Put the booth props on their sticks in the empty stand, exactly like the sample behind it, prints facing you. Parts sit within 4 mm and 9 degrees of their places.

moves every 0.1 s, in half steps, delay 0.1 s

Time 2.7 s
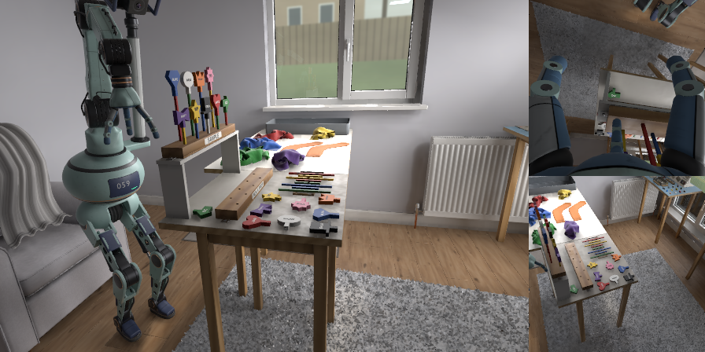C518 R390546502499600500556500583142t500418647i571541647m429541647e346446568

hold
B501498496
B502493486
B503486472
B504478458
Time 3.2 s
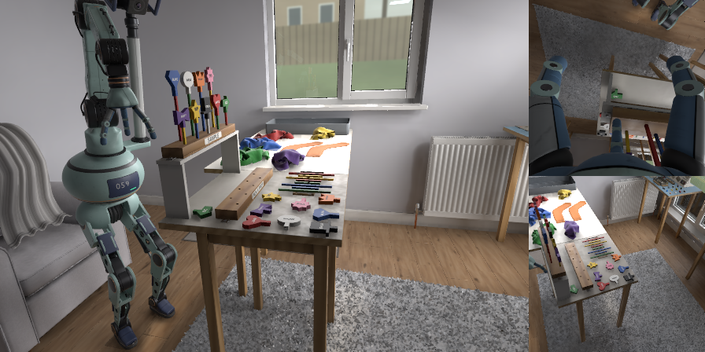C518 R388546500499600500558501582142t500418647i571541647m429541647e346446566

B506473448
B507469440
B507467435
B506466435
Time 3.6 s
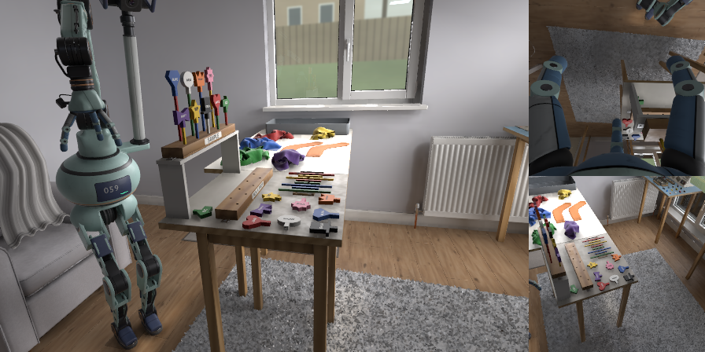C518 R367546479499600500571500570142t500418647i571541647m429541647e338446554

B506467436
B506470442
B506475450
B504481462
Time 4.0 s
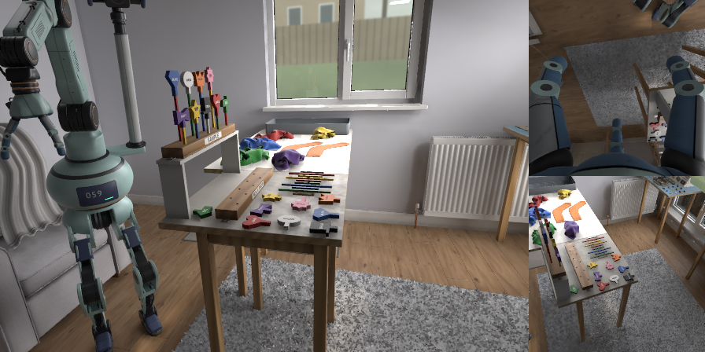C518 R341546462499600501583500556142t500418647i571541647m429541647e326446540

B503487473
B501494488
B503496497
B508493499
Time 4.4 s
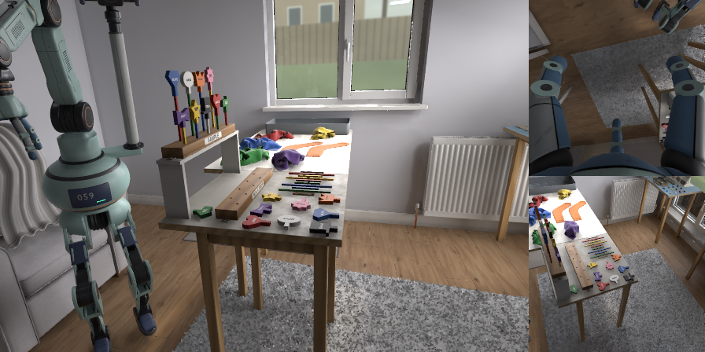C518 R330546457499600501587500550142t500418647i571541647m429541647e320446535

B516486497
B522479495
B528473493
B532469491
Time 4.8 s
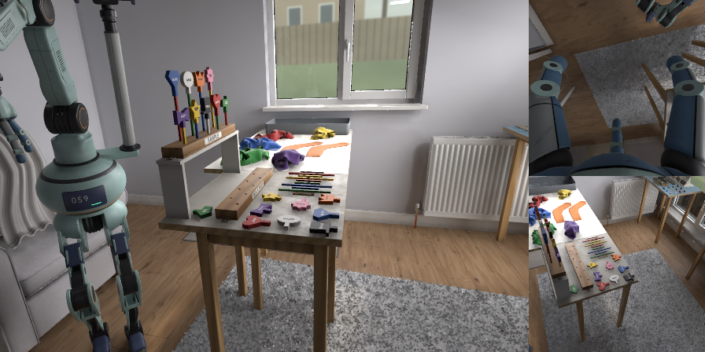C518 R328546447499600500587501549142t500418647i571541647m429541647e318446527

B535467491
B536466491
B535466491
B534466491
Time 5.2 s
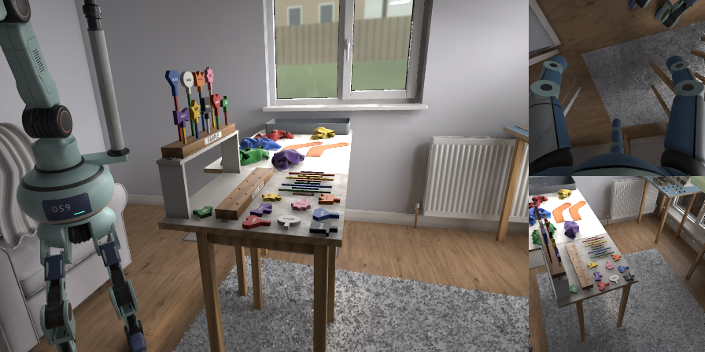C518 R320546426499600501588500547142t500418647i571541647m429541647e313446507

B532469492
B528474493
B522479495
B516485496
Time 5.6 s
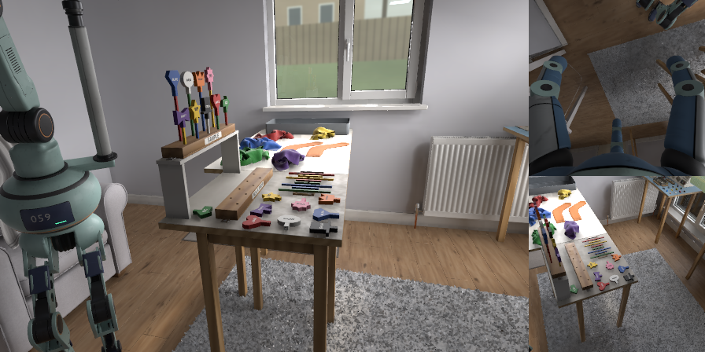C518 R312546408499600501589500545142t500418647i571541647m429541647e307446488

B509491497
B504497500
B504498504
B508496509
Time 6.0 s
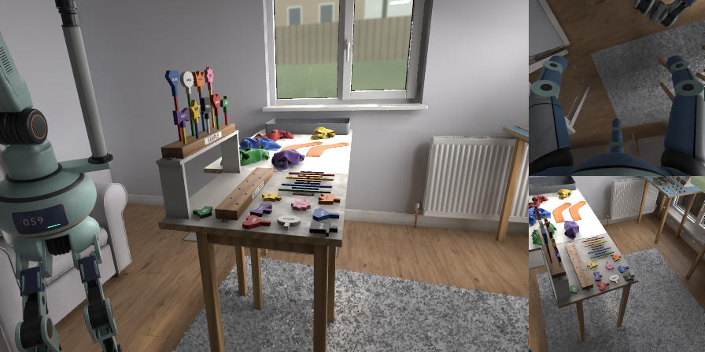C518 R310546403499600501590500544142t500418647i571541647m429541647e305446482

B513493514
B519490520
B524488525
B529486530
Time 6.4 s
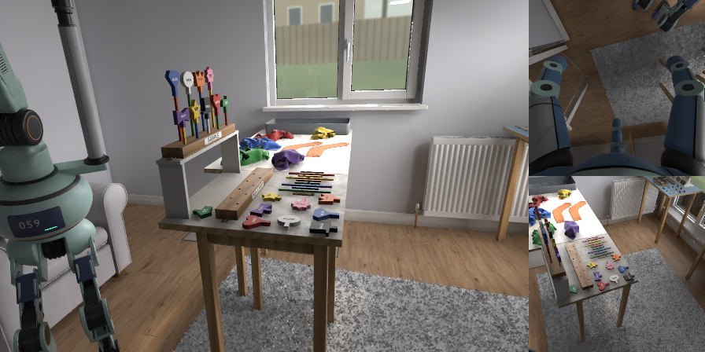C518 R314546398499600500588501548142t500418647i571541647m429541647e306446477

B533484534
B538481539
B542479543
B546478547
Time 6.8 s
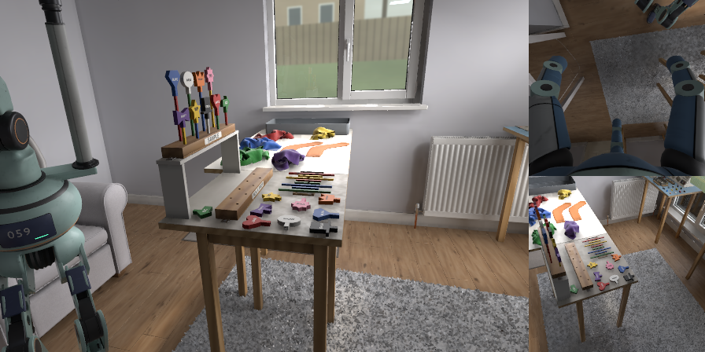C518 R327546382499600500581501558142t500418647i571541647m429541647e309446461

B549477550
B552476554
B556474558
B559473561
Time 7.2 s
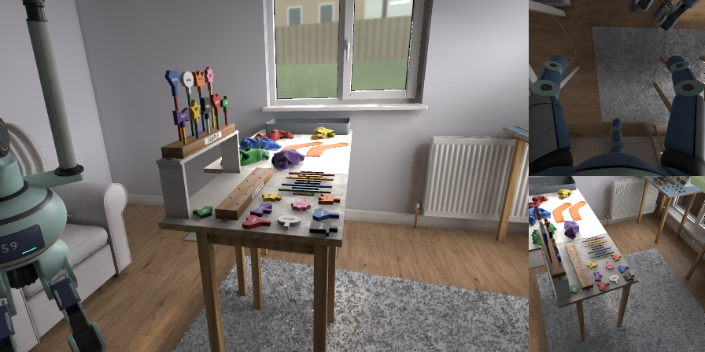C518 R347546364499600500571501570142t500418647i571541647m429541647e316446440

B562472563
B564471565
B565470567
B566470568
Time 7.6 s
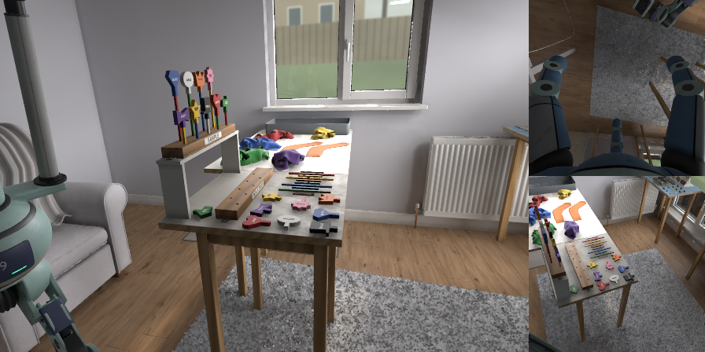C518 R375546345499600500556501583142t500418647i571541647m429541647e330446415

B566470568
B567470569
B567470569
B568470569
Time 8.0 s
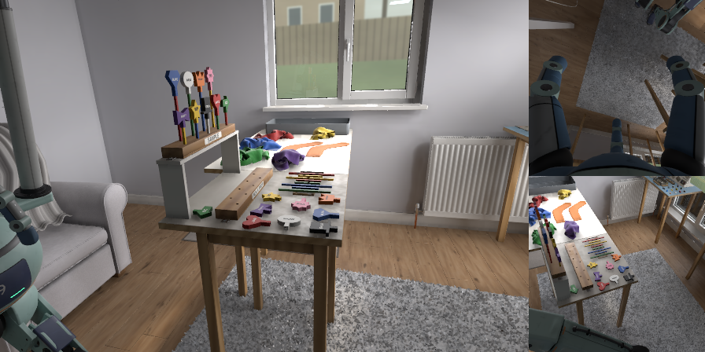C518 R408546333499600500538501592142t500418647i571541647m429541647e350446391

B566470568
B564471566
B563471565
B561472562
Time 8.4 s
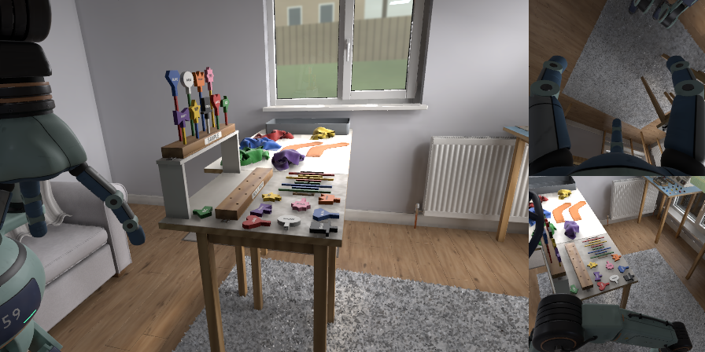C518 R444546327499600500518501598142t500418647i571541647m429541647e375446372

B558473560
B556474558
B552476554
B550477552
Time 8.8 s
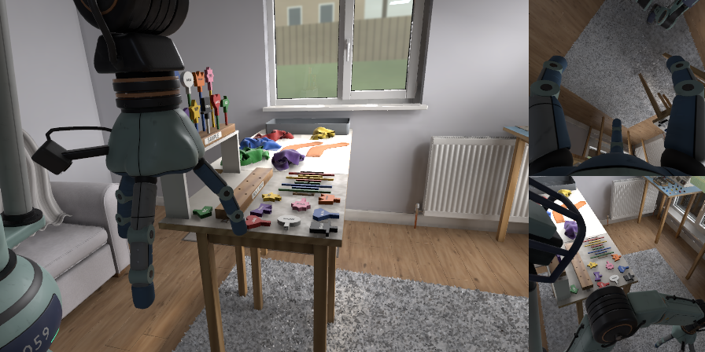C518 R475546328499600499500501600142t500418647i571541647m429541647e399446359

B546478548
B542480543
B538481539
B533484534
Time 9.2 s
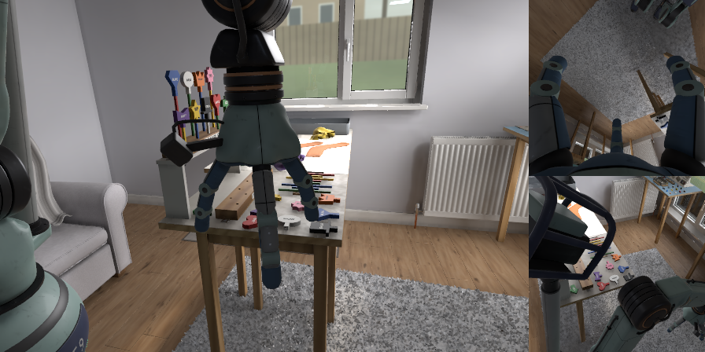C518 R499546333499600499486501599142t500418647i571541647m429541647e421446353

B529486531
B524488526
B519490520
B514492514
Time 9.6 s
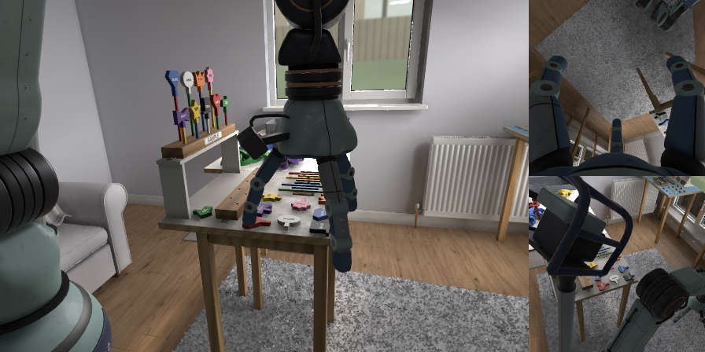C518 R514546337499600499477501597142t500418647i571541647m429541647e434446350

B509495509
B504498505
hold
hold
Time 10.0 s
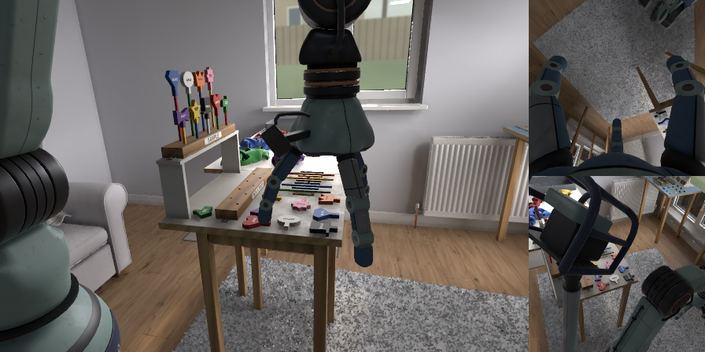C518 R518546339499600499475500597142t500418647i571541647m429541647e439446350

hold
hold
R491506524500502503500t500503500i497498500m503498500
R483512552502506504500t500512500i490494500m510494500
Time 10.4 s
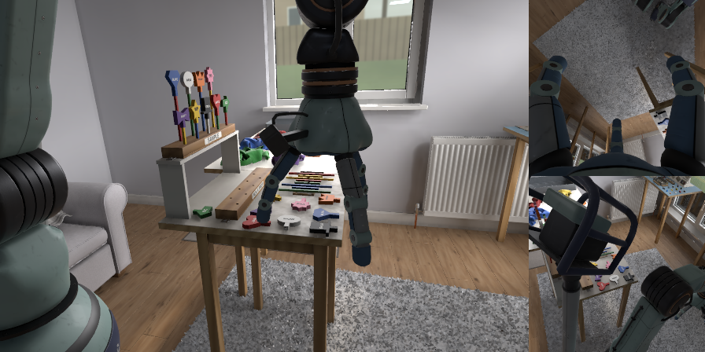C518 R517546339499600499475500597142t500418647i571541647m429541647e439446350

R474518579502512507500i490494500m510494500
R468522595500518508500t500510499i491495499m509495499
R465524606499522510500t500507500i491495500m509495500
R461526614499526510500t500505500i490495500m510495500
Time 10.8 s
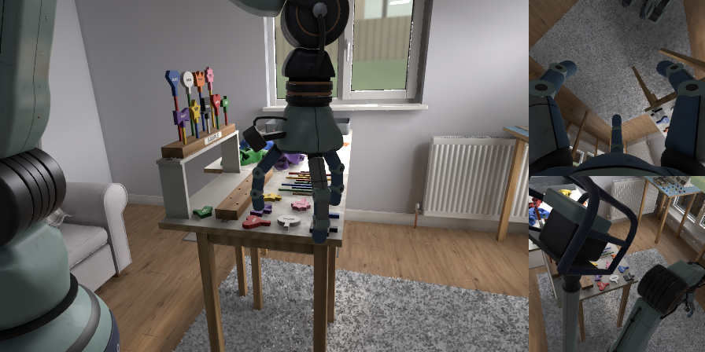C518 R511550357494600499486500599120t500432647i559534647m441534647e438446352

R462526616498532509500t500505500i490494500m510494500
R460526615496536507500t500506500i490494500m510494500
R460528615493540507500t500508500i490494500m510494500
R460528618490544505500t500508500i490494500m510494500
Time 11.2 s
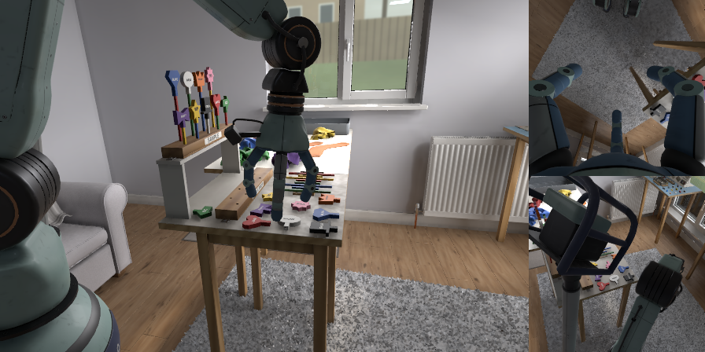C518 R502556382488599497510504599096t500439647i547527647m453527647e440447357

R462528616490548502500t500509500i490494500m510494500
R460530615492550500500t500509500i490494500m510494500
R460530615490552499500t500509500i489494500m511494500
R459530617490554496500t500511500i490494500m510494500
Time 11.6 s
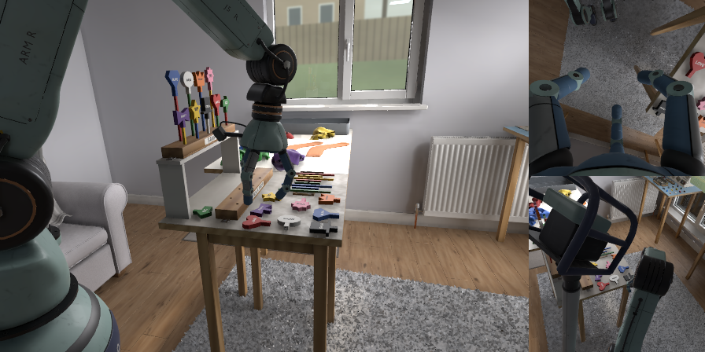C518 R494562407486599493545512589071t500450647i535520647m465520647e445450366

R459530617491556495500t500512500i495497500m505497500
R460530615493558493500t500512500i496498500m504498500
R460532615493558493500t500505500
R459532614494558492500t500506498i489494496m511494496
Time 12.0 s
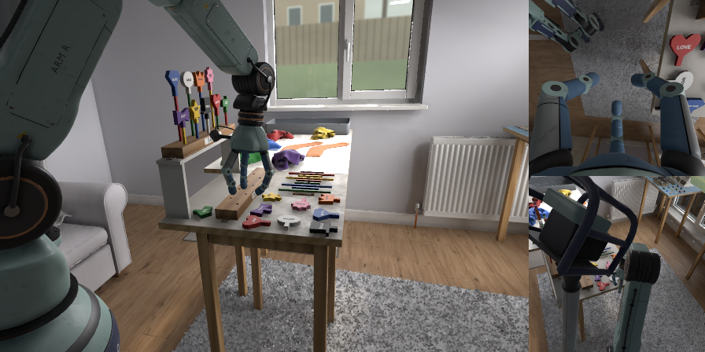C518 R485569432488599490577516561050t500464647i527516647m473516647e448456379

R457534615497558489500t500505500i499500500m501500500
R459534614497558489500t500507499i493496498m507496498
R457536612499556489500t500502501i504502502m496502502
R458538611502552491500
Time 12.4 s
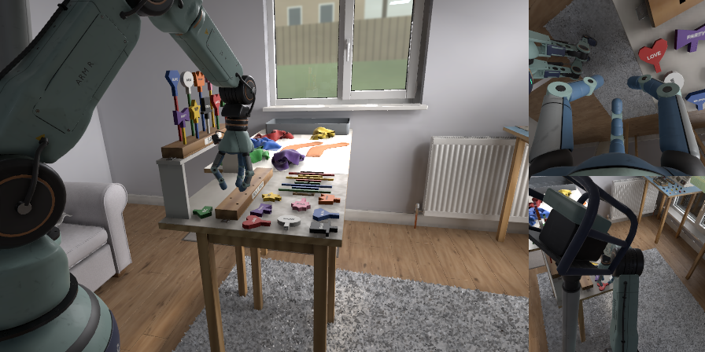C518 R476576457492599490597510523037t500471646i521513645m479513645e449464396

R456540611505550491500
R457542607505546491500
R459542595505538494500i501501500m499501500
R465538579504528496500
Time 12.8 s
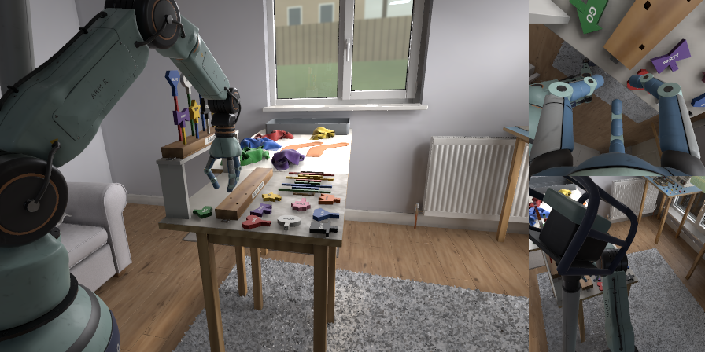C518 R466585480496600494599503488043t500470647i525514647m475514647e445476411

R474532558506520497500
R483524536504512498500
R491512519
R499504507501502499500
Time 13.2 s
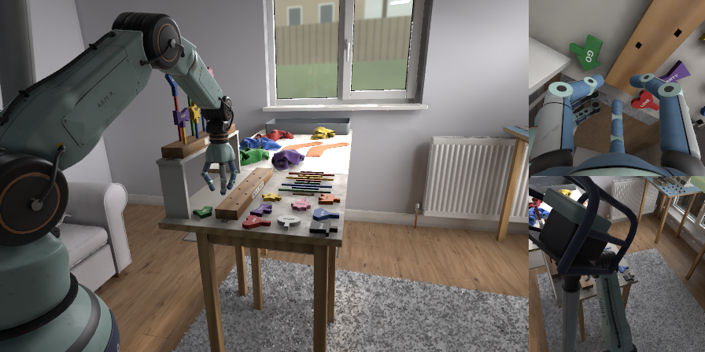C518 R461591491497600496597502475044t500470647i526515647m474515647e443485420

hold
hold
Rt500487500i492495500m508495500
Rt500483500i493496502m507496502
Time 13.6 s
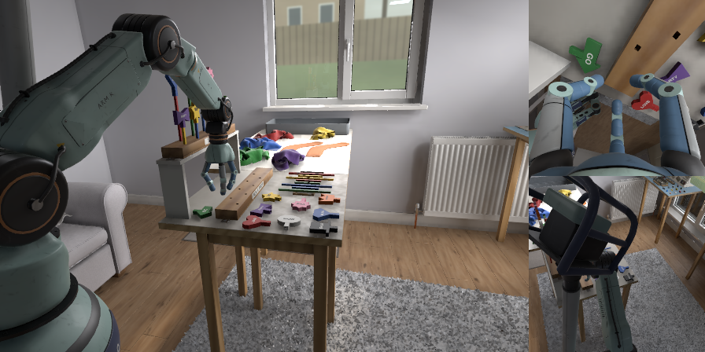C518 R461591491498600497597501474044t500469647i526515647m475515647e442485420

Ri493496502m507496502
Ri492495500m508495500
Ri490494498m510494498
hold
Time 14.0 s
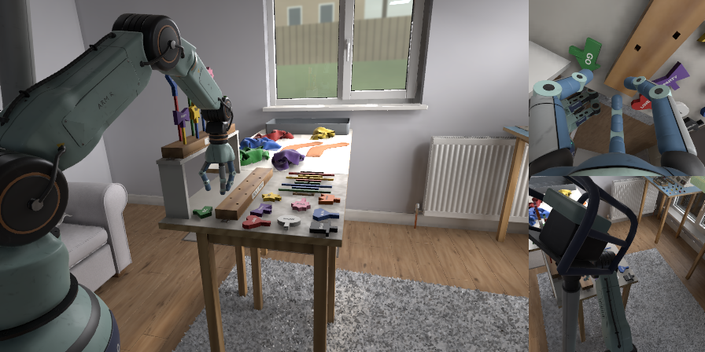C518 R461591491498600497597501474040t500453647i516509648m484509648e442485420

hold
hold
hold
R486514509
R471530520501498501500
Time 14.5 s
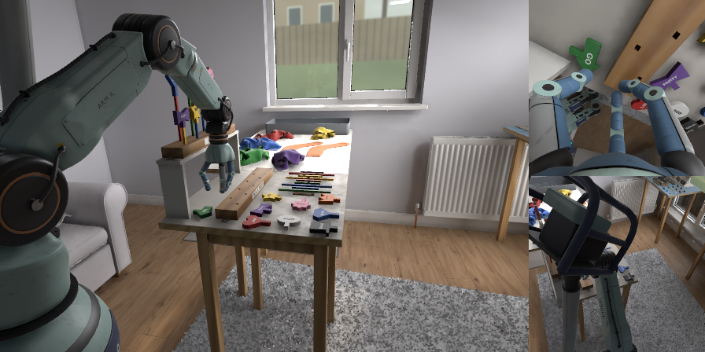C518 R461591491498600497597501474031t500453647i510506647m490506647e442485420

R463544526
R463550523500500500500
R472542515
R482530511
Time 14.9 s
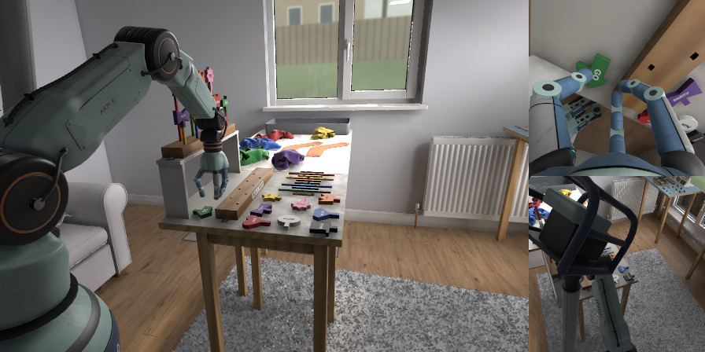C518 R454600496497600497597502475031t500453647i510506647m490506647e440491425

R490516505
hold
hold
hold
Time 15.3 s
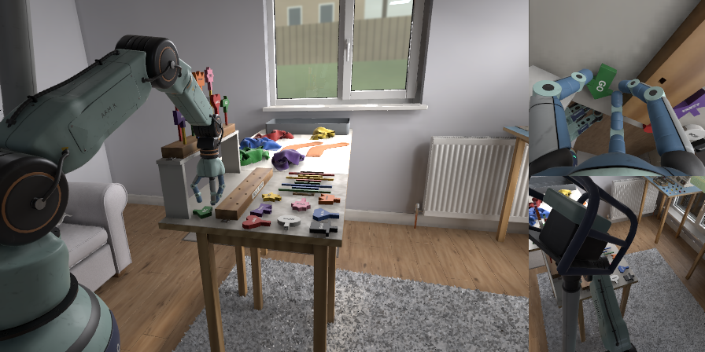C518 R451604497497600497597502475031t500453647i510506647m490506647e439494427

hold
R497510500
R494518500500502500500
R496522502
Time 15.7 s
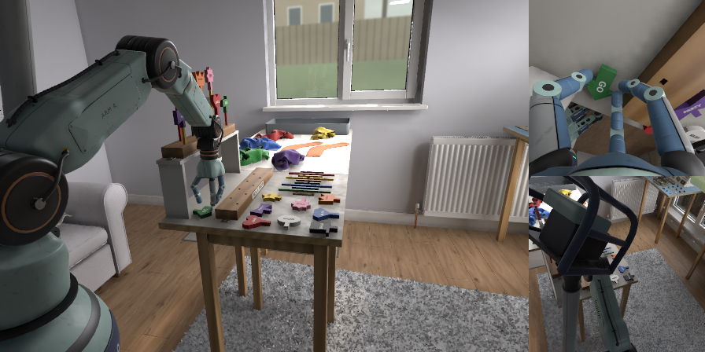C518 R451605497497600497597502475031t500453647i510506647m490506647e439494427

R499522501
R500520500
R500516500
R500512500
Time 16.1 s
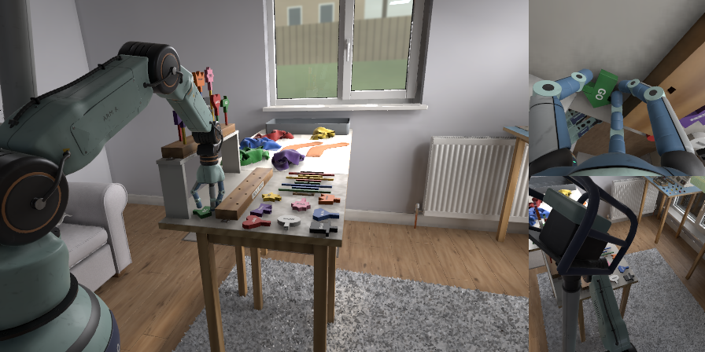C518 R451610497497600497597502474031t500453647i510506647m490506647e439497429

R500508500
hold
hold
Rt500505500i496498500m504497500
hold
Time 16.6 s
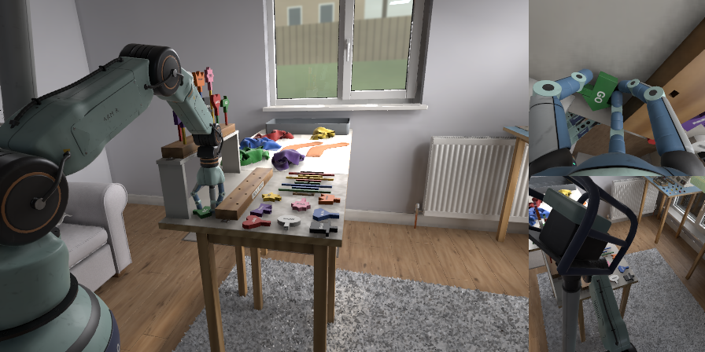C518 R451611497497600497597502474030t500453647i510506647m490506647e439498429

Rt500505500i496497500m505497500
Rt500505500i496498500m504498500
Rt500505500
Rt500505500m503499499
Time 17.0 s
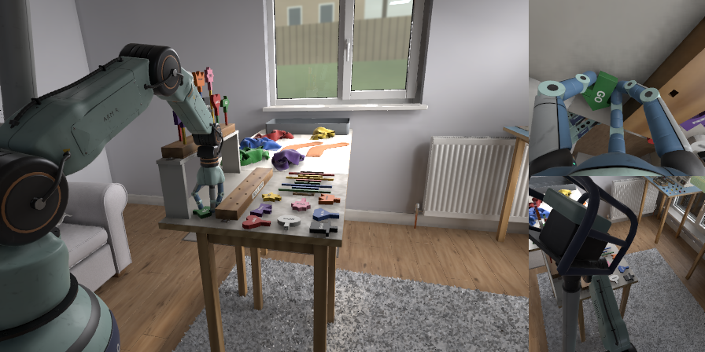C518 R451611497497600497597502474021t500460647i507503648m493503648e439498429

Rt500502499i495498497m505498497
Rt500506498i490495494m511495494
Rt500510497i485492490m516492490
Rt500511497i484492489m517491489
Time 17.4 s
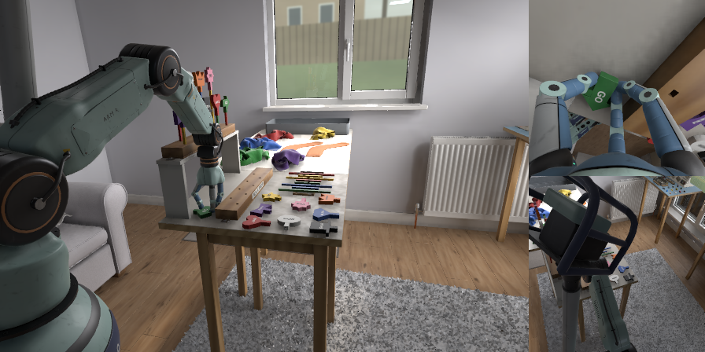C518 R451611497497600497597502474019t500461646i506503647m494503648e439498429

Ri484492490
hold
Rt500511498
hold
hold
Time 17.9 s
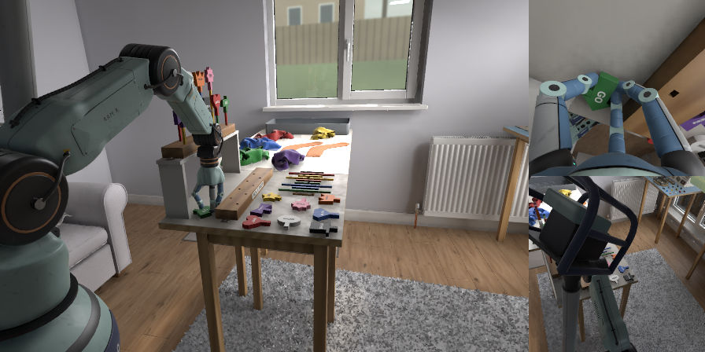C518 R451611497497600497597502474017t500462646i505502647m495502647e439498429

hold
R500494500
R501486499
R504474498
R504466498
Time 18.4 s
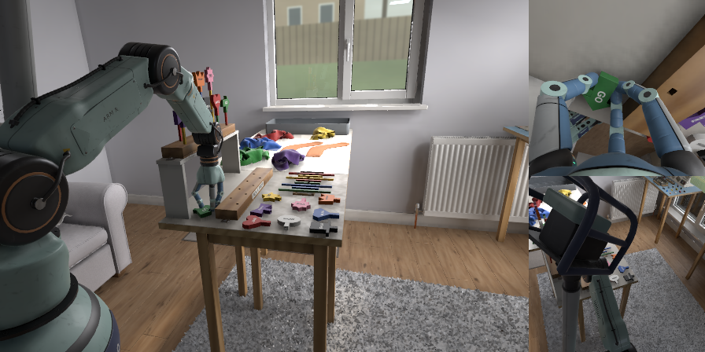C518 R451609497497600497597502474017t500463646i505502647m495502647e439497428

R505458494
R508452485
R515446460497498500500
R522442428497494500500
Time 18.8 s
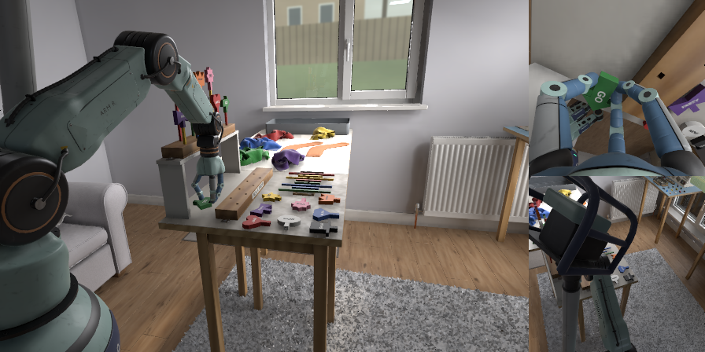C518 R452601496497600497597502474017t500463646i505502647m495502647e439491425

R528452404494490503500
R536462389490484505500
R540472385490482505500
R544478383492480506500
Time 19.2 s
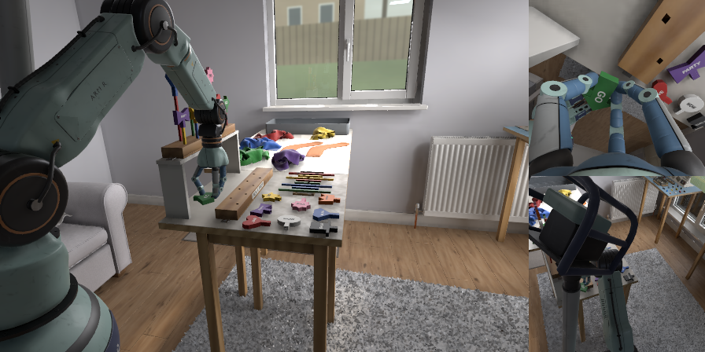C518 R458590477496600494598503482017t500463646i505502647m495502647e442476413

R547482383493478507500
R551486387495480506500
R556488388495480506500
R561488388497480506500
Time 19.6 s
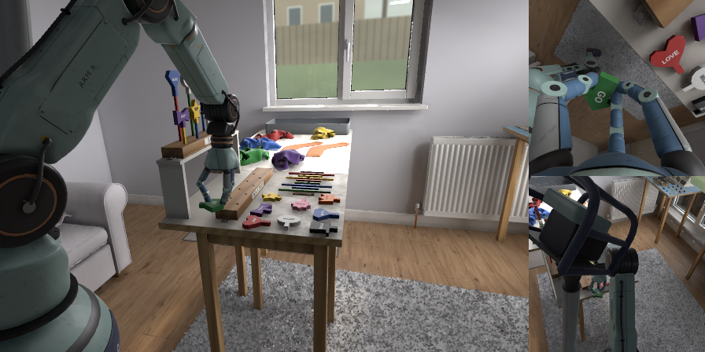C518 R468586452493599489600507496017t500463646i505502647m495502647e447465398

R566490392499482504500
R569490395500484503500
R575490397501486501500
R580488400503488500500
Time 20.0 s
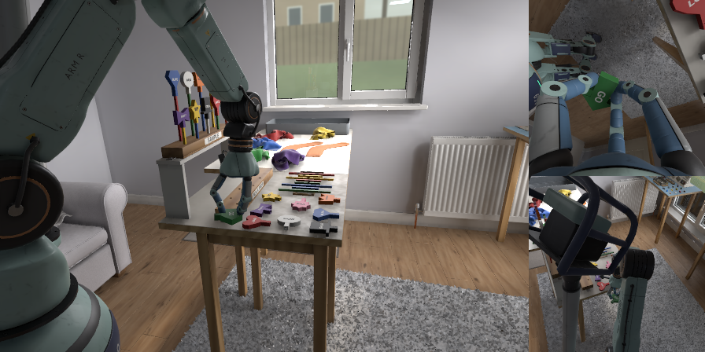C518 R482583428491599489599510510017t500463646i505502647m495502647e451460385

R585488404503490497500
R588488410503492494500
R588488418502494491500
R586488429504496490500
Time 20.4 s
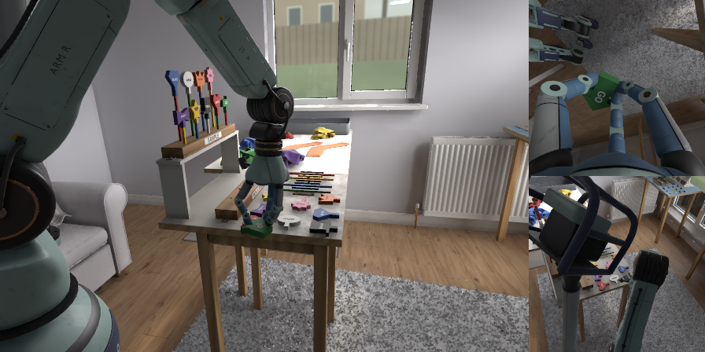C518 R499580407493599491598509518017t500463646i505502647m495502647e455457374

R577488443502498491500
R563490457500500492500
R548494471500500492500
R534496480
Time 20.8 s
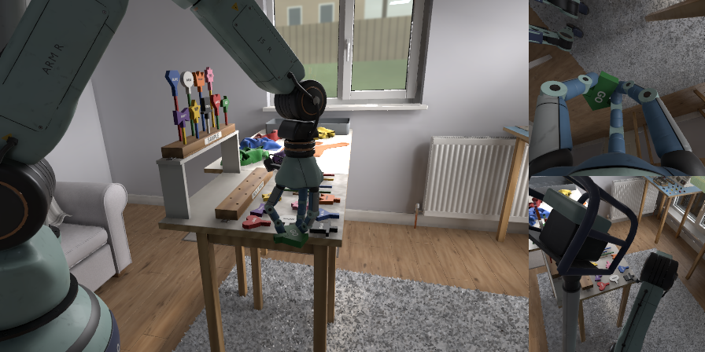C518 R515578395498600494598503519017t500463646i505502647m495502647e458458369

R516498488500500497500
hold
R500498500
hold
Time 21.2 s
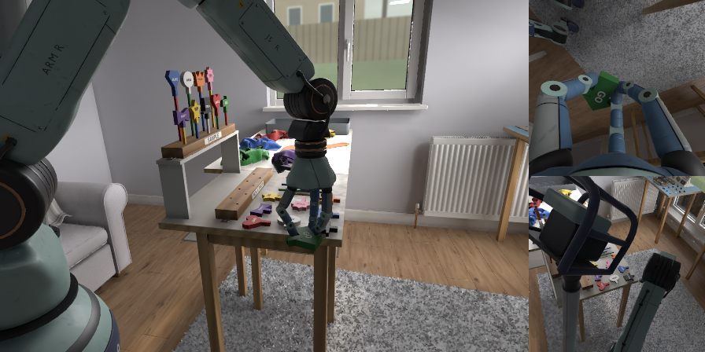C518 R520577392501600494598500519017t500463646i505502647m495502647e459458367

hold
hold
B501499501
B507497502
B514493505
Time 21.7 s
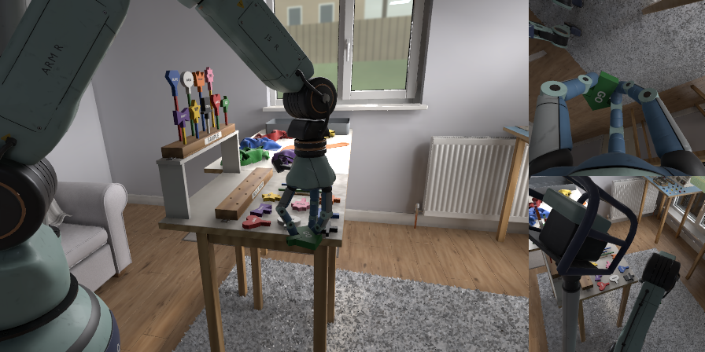C518 R520577392501600494598500520017t500463646i505502647m495502647e459458367

B523489508
B530486511
B537483513
B543480515
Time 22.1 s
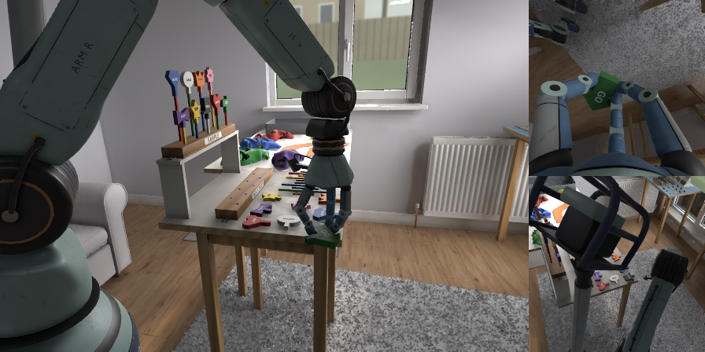C518 R531577392501600494598500522017t500463646i505502647m495502647e469458367

B548477517
B553475519
B557473521
B560472522
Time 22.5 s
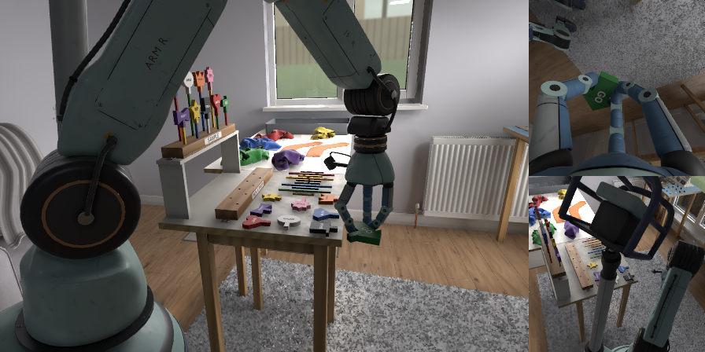C518 R552577394502600494596500527017t500463646i505502647m495502647e490458365

B563471523
B564471523
B564471523
B562471522
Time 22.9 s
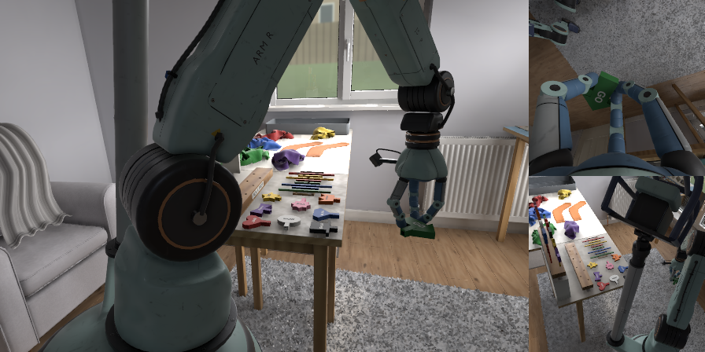C518 R579577398502600494594500534017t500463646i505502647m495502647e518458365

B560472522
B559473521
B555474520
B551476518
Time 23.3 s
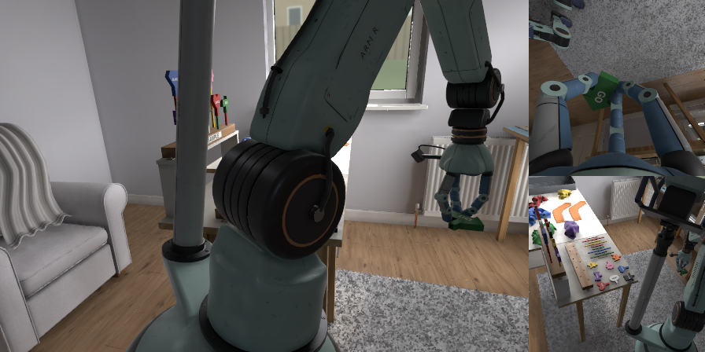C518 R603577404502600494592500540017t500463646i505502647m495502647e546458367

B545478516
B540481514
B533484512
R499500501 B526488510
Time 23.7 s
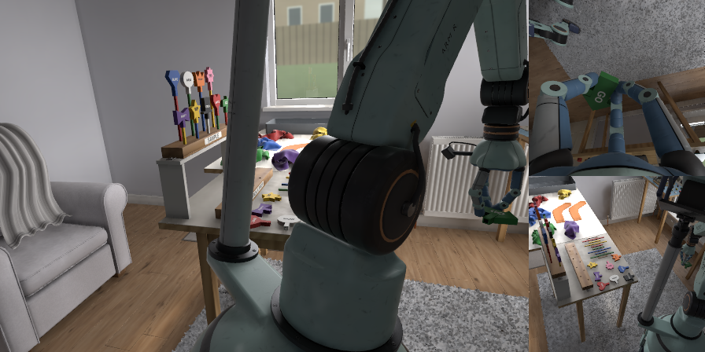C518 R622577409502600494590500544017t500463646i505502647m495502647e567458369

B519491507
B511495504
B504498502
B503498506
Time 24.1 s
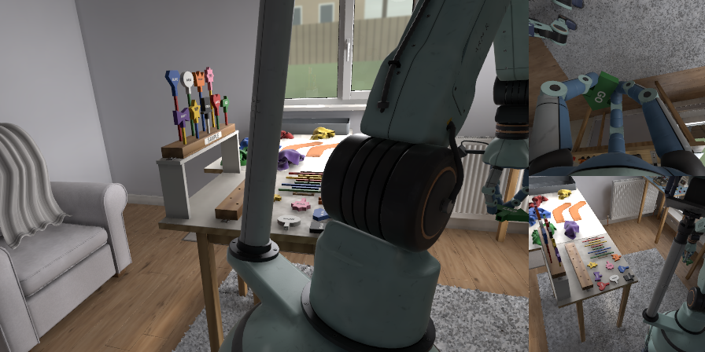C518 R628578411502600494589501546017t500463646i505502647m495502647e576458371

B508494513
B515490522
B521486531
B526483539
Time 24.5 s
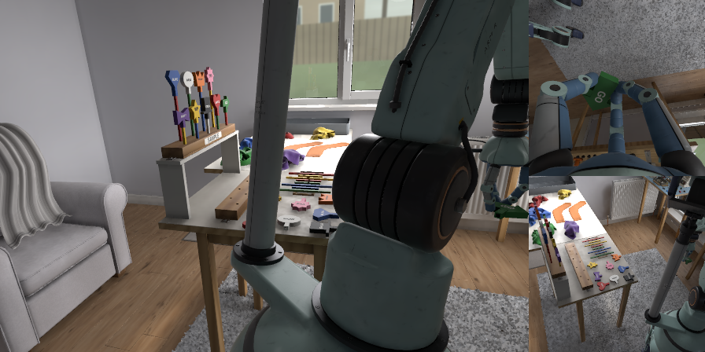C518 R630577415503600494586500550017t500463646i505502647m495502647e579458372

B531480547
B535477554
B539474560
B543472566
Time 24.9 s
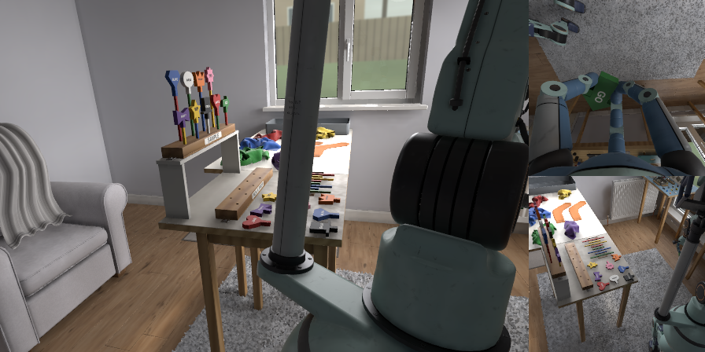C518 R634577427504600495578500562017t500463646i505502647m495502647e590458376

B547471571
B550470575
B552468578
B554467581
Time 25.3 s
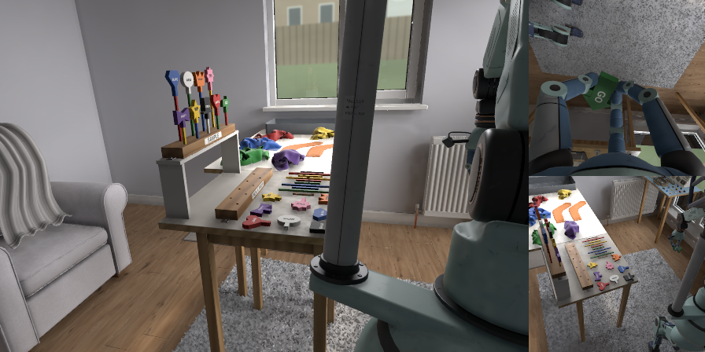C518 R638577446505600496563500578017t500463646i505502647m495502647e605458386

B555467582
B555467583
B554467581
B553468580
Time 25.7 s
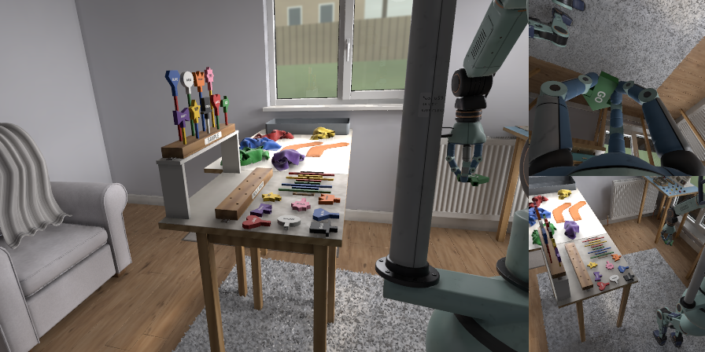C518 R638577468506600497541500591017t500463646i505502647m495502647e620458402

B551469578
B549470575
B547471571
B544472566
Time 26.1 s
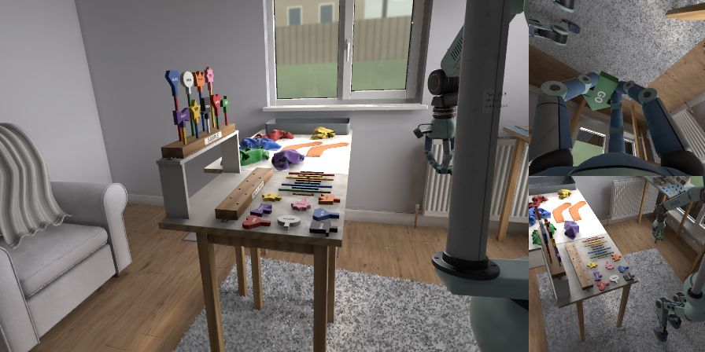C518 R632577487506600498519500598017t500463646i505502647m495502647e630458419

B540474561
B536477555
B531480548
B525483540
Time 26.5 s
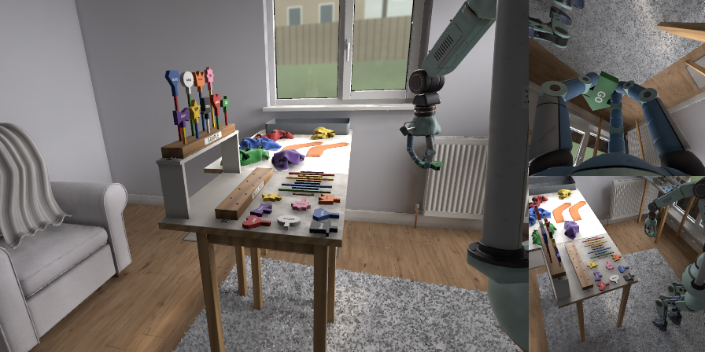C518 R624577502506600500501500600017t500463646i505502647m495502647e635458435

B520486532
B515489524
B510493516
B505497507
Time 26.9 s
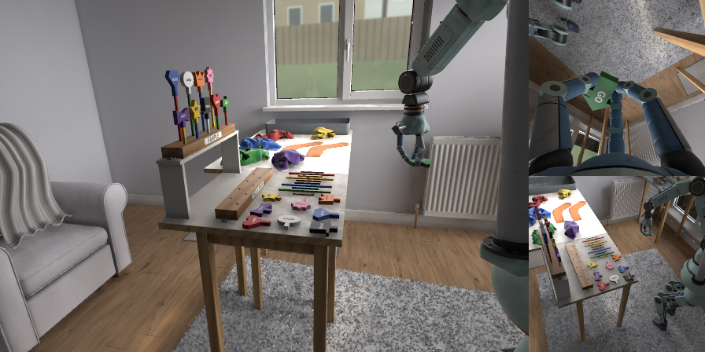C518 R620577507506600500493500600017t500463646i505502647m495502647e637458444

B502498505
B504496510
B508493520
B512489529
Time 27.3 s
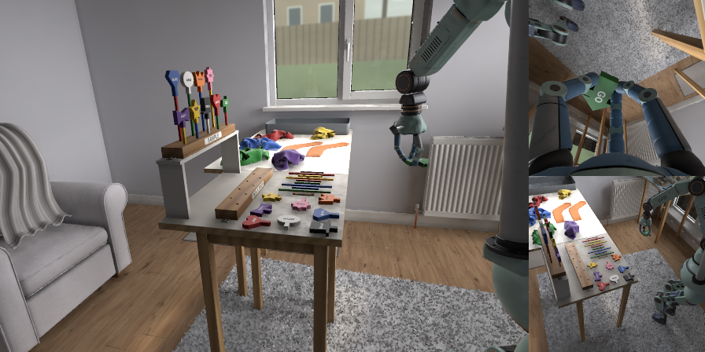C518 R618577508506600501489500599017t500463646i505502647m495502647e637458445

B516486537
B519484545
B523481553
B526479560
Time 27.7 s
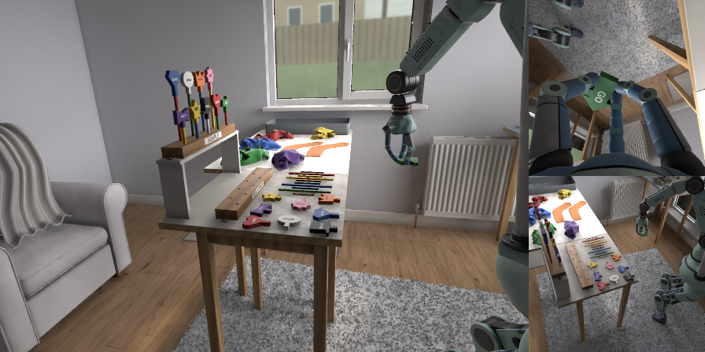C518 R610577512506600501477500597017t500463646i505502647m495502647e637458451

B528477565
B529476569
B531474574
B533473578
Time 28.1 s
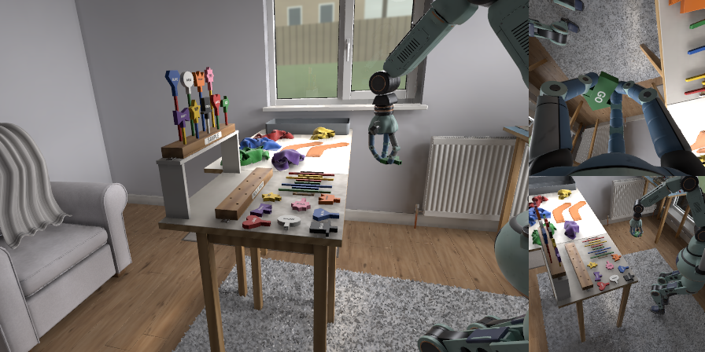C518 R596577516506600502458500591017t500463646i505502647m495502647e635458461

B534472580
B535472581
B535472581
B535473580
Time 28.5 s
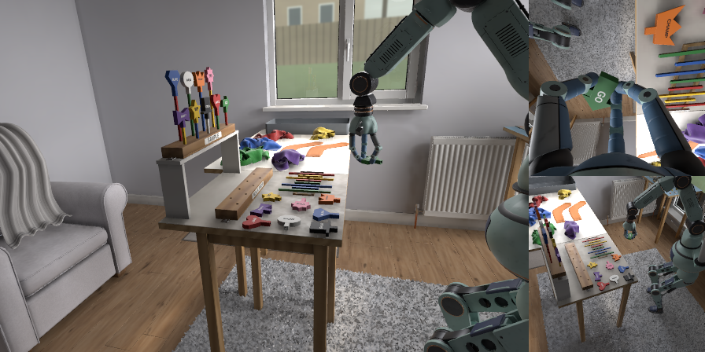C518 R580577517505600504437500578017t500463646i505502647m495502647e630458472

B534473578
B533474577
B531475573
B529476569
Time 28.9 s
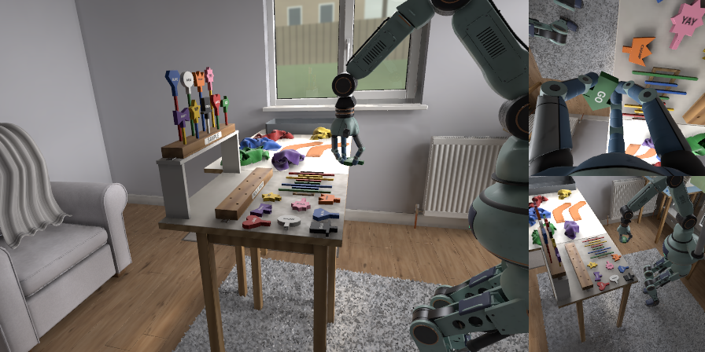C518 R563577513504600505421500561017t500463646i505502647m495502647e623458482

B526478562
B523481555
B520483548
B517485541
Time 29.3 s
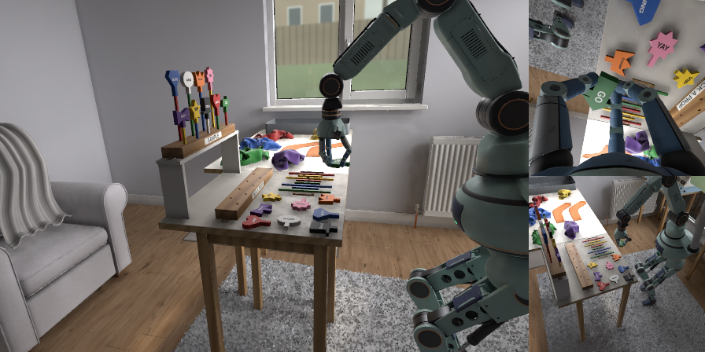C518 R551577508503600505411500546017t500463646i505502647m495502647e615458489

B514488534
B510491525
B506494515
B502497506
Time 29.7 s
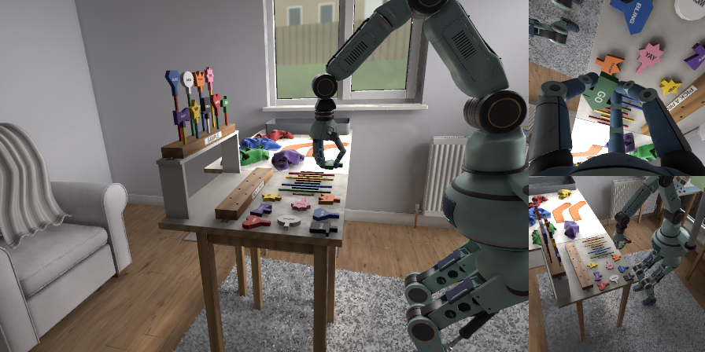C518 R546577505503600506407500537017t500463646i505502647m495502647e610458492

hold
hold
hold
hold
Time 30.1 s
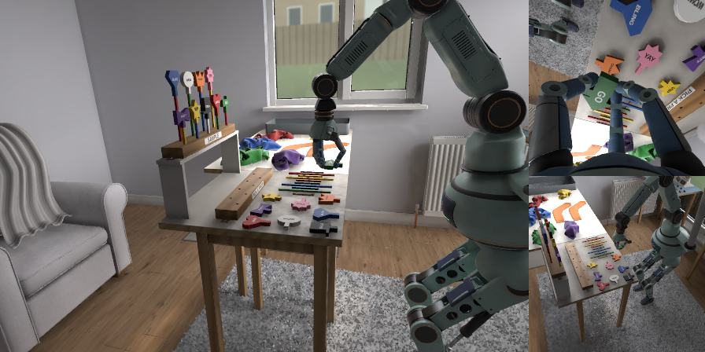C518 R546577504503600506407500537017t500463646i505502647m495502647e610458492

hold
B508501505
B521502513
B531503520
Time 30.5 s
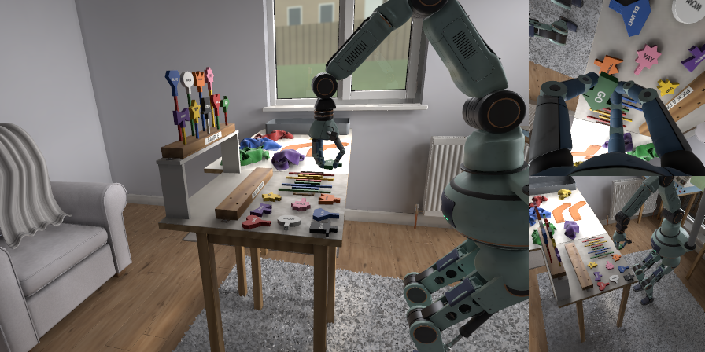C518 R544577504502600506407500536017t500463646i505502647m495502647e609458492

B530503519
B518501511
hold
hold
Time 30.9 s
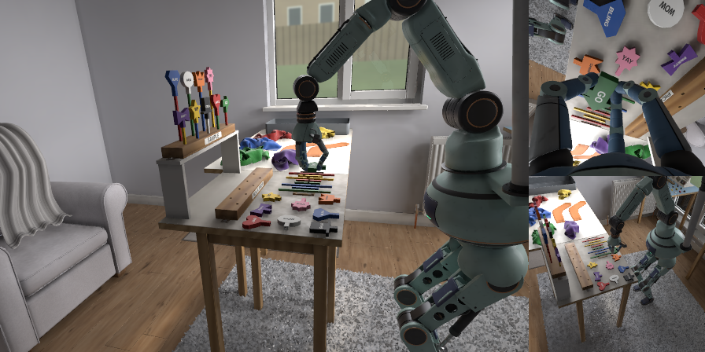C518 R532578501503600506405501532017t500463646i505502647m495502647e597458492

hold
hold
hold
hold
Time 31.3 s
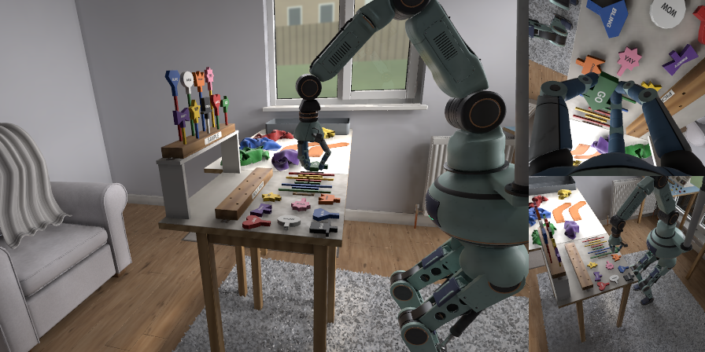C518 R533577501502600506405500532017t500463646i505502647m495502647e598458492

R490504523500502500500
R477510549501506499500
R465518574501506499500
R458526591501504499500
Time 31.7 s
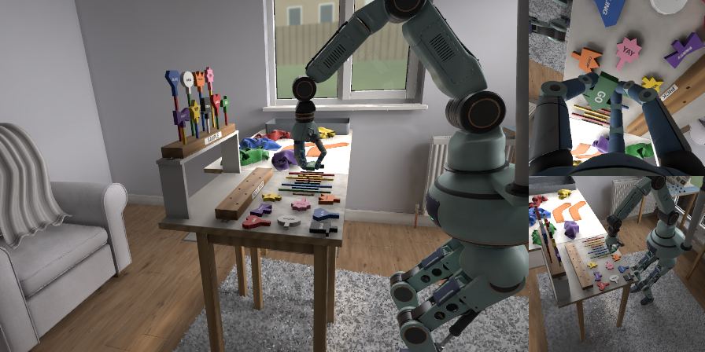C518 R530579508503600506406501534017t500463646i505502647m495502647e596460494

R454532601501504496500
R452536603
R450540606500498497500
R450544606499496499500
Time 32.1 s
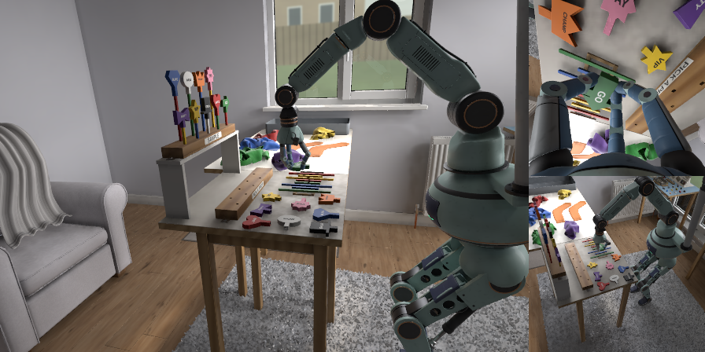C518 R521585527506600506407503536017t500463646i505502647m495502647e585471504

R451550604500496500500
R455552600501496501500
R462552587502496504500
R468548568502496504500
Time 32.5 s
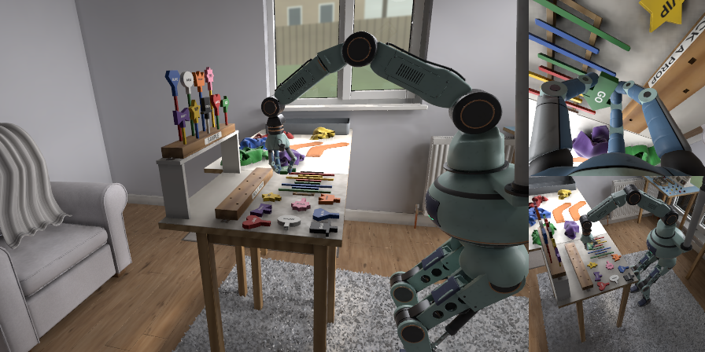C518 R510597552507600505406505533017t500463646i505502647m495502647e575489516

R477542549
R486532530
R494518513
hold
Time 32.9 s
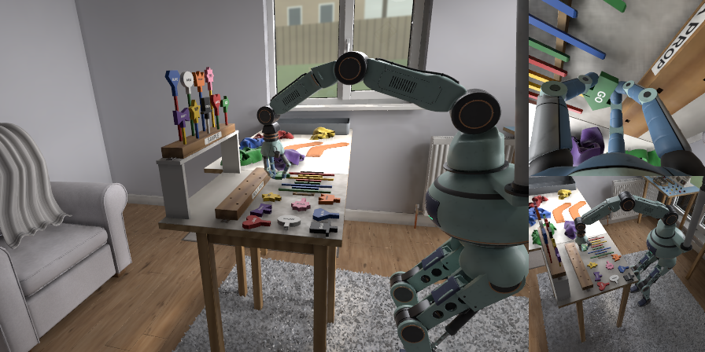C518 R506605562506600505405504532017t500463646i505502647m495502647e571502523

hold
R500500500501498501500
R500500500
hold
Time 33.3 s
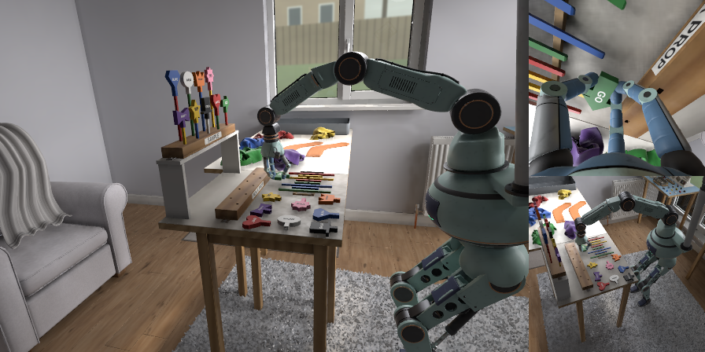C518 R506605562505600506405503532017t500463646i505502647m495502647e571502523

hold
R503510500
R504520498499502499500
R504524498
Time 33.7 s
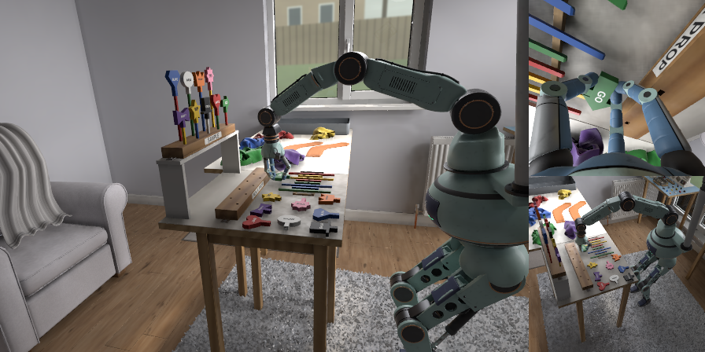C518 R506607562505600506405503532017t500463646i505502647m495502647e571502523

R501522499
R500516500
R499510501
R500506500
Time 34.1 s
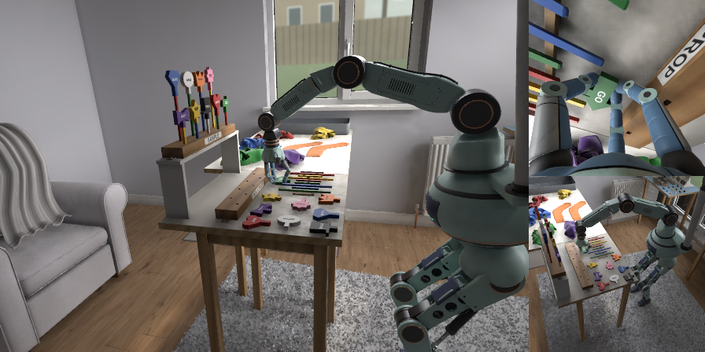C518 R506611562506600505405504532017t500463646i505502647m495502647e570505523

hold
hold
Rt500492500i502503500m497503500
Rt500491500
R500504500t500491500i502503500
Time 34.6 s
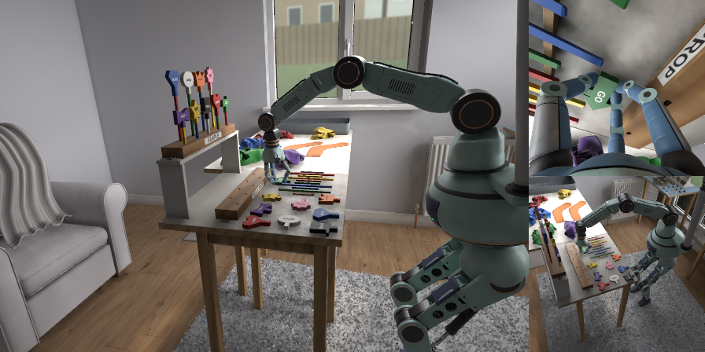C518 R506611562506600505405504532018t500461647i506502647m494502647e570505523

R500504500t500494500i503503500m497503500
Rt500499500m498504500
Rt500502500i502503500m498504500
Ri503504500m498505500
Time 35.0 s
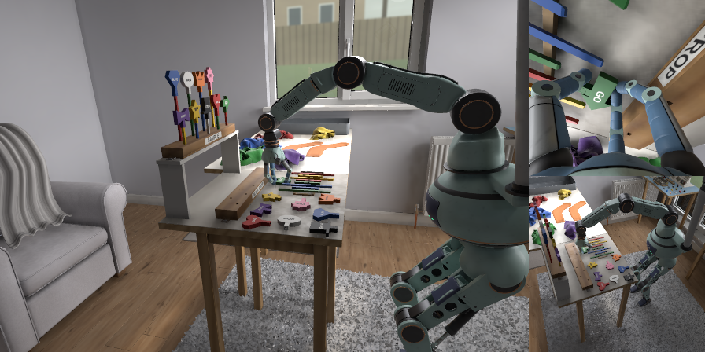C518 R506611562506600505405504532028t500452647i507504645m492504646e570505523

Ri503505501m497504501
Ri505505503m496503502
Ri505503503m496501502
hold
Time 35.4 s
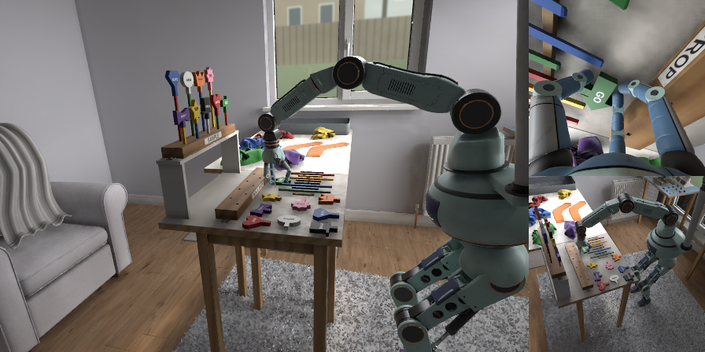C518 R506611562506600505405504532030t500454647i509507645m490508646e570505523

hold
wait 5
R500496500
R500486500
R501474501500504500500i499498500m502498500
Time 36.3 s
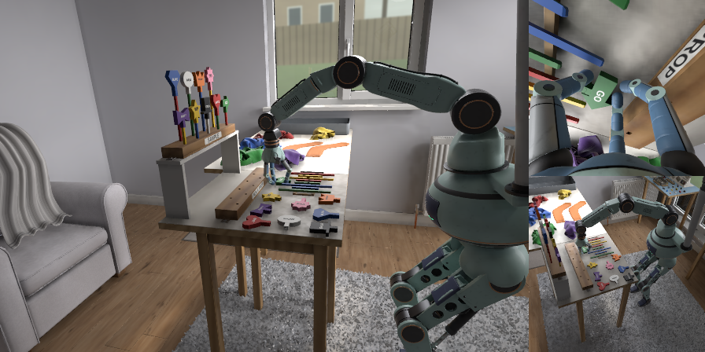C518 R506610562506600505405504532034t500454647i512508647m488508647e570505523

R507464507500512503500i498497499
R522464523500534503500
R536470538501558501500
R542480546501572501500
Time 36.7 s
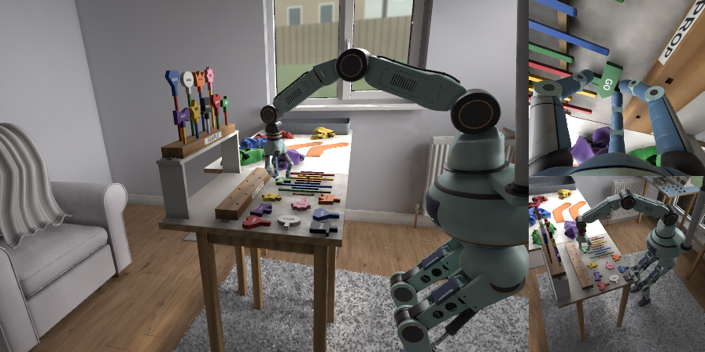C518 R510603565505600505413502549031t500455647i511506647m490506647e573500524

R542488546499578501500
R540492545499578501500
R542494543500578500500
R542498543501578499500
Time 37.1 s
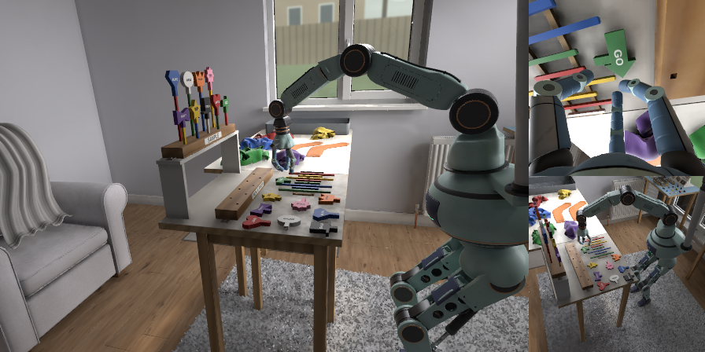C518 R519601575506600502454501589030t500455647i511506647m490506647e577496529

R540500545501576499500
R539504544501570501500
R536508538500560500500
R528512528501544499500
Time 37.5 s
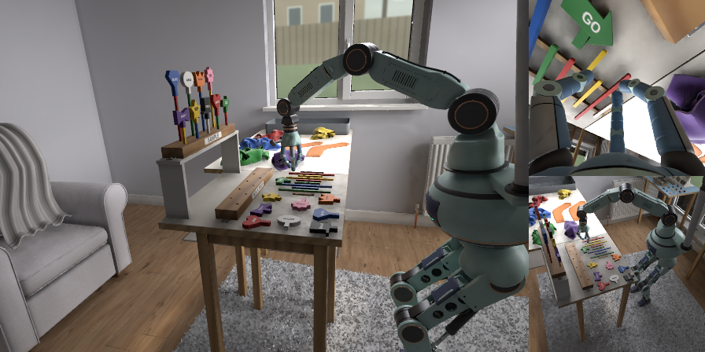C518 R527601584506600499507500600030t500455647i511506647m490506647e581495535

R519514520501528499500
R508510510499514499500
hold
hold
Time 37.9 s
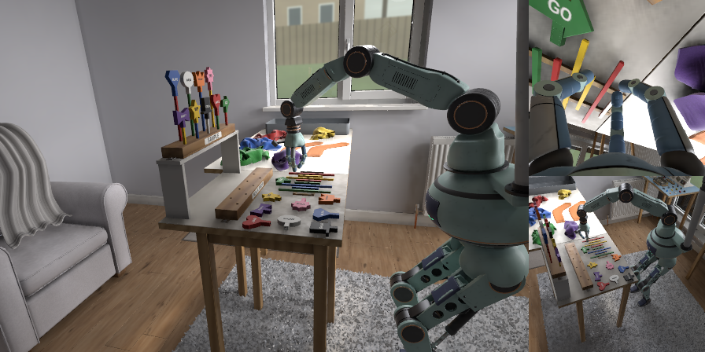C518 R531603587507600498526501597030t500455647i511506647m490506647e583497538

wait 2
Rt500505501
hold
Rt500506501
Rt500507501
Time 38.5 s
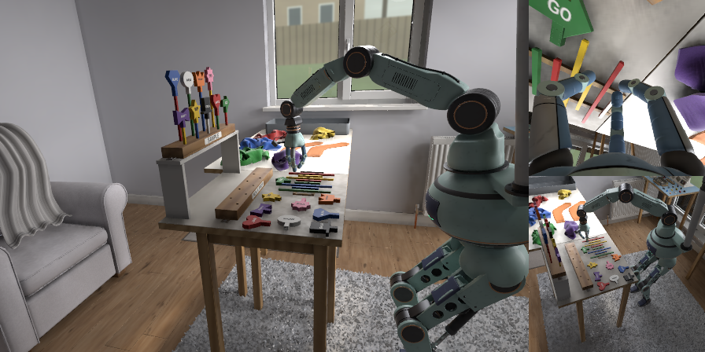C518 R531603587507600498525500597028t500458647i511506647m490506647e583497538

Rt500507500
Rt500508500
Rt500508499
Rt500508499
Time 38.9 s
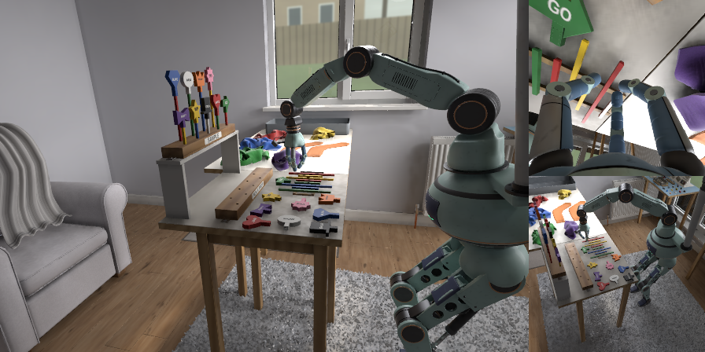C518 R531603587507600498525500597023t500466648i511506647m490506647e583497538

Rt500508499
hold
hold
hold
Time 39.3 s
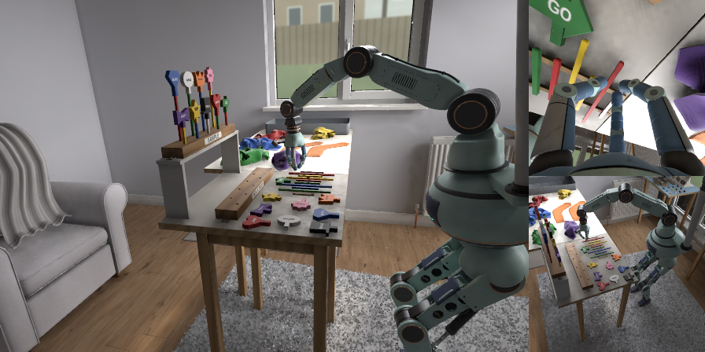C518 R531603587507600498525500597016t500476647i511506647m490506647e583497538

R500506497501502499500
R501514496501504499500
R501520496
R499522499
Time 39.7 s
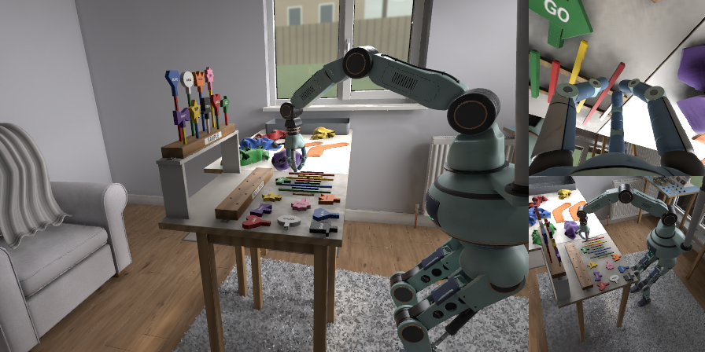C518 R531605587507600498527500596015t500477647i511506647m490506647e582498538

R500520500
R500516500
R500512500
hold
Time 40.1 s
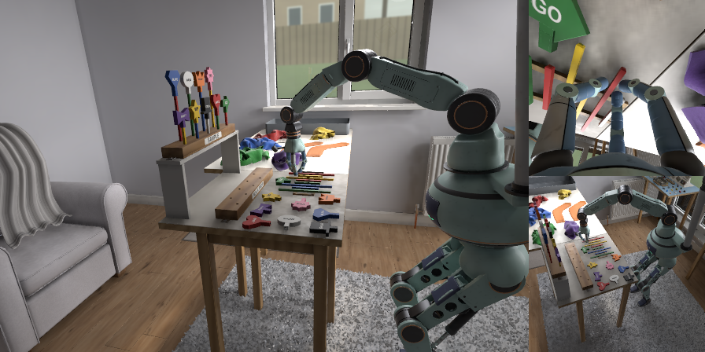C518 R531609587507600498527500596015t500477647i511506647m490506647e582500538

R500502500
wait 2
Rt500505500i495498500m505497500
hold
Rt500505500i495498500m505496499
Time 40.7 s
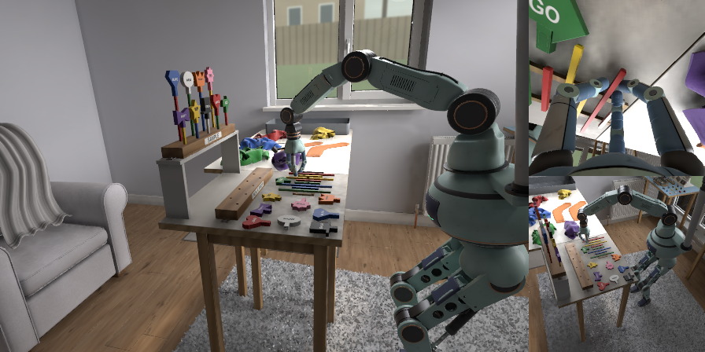C518 R531610587507600498527500596011t500479647i509505647m492505647e581501538

Rt500505500i496497500m504497499
Rt500501499i498499498m503498498
Rt500505497i493496495m508495495
Rt500509495i488493491m513493491
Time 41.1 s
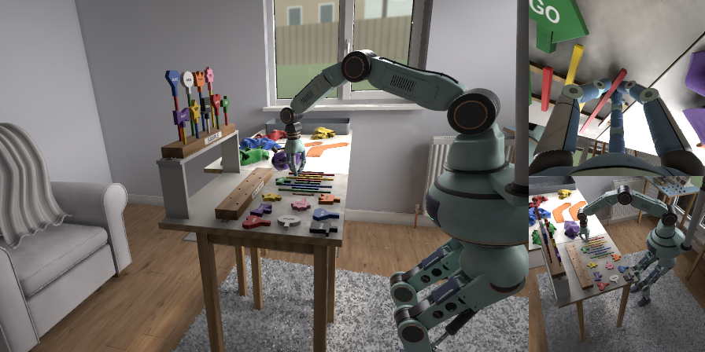C518 R531610587507600498527500596006t500482647i507504647m493504648e581501538

Rt500511495i486492491m515492490
hold
hold
R495476493502500504500
R491450483505500510500
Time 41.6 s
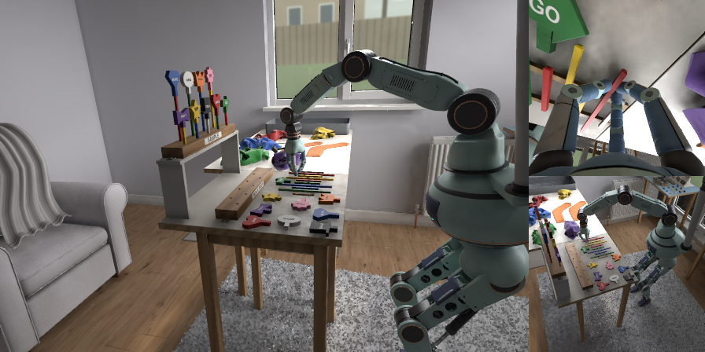C518 R531610587507600498527500596004t500483646i506503646m495503646e581501538

R476434461511500518500
R459430438517498526500
R448430420520496534500
R442434412520496540500
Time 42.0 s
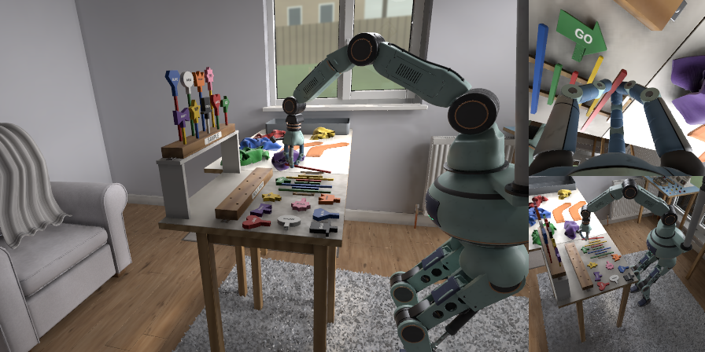C518 R525597579494600506526495596004t500483646i506503646m495503646e585485530

R441440411521496546500
R439444409521496549500
R438446408519498553500
R436450410518498554500
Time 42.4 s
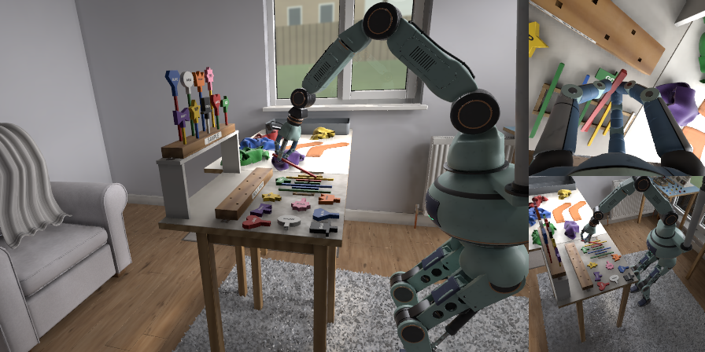C518 R511583560462590521526489596004t500483646i506503646m495503646e591469514

R434452410518496554500
R431454407515496555500
R429456406513496557500
R429458408511494556500
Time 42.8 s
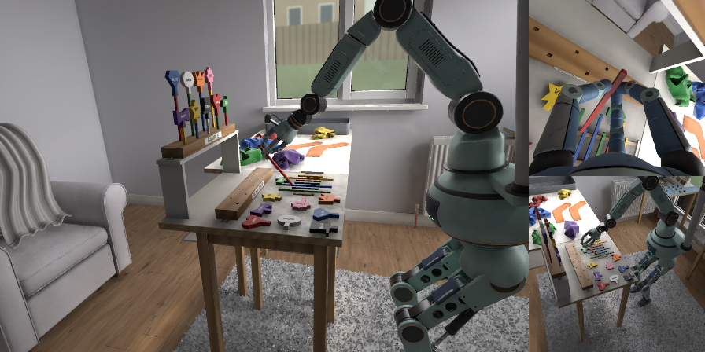C518 R496572540429564530529487595004t500483646i506503646m495503646e592464503

R426462409510494555500
R425466410508494553500
R428472418506492546500
R436480431505492539500
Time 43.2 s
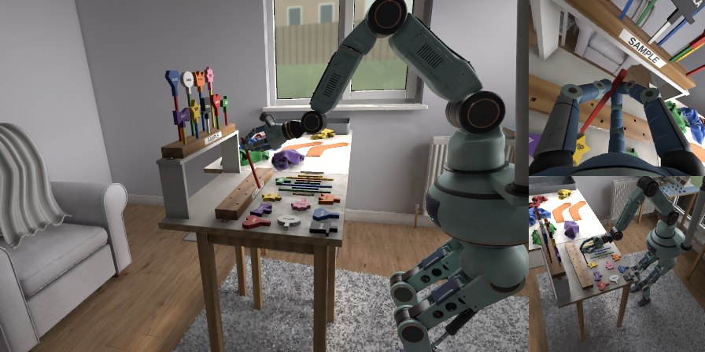C518 R480562520409529531530493595004t500483646i506503646m495503646e584470496

R448490450503496530500
R462500471501498520500
R477504487501498511500
hold
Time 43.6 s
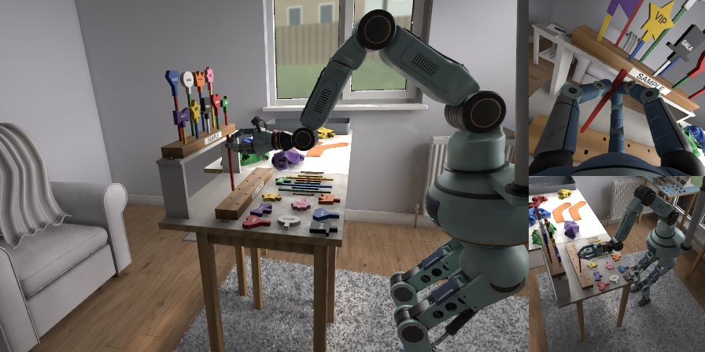C518 R468559509404508528528497596004t500483646i506503646m495503646e575480491

hold
hold
hold
R499510499499498499500
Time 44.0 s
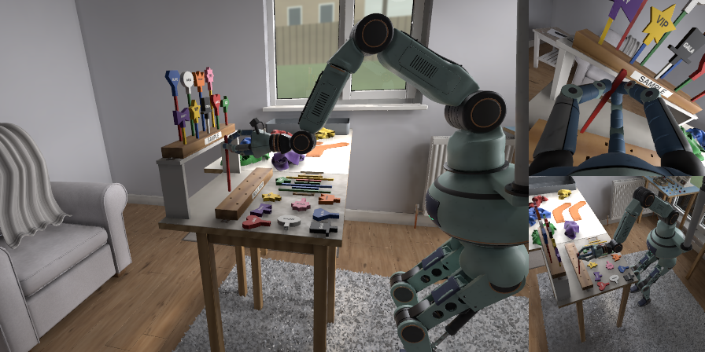C518 R467559509404506528527497596004t500483646i506503646m495503646e574481491

R499518499
R499522499497498497500
R499522499497496497500
R499516499
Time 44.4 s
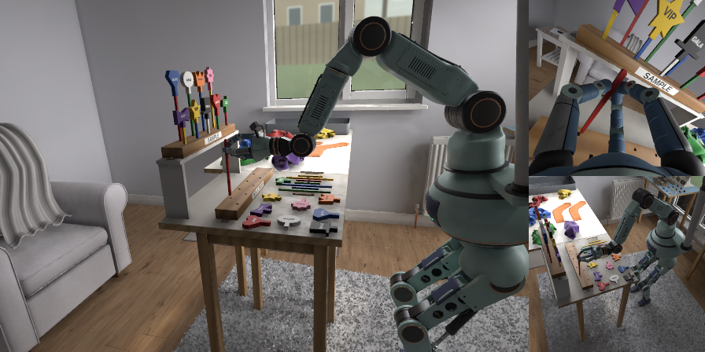C518 R467563508404508526526498597004t500483646i506503646m495503646e573483491

R500510500
R500508500
R500510500m514492491
R500510500
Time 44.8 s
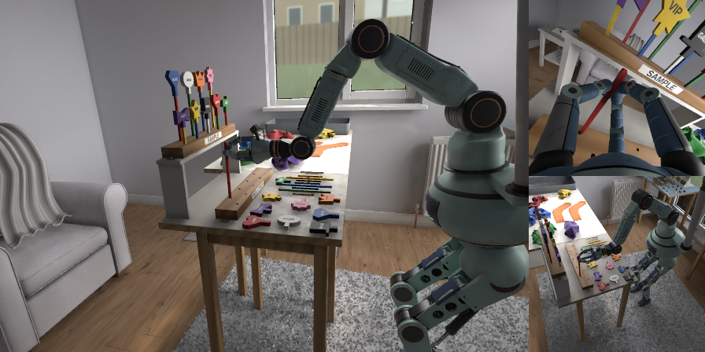C518 R467565508403508525525499597003t500483646i506503646m495503646e572484492

hold
hold
R500514500
R500524500
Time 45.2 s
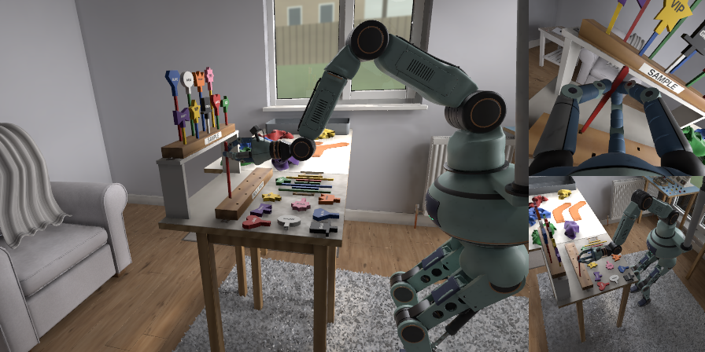C518 R467566508403508525525499597003t500483646i506503646m495503646e572485492

R500528500
R499526501
R500522500
R500516500
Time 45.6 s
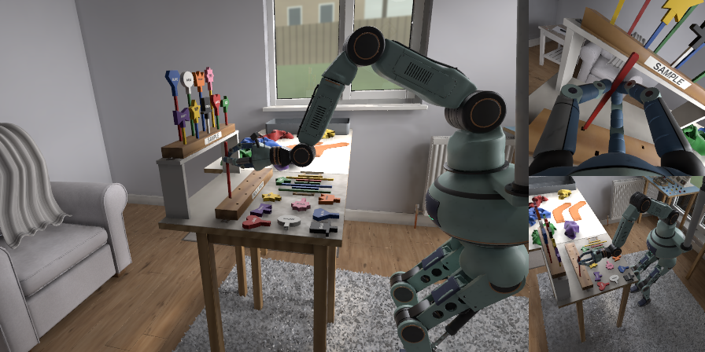C518 R467571508403508525525499597003t500483646i506503646m495503646e569489492

hold
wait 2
R500500500
R500498500
R500494500
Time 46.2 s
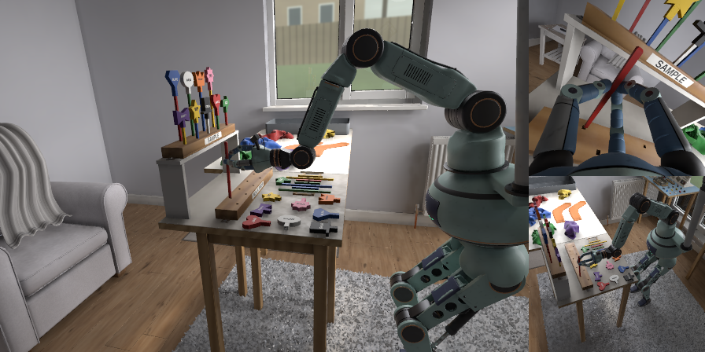C518 R467572508403508525525499597003t500483646i506503646m495502646e569490492

R500488500
R500474500
R500462500
R500472500
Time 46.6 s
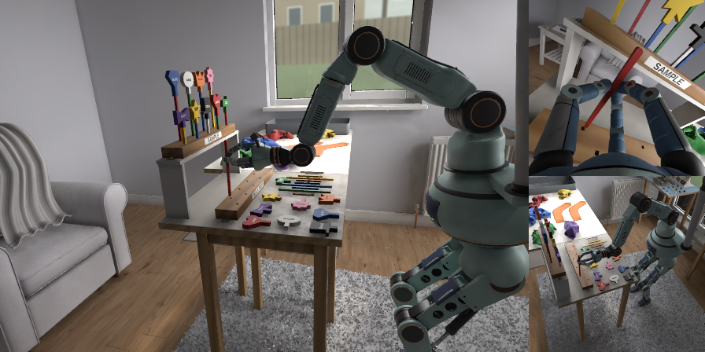C518 R467569508403508525525499597003t500483646i506503646m495502646e570488492

R500490500
hold
hold
hold
R501510499
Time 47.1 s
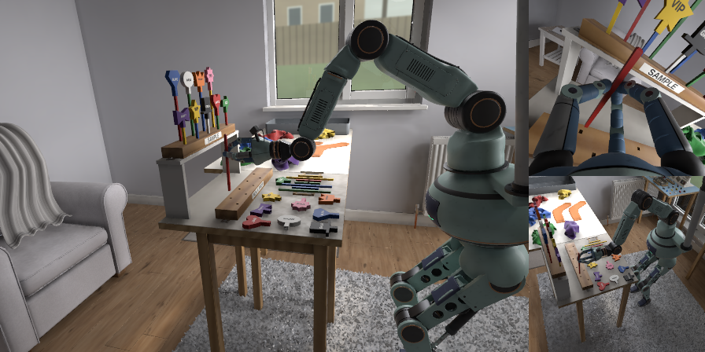C518 R467566508404508525525499597003t500483646i506503646m495502646e572485492

R503522497
R501526496
R501524496
R501518496
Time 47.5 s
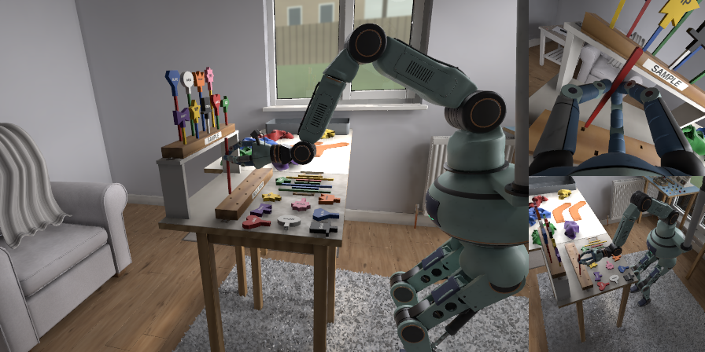C518 R467569507403508525525499597003t500483646i506503646m495502646e570487491

R501510499
R500510500
R500510500
R500506500
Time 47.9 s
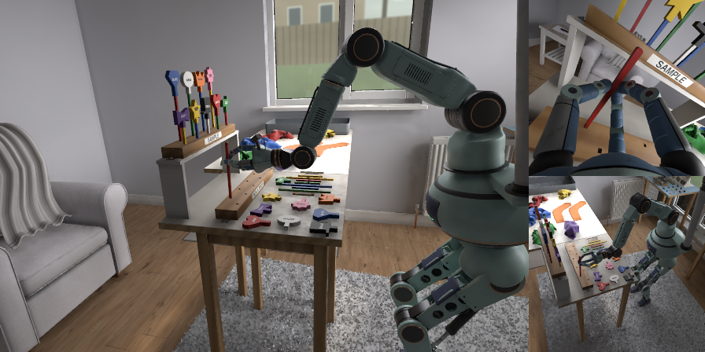C518 R467572507403508525525499597003t500483646i506503646m495502646e569490491

hold
hold
R500510503499502499500
R499522504497502497500
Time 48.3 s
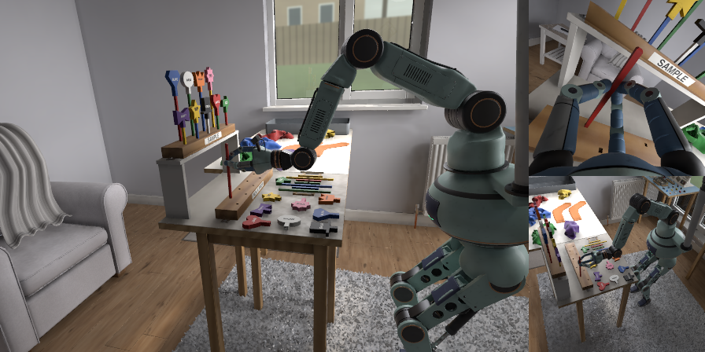C518 R467573507404508525525499597003t500483646i506503646m495502646e568490491

R497526503497502497500
R499524501
R500518500
R500512500
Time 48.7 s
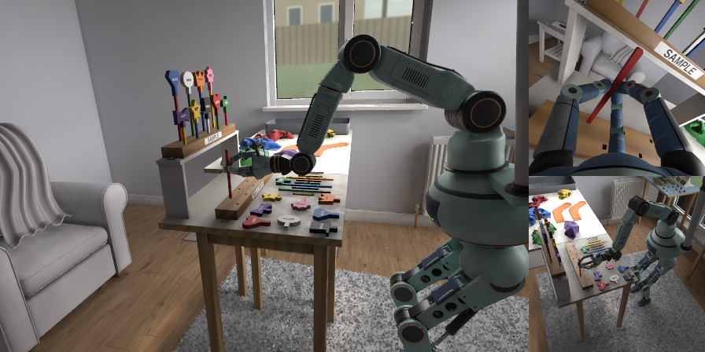C518 R467579508404510526526500596003t500483646i506503646m495502646e567494491

hold
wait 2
R500502500t500495500i503503500m497502500
Rt500496499
Rt500496499m497502500
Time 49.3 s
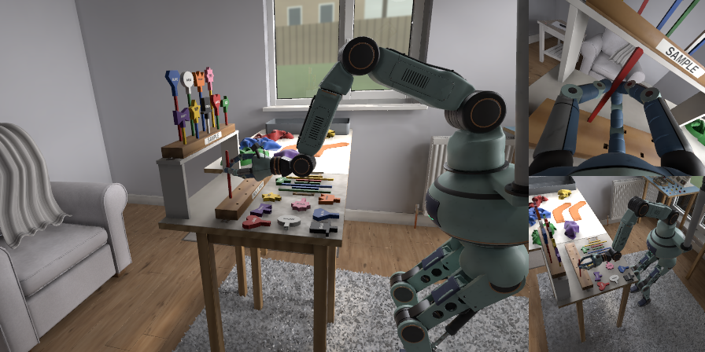C518 R467580508404510526526500596005t500482646i507503646m495503646e566495491

Rt500497500i502502501m497502501
Rt500498501
Rm498501500
Rt500500501
hold
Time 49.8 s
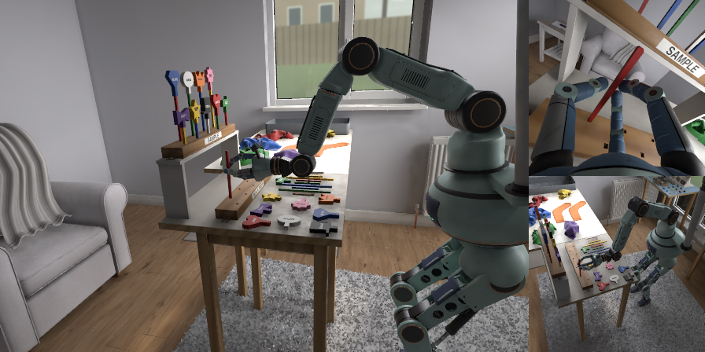C518 R467580508404510526526500596014t500477646i510506647m490505646e566495491

hold
R522494496
R548490498500500494500
R562492524498502479500
R568498556495504463500
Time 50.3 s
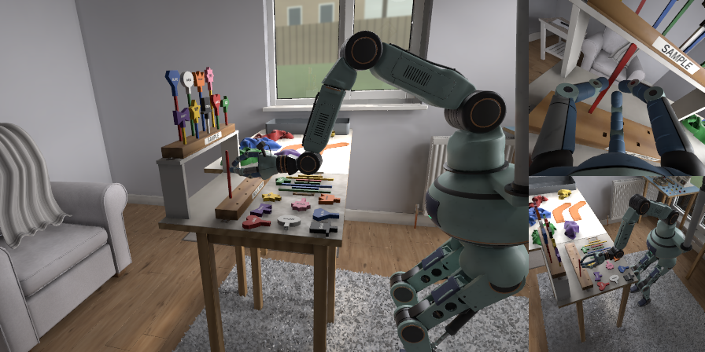C518 R474579508404514526526499596014t500478647i510506647m490506646e568491491

R567502575494506454500
R567506580491506448500
R566508582490504445500
R562508581489504447500
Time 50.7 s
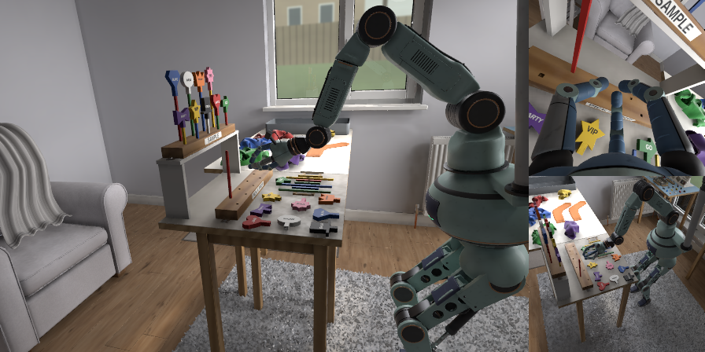C518 R489581524416546528529495596014t500478647i510506647m490506646e580475498

R559510578488504445500
R556512578486504447500
R555514577486502447500
R552516577485502448500
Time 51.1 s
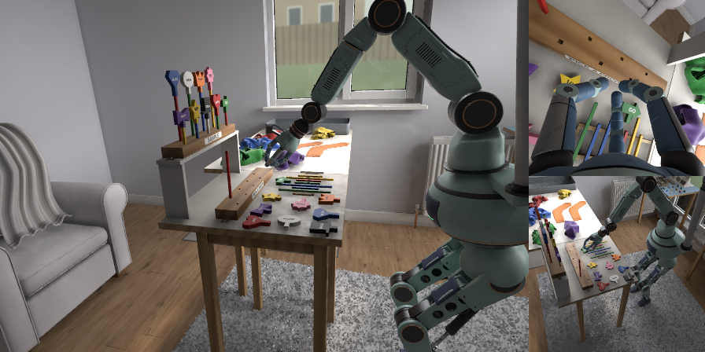C518 R503584541441577524528492596014t500478647i510506647m490506646e590467505

R553522581482502448500
R556526584482502448500
R556532584479502449500
R553538581479504451500
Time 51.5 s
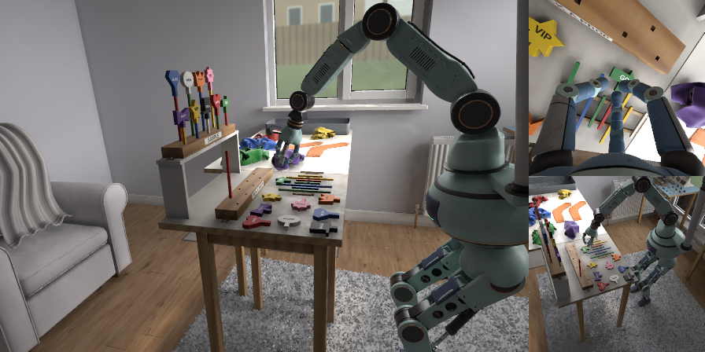C518 R516589558475596513526494596014t500478647i510506647m490506646e589471514

R544544570483504460500
R537548558486504468500
R523544534490502478500
R512536516492500485500
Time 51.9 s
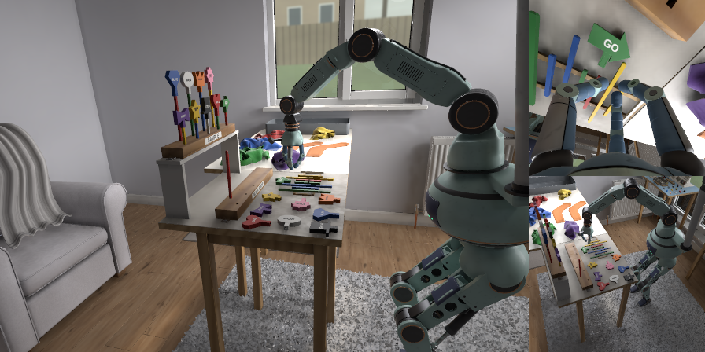C518 R526599572503600500528499596014t500478647i510506647m490506646e583485527

R503520506
hold
R500500500
hold
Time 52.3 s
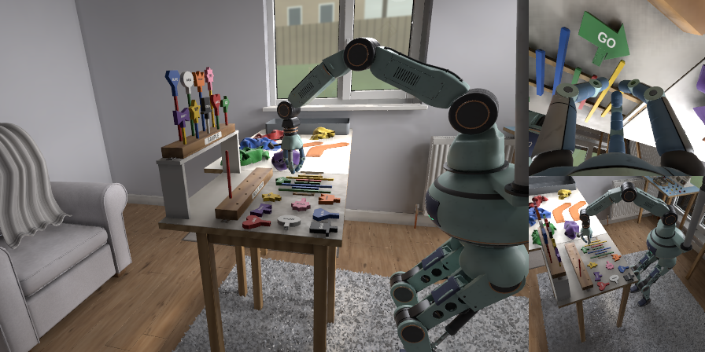C518 R527602573507600498528500596014t500478647i510506647m490506646e581492530

hold
R499510499
R499520499500498500500
R499524499
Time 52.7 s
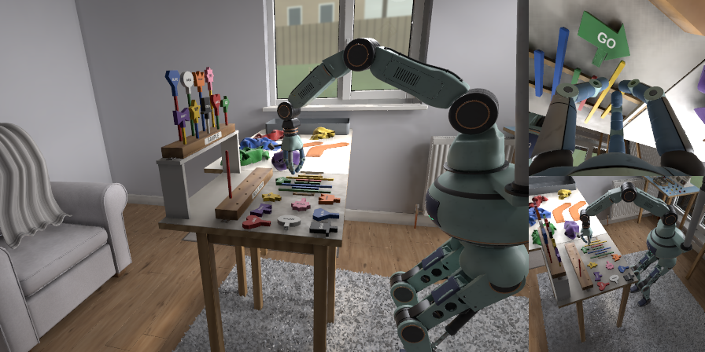C518 R527604573507600498528500596014t500478647i510506647m490506646e581492530

R500522500
R500520500
R500518500
R500512500
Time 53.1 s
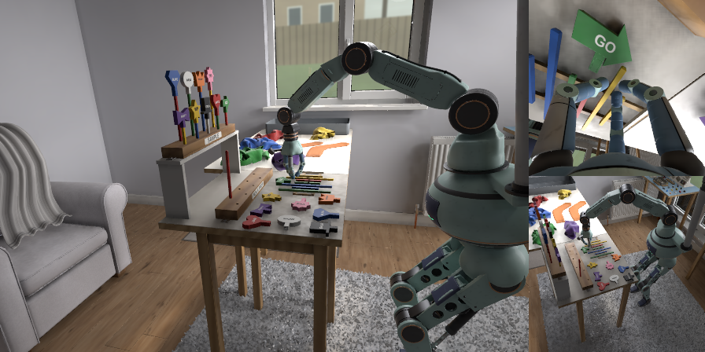C518 R527609573507600498527500596014t500478647i510506647m490506646e579495531

R500506500
hold
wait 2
Rt500505500i495497500m504498500
hold
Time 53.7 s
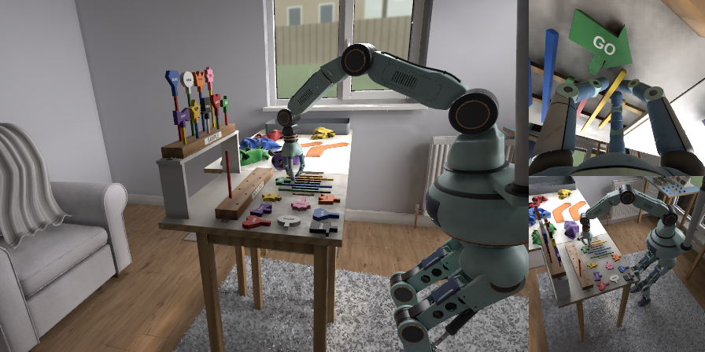C518 R527610573507600498527500596014t500478647i510506647m490506646e579496531

Rt500505500i495497499m504498500
Rt500505500i496498499m504498500
Rt500504498i494496496m505497497
Rt500507496i489494493m510494493
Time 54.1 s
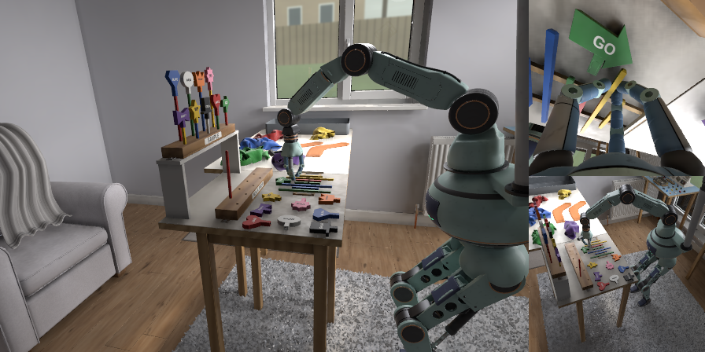C518 R527610573507600498527500596007t500482647i507504648m493504647e579496531

Rt500510494i485491489m514492490
Ri486492490
Ri486492491
hold
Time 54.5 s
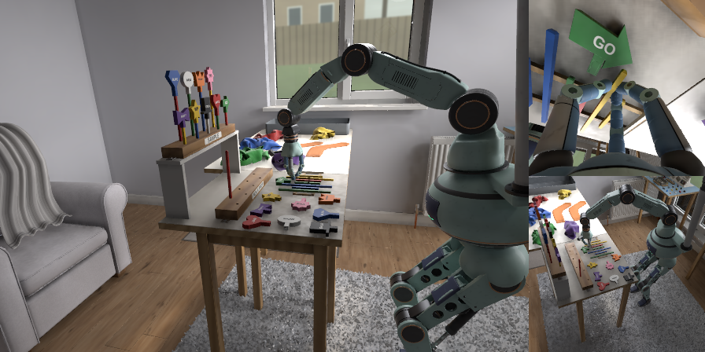C518 R527610573507600498527500596003t500484646i505503646m494503646e579496531

R500496500501500501500
R497474500506500505500
R493448499513500512500
R484430496522500523500
R474424496530500535500
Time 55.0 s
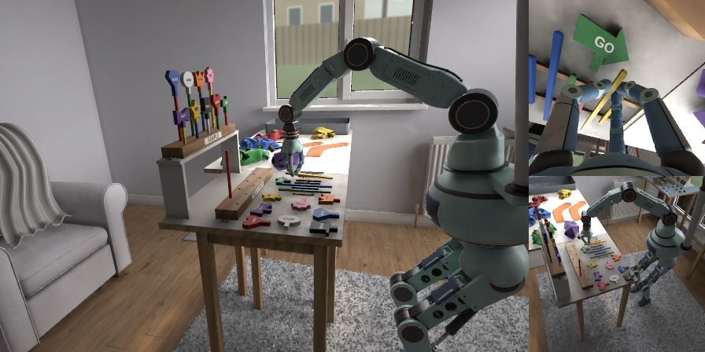C518 R526604573502600503527496596004t500484646i505503646m494503646e581490529

R467426494533500544500
R464432495532498548500
R460436496529498551500
R460442499525498553500
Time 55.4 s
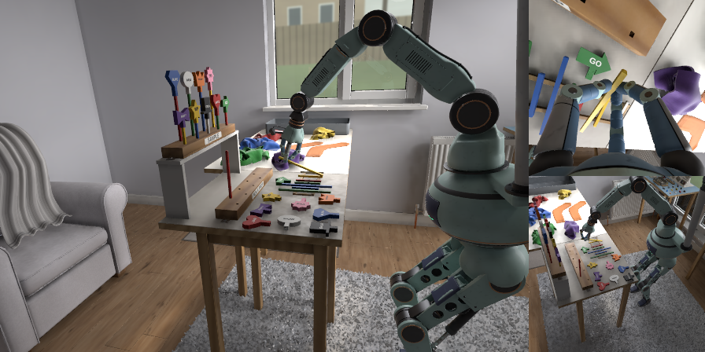C518 R518588572472593526530483594004t500484646i505503646m494503646e590472519

R459446498520496556500
R457446499517494559500
R455448499513492557500
R450450501511490559500
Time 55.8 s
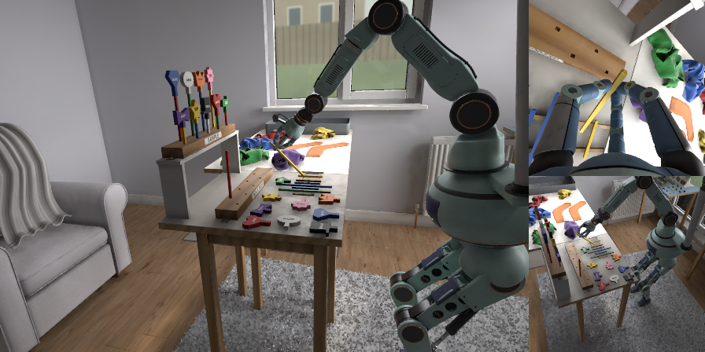C518 R508575572438569537535482592004t500484646i505503646m494503646e595466516

R449452502508488559500
R448454504504486558500
R446460505504486552500
R446468505504486547500
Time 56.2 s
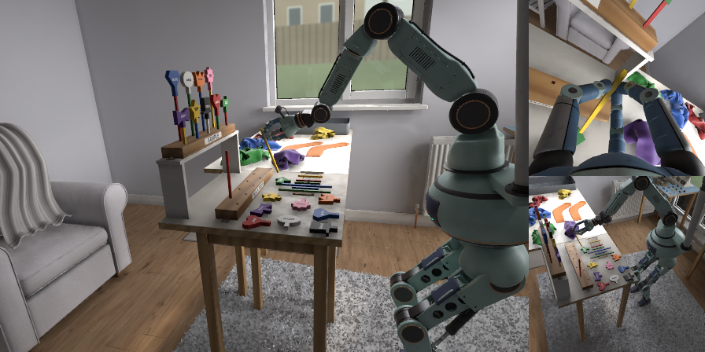C518 R496563572412535533533492594003t500484646i505503646m494503646e592471520

R455484505503488535500
R465496506503492524500
R480502507502496513500
R493502502
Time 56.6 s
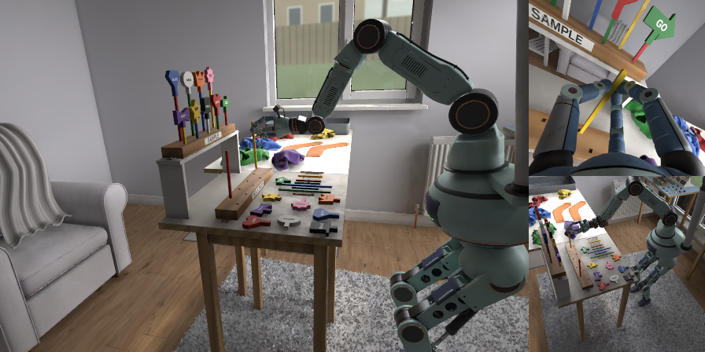C518 R486558572404510526526498597003t500484646i505503646m494503646e586480525

hold
hold
hold
R499510501
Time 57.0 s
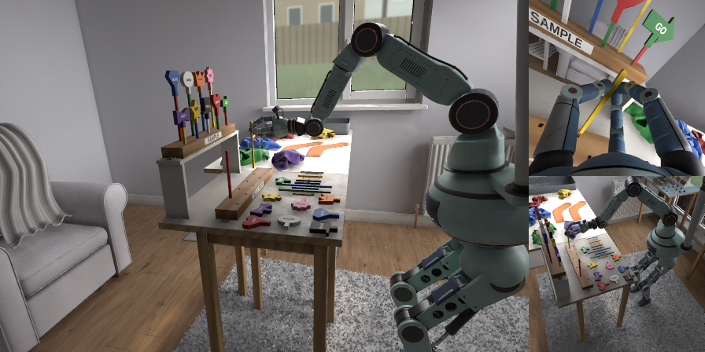C518 R486558572404507525525498597003t500484646i505503646m494503646e585481525

R500520500
R500526500
R500524500
R500518500
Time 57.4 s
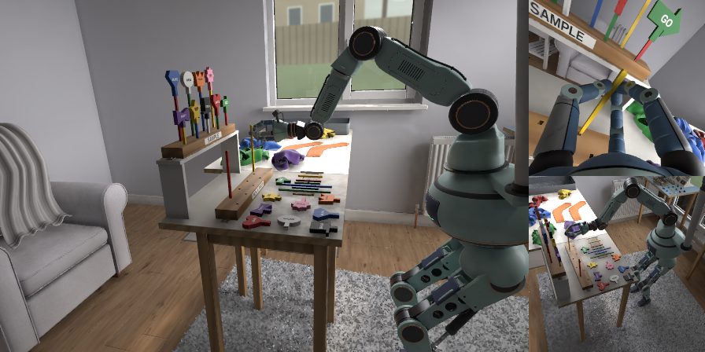C518 R485562573404507525525498597003t500484646i505503646m494503646e584484526

R500512500
R500508500
R500508500
R500506500
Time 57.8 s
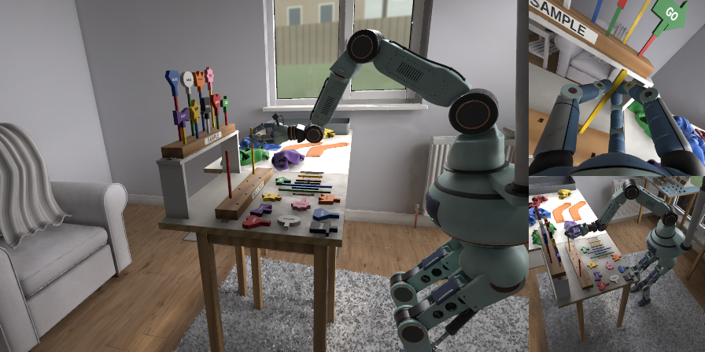C518 R486565573404507525525498597003t500484646i505503646m494503646e583486527

hold
hold
R500512500500502500500
R500522500500504500500
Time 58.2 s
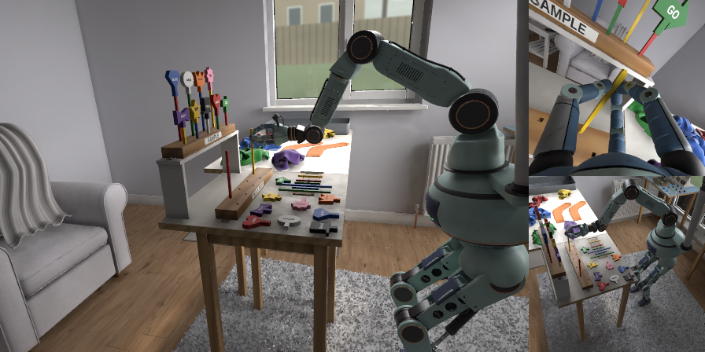C518 R486566573404507526526498597003t500484646i505503646m494503646e582487527

R499526499
R500524500
R500520500
R500512500
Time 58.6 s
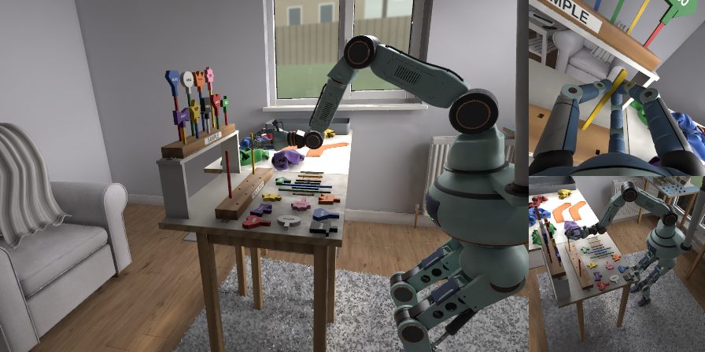C518 R486571572404508527527498596003t500484646i505503646m494503646e580490528

hold
R500502500
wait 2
Rt500495500i503502500m497502500
Rt500496499
Rt500496499i503502500m497502501
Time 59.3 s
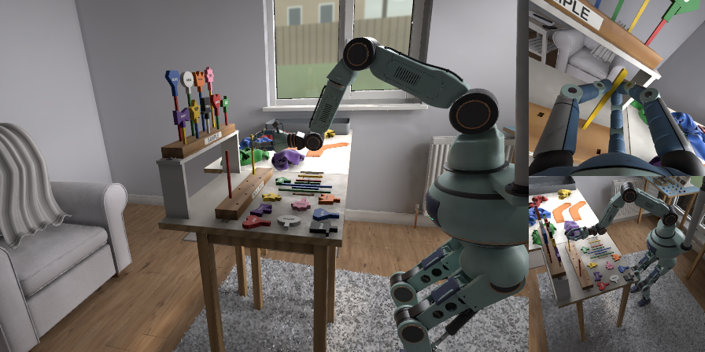C518 R485572572404507527527498596005t500483646i506503646m494503646e580491528

Rt500497500i503502501m498502501
Rt500498501i502501500
Rm499501500
Rt500500501
Rt500500501
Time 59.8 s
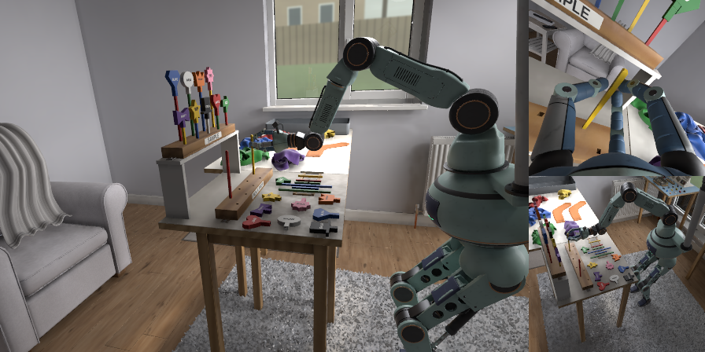C518 R485572572404507527527498596014t500478646i510505646m490506647e580491528

hold
hold
hold
R504500498
R525494493500502497500
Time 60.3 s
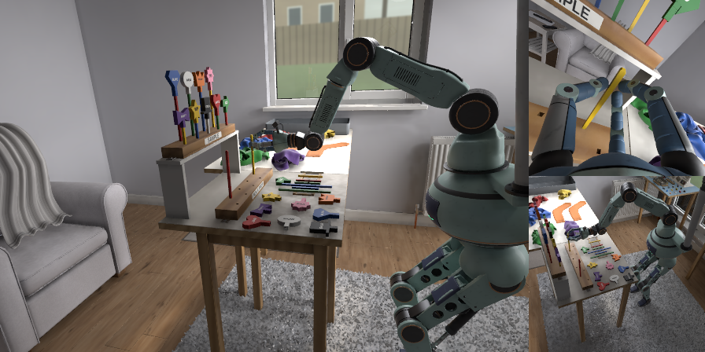C518 R485572572404507527527498596014t500478647i510505646m490506647e580491528

R546492488498502490500
R554498479496506475500
R553510472494510456500
R548518468493510445500
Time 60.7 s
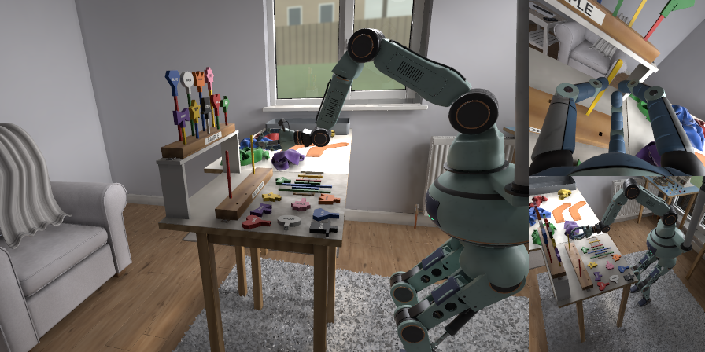C518 R494572570406516529529497596014t500478647i510505646m490506647e584484526

R545522468492508441500
R543526471490508440500
R540528471487508440500
R535528470484506440500
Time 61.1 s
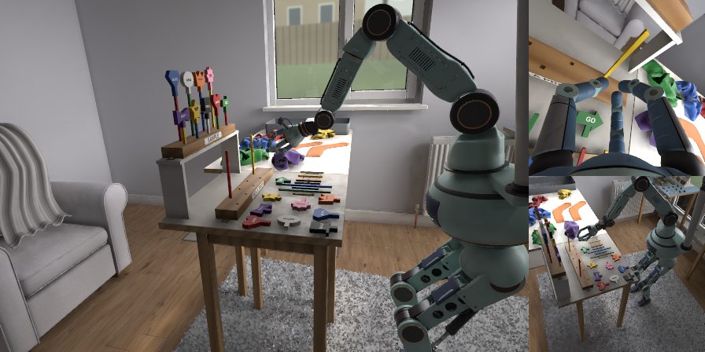C518 R504577564423554533533489594014t500478647i510505646m490506647e591469516

R533530473483504441500
R530534476482502443500
R527538476477502442500
R524542476473502443500
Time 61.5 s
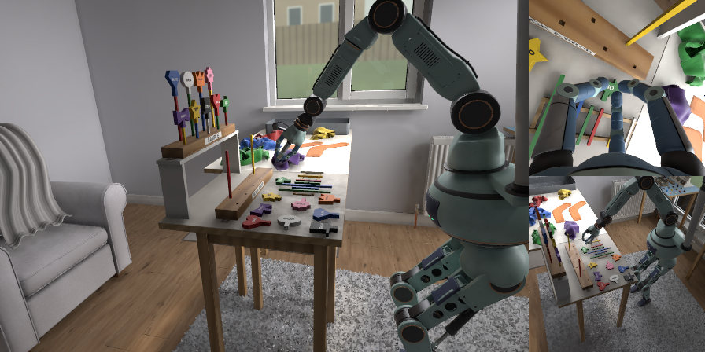C518 R513585558454585527530486594014t500478647i510505646m490506647e593467512

R523546481472502447500
R518550484474500454500
R512550490476500461500
R505544494479500470500
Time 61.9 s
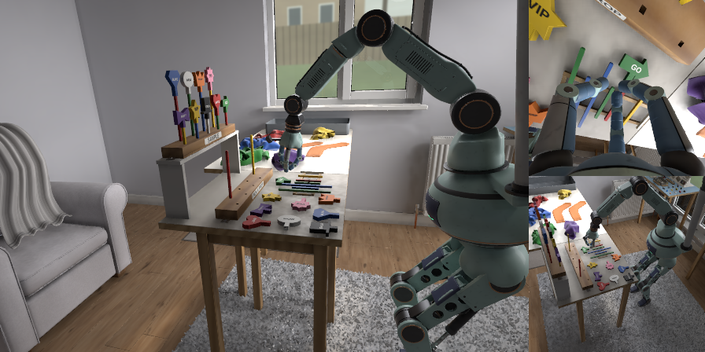C518 R519595553491599510527493596014t500478647i510505646m490506647e584476516

R503534497485500481500
R501520499492500490500
hold
hold
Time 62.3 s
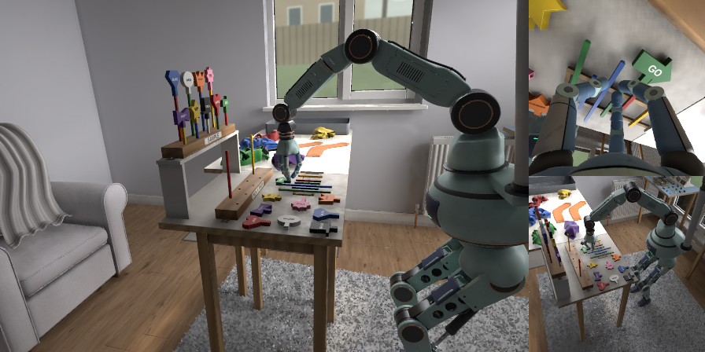C518 R521603552507600498526500596014t500478647i510505646m490506647e578487520

hold
hold
R500510500
R500520500501502499500
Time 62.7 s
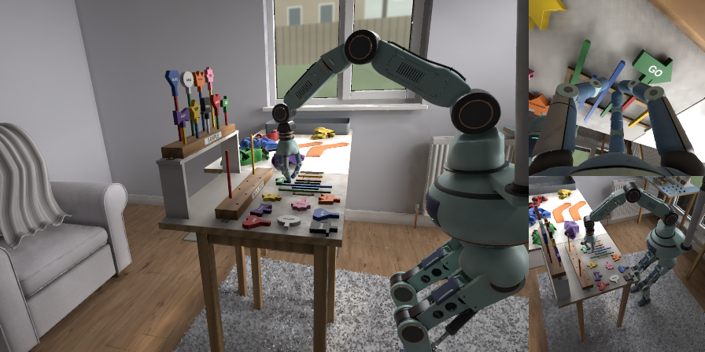C518 R521603552507600498526500596014t500478647i510505646m490506647e578487520

R500524500
R500522500500500500500
R500520500
R500518500
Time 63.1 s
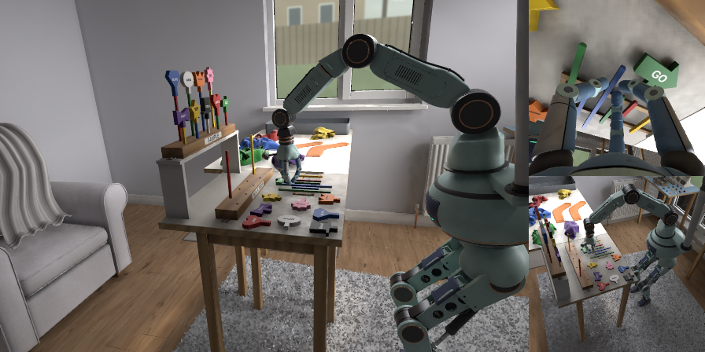C518 R521608552507600499527499596014t500478647i510505646m490506647e576490520

R500512500
R500506500
hold
hold
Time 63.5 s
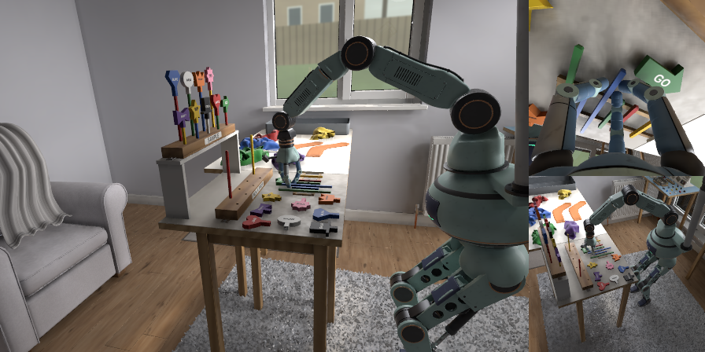C518 R521610552507600499527499596014t500478647i510505646m490506647e576491521

hold
Rt500505500i496498500m504497500
hold
Rt500505500i496498500m504497500
Rt500505500i496498500m504498500
Rt500504498i496497497m505497497
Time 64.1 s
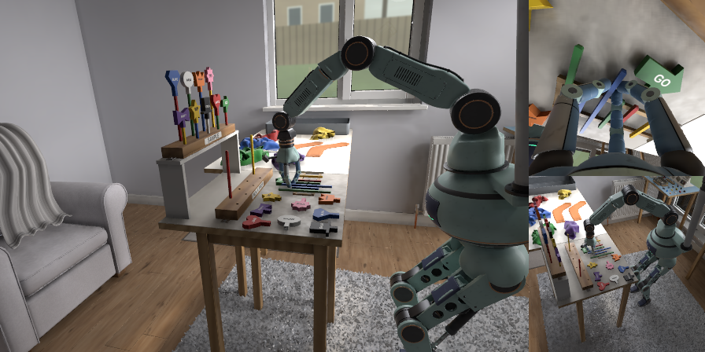C518 R521610552507600499527499596007t500482647i507504647m493504647e576491521

Rt500507496i491495494m510494493
Rt500511494i487492490m514492489
Rt500510495m513493491
Rt500510496i487493492
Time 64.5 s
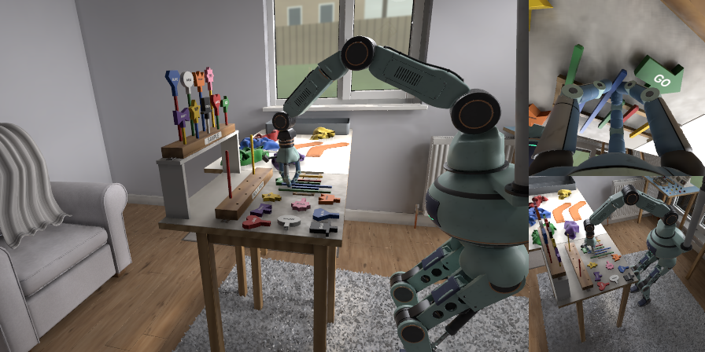C518 R521610552507600499527499596003t500483646i506503646m495503646e576491521

hold
R500496500
R500474500503500506500t500510495m513493492
R499448499509500514500
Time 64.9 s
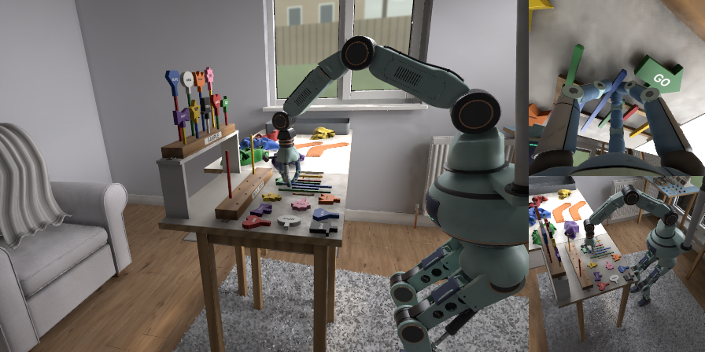C518 R521609552507600499527499596003t500484646i506503646m495503646e576491521

R491426498517500529500
R484418496523500540500
R477418495525500547500
R471426496522500550500
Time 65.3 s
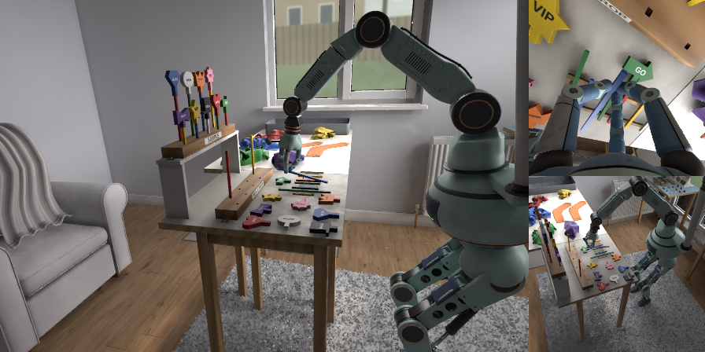C518 R518593552483598512528493596003t500484646i506503646m494503646e585476515

R467432497522498553500
R463438499522498553500
R459444498520498556500
R456446498517496556500
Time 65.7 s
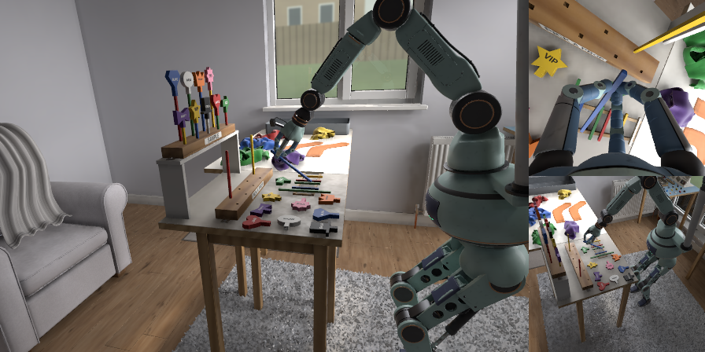C518 R509578551447581527530489595003t500484646i506503646m494503646e595464509

R452448497514496556500
R448450498513494557500
R442454498513492557500
R436456499510492558500
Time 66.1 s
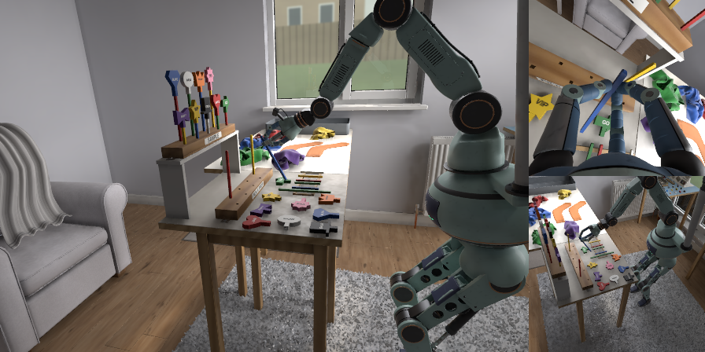C518 R497566551418549531531492595003t500484646i506503646m494503646e595464508

R435464500509492552500
R438474503508492545500
R448490504504494534500
R461502505503494524500
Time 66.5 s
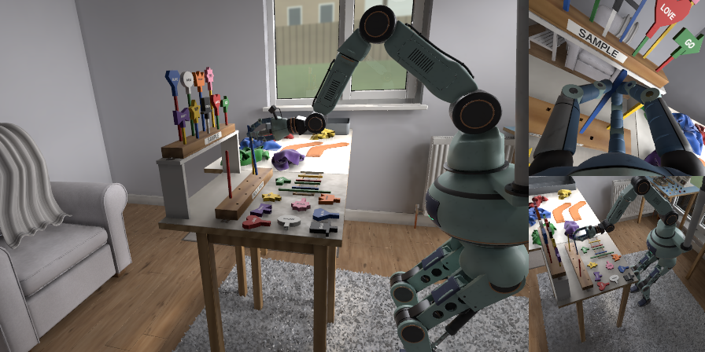C518 R483558550405516527527497596003t500484646i506503646m494503646e586473512

R480504504502496513500
hold
R499500501501500501500
hold
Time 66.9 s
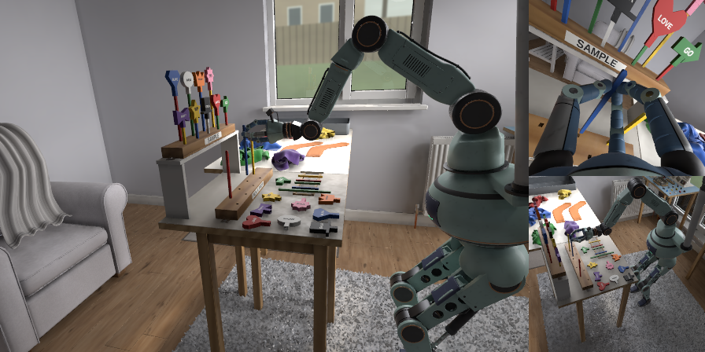C518 R480558551404508525525499597003t500484646i506503646m494503646e582479514

hold
hold
hold
R500510500
R499520499
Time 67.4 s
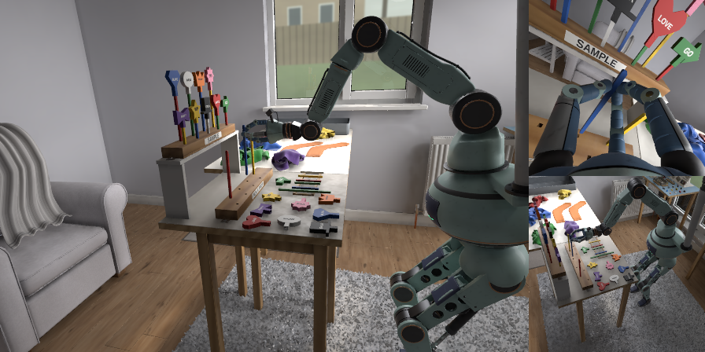C518 R479558551404508525525498597003t500484646i506503646m494503646e581479514

R497524497
R499524499
R500518500
R500512500
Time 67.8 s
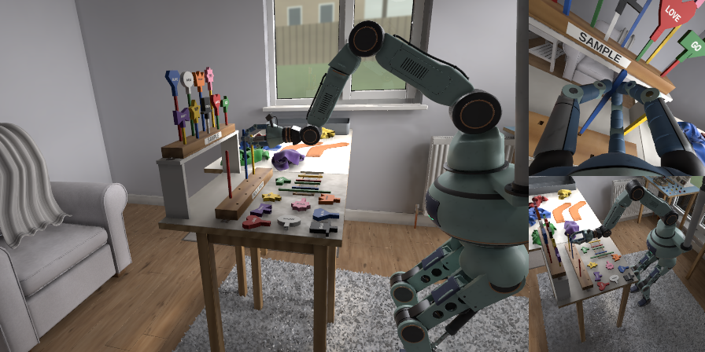C518 R479563551404508525525498597003t500484646i506503646m494503646e579482515

R500508500
R500508500
R500506500
hold
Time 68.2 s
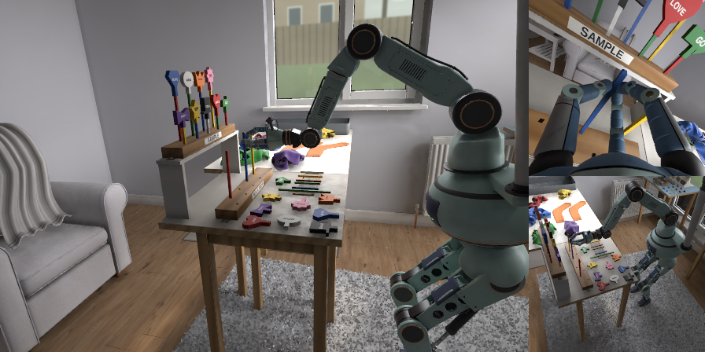C518 R479565551404508525525498597003t500484646i506503646m494503646e578484516

hold
R500512500
R501522501499502501500
R501526501
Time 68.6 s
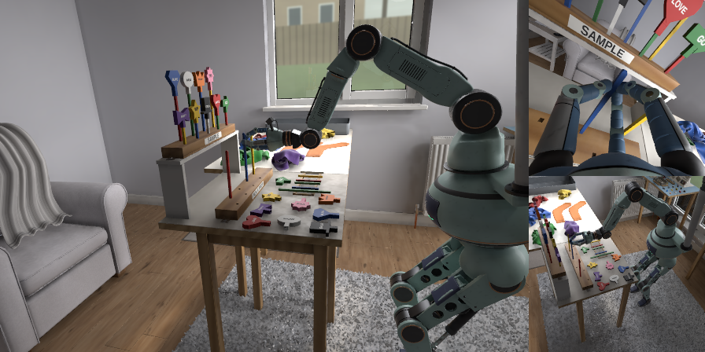C518 R479566551404508525525498597003t500484646i506503646m494503646e578485516

R500524500
R500518500
R500512500
R500506500
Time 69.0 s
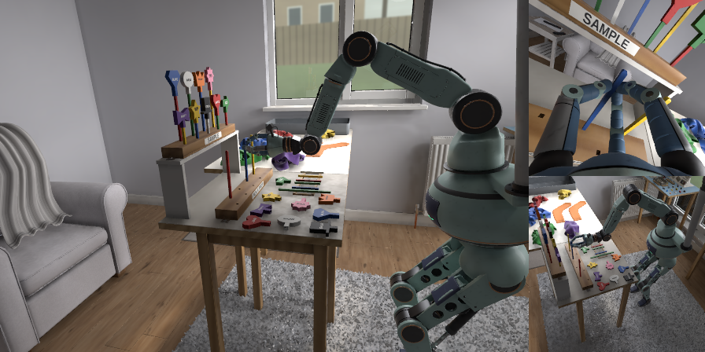C518 R479571551404507526526499597003t500484646i506503646m494503646e575489517

hold
hold
Rt500496499i504502500m497502500
hold
Rt500496499i504502501m497502500
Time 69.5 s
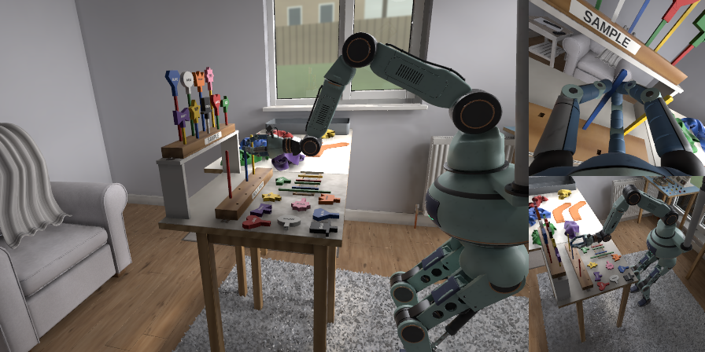C518 R479572551404507526526499597005t500483646i506503646m494503646e575489517

Rt500495500m497502501
Rt500497501
hold
Rt500500501
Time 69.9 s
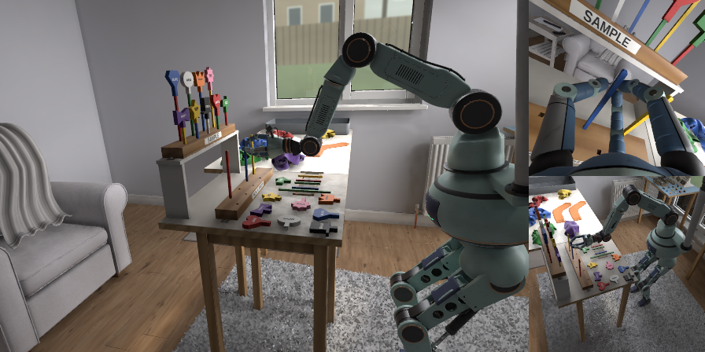C518 R479572551404507526526499597015t500477646i510505647m490506647e575489517

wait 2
R527494495500500497500
R550488489498500490500
R560488484496504475500
R562496483492506458500
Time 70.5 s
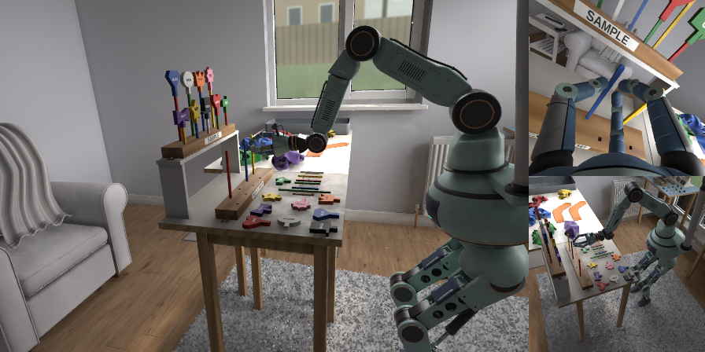C518 R486571549404513526526498596015t500477646i510505647m490506647e578485516

R560508479489506447500
R557516479487506440500
R550524481487504440500
R546528479486504441500
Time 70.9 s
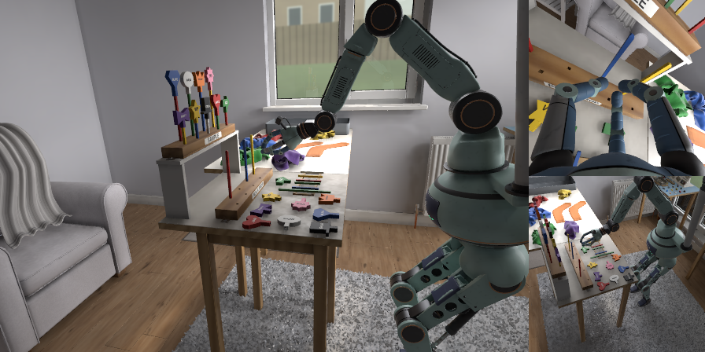C518 R499574545418550528529494595015t500477646i510505647m490506647e589468509

R539532481483504441500
R535534483482502440500
R530538484482502443500
R526542486480502444500
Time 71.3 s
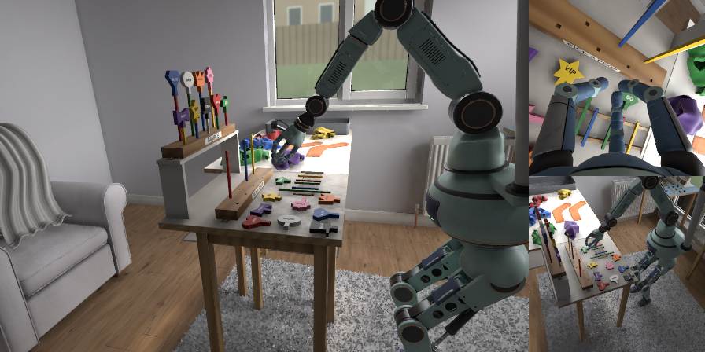C518 R509582541447582522528493596015t500477646i510505647m490506647e594463506

R522548488479500443500
R519552488478500444500
R514554491478502450500
R511554494480502457500
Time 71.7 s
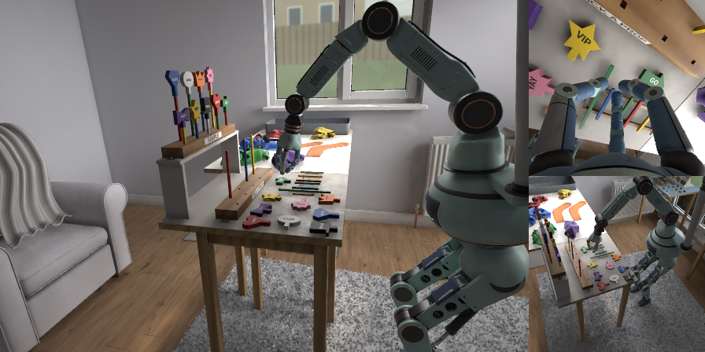C518 R515593539485599508527496596015t500477646i510505647m490506647e586471508

R506548497486500468500
R501536499490500478500
R501520499
hold
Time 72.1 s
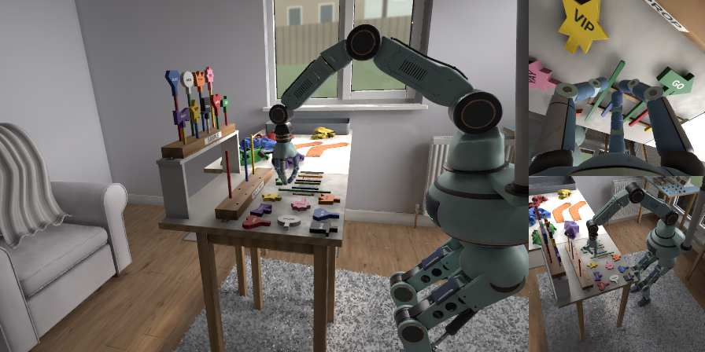C518 R517602538507600499527499596015t500477646i510505647m490506647e577484513

R501500501500500500500
hold
hold
hold
R500508500500498500500
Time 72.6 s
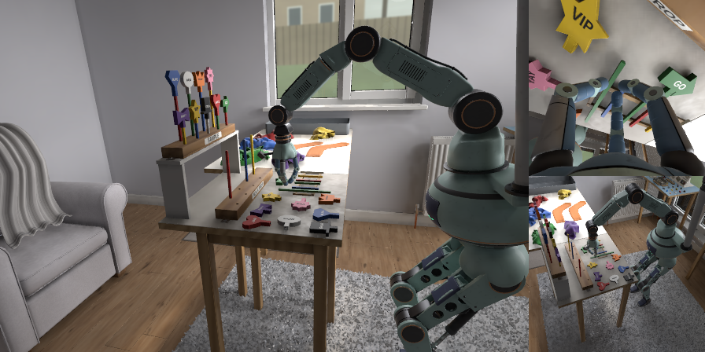C518 R517602538507600498527500596015t500477646i510505647m490506647e576485513

R499518501
R499524501
R500524500
R500520500
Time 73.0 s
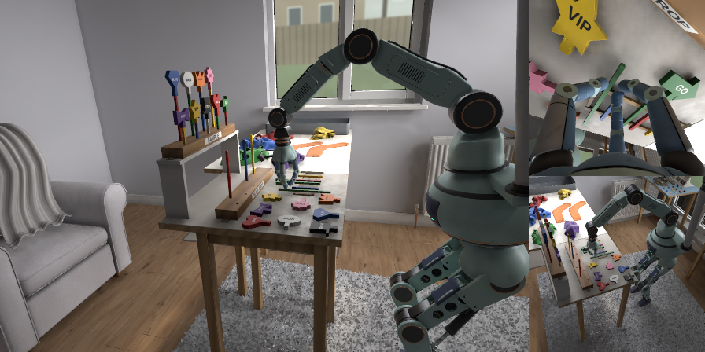C518 R517606538507600499527500596015t500477646i510505647m490506647e575487513

R500516500
R500512500
R500508500
hold
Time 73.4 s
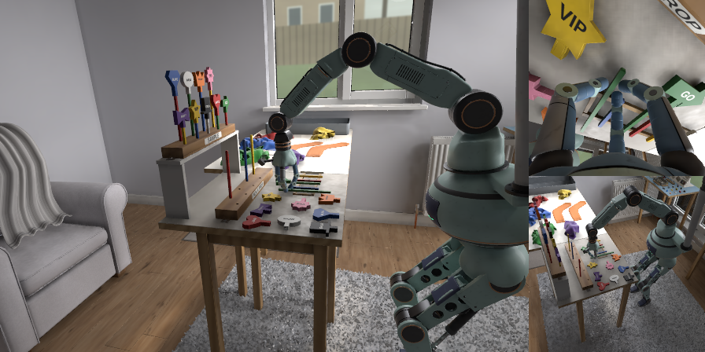C518 R517609538507600498527500596015t500477646i510505647m490506647e574490514

hold
hold
Rt500504501i495498500m505497500
hold
Rt500505500i495497499m505497499
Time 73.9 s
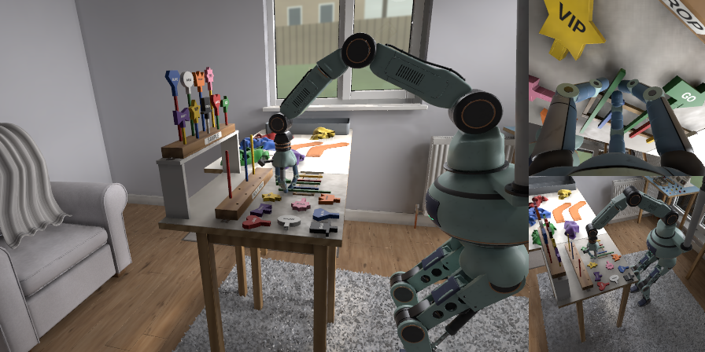C518 R517610538507600499527500596011t500479647i508505647m492505647e574490514

Rt500506499i496498499m504497499
Rt500502499i498499499m502499499
Rt500505498i493496496m507496496
Rt500508496i488493492m512493492
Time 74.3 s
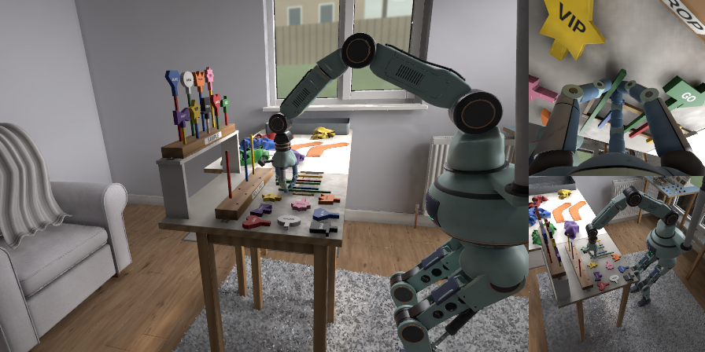C518 R517610538507600499527500596006t500482647i507504647m493504648e574490514

Rt500511495i485491490m515491490
Rt500511495
hold
R500496500i486493491
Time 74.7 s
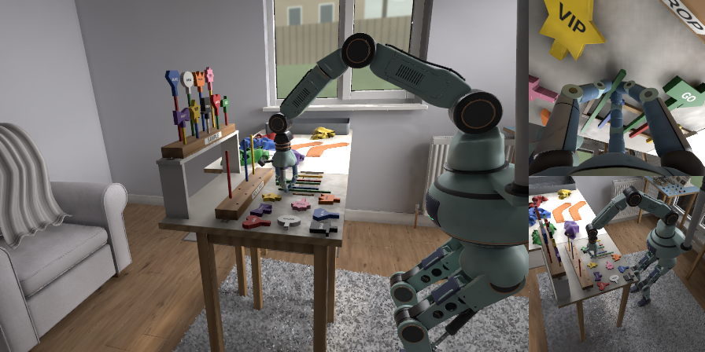C518 R517610538507600499527500596003t500483646i506502646m495502646e574490514

R499474499502500507500
R494448497505500515500
R484430494511500529500
R474426490516500542500
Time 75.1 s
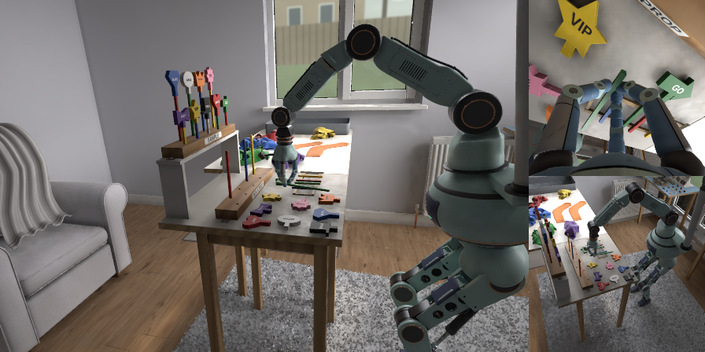C518 R515602538499600501527499596003t500484646i506502646m494502646e577484513

R467426489516498550500
R463432488517498553500
R463438488517500553500
R458440489518500554500
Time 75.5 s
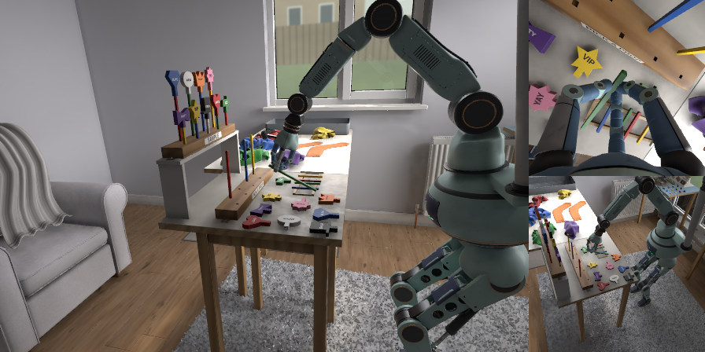C518 R507587535462592513526497596003t500484646i505502646m494502646e588469506

R457444488517498556500
R455446486515498557500
R451448485514498556500
R448448488514498556500
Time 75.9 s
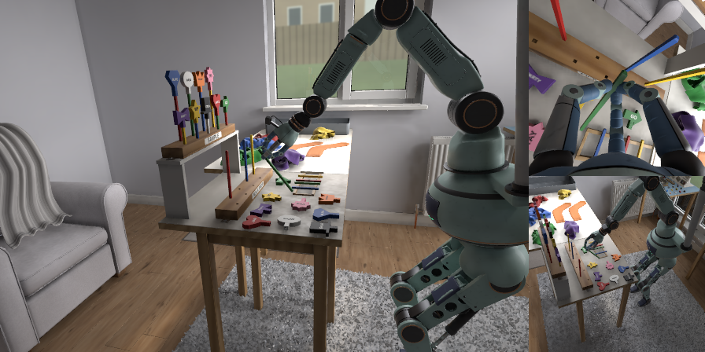C518 R496574533429566522527497596003t500484646i505502646m494502646e593463503

R446450488513498557500
R441452490513496557500
R440460489511496550500
R441468490509496543500
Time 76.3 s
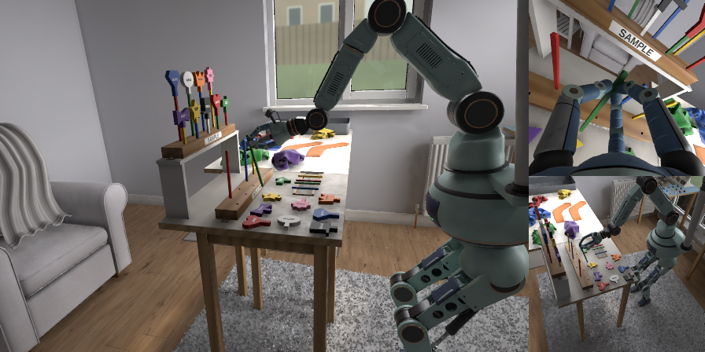C518 R484562530408530525525499597002t500485646i505502646m494502646e588468502

R450482495507498534500
R463494499505498524500
R479500500502500513500
R493502502500500506500
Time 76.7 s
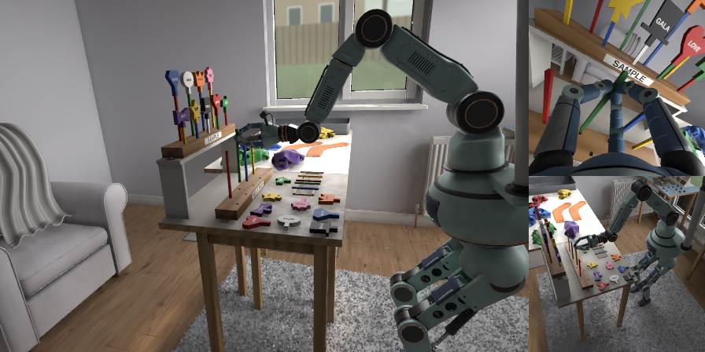C518 R474557529403509524524500597002t500485646i505502646m494502646e580477503

R500502500
hold
hold
R499510499501504499500
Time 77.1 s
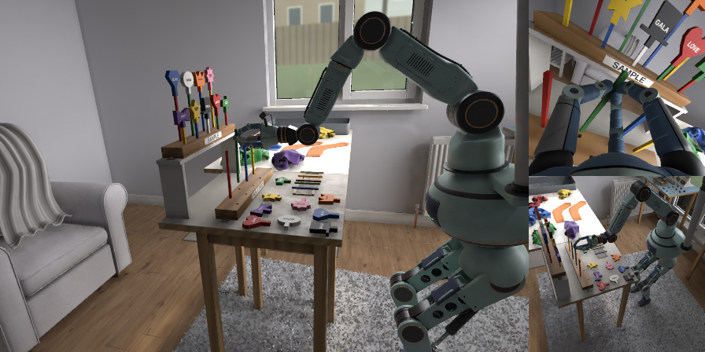C518 R474558529403507524524501597002t500485646i505502646m494502646e578478503

R499522499504508496500
R497526497504508496500
R497524497504508496500
R499518499
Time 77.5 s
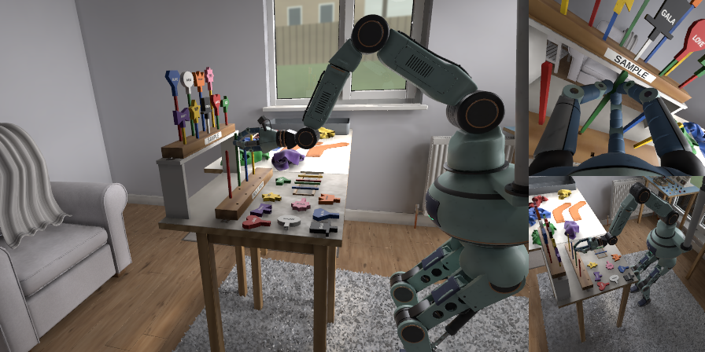C518 R473562529405509529529497596002t500485646i505502646m494502646e577480502

R500510500
R500508500
R500508500
R500508500
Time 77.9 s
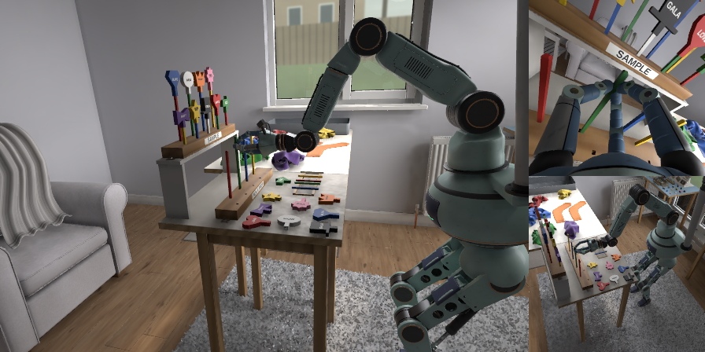C518 R473564529405509530530496595001t500485646i506502646m495502646e575482501

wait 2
Rm514493491
hold
R500498500
R500494500
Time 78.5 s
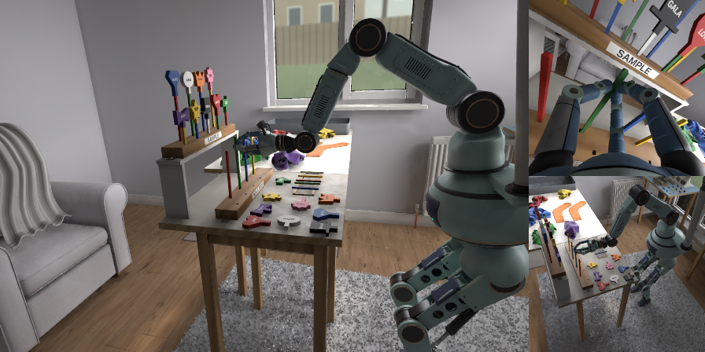C518 R473565529405509530530497595002t500485646i506502646m495502646e575482501

R500490500
R500488500
R500474500
R500462500
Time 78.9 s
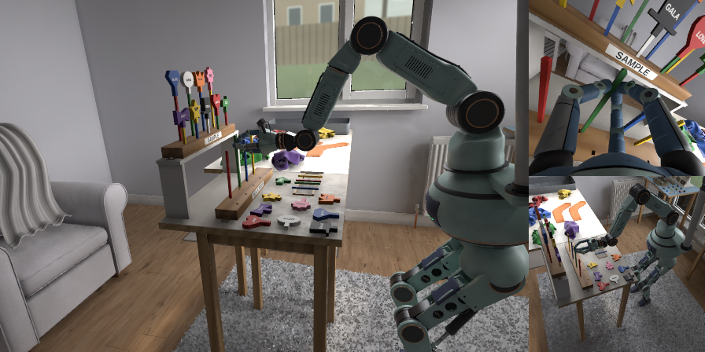C518 R473563529405510530530496595003t500484646i506503646m495503647e576481501

R501472499
hold
R500500500
hold
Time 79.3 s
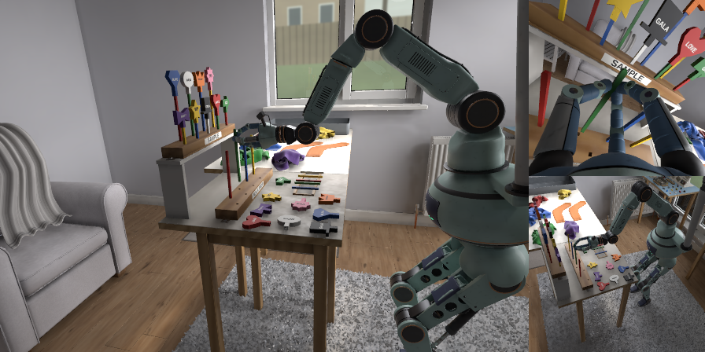C518 R473558528405510530530496595003t500484646i506503646m495503647e578477501

hold
R501510501499500501500
R501522501497500503500
R501528501494500503500
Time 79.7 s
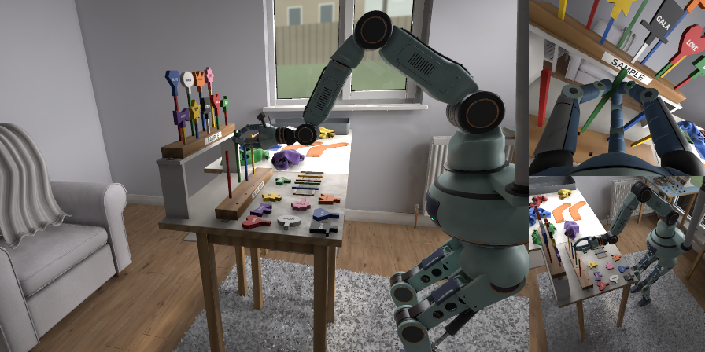C518 R474559529405509530530497595003t500484646i506503646m495503647e578478501

R501526501
R501518501499500501500
R500510500
R500508500
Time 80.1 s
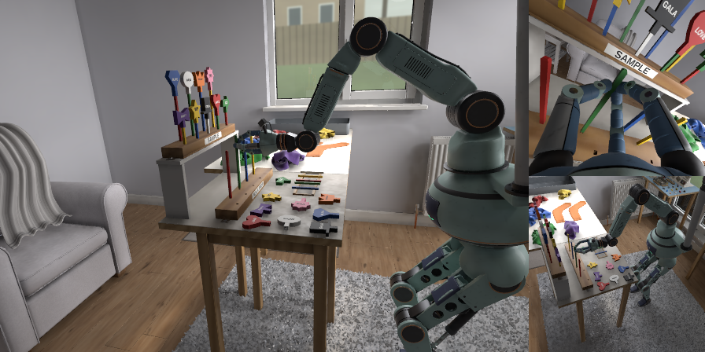C518 R474564529405509530530500595003t500484646i506503646m495503647e575482502

R500510500
hold
hold
hold
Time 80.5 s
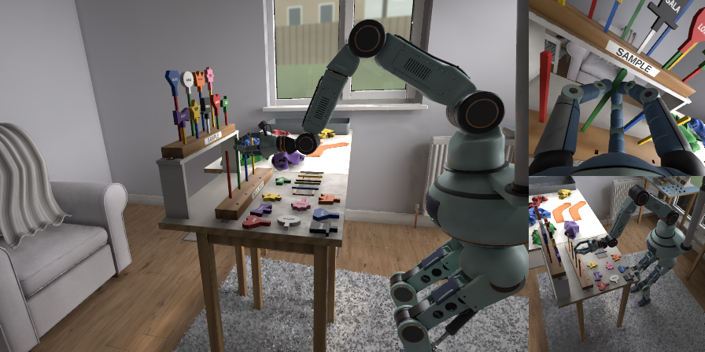C518 R474565529405509530530500595003t500484646i506503646m495503647e574483502

R500510500
R500522500
R500526500
R500524500
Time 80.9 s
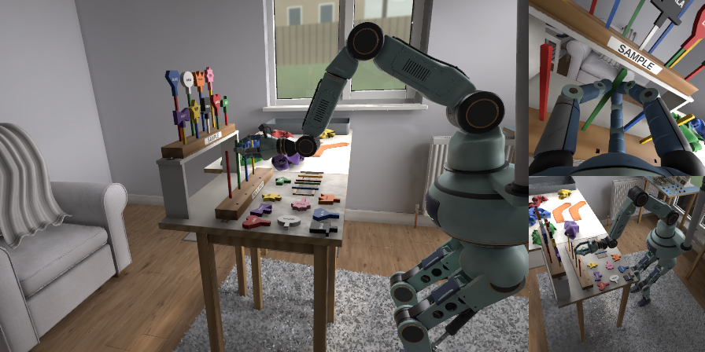C518 R474568529405509530530500595003t500484646i506503646m495503647e573485502

R500518500
R500512500
R500508500
hold
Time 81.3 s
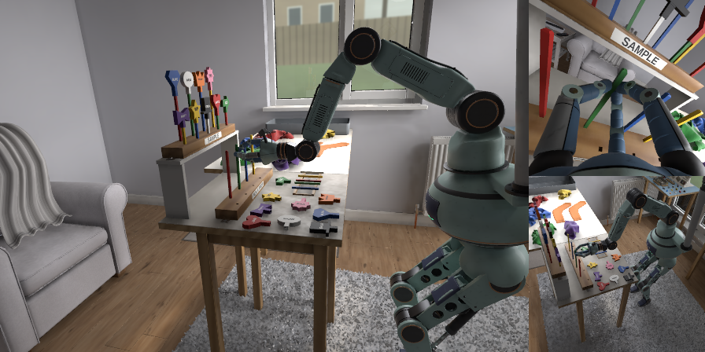C518 R474572529405509530530500595003t500484646i506503646m495503647e572488502

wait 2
Rt500496499i503502500m497502500
hold
Rt500496499i503502500m497502500
Rt500495500i503502500m497502500
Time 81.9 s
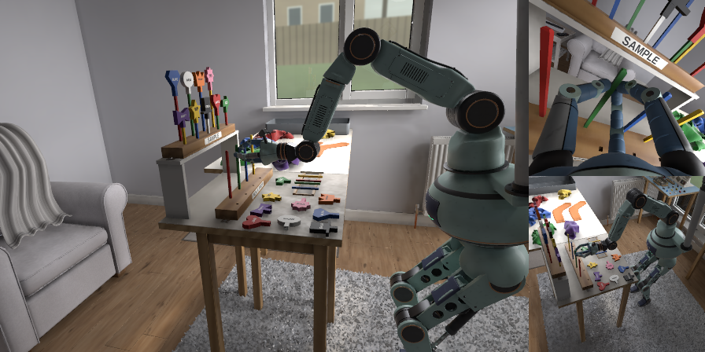C518 R474572529405509530530500595008t500481645i507504646m493504647e571488502

Rt500497501
hold
hold
hold
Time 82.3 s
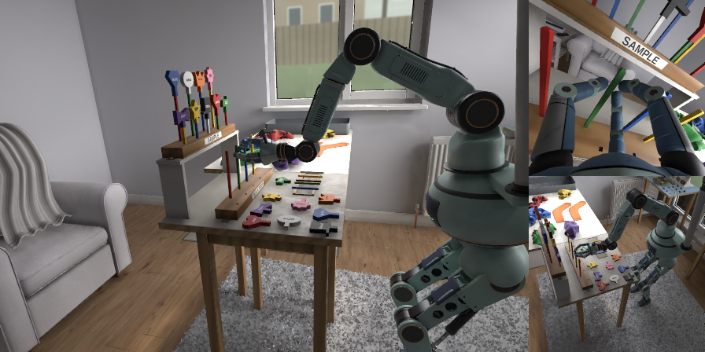C518 R474572529405509530530500595015t500477646i510506646m490506647e571488502

hold
hold
hold
hold
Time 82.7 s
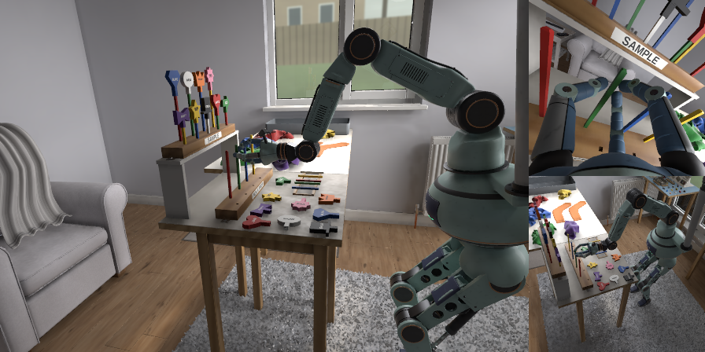C518 R474572529405509530530500595015t500477646i510506646m490506647e571488502

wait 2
R504500498
R524496497
R547492499500500494500
R566500522499504477500
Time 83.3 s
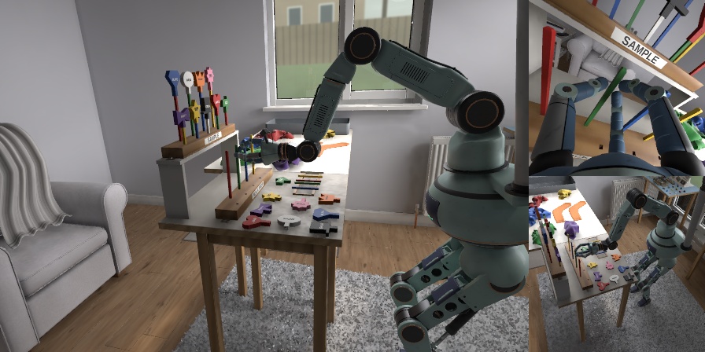C518 R476572529405509530530500595015t500477646i510506646m490506647e572487502

R574512549498508460500
R578520566496510451500
R578526571495508446500
R574526570493506445500
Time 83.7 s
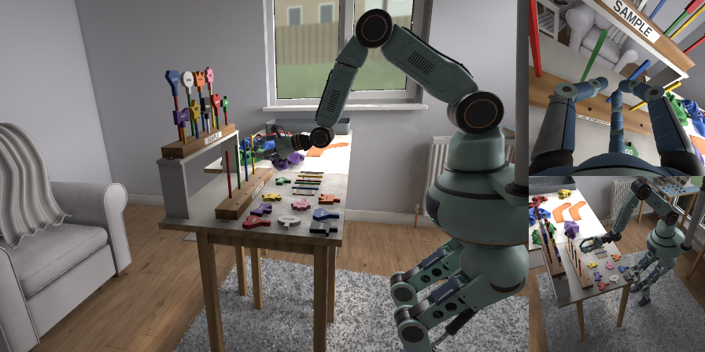C518 R492574538412532534534493594015t500477646i510506646m490506647e582474505

R573526572492506444500
R568526568490506445500
R562524565489504447500
R546520550488502459500
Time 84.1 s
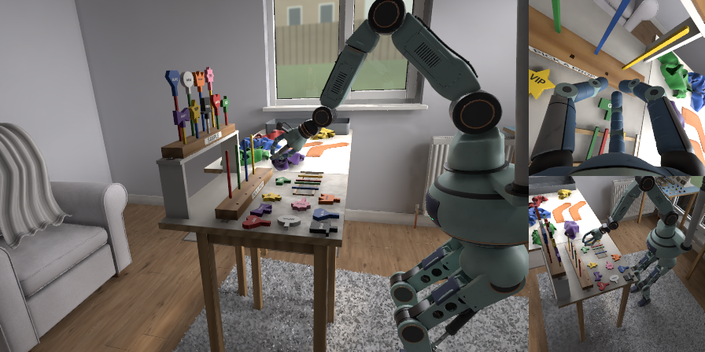C518 R508581553433566535533484593015t500477646i511506646m490506647e592466510

R531512534492502473500
R525510529495502479500
R524510527493502480500
R522510526492500482500
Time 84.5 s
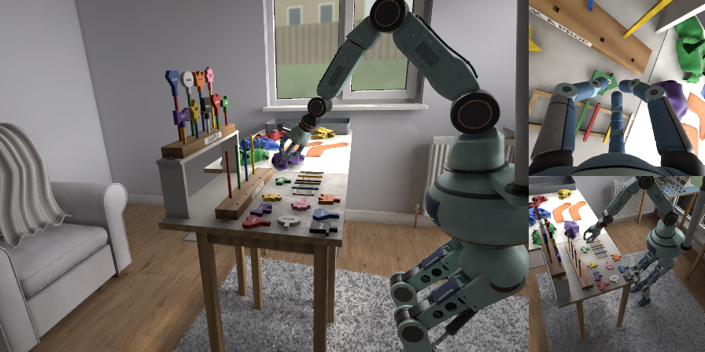C518 R517585561451582531530483594015t500477646i511506646m490506647e594466513

R528514534490500478500
R546524553483500465500
R563532571478500456500
R570538580474502454500
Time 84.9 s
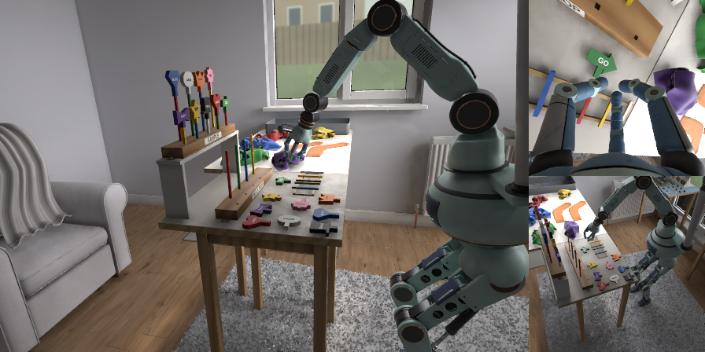C518 R525589569468592523527485595015t500477646i511506646m490506647e594468518

R570540577473504459500
R563540568476504467500
R551536554482502475500
R536530538486502482500
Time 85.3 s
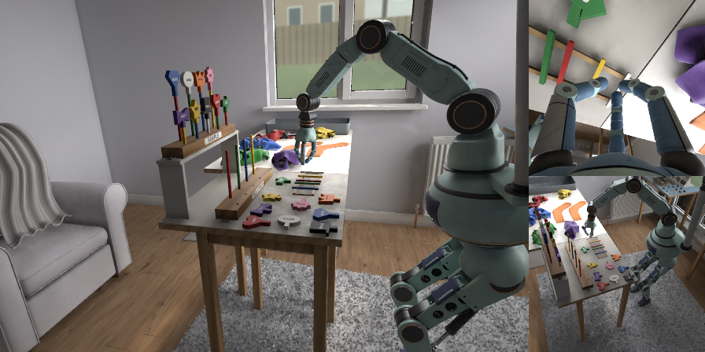C518 R540597585496600505526496596015t500477646i511506646m490506647e591480533

R518522522492502490500
R508512510
hold
R500500500501500499500
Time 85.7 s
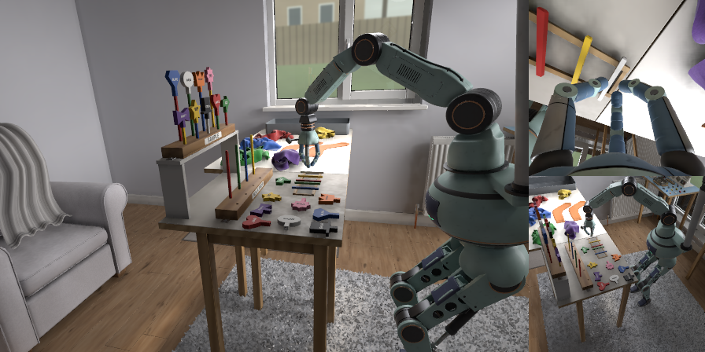C518 R546602590505600498527500596015t500477646i511506646m490506647e590488539

hold
hold
R499510499
R499520499
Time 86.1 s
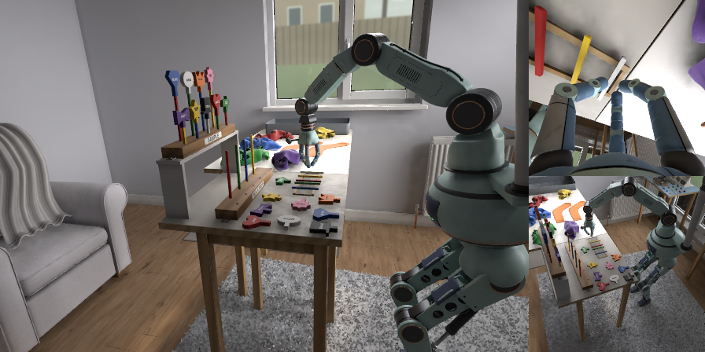C518 R546602590506600499527500596015t500477646i511506646m490506647e590488539

R500524500
R500524500
R500520500
R500516500
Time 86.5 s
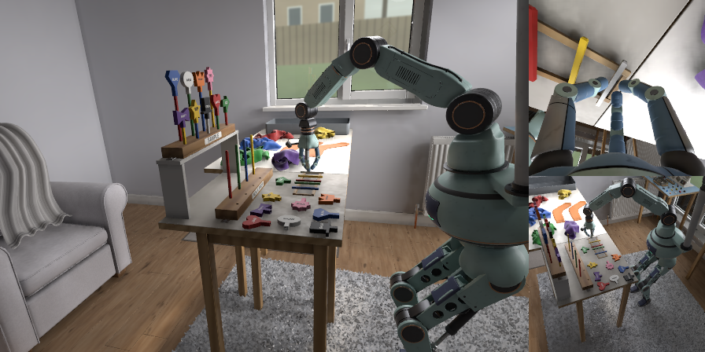C518 R546607590506600499527500596015t500477646i511506646m490506647e589491540

R500512500
R500508500
hold
R500502500i500500501
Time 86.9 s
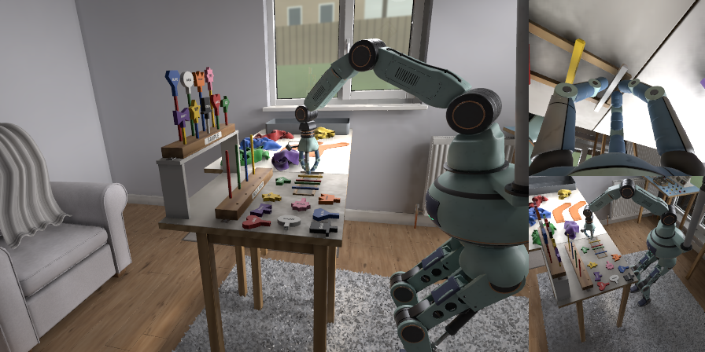C518 R546609590506600499527500596015t500477646i510506646m490506647e588492540

Ri499500501
hold
Rt500504500i496498500m504498500
hold
Rt500504500i496498500m504497500
Rt500504500i496498500m505497499
Rt500504500
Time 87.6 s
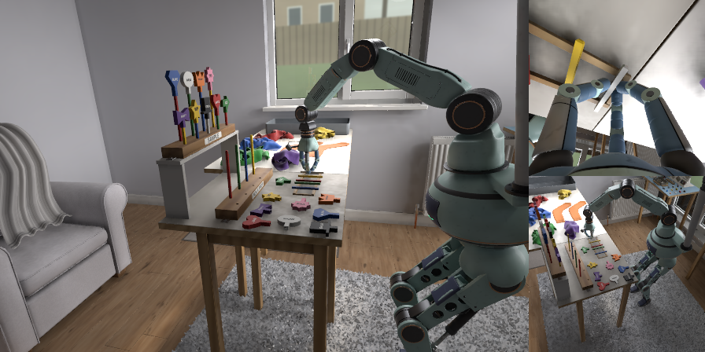C518 R545609590505600499527500596008t500481646i507504647m492504647e588492540

Rt500501499i497499498m503498498
Rt500505498i493496495m508496495
Rt500509495i488493491m513493491
Rt500510495i486492491m515492490
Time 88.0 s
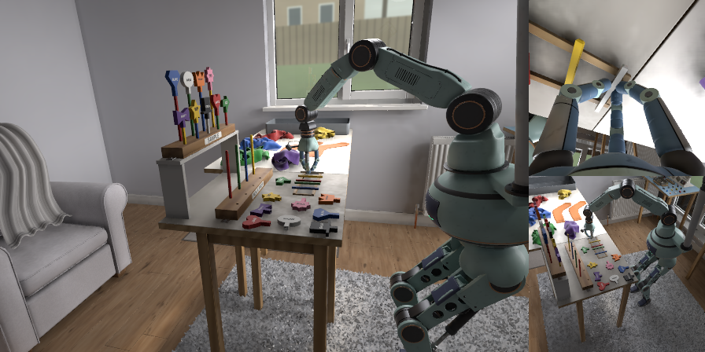C518 R546609590505600499527500596006t500482646i506503646m493503647e588492540

hold
Rt500509496
R499498499
R494480492503498503500
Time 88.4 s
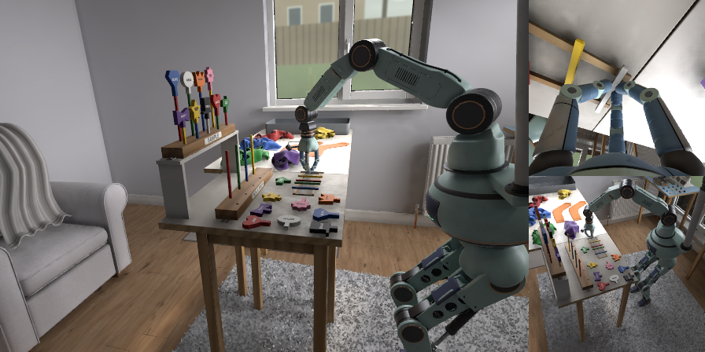C518 R546610590506600499527500596004t500483645i505502646m494503646e588492540

R485460481509496508500
R464452459521494519500
R446456440530492527500
R437460432533490535500
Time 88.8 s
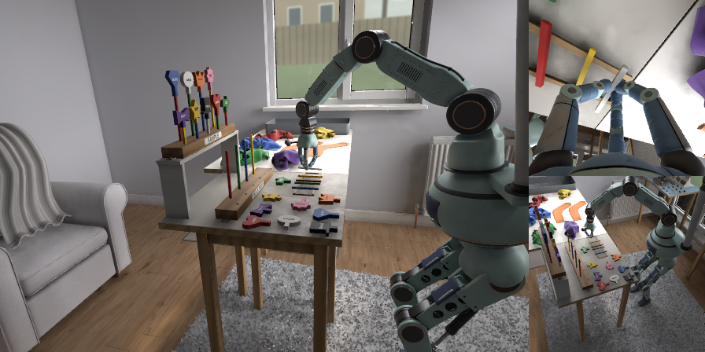C518 R541603586498600507525494597004t500483646i505502646m494503646e589484534

R440466435530490541500
R455476451521492536500
R469486466512496525500
R475490474508496521500
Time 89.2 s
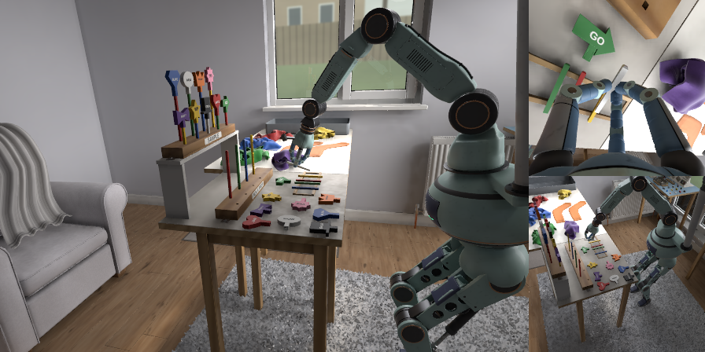C518 R528595573471592526522480595004t500483646i505502646m494503646e592472521

R478490477508496521500
R476490473510496525500
R460486458510494536500
R447482446509490549500
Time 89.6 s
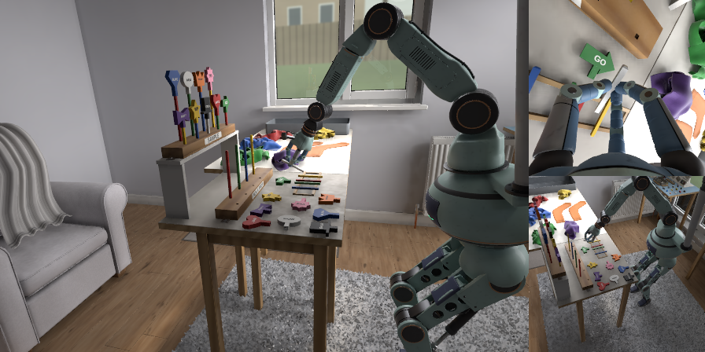C518 R523593568456584532523476594004t500483646i505502646m494503646e592470518

R444482443507488555500
R444484443501488555500
R444486446497488554500
R441486446495486555500
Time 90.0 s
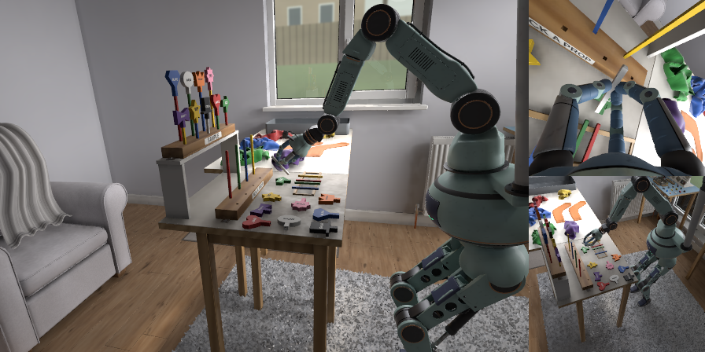C518 R510588556426560530524481595004t500483646i505502646m494503646e589472516

R441488446493484556500
R440492448493484553500
R441496455492484547500
R449500464495486538500
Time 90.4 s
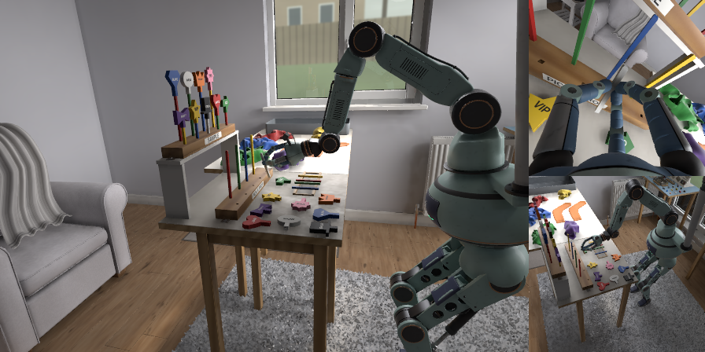C518 R496584543406527519519495598004t500483646i505502646m494503646e579484517

R459506476496490529500
R471508487498492520500
R486506495
hold
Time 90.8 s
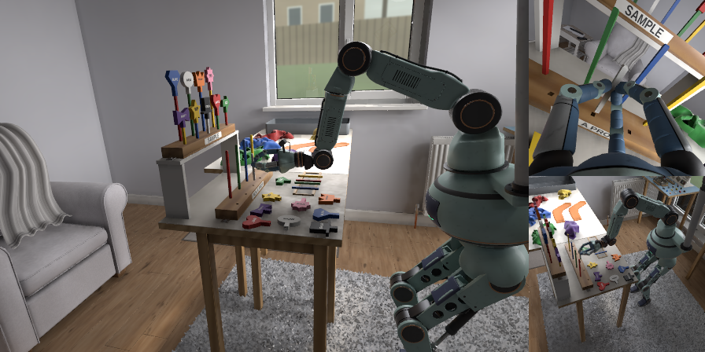C518 R487584537401507511511502599004t500483646i505502646m494503646e572496518

hold
hold
hold
R499508501499496501500
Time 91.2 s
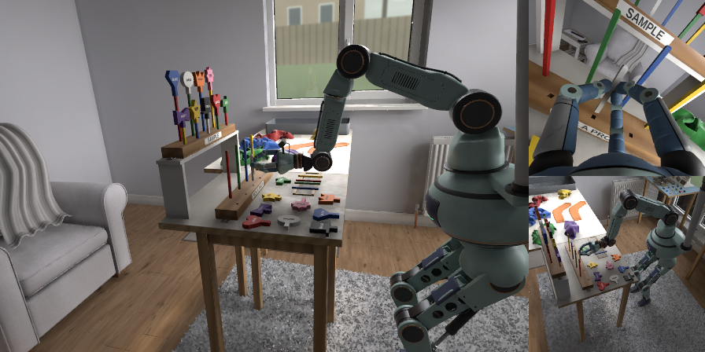C518 R486584537401505510510502599004t500483646i505502646m494503646e571497518

R499516501500490503500
R500518503501488501500
R500516503501488501500
R500514500
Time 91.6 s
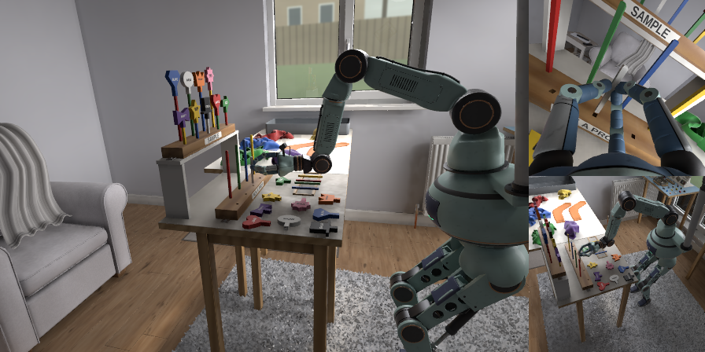C518 R486587537400504504504502600004t500483646i505502646m494503646e571501521

R500510500500496500500
R500510500
R500510500
R500506500
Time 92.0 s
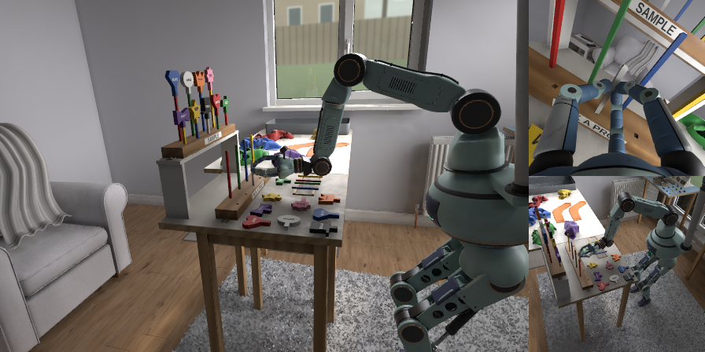C518 R486590537400504501501502600004t500483646i505502646m494503646e571503523

hold
hold
R500498500
R500494500
R500492500
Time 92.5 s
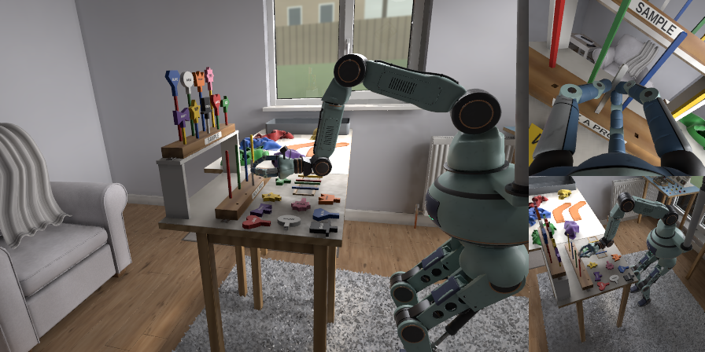C518 R486590538400504501501502600003t500483646i506502646m495503646e571504523

R501488499
R501480499
R499472499
R499480499
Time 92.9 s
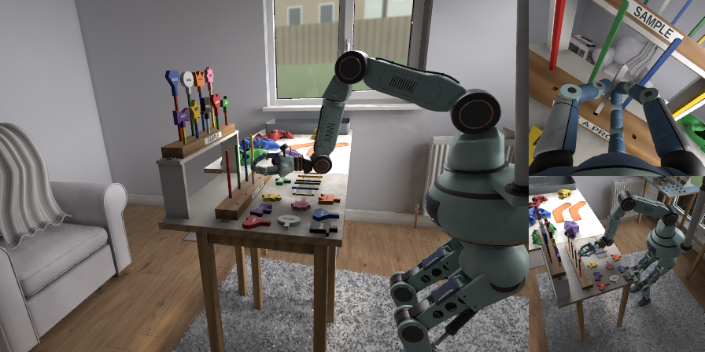C518 R487588537400504501501502600003t500483646i505502646m494503646e572501523

R500494500
hold
hold
hold
R500506500
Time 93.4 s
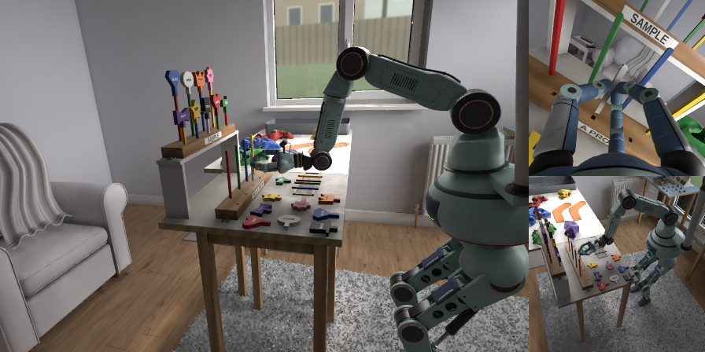C518 R486584537400504501501502600003t500483646i505502646m494503646e572499522

R500514500
R500518500
R501518499
R501514499
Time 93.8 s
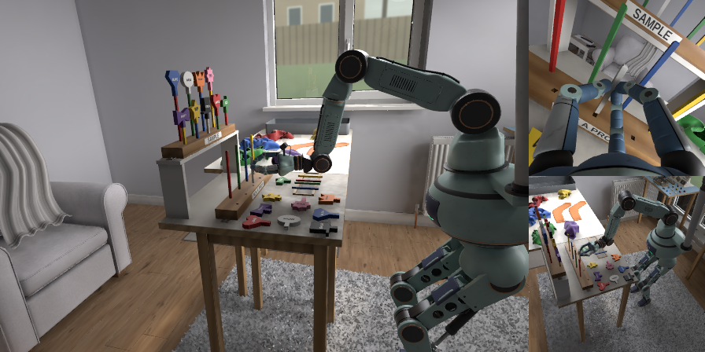C518 R486587537400504501501502600003t500483646i505502646m494503646e572501523

R500508500
R500508500
R500510500
hold
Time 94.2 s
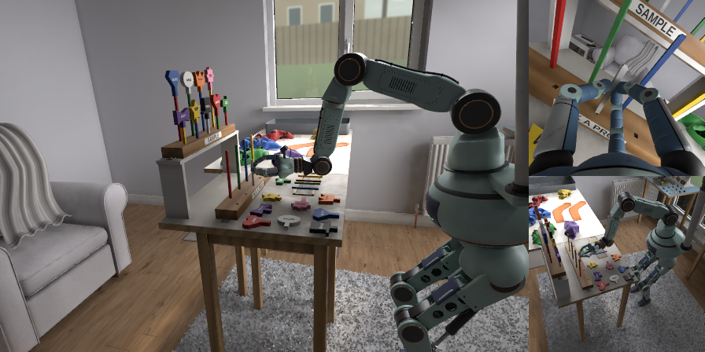C518 R487589537400504501501502600003t500483646i505502646m494503646e571503523

hold
R500514500497504500500
R500524500
R500528500497504500500
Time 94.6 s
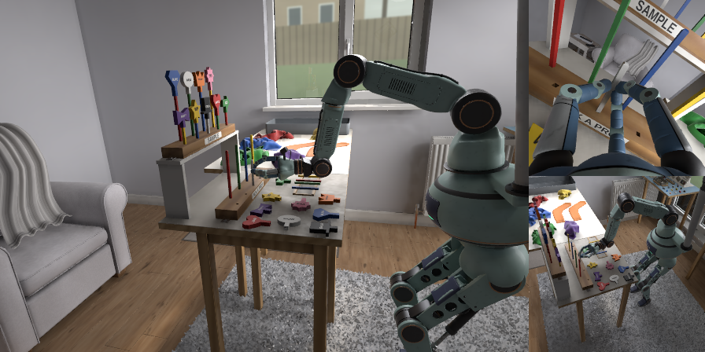C518 R487591537400504502502503600003t500483646i506502646m495503646e570504523

R500528503
R500522503
R500514500
R500508500
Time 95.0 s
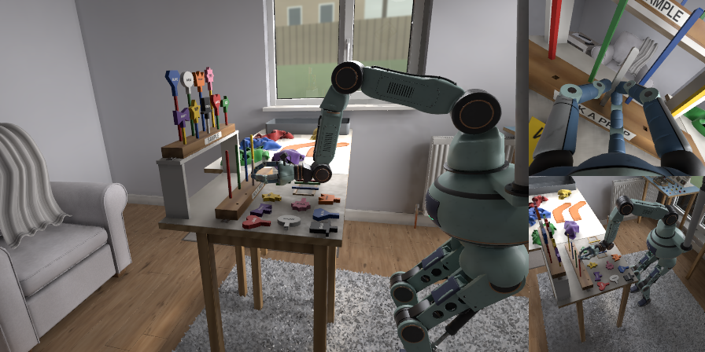C518 R486596537400503503504504600003t500483646i506502646m495503646e569509523

hold
hold
R500498500
R500494500
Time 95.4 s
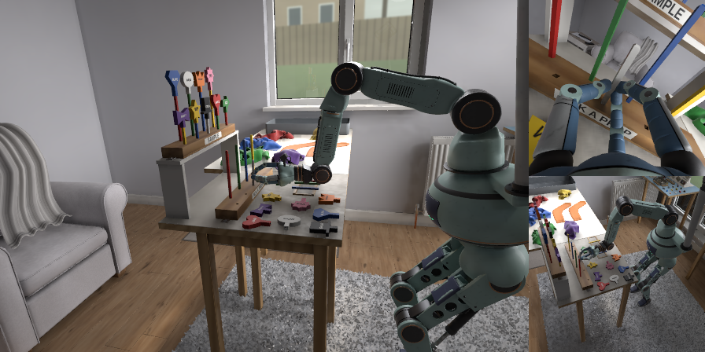C518 R487597537400503504504504600003t500483646i506502646m495502646e568510523

R500490500
R501486501500500497500
R514482502501502490500
R527478503502506480500
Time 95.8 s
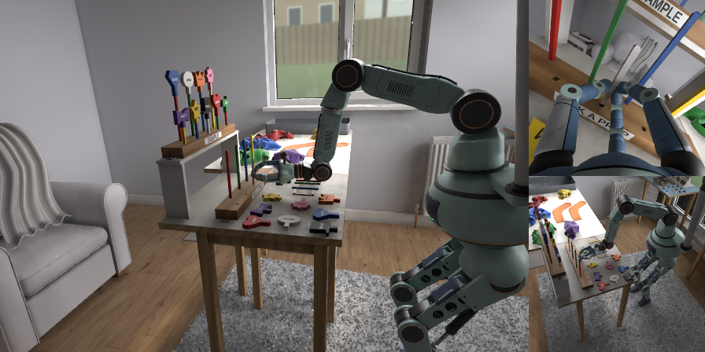C518 R487594537400505504504504600003t500483646i506502646m495502646e569508523

R544484505503510464500
R554492506504512455500
R560496509505514447500
R561500510504514442500
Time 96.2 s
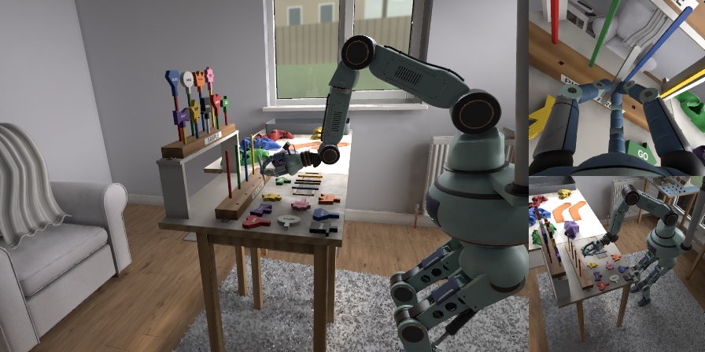C518 R497592539406531512512499599003t500483646i506502646m495502646e575491520

R563502508504514439500
R560504509501512439500
R560504509497512441500
R560506509493512439500
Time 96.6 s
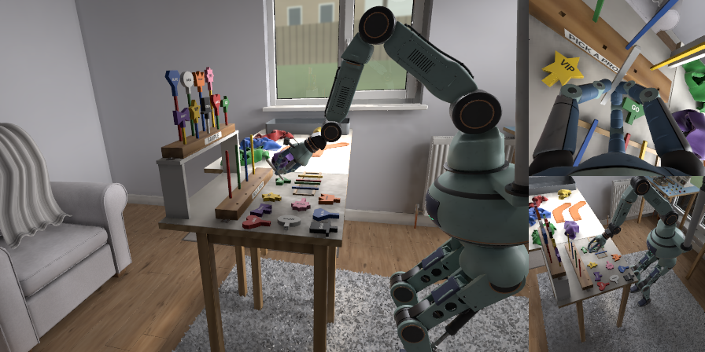C518 R511594542429567521519489598003t500483646i506502646m495502646e586473513

R557508509489512441500
R557510512486512441500
R557512514482514443500
R559514513476514446500
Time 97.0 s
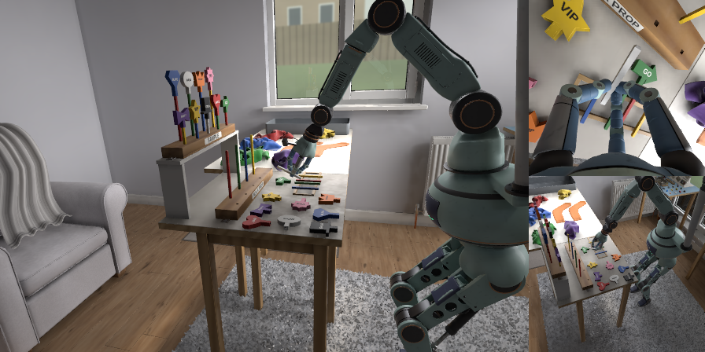C518 R525596544466592519523488597003t500483646i506502646m495502646e591467510

R556520513475512453500
R549522512475510459500
R536524508480508468500
R522524506486506479500
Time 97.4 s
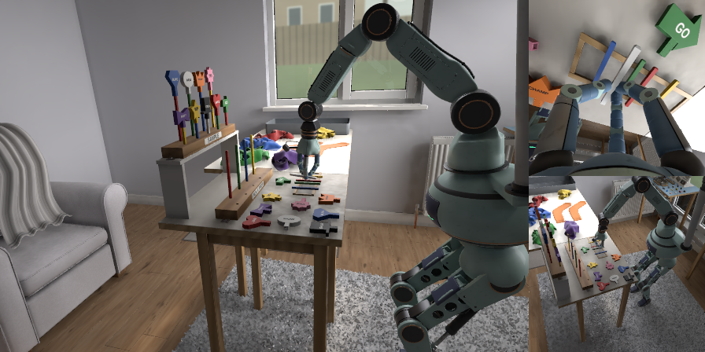C518 R538601546499600504529497596003t500483646i506502646m495502646e589471514

hold
R501504501
R500500500499500499500
R500502500
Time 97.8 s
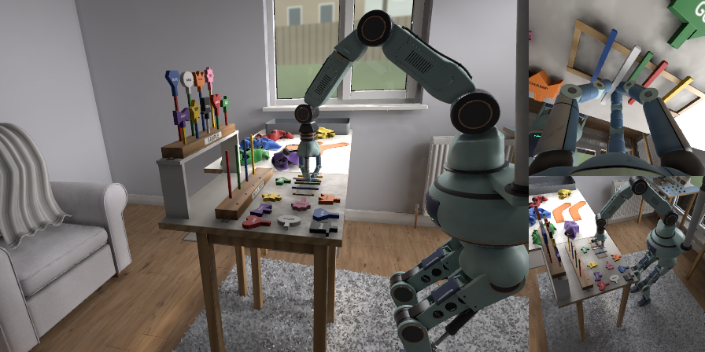C518 R540603546505600499530499595003t500483646i506502646m495502646e587475517

hold
hold
hold
R500512500
R500524500
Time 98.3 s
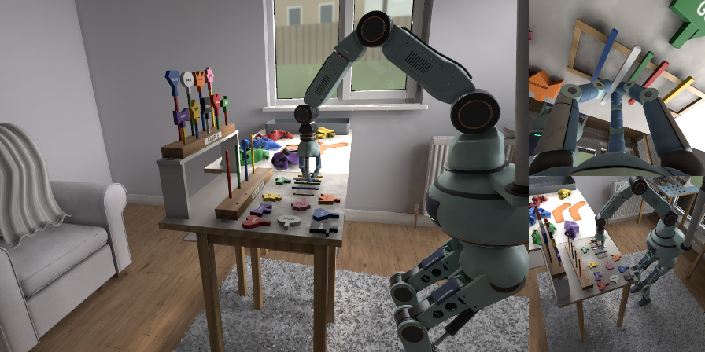C518 R540603546505600499530500595003t500483646i506502646m495502646e586475517

R500524500
R500518500
R500514500
R500510500
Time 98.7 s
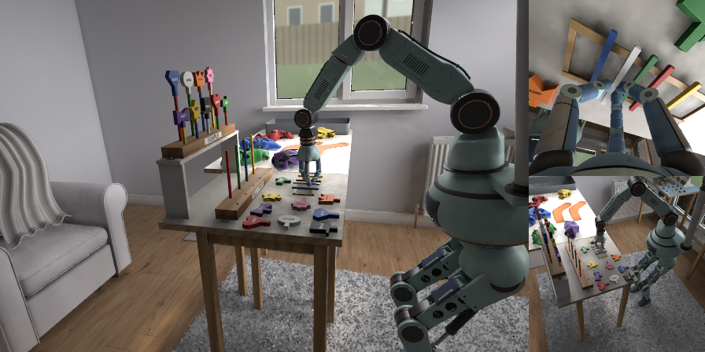C518 R540608546505600499530500595003t500483646i506502646m495502646e584478518

hold
R500502500
hold
hold
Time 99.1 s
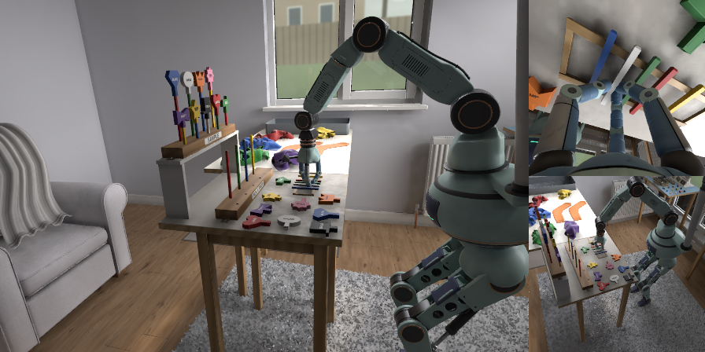C518 R540609546505600499530500595003t500483646i506502646m495502646e584479519

hold
Rt500495500i502503500m497502500
Rt500496499
Rt500496499i503503500m497502500
Rt500497500i503502501m497502501
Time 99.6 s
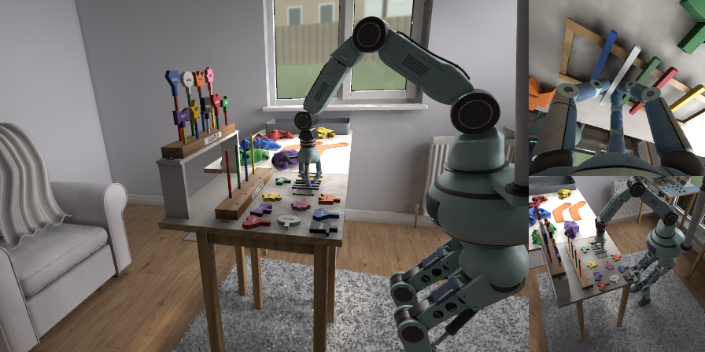C518 R540609546505600499530500595009t500479645i507504646m492504646e584479519

Rt500498501
hold
Rt500500501
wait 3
R501492499
R500482500
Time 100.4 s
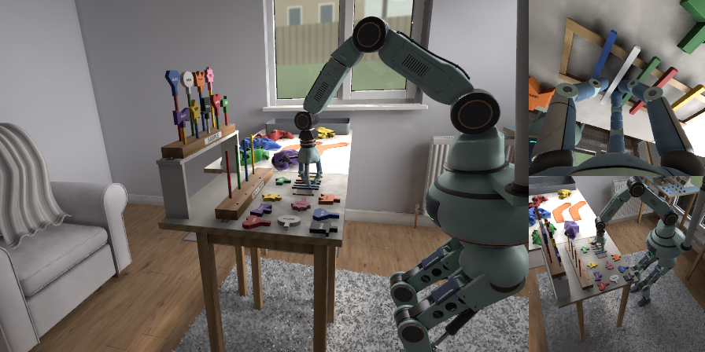C518 R540609546505600499530500595014t500477646i510505647m490506647e584479519

R489478503500498500500
R476480508500496500500
R471484508500496500500
R473488508500496500500
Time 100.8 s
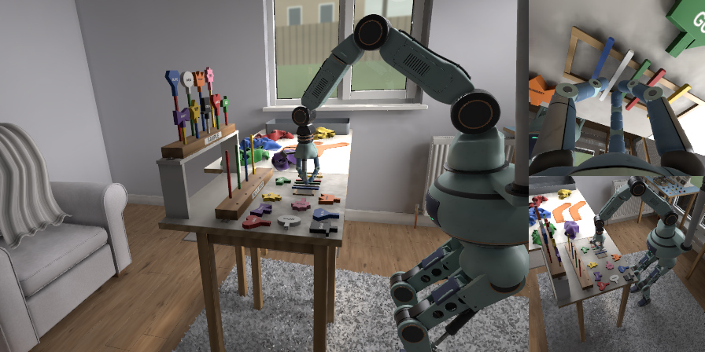C518 R537605547505600499529500596014t500477646i510505647m490506647e585477518

R483494506
hold
hold
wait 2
R499502499
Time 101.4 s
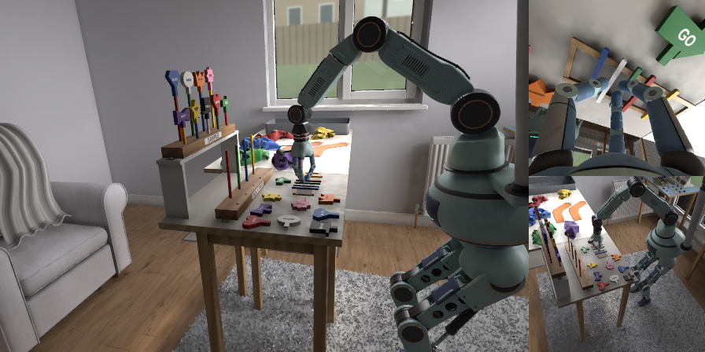C518 R534604548505600499527500596014t500477646i510505647m490506647e584479518

R499506499501502499500
R500516500
R500522500
R500522500
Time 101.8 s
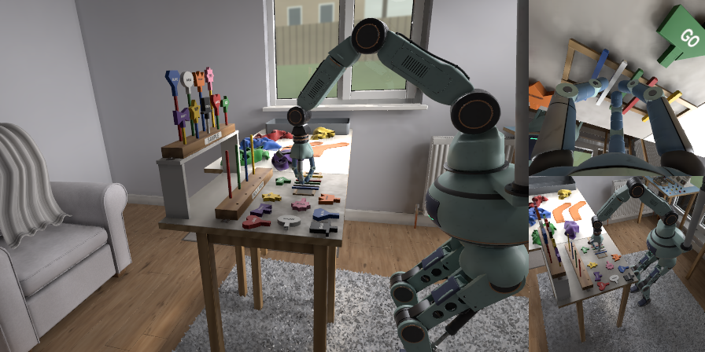C518 R534606548506600499528499596014t500477646i510505647m490506647e583480518

R500516500
R500510500
R500506500
R500504500
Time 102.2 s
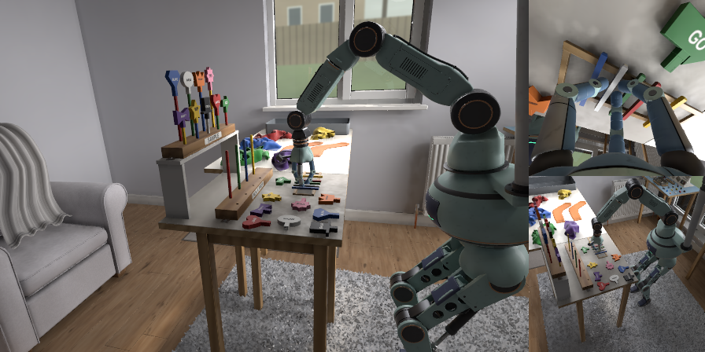C518 R534609548506600499528499596014t500477646i510505647m490506647e581482519

hold
hold
Rt500504501i495497500m505498500
hold
Rt500505500i495497499m505497499
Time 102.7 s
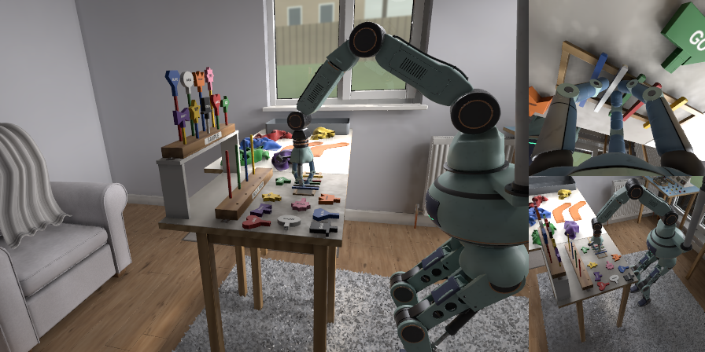C518 R534609548506600499528499596011t500479647i508504647m491505647e581482519

Rt500506499m504498499
Rt500502499m502499499
Rt500505498i492496496m507496496
Rt500509496i487493492m512493492
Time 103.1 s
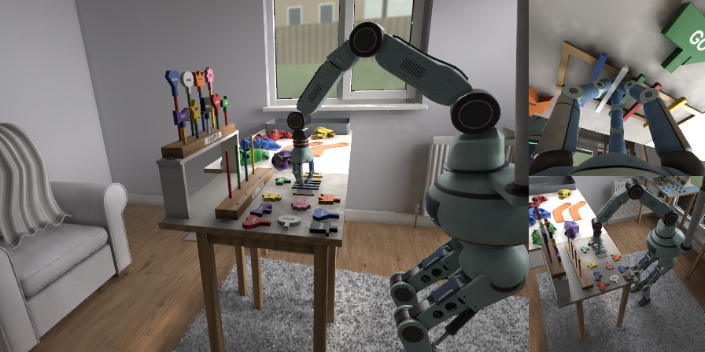C518 R534609548506600499528499596006t500482647i506504647m493504648e581482519

Rt500512495i484491490m515491490
hold
Rt500511495
R500496500m515492491
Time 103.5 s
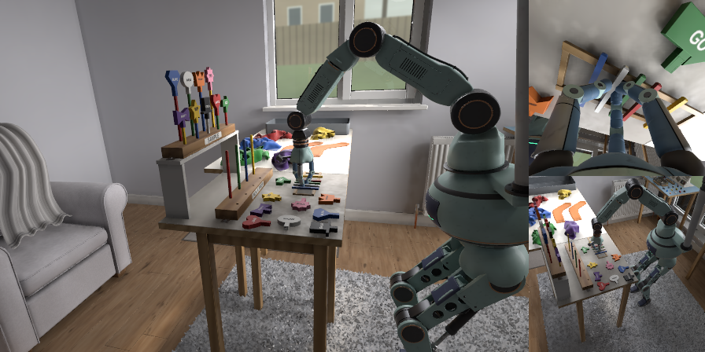C518 R534609548506600499528499596003t500484647i505503647m494503647e581482519

R496478499502500507500
R488460495508500515500
R474452490517498529500
R460456485520498540500
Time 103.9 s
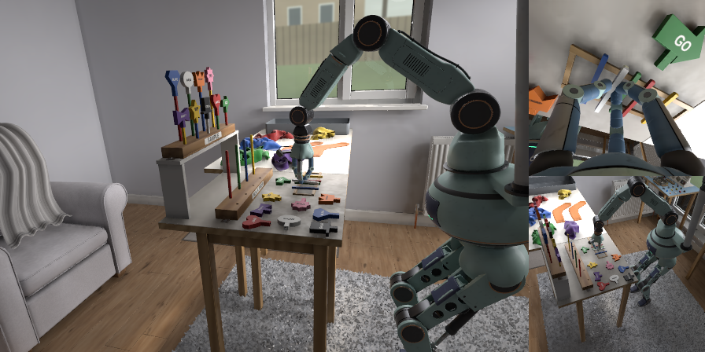C518 R532604548498600504528497596003t500484647i505502647m494503647e584478517

R452460481522498547500
R451464482524496551500
R453470484521496554500
R450474484520498556500
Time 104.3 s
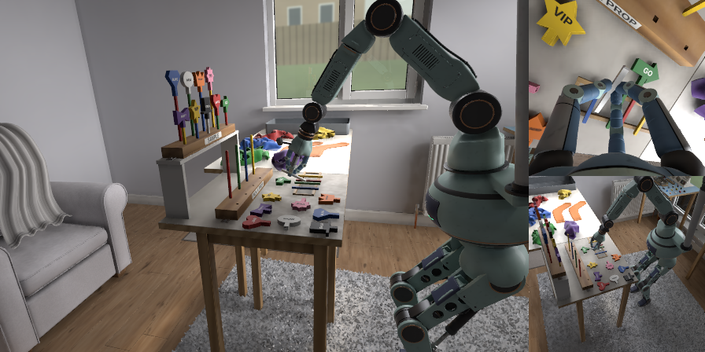C518 R520595544463591519528491596003t500484647i505502647m494502647e590468510

R450476484517498556500
R450476484514498556500
R447478484513496557500
R446482486513496557500
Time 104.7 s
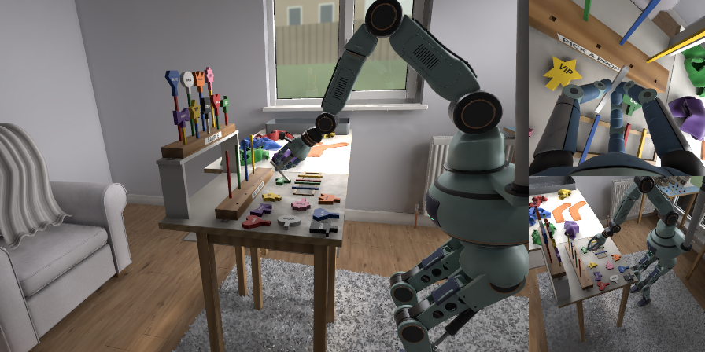C518 R508589541429565528530492595003t500484647i505502647m494502647e589469508

R443484486513496557500
R441488487510494558500
R443492488507494552500
R447496493506494546500
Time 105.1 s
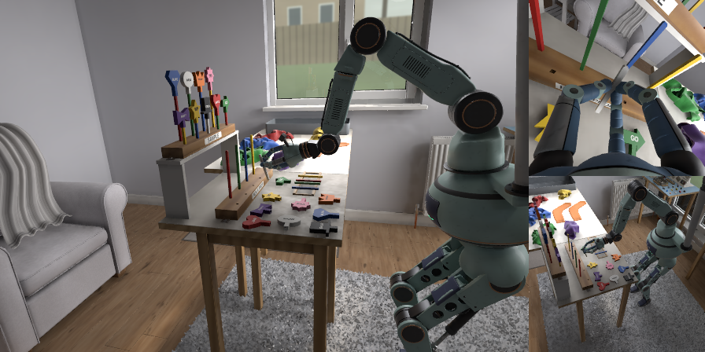C518 R495584538409529528529498596003t500484647i505502647m494502647e579480510

R459504495506496535500
R470510497504498522500
R484508499502498513500
hold
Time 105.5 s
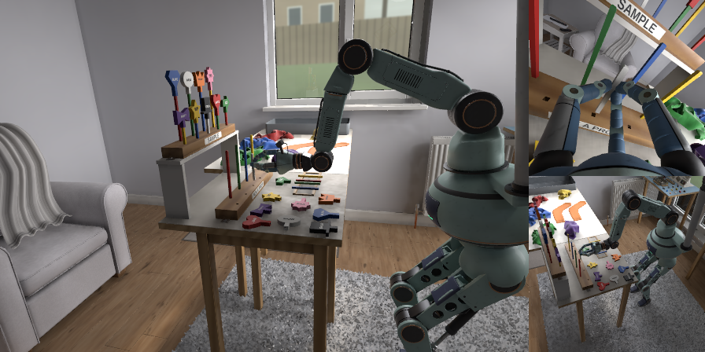C518 R487584537404507526526501596003t500484647i505502647m494502647e570494511

hold
hold
hold
R499508501
R497516500
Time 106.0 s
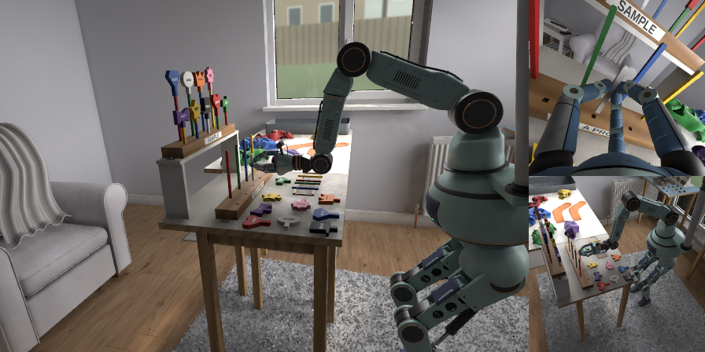C518 R487584537404506526526501597003t500484646i505502647m494502647e570496512

R497520500
R497520500
R499514501
R499510501
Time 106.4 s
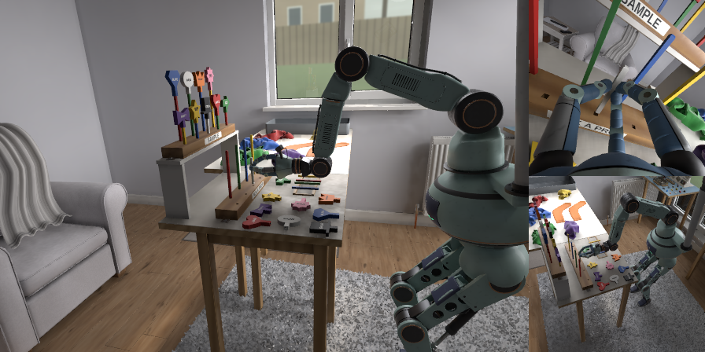C518 R486588537404506526526501597003t500484646i505502647m494502647e568500512

R500510500
R500510500
hold
hold
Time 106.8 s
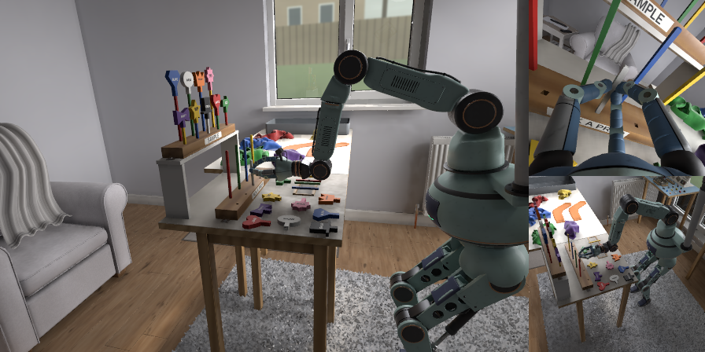C518 R486590537404506526526501597002t500484646i505502647m494502647e567502513

hold
R503512500500500503500
R503522500499502504500
R501526501
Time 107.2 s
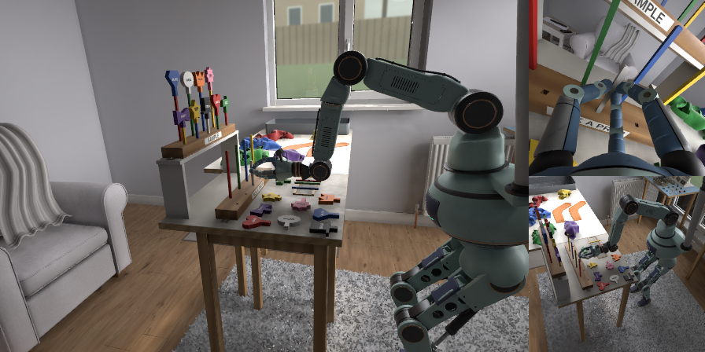C518 R486591537404506526526501597002t500484646i505502647m494502647e567503513

R500524500
R500520500
R500512500
R500506500
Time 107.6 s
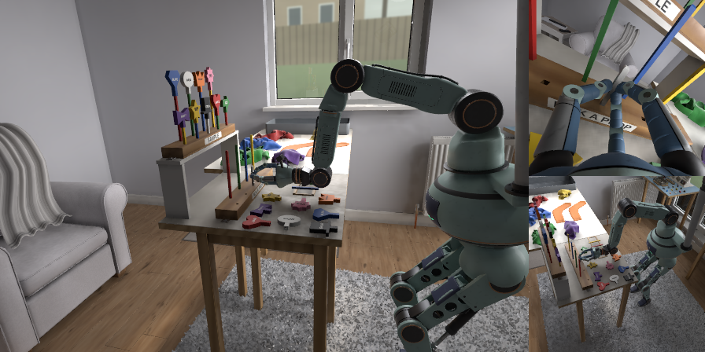C518 R486596537404505527527502596002t500484646i505502647m494502647e565508513

hold
hold
Rt500495500i503503500m498503500
Rt500496499
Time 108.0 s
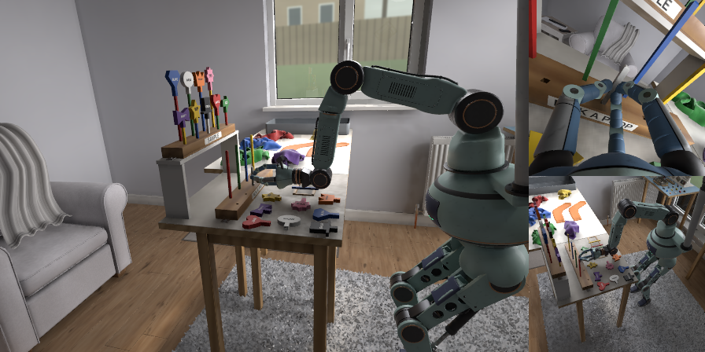C518 R487597537404504527527502596002t500484646i505502647m494502647e565509513

Rt500496499m497503500
Rt500495499i503502500m497502500
Rt500497501
hold
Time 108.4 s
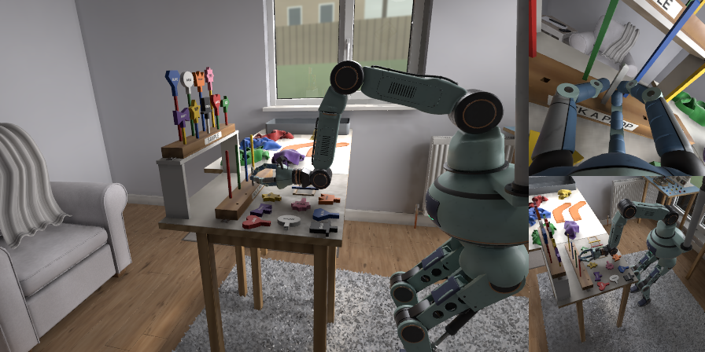C518 R486597537404505527527502596011t500479645i508505647m491505647e565509513

hold
hold
hold
hold
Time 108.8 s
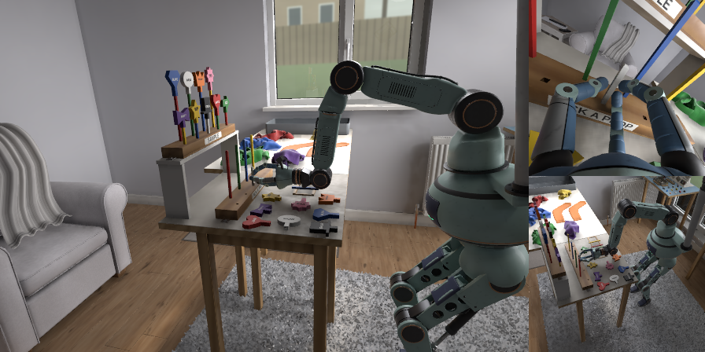C518 R486597537404505527527502596015t500477646i510506647m490506647e565509513

hold
hold
R525494499500500497500
R551488498500500492500
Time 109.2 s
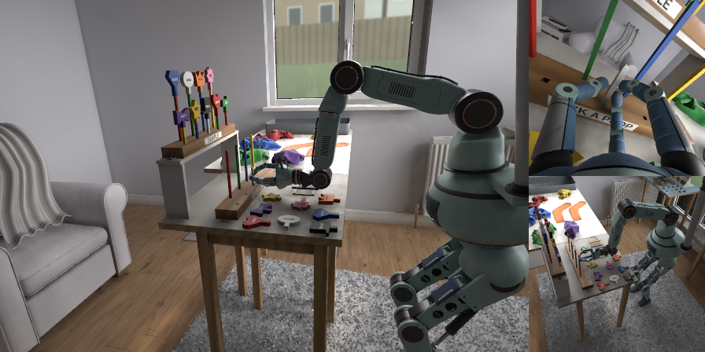C518 R486597537404505527527502596015t500477646i510506647m490506647e565509513

R563484506499502475500
R562486516495506458500
R561488528495508446500
R558492534496508445500
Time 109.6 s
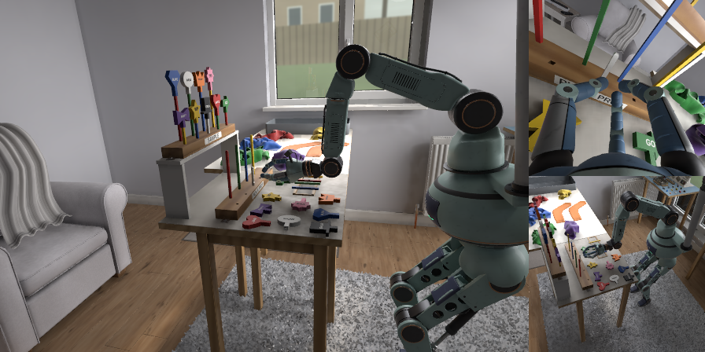C518 R499595538407522528529498596015t500477646i510506647m490506647e571495514

R557494538496506442500
R554496541493506439500
R552498544492506441500
R549500544490504442500
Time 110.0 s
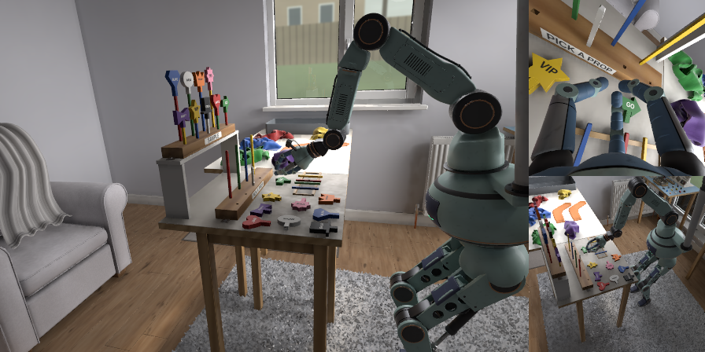C518 R512595547425559531530489595015t500477646i510506647m490506647e584475513

R545500546486504441500
R543500548485504443500
R543502550482504443500
R542504552478504444500
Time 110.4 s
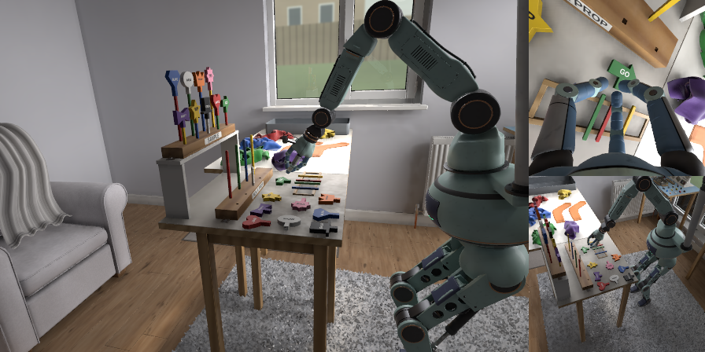C518 R523596557457586526527484595015t500477646i510506647m490506647e591469514

R544508556476504446500
R545510557474504449500
R542514555475504456500
R541518550477506463500
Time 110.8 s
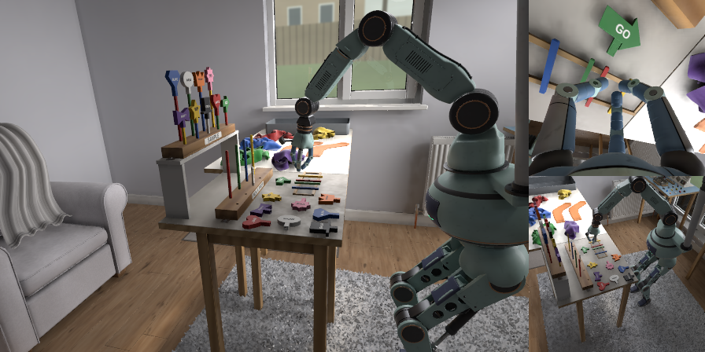C518 R534598568494599511525491596015t500477646i510506647m490506647e589476523

R530522538482506473500
R517522526486504482500
R508514512492500490500
hold
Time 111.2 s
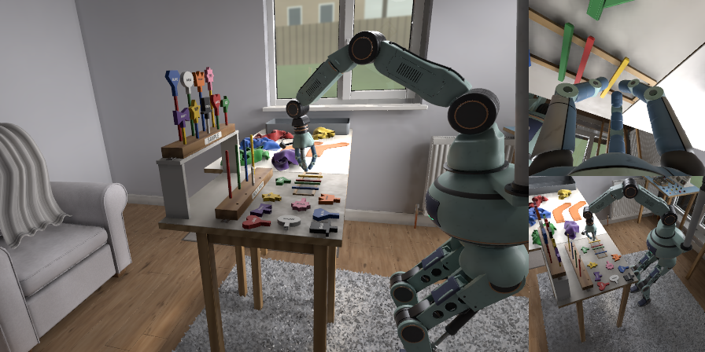C518 R541602576516599496527499596015t500477646i510506647m490506647e585488532

hold
hold
hold
R500510500
R500520500
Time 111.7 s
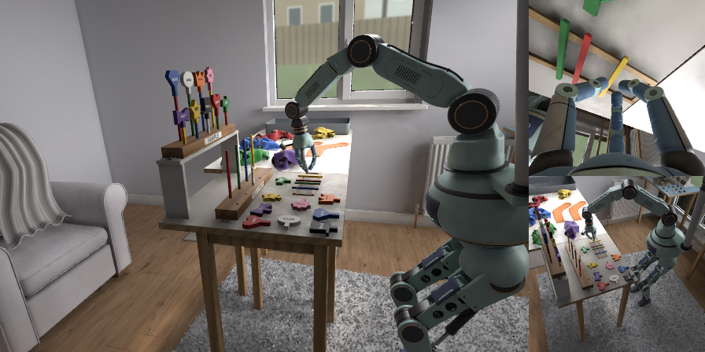C518 R541602576517598495527500596015t500477646i510506647m490506647e584489533

R500526500
R500524500
R500520500
R500516500
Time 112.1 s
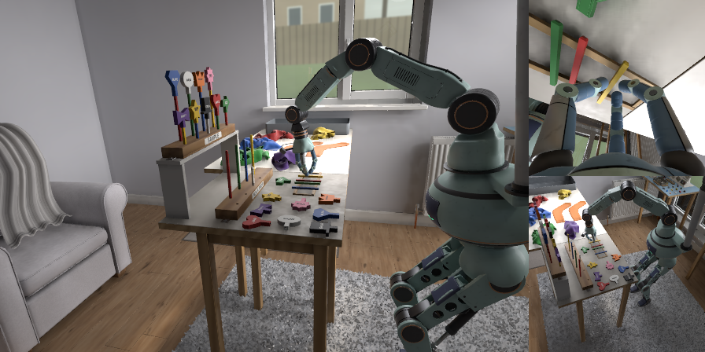C518 R542607576517598495527500596015t500477646i510506647m490506647e583492534

R500512500
R499506501
R500504500
R500502500i502501500
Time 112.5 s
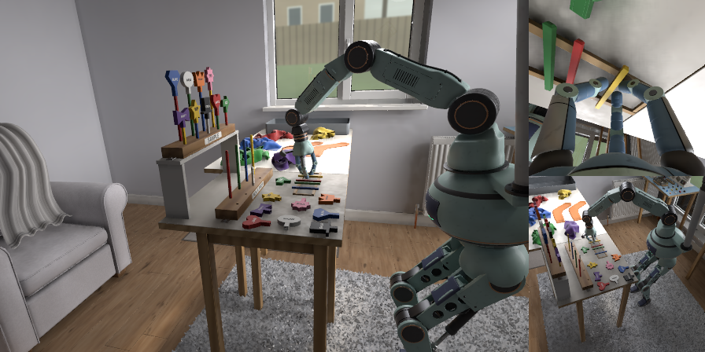C518 R542610576517598495527500596014t500477646i509505646m490506647e582494534

Ri503501501
Ri504502501
hold
Rt500505500i497498500m505497500
hold
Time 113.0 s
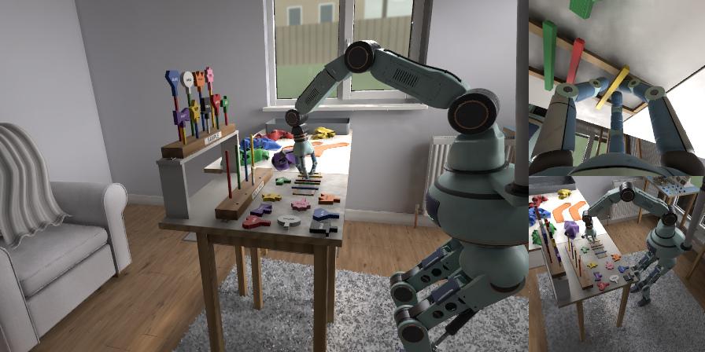C518 R542610576517598495527500596015t500477646i510506646m490506647e582494534

Rt500505500i496498500m505497500
Rt500505500i496498500m504498499
Rt500500499i496498500m502499499
Rt500504498i495497497m506496496
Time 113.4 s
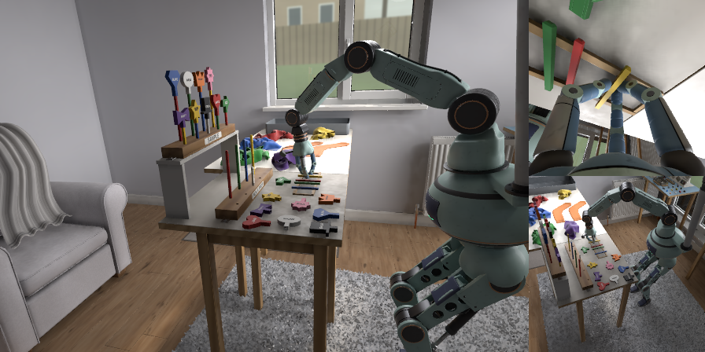C518 R542610576517598495527500596006t500483647i507504647m494504648e582494534

Rt500508496i491494493m511493493
Rt500511495i487492490m516491490
Rm515492490
hold
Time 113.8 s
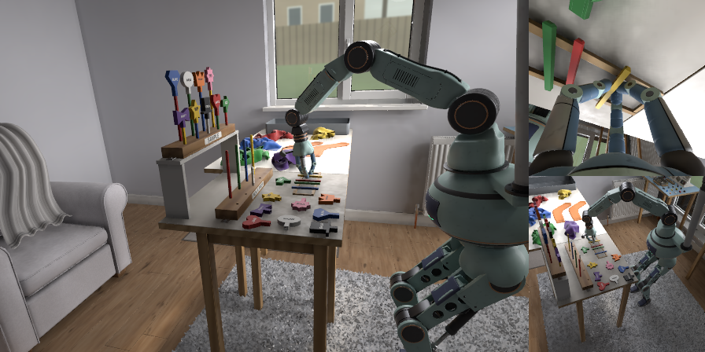C518 R542610576517598495527500596004t500483646i506503646m495502647e582494534

hold
R494480489503500503500
R485460475505498510500
R467456451509496519500
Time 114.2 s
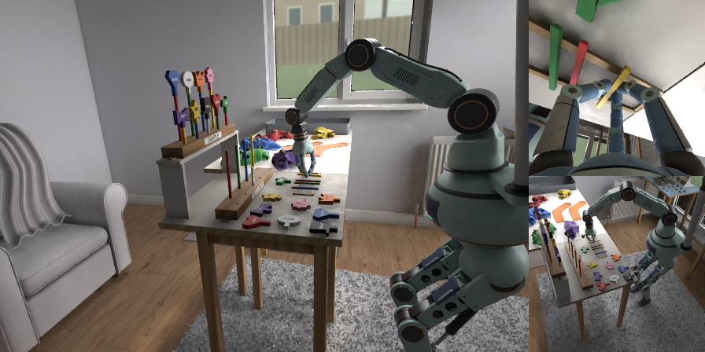C518 R540607575515599497527499596004t500483646i506503646m495502646e583492533

R450460427513494528500
R438462411514494538500
R435466405516494545500
R435470405518496549500
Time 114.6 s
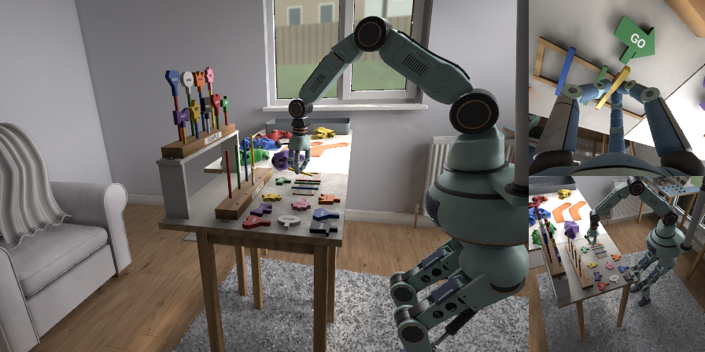C518 R528599559492599507523495597004t500483646i506503646m495502646e586478522

R435474408516498550500
R444478419513498545500
R450482427512498541500
R450484430512498541500
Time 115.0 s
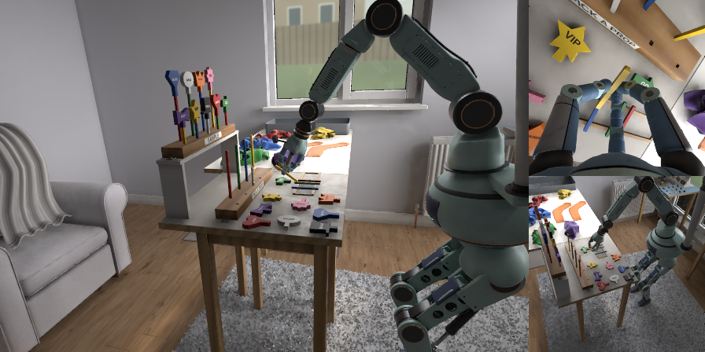C518 R514593540458589518523492597004t500483646i506503646m495502646e589468509

R440484421513498545500
R431482407514498550500
R426482403512498555500
R425484404511498556500
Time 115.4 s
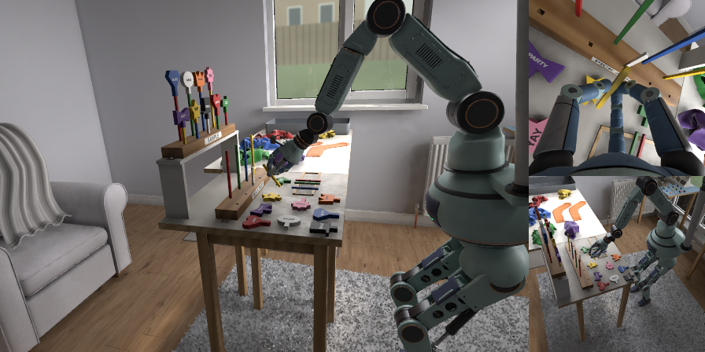C518 R500588523431568525525491596003t500483646i506503646m495502646e586469500

R426488406511496553500
R425490407509494552500
R428496418506496546500
R437500432506496538500
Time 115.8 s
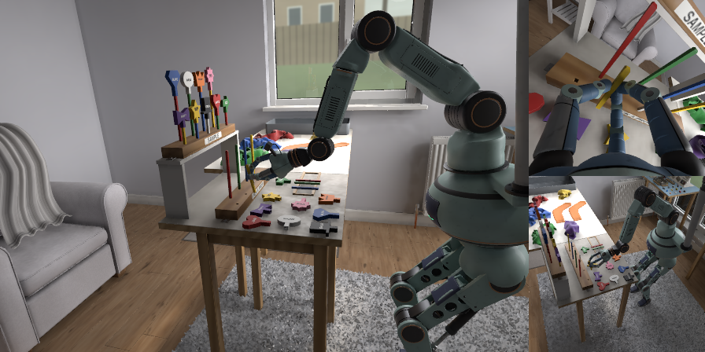C518 R483585503410535527526493596003t500483646i506503646m495502646e575480490

R454504455503498527500
R468508473502498518500
R482506487
hold
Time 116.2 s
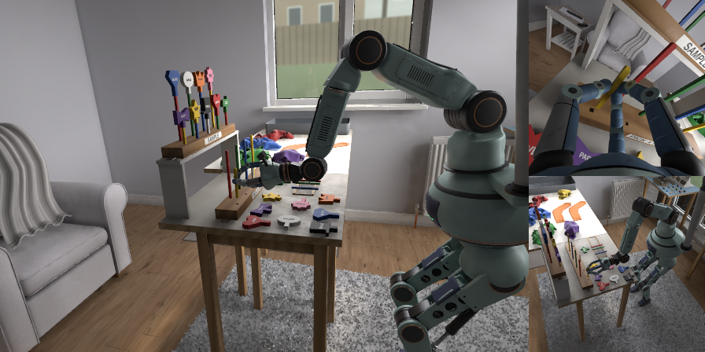C518 R474585494405518526526496596003t500483646i506503646m495502646e567492483

R499500501499500501500
hold
R500502500
hold
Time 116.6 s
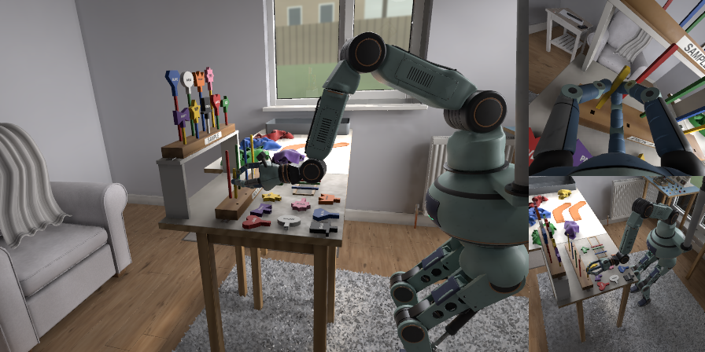C518 R474585494405518526526496596003t500483646i506503646m495502646e567493483

hold
hold
R500506500499500499500
R501512499496500499500
R501516499494500500500
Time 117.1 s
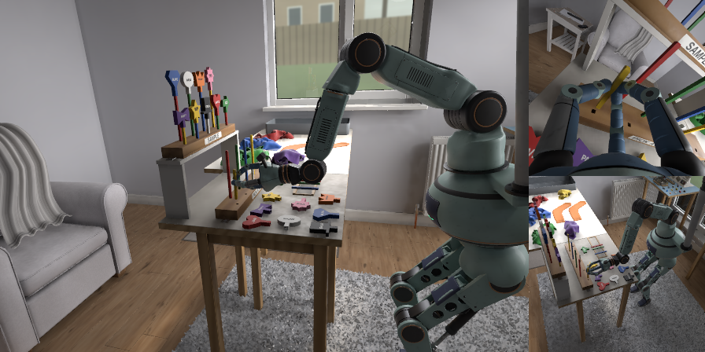C518 R474586494405518526526497597003t500483646i506503646m495502646e567494483

R501516499496500499500
R501514501
R501510501499498499500
R500508500
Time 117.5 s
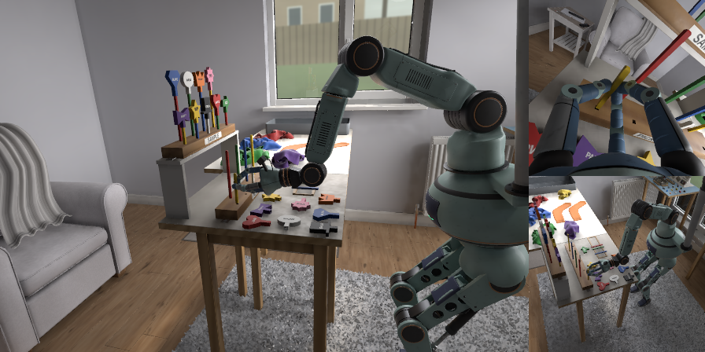C518 R474589494405520525526499597003t500483646i506503646m495502646e566495483

R500508500
R499506499
hold
hold
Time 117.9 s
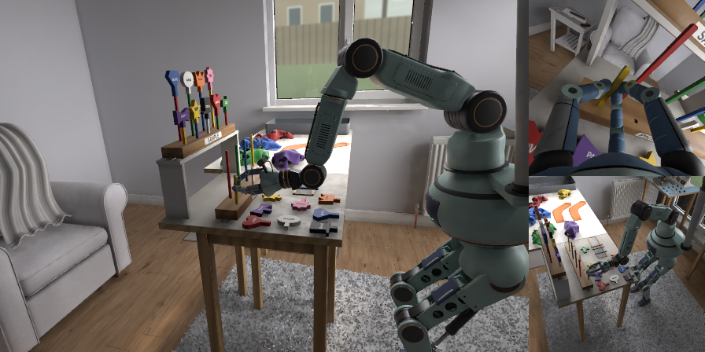C518 R474591494405520525525500597003t500483646i506503646m495502646e565497483

hold
R500512500
R500522500
R500526500
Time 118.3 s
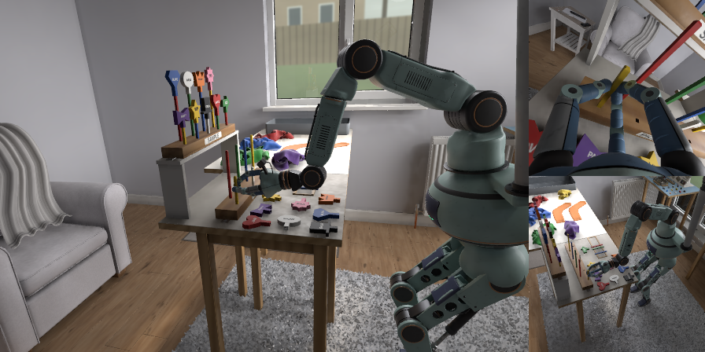C518 R474592494405520525525500597003t500483646i506503646m495502646e565497483

R500522500
R500518500
R500512500
hold
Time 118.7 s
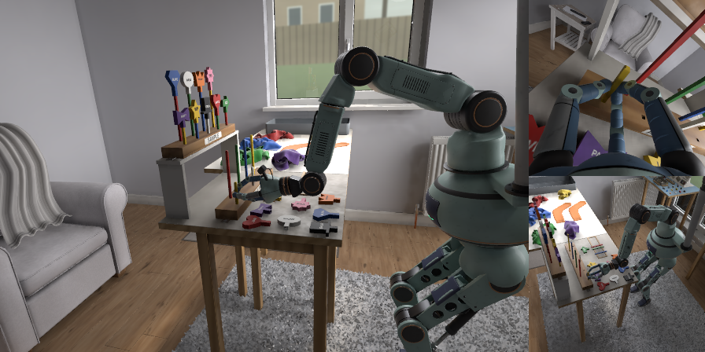C518 R474597494405520525525500597003t500483646i506503646m495502646e563502483

hold
hold
Rt500495500i503503501m497502500
Rt500496499
Rt500496499i503503501m497502500
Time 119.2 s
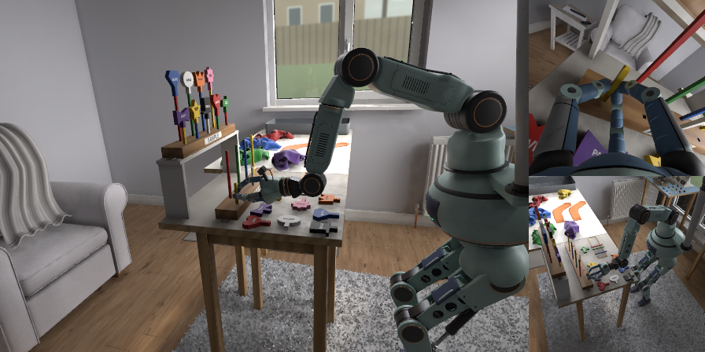C518 R474597494405520525525500597007t500481646i508504646m494503646e563502483

Rt500497499m497502500
Rt500499501m497502500
hold
hold
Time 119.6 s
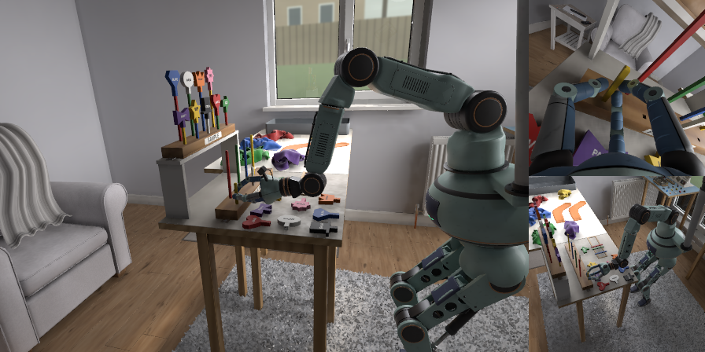C518 R474597494405520525525500597014t500478646i510506647m491505646e563502483

Rt500500501
hold
Rt500499500
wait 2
R526494502500500497500
R554488509500502492500
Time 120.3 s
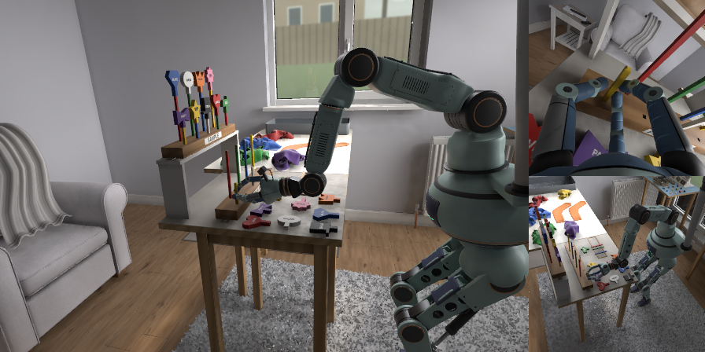C518 R475597494405520525525500597015t500477646i510506647m490506646e563502483

R571482538496502475500
R575482569492502458500
R576482588489502447500
R575484593487504443500
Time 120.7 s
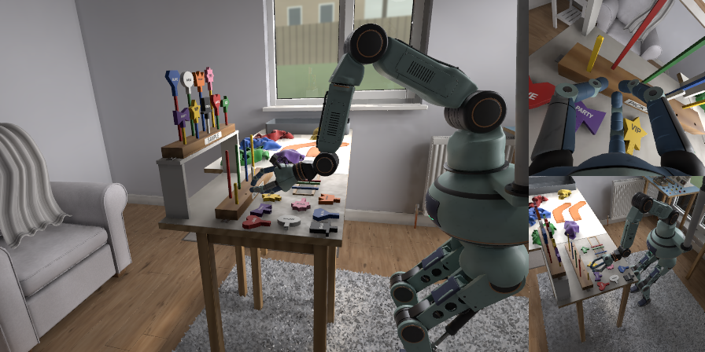C518 R490594504412541525526497597015t500477646i510506647m490506646e570488489

R577484594487504440500
R574486594484502440500
R568490592483500441500
R567494593486500441500
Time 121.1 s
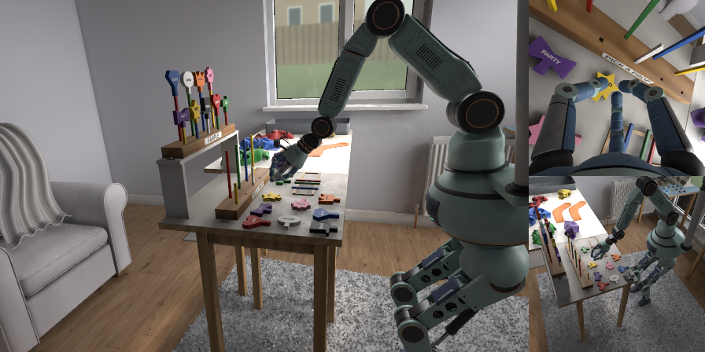C518 R507592524438576520526496597015t500477646i510506647m490506646e585469500

R565496595486500441500
R565500595483500441500
R568504597482502440500
R567512596483504441500
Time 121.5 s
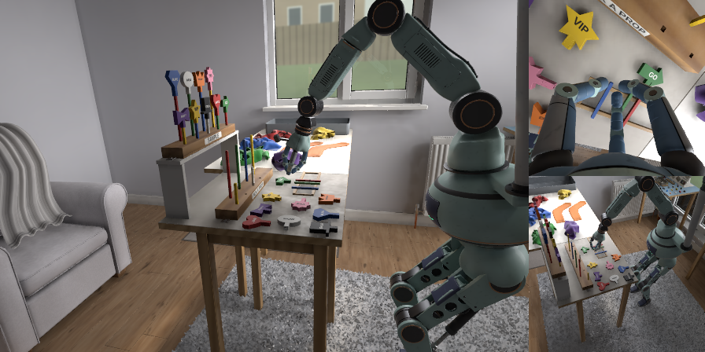C518 R522593543476597510524496597015t500477646i510506647m490506646e591467509

R561524591485506448500
R553534578485506457500
R535536551489504468500
R518536527492500479500
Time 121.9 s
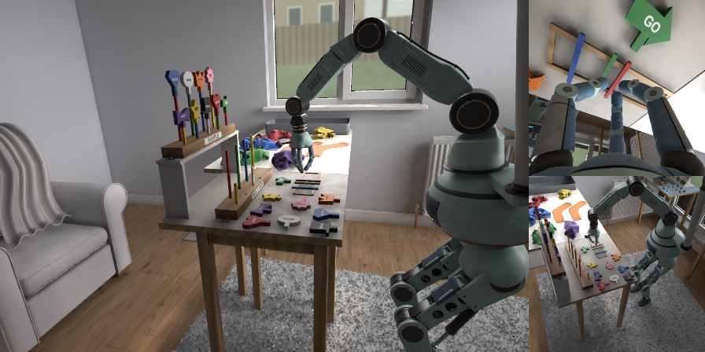C518 R536598561511599498526499596015t500477646i510506647m490506646e585479522

R506522511
R502508504500500497500
hold
hold
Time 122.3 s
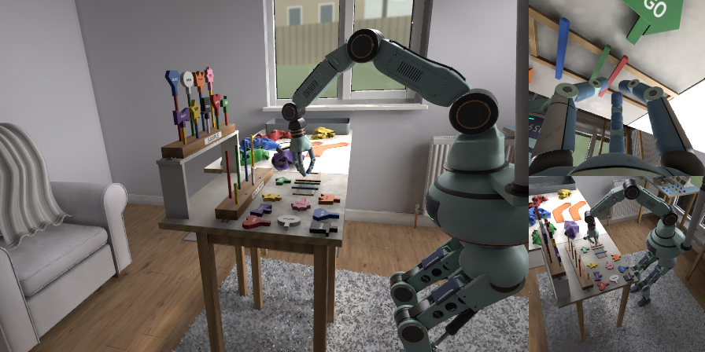C518 R537602563517598496526500597015t500477646i510506647m490506646e582486526

hold
R500510500
R499520501
R499526501
R500526500
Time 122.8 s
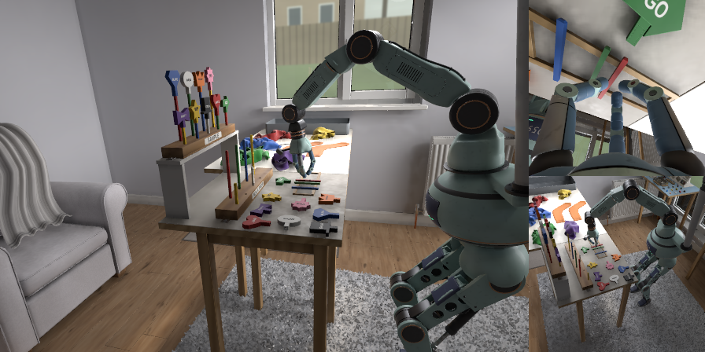C518 R537604563517598496526500597015t500477646i510506647m490506646e582487527

R500520500
R500516500
R500512500
R500506500
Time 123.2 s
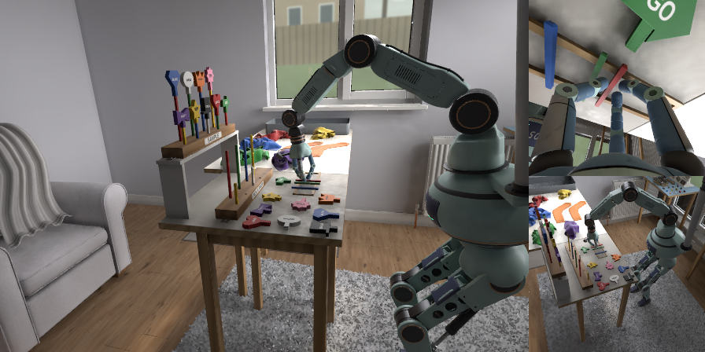C518 R537609563517598496526500597015t500477646i510506647m490506646e580490527

R500502500i501500500
R500502500i503500500
Ri504500500
Ri506501501
Ri506501502
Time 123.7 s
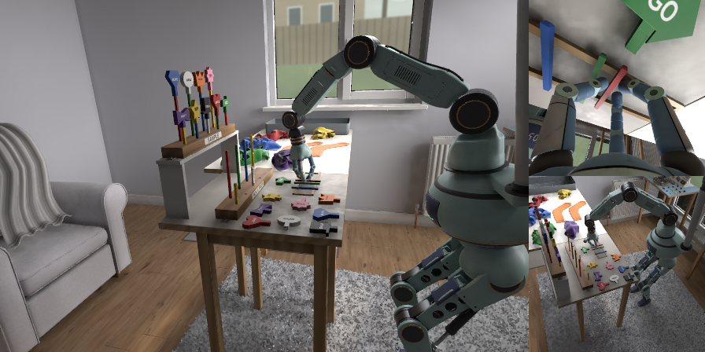C518 R537610563517598496526500597015t500477646i510505646m490506646e580490528

Rt500504500i498499501m504498500
hold
Rt500504500i496499500m504498500
Rt500504500i495498500m504497500
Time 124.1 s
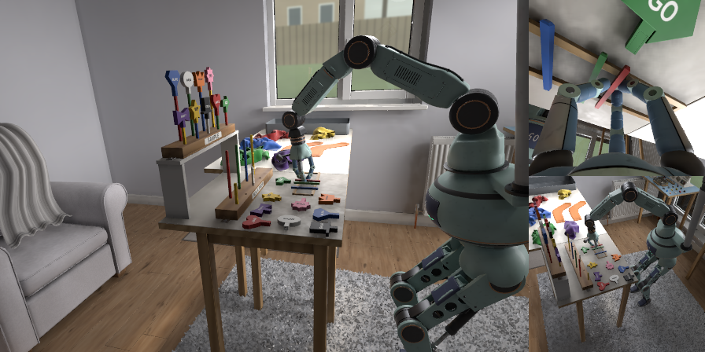C518 R537610563517598496526500597010t500481646i509505647m492505647e580490528

Rt500504500i496498500m504498500
Rt500501500m502499500
Rt500504498i494497496m506497496
Rt500508496i489494492m511494492
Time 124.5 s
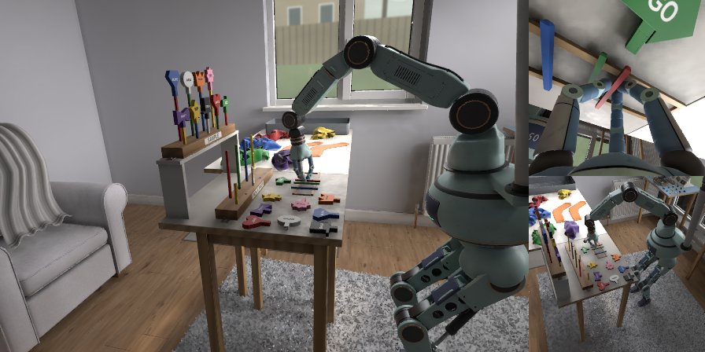C518 R537610563517598496526500597007t500482647i507504648m494504648e580490528

Rt500511495i486492490m514492490
Rt500510495i487493491
hold
R497494500501500501500
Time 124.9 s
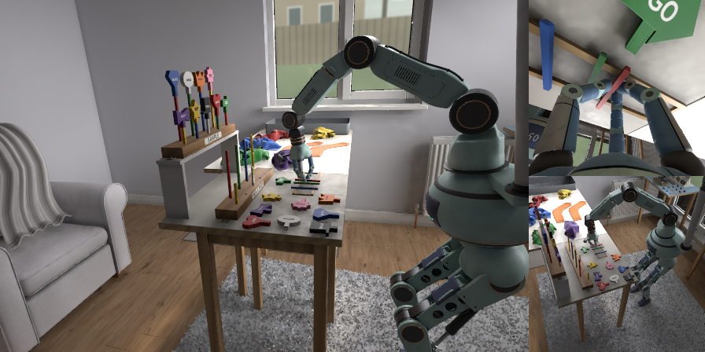C518 R537610563517598496526500597004t500484646i506503646m495503646e580490528

R496474502507500507500t500510496i487493492
R490458505515500516500
R478454510523498529500
R467456516530496538500
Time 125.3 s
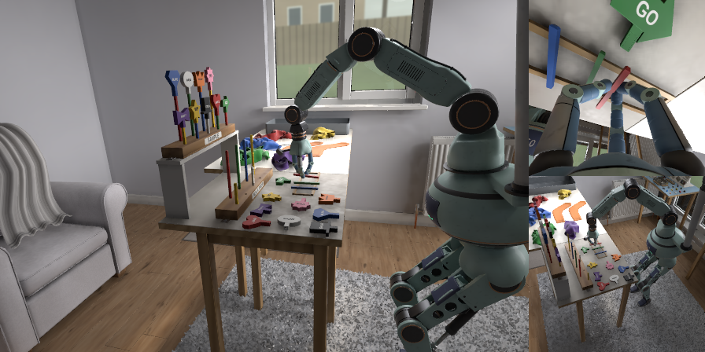C518 R535604564508600504526494596004t500484646i506503646m495503646e582485525

R463460517532496545500
R463464517531496550500
R461468519526496551500
R460472520524496554500
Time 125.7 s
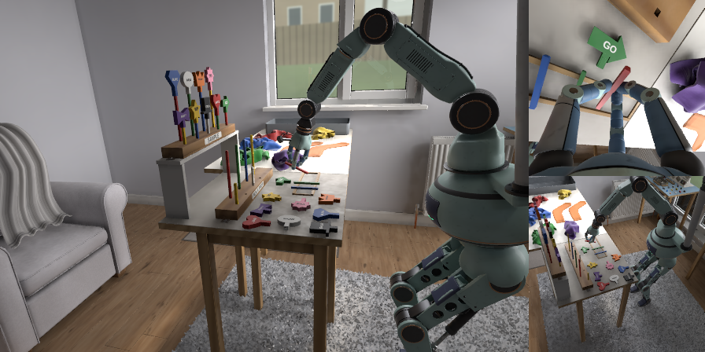C518 R526595568474593525527482594004t500484646i506503646m495503646e589473519

R461476522520496556500
R461478522515496557500
R459480522511494559500
R456480525508492559500
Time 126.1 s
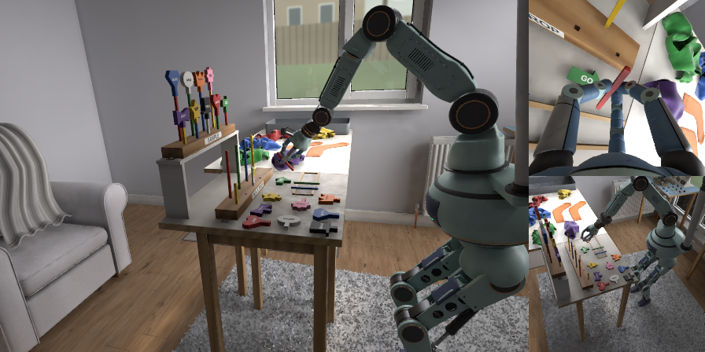C518 R516589573439571535532482593004t500484646i506503646m495503646e592471520

R453484525506490559500
R453488525504488558500
R454492523504488552500
R459498522502488545500
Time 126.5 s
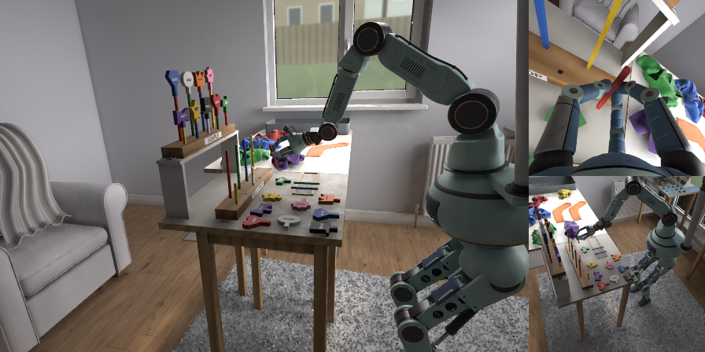C518 R505584578413538531531493595004t500484646i506503646m495503646e588481529

R468506517502492534500
R478510512502494521500
R487506505501496511500
hold
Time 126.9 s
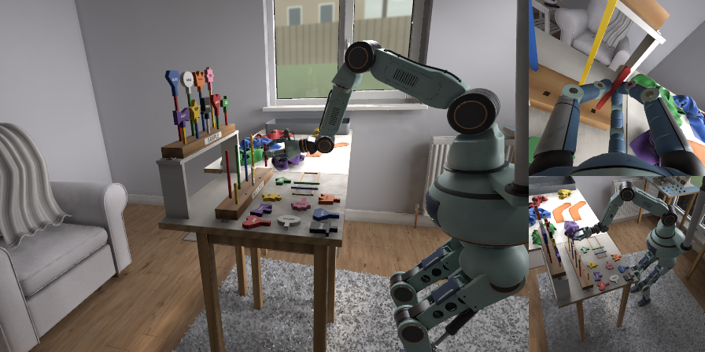C518 R498585581405518526526498597004t500484646i506503646m495503646e584494536

R500500500501500501500
hold
R500502500
hold
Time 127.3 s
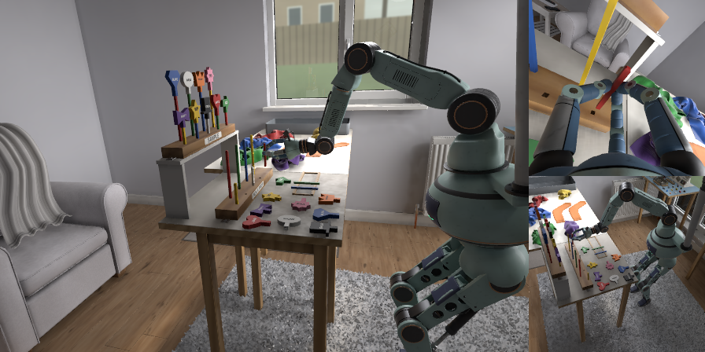C518 R498585581405517526526498597004t500484646i506503646m495503646e583495536

hold
R500508500
R501516499
R500518497
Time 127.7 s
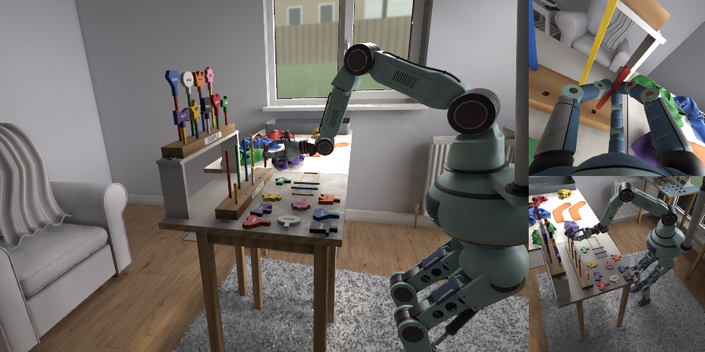C518 R498586580405517526526498597004t500484646i506503646m495503646e583495537

R500518497
R501514499
R500510500
R500510500
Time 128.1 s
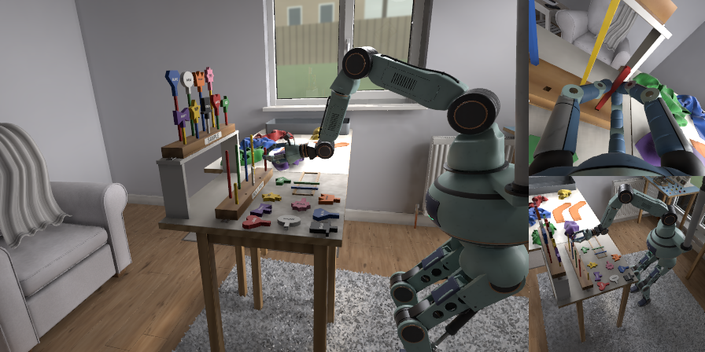C518 R498589580405517526526498597004t500484646i506503646m495503646e582498537

R500510500
R500506500
hold
hold
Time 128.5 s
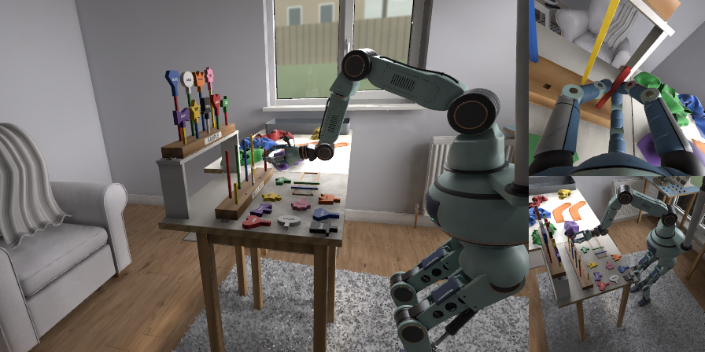C518 R498591580405517526526498597004t500484646i506503646m495503646e581500538

R500510500497500500500
R499522501496500499500
R500526503
R499524501
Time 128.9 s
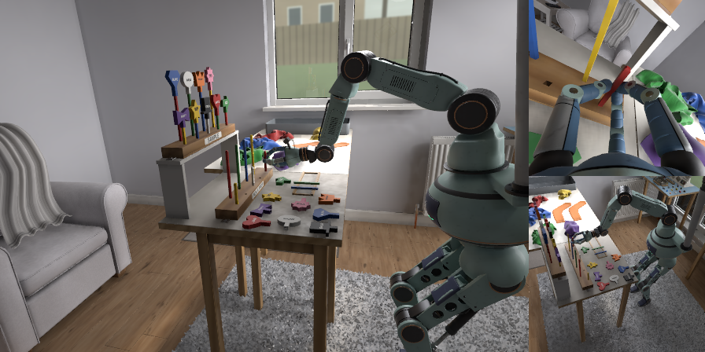C518 R498594580405518526526499597004t500484646i506503646m495503646e581501538

R500518500
R500512500
hold
hold
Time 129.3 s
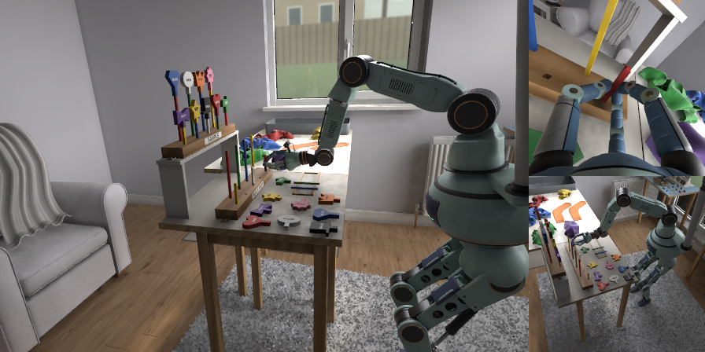C518 R498597580405518526526499597004t500484646i506503646m495503646e580505539

hold
Rt500496499i503502500m497502500
hold
Rt500496499i503502500m497502500
Rt500494500m497502501
Rt500497501i502501501
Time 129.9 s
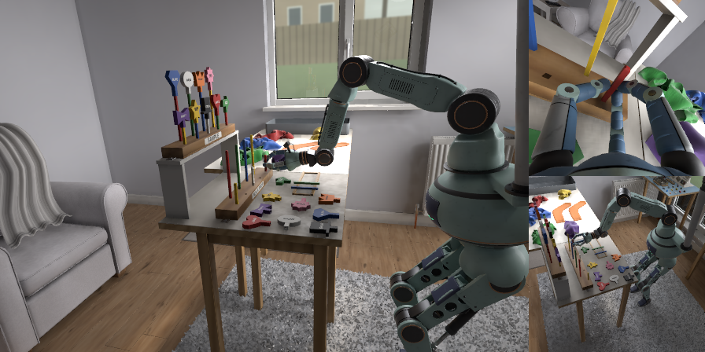C518 R498597580405518526526499597010t500480645i509505646m492505646e580505539

hold
Rm499500500
hold
hold
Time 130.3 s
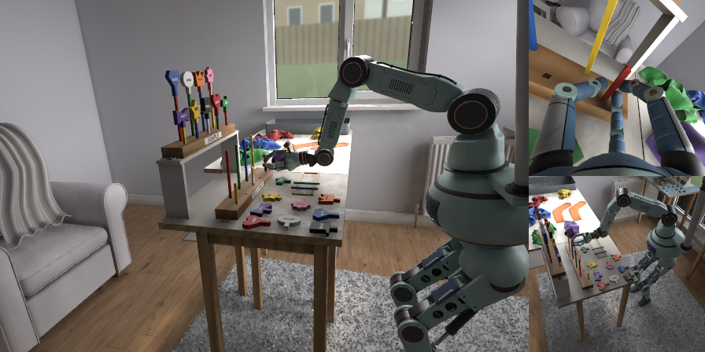C518 R498597580405518526526499597015t500477646i510506647m490506647e580505539

R521496498499502499500
R544490494498502493500
R549488488498504479500
R542492481498508463500
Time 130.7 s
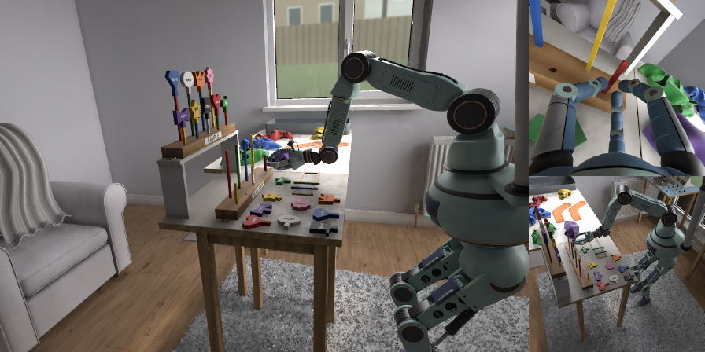C518 R504596579406523527527499596015t500477646i510506647m490506647e582502539

R537494474498510452500
R534494472498510446500
R534496472496508445500
R534498472493508445500
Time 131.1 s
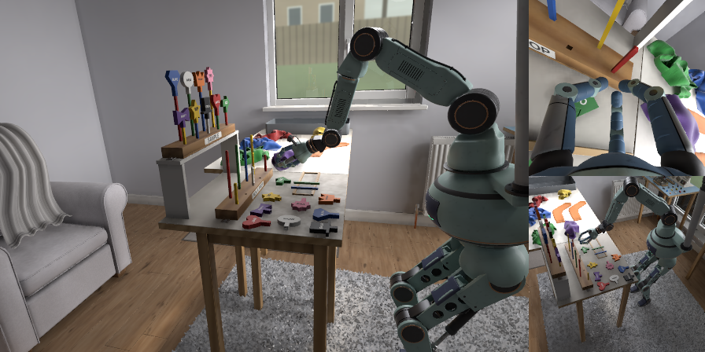C518 R513596574422553532532490594015t500477646i510506647m490506647e586484531

R530498470493506445500
R528500469490506445500
R530500473488506445500
R527500473483504447500
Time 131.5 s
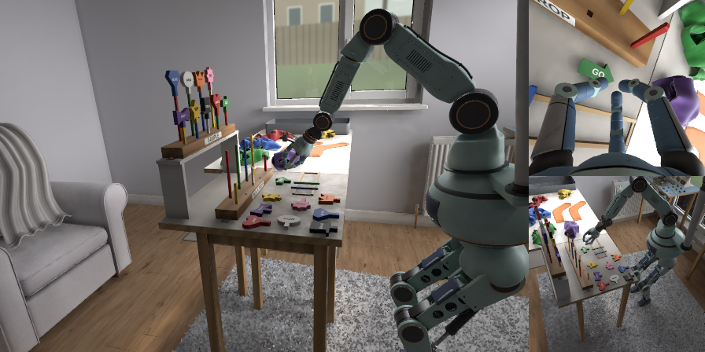C518 R521597568450581531530483594015t500477646i510506647m490506647e590473521

R528502472479504449500
R528504469475504450500
R528506472472504450500
R526510472472504453500
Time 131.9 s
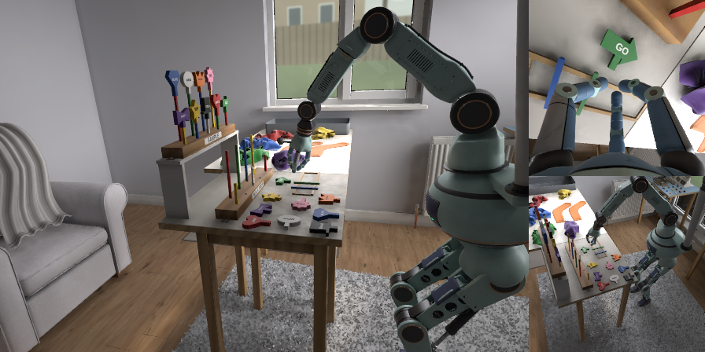C518 R528598562485597519527486595015t500477646i510506647m490506647e589473518

R524512473473502459500
R523514478474502469500
R516516485481502477500
R509518490485502484500
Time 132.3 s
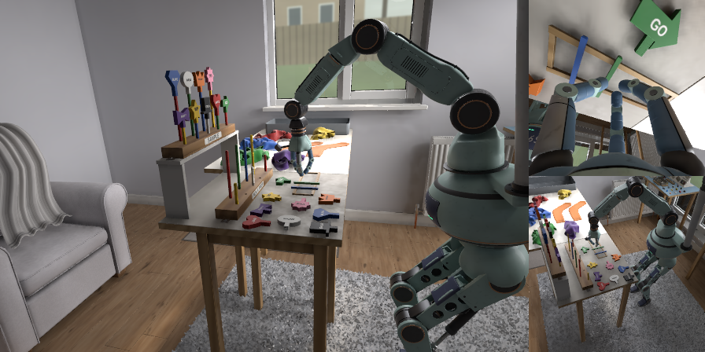C518 R535600556512599500527497596015t500477646i510506647m490506647e584480521

R504512496492500490500
hold
hold
hold
hold
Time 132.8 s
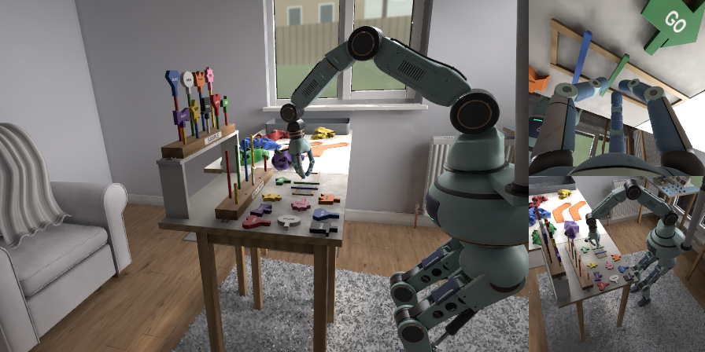C518 R536602556518598495527500596015t500477646i510506647m490506647e581484523

R497510500
R494520500500498500500
R496526502
R497524503
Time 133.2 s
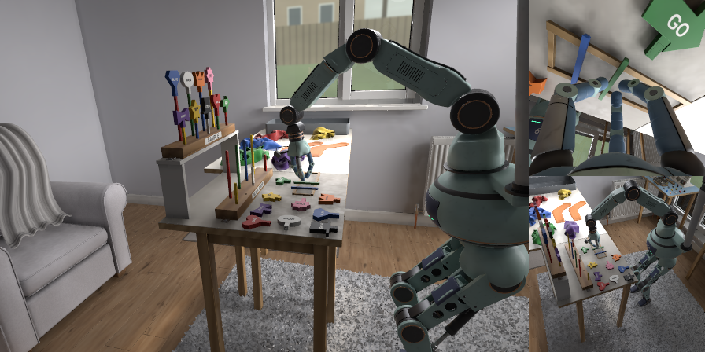C518 R535605556518598495526500597015t500477646i510506647m490506647e580486523

R499522501
R500516500
R500510500
R500506500
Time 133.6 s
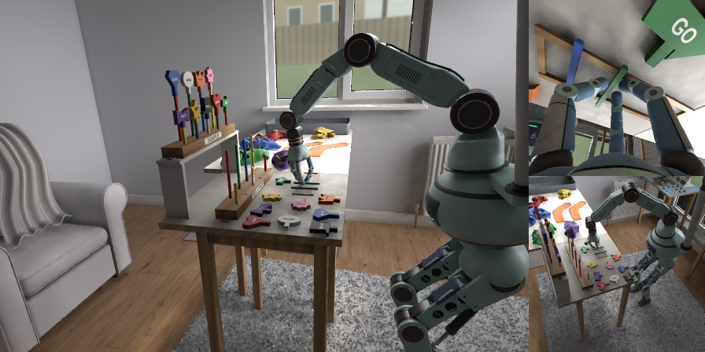C518 R535609556518598496526500597015t500477646i510506647m490506647e579489524

R500504500
hold
Ri502501500
Ri503501501
Rt500504501i497498501m505498500
Ri497498501
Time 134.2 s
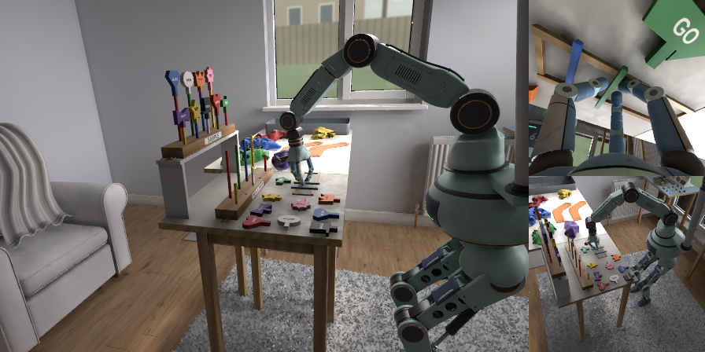C518 R535610556518598496526500597014t500477646i509506646m490506647e579489524

Rt500505500i496498500m505497500
Rt500506500i496497500m504497500
Rt500506499
Rt500503498i495497497m505497497
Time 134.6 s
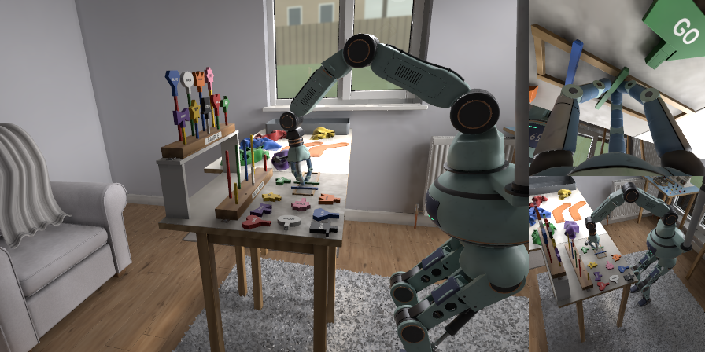C518 R535610556518598496526500597006t500482647i507504648m493504648e579489524

Rt500507496i490494493m510494493
Rt500511494i485492489m515491489
hold
Rt500511495i485492490m515492490
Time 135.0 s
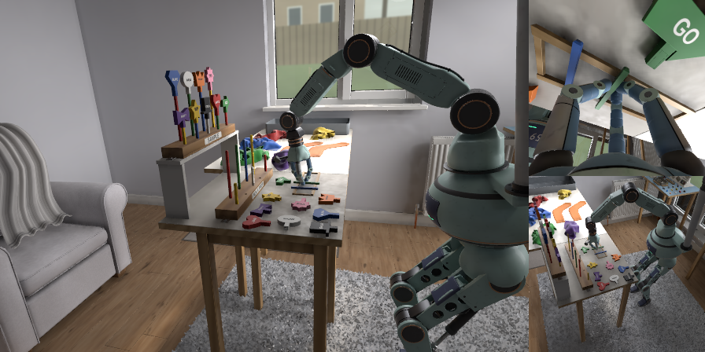C518 R535610556518598496526500597003t500483646i506503647m495502647e579489524

hold
R499496499500500503500
R496478499505500507500
R490460499511500515500
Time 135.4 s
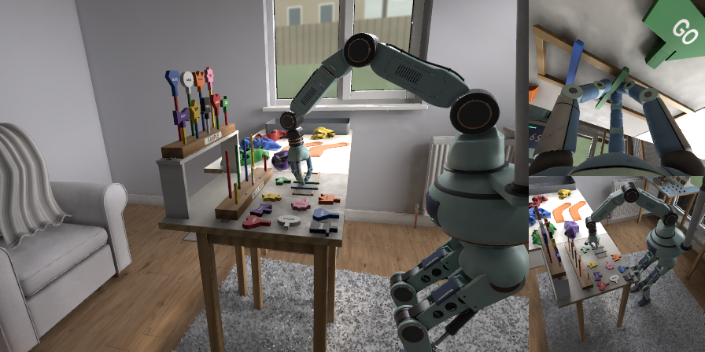C518 R535609556516599496526500597003t500483646i505502646m495502647e579489524

R479452500518498527500
R467454500524496539500
R459460500526496546500
R458464502526498551500
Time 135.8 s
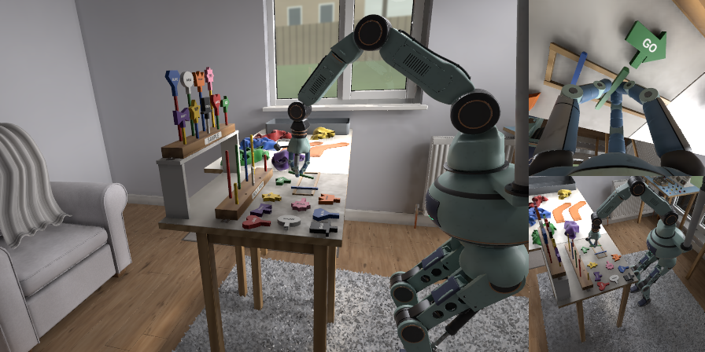C518 R528600556493599511525491596003t500483646i505502646m495502647e585477519

R459468500525498553500
R459472500522496553500
R456474503518496554500
R455476505515496557500
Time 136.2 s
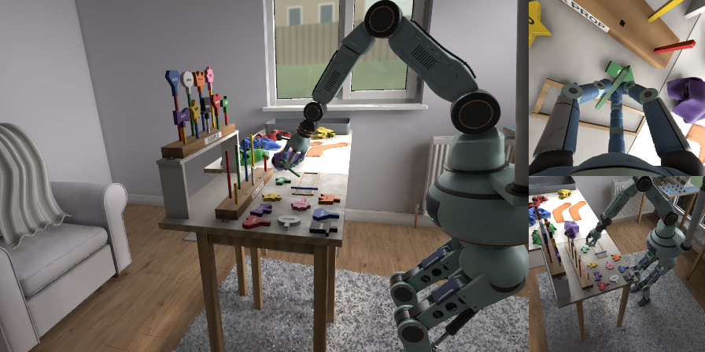C518 R518592557456586526528485595003t500483646i505502646m495502647e591469514

R453478504511496559500
R453480504511496559500
R449482505508494559500
R448486507507494558500
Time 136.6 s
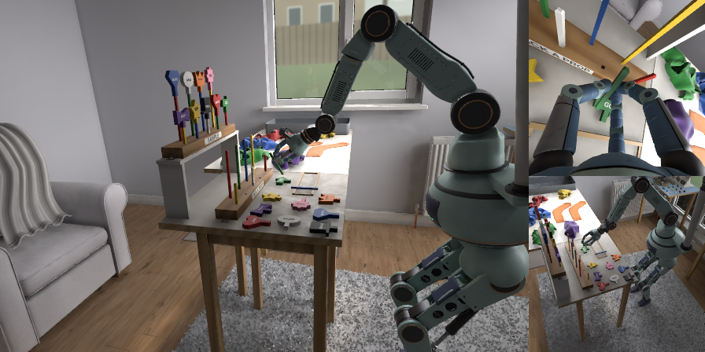C518 R506587557424557531530490595003t500483646i505502646m495502647e589472516

R447490508505492554500
R451496507505492545500
R461504507503494535500
R472508507503496524500
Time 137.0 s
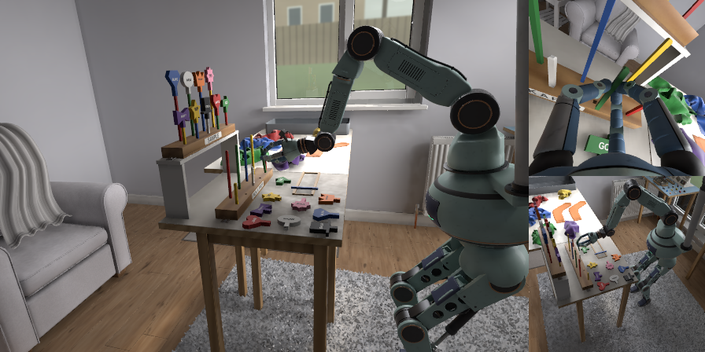C518 R495583558407526527528497596003t500483646i505502646m495502647e581484522

R486508503502498513500
hold
R500500500500500503500
hold
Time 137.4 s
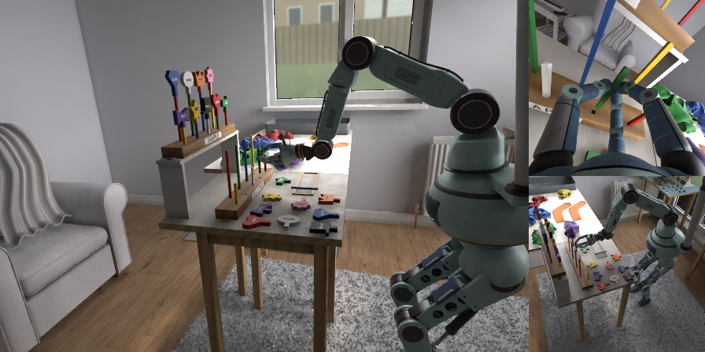C518 R492584559405518526527499596003t500483646i505502646m495502647e577491524

R499500501
hold
hold
hold
R500508500
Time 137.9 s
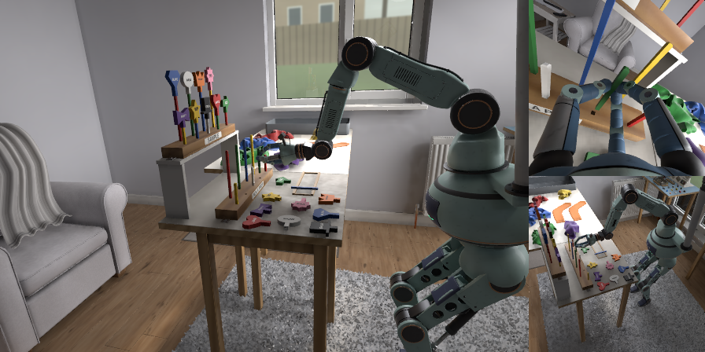C518 R492584559405517526527499596003t500483646i505502646m495502647e577491524

R500516500
R497520500
R497518500
R500514500
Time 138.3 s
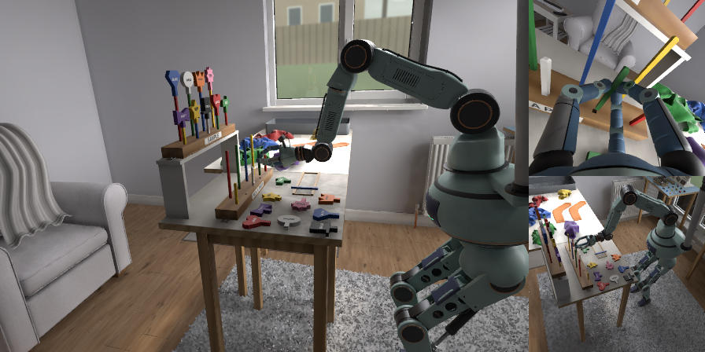C518 R492587559405517526527499596003t500483646i505502646m495502647e576494525

R500510500
R500508500
R500508500
R500506500
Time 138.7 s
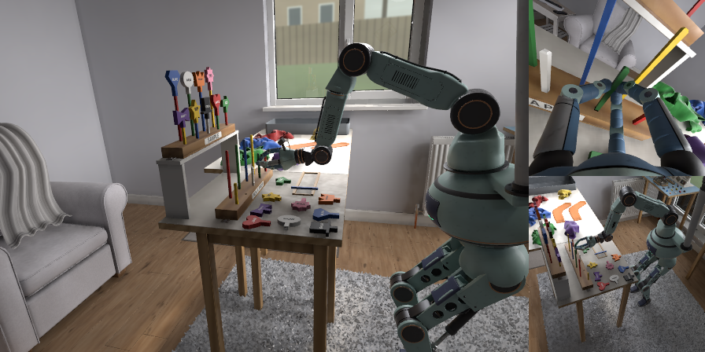C518 R492589559405518526527499596003t500483646i505502646m495502647e575496525

hold
hold
hold
R501510501
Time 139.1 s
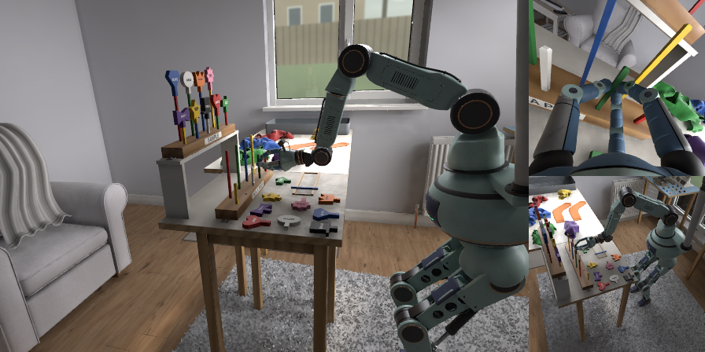C518 R492590559405517526527499596003t500483646i505502646m495502647e575497525

R501522501499500501500
R501528501
R500526500
R500518500
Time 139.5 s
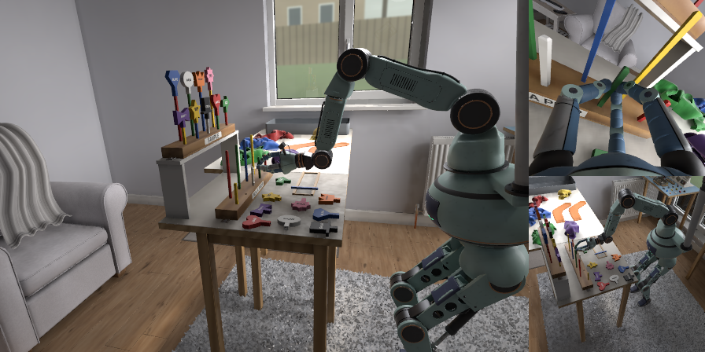C518 R492594559405517526527500596003t500483646i505502646m495502647e574500526

R500512500
hold
hold
hold
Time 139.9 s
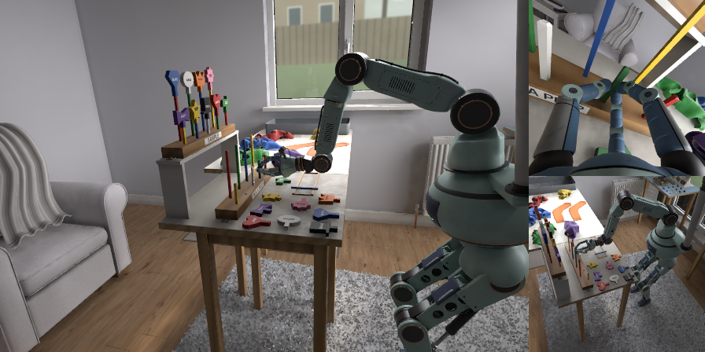C518 R492597559405517526527500596003t500483646i505502646m495502647e573503527

Rt500496499i503502500m497502500
hold
Rt500496499i503502500m497502500
Rt500495500i503502500m497502500
Rt500497501m498502500
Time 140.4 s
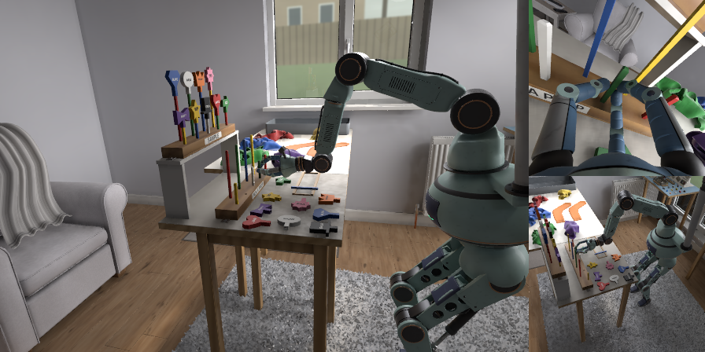C518 R492597559405517526527500596010t500479645i508504646m492504647e573503527

Rt500499501
hold
hold
hold
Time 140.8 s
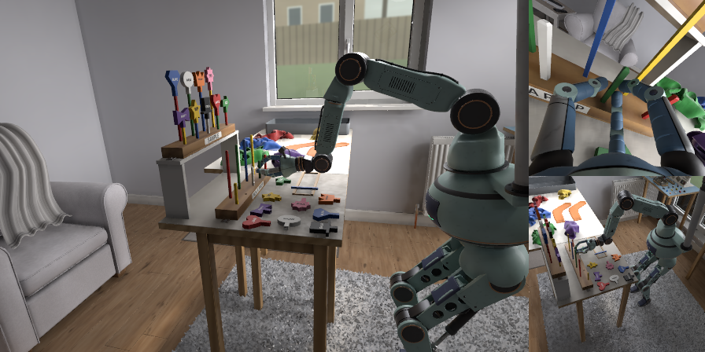C518 R492597559405517526527500596015t500477646i510505646m490506647e573503527

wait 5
R524494497
R545490495500500494500
R549488491498502479500
R542492484494504462500
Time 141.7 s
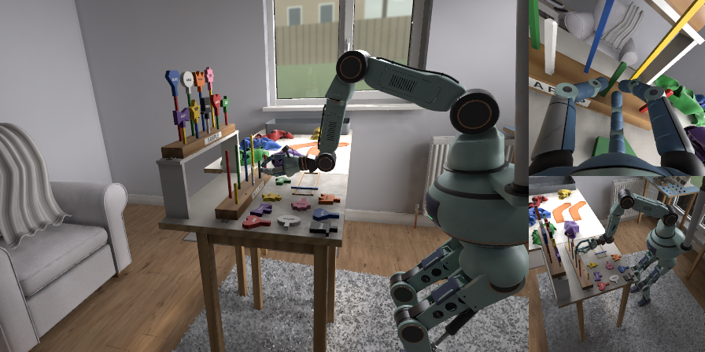C518 R497596559405519526527500596015t500477646i510505646m490506647e575500527

R539494481493506451500
R537496480495506446500
R537496480493504445500
R534498480490504445500
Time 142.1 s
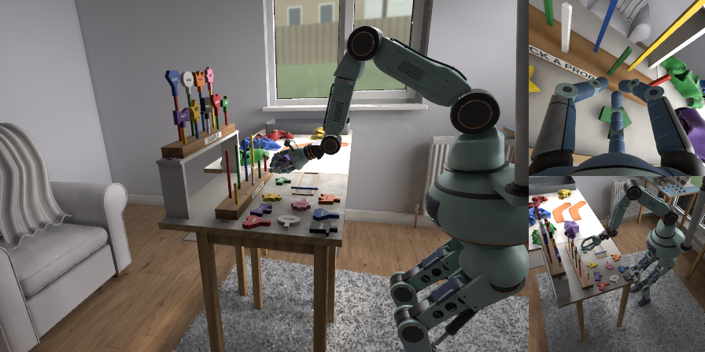C518 R506595555417549528529494595015t500477646i510505646m490506647e582482521

R533500479488504445500
R532500480488504445500
R530500482488502445500
R530502482485502448500
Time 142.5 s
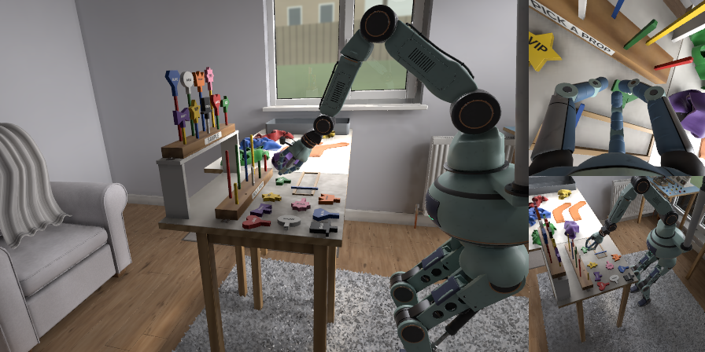C518 R515596551444579526528489595015t500477646i510506646m490506647e588471513

R530504482482502448500
R529504480479502449500
R529508480478502450500
R529510480478502450500
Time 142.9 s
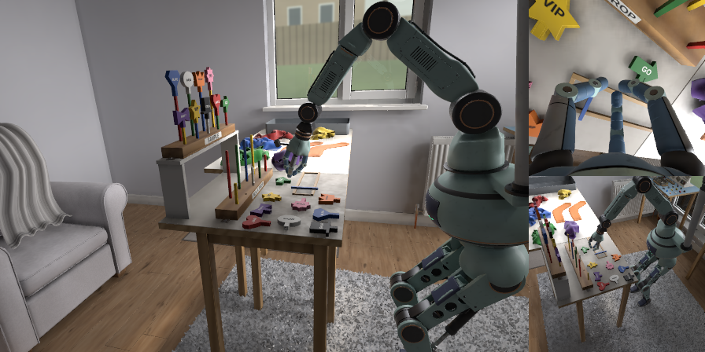C518 R523597547478596515526491596015t500477646i510506646m490506647e588471512

R526512483480502457500
R522516488481502464500
R515518492485502472500
R510518495489502482500
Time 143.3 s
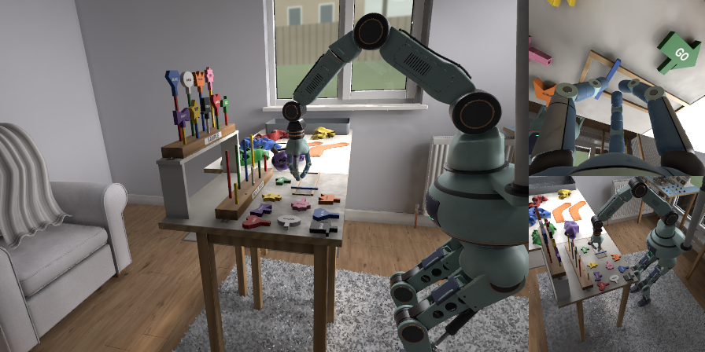C518 R530600543509600501525497597015t500477646i510506646m490506647e582478514

R504512498494500492500
hold
hold
hold
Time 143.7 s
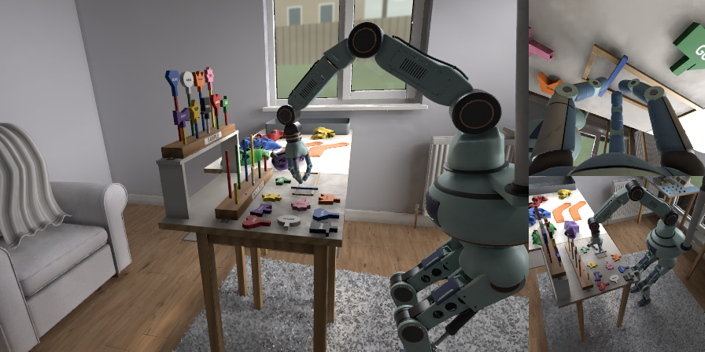C518 R531602542517598496525500597015t500477646i510506646m490506647e579483516

hold
R499510499
R497520497
R497524500
R499524501
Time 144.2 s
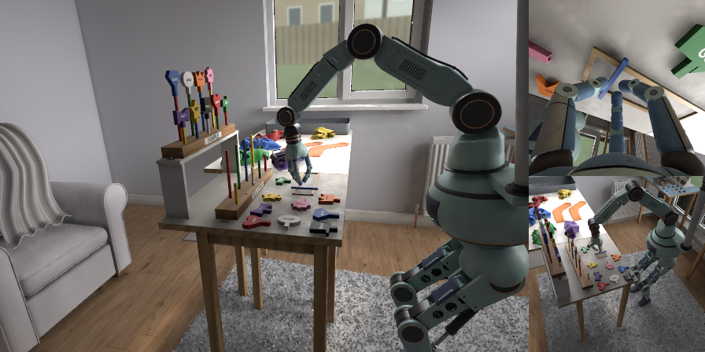C518 R531604542517598496526500597015t500477646i510506646m490506647e578484516

R500522500
R500516500
R500510500
R500508500
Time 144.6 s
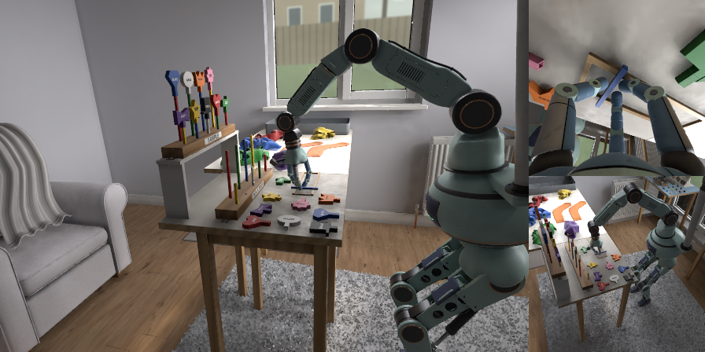C518 R531609542517598496525500597015t500477646i510505646m490506647e577487517

Ri501501501
Ri502502502
Ri503502502
Ri504502502
Rt500504501i497498501m505497500
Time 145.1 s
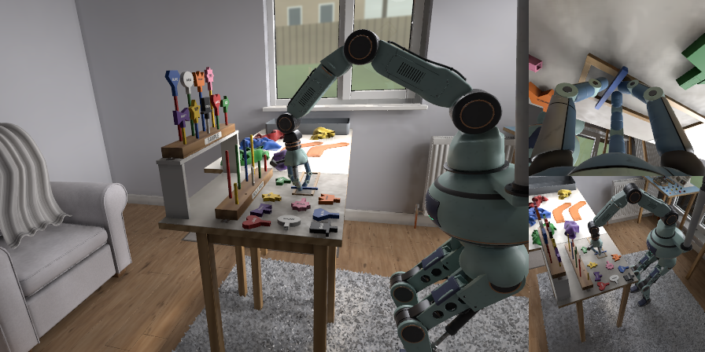C518 R531610542517598496525500597014t500477646i508506646m490506647e577487517

hold
Rt500505500i496497500m505497500
Rt500506499i497497499m504498499
Rt500504499i497498499
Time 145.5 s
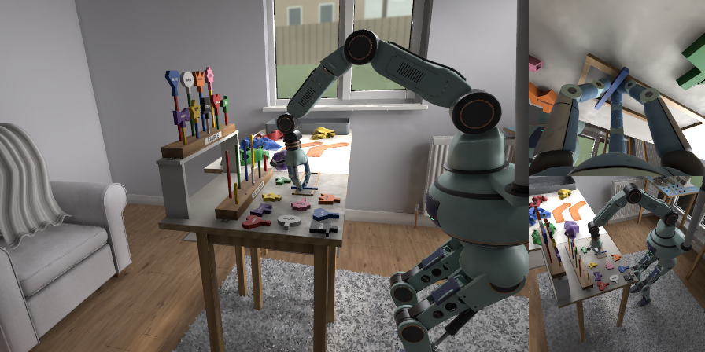C518 R531610542517598496526500597007t500481647i506504647m493504648e576487517

Rt500504498i494497496m506497496
Rt500507496i490494493m511494493
Rt500510495i486492491m514492491
Rt500508496i489494493m512494493
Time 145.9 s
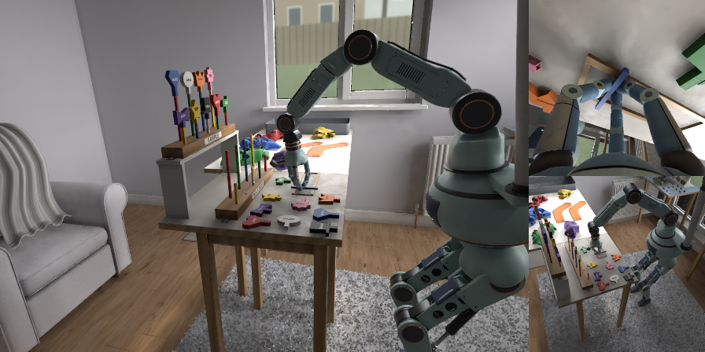C518 R531610542517598496525500597004t500483646i506503646m494503647e576487517

Rt500507497i490494494m511494494
hold
R500496500
R496478496505500507500
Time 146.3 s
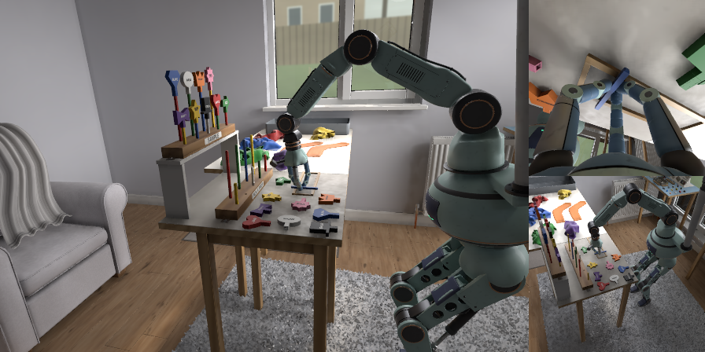C518 R531610542517598496525500597004t500483646i506503646m494503647e576487517

R488460489506500517500
R471452479510498531500
R456454471515498543500
R450460465516498550500
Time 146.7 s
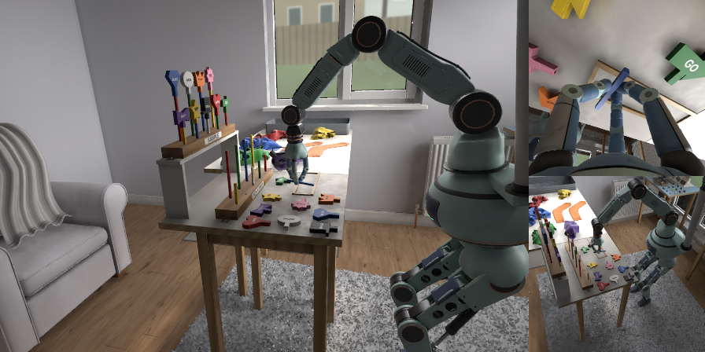C518 R526602539500600502525498597004t500483646i506503647m494503647e581479513

R449462464517498553500t500508497i489494494m511494493
R449468467515500555500t500509496i487493492m513493491
R449472467515500555500t500510495i486493491m514493490
R455478470512500549500t500511495m515492490
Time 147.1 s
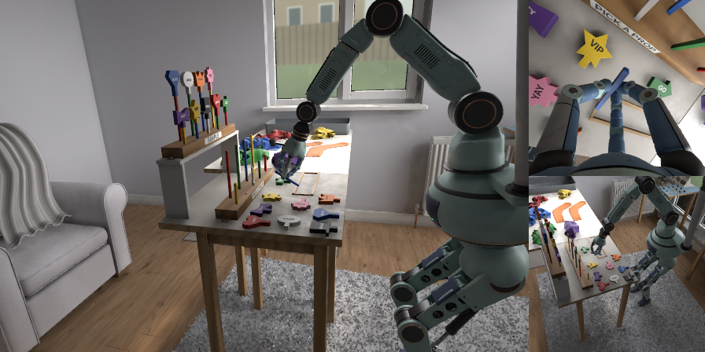C518 R513594532462591513525496597003t500483646i506502647m495502647e588469506

R461482475510500542500
R461484475512502541500i486492491
R453484471512500546500
R445482469512500555500
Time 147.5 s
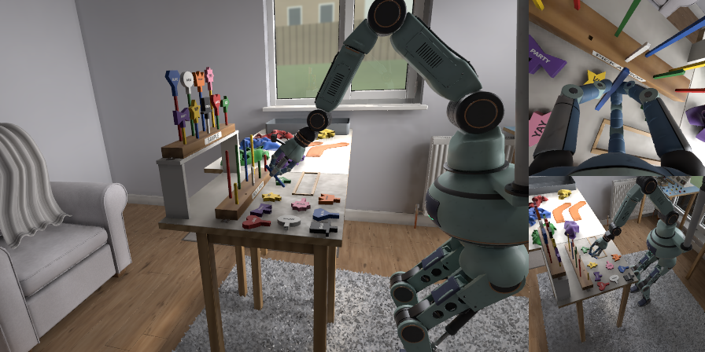C518 R503589526435573521527497596003t500484646i505502646m495502647e588468502

R439482466513500557500
R436484466511498556500
R439490469511498550500
R442496474509498543500
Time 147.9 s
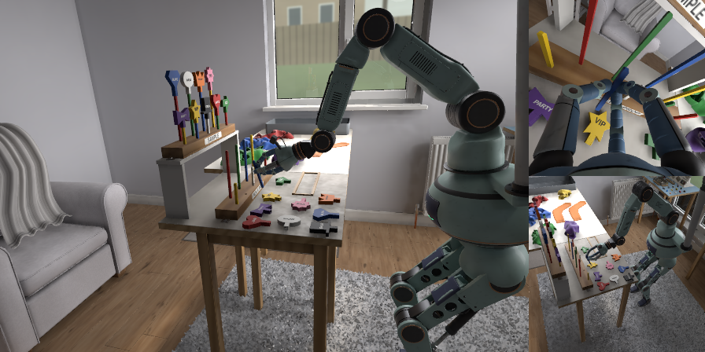C518 R489584519412540525527500596003t500483646i505503646m495502647e579477499

R454502482507498534500
R468508490504500522500
R483506495502500513500
Rt500507497i490495494m510495494
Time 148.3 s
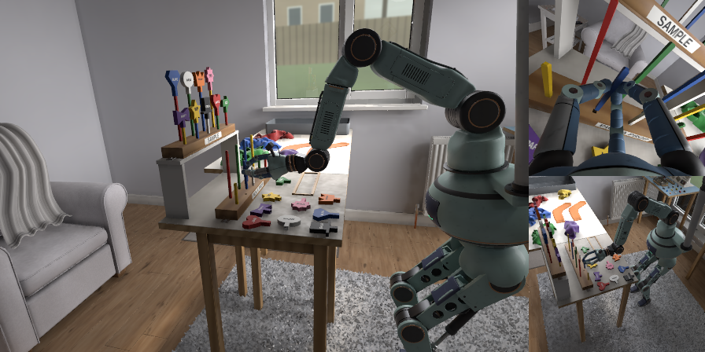C518 R480584515405519526527501596003t500483646i505503646m495502647e570489497

R499500501
hold
hold
R500502500
R501508501501500501500
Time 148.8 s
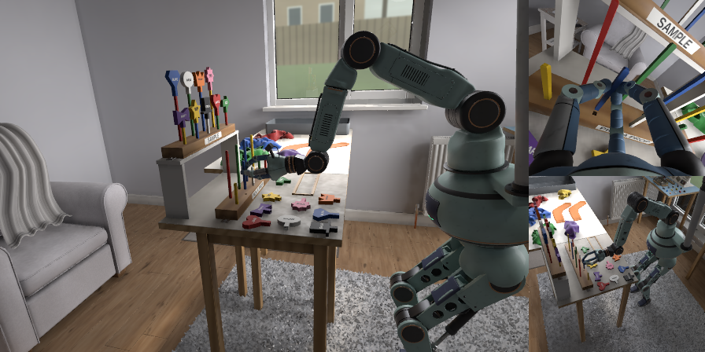C518 R480584515405518526526501596004t500483646i505503647m494503647e569491497

R500514503
R500516503503500503500
R501518501
R501514501503498500500
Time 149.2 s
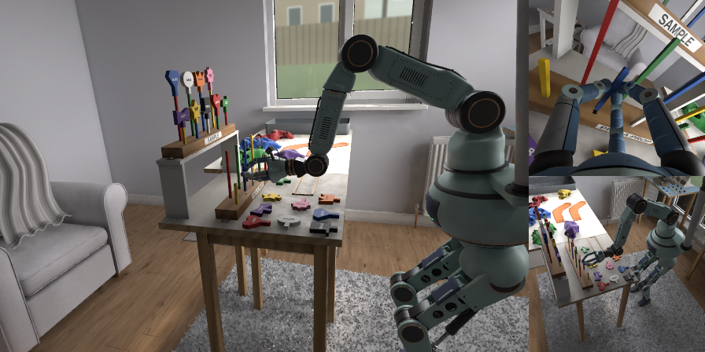C518 R480587516405516526526500596004t500483646i505503647m494503647e567494497

R500510500
R500510500500500500500
R500510500
hold
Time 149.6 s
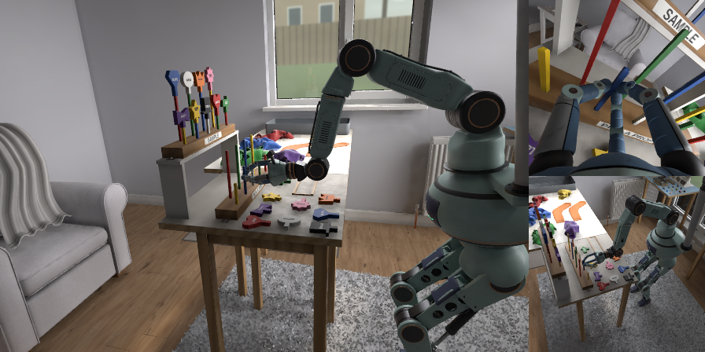C518 R480590516405516525526499597004t500483646i505503647m494503647e566496498

hold
hold
R500510500
R500522500
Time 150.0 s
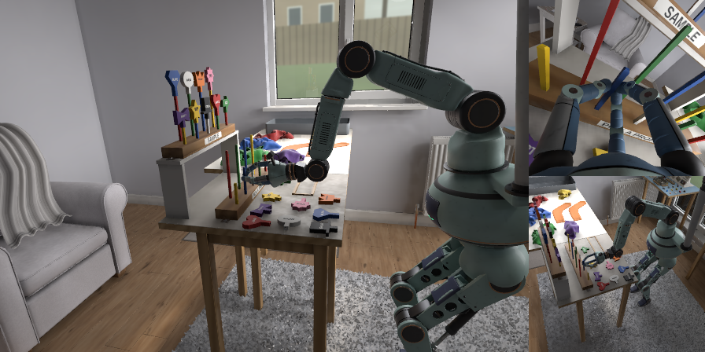C518 R480590516405516525526499597004t500483646i505503647m494503647e566497498

R500526500
R500524500
R500518500
R500514500
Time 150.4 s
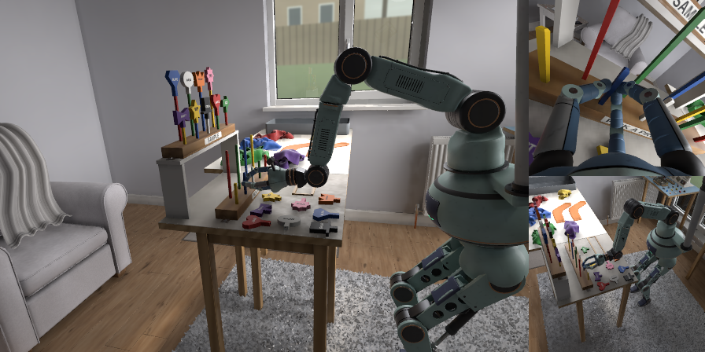C518 R480596516405516525526499597004t500483646i505503647m494503647e564501498

hold
hold
Rt500495500i503502500m497502500
Rt500496499
Rt500496499i503502500m497502500
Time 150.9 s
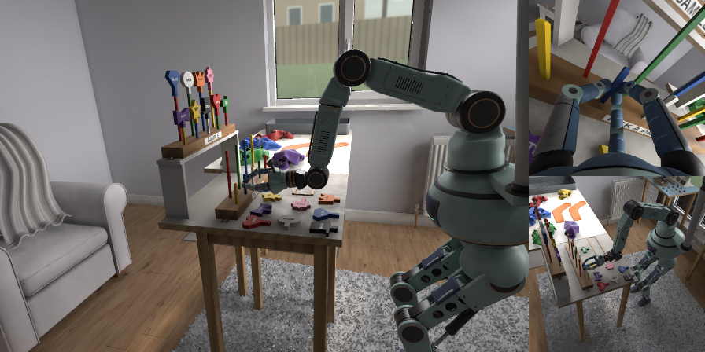C518 R480597516405516525526499597005t500482646i506503647m494503647e564502498

Rt500495500i503502500m498502500
Rt500497501
Rt500499501m499501500
hold
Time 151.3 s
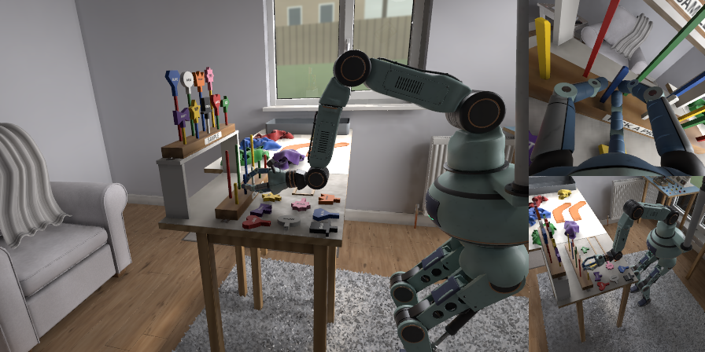C518 R480597516405516525526499597014t500476646i510505646m491505647e564502498

Rt500501500
hold
hold
R524494497500500497500t500494500i515509500m484509500
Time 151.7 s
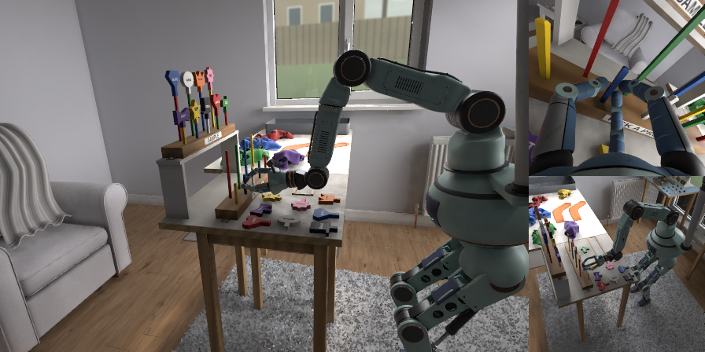C518 R480597516405516525526499597015t500477647i510506647m490506647e564502498

R549490491498498493500t500486500i522513500m478513500
R564488480496496478500
R568492470493492461500
R569496460491488451500
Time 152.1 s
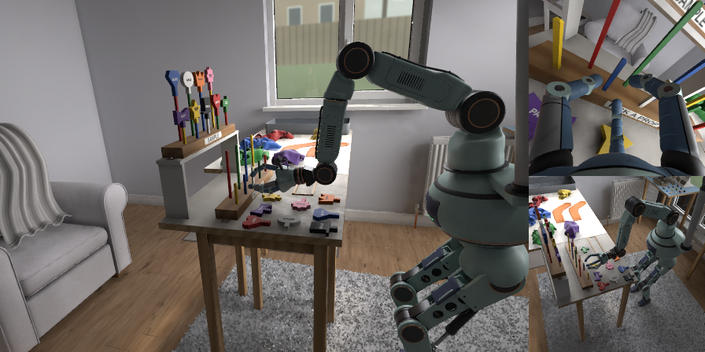C518 R489595514406524524524499597050t500465647i528516647m473516647e567495498

R570498456491486448500
R570500456490484445500
R567500456492484444500
R564500456495482444500
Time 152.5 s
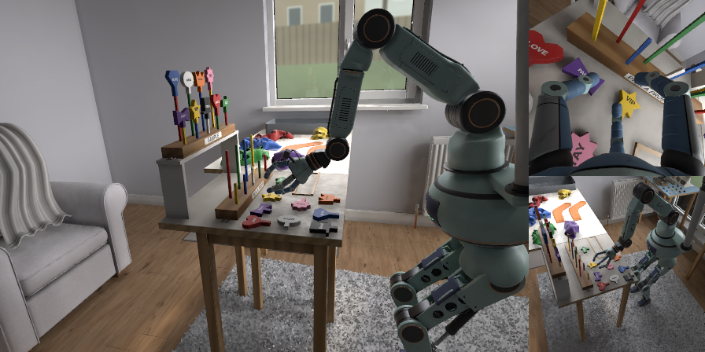C518 R504596504419558512514498599058t500463647i532519647m468519647e579475495

R564502456497480443500
R564504456500480443500
R562506453500478443500
R561506450500478443500
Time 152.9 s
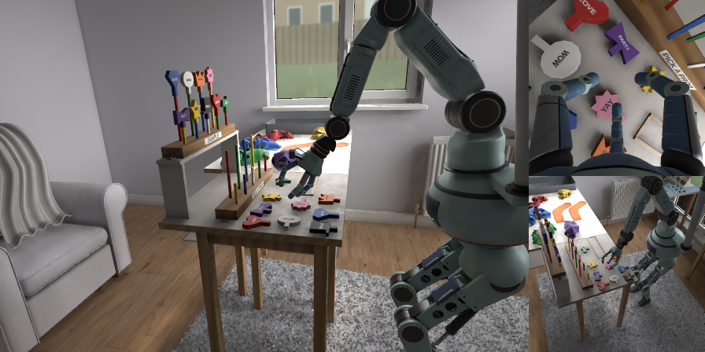C518 R520597495448585503499496600058t500463647i532519647m468519647e589465492

R562508453503478446500
R557512455503478452500
R550516459504480457500
R538518470503486467500
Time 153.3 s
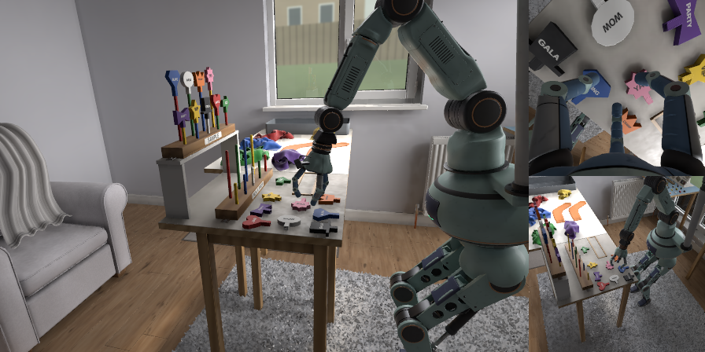C518 R534599485483599499482498598058t500463647i532519647m468519647e591463489

R525518482502492477500
R511512491502496489500
R504504496501498496500
hold
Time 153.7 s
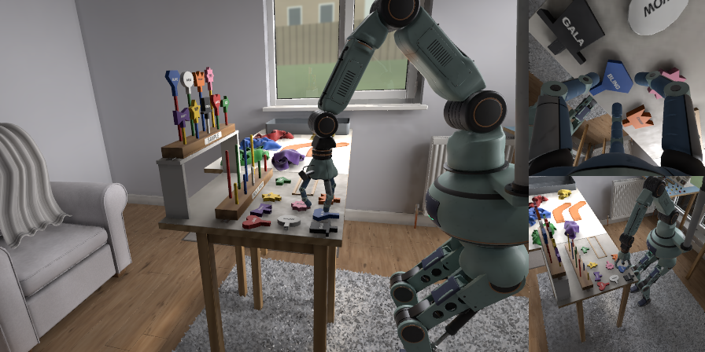C518 R540603481500600501475499597058t500463647i532519647m468519647e587466486

hold
hold
R500512500
R500522500
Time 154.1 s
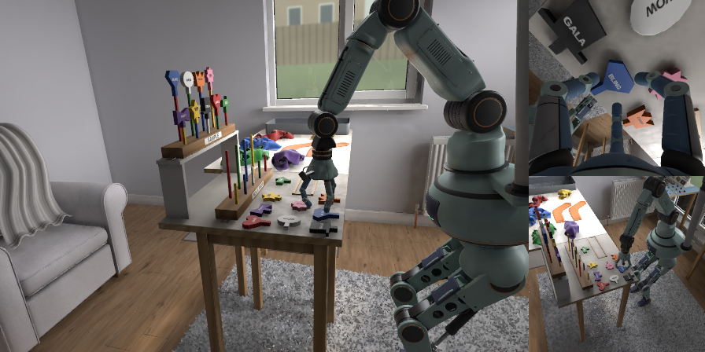C518 R540603481501600501475500597058t500463647i532519647m468519647e587466486

R499524499
R499524499
R501520499
R500516500
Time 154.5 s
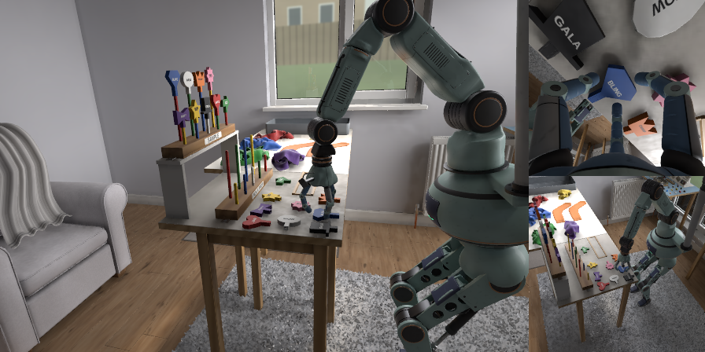C518 R540608481501600501475500597058t500463647i532519647m468519647e584470485

R500512500
R500506500
R500502500
hold
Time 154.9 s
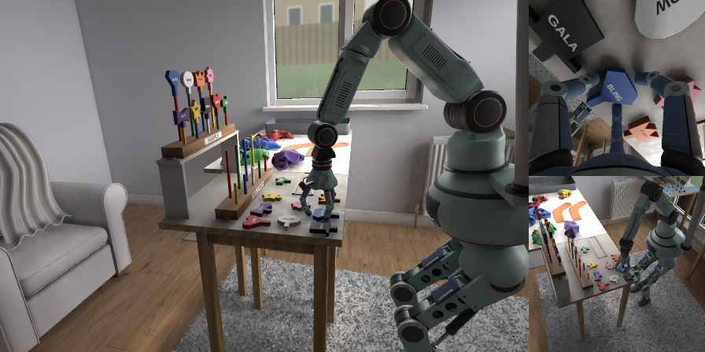C518 R540611481501600501475500597058t500463647i532519647m468519647e582471485

hold
Rt500506500i495497500m505497500
Rt500501500i498499500m502499500
Rt500506499i493496498m508495498
Rt500510497i487492495m514492495
Rt500514496i483490494m517490494
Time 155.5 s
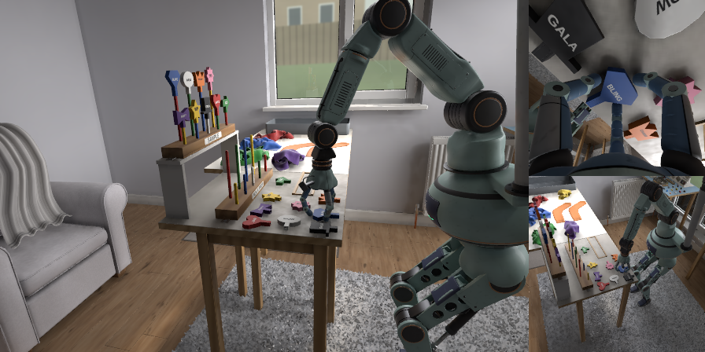C518 R540611481501600501475500597051t500466646i529517646m472517646e582471485

Rt500500501i500500501m500500501
Rt500504499i494497499m505497499
Rt500510497i488493496m512494496
Rt500512496i485492494m515492494
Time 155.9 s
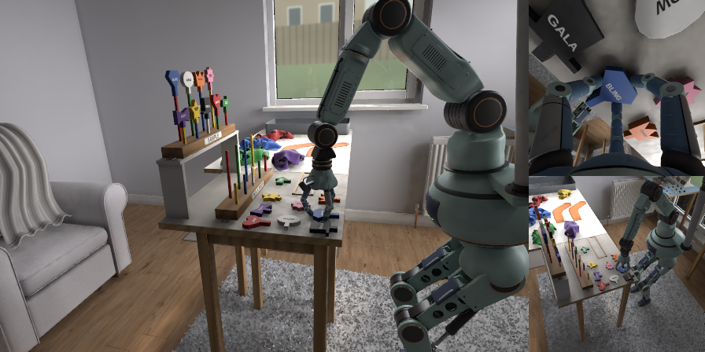C518 R540611481501600501475500597044t500469646i526515646m475514646e582471485

hold
hold
Ri486492494
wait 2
R499476501497500506500
R493450505496500513500
R476430511496502526500
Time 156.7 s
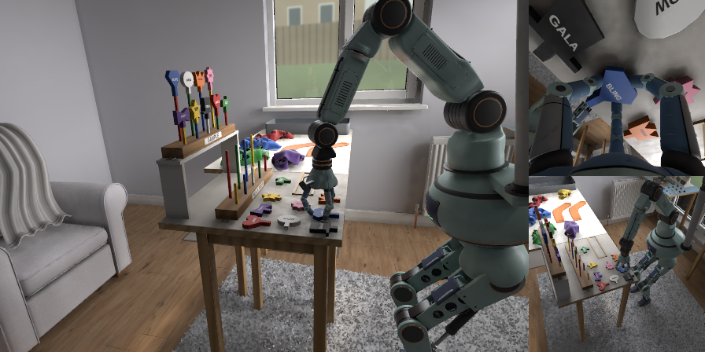C518 R540609481499600500475500597042t500470646i525515645m476514646e584470486

R458422516496502537500
R444418522498502547500
R435422527500504551500
R431424529501502552500
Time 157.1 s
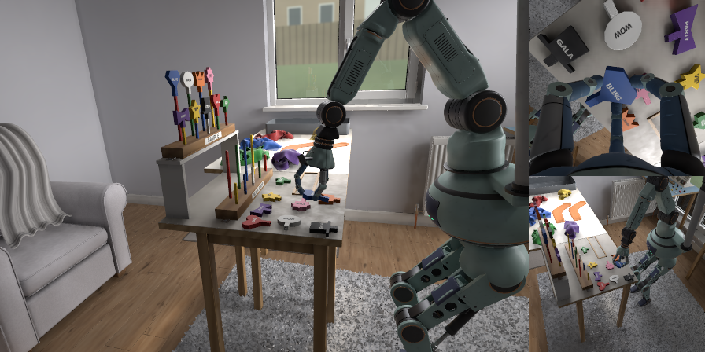C518 R531592484473596497476496597042t500470646i525515645m476514646e596459488

R428430529504502555500
R426434527508502553500
R424436530512502555500
R421438531517504553500
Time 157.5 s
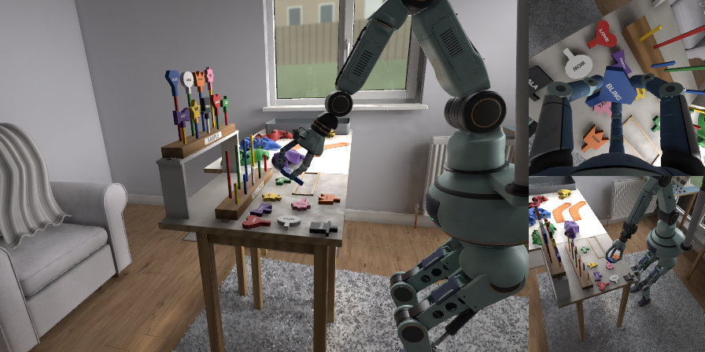C518 R514576490438579500481485597042t500470646i525515645m476514646e603455490

R419442529518506552500
R416442529519506550500
R414444529522508550500i486491494m515494494
R409448531523510548500
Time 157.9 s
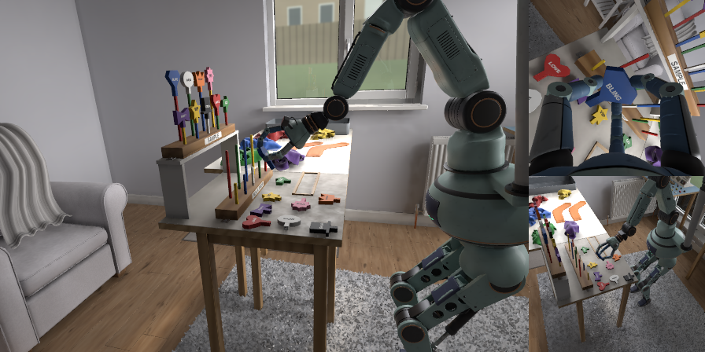C518 R496562496414549511493468595042t500470646i525515645m476514646e598458490

R409450531522512547500
R416460527519512542500
R427472523517510535500
R444486517512508525500
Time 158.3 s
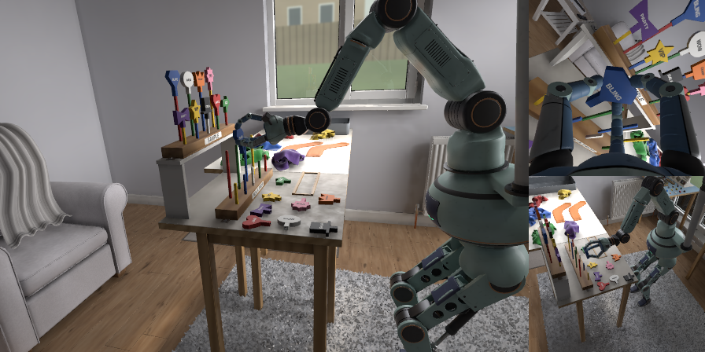C518 R476550503404516523514455588042t500470646i526514645m476514646e586468490

R461496510506506517500
R479502505
hold
hold
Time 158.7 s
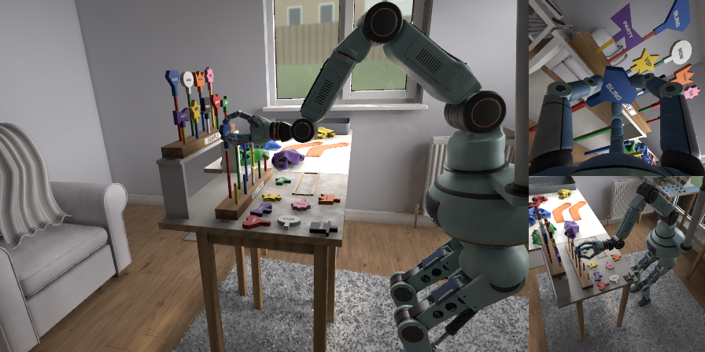C518 R467548506404502528524452585042t500470646i526514645m476514646e579475490

hold
hold
R499504499
R499506499499498501500
R499508499
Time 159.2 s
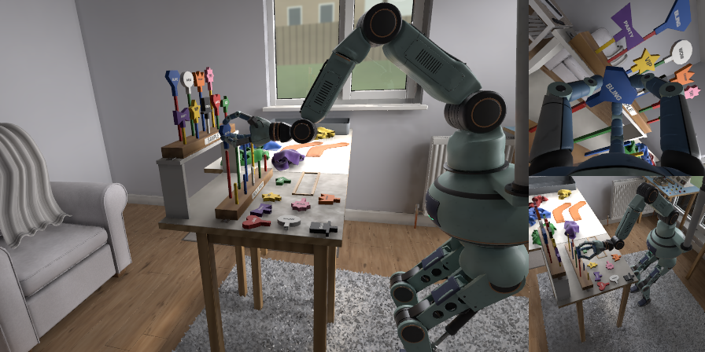C518 R467548506404502528524452585042t500470646i526514645m476514646e578476490

R500508500
R500508500
R500510500
hold
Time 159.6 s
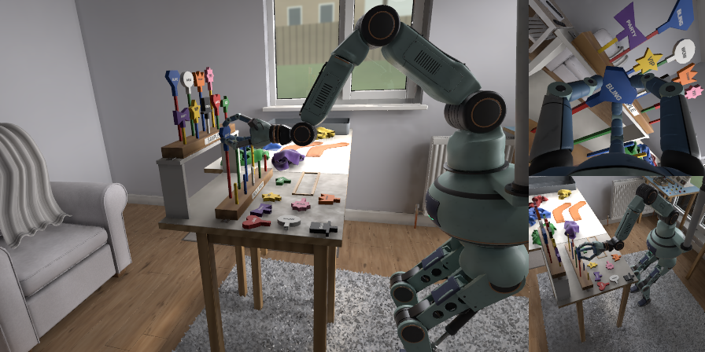C518 R467550506404501527523453585042t500470646i526514645m476514646e577477490

hold
hold
R500508500
R500516500
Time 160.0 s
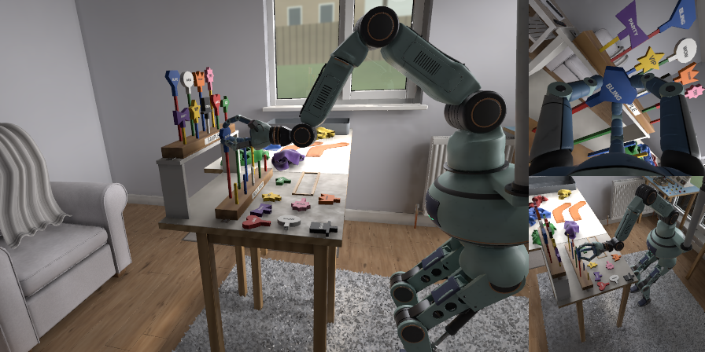C518 R467551506404501527523453585042t500470646i526514645m476514646e577477490

R500516500
R500512500
R501510499i485493494m514493494
R501508499
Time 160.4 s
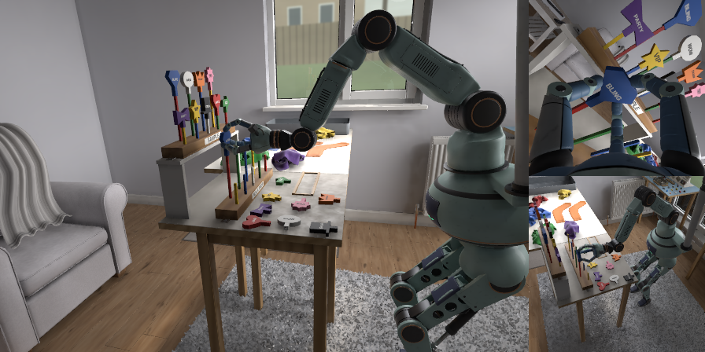C518 R467554506404501527523453585042t500470646i526514645m476514646e575479490

R500504500
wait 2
Rt500493500i505503500m495503500
Rt500492500m496502500
Rt500492500m496502499
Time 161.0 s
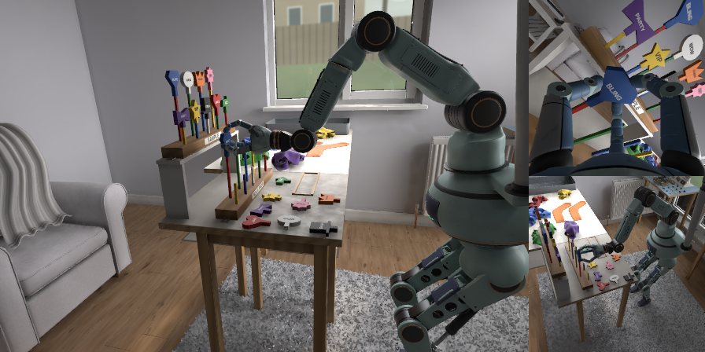C518 R467555506404501527523453585043t500470646i526515646m476514646e575480490

Ri505503500m495503500
R500500500t500499500i502501500
Ri500500501m497501501
Rt500501501
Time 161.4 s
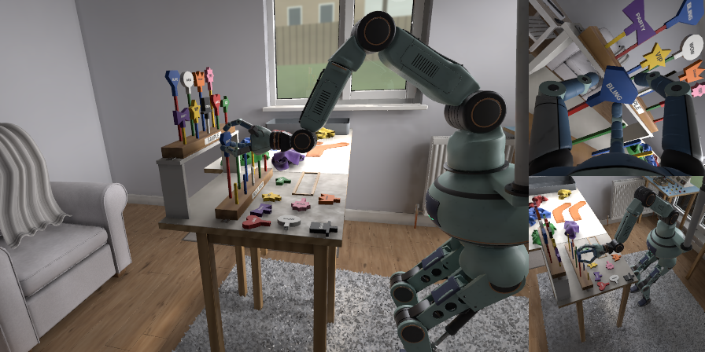C518 R467555506404501527523453585057t500462646i532519646m470517645e575480490

hold
Rm500500501
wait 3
R525500493t500495500i505503500m495503500
R552502488500500497500
R575514489492498485500
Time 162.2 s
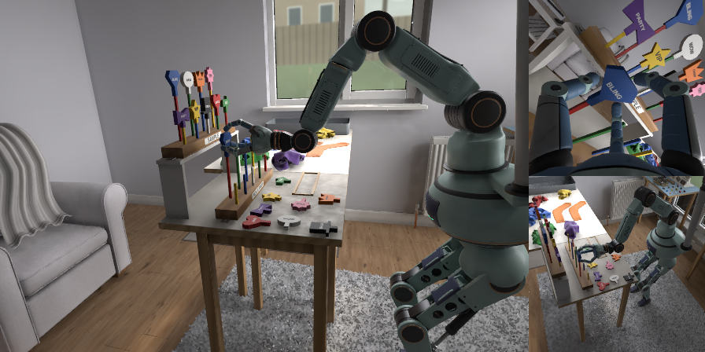C518 R469555505404501527523453585058t500462647i532518646m468518647e576479490

R588528496483496471500
R595540503477496460500
R597548507472498453500
R592550508468502452500
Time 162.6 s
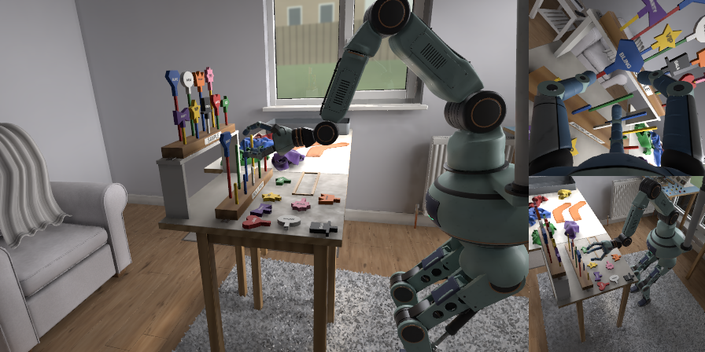C518 R487561504405522523513459590067t500458647i536521646m464521647e585468490

R590548509468504452500
R590550509468506449500
R587550509471510449500
R584550509472512450500
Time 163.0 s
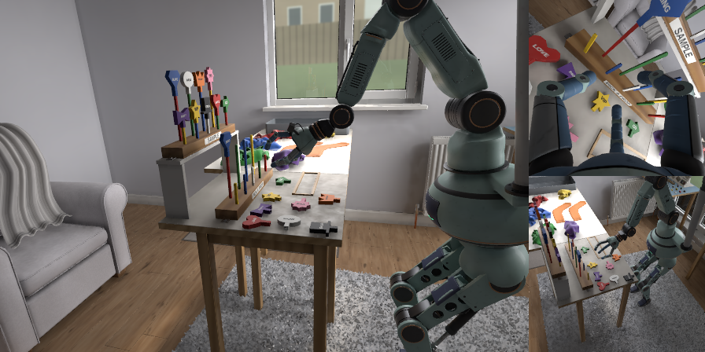C518 R508572506420558516504478597067t500458647i536521646m464521647e598458493

R581550509474514449500
R580550510476516446500
R577552508478516447500
R580554508481516447500
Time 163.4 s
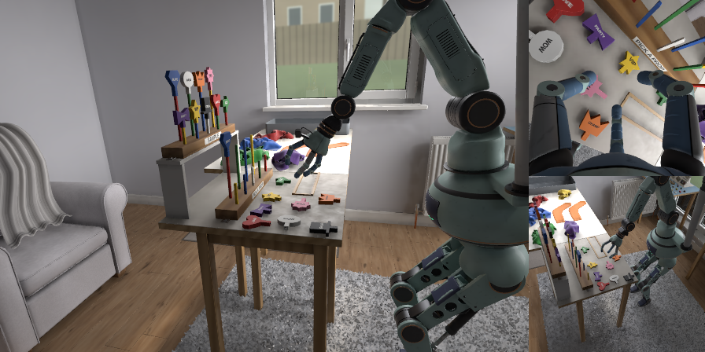C518 R524582507444582511508493599067t500458647i536521646m464521647e603455495

R580556510483518447500
R571556514489516450500
R561552510492512458500
R544544508494510468500
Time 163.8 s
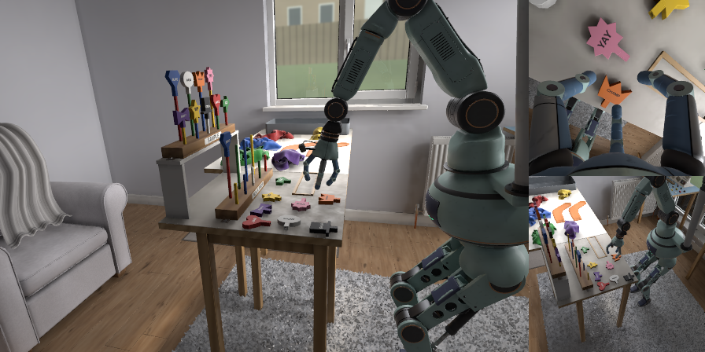C518 R544596509483599503520501598067t500458647i536521646m464521647e598459498

R527532503495506479500
R513518501498502490500
hold
hold
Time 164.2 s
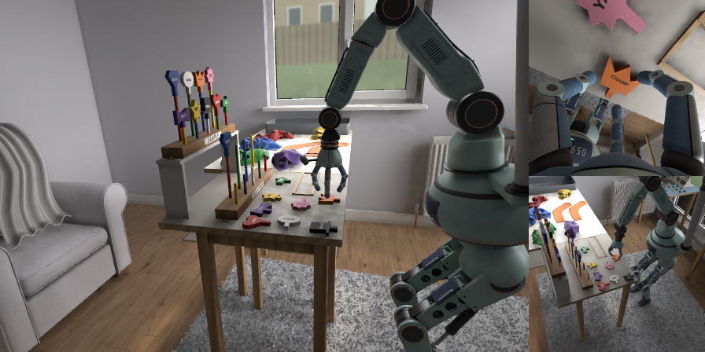C518 R551603510500600500525500597067t500458647i536521646m464521647e592464500

hold
hold
R500508500
R500518500500502500500
R499524501
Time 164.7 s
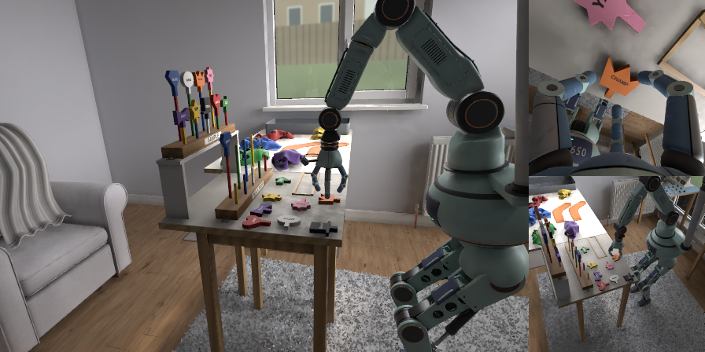C518 R551604510500600500525500597067t500458647i536521646m464521647e592464500

R500524500
R500520500
R500516500
R500512500
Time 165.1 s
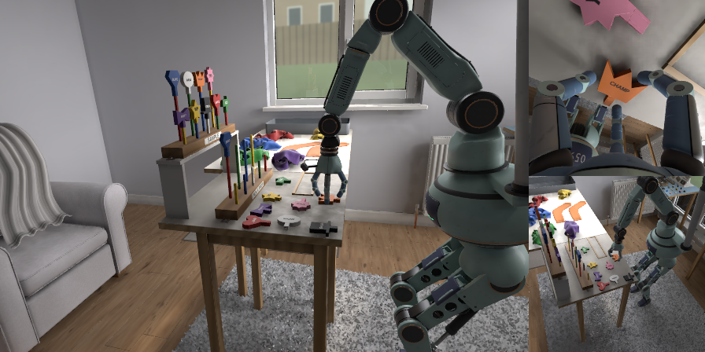C518 R551609510500600500526500597067t500458647i536521646m464521647e588467501

R500506500
hold
hold
Rt500512500i490494500m511494500
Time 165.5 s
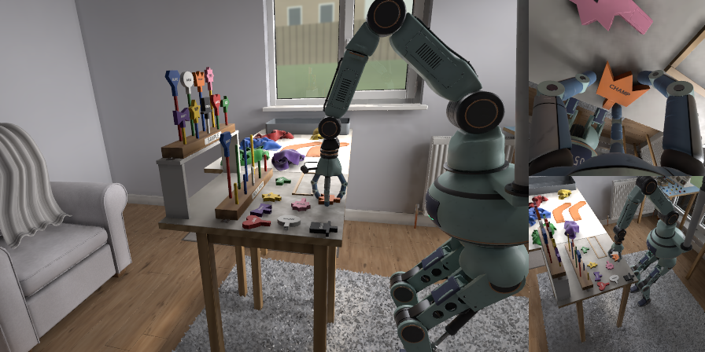C518 R551610510500600500526500597067t500458647i536521646m464521647e587468501

hold
Rt500512500i490494500m510494500
Rt500503499i496497499m504497499
Rt500508497i490494496m509494496
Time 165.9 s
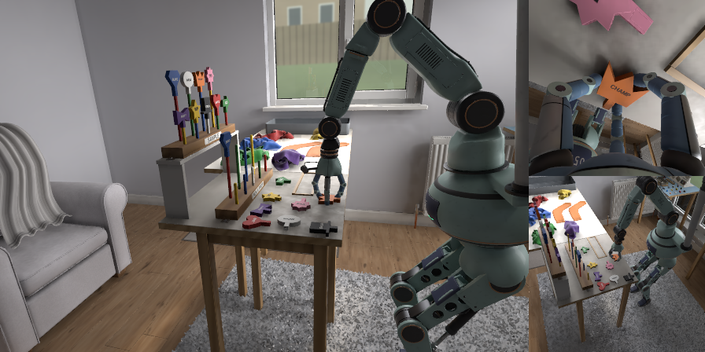C518 R551610510500600500526500597050t500467648i529517647m472516647e587468501

R500502500t500513495i484490493m516491493
Rt500514495
Ri487489495m512491495
Ri488489495
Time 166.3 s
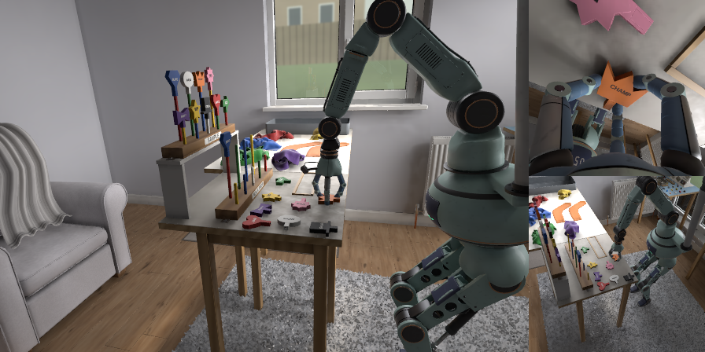C518 R551610510500600500526500597047t500468647i526517646m475516646e587468501

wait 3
R497472503502500504500i488488495m511490495
R489444506503500514500
R471422517510500531500
R450414528513500545500
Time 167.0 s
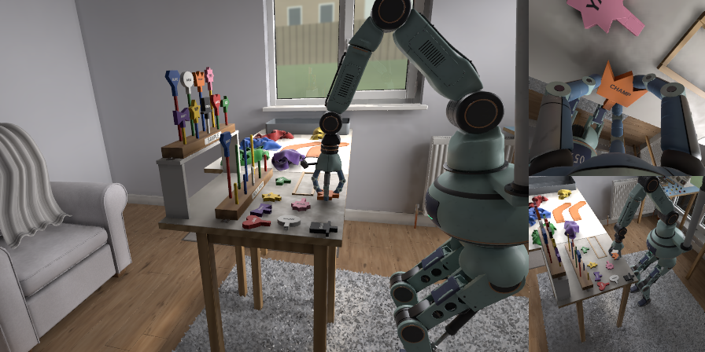C518 R550605511495600501526500597047t500467647i526517646m475515646e592464500

R434414537515502552500i489487495
R425420540515502555500
R420426543515500557500
R420430546518500557500
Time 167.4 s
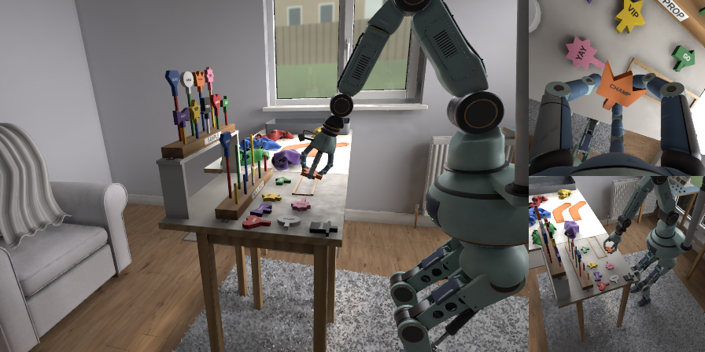C518 R538588517464593511527499596046t500467647i527516646m475515646e605455498

R415432549518502557500i489488495m509490496
R410434551518500557500
R406436550518498560500
R406440550517498559500
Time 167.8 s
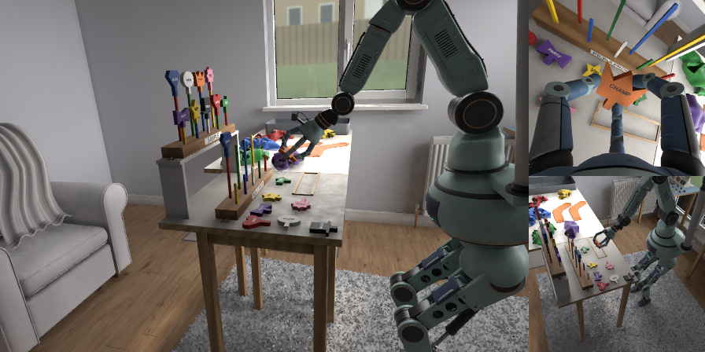C518 R516570529427564522527499596047t500467647i527515646m475515646e604455500

R401442553517500559500
R401448553517498556500
R407458548515498549500
R416468542513498542500
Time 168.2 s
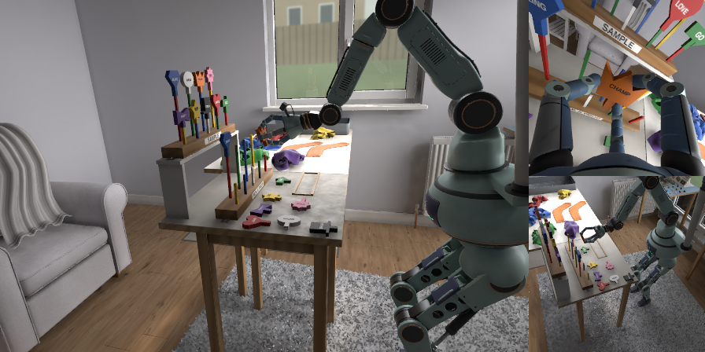C518 R494556540407526526526498596047t500466647i527515646m475515646e593464506

R436484531510498531500i490487495m508491496
R457498520508500521500
R478502510
hold
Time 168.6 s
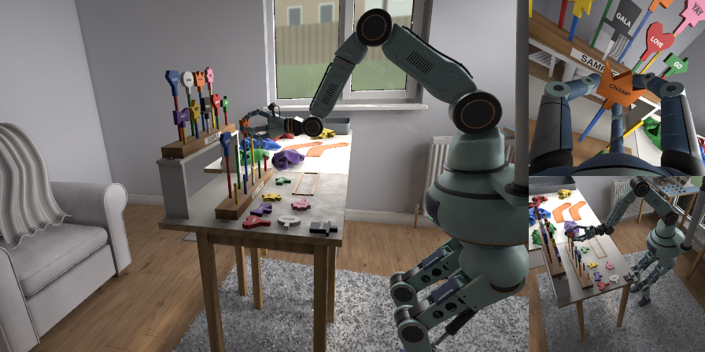C518 R480551547403502526526497597047t500466647i527515646m475515645e583476511

hold
Rm507490497
R499502501
hold
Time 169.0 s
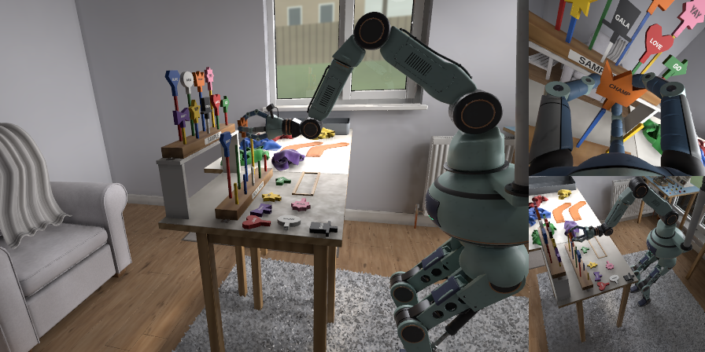C518 R479551547403501526526497597047t500466647i527515646m475514646e582477512

hold
hold
R501504501499496504500
R503508503497494506500t500515495i491487495m506491497
R500510503
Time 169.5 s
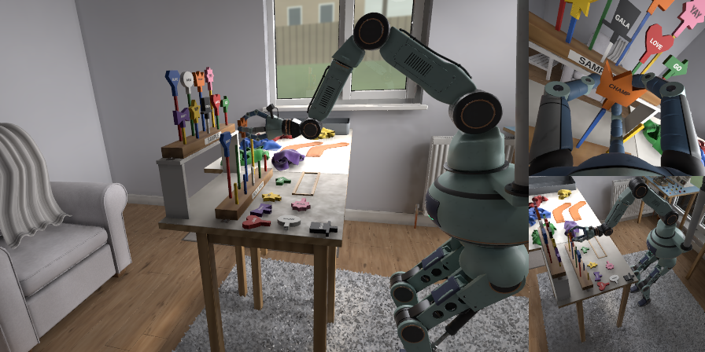C518 R479552547403499525525498597047t500466647i527515646m474514646e582478512

R499508501500498500500
R499508499
R500508500
R500506500
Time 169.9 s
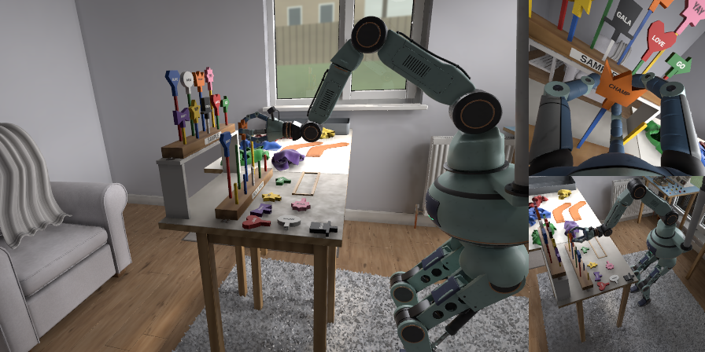C518 R479554547403499523523498597047t500466647i527515646m474514646e581479513

hold
hold
hold
R500508503m505490497
R502516504
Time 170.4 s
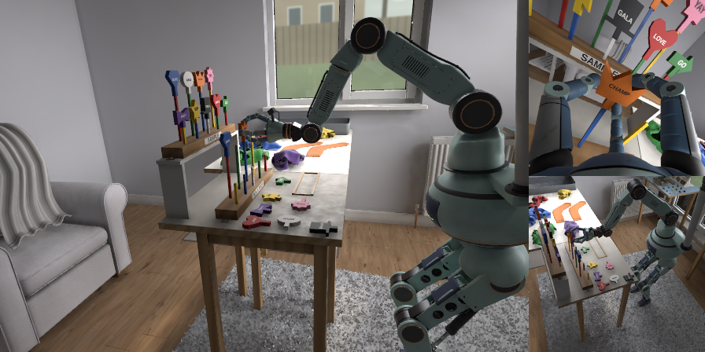C518 R479554547403499523523498597047t500466647i527515646m474514646e580480514

R503518506
R502514504
R500510503
R500506503
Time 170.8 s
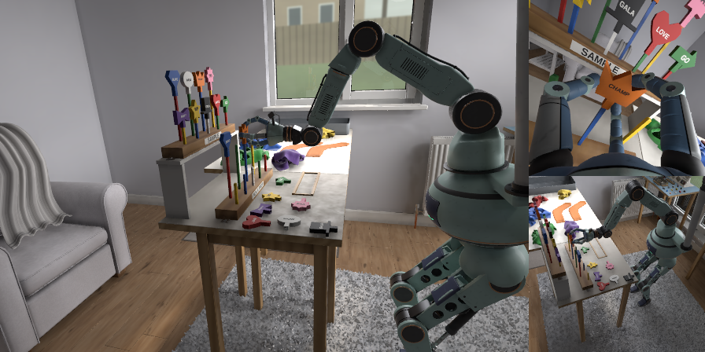C518 R479558548403499523523498597047t500465647i527514646m474513646e579482515

hold
R500502500
hold
hold
Rt500494500i505503500m495503500
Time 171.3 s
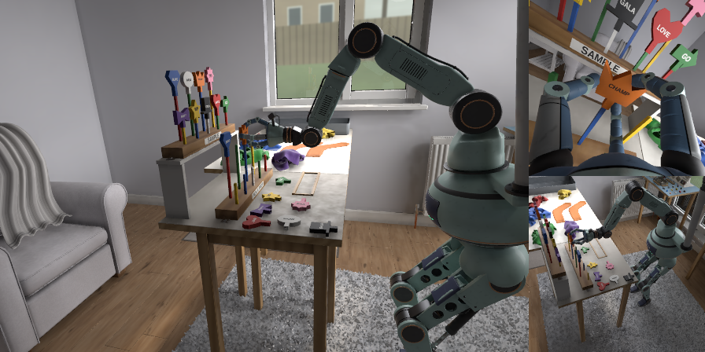C518 R479558548403499523523498597047t500465647i527514646m474513646e579483515

Rt500491500
Rt500491500
Rt500491500i505504500m494504501
Rt500497500i504503501m494505501
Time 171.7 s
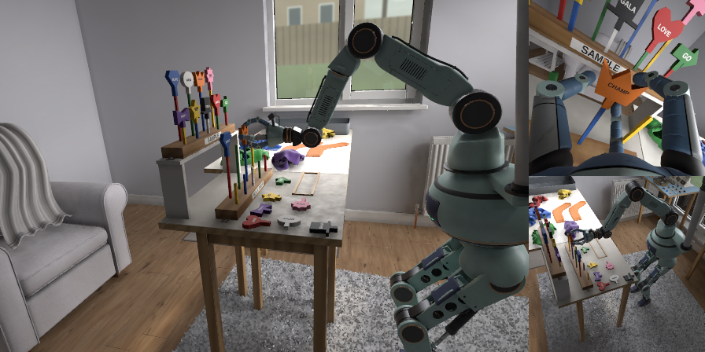C518 R479559548403499523523498597060t500456647i531517646m470516646e579483515

Rt500501500m494505501
Ri501501501
hold
Rt500501500
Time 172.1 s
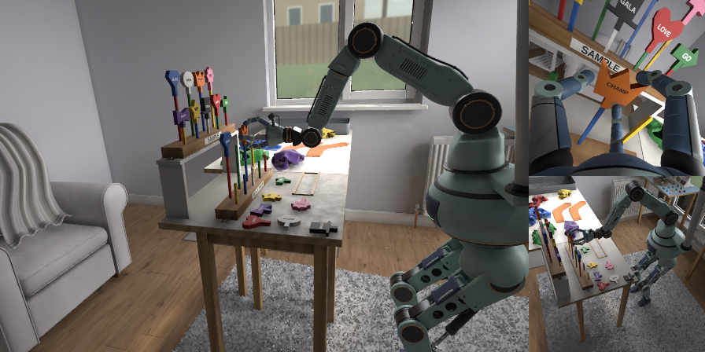C518 R479559548403499523523498597068t500456647i535519647m464521647e579483515

Rt500501500
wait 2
Rt500512500i489494500m511494500
hold
Rt500513500i495498500m511494500
Rt500500499
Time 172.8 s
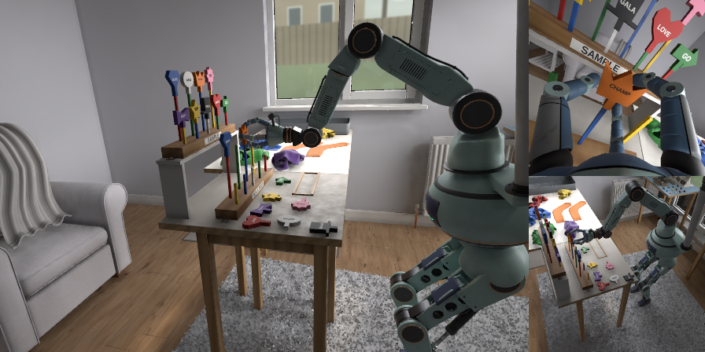C518 R479558548403499523523498597051t500465647i528516647m472516647e579483515

Rt500504499i494496498m503498499
Rt500509497i487490495m508494496
Rt500515495i482488492m514491493
Rt500516495i483488493m514490494
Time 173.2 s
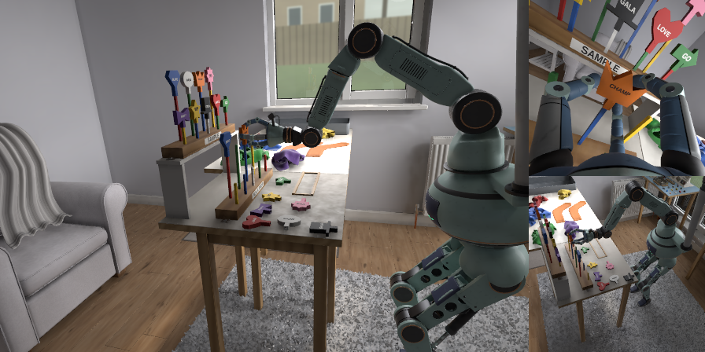C518 R479558548403499523523498597047t500466647i526516647m475515646e579483515

Ri484488493m512491495
Rt500515495i485487493
hold
hold
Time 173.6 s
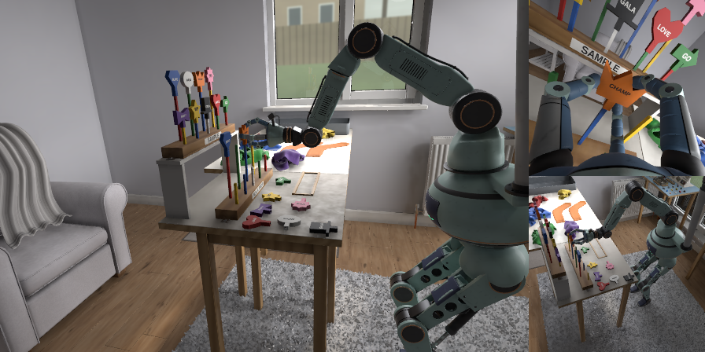C518 R479558548403499523523498597045t500466647i525516646m476515646e579483515

Rt500506498i493493497m504496498
Rt500491500i505503500m494503500
Rt500491500
Rt500490500m495504500
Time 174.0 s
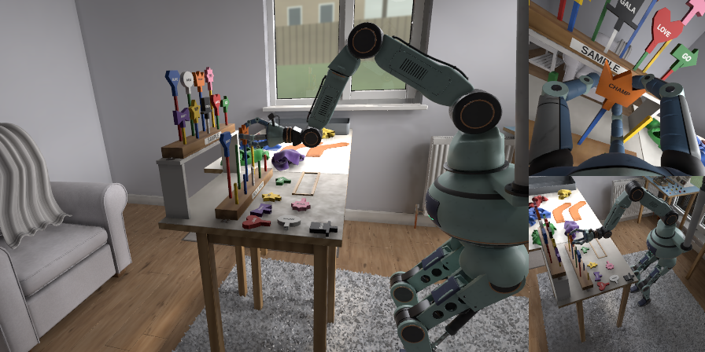C518 R479558548403499523523498597051t500462647i526516646m473516646e579483515

Rt500493500i505503500m494504501
Rt500498500i505502500m493504501
Rt500501500m492504501
Rt500503500m493503500
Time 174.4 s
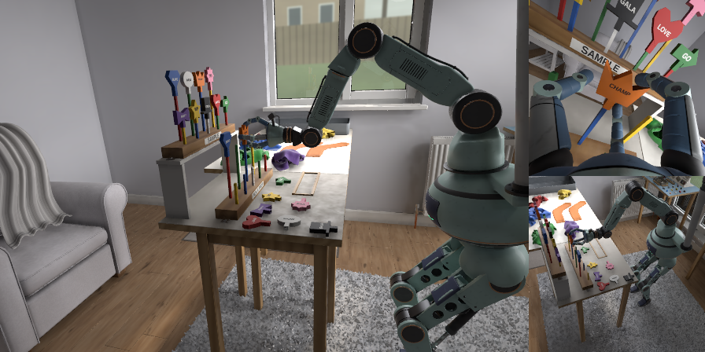C518 R479558548403499523523498597066t500454647i532520646m466520647e579483515

Rt500502500m495502500
hold
Rm498501500
hold
R504500498t500499500i505502501m501499500
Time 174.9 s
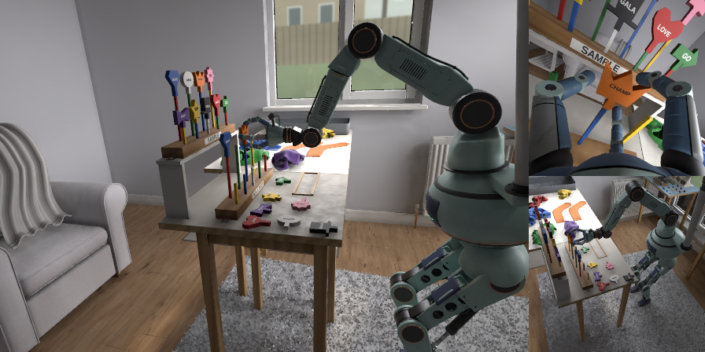C518 R479558548403499523523498597070t500457647i533520646m460523647e579483515

R528500493
R552504482500500497500
R557516455502496480500i502501500
R552528428504494460500
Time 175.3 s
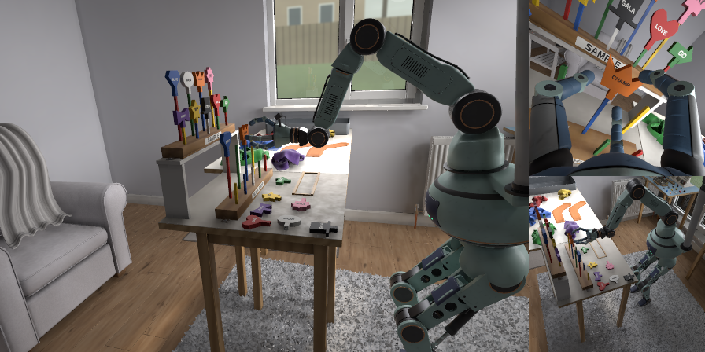C518 R487560545403502523523498597073t500456647i538522647m461522647e580480515

R541536413506490449500
R535542408509486443500
R531544409511482440500
R530542414513478441500
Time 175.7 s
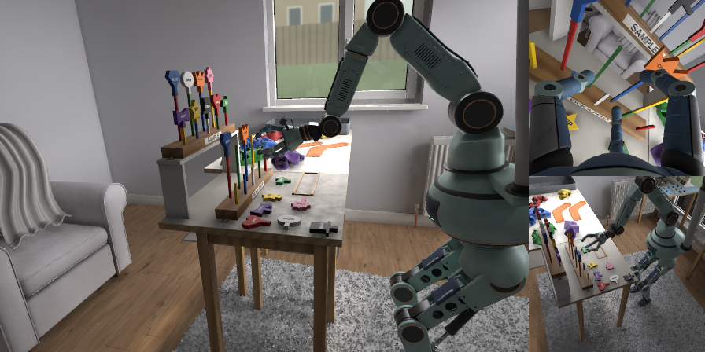C518 R496569527408537516511485598073t500456647i539523647m461522647e588468505

R527540417513476441500
R523540418514474443500
R522540420513472444500
R520540421512470446500
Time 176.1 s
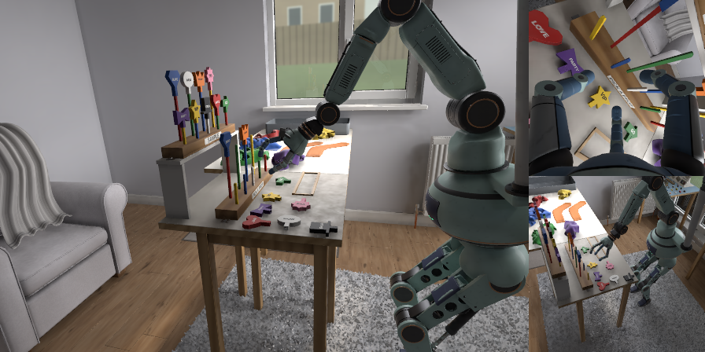C518 R502579508429570507485474595073t500456647i539523647m461522647e594462497

R520542421512468446500
R520546416510466444500
R523550410507464444500
R523552410506464446500
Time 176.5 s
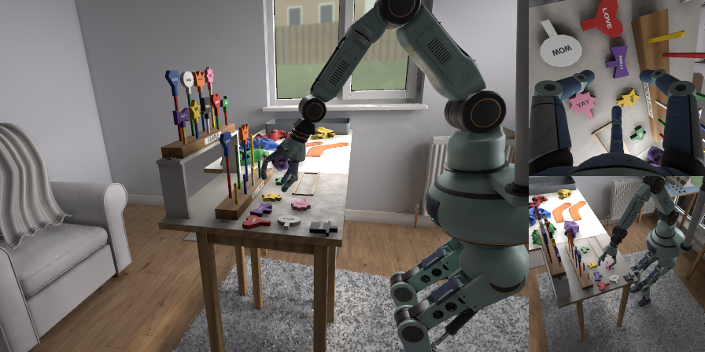C518 R508589491462592501453479586073t500456647i539523647m461522647e590464491

R519552417505468453500
R516550428504472460500
R514544446503478470500
R510534466501486482500
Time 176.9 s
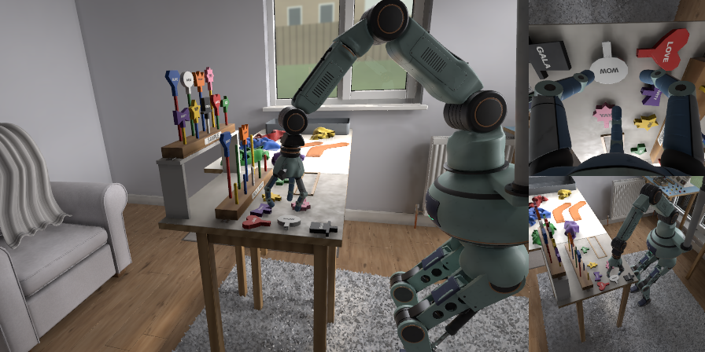C518 R512599476491600500432494573073t500456647i539523647m461522647e579474483

R505518486500494492500
R501506496
hold
hold
hold
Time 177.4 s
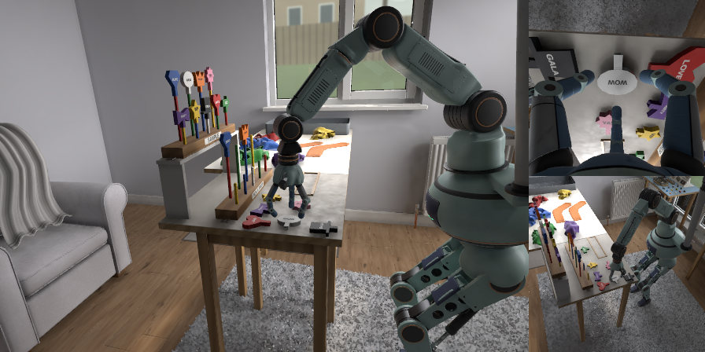C518 R514603471500600501427499568073t500456647i539523647m461522647e576479481

R499510499499502499500
R497520497499504499500
R497526500
R499524501500502500500
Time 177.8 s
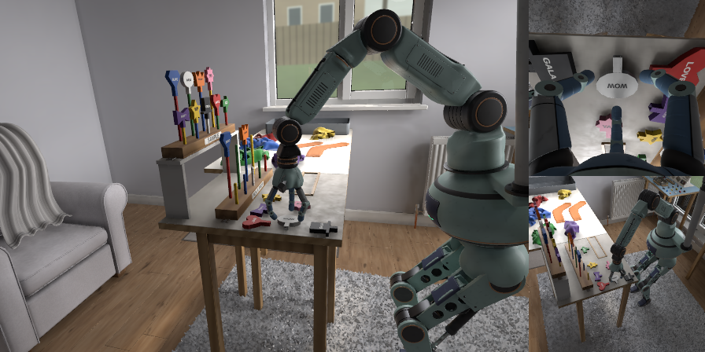C518 R514606471501600500428500569073t500456647i539523647m461522647e574481481

R500522500
R500516500
R500510500
R500508500
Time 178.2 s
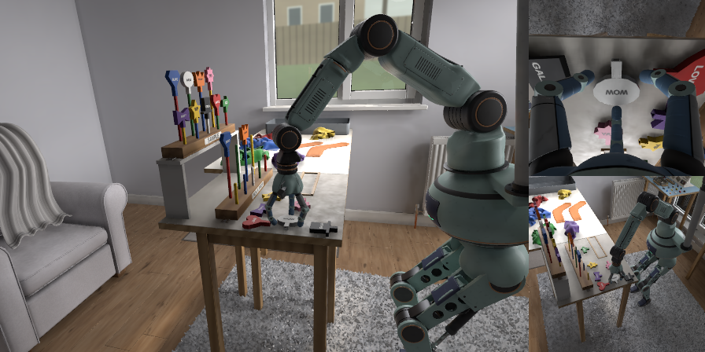C518 R513610471501600500428500570073t500456647i539523647m461522647e572484480

hold
hold
Rt500506500i495497500m505497500
Rt500512500i490494500m511494500
Rt500512500i489494500
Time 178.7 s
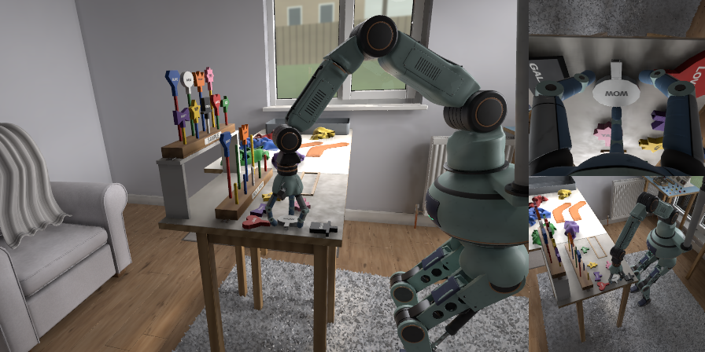C518 R513611471501600500428500570072t500457647i538522647m461522647e572484480

Rt500502499i497498499m503499499
Rt500505498i492495497m509496497
Rt500510497i486492495m515492495
Rt500513496i483491494m518490494
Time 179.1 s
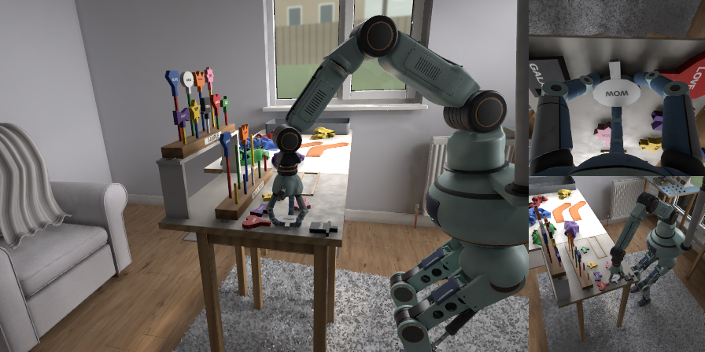C518 R513611471501600500428500570056t500465646i532517646m467518646e572484480

Ri484494495
Rt500511497i485496496
Rm517490495
Ri484496496
hold
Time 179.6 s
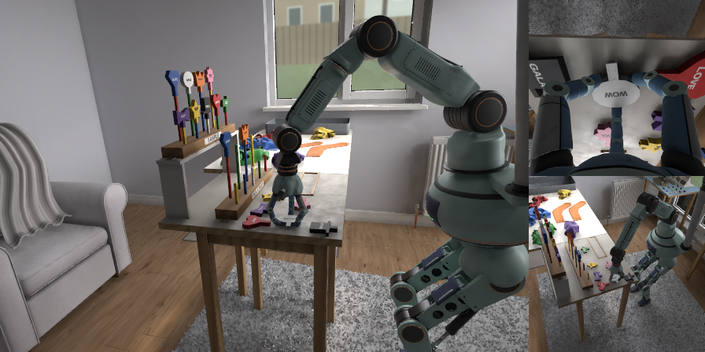C518 R513611471501600500428500570054t500467646i530515646m467519646e572484480

hold
R497478506499494504500
R494454513499484513500t500509497i484497495m517489494
R486440528500470524500
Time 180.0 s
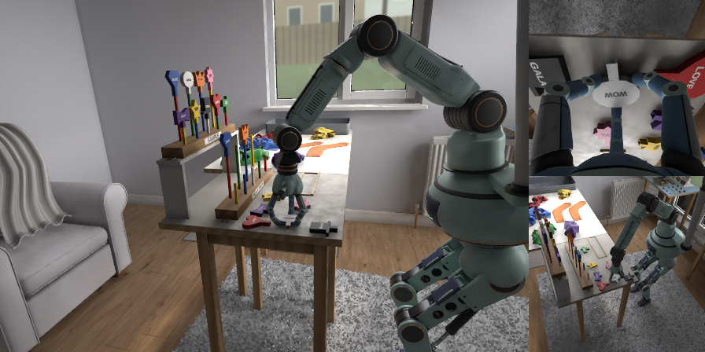C518 R513609472499600500427500568053t500468646i530516646m467519646e573483481

R478438542501462531500
R471434552505462539500
R466434558508470548500
R467434560505488551500
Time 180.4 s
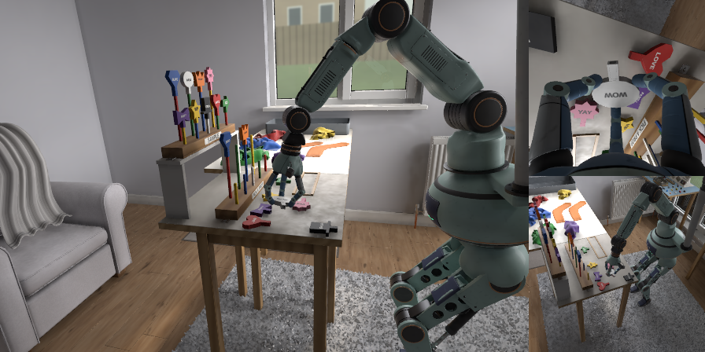C518 R508596480477597498414481548054t500468646i528517646m465518646e582471486

R465434560504502552500i486497496m519491494
R465438563505508554500
R465442560508508553500
R466446558519498550500
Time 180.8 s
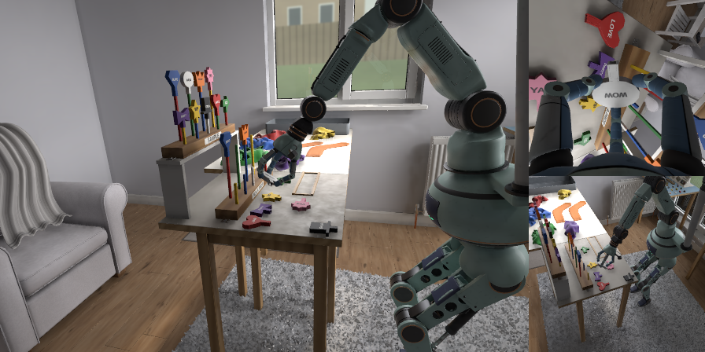C518 R499581492442581501427447544054t500468646i528517646m465518646e592463491

R467452554533488544500
R471456547547478537500
R474462541557476530500
R473466538561478525500
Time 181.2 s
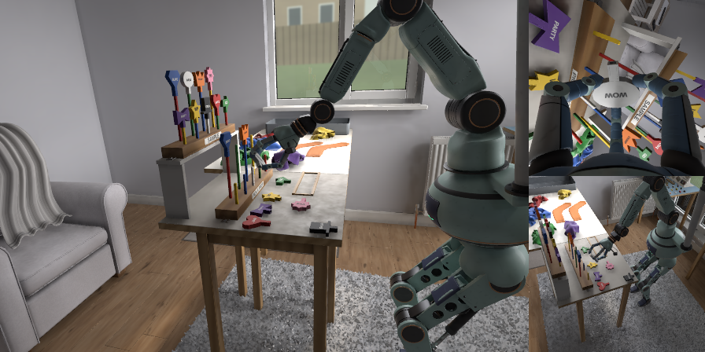C518 R491569504418557509446419523054t500468646i528517646m465519646e593462494

R473468538562480524500
R472466540565484524500
R471464541566490522500
R468466544568494521500
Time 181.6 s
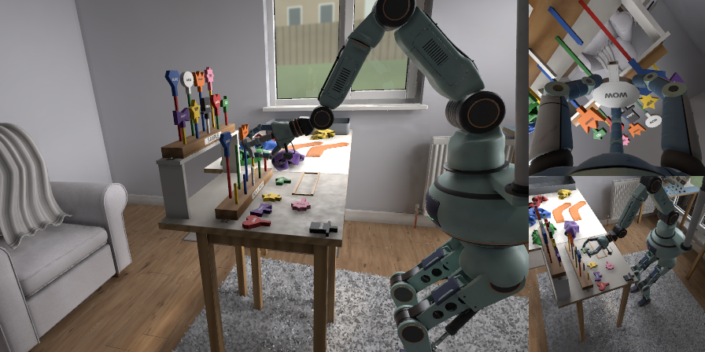C518 R485561513408534516462411474054t500468646i528517646m465519646e589465496

R467466543563498520500
R465470541556500519500t499508498i487498497m520491494
R468476538547502516500
R473488530536504514500
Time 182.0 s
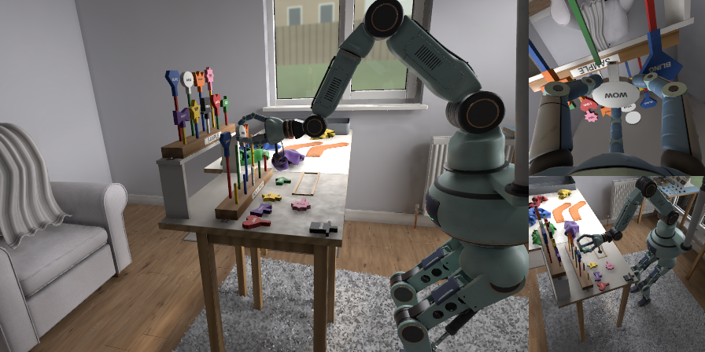C518 R478553522404510524476428434054t500468646i528517646m466519646e583472499

R478496521523504510500
R488500510512502505500
hold
hold
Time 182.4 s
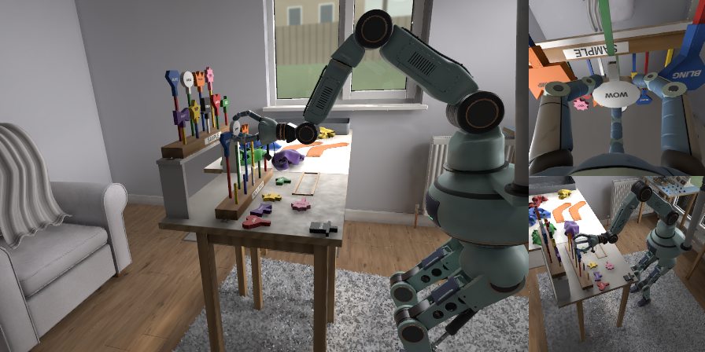C518 R473551527404498527479441422054t500468646i529518646m466519646e579477501

hold
hold
R500506497503502500500
R501510496504502501500
R500510497t499507498i486499496
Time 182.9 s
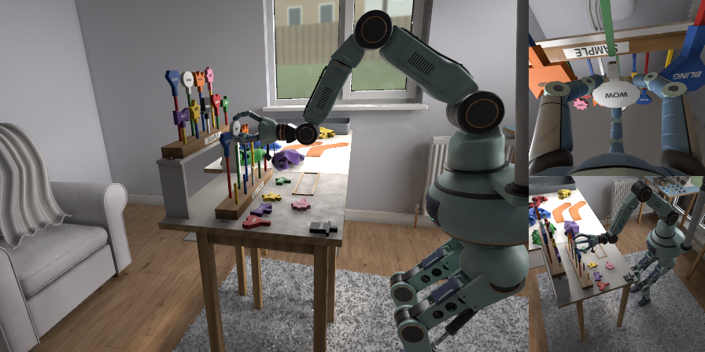C518 R473551527404498528479442422054t500468646i529518646m466519646e578478501

R500508500
R500508500
R500508500
R500506500
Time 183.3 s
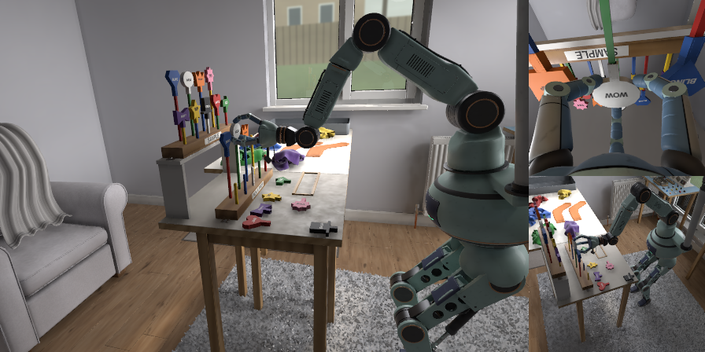C518 R473553527404497528479442421054t500468646i529518646m466519646e577479501

hold
hold
hold
R500508500
R500516500
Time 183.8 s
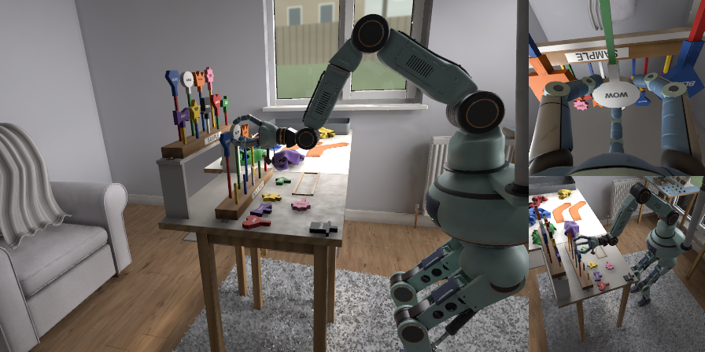C518 R473554527404497528479442421054t500468646i529518646m466519646e576480501

R500516500
R500514500
R500510500
R500506500
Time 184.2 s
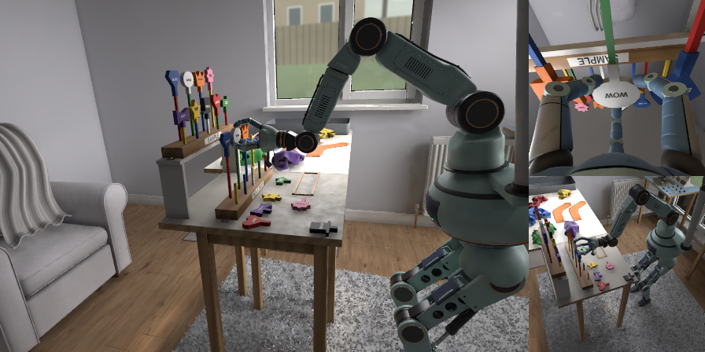C518 R473557527404497528479442421054t500468646i529518646m466519646e575482501

hold
R500502500
hold
hold
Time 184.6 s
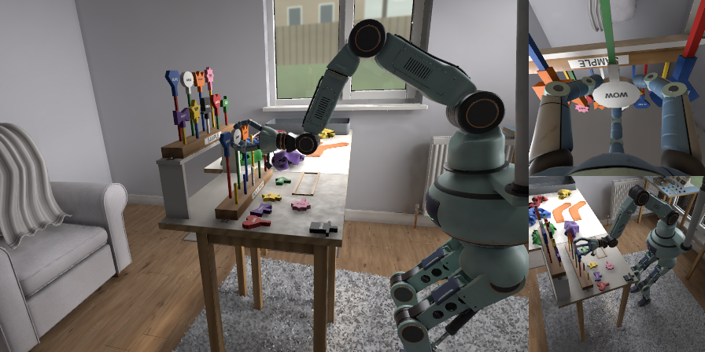C518 R473558527404497528479442421054t500468646i529518646m466519646e574483501

Rt500491500i506503500m497502500
Rm493504500
Rt500491500i506504500m493504500
Rt500495500i507504500m493504500
Rt500499500i504502500m498501500
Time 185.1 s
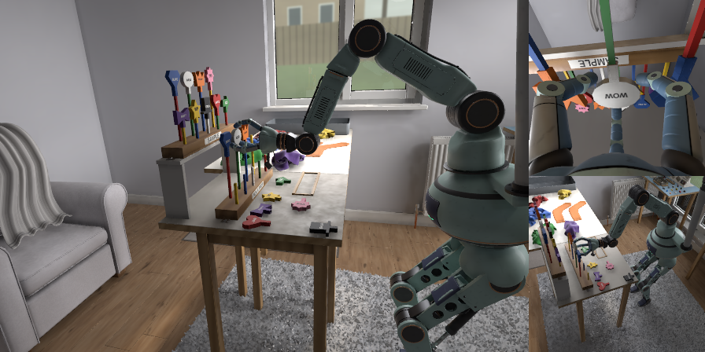C518 R473558527404497528479442421067t500460646i533521646m461522646e574483501

Rt500500501i502500501m501499500
Rt500501501m503499500
hold
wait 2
R522500493t500497500i501500500m501499500
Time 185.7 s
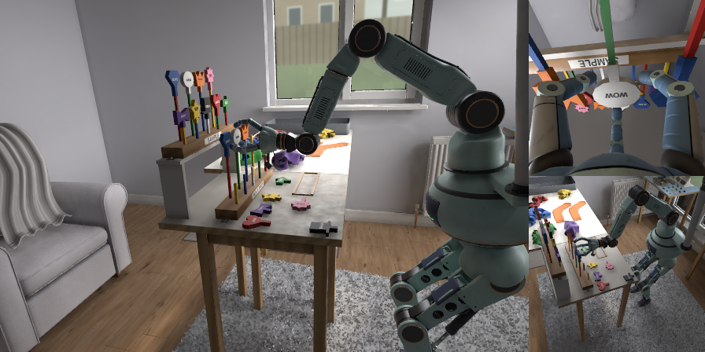C518 R473558527404497528479442421071t500459647i537522647m461523646e574483501

R549502485500500497500
R564512477494498483500
R567524474486496468500
R564536472480496457500
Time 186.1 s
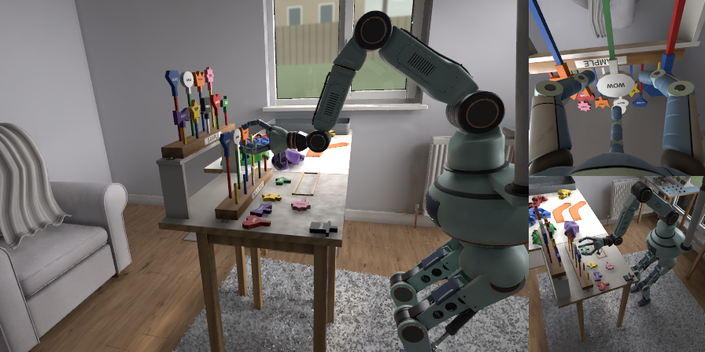C518 R484560523404506527475442423072t500456647i538522647m461522647e578478500

R559544470477496452500
R554546471476496449500
R551544471478496447500
R550544472478498447500
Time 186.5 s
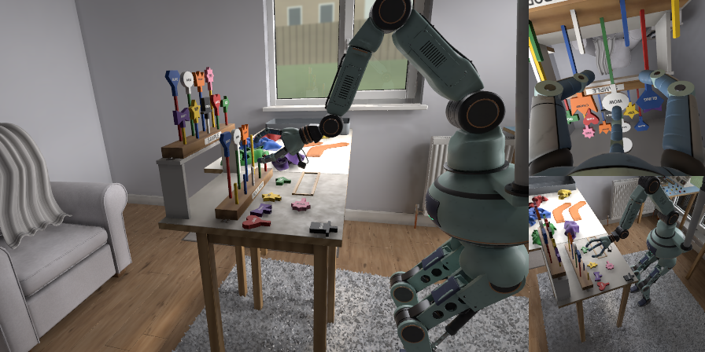C518 R496570517412543520456442431072t500456647i538522647m461522647e588466498

R548544474478500447500
R546544474479500446500
R543544474482500446500
R543546471483500444500
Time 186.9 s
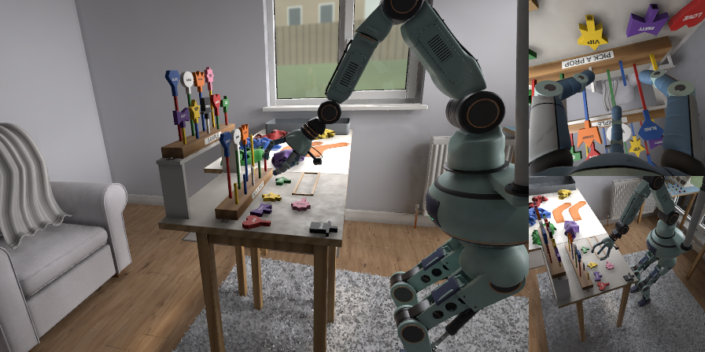C518 R508581511435575511435453440072t500456647i538522647m461522647e595461496

R541548473485502445500
R540550474488502445500
R541554473490502445500
R537552474493500451500
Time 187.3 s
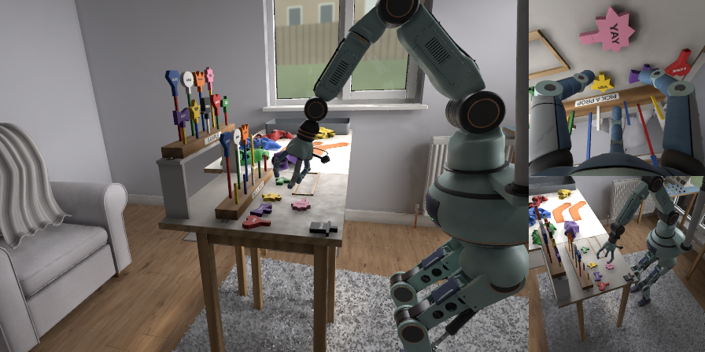C518 R518592505470595503420477444072t500456647i538522647m461522647e592463496

R533548479494500459500
R523540486496500469500
R514532491498500479500
R505518494499500489500
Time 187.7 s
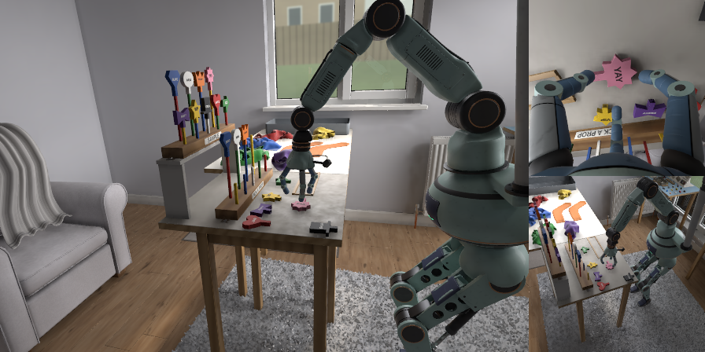C518 R525602501497600500416498445072t500456647i538522647m461522647e583471495

hold
hold
hold
hold
R501510501500502500500
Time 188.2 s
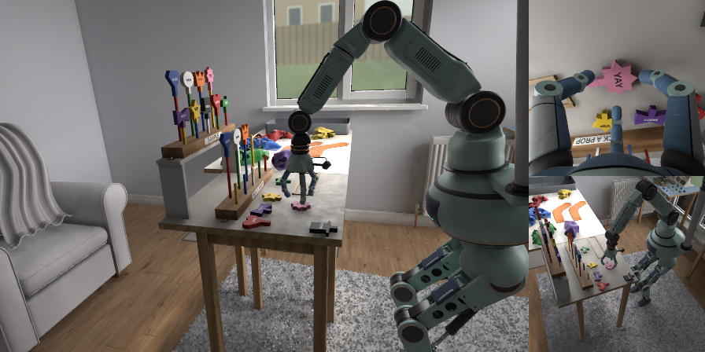C518 R526603501501600500416501445072t500456647i538522647m461522647e581473495

R500520503
R500524503
R499524501
R500522500
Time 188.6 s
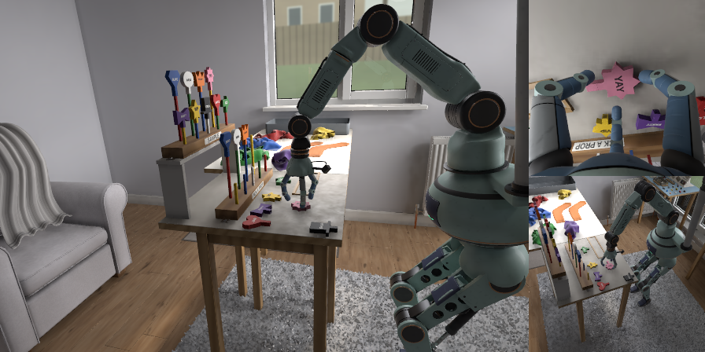C518 R526607501501600500416501446072t500456647i538522647m461522647e579475495

R500516500
R500510500
R500508500
hold
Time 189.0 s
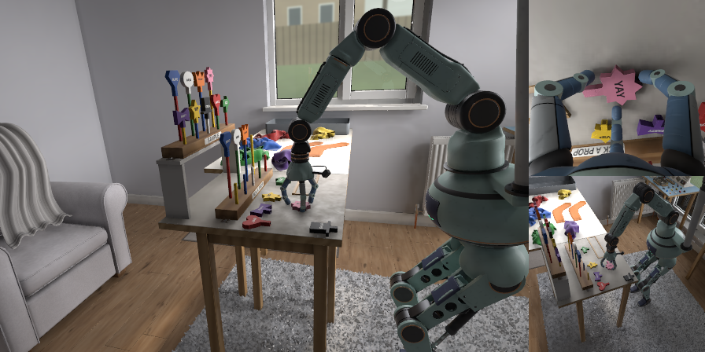C518 R526611501501600500416501446072t500456647i538522647m461522647e578477496

hold
Rt500506500i495497500m505497500
Rt500512500i489494500m510494500
Rt500512500m510494500
Rt500512500i489494500m511494500
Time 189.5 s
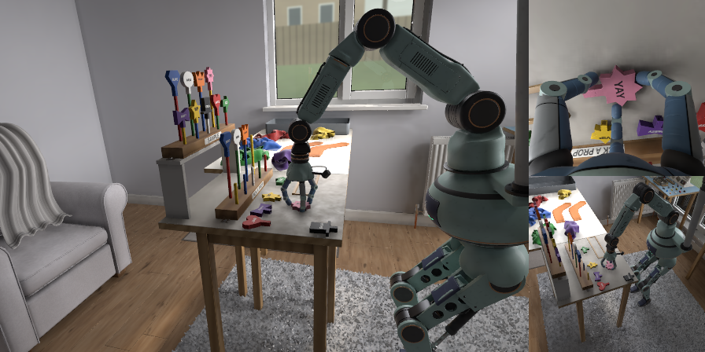C518 R526611501501600500416501446058t500464647i532519647m467519647e577478496

Rt500501499i497498499m502499499
Rt500505498i490494497m507497498
R500502500t500510496i484490493m512495495
Rt500512496i482488493m514494495
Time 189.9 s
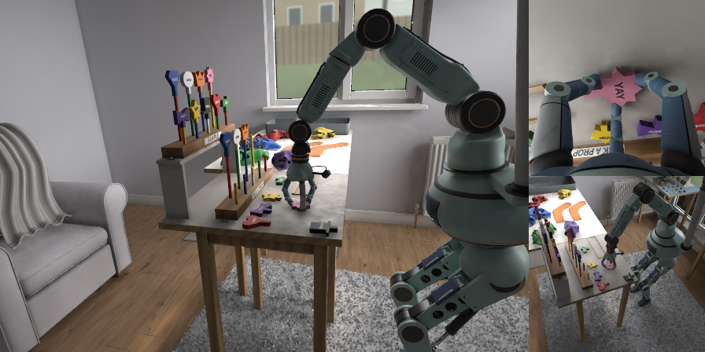C518 R526611501501600500416501446050t500468646i530518647m472515646e577478496

hold
Ri484488494m511498497
Rm511501497
Rm511502497
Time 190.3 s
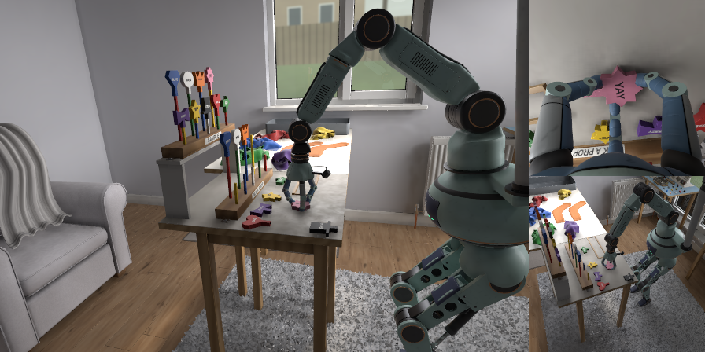C518 R526611501501600500416501446046t500470645i530518647m474511645e577478496

hold
Ri483487493m511502497
hold
hold
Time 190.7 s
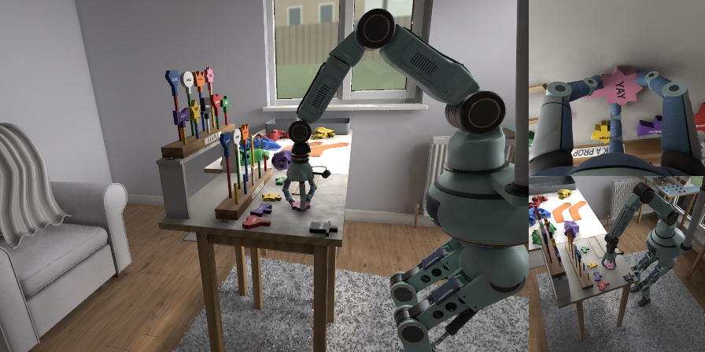C518 R526611501501600500416501446046t500471645i531518647m475512645e577478496

R499476507500508506500m511502497
R495450517502516513500
R490434537504528525500m510503498
R483428555505538537500
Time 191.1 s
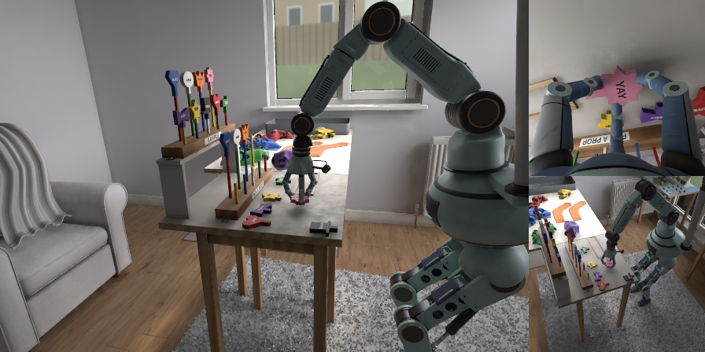C518 R525604504494600501412495453046t500471645i532518647m476514644e581473496

R478422569506536544500
R474420576508528551500
R472422578511516553500
R471424579515510555500t501507498m509502498
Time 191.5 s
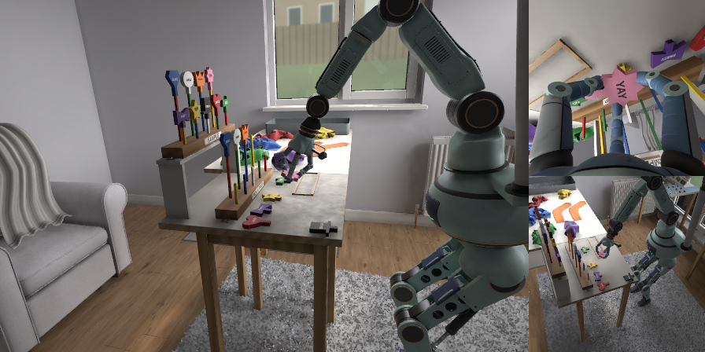C518 R519587519461592511410465474046t500471645i533518647m476514645e594462499

R470426581511510556500
R470430581505514556500
R471440574493524556500
R471446568480532555500t501507498m508503499
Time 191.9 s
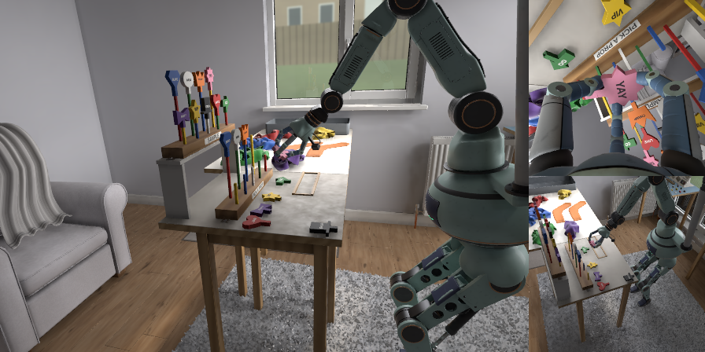C518 R511570536430568521429433479046t500471645i533517647m476514645e602457502

R472454561468534552500
R472458558463532553500
R469458558460526553500
R466460558460522553500
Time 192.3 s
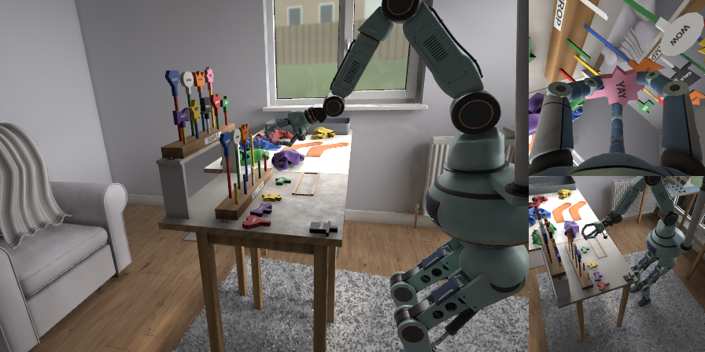C518 R504560549414543526459410514046t500471645i533518647m476514646e601459507

R461460564459516554500
R455464564460512553500
R449470562464506551500
R447480555472500545500
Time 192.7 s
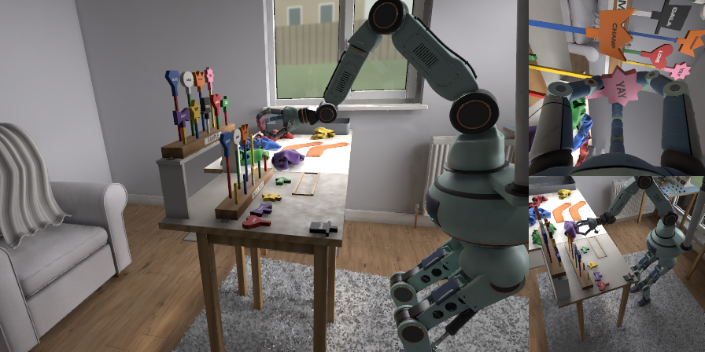C518 R495550563405515528499411545046t500471645i533518647m476515646e595466516

R454496539480498533500
R464506524485498522500
R481506509493498510500t501506498i480488492m509503497
hold
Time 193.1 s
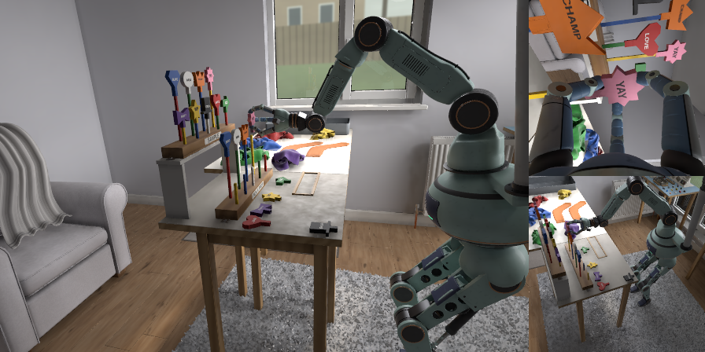C518 R486549570403499525516420558046t500471645i533518647m476515646e587478523

R500500500501500501500
hold
hold
R497506497494502503500
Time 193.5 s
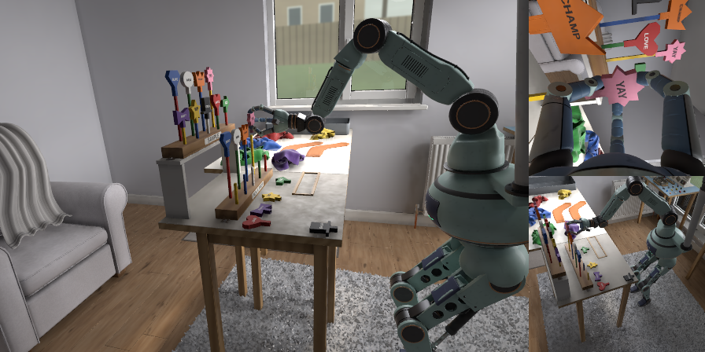C518 R486549570403497525517420557046t500471645i533518647m477515645e586479524

R496510496490504505500
R497512497492502503500
R500508500
R501508501
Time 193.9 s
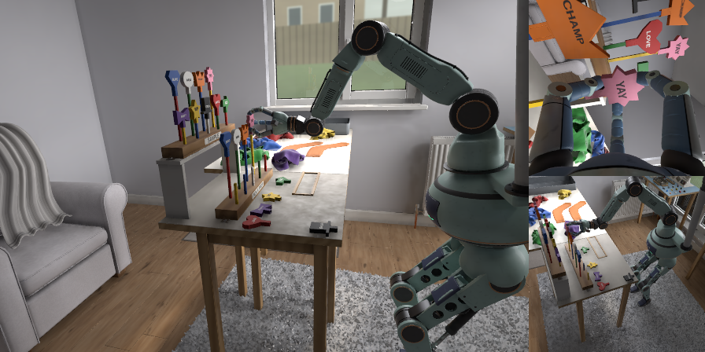C518 R485551570404497527520423561046t500471645i533518647m477515645e585480524

R500508500
hold
R500502500
R500502500
hold
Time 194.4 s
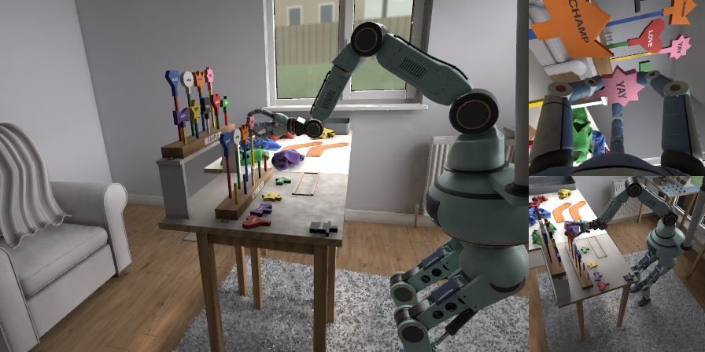C518 R485552570404497527520423561046t500471645i533518647m477515645e584481524

R500502500
R500508503
R500514506
R502516507
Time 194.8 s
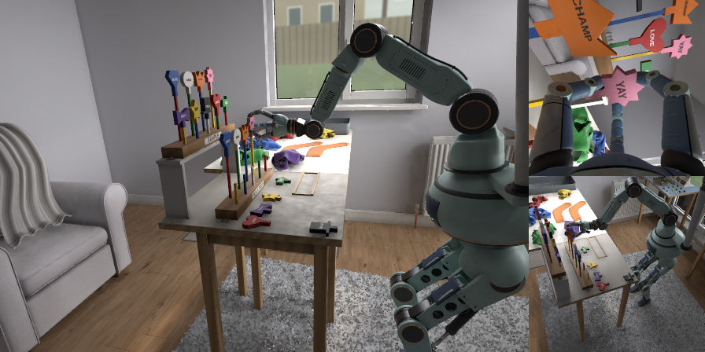C518 R485553570404497527520423561046t500471645i533518647m477515645e584482524

R502514504
R501510501
R500506500
R500504500t501506498i479489492m508502498
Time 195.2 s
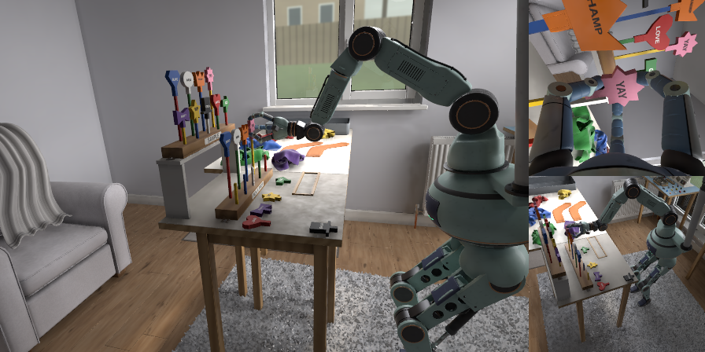C518 R485556571404497527520423561046t500471645i533518647m477515645e583484526

hold
hold
Rt500492501i508504501m496503500
Rt500492500i509504501m496502499
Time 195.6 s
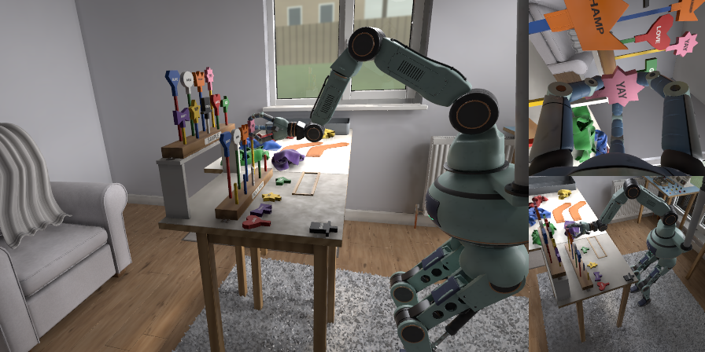C518 R485556571404497527520423561047t500472645i533518647m476515645e583485526

Rt500492500i509504501
Rt500495500i507504500m495503500
Rt500498500i504503499m494503501
Rt500500501i501502499m496502502
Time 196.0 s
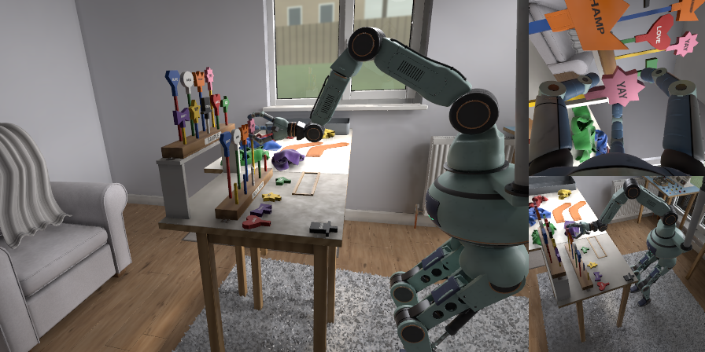C518 R485557571404497527520423561064t500463645i542523647m471518644e583485526

hold
Rt500500501m499500501
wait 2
R525500493t500494500i496498500m494503500
R550502481498500496500
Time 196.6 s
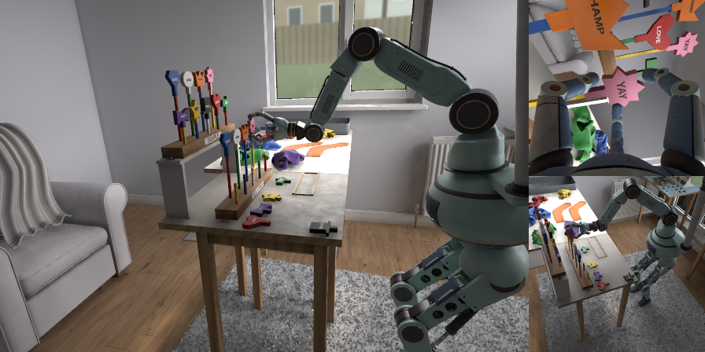C518 R485556571404497527520423561067t500462647i542524647m468519646e583485526

R549512452488500484500t500495500
R533522425476500470500i498499500
R517532407470500459500
R507536401465502455500
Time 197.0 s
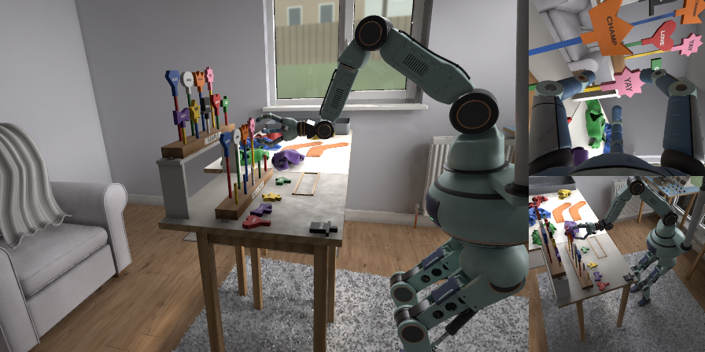C518 R495559561404510527511427568072t500457647i539522647m462522646e587475520

R501538404465504452500
R500538405465504449500
R499536409467508451500
R497536411467510451500
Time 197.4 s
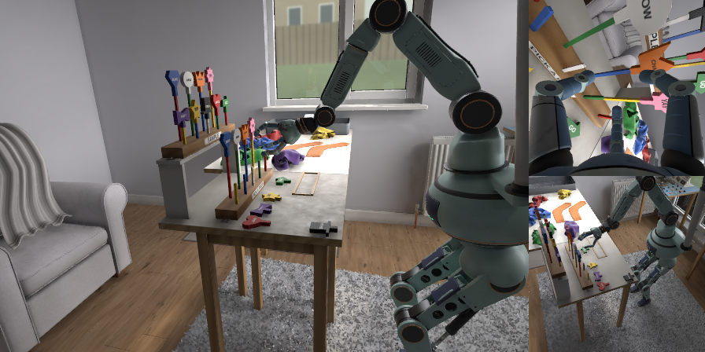C518 R496569540415548522491446584072t500456647i538522647m462522646e592465507

R496536421471510455500
R497532432478510459500
R495534431478510459500
R495542422478512456500
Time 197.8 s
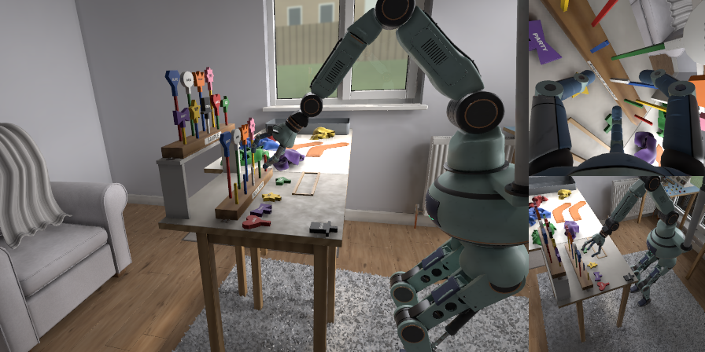C518 R496577523438577515484469594072t500456647i538522647m462522646e592464500

R495550417479516449500
R493556413481516447500
R495562414482516448500
R495566425487512455500
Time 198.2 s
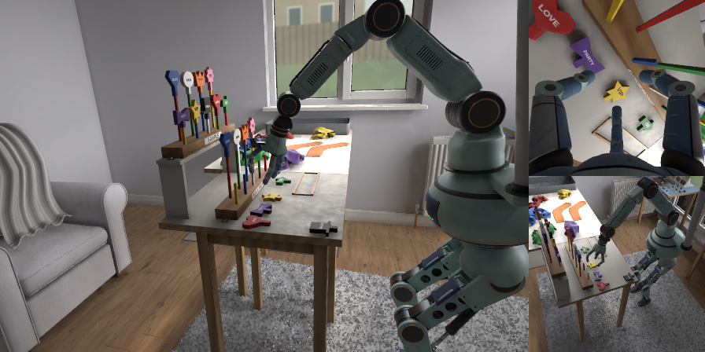C518 R496588505471595507488489599072t500456647i538522647m462522646e581473495

R496564442490510464500
R499552469495508476500
R499536486497504486500
R500518494498502493500
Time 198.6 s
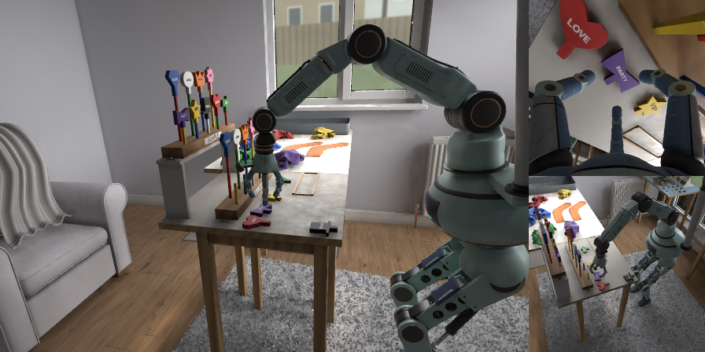C518 R496601493498600501495499600072t500456647i538522647m462522646e569489490

hold
hold
hold
R500500503
hold
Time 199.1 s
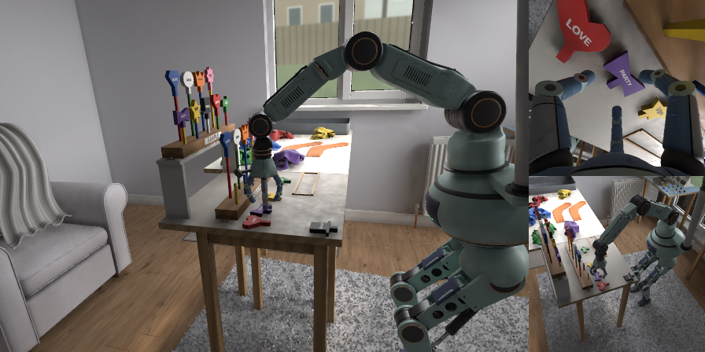C518 R496604492501600501496499600072t500456647i538522647m462522646e567492490

hold
hold
R499508501t500505500i496497500m504498500
R499518504500500503500
R499524504t500505500i496497500
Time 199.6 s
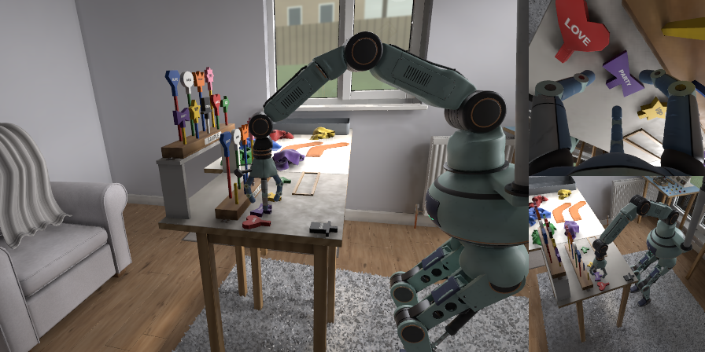C518 R496604493501600501496499600071t500457647i538522647m462522646e567492490

R500522500t500501500i498499500m501499500
R499520499t500505499i493497498m506496499
R500516500t500501500i498499500m502499500
R500512500t500504499i495497499m504497499
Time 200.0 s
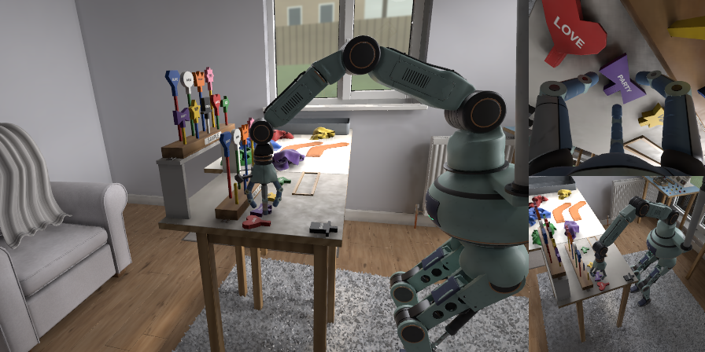C518 R495609493500600501496499600061t500462646i533519646m466519646e566495491

R500508500t500499501i502501501m499500501
hold
Rm499501501
Rt500499500
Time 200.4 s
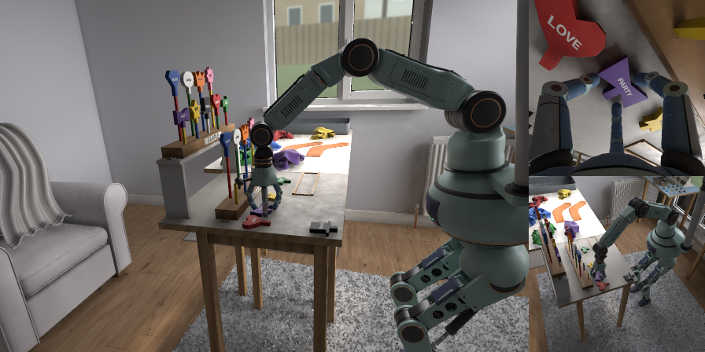C518 R495611493500600501496499600057t500463647i531518647m468518646e566496491

hold
Rt500507500i495497500m505497500
Rt500513500i489494500m511494500
Rt500513500i489494500
Rt500513500i489494500m511494500
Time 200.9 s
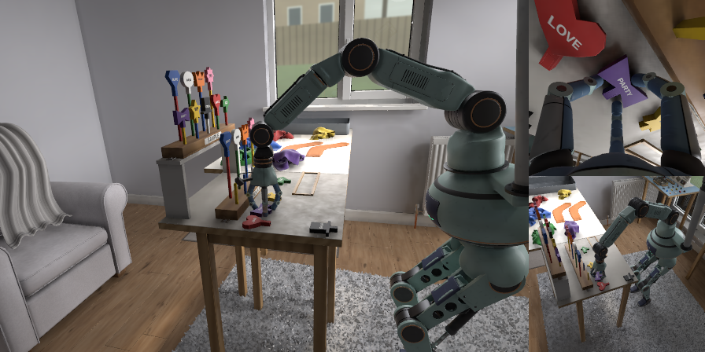C518 R495611493500600501496499600043t500472647i526515647m474515647e566496491

Rt500513500i495497500m511494500
Rt500509499i500500499m511494499
Rt500507499m506497499
Rt500505499m506498499
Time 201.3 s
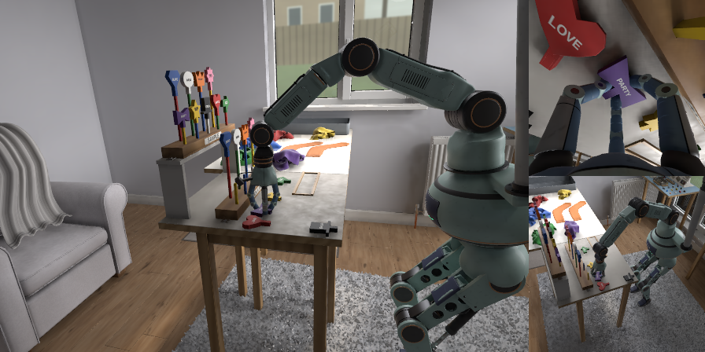C518 R495611493500600501496499600026t500484647i525515648m485508647e566496491

Rt500504498i492495497m504499498
Rt500508496i485490495m510495495
Rt500513493i479487491m515491491
Rm515492491
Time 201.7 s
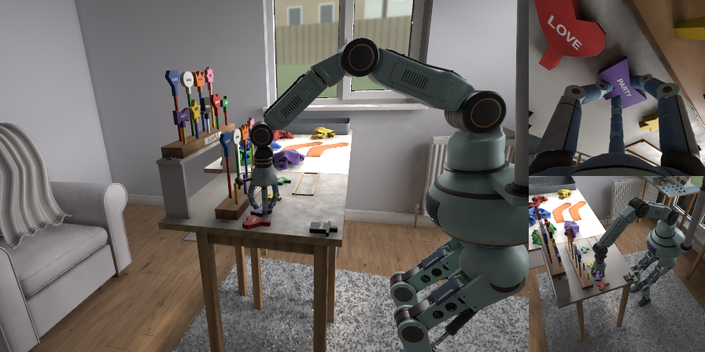C518 R495611493500600501496499600022t500486647i523514647m487507646e566496491

Rt500511494i483489492m512494493
Rt500509496i487491494m510496495
hold
Ri486490494
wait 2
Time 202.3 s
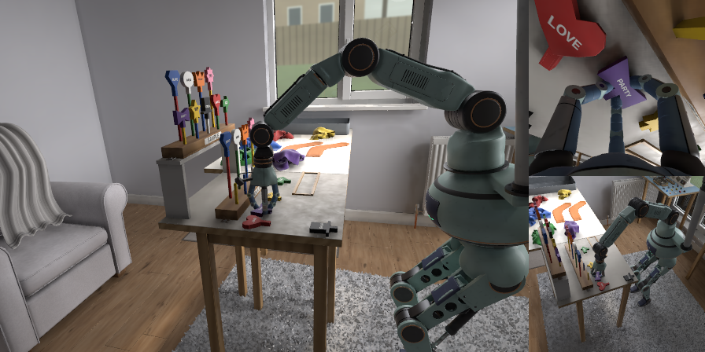C518 R495611493500600501496499600022t500486646i523514647m487507646e566496491

R500478500499498507500
R501454501497496519500
R503444500497494533500
R501444499498494547500
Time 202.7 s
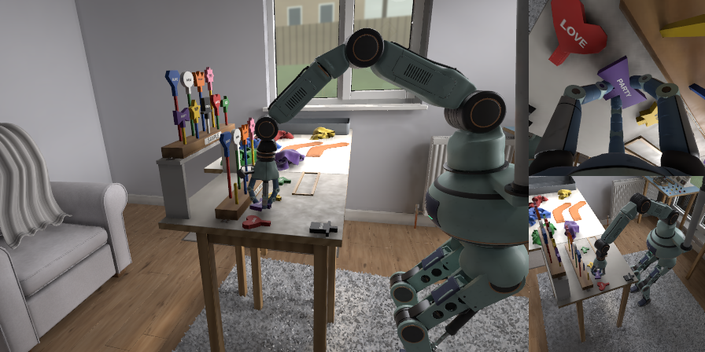C518 R495605493490599499494500600022t500486646i523514647m487507646e569490491

R499446499501494555500
R497450500505494556500
R493454499510494558500
R489456498515494557500t500510495i485490493
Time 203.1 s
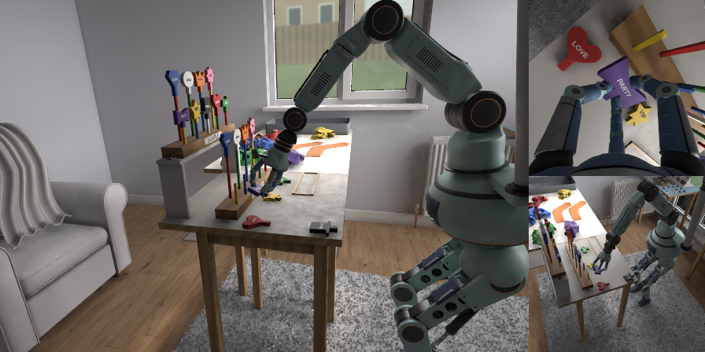C518 R493593493451587500489495599022t500486646i523514647m487507646e580473491

R484458496520496556500t500511495i484489493m512495494
R480462498524498557500t500512494i482488492m514494493
R473466497527500557500t500513494i481487491m514493492
R469470496528502555500
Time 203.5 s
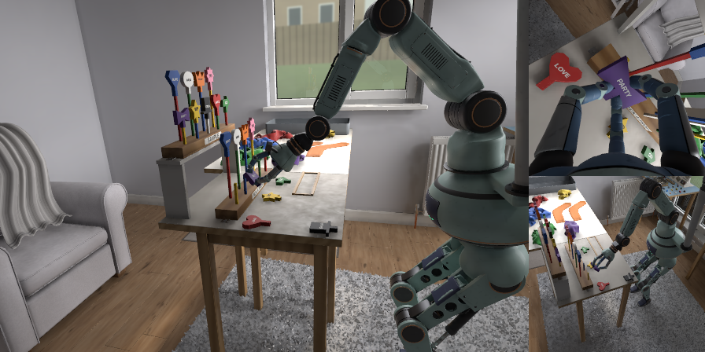C518 R489583492420559509492476597021t500486646i523514647m487507646e584470489

R462478495529504554500i482487491
R457486493531504552500
R457498496529506548500
R459506498526508543500
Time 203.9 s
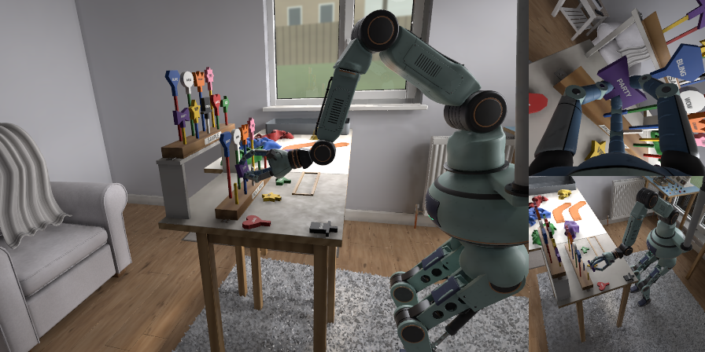C518 R480577491404522520508455589021t500486646i523514647m487507646e575480485

R466512499518508530500
R477514501512506522500
R490510499t501511495i484489493m511495494
R496506499502502504500t501509495i486490493m510496495
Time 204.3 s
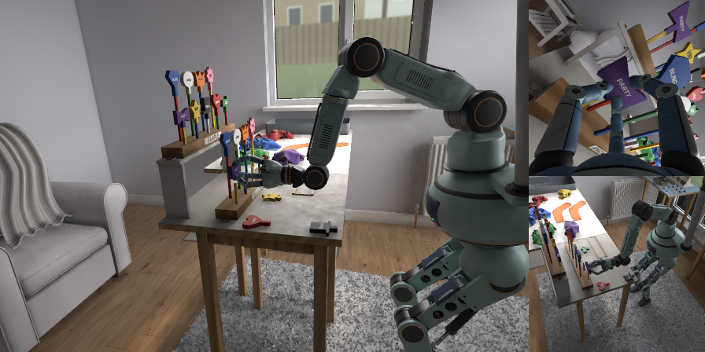C518 R474579492403501525521448582021t500486646i523514647m487507646e565496482

Rt501509496i487490494m509496496
Rt501509496i486490494
Rt501509496
hold
hold
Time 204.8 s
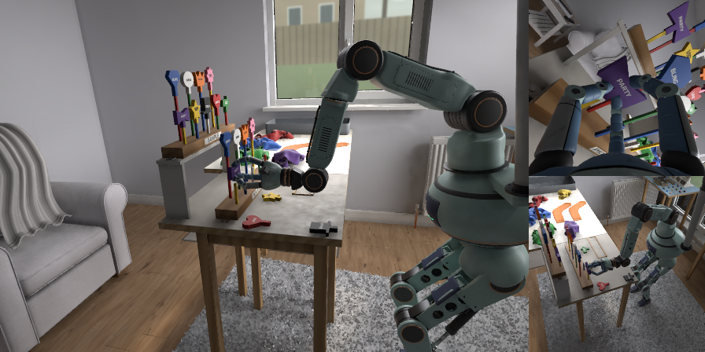C518 R474579492404499526523447582021t500486647i523514647m487507646e564498481

R500504500499498501500
R500508500497496503500
R500508500499496504500
R500508500
R500510500500500500500
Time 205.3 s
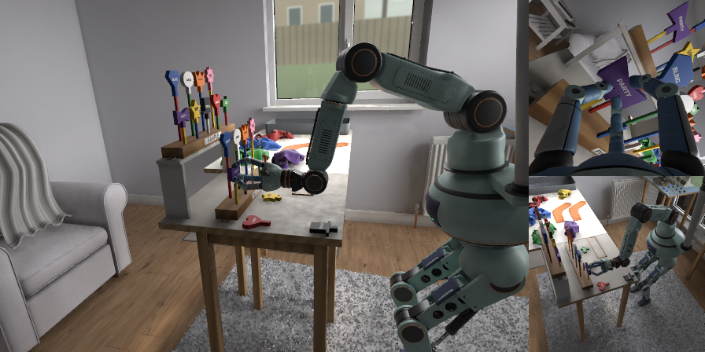C518 R474580491403497524522449583021t500486647i523514647m487507646e564500482

R500510500
hold
hold
R500500500
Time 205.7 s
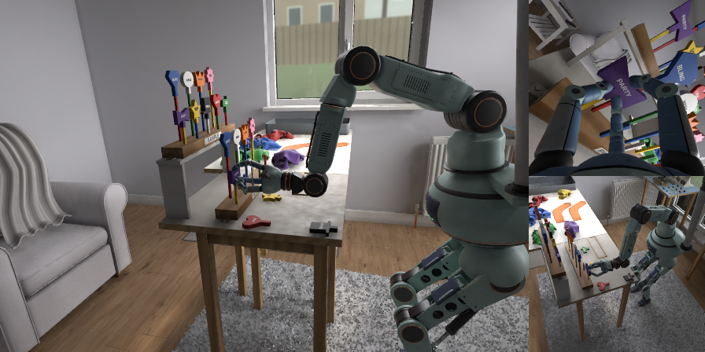C518 R474582491403497524522449583021t500486647i523514647m487507646e563501482

hold
R500502500
R500508503
R500514503
R500516503t501509495i485490493m508496496
R500514503
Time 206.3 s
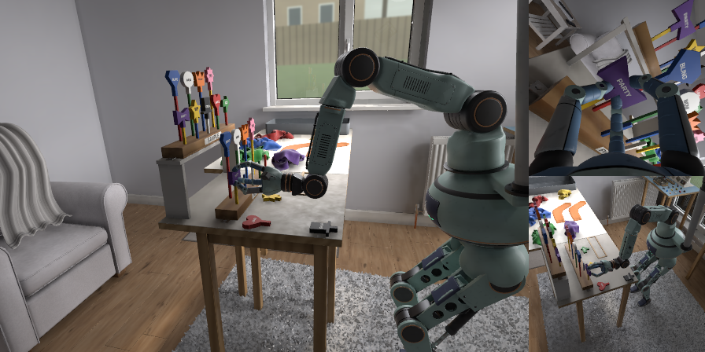C518 R474584492403497524522449583021t500486647i523514647m487507646e563503482

R500510500
R500508500
hold
hold
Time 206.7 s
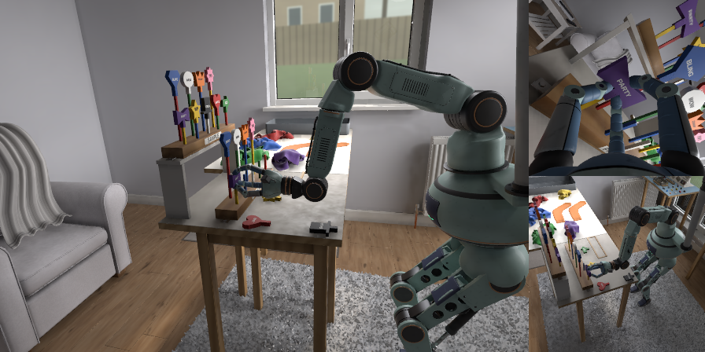C518 R474586492403497524522449583021t500486646i523514647m487506646e562505482

hold
Rt500496499i504503500m496502500
hold
Rt500496499i503502499
Rt500495499i504502499m497502499
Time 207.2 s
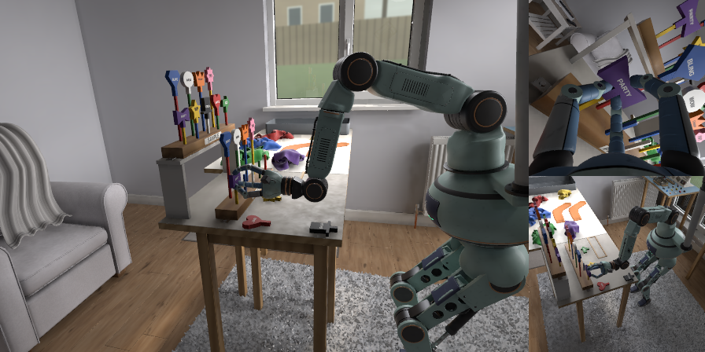C518 R474586492403497524522449583025t500484645i525515647m485507646e562505482

Rt500494499i504502500m497502499
Rt500492501m496503500
Rt500490502m495504501
Rt500489502m494504501
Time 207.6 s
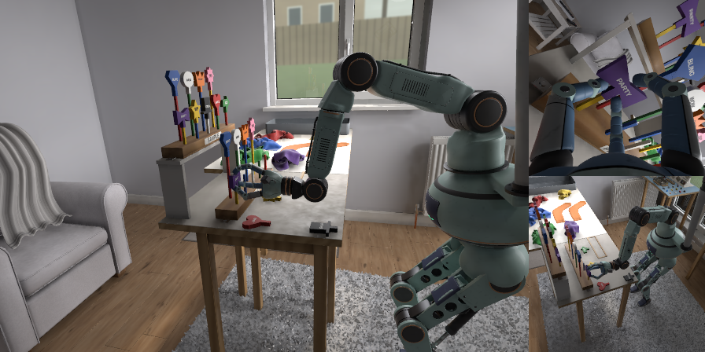C518 R474586492403497524522449583037t500476644i530518647m481510645e562505482

Rt500490501i501500500m494504501
Rt500490501m494504501
Rt500493500m494504501
Rm494504501
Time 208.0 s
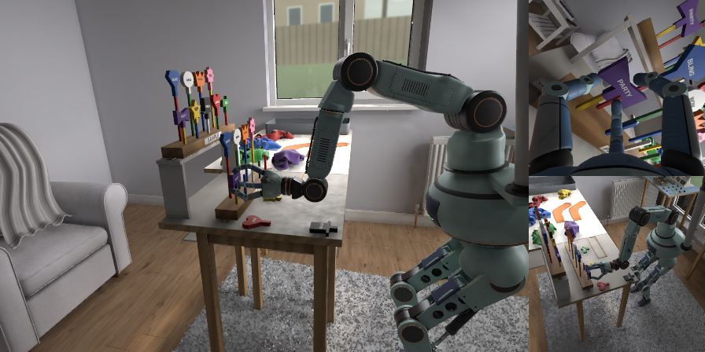C518 R474586492403497524522449583050t500465646i530518647m475514646e562505482

Rt500498500m494504500
Rm495503500
Rm495503500
Rm495503500
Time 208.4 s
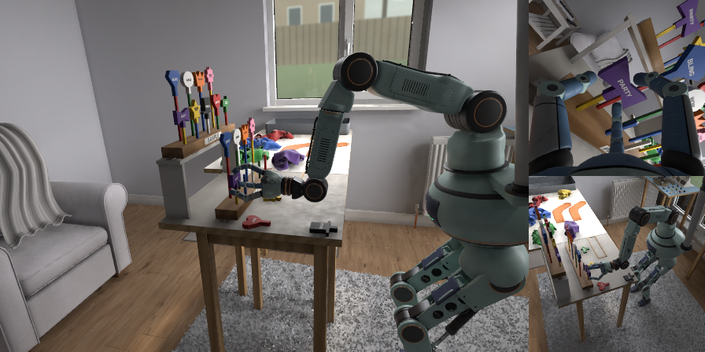C518 R474586492403497524522449583060t500459647i531518647m468519647e562505482

hold
hold
hold
R525500493t500501500i504502500m502499500
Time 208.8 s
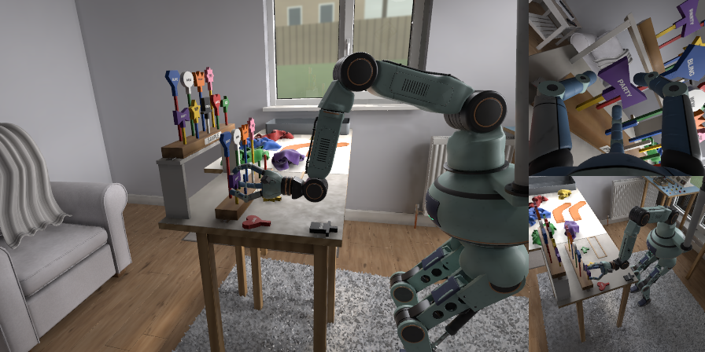C518 R474586492403497524522449583064t500459647i531518647m463521647e562505482

R548500489500500497500
R551500498496498483500i504502500
R546504512494496468500
R535506527492496455500
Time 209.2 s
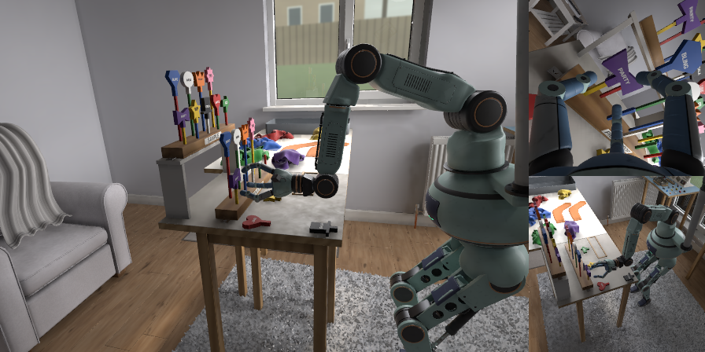C518 R483587491403506523517448584065t500459647i534520647m465520647e564500482

R527508536491496448500
R526508537490496445500
R523508537489494444500
R520508537489494444500
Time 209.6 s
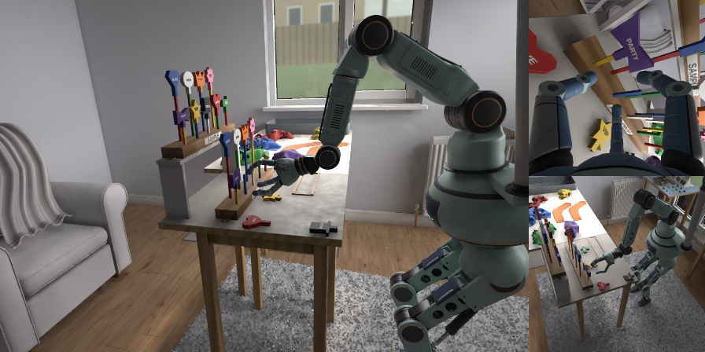C518 R490590498412543519495452587065t500460647i535520647m465520647e573483488

R517510537490492445500
R516512536490490445500
R516512536492490444500
R517514537493490442500
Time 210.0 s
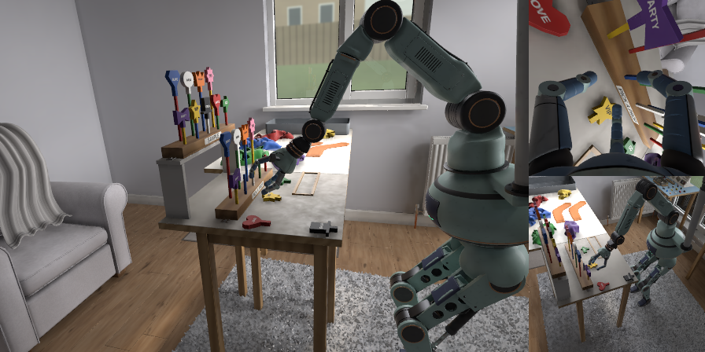C518 R494593507435575510472464589065t500460647i535520647m465520647e581473495

R514514538493490445500
R514518538493490445500
R514522538495490446500
R514524538496492451500
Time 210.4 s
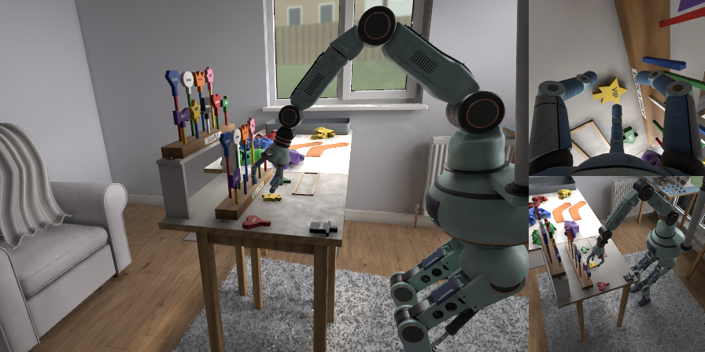C518 R498597515470595503455483587065t500460647i535520647m465520647e580475500

R513524531498494458500
R508524521499496469500
R505520513499498480500
R503512506499498489500
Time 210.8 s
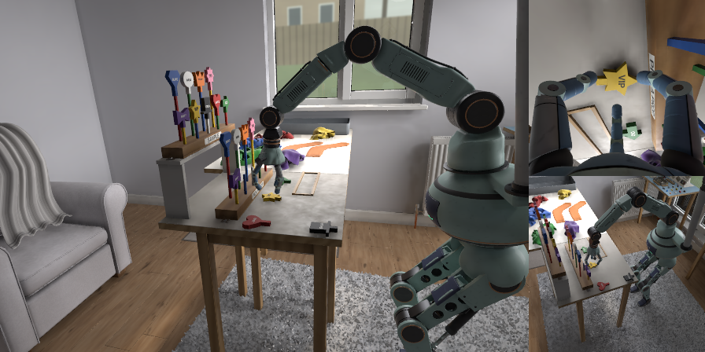C518 R501602521497600500449498586065t500460647i535520647m465520647e573487504

hold
hold
hold
hold
R500512500
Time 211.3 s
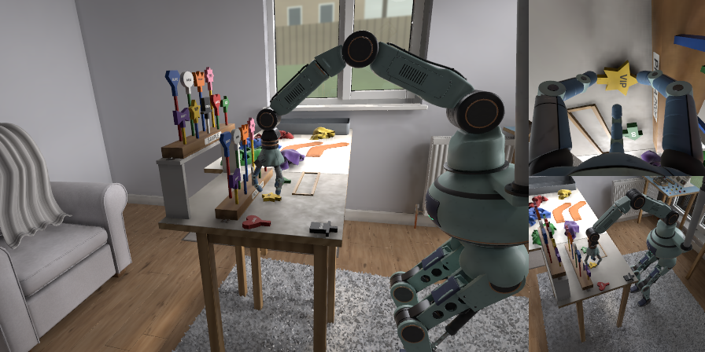C518 R502603521500600500448500585065t500460647i535520647m465520647e571490504

R500522500501502499500
R500524500
R500524500
R500520500
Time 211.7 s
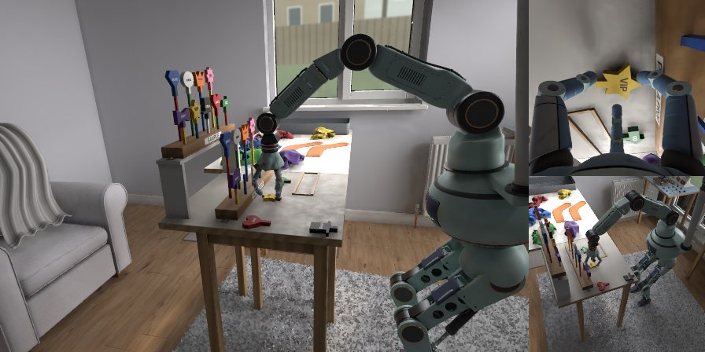C518 R502607521501600501449500586065t500460647i535520647m465520647e570492504

R500516500
R500510500
R500508500
hold
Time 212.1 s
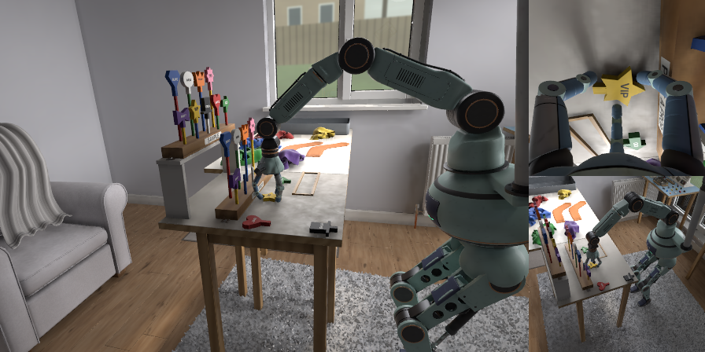C518 R502610521501600501449500586065t500460647i535520647m465520647e569494505

hold
Rt500506500i495497500m505497500
Rt500512500i489494500m511494500
Rt500512500m511494500
Rt500512500i489494500m511494500
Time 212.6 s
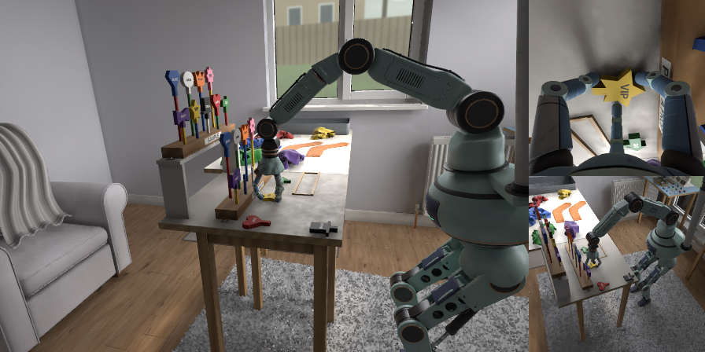C518 R502611521501600501449500586055t500465647i531518647m469518647e568494505

Rt500502499i497498499m502499499
Rt500506497i491494496m506496497
Rt500511495i485490493m512494494
Rt500512495i483489492m513494494
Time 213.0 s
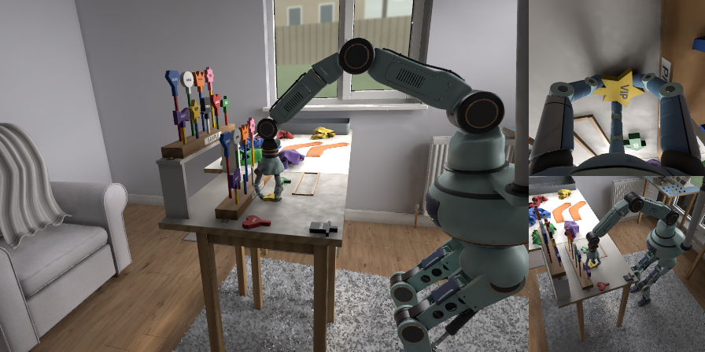C518 R502611521501600501449500586043t500471647i527516647m476513646e568494505

Rm511497496
Ri484488492
Ri485488493
Rm510499496
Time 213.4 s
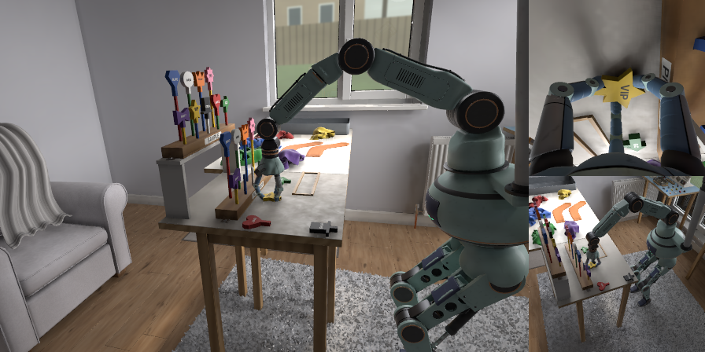C518 R502611521501600501449500586039t500473645i526516646m478511645e568494505

hold
hold
R501476499500498508500
R501454499504496520500m510499497
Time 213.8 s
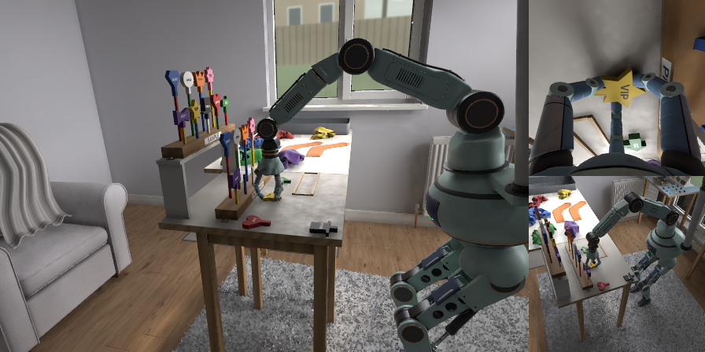C518 R502611521501600501449500586039t500473645i527516646m479512644e568494505

R501442499507496534500
R500440497511494545500
R498442496512492552500
R497446494517492553500i484487493m510500498
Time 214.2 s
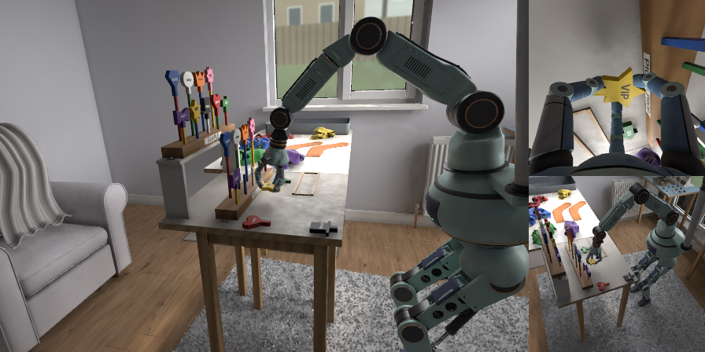C518 R501600521477597505447483583039t500473645i527516646m479512644e578479503

R491450492518492554500
R487454491518490554500
R484458491521492554500
R481462491524494554500
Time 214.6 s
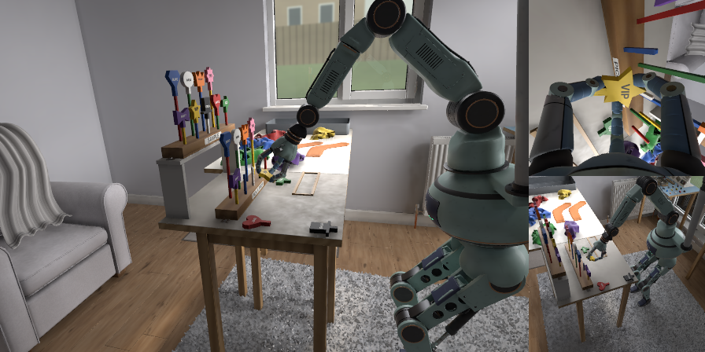C518 R498588519440579513455454576039t500473645i528515646m480512645e587468500

R474464487527494554500
R468466487527496554500
R464472486527496554500
R458478484527496554500t501509497m508500497
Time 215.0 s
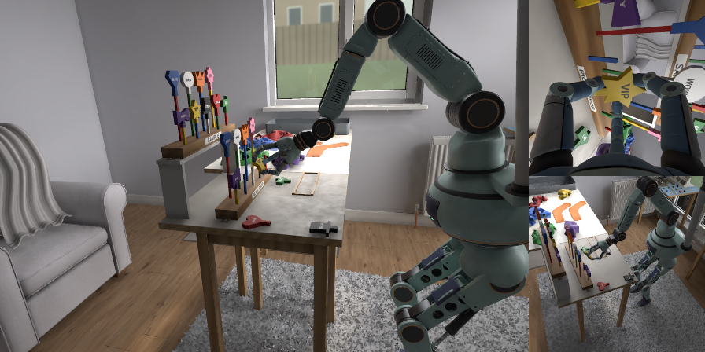C518 R493580517417551521472429565039t500473645i528515646m480513645e584471498

R454490485525498550500
R454500488520500543500
R463508493516500533500
R476514497510500522500t501509497i483488492m507501498
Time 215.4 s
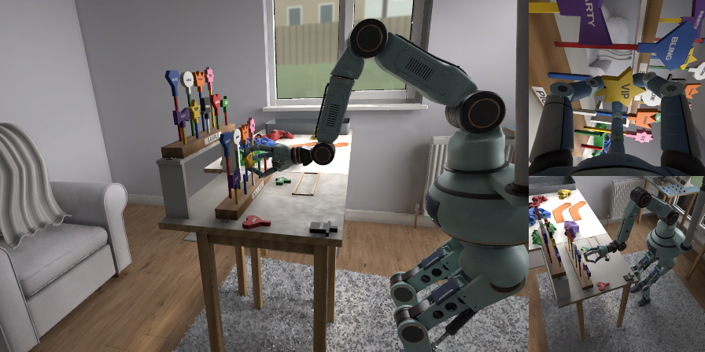C518 R483575514404510525503413549039t500473645i528515646m480513645e572486496

R487510499505500513500
hold
hold
hold
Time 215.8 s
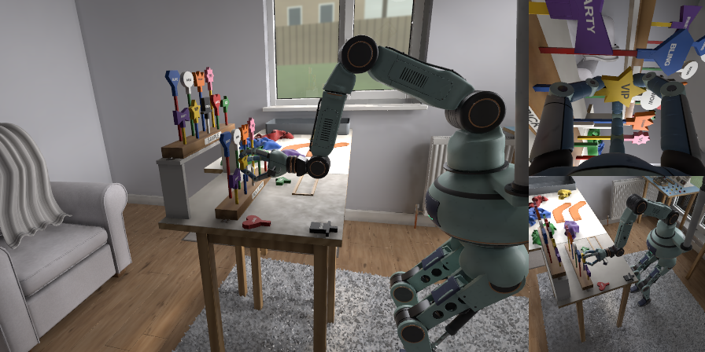C518 R480576514403499525513411545039t500473645i528515646m480513645e567493496

hold
R499506501494500503500
R499510501490500505500
R499512501
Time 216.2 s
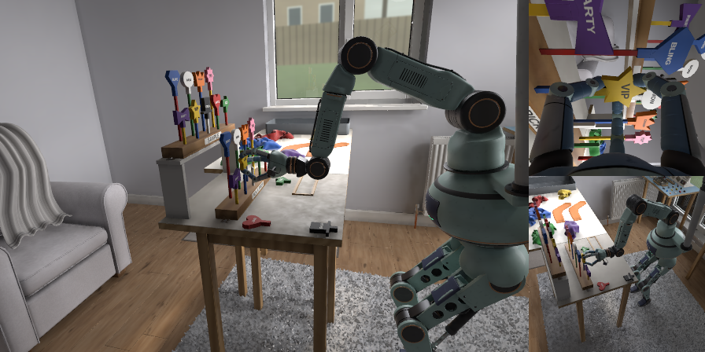C518 R480577514403498525514413547039t500473645i528515646m480513645e567494496

R500510500t501509497m506502499
R500510500
R500508500
hold
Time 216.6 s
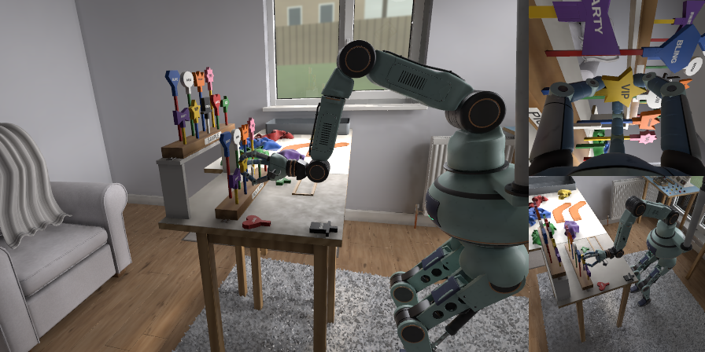C518 R480579514403498526515414548040t500473645i528516646m479513645e566496496

R500502500
hold
hold
R500508500
R500516500
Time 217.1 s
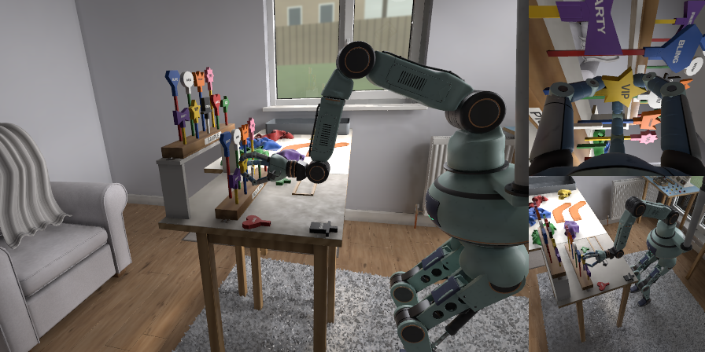C518 R480580514403498526515414548040t500474645i528516646m479513645e566497496

R500518500
R500514500
R500510500
R500506500t501508497i483486492
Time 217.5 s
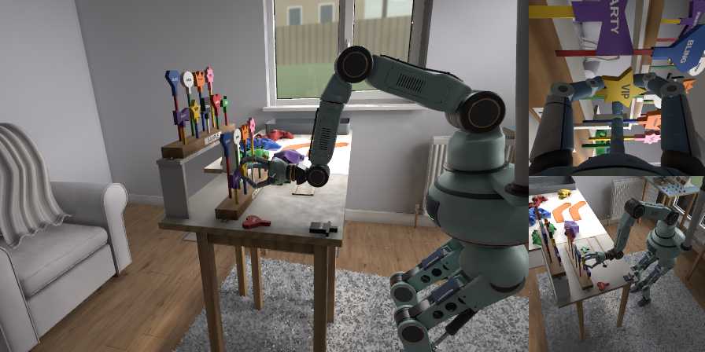C518 R480583514403498526515414548040t500474645i528516646m479513645e564500497

R500504500
hold
hold
Rt500492500i502501500m496502500
Ri506503500m497502499
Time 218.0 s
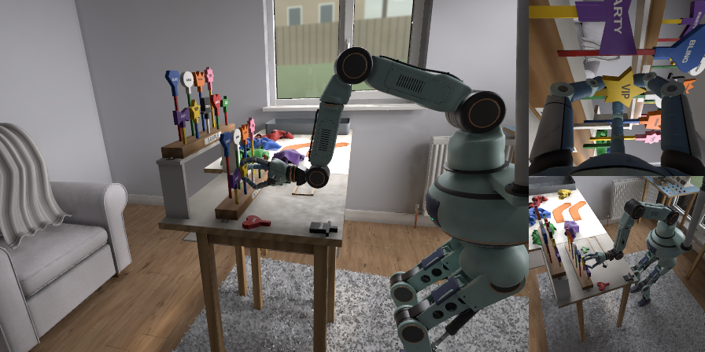C518 R480584514403498525515414548040t500474645i529516646m480514645e564501497

Ri506504500m496502499
Rt500491500i506504500m496502499
Rt500491500i506504500m494503501
Rt500493501i503502500m495502502
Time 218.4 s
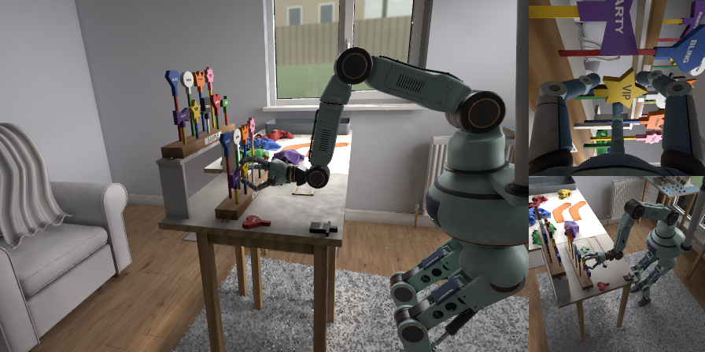C518 R480584514403498525515414548056t500463645i535520646m475516644e564501497

Rm497501502
hold
hold
Rt500499500m500499500
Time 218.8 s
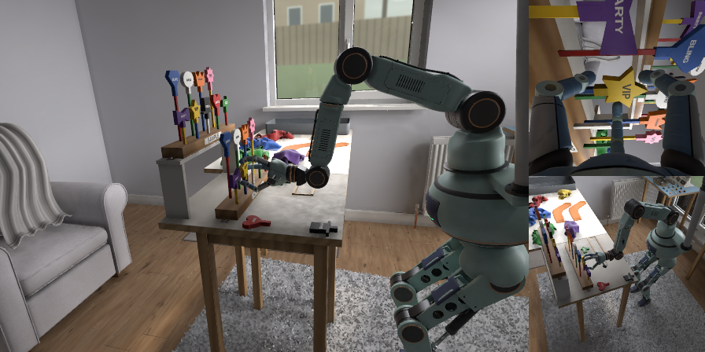C518 R480584514403498525515414548064t500458646i538521646m471518646e564501497

hold
hold
hold
hold
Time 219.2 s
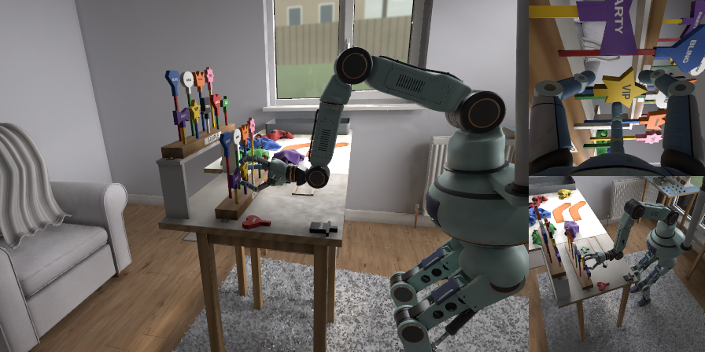C518 R480584514403498526515414548064t500457646i538521646m471517646e564501497

R504500498t500501500i499500500m497502500
R527500492t500504500i496498500m496502500
R550500484497498497500
R563500476485496484500t500502500m501499500
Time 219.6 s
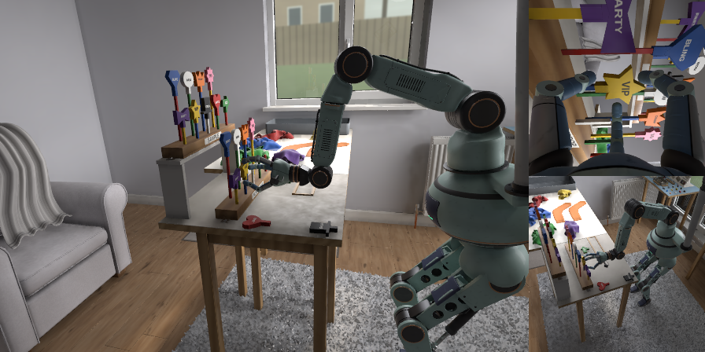C518 R484584513403498525514414549064t500459646i536521646m468519646e564500496

R565502467473494470500t500505499i492496498m508495498
R563504457464492462500t500502500i497498500m502499500
R559508451458494457500i501500500m497502500
R553510448458496454500t500499501
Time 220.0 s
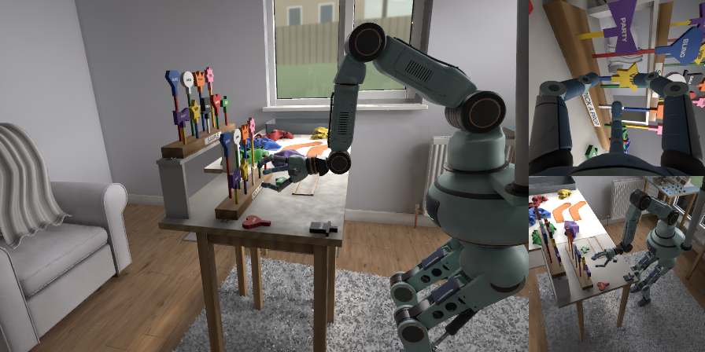C518 R497585505405525518493425566054t500463646i530518646m472516646e571486494

R550510445457498452500
R547512445458502451500
R544512443459504450500
R543514441464506448500
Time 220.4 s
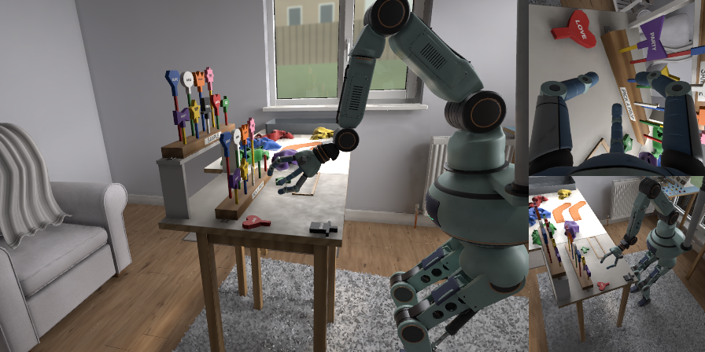C518 R508589493420559505473455585061t500462647i533519646m467519646e584470491

R541516440469508445500
R541516437475510442500
R538516437480512444500
R533516446489510452500
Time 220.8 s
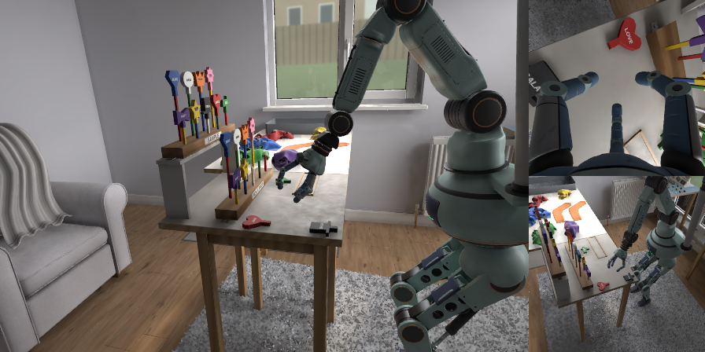C518 R517593481445583496467483593061t500462647i533519646m467519646e592462488

R525514455497508462500
R521514459500506467500
R523516456500506467500
R529522448502506462500
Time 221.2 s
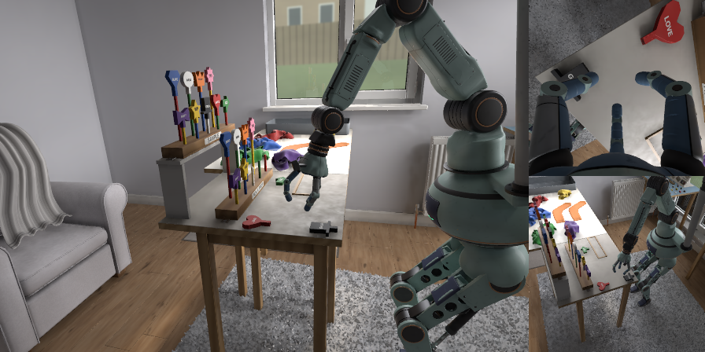C518 R525597470474596495471497596061t500462647i533519646m467519646e590464483

R530528446505506462500
R523528456506504470500
R514524475506502481500
R507514490504500490500
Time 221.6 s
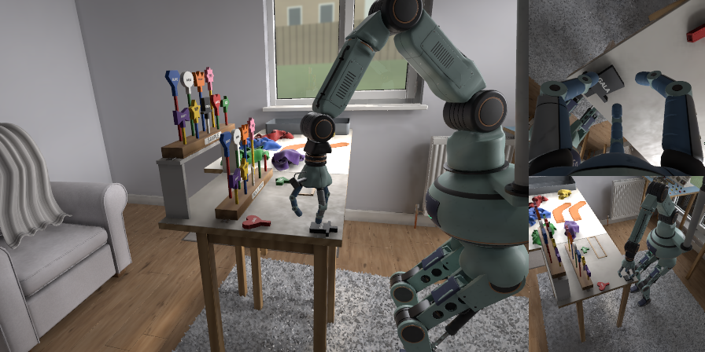C518 R531602460498600500474500597061t500462647i533519646m467519646e584470477

R503504497
hold
hold
hold
R499508501
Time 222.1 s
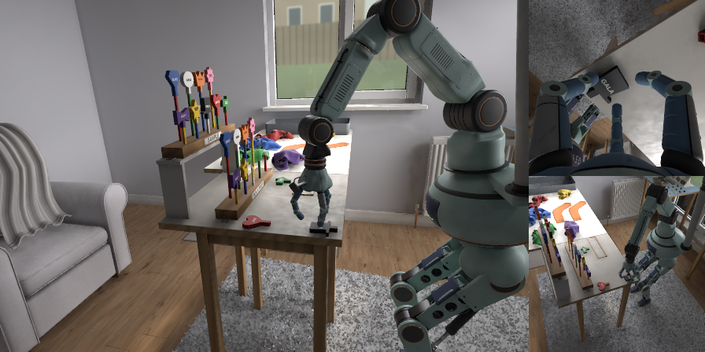C518 R532603460500600501474499597061t500462647i533519646m467519646e583471475

R499518501499502501500
R500524500
R500524500500500500500
R500520500
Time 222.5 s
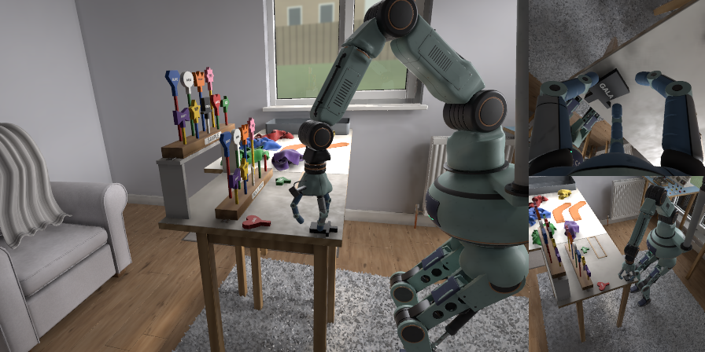C518 R532607460500600500475500597061t500462647i533519646m467519646e581473475

R500516500
R500510500
R500506500
R500504500
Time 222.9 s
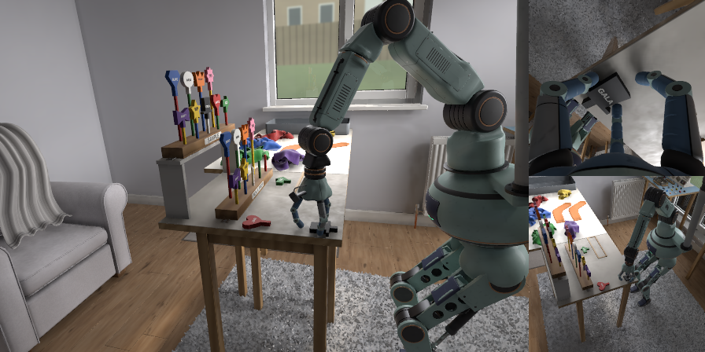C518 R532610460500600500475500597061t500462647i533519646m467519646e579476475

hold
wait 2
Rt500512500i490495501m510494501
hold
Rt500513500i490494500m510494500
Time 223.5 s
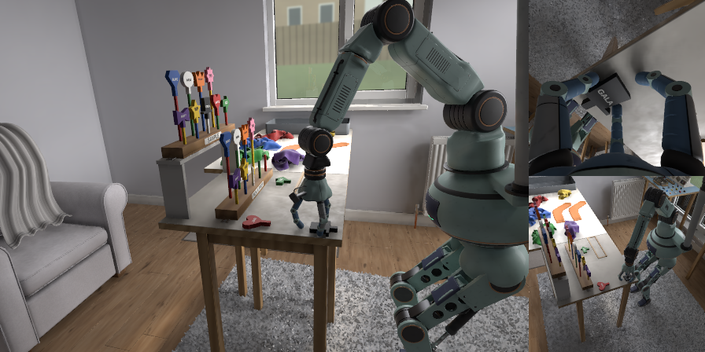C518 R532611460500600500475500597057t500464647i532518646m468518646e579476475

Rt500500499i489493499m500500499
Rt500504498i497498499m505496498
Rt500510496i493496496m512492495
Rt500515495i490494494m518488493
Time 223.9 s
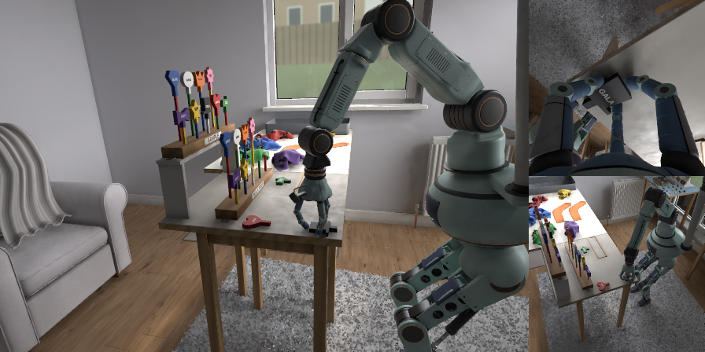C518 R532611460500600500475500597042t500470647i520511646m472517647e579476474

Rt500516495i488494494m519487492
Ri490495495m517485492
hold
Rt500514495
Rt500512496i493496497m513486494
Rt500510496i495498498m511487495
Rt500511496i493497497m512486494
Rt500513495i492496496m514484493
Rt500515494i490495495m516483492
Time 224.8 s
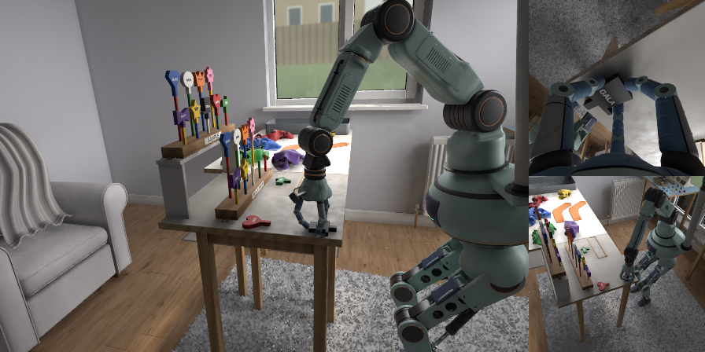C518 R532611460500600500475500597038t500472647i518510644m474518647e579476475

Rm516484493
R499488504499500504500
R495468512498502509500t500514495m515483493
R484452532495504517500
R473448556493506529500
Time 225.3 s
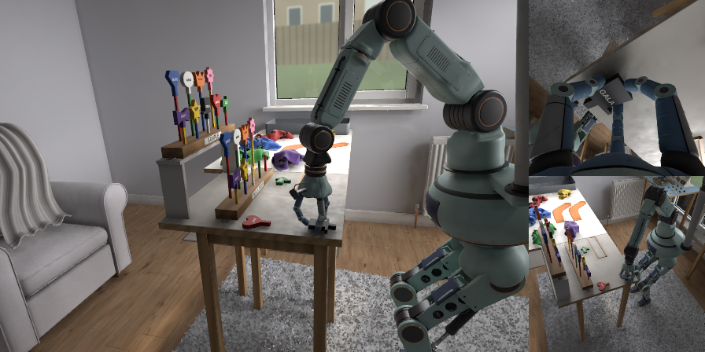C518 R531607461497600499475500597037t500472646i517510644m473518647e581473476

R464446575493508540500i492496497
R459446584495508547500
R456448587500506551500
R456454587504504552500
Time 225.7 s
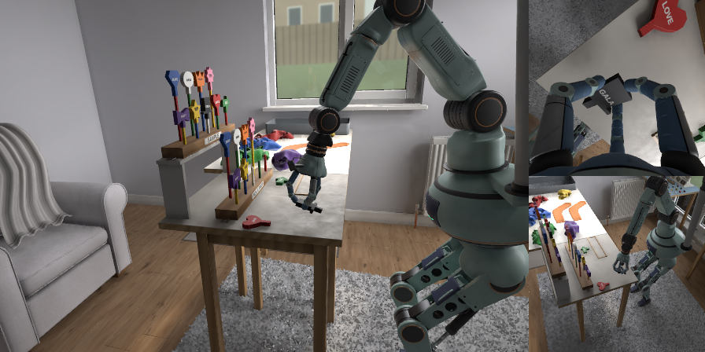C518 R523596475470595495481499598037t500472647i516511644m473517647e590463485

R457458586505504554500
R457458588511506553500
R457462586515506552500
R456464584519506553500
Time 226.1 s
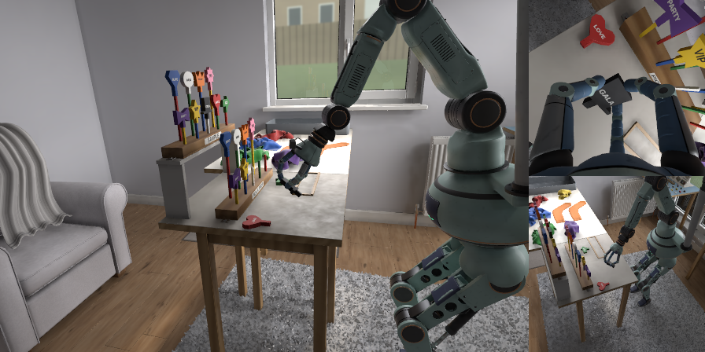C518 R512585494436577500486489598037t500472647i516511644m473517647e594461492

R453466584522506553500
R451466583525506550500
R449468583526508548500
R447470585528510547500
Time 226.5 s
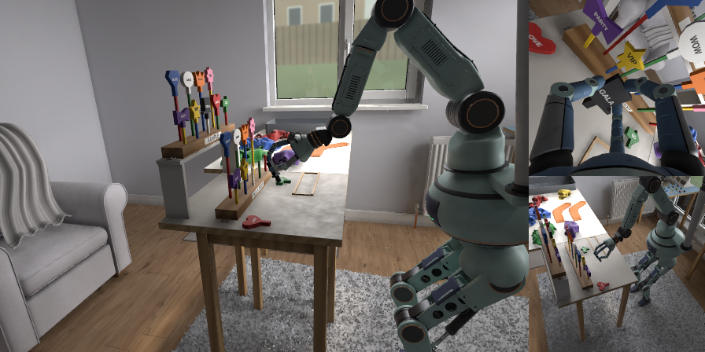C518 R502577512413547512497471596037t500472647i516511644m472517647e589466499

R450476579525510544500
R454482569522510539500
R459490554518508530500i494495497m517483492
R466500537514506521500
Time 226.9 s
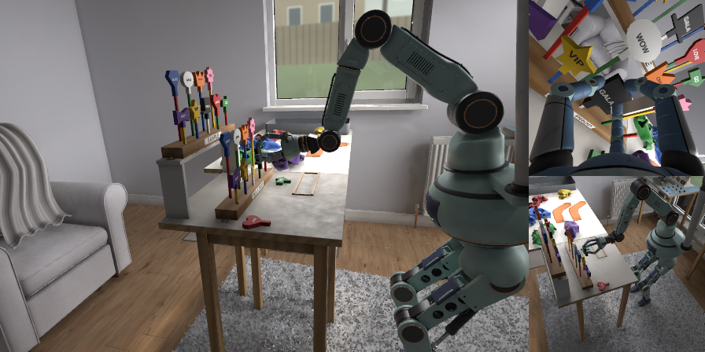C518 R491570530404514524516456588037t500472647i516511644m472517647e579478506

R478504521508504512500
R490504508
R497502500
hold
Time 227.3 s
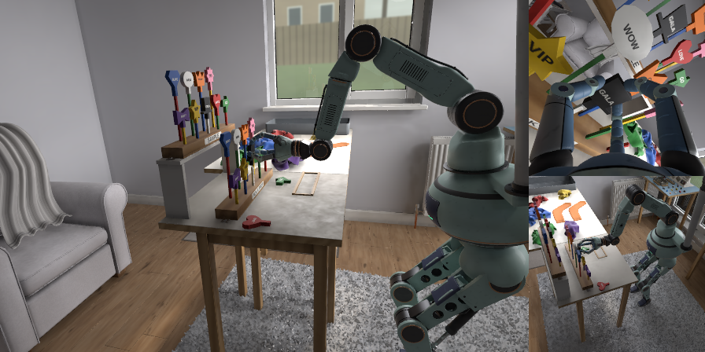C518 R486569535404503527523452585037t500472647i517510644m473517647e575485508

hold
hold
R501502499506500497500
R500504497508498494500
R500506497
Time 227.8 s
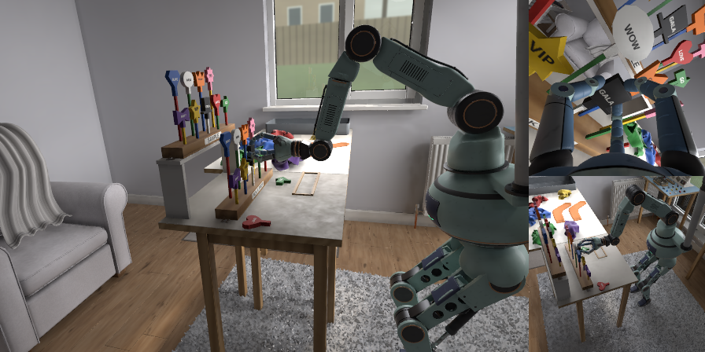C518 R486570535404503528523451584037t500472647i517510644m473517647e574485508

R500508500i494496497
R500510500
R500508500
R500506500
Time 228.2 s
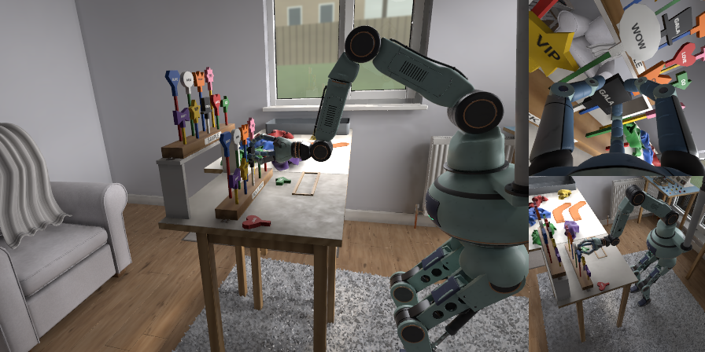C518 R486571535404504527521449583037t500472647i517510644m473517647e574486509

Ri495497498
hold
hold
R500508500
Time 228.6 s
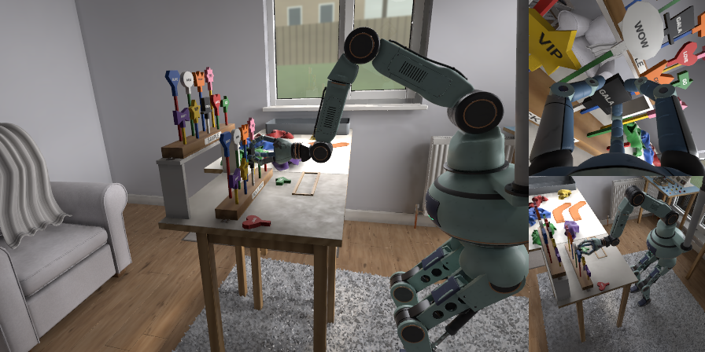C518 R486572535404504527521449583037t500472647i517511644m473517647e574487509

R500514500
R500516500501500499500
R499514499
R499510499
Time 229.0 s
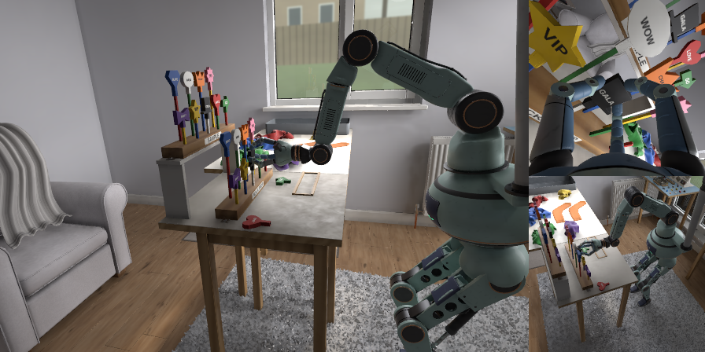C518 R486575535404505527521448583037t500472647i517511644m473517647e573489509

R500506500
hold
hold
hold
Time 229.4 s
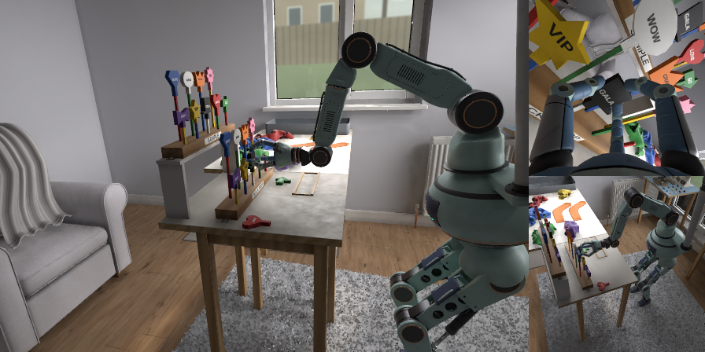C518 R486576535404505527521448583037t500472647i517511644m473517647e572490509

Rt500493499i503502499m494503500
Rt500494499
Rt500494499i503502499m494504500
R500502500t500491500i505503500m494504500
Rt500495501i503501502m495503500
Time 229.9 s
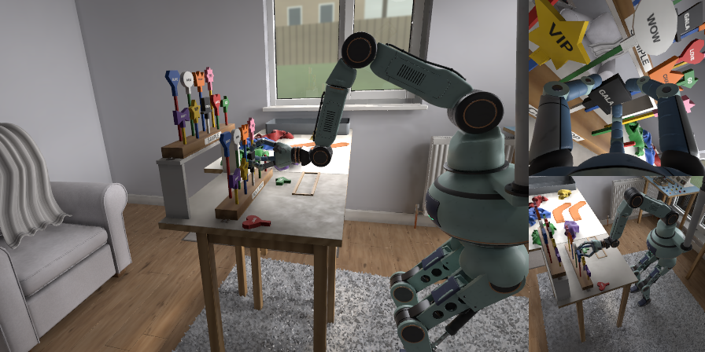C518 R486576535404505527521448583047t500466646i519512643m468519647e572490509

Rt500498501i500499502
Ri498498501m498500500
Ri499499501
Rt500501500
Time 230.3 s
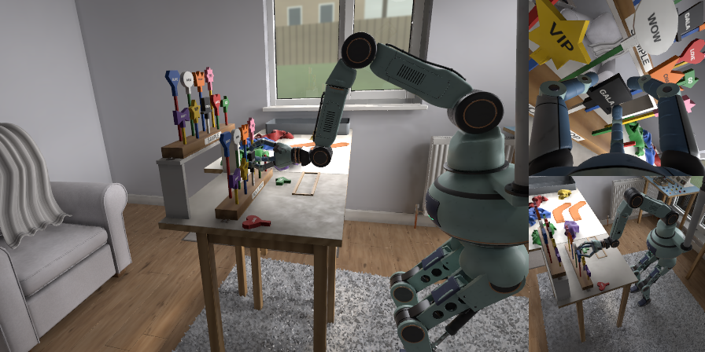C518 R486576535404505527521448583054t500462647i521512645m463522647e572490509

Ri501500502
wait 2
R522500493i511507500m504498500
R545500484497500497500
R545502463491496486500
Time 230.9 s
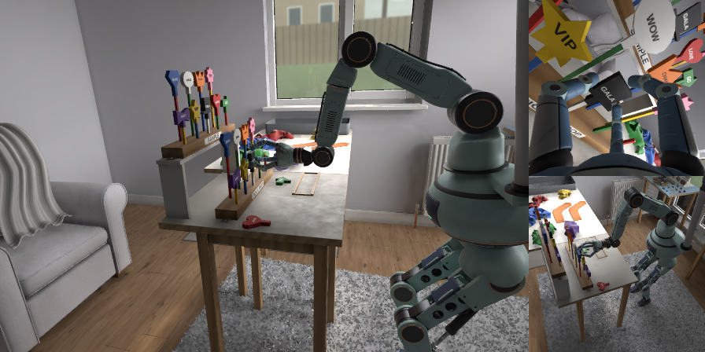C518 R489576534404505527520448583057t500462647i526515647m464521647e572490509

R528506442485492472500
R512510427481490461500
R498512422478490456500
R491512424477490452500
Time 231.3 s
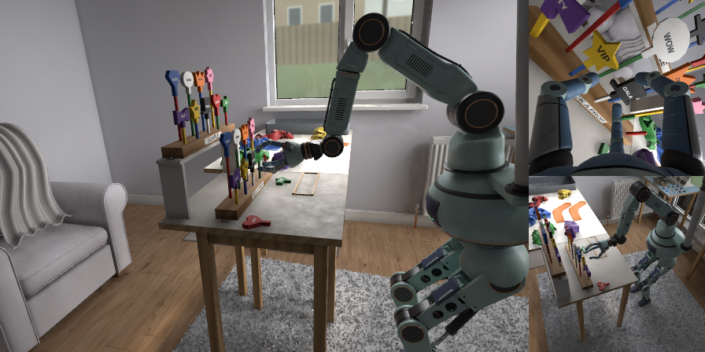C518 R494579520406529520505456589060t500463647i533519647m467520647e578479503

R489512425478490450500
R488514427481492447500
R487516431482494446500
R486516433483496447500
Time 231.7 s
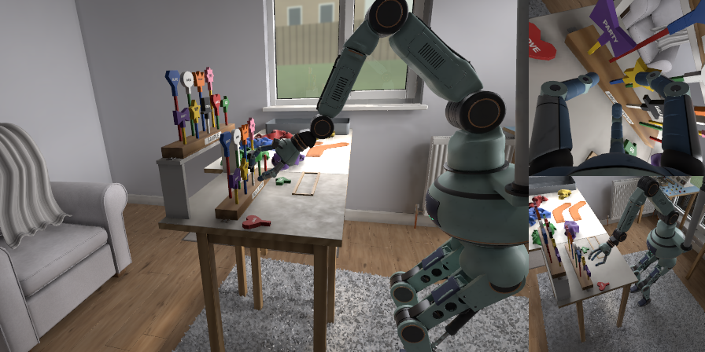C518 R492583504423563508486472595060t500463647i533519647m467519647e585469496

R488518433486496447500
R487522431490496445500
R484526429493498445500
R484532426495500446500
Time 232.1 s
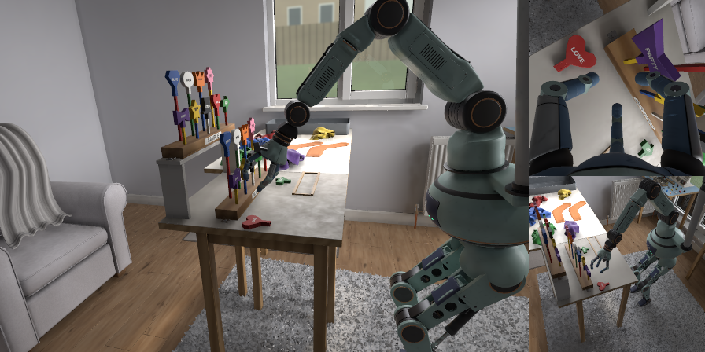C518 R490588490453588500476487596060t500463647i533519647m467519647e583470491

R485540430496500448500
R487546437501500452500
R489550450501500460500
R493546466502502472500
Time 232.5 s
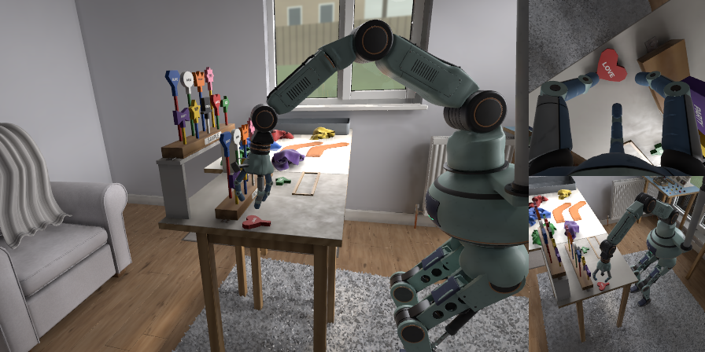C518 R488597475488599500474497596060t500463647i533519647m467519647e571486483

R496536483502502483500
R500520494501500490500
R500506500500500497500
hold
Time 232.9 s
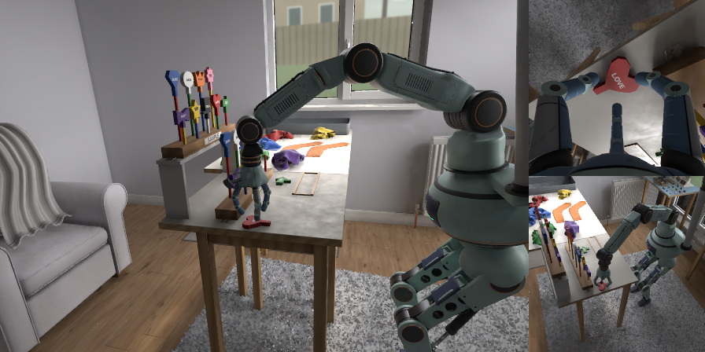C518 R487603472501600501474499597060t500463647i533519647m467519647e564500480

hold
hold
R499510501i499499500m501499500
R496520502500502500500
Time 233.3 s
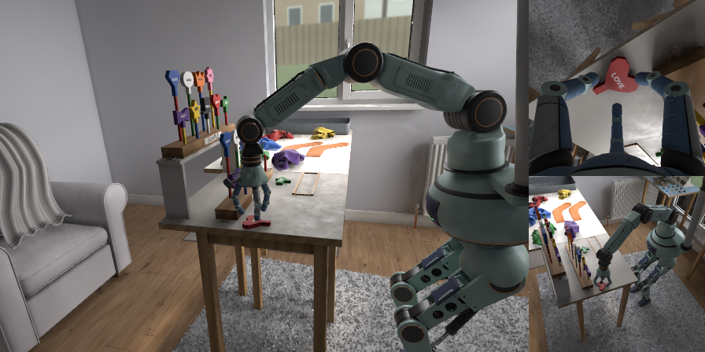C518 R487603472500600501475499597060t500463647i533519647m467519647e564500480

R497526500
R500524500
R500520500
R500516500
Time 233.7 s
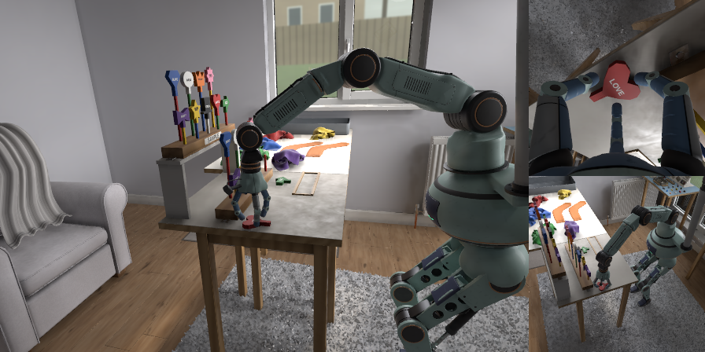C518 R487609472500600501476499597059t500463647i532519647m468519647e563503480

R500510500
R500506500
R500504500
hold
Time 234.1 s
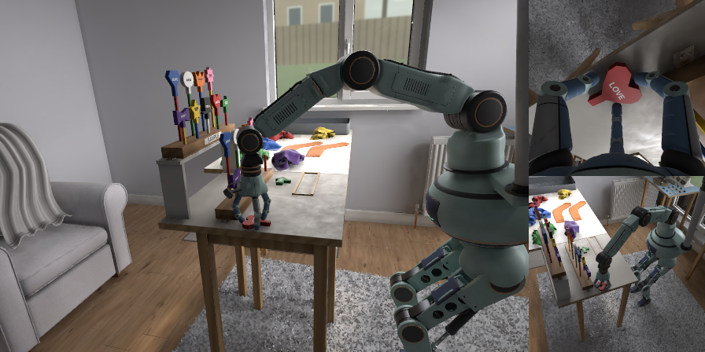C518 R487611472500600501475499597059t500463647i532519647m468519647e562504480

hold
Rt500506500i494497500m506497500
Rt500512500i490494500m511494500
Rt500504500i498499499m502499499
Rt500505499i493496498m507496498
Rt500509497i487492495m513492495
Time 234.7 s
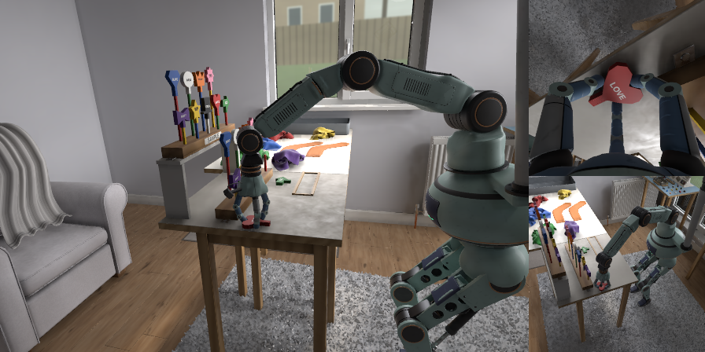C518 R487611472500600501475499597044t500471647i526515647m474515647e562504480

Rt500514495i482489493m518489493
Rm517491493
Ri484492493
hold
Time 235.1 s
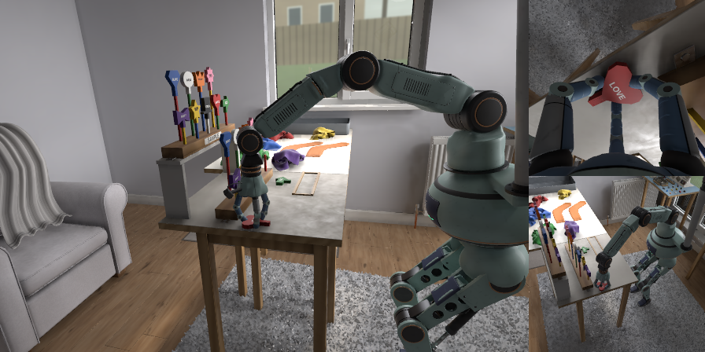C518 R487611472500600501475499597039t500472646i523513646m476513646e562504480

hold
hold
hold
R502476504499500504500
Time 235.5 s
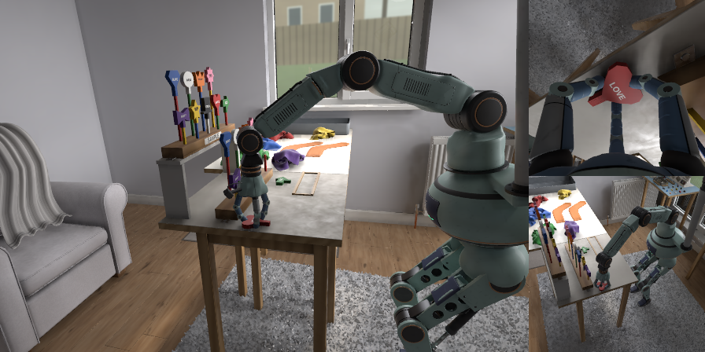C518 R487611472500600501475499597039t500472646i523513646m476513646e562504480

R503450514499498510500
R512434538501500520500
R520432561501502528500
R526434581502500540500
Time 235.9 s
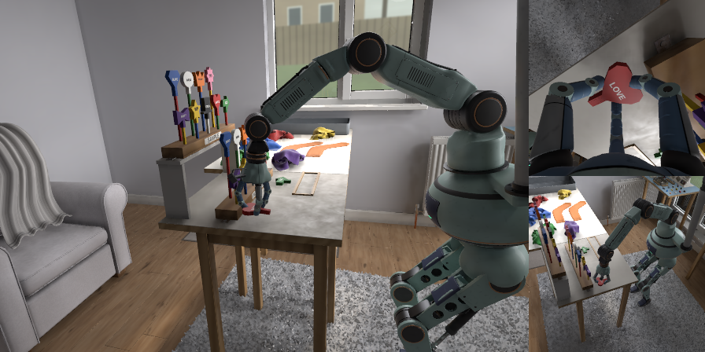C518 R488600478489599501476497597039t500472646i523513646m476513646e567493482

R528438594504500547500
R527446598507502549500
R526454596508504551500
R524460595509502552500
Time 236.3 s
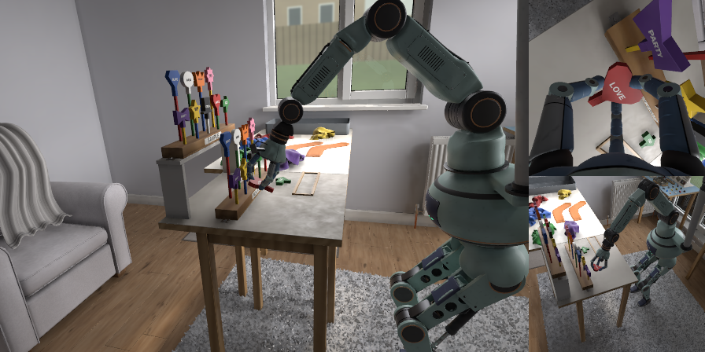C518 R493587498455589504479486597039t500472646i523513646m476513646e582472491

R520464594512502552500
R517466600514504553500
R518468603517506553500
R515472600518508552500
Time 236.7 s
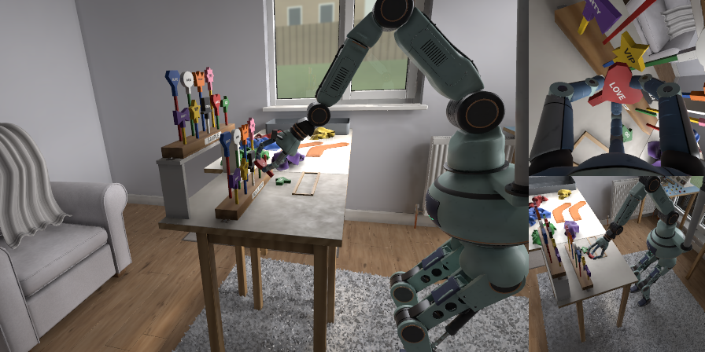C518 R497579519425565511490471595039t500472646i523513646m476513646e590465499

R509476603518508552500
R502480605519508550500
R496484605521510549500
R486492596519508544500
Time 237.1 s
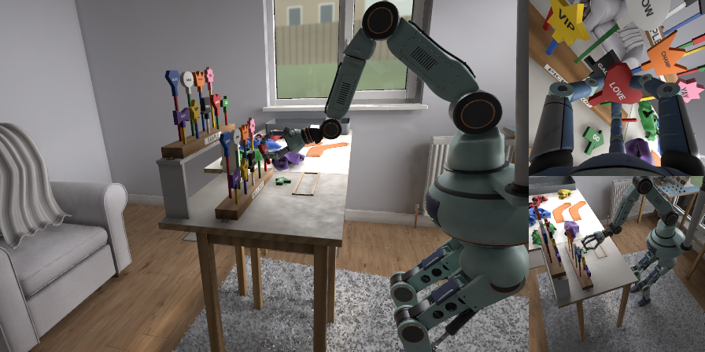C518 R498572541408531522508459591039t500472646i523513646m476513646e587471510

R477504582517506537500
R471510555514504529500
R472514531509502519500
R482510511505500510500i485491494m517493494
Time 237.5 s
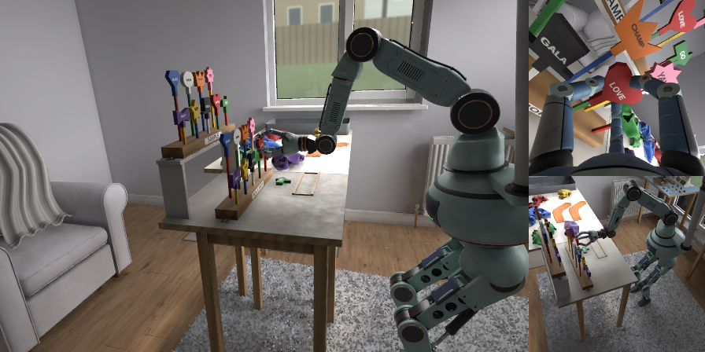C518 R493572556404505527522453585039t500472646i523513646m476513646e580485521

hold
hold
hold
hold
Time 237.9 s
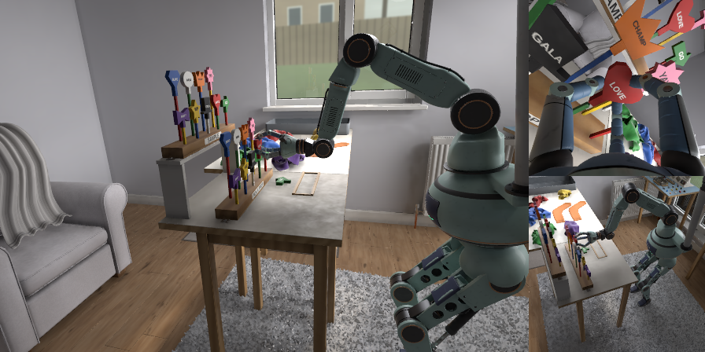C518 R492573557404502527523452585039t500472646i524513646m477514646e578489522

R500504503504500501500i483491493m516492493
R500508503506500503500
R500510503
R499508501
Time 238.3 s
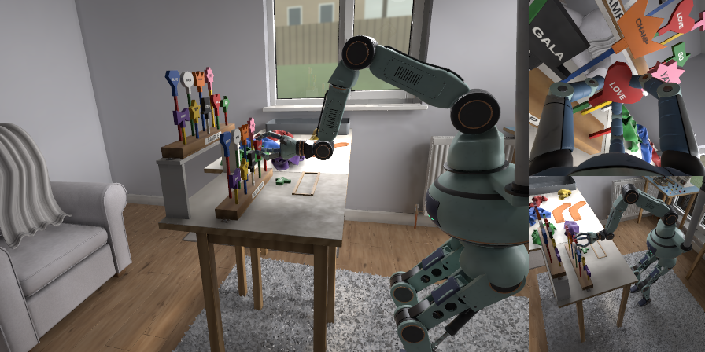C518 R492574557404501527523450584039t500472646i524513646m477514646e577491523

R500508500
R500508500
R500506500
hold
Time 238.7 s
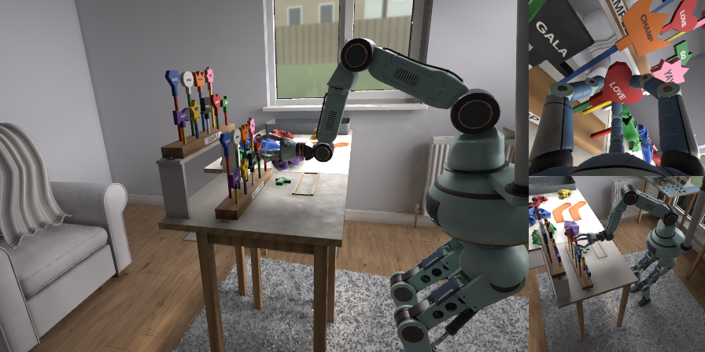C518 R492575557404501527523450584039t500472646i524513646m477514646e576492523

hold
hold
R500508500
R500516500
R499516501
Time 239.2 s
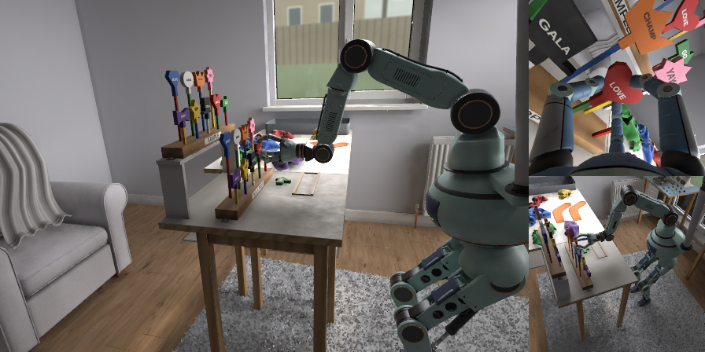C518 R492577557404501527523450584039t500472646i524513646m477514646e576493524

R499514501
R501510501
R501506501
R500504500
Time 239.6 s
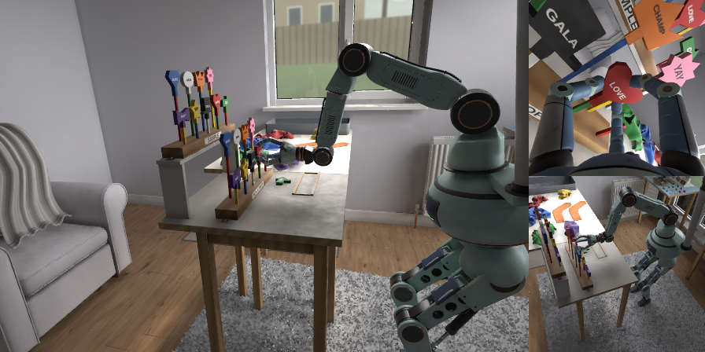C518 R492579557404501527523450584039t500472646i524513646m477513646e575496524

hold
hold
hold
Rt500493500i505503500m496503500
R500500500t500494499i504502499m496502499
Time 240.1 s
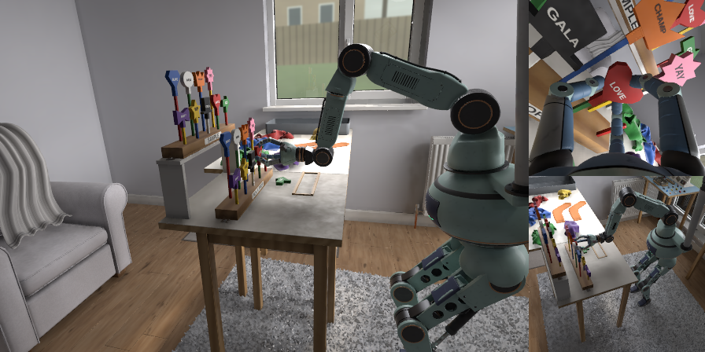C518 R492580557404500527523450584039t500473646i524513646m477513646e575496524

Rt500494499
Rt500494500i504503499m495503500
Rt500497501i506504501
Ri506504501m497502501
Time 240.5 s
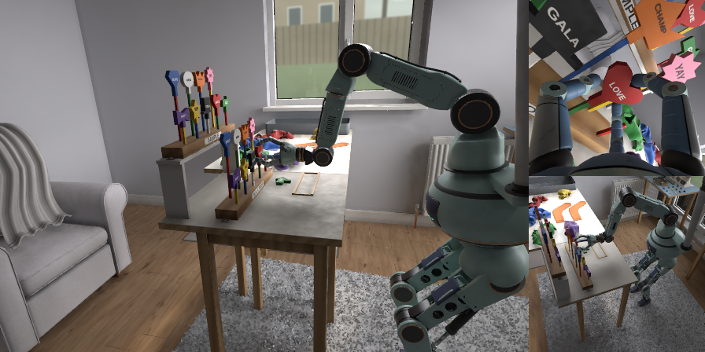C518 R492580557404501527523450584052t500464645i529516645m472516645e575496524

Rm498501501
hold
hold
hold
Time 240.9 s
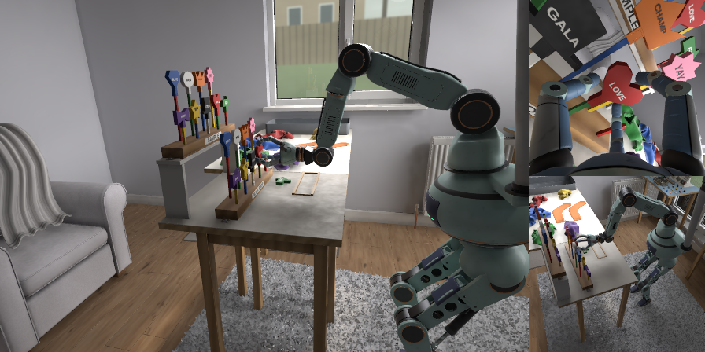C518 R492580557404501527523450584058t500464646i534519646m469518646e575496524

hold
hold
R525500493t500499500i498500500m498501500
R548500486500500497500
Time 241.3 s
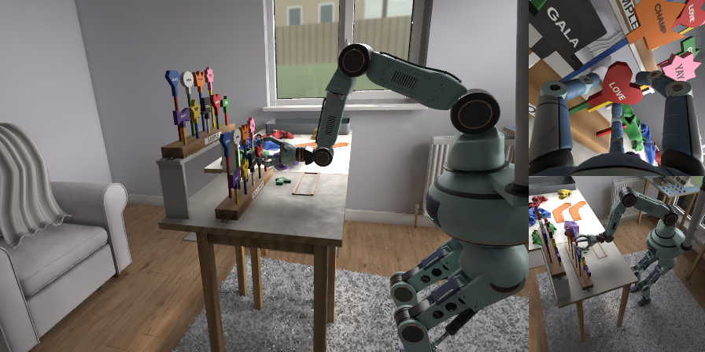C518 R492580557404501527523450584058t500464646i534519646m469518646e575496524

R552500488499504483500
R546502491498506466500
R541504494499506453500
R537508498498508446500
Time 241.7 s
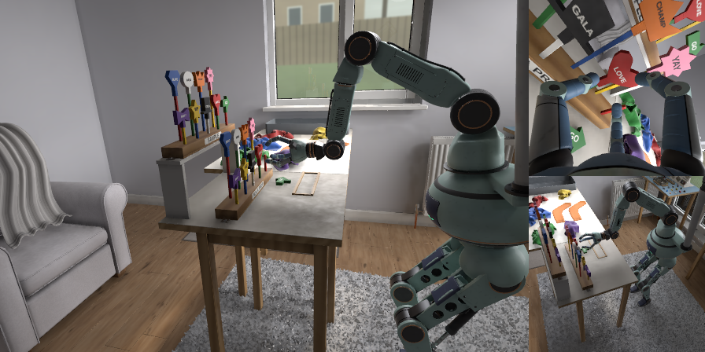C518 R503581555406517530517447583059t500463646i532519646m468519646e579488523

R529514504497508443500
R523518507497506443500
R519518512495504444500
R515520513492504444500
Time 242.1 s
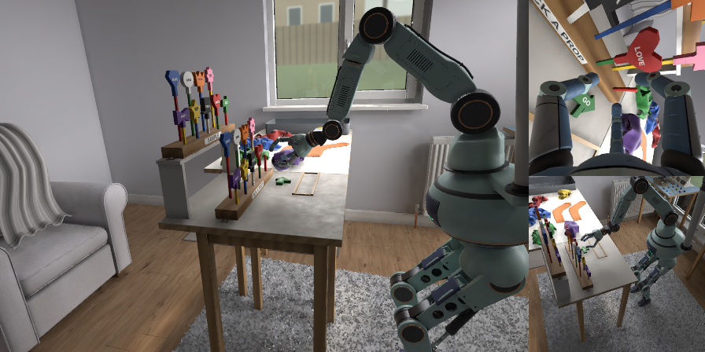C518 R510585556422553534499445583059t500463646i532519646m467519646e588473516

R511522515489502444500
R508524515486502444500
R506526517483502447500
R505528515479500449500
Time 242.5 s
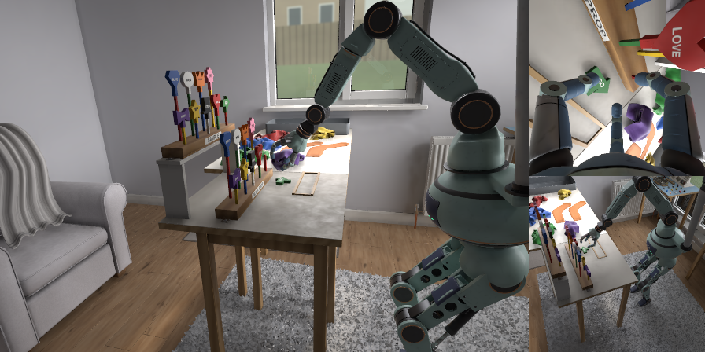C518 R513591560450582529480457588059t500463646i532519646m467519646e590470514

R505530521476498449500
R501532520474498452500
R501534517474498457500
R502532515477498466500
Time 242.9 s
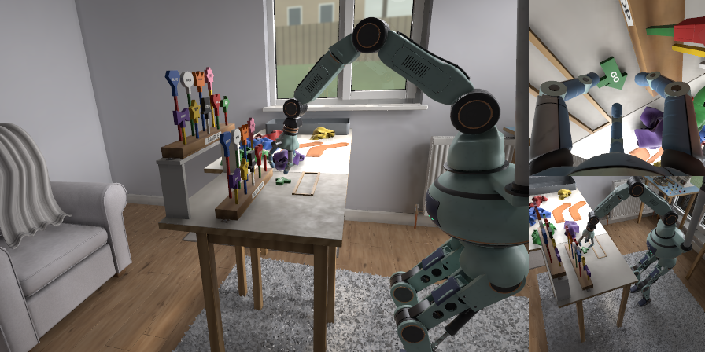C518 R514598563483598512467483593059t500463646i532519646m467519646e584479519

R501528511482498475500
R499522507488498484500
R500512503494500492500
hold
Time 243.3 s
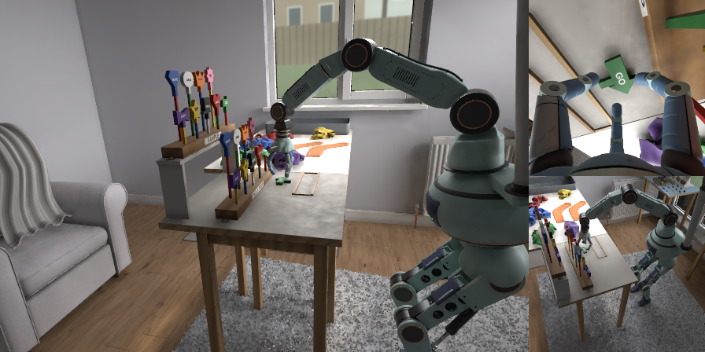C518 R515603565500600501464499593059t500463646i532519646m467519646e578492525

R500500500500500500500
hold
hold
R501510499
R501520499
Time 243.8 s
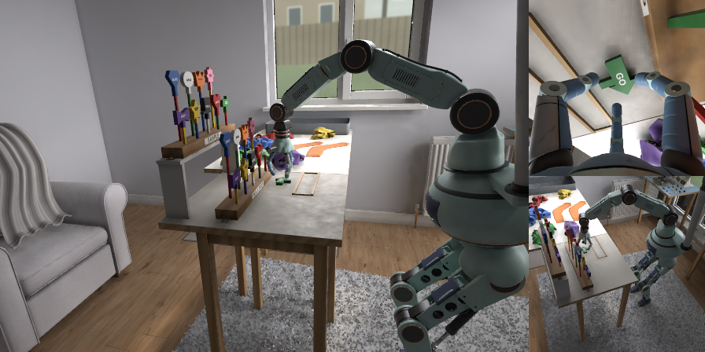C518 R515604565500600500464500593059t500463646i532519646m467519646e577494526

R500526497
R499526499
R500520500
R500514500
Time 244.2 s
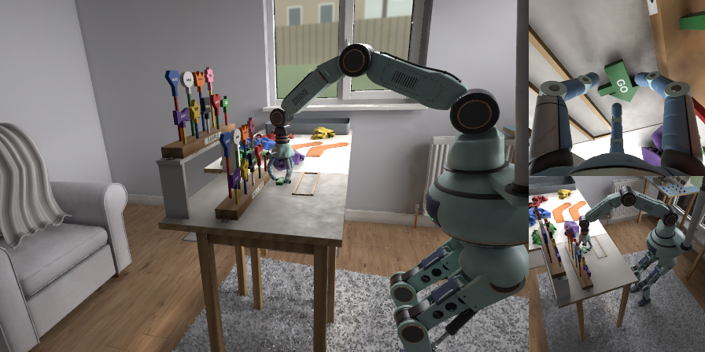C518 R515608565500600500464500593059t500463646i532519646m467519646e576496526

R500512500
R500508500
R500504500
hold
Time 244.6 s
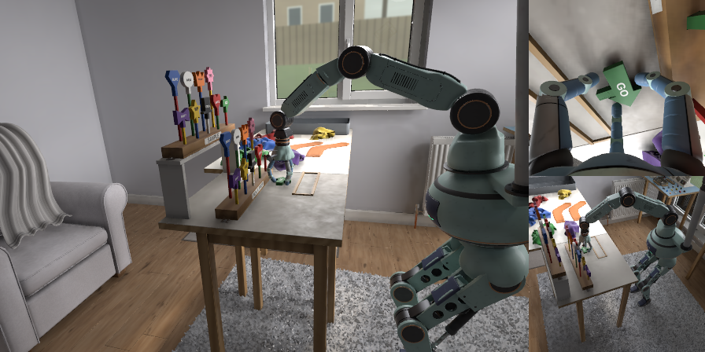C518 R515611565500600500464500593059t500463646i532519646m468519646e575498527

hold
Rt500511500i491494500m510494500
hold
Rt500511500i490494500m510494500
Rt500511500i490494500m511494500
Rt500511501i500501500m500501500
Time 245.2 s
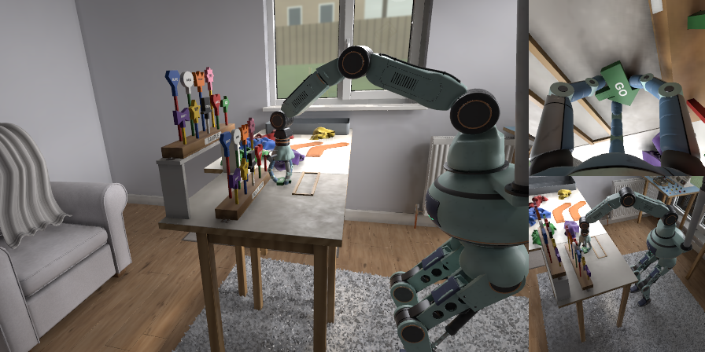C518 R515611565500600500464500593040t500474646i525514646m475514647e575498527

Rt500500499i496498498m504498498
Rt500502497i488494494m511495495
Rt500505495i481489491m517491492
Rt500509496i481490492m518493493
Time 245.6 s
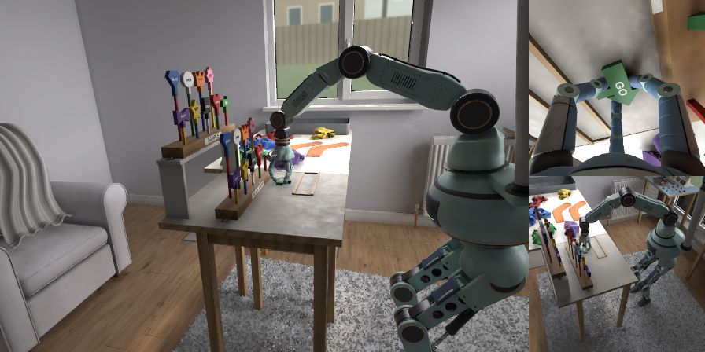C518 R515611565500600500464500593035t500478646i524513646m477512646e575498527

Ri481492492m517495493
hold
Ri482493493
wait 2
R501476499506500505500
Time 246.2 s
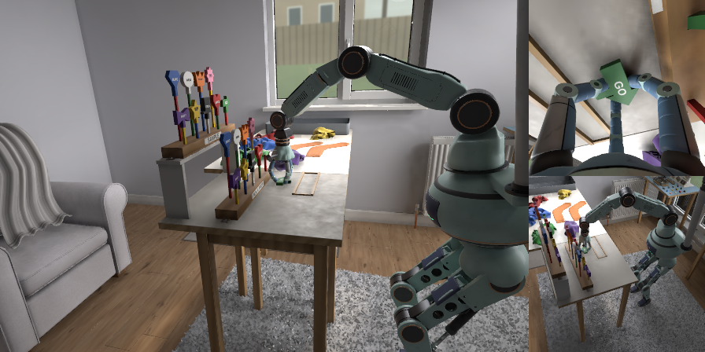C518 R515611565500600500464500593032t500479645i524512646m478511646e575498527

R501454499512500514500t500507497m517496494
R501440501522500526500
R502440504530500535500
R499442504530500544500
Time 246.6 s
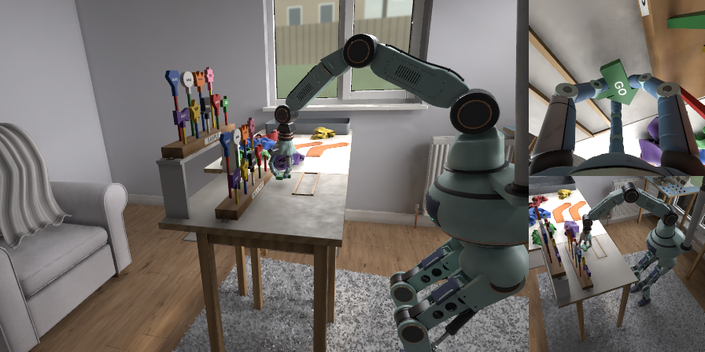C518 R515605565493600507465491593032t500479645i524512646m478511646e580487523

R497448506529498548500
R496452510526498551500i481494492m517497493
R495456512522498550500
R492458515518498552500
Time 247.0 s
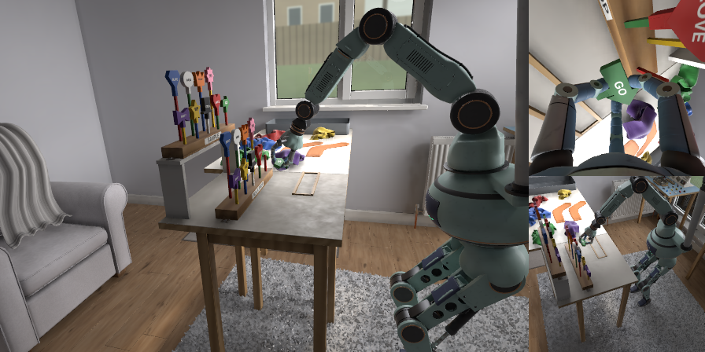C518 R513592567461588527472460587032t500479645i524512646m478511646e589472517

R487460518515496555500
R483464522515494557500
R480468525514494559500
R474472528510492560500
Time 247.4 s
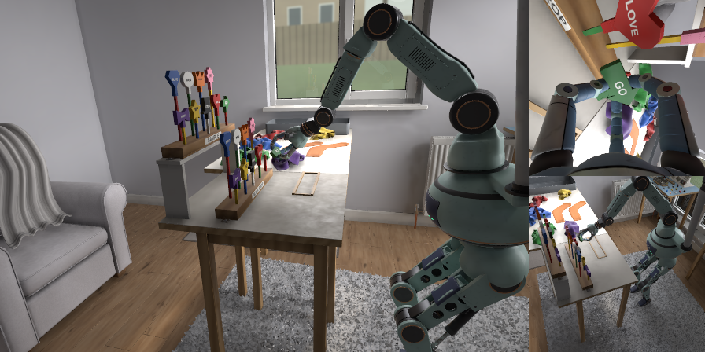C518 R510582571427558536493440580032t500480645i524512646m479512646e592471519

R469478531508490559500
R468488533508490553500
R468500533507490549500
R471508523505490537500t501505498i480494492m517496493
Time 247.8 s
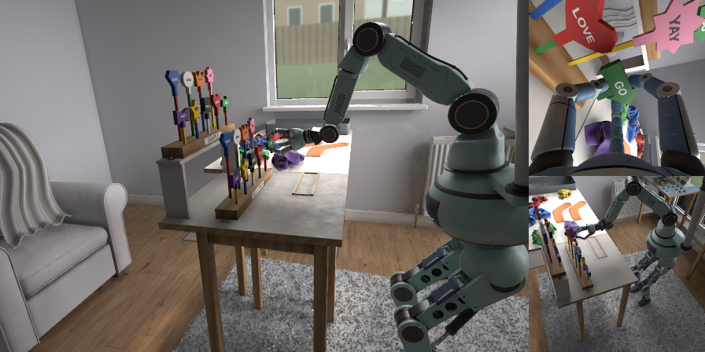C518 R503575576408521533514437577032t500480645i524512646m479512646e587483530

R478514515504492525500
R489510509503496514500
R497504503502500507500
hold
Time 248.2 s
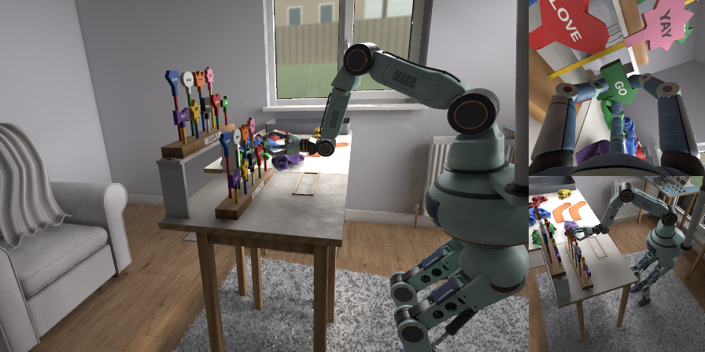C518 R498577580404501528522439576032t500479645i524512646m479512646e582496536

hold
hold
Rt501505498i479495492
hold
R497506500499500501500
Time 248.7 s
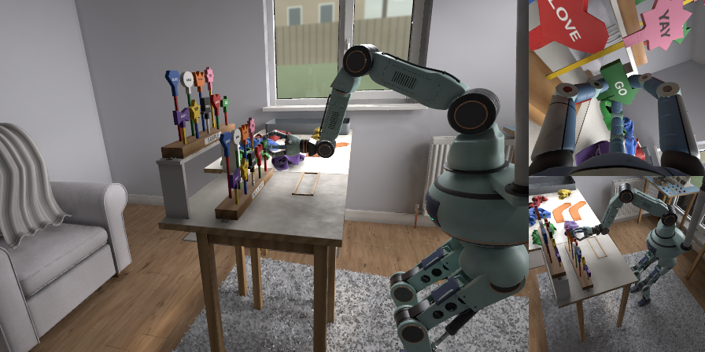C518 R498577580404500529523439576032t500479645i524513646m479512646e582496536

R497510500497502503500
R500510500
R500508500499500501500
R500508500t501504499m518497493
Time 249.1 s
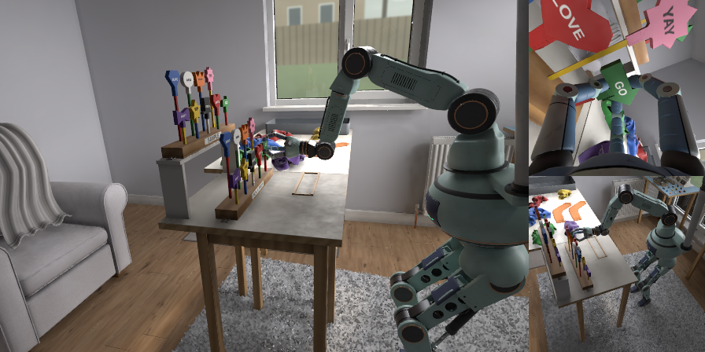C518 R498578580404499529524440577032t500480645i524513646m479512646e581498536

R500510500
hold
hold
R500500500
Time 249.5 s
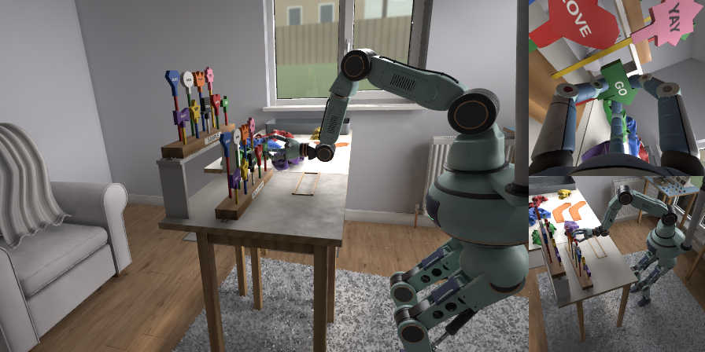C518 R498580580404499529524441577032t500479645i524513646m479512646e581500537

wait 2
R500506500
R500514500
R500516500
R500514503t501503498i478496491
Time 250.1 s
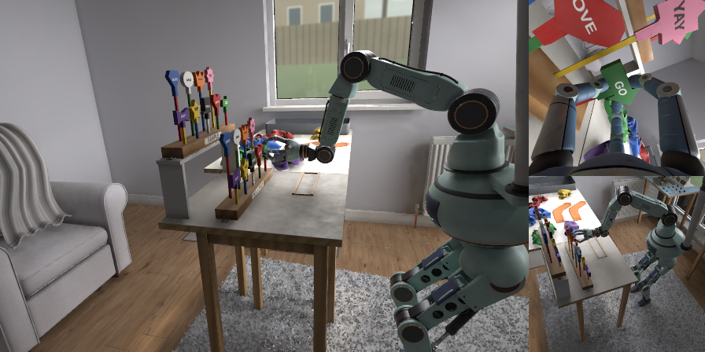C518 R498582580404499529524441577032t500479645i524513646m479512646e580501537

R501512501
R500510500
Rt501503499
Rt501503499
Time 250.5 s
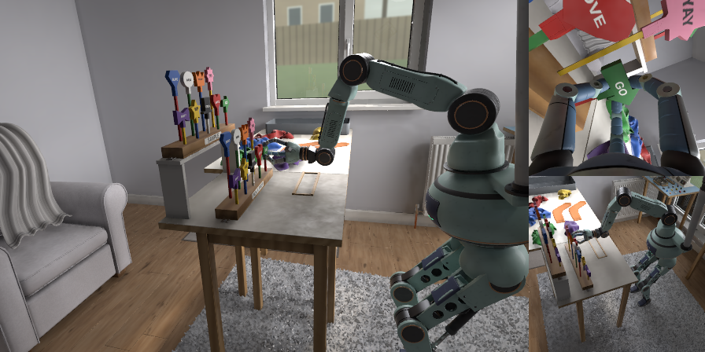C518 R498584580404499529524441577033t500480645i524514646m478512646e580503538

Rt501503499
Rt501503499
Rt500494500i492499497m504500498
Rt500494499i505503500m497502499
Rm497502499
Rt500495500i505503500m497502499
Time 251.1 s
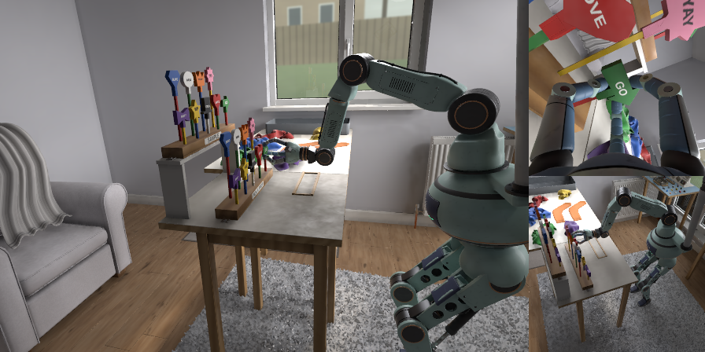C518 R498584580404499529524441577037t500476644i525515646m477513646e580504538

Rt500497501i506503500m495503500
Rt500497502i506503500m495503501
Rt500497502i506504500
Ri506504500
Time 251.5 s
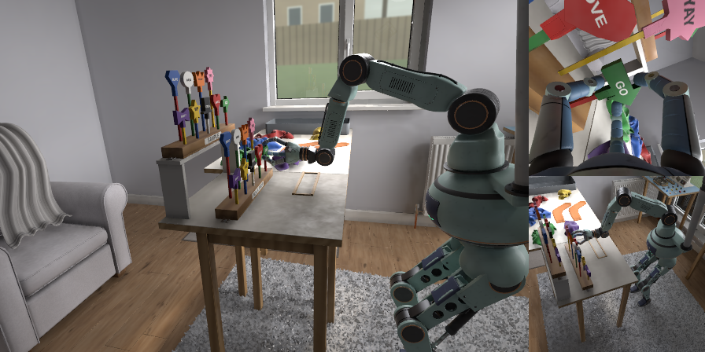C518 R498584580404499529524441577049t500471645i532518646m472516645e580504538

Ri505503500
hold
Rt500499500
hold
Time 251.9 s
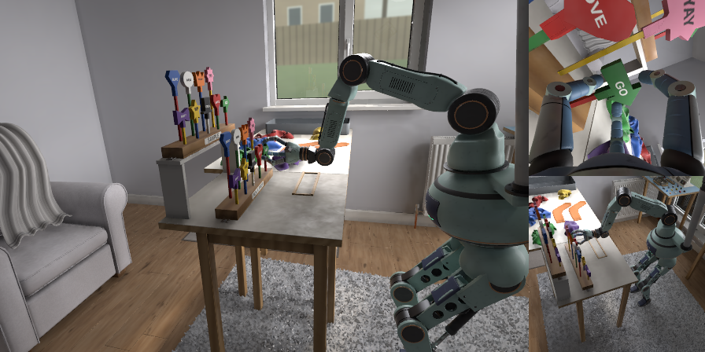C518 R498584580404499529524441577056t500469646i538522646m471517646e580504538

hold
hold
R521500495
R543500488
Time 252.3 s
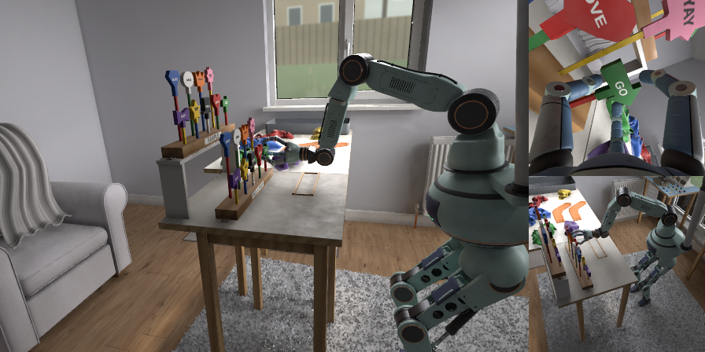C518 R498584580404499529524441577057t500468646i538522646m471517646e580504538

R564496480499500499500
R575492471
R582482464
R580474459
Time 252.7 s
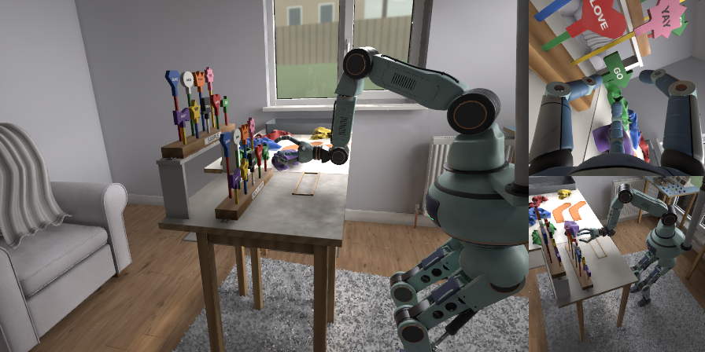C518 R513583574404500529524441577057t500468646i538522646m471517646e583499539

R572470463501498501500
R559472470
R543480480501500501500
R529486486
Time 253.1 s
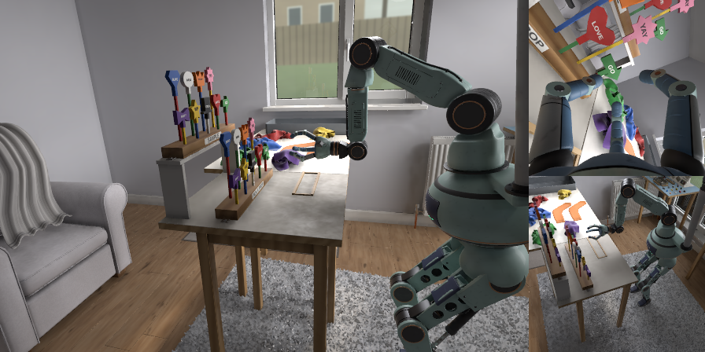C518 R528577567404500529524441577057t500468646i538522646m471517646e588491539

R514492494
hold
hold
hold
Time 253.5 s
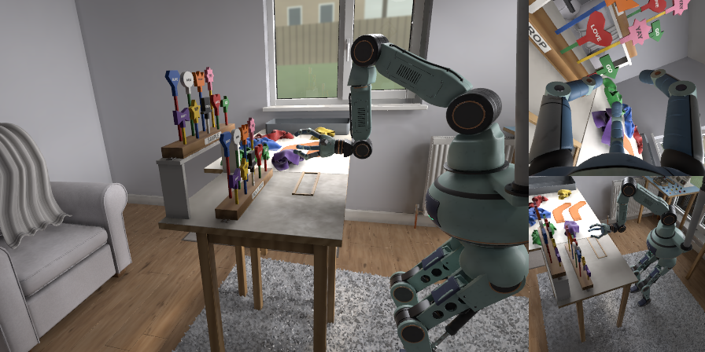C518 R530575566404499529524441577057t500468646i538522646m471517646e589489539

R500500500
hold
hold
hold
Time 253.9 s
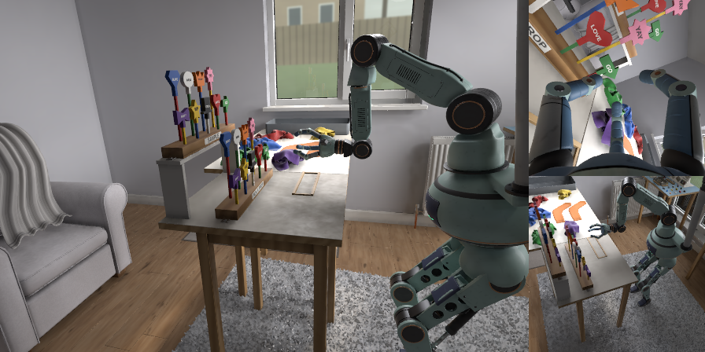C518 R530575566404499529524441577057t500468646i538522646m471517646e589489539

hold
hold
hold
hold
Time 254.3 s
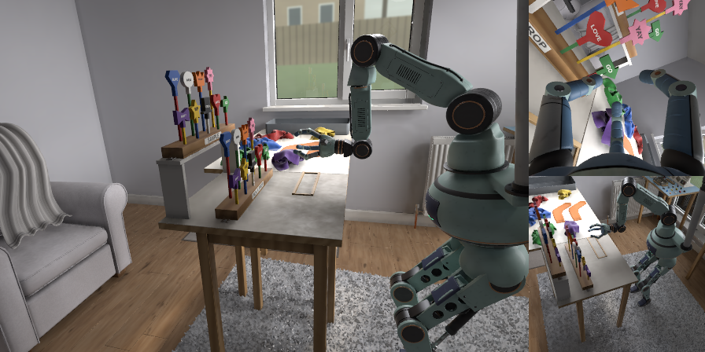C518 R530575566404499529524441577057t500468646i538522646m471517646e589489539

done
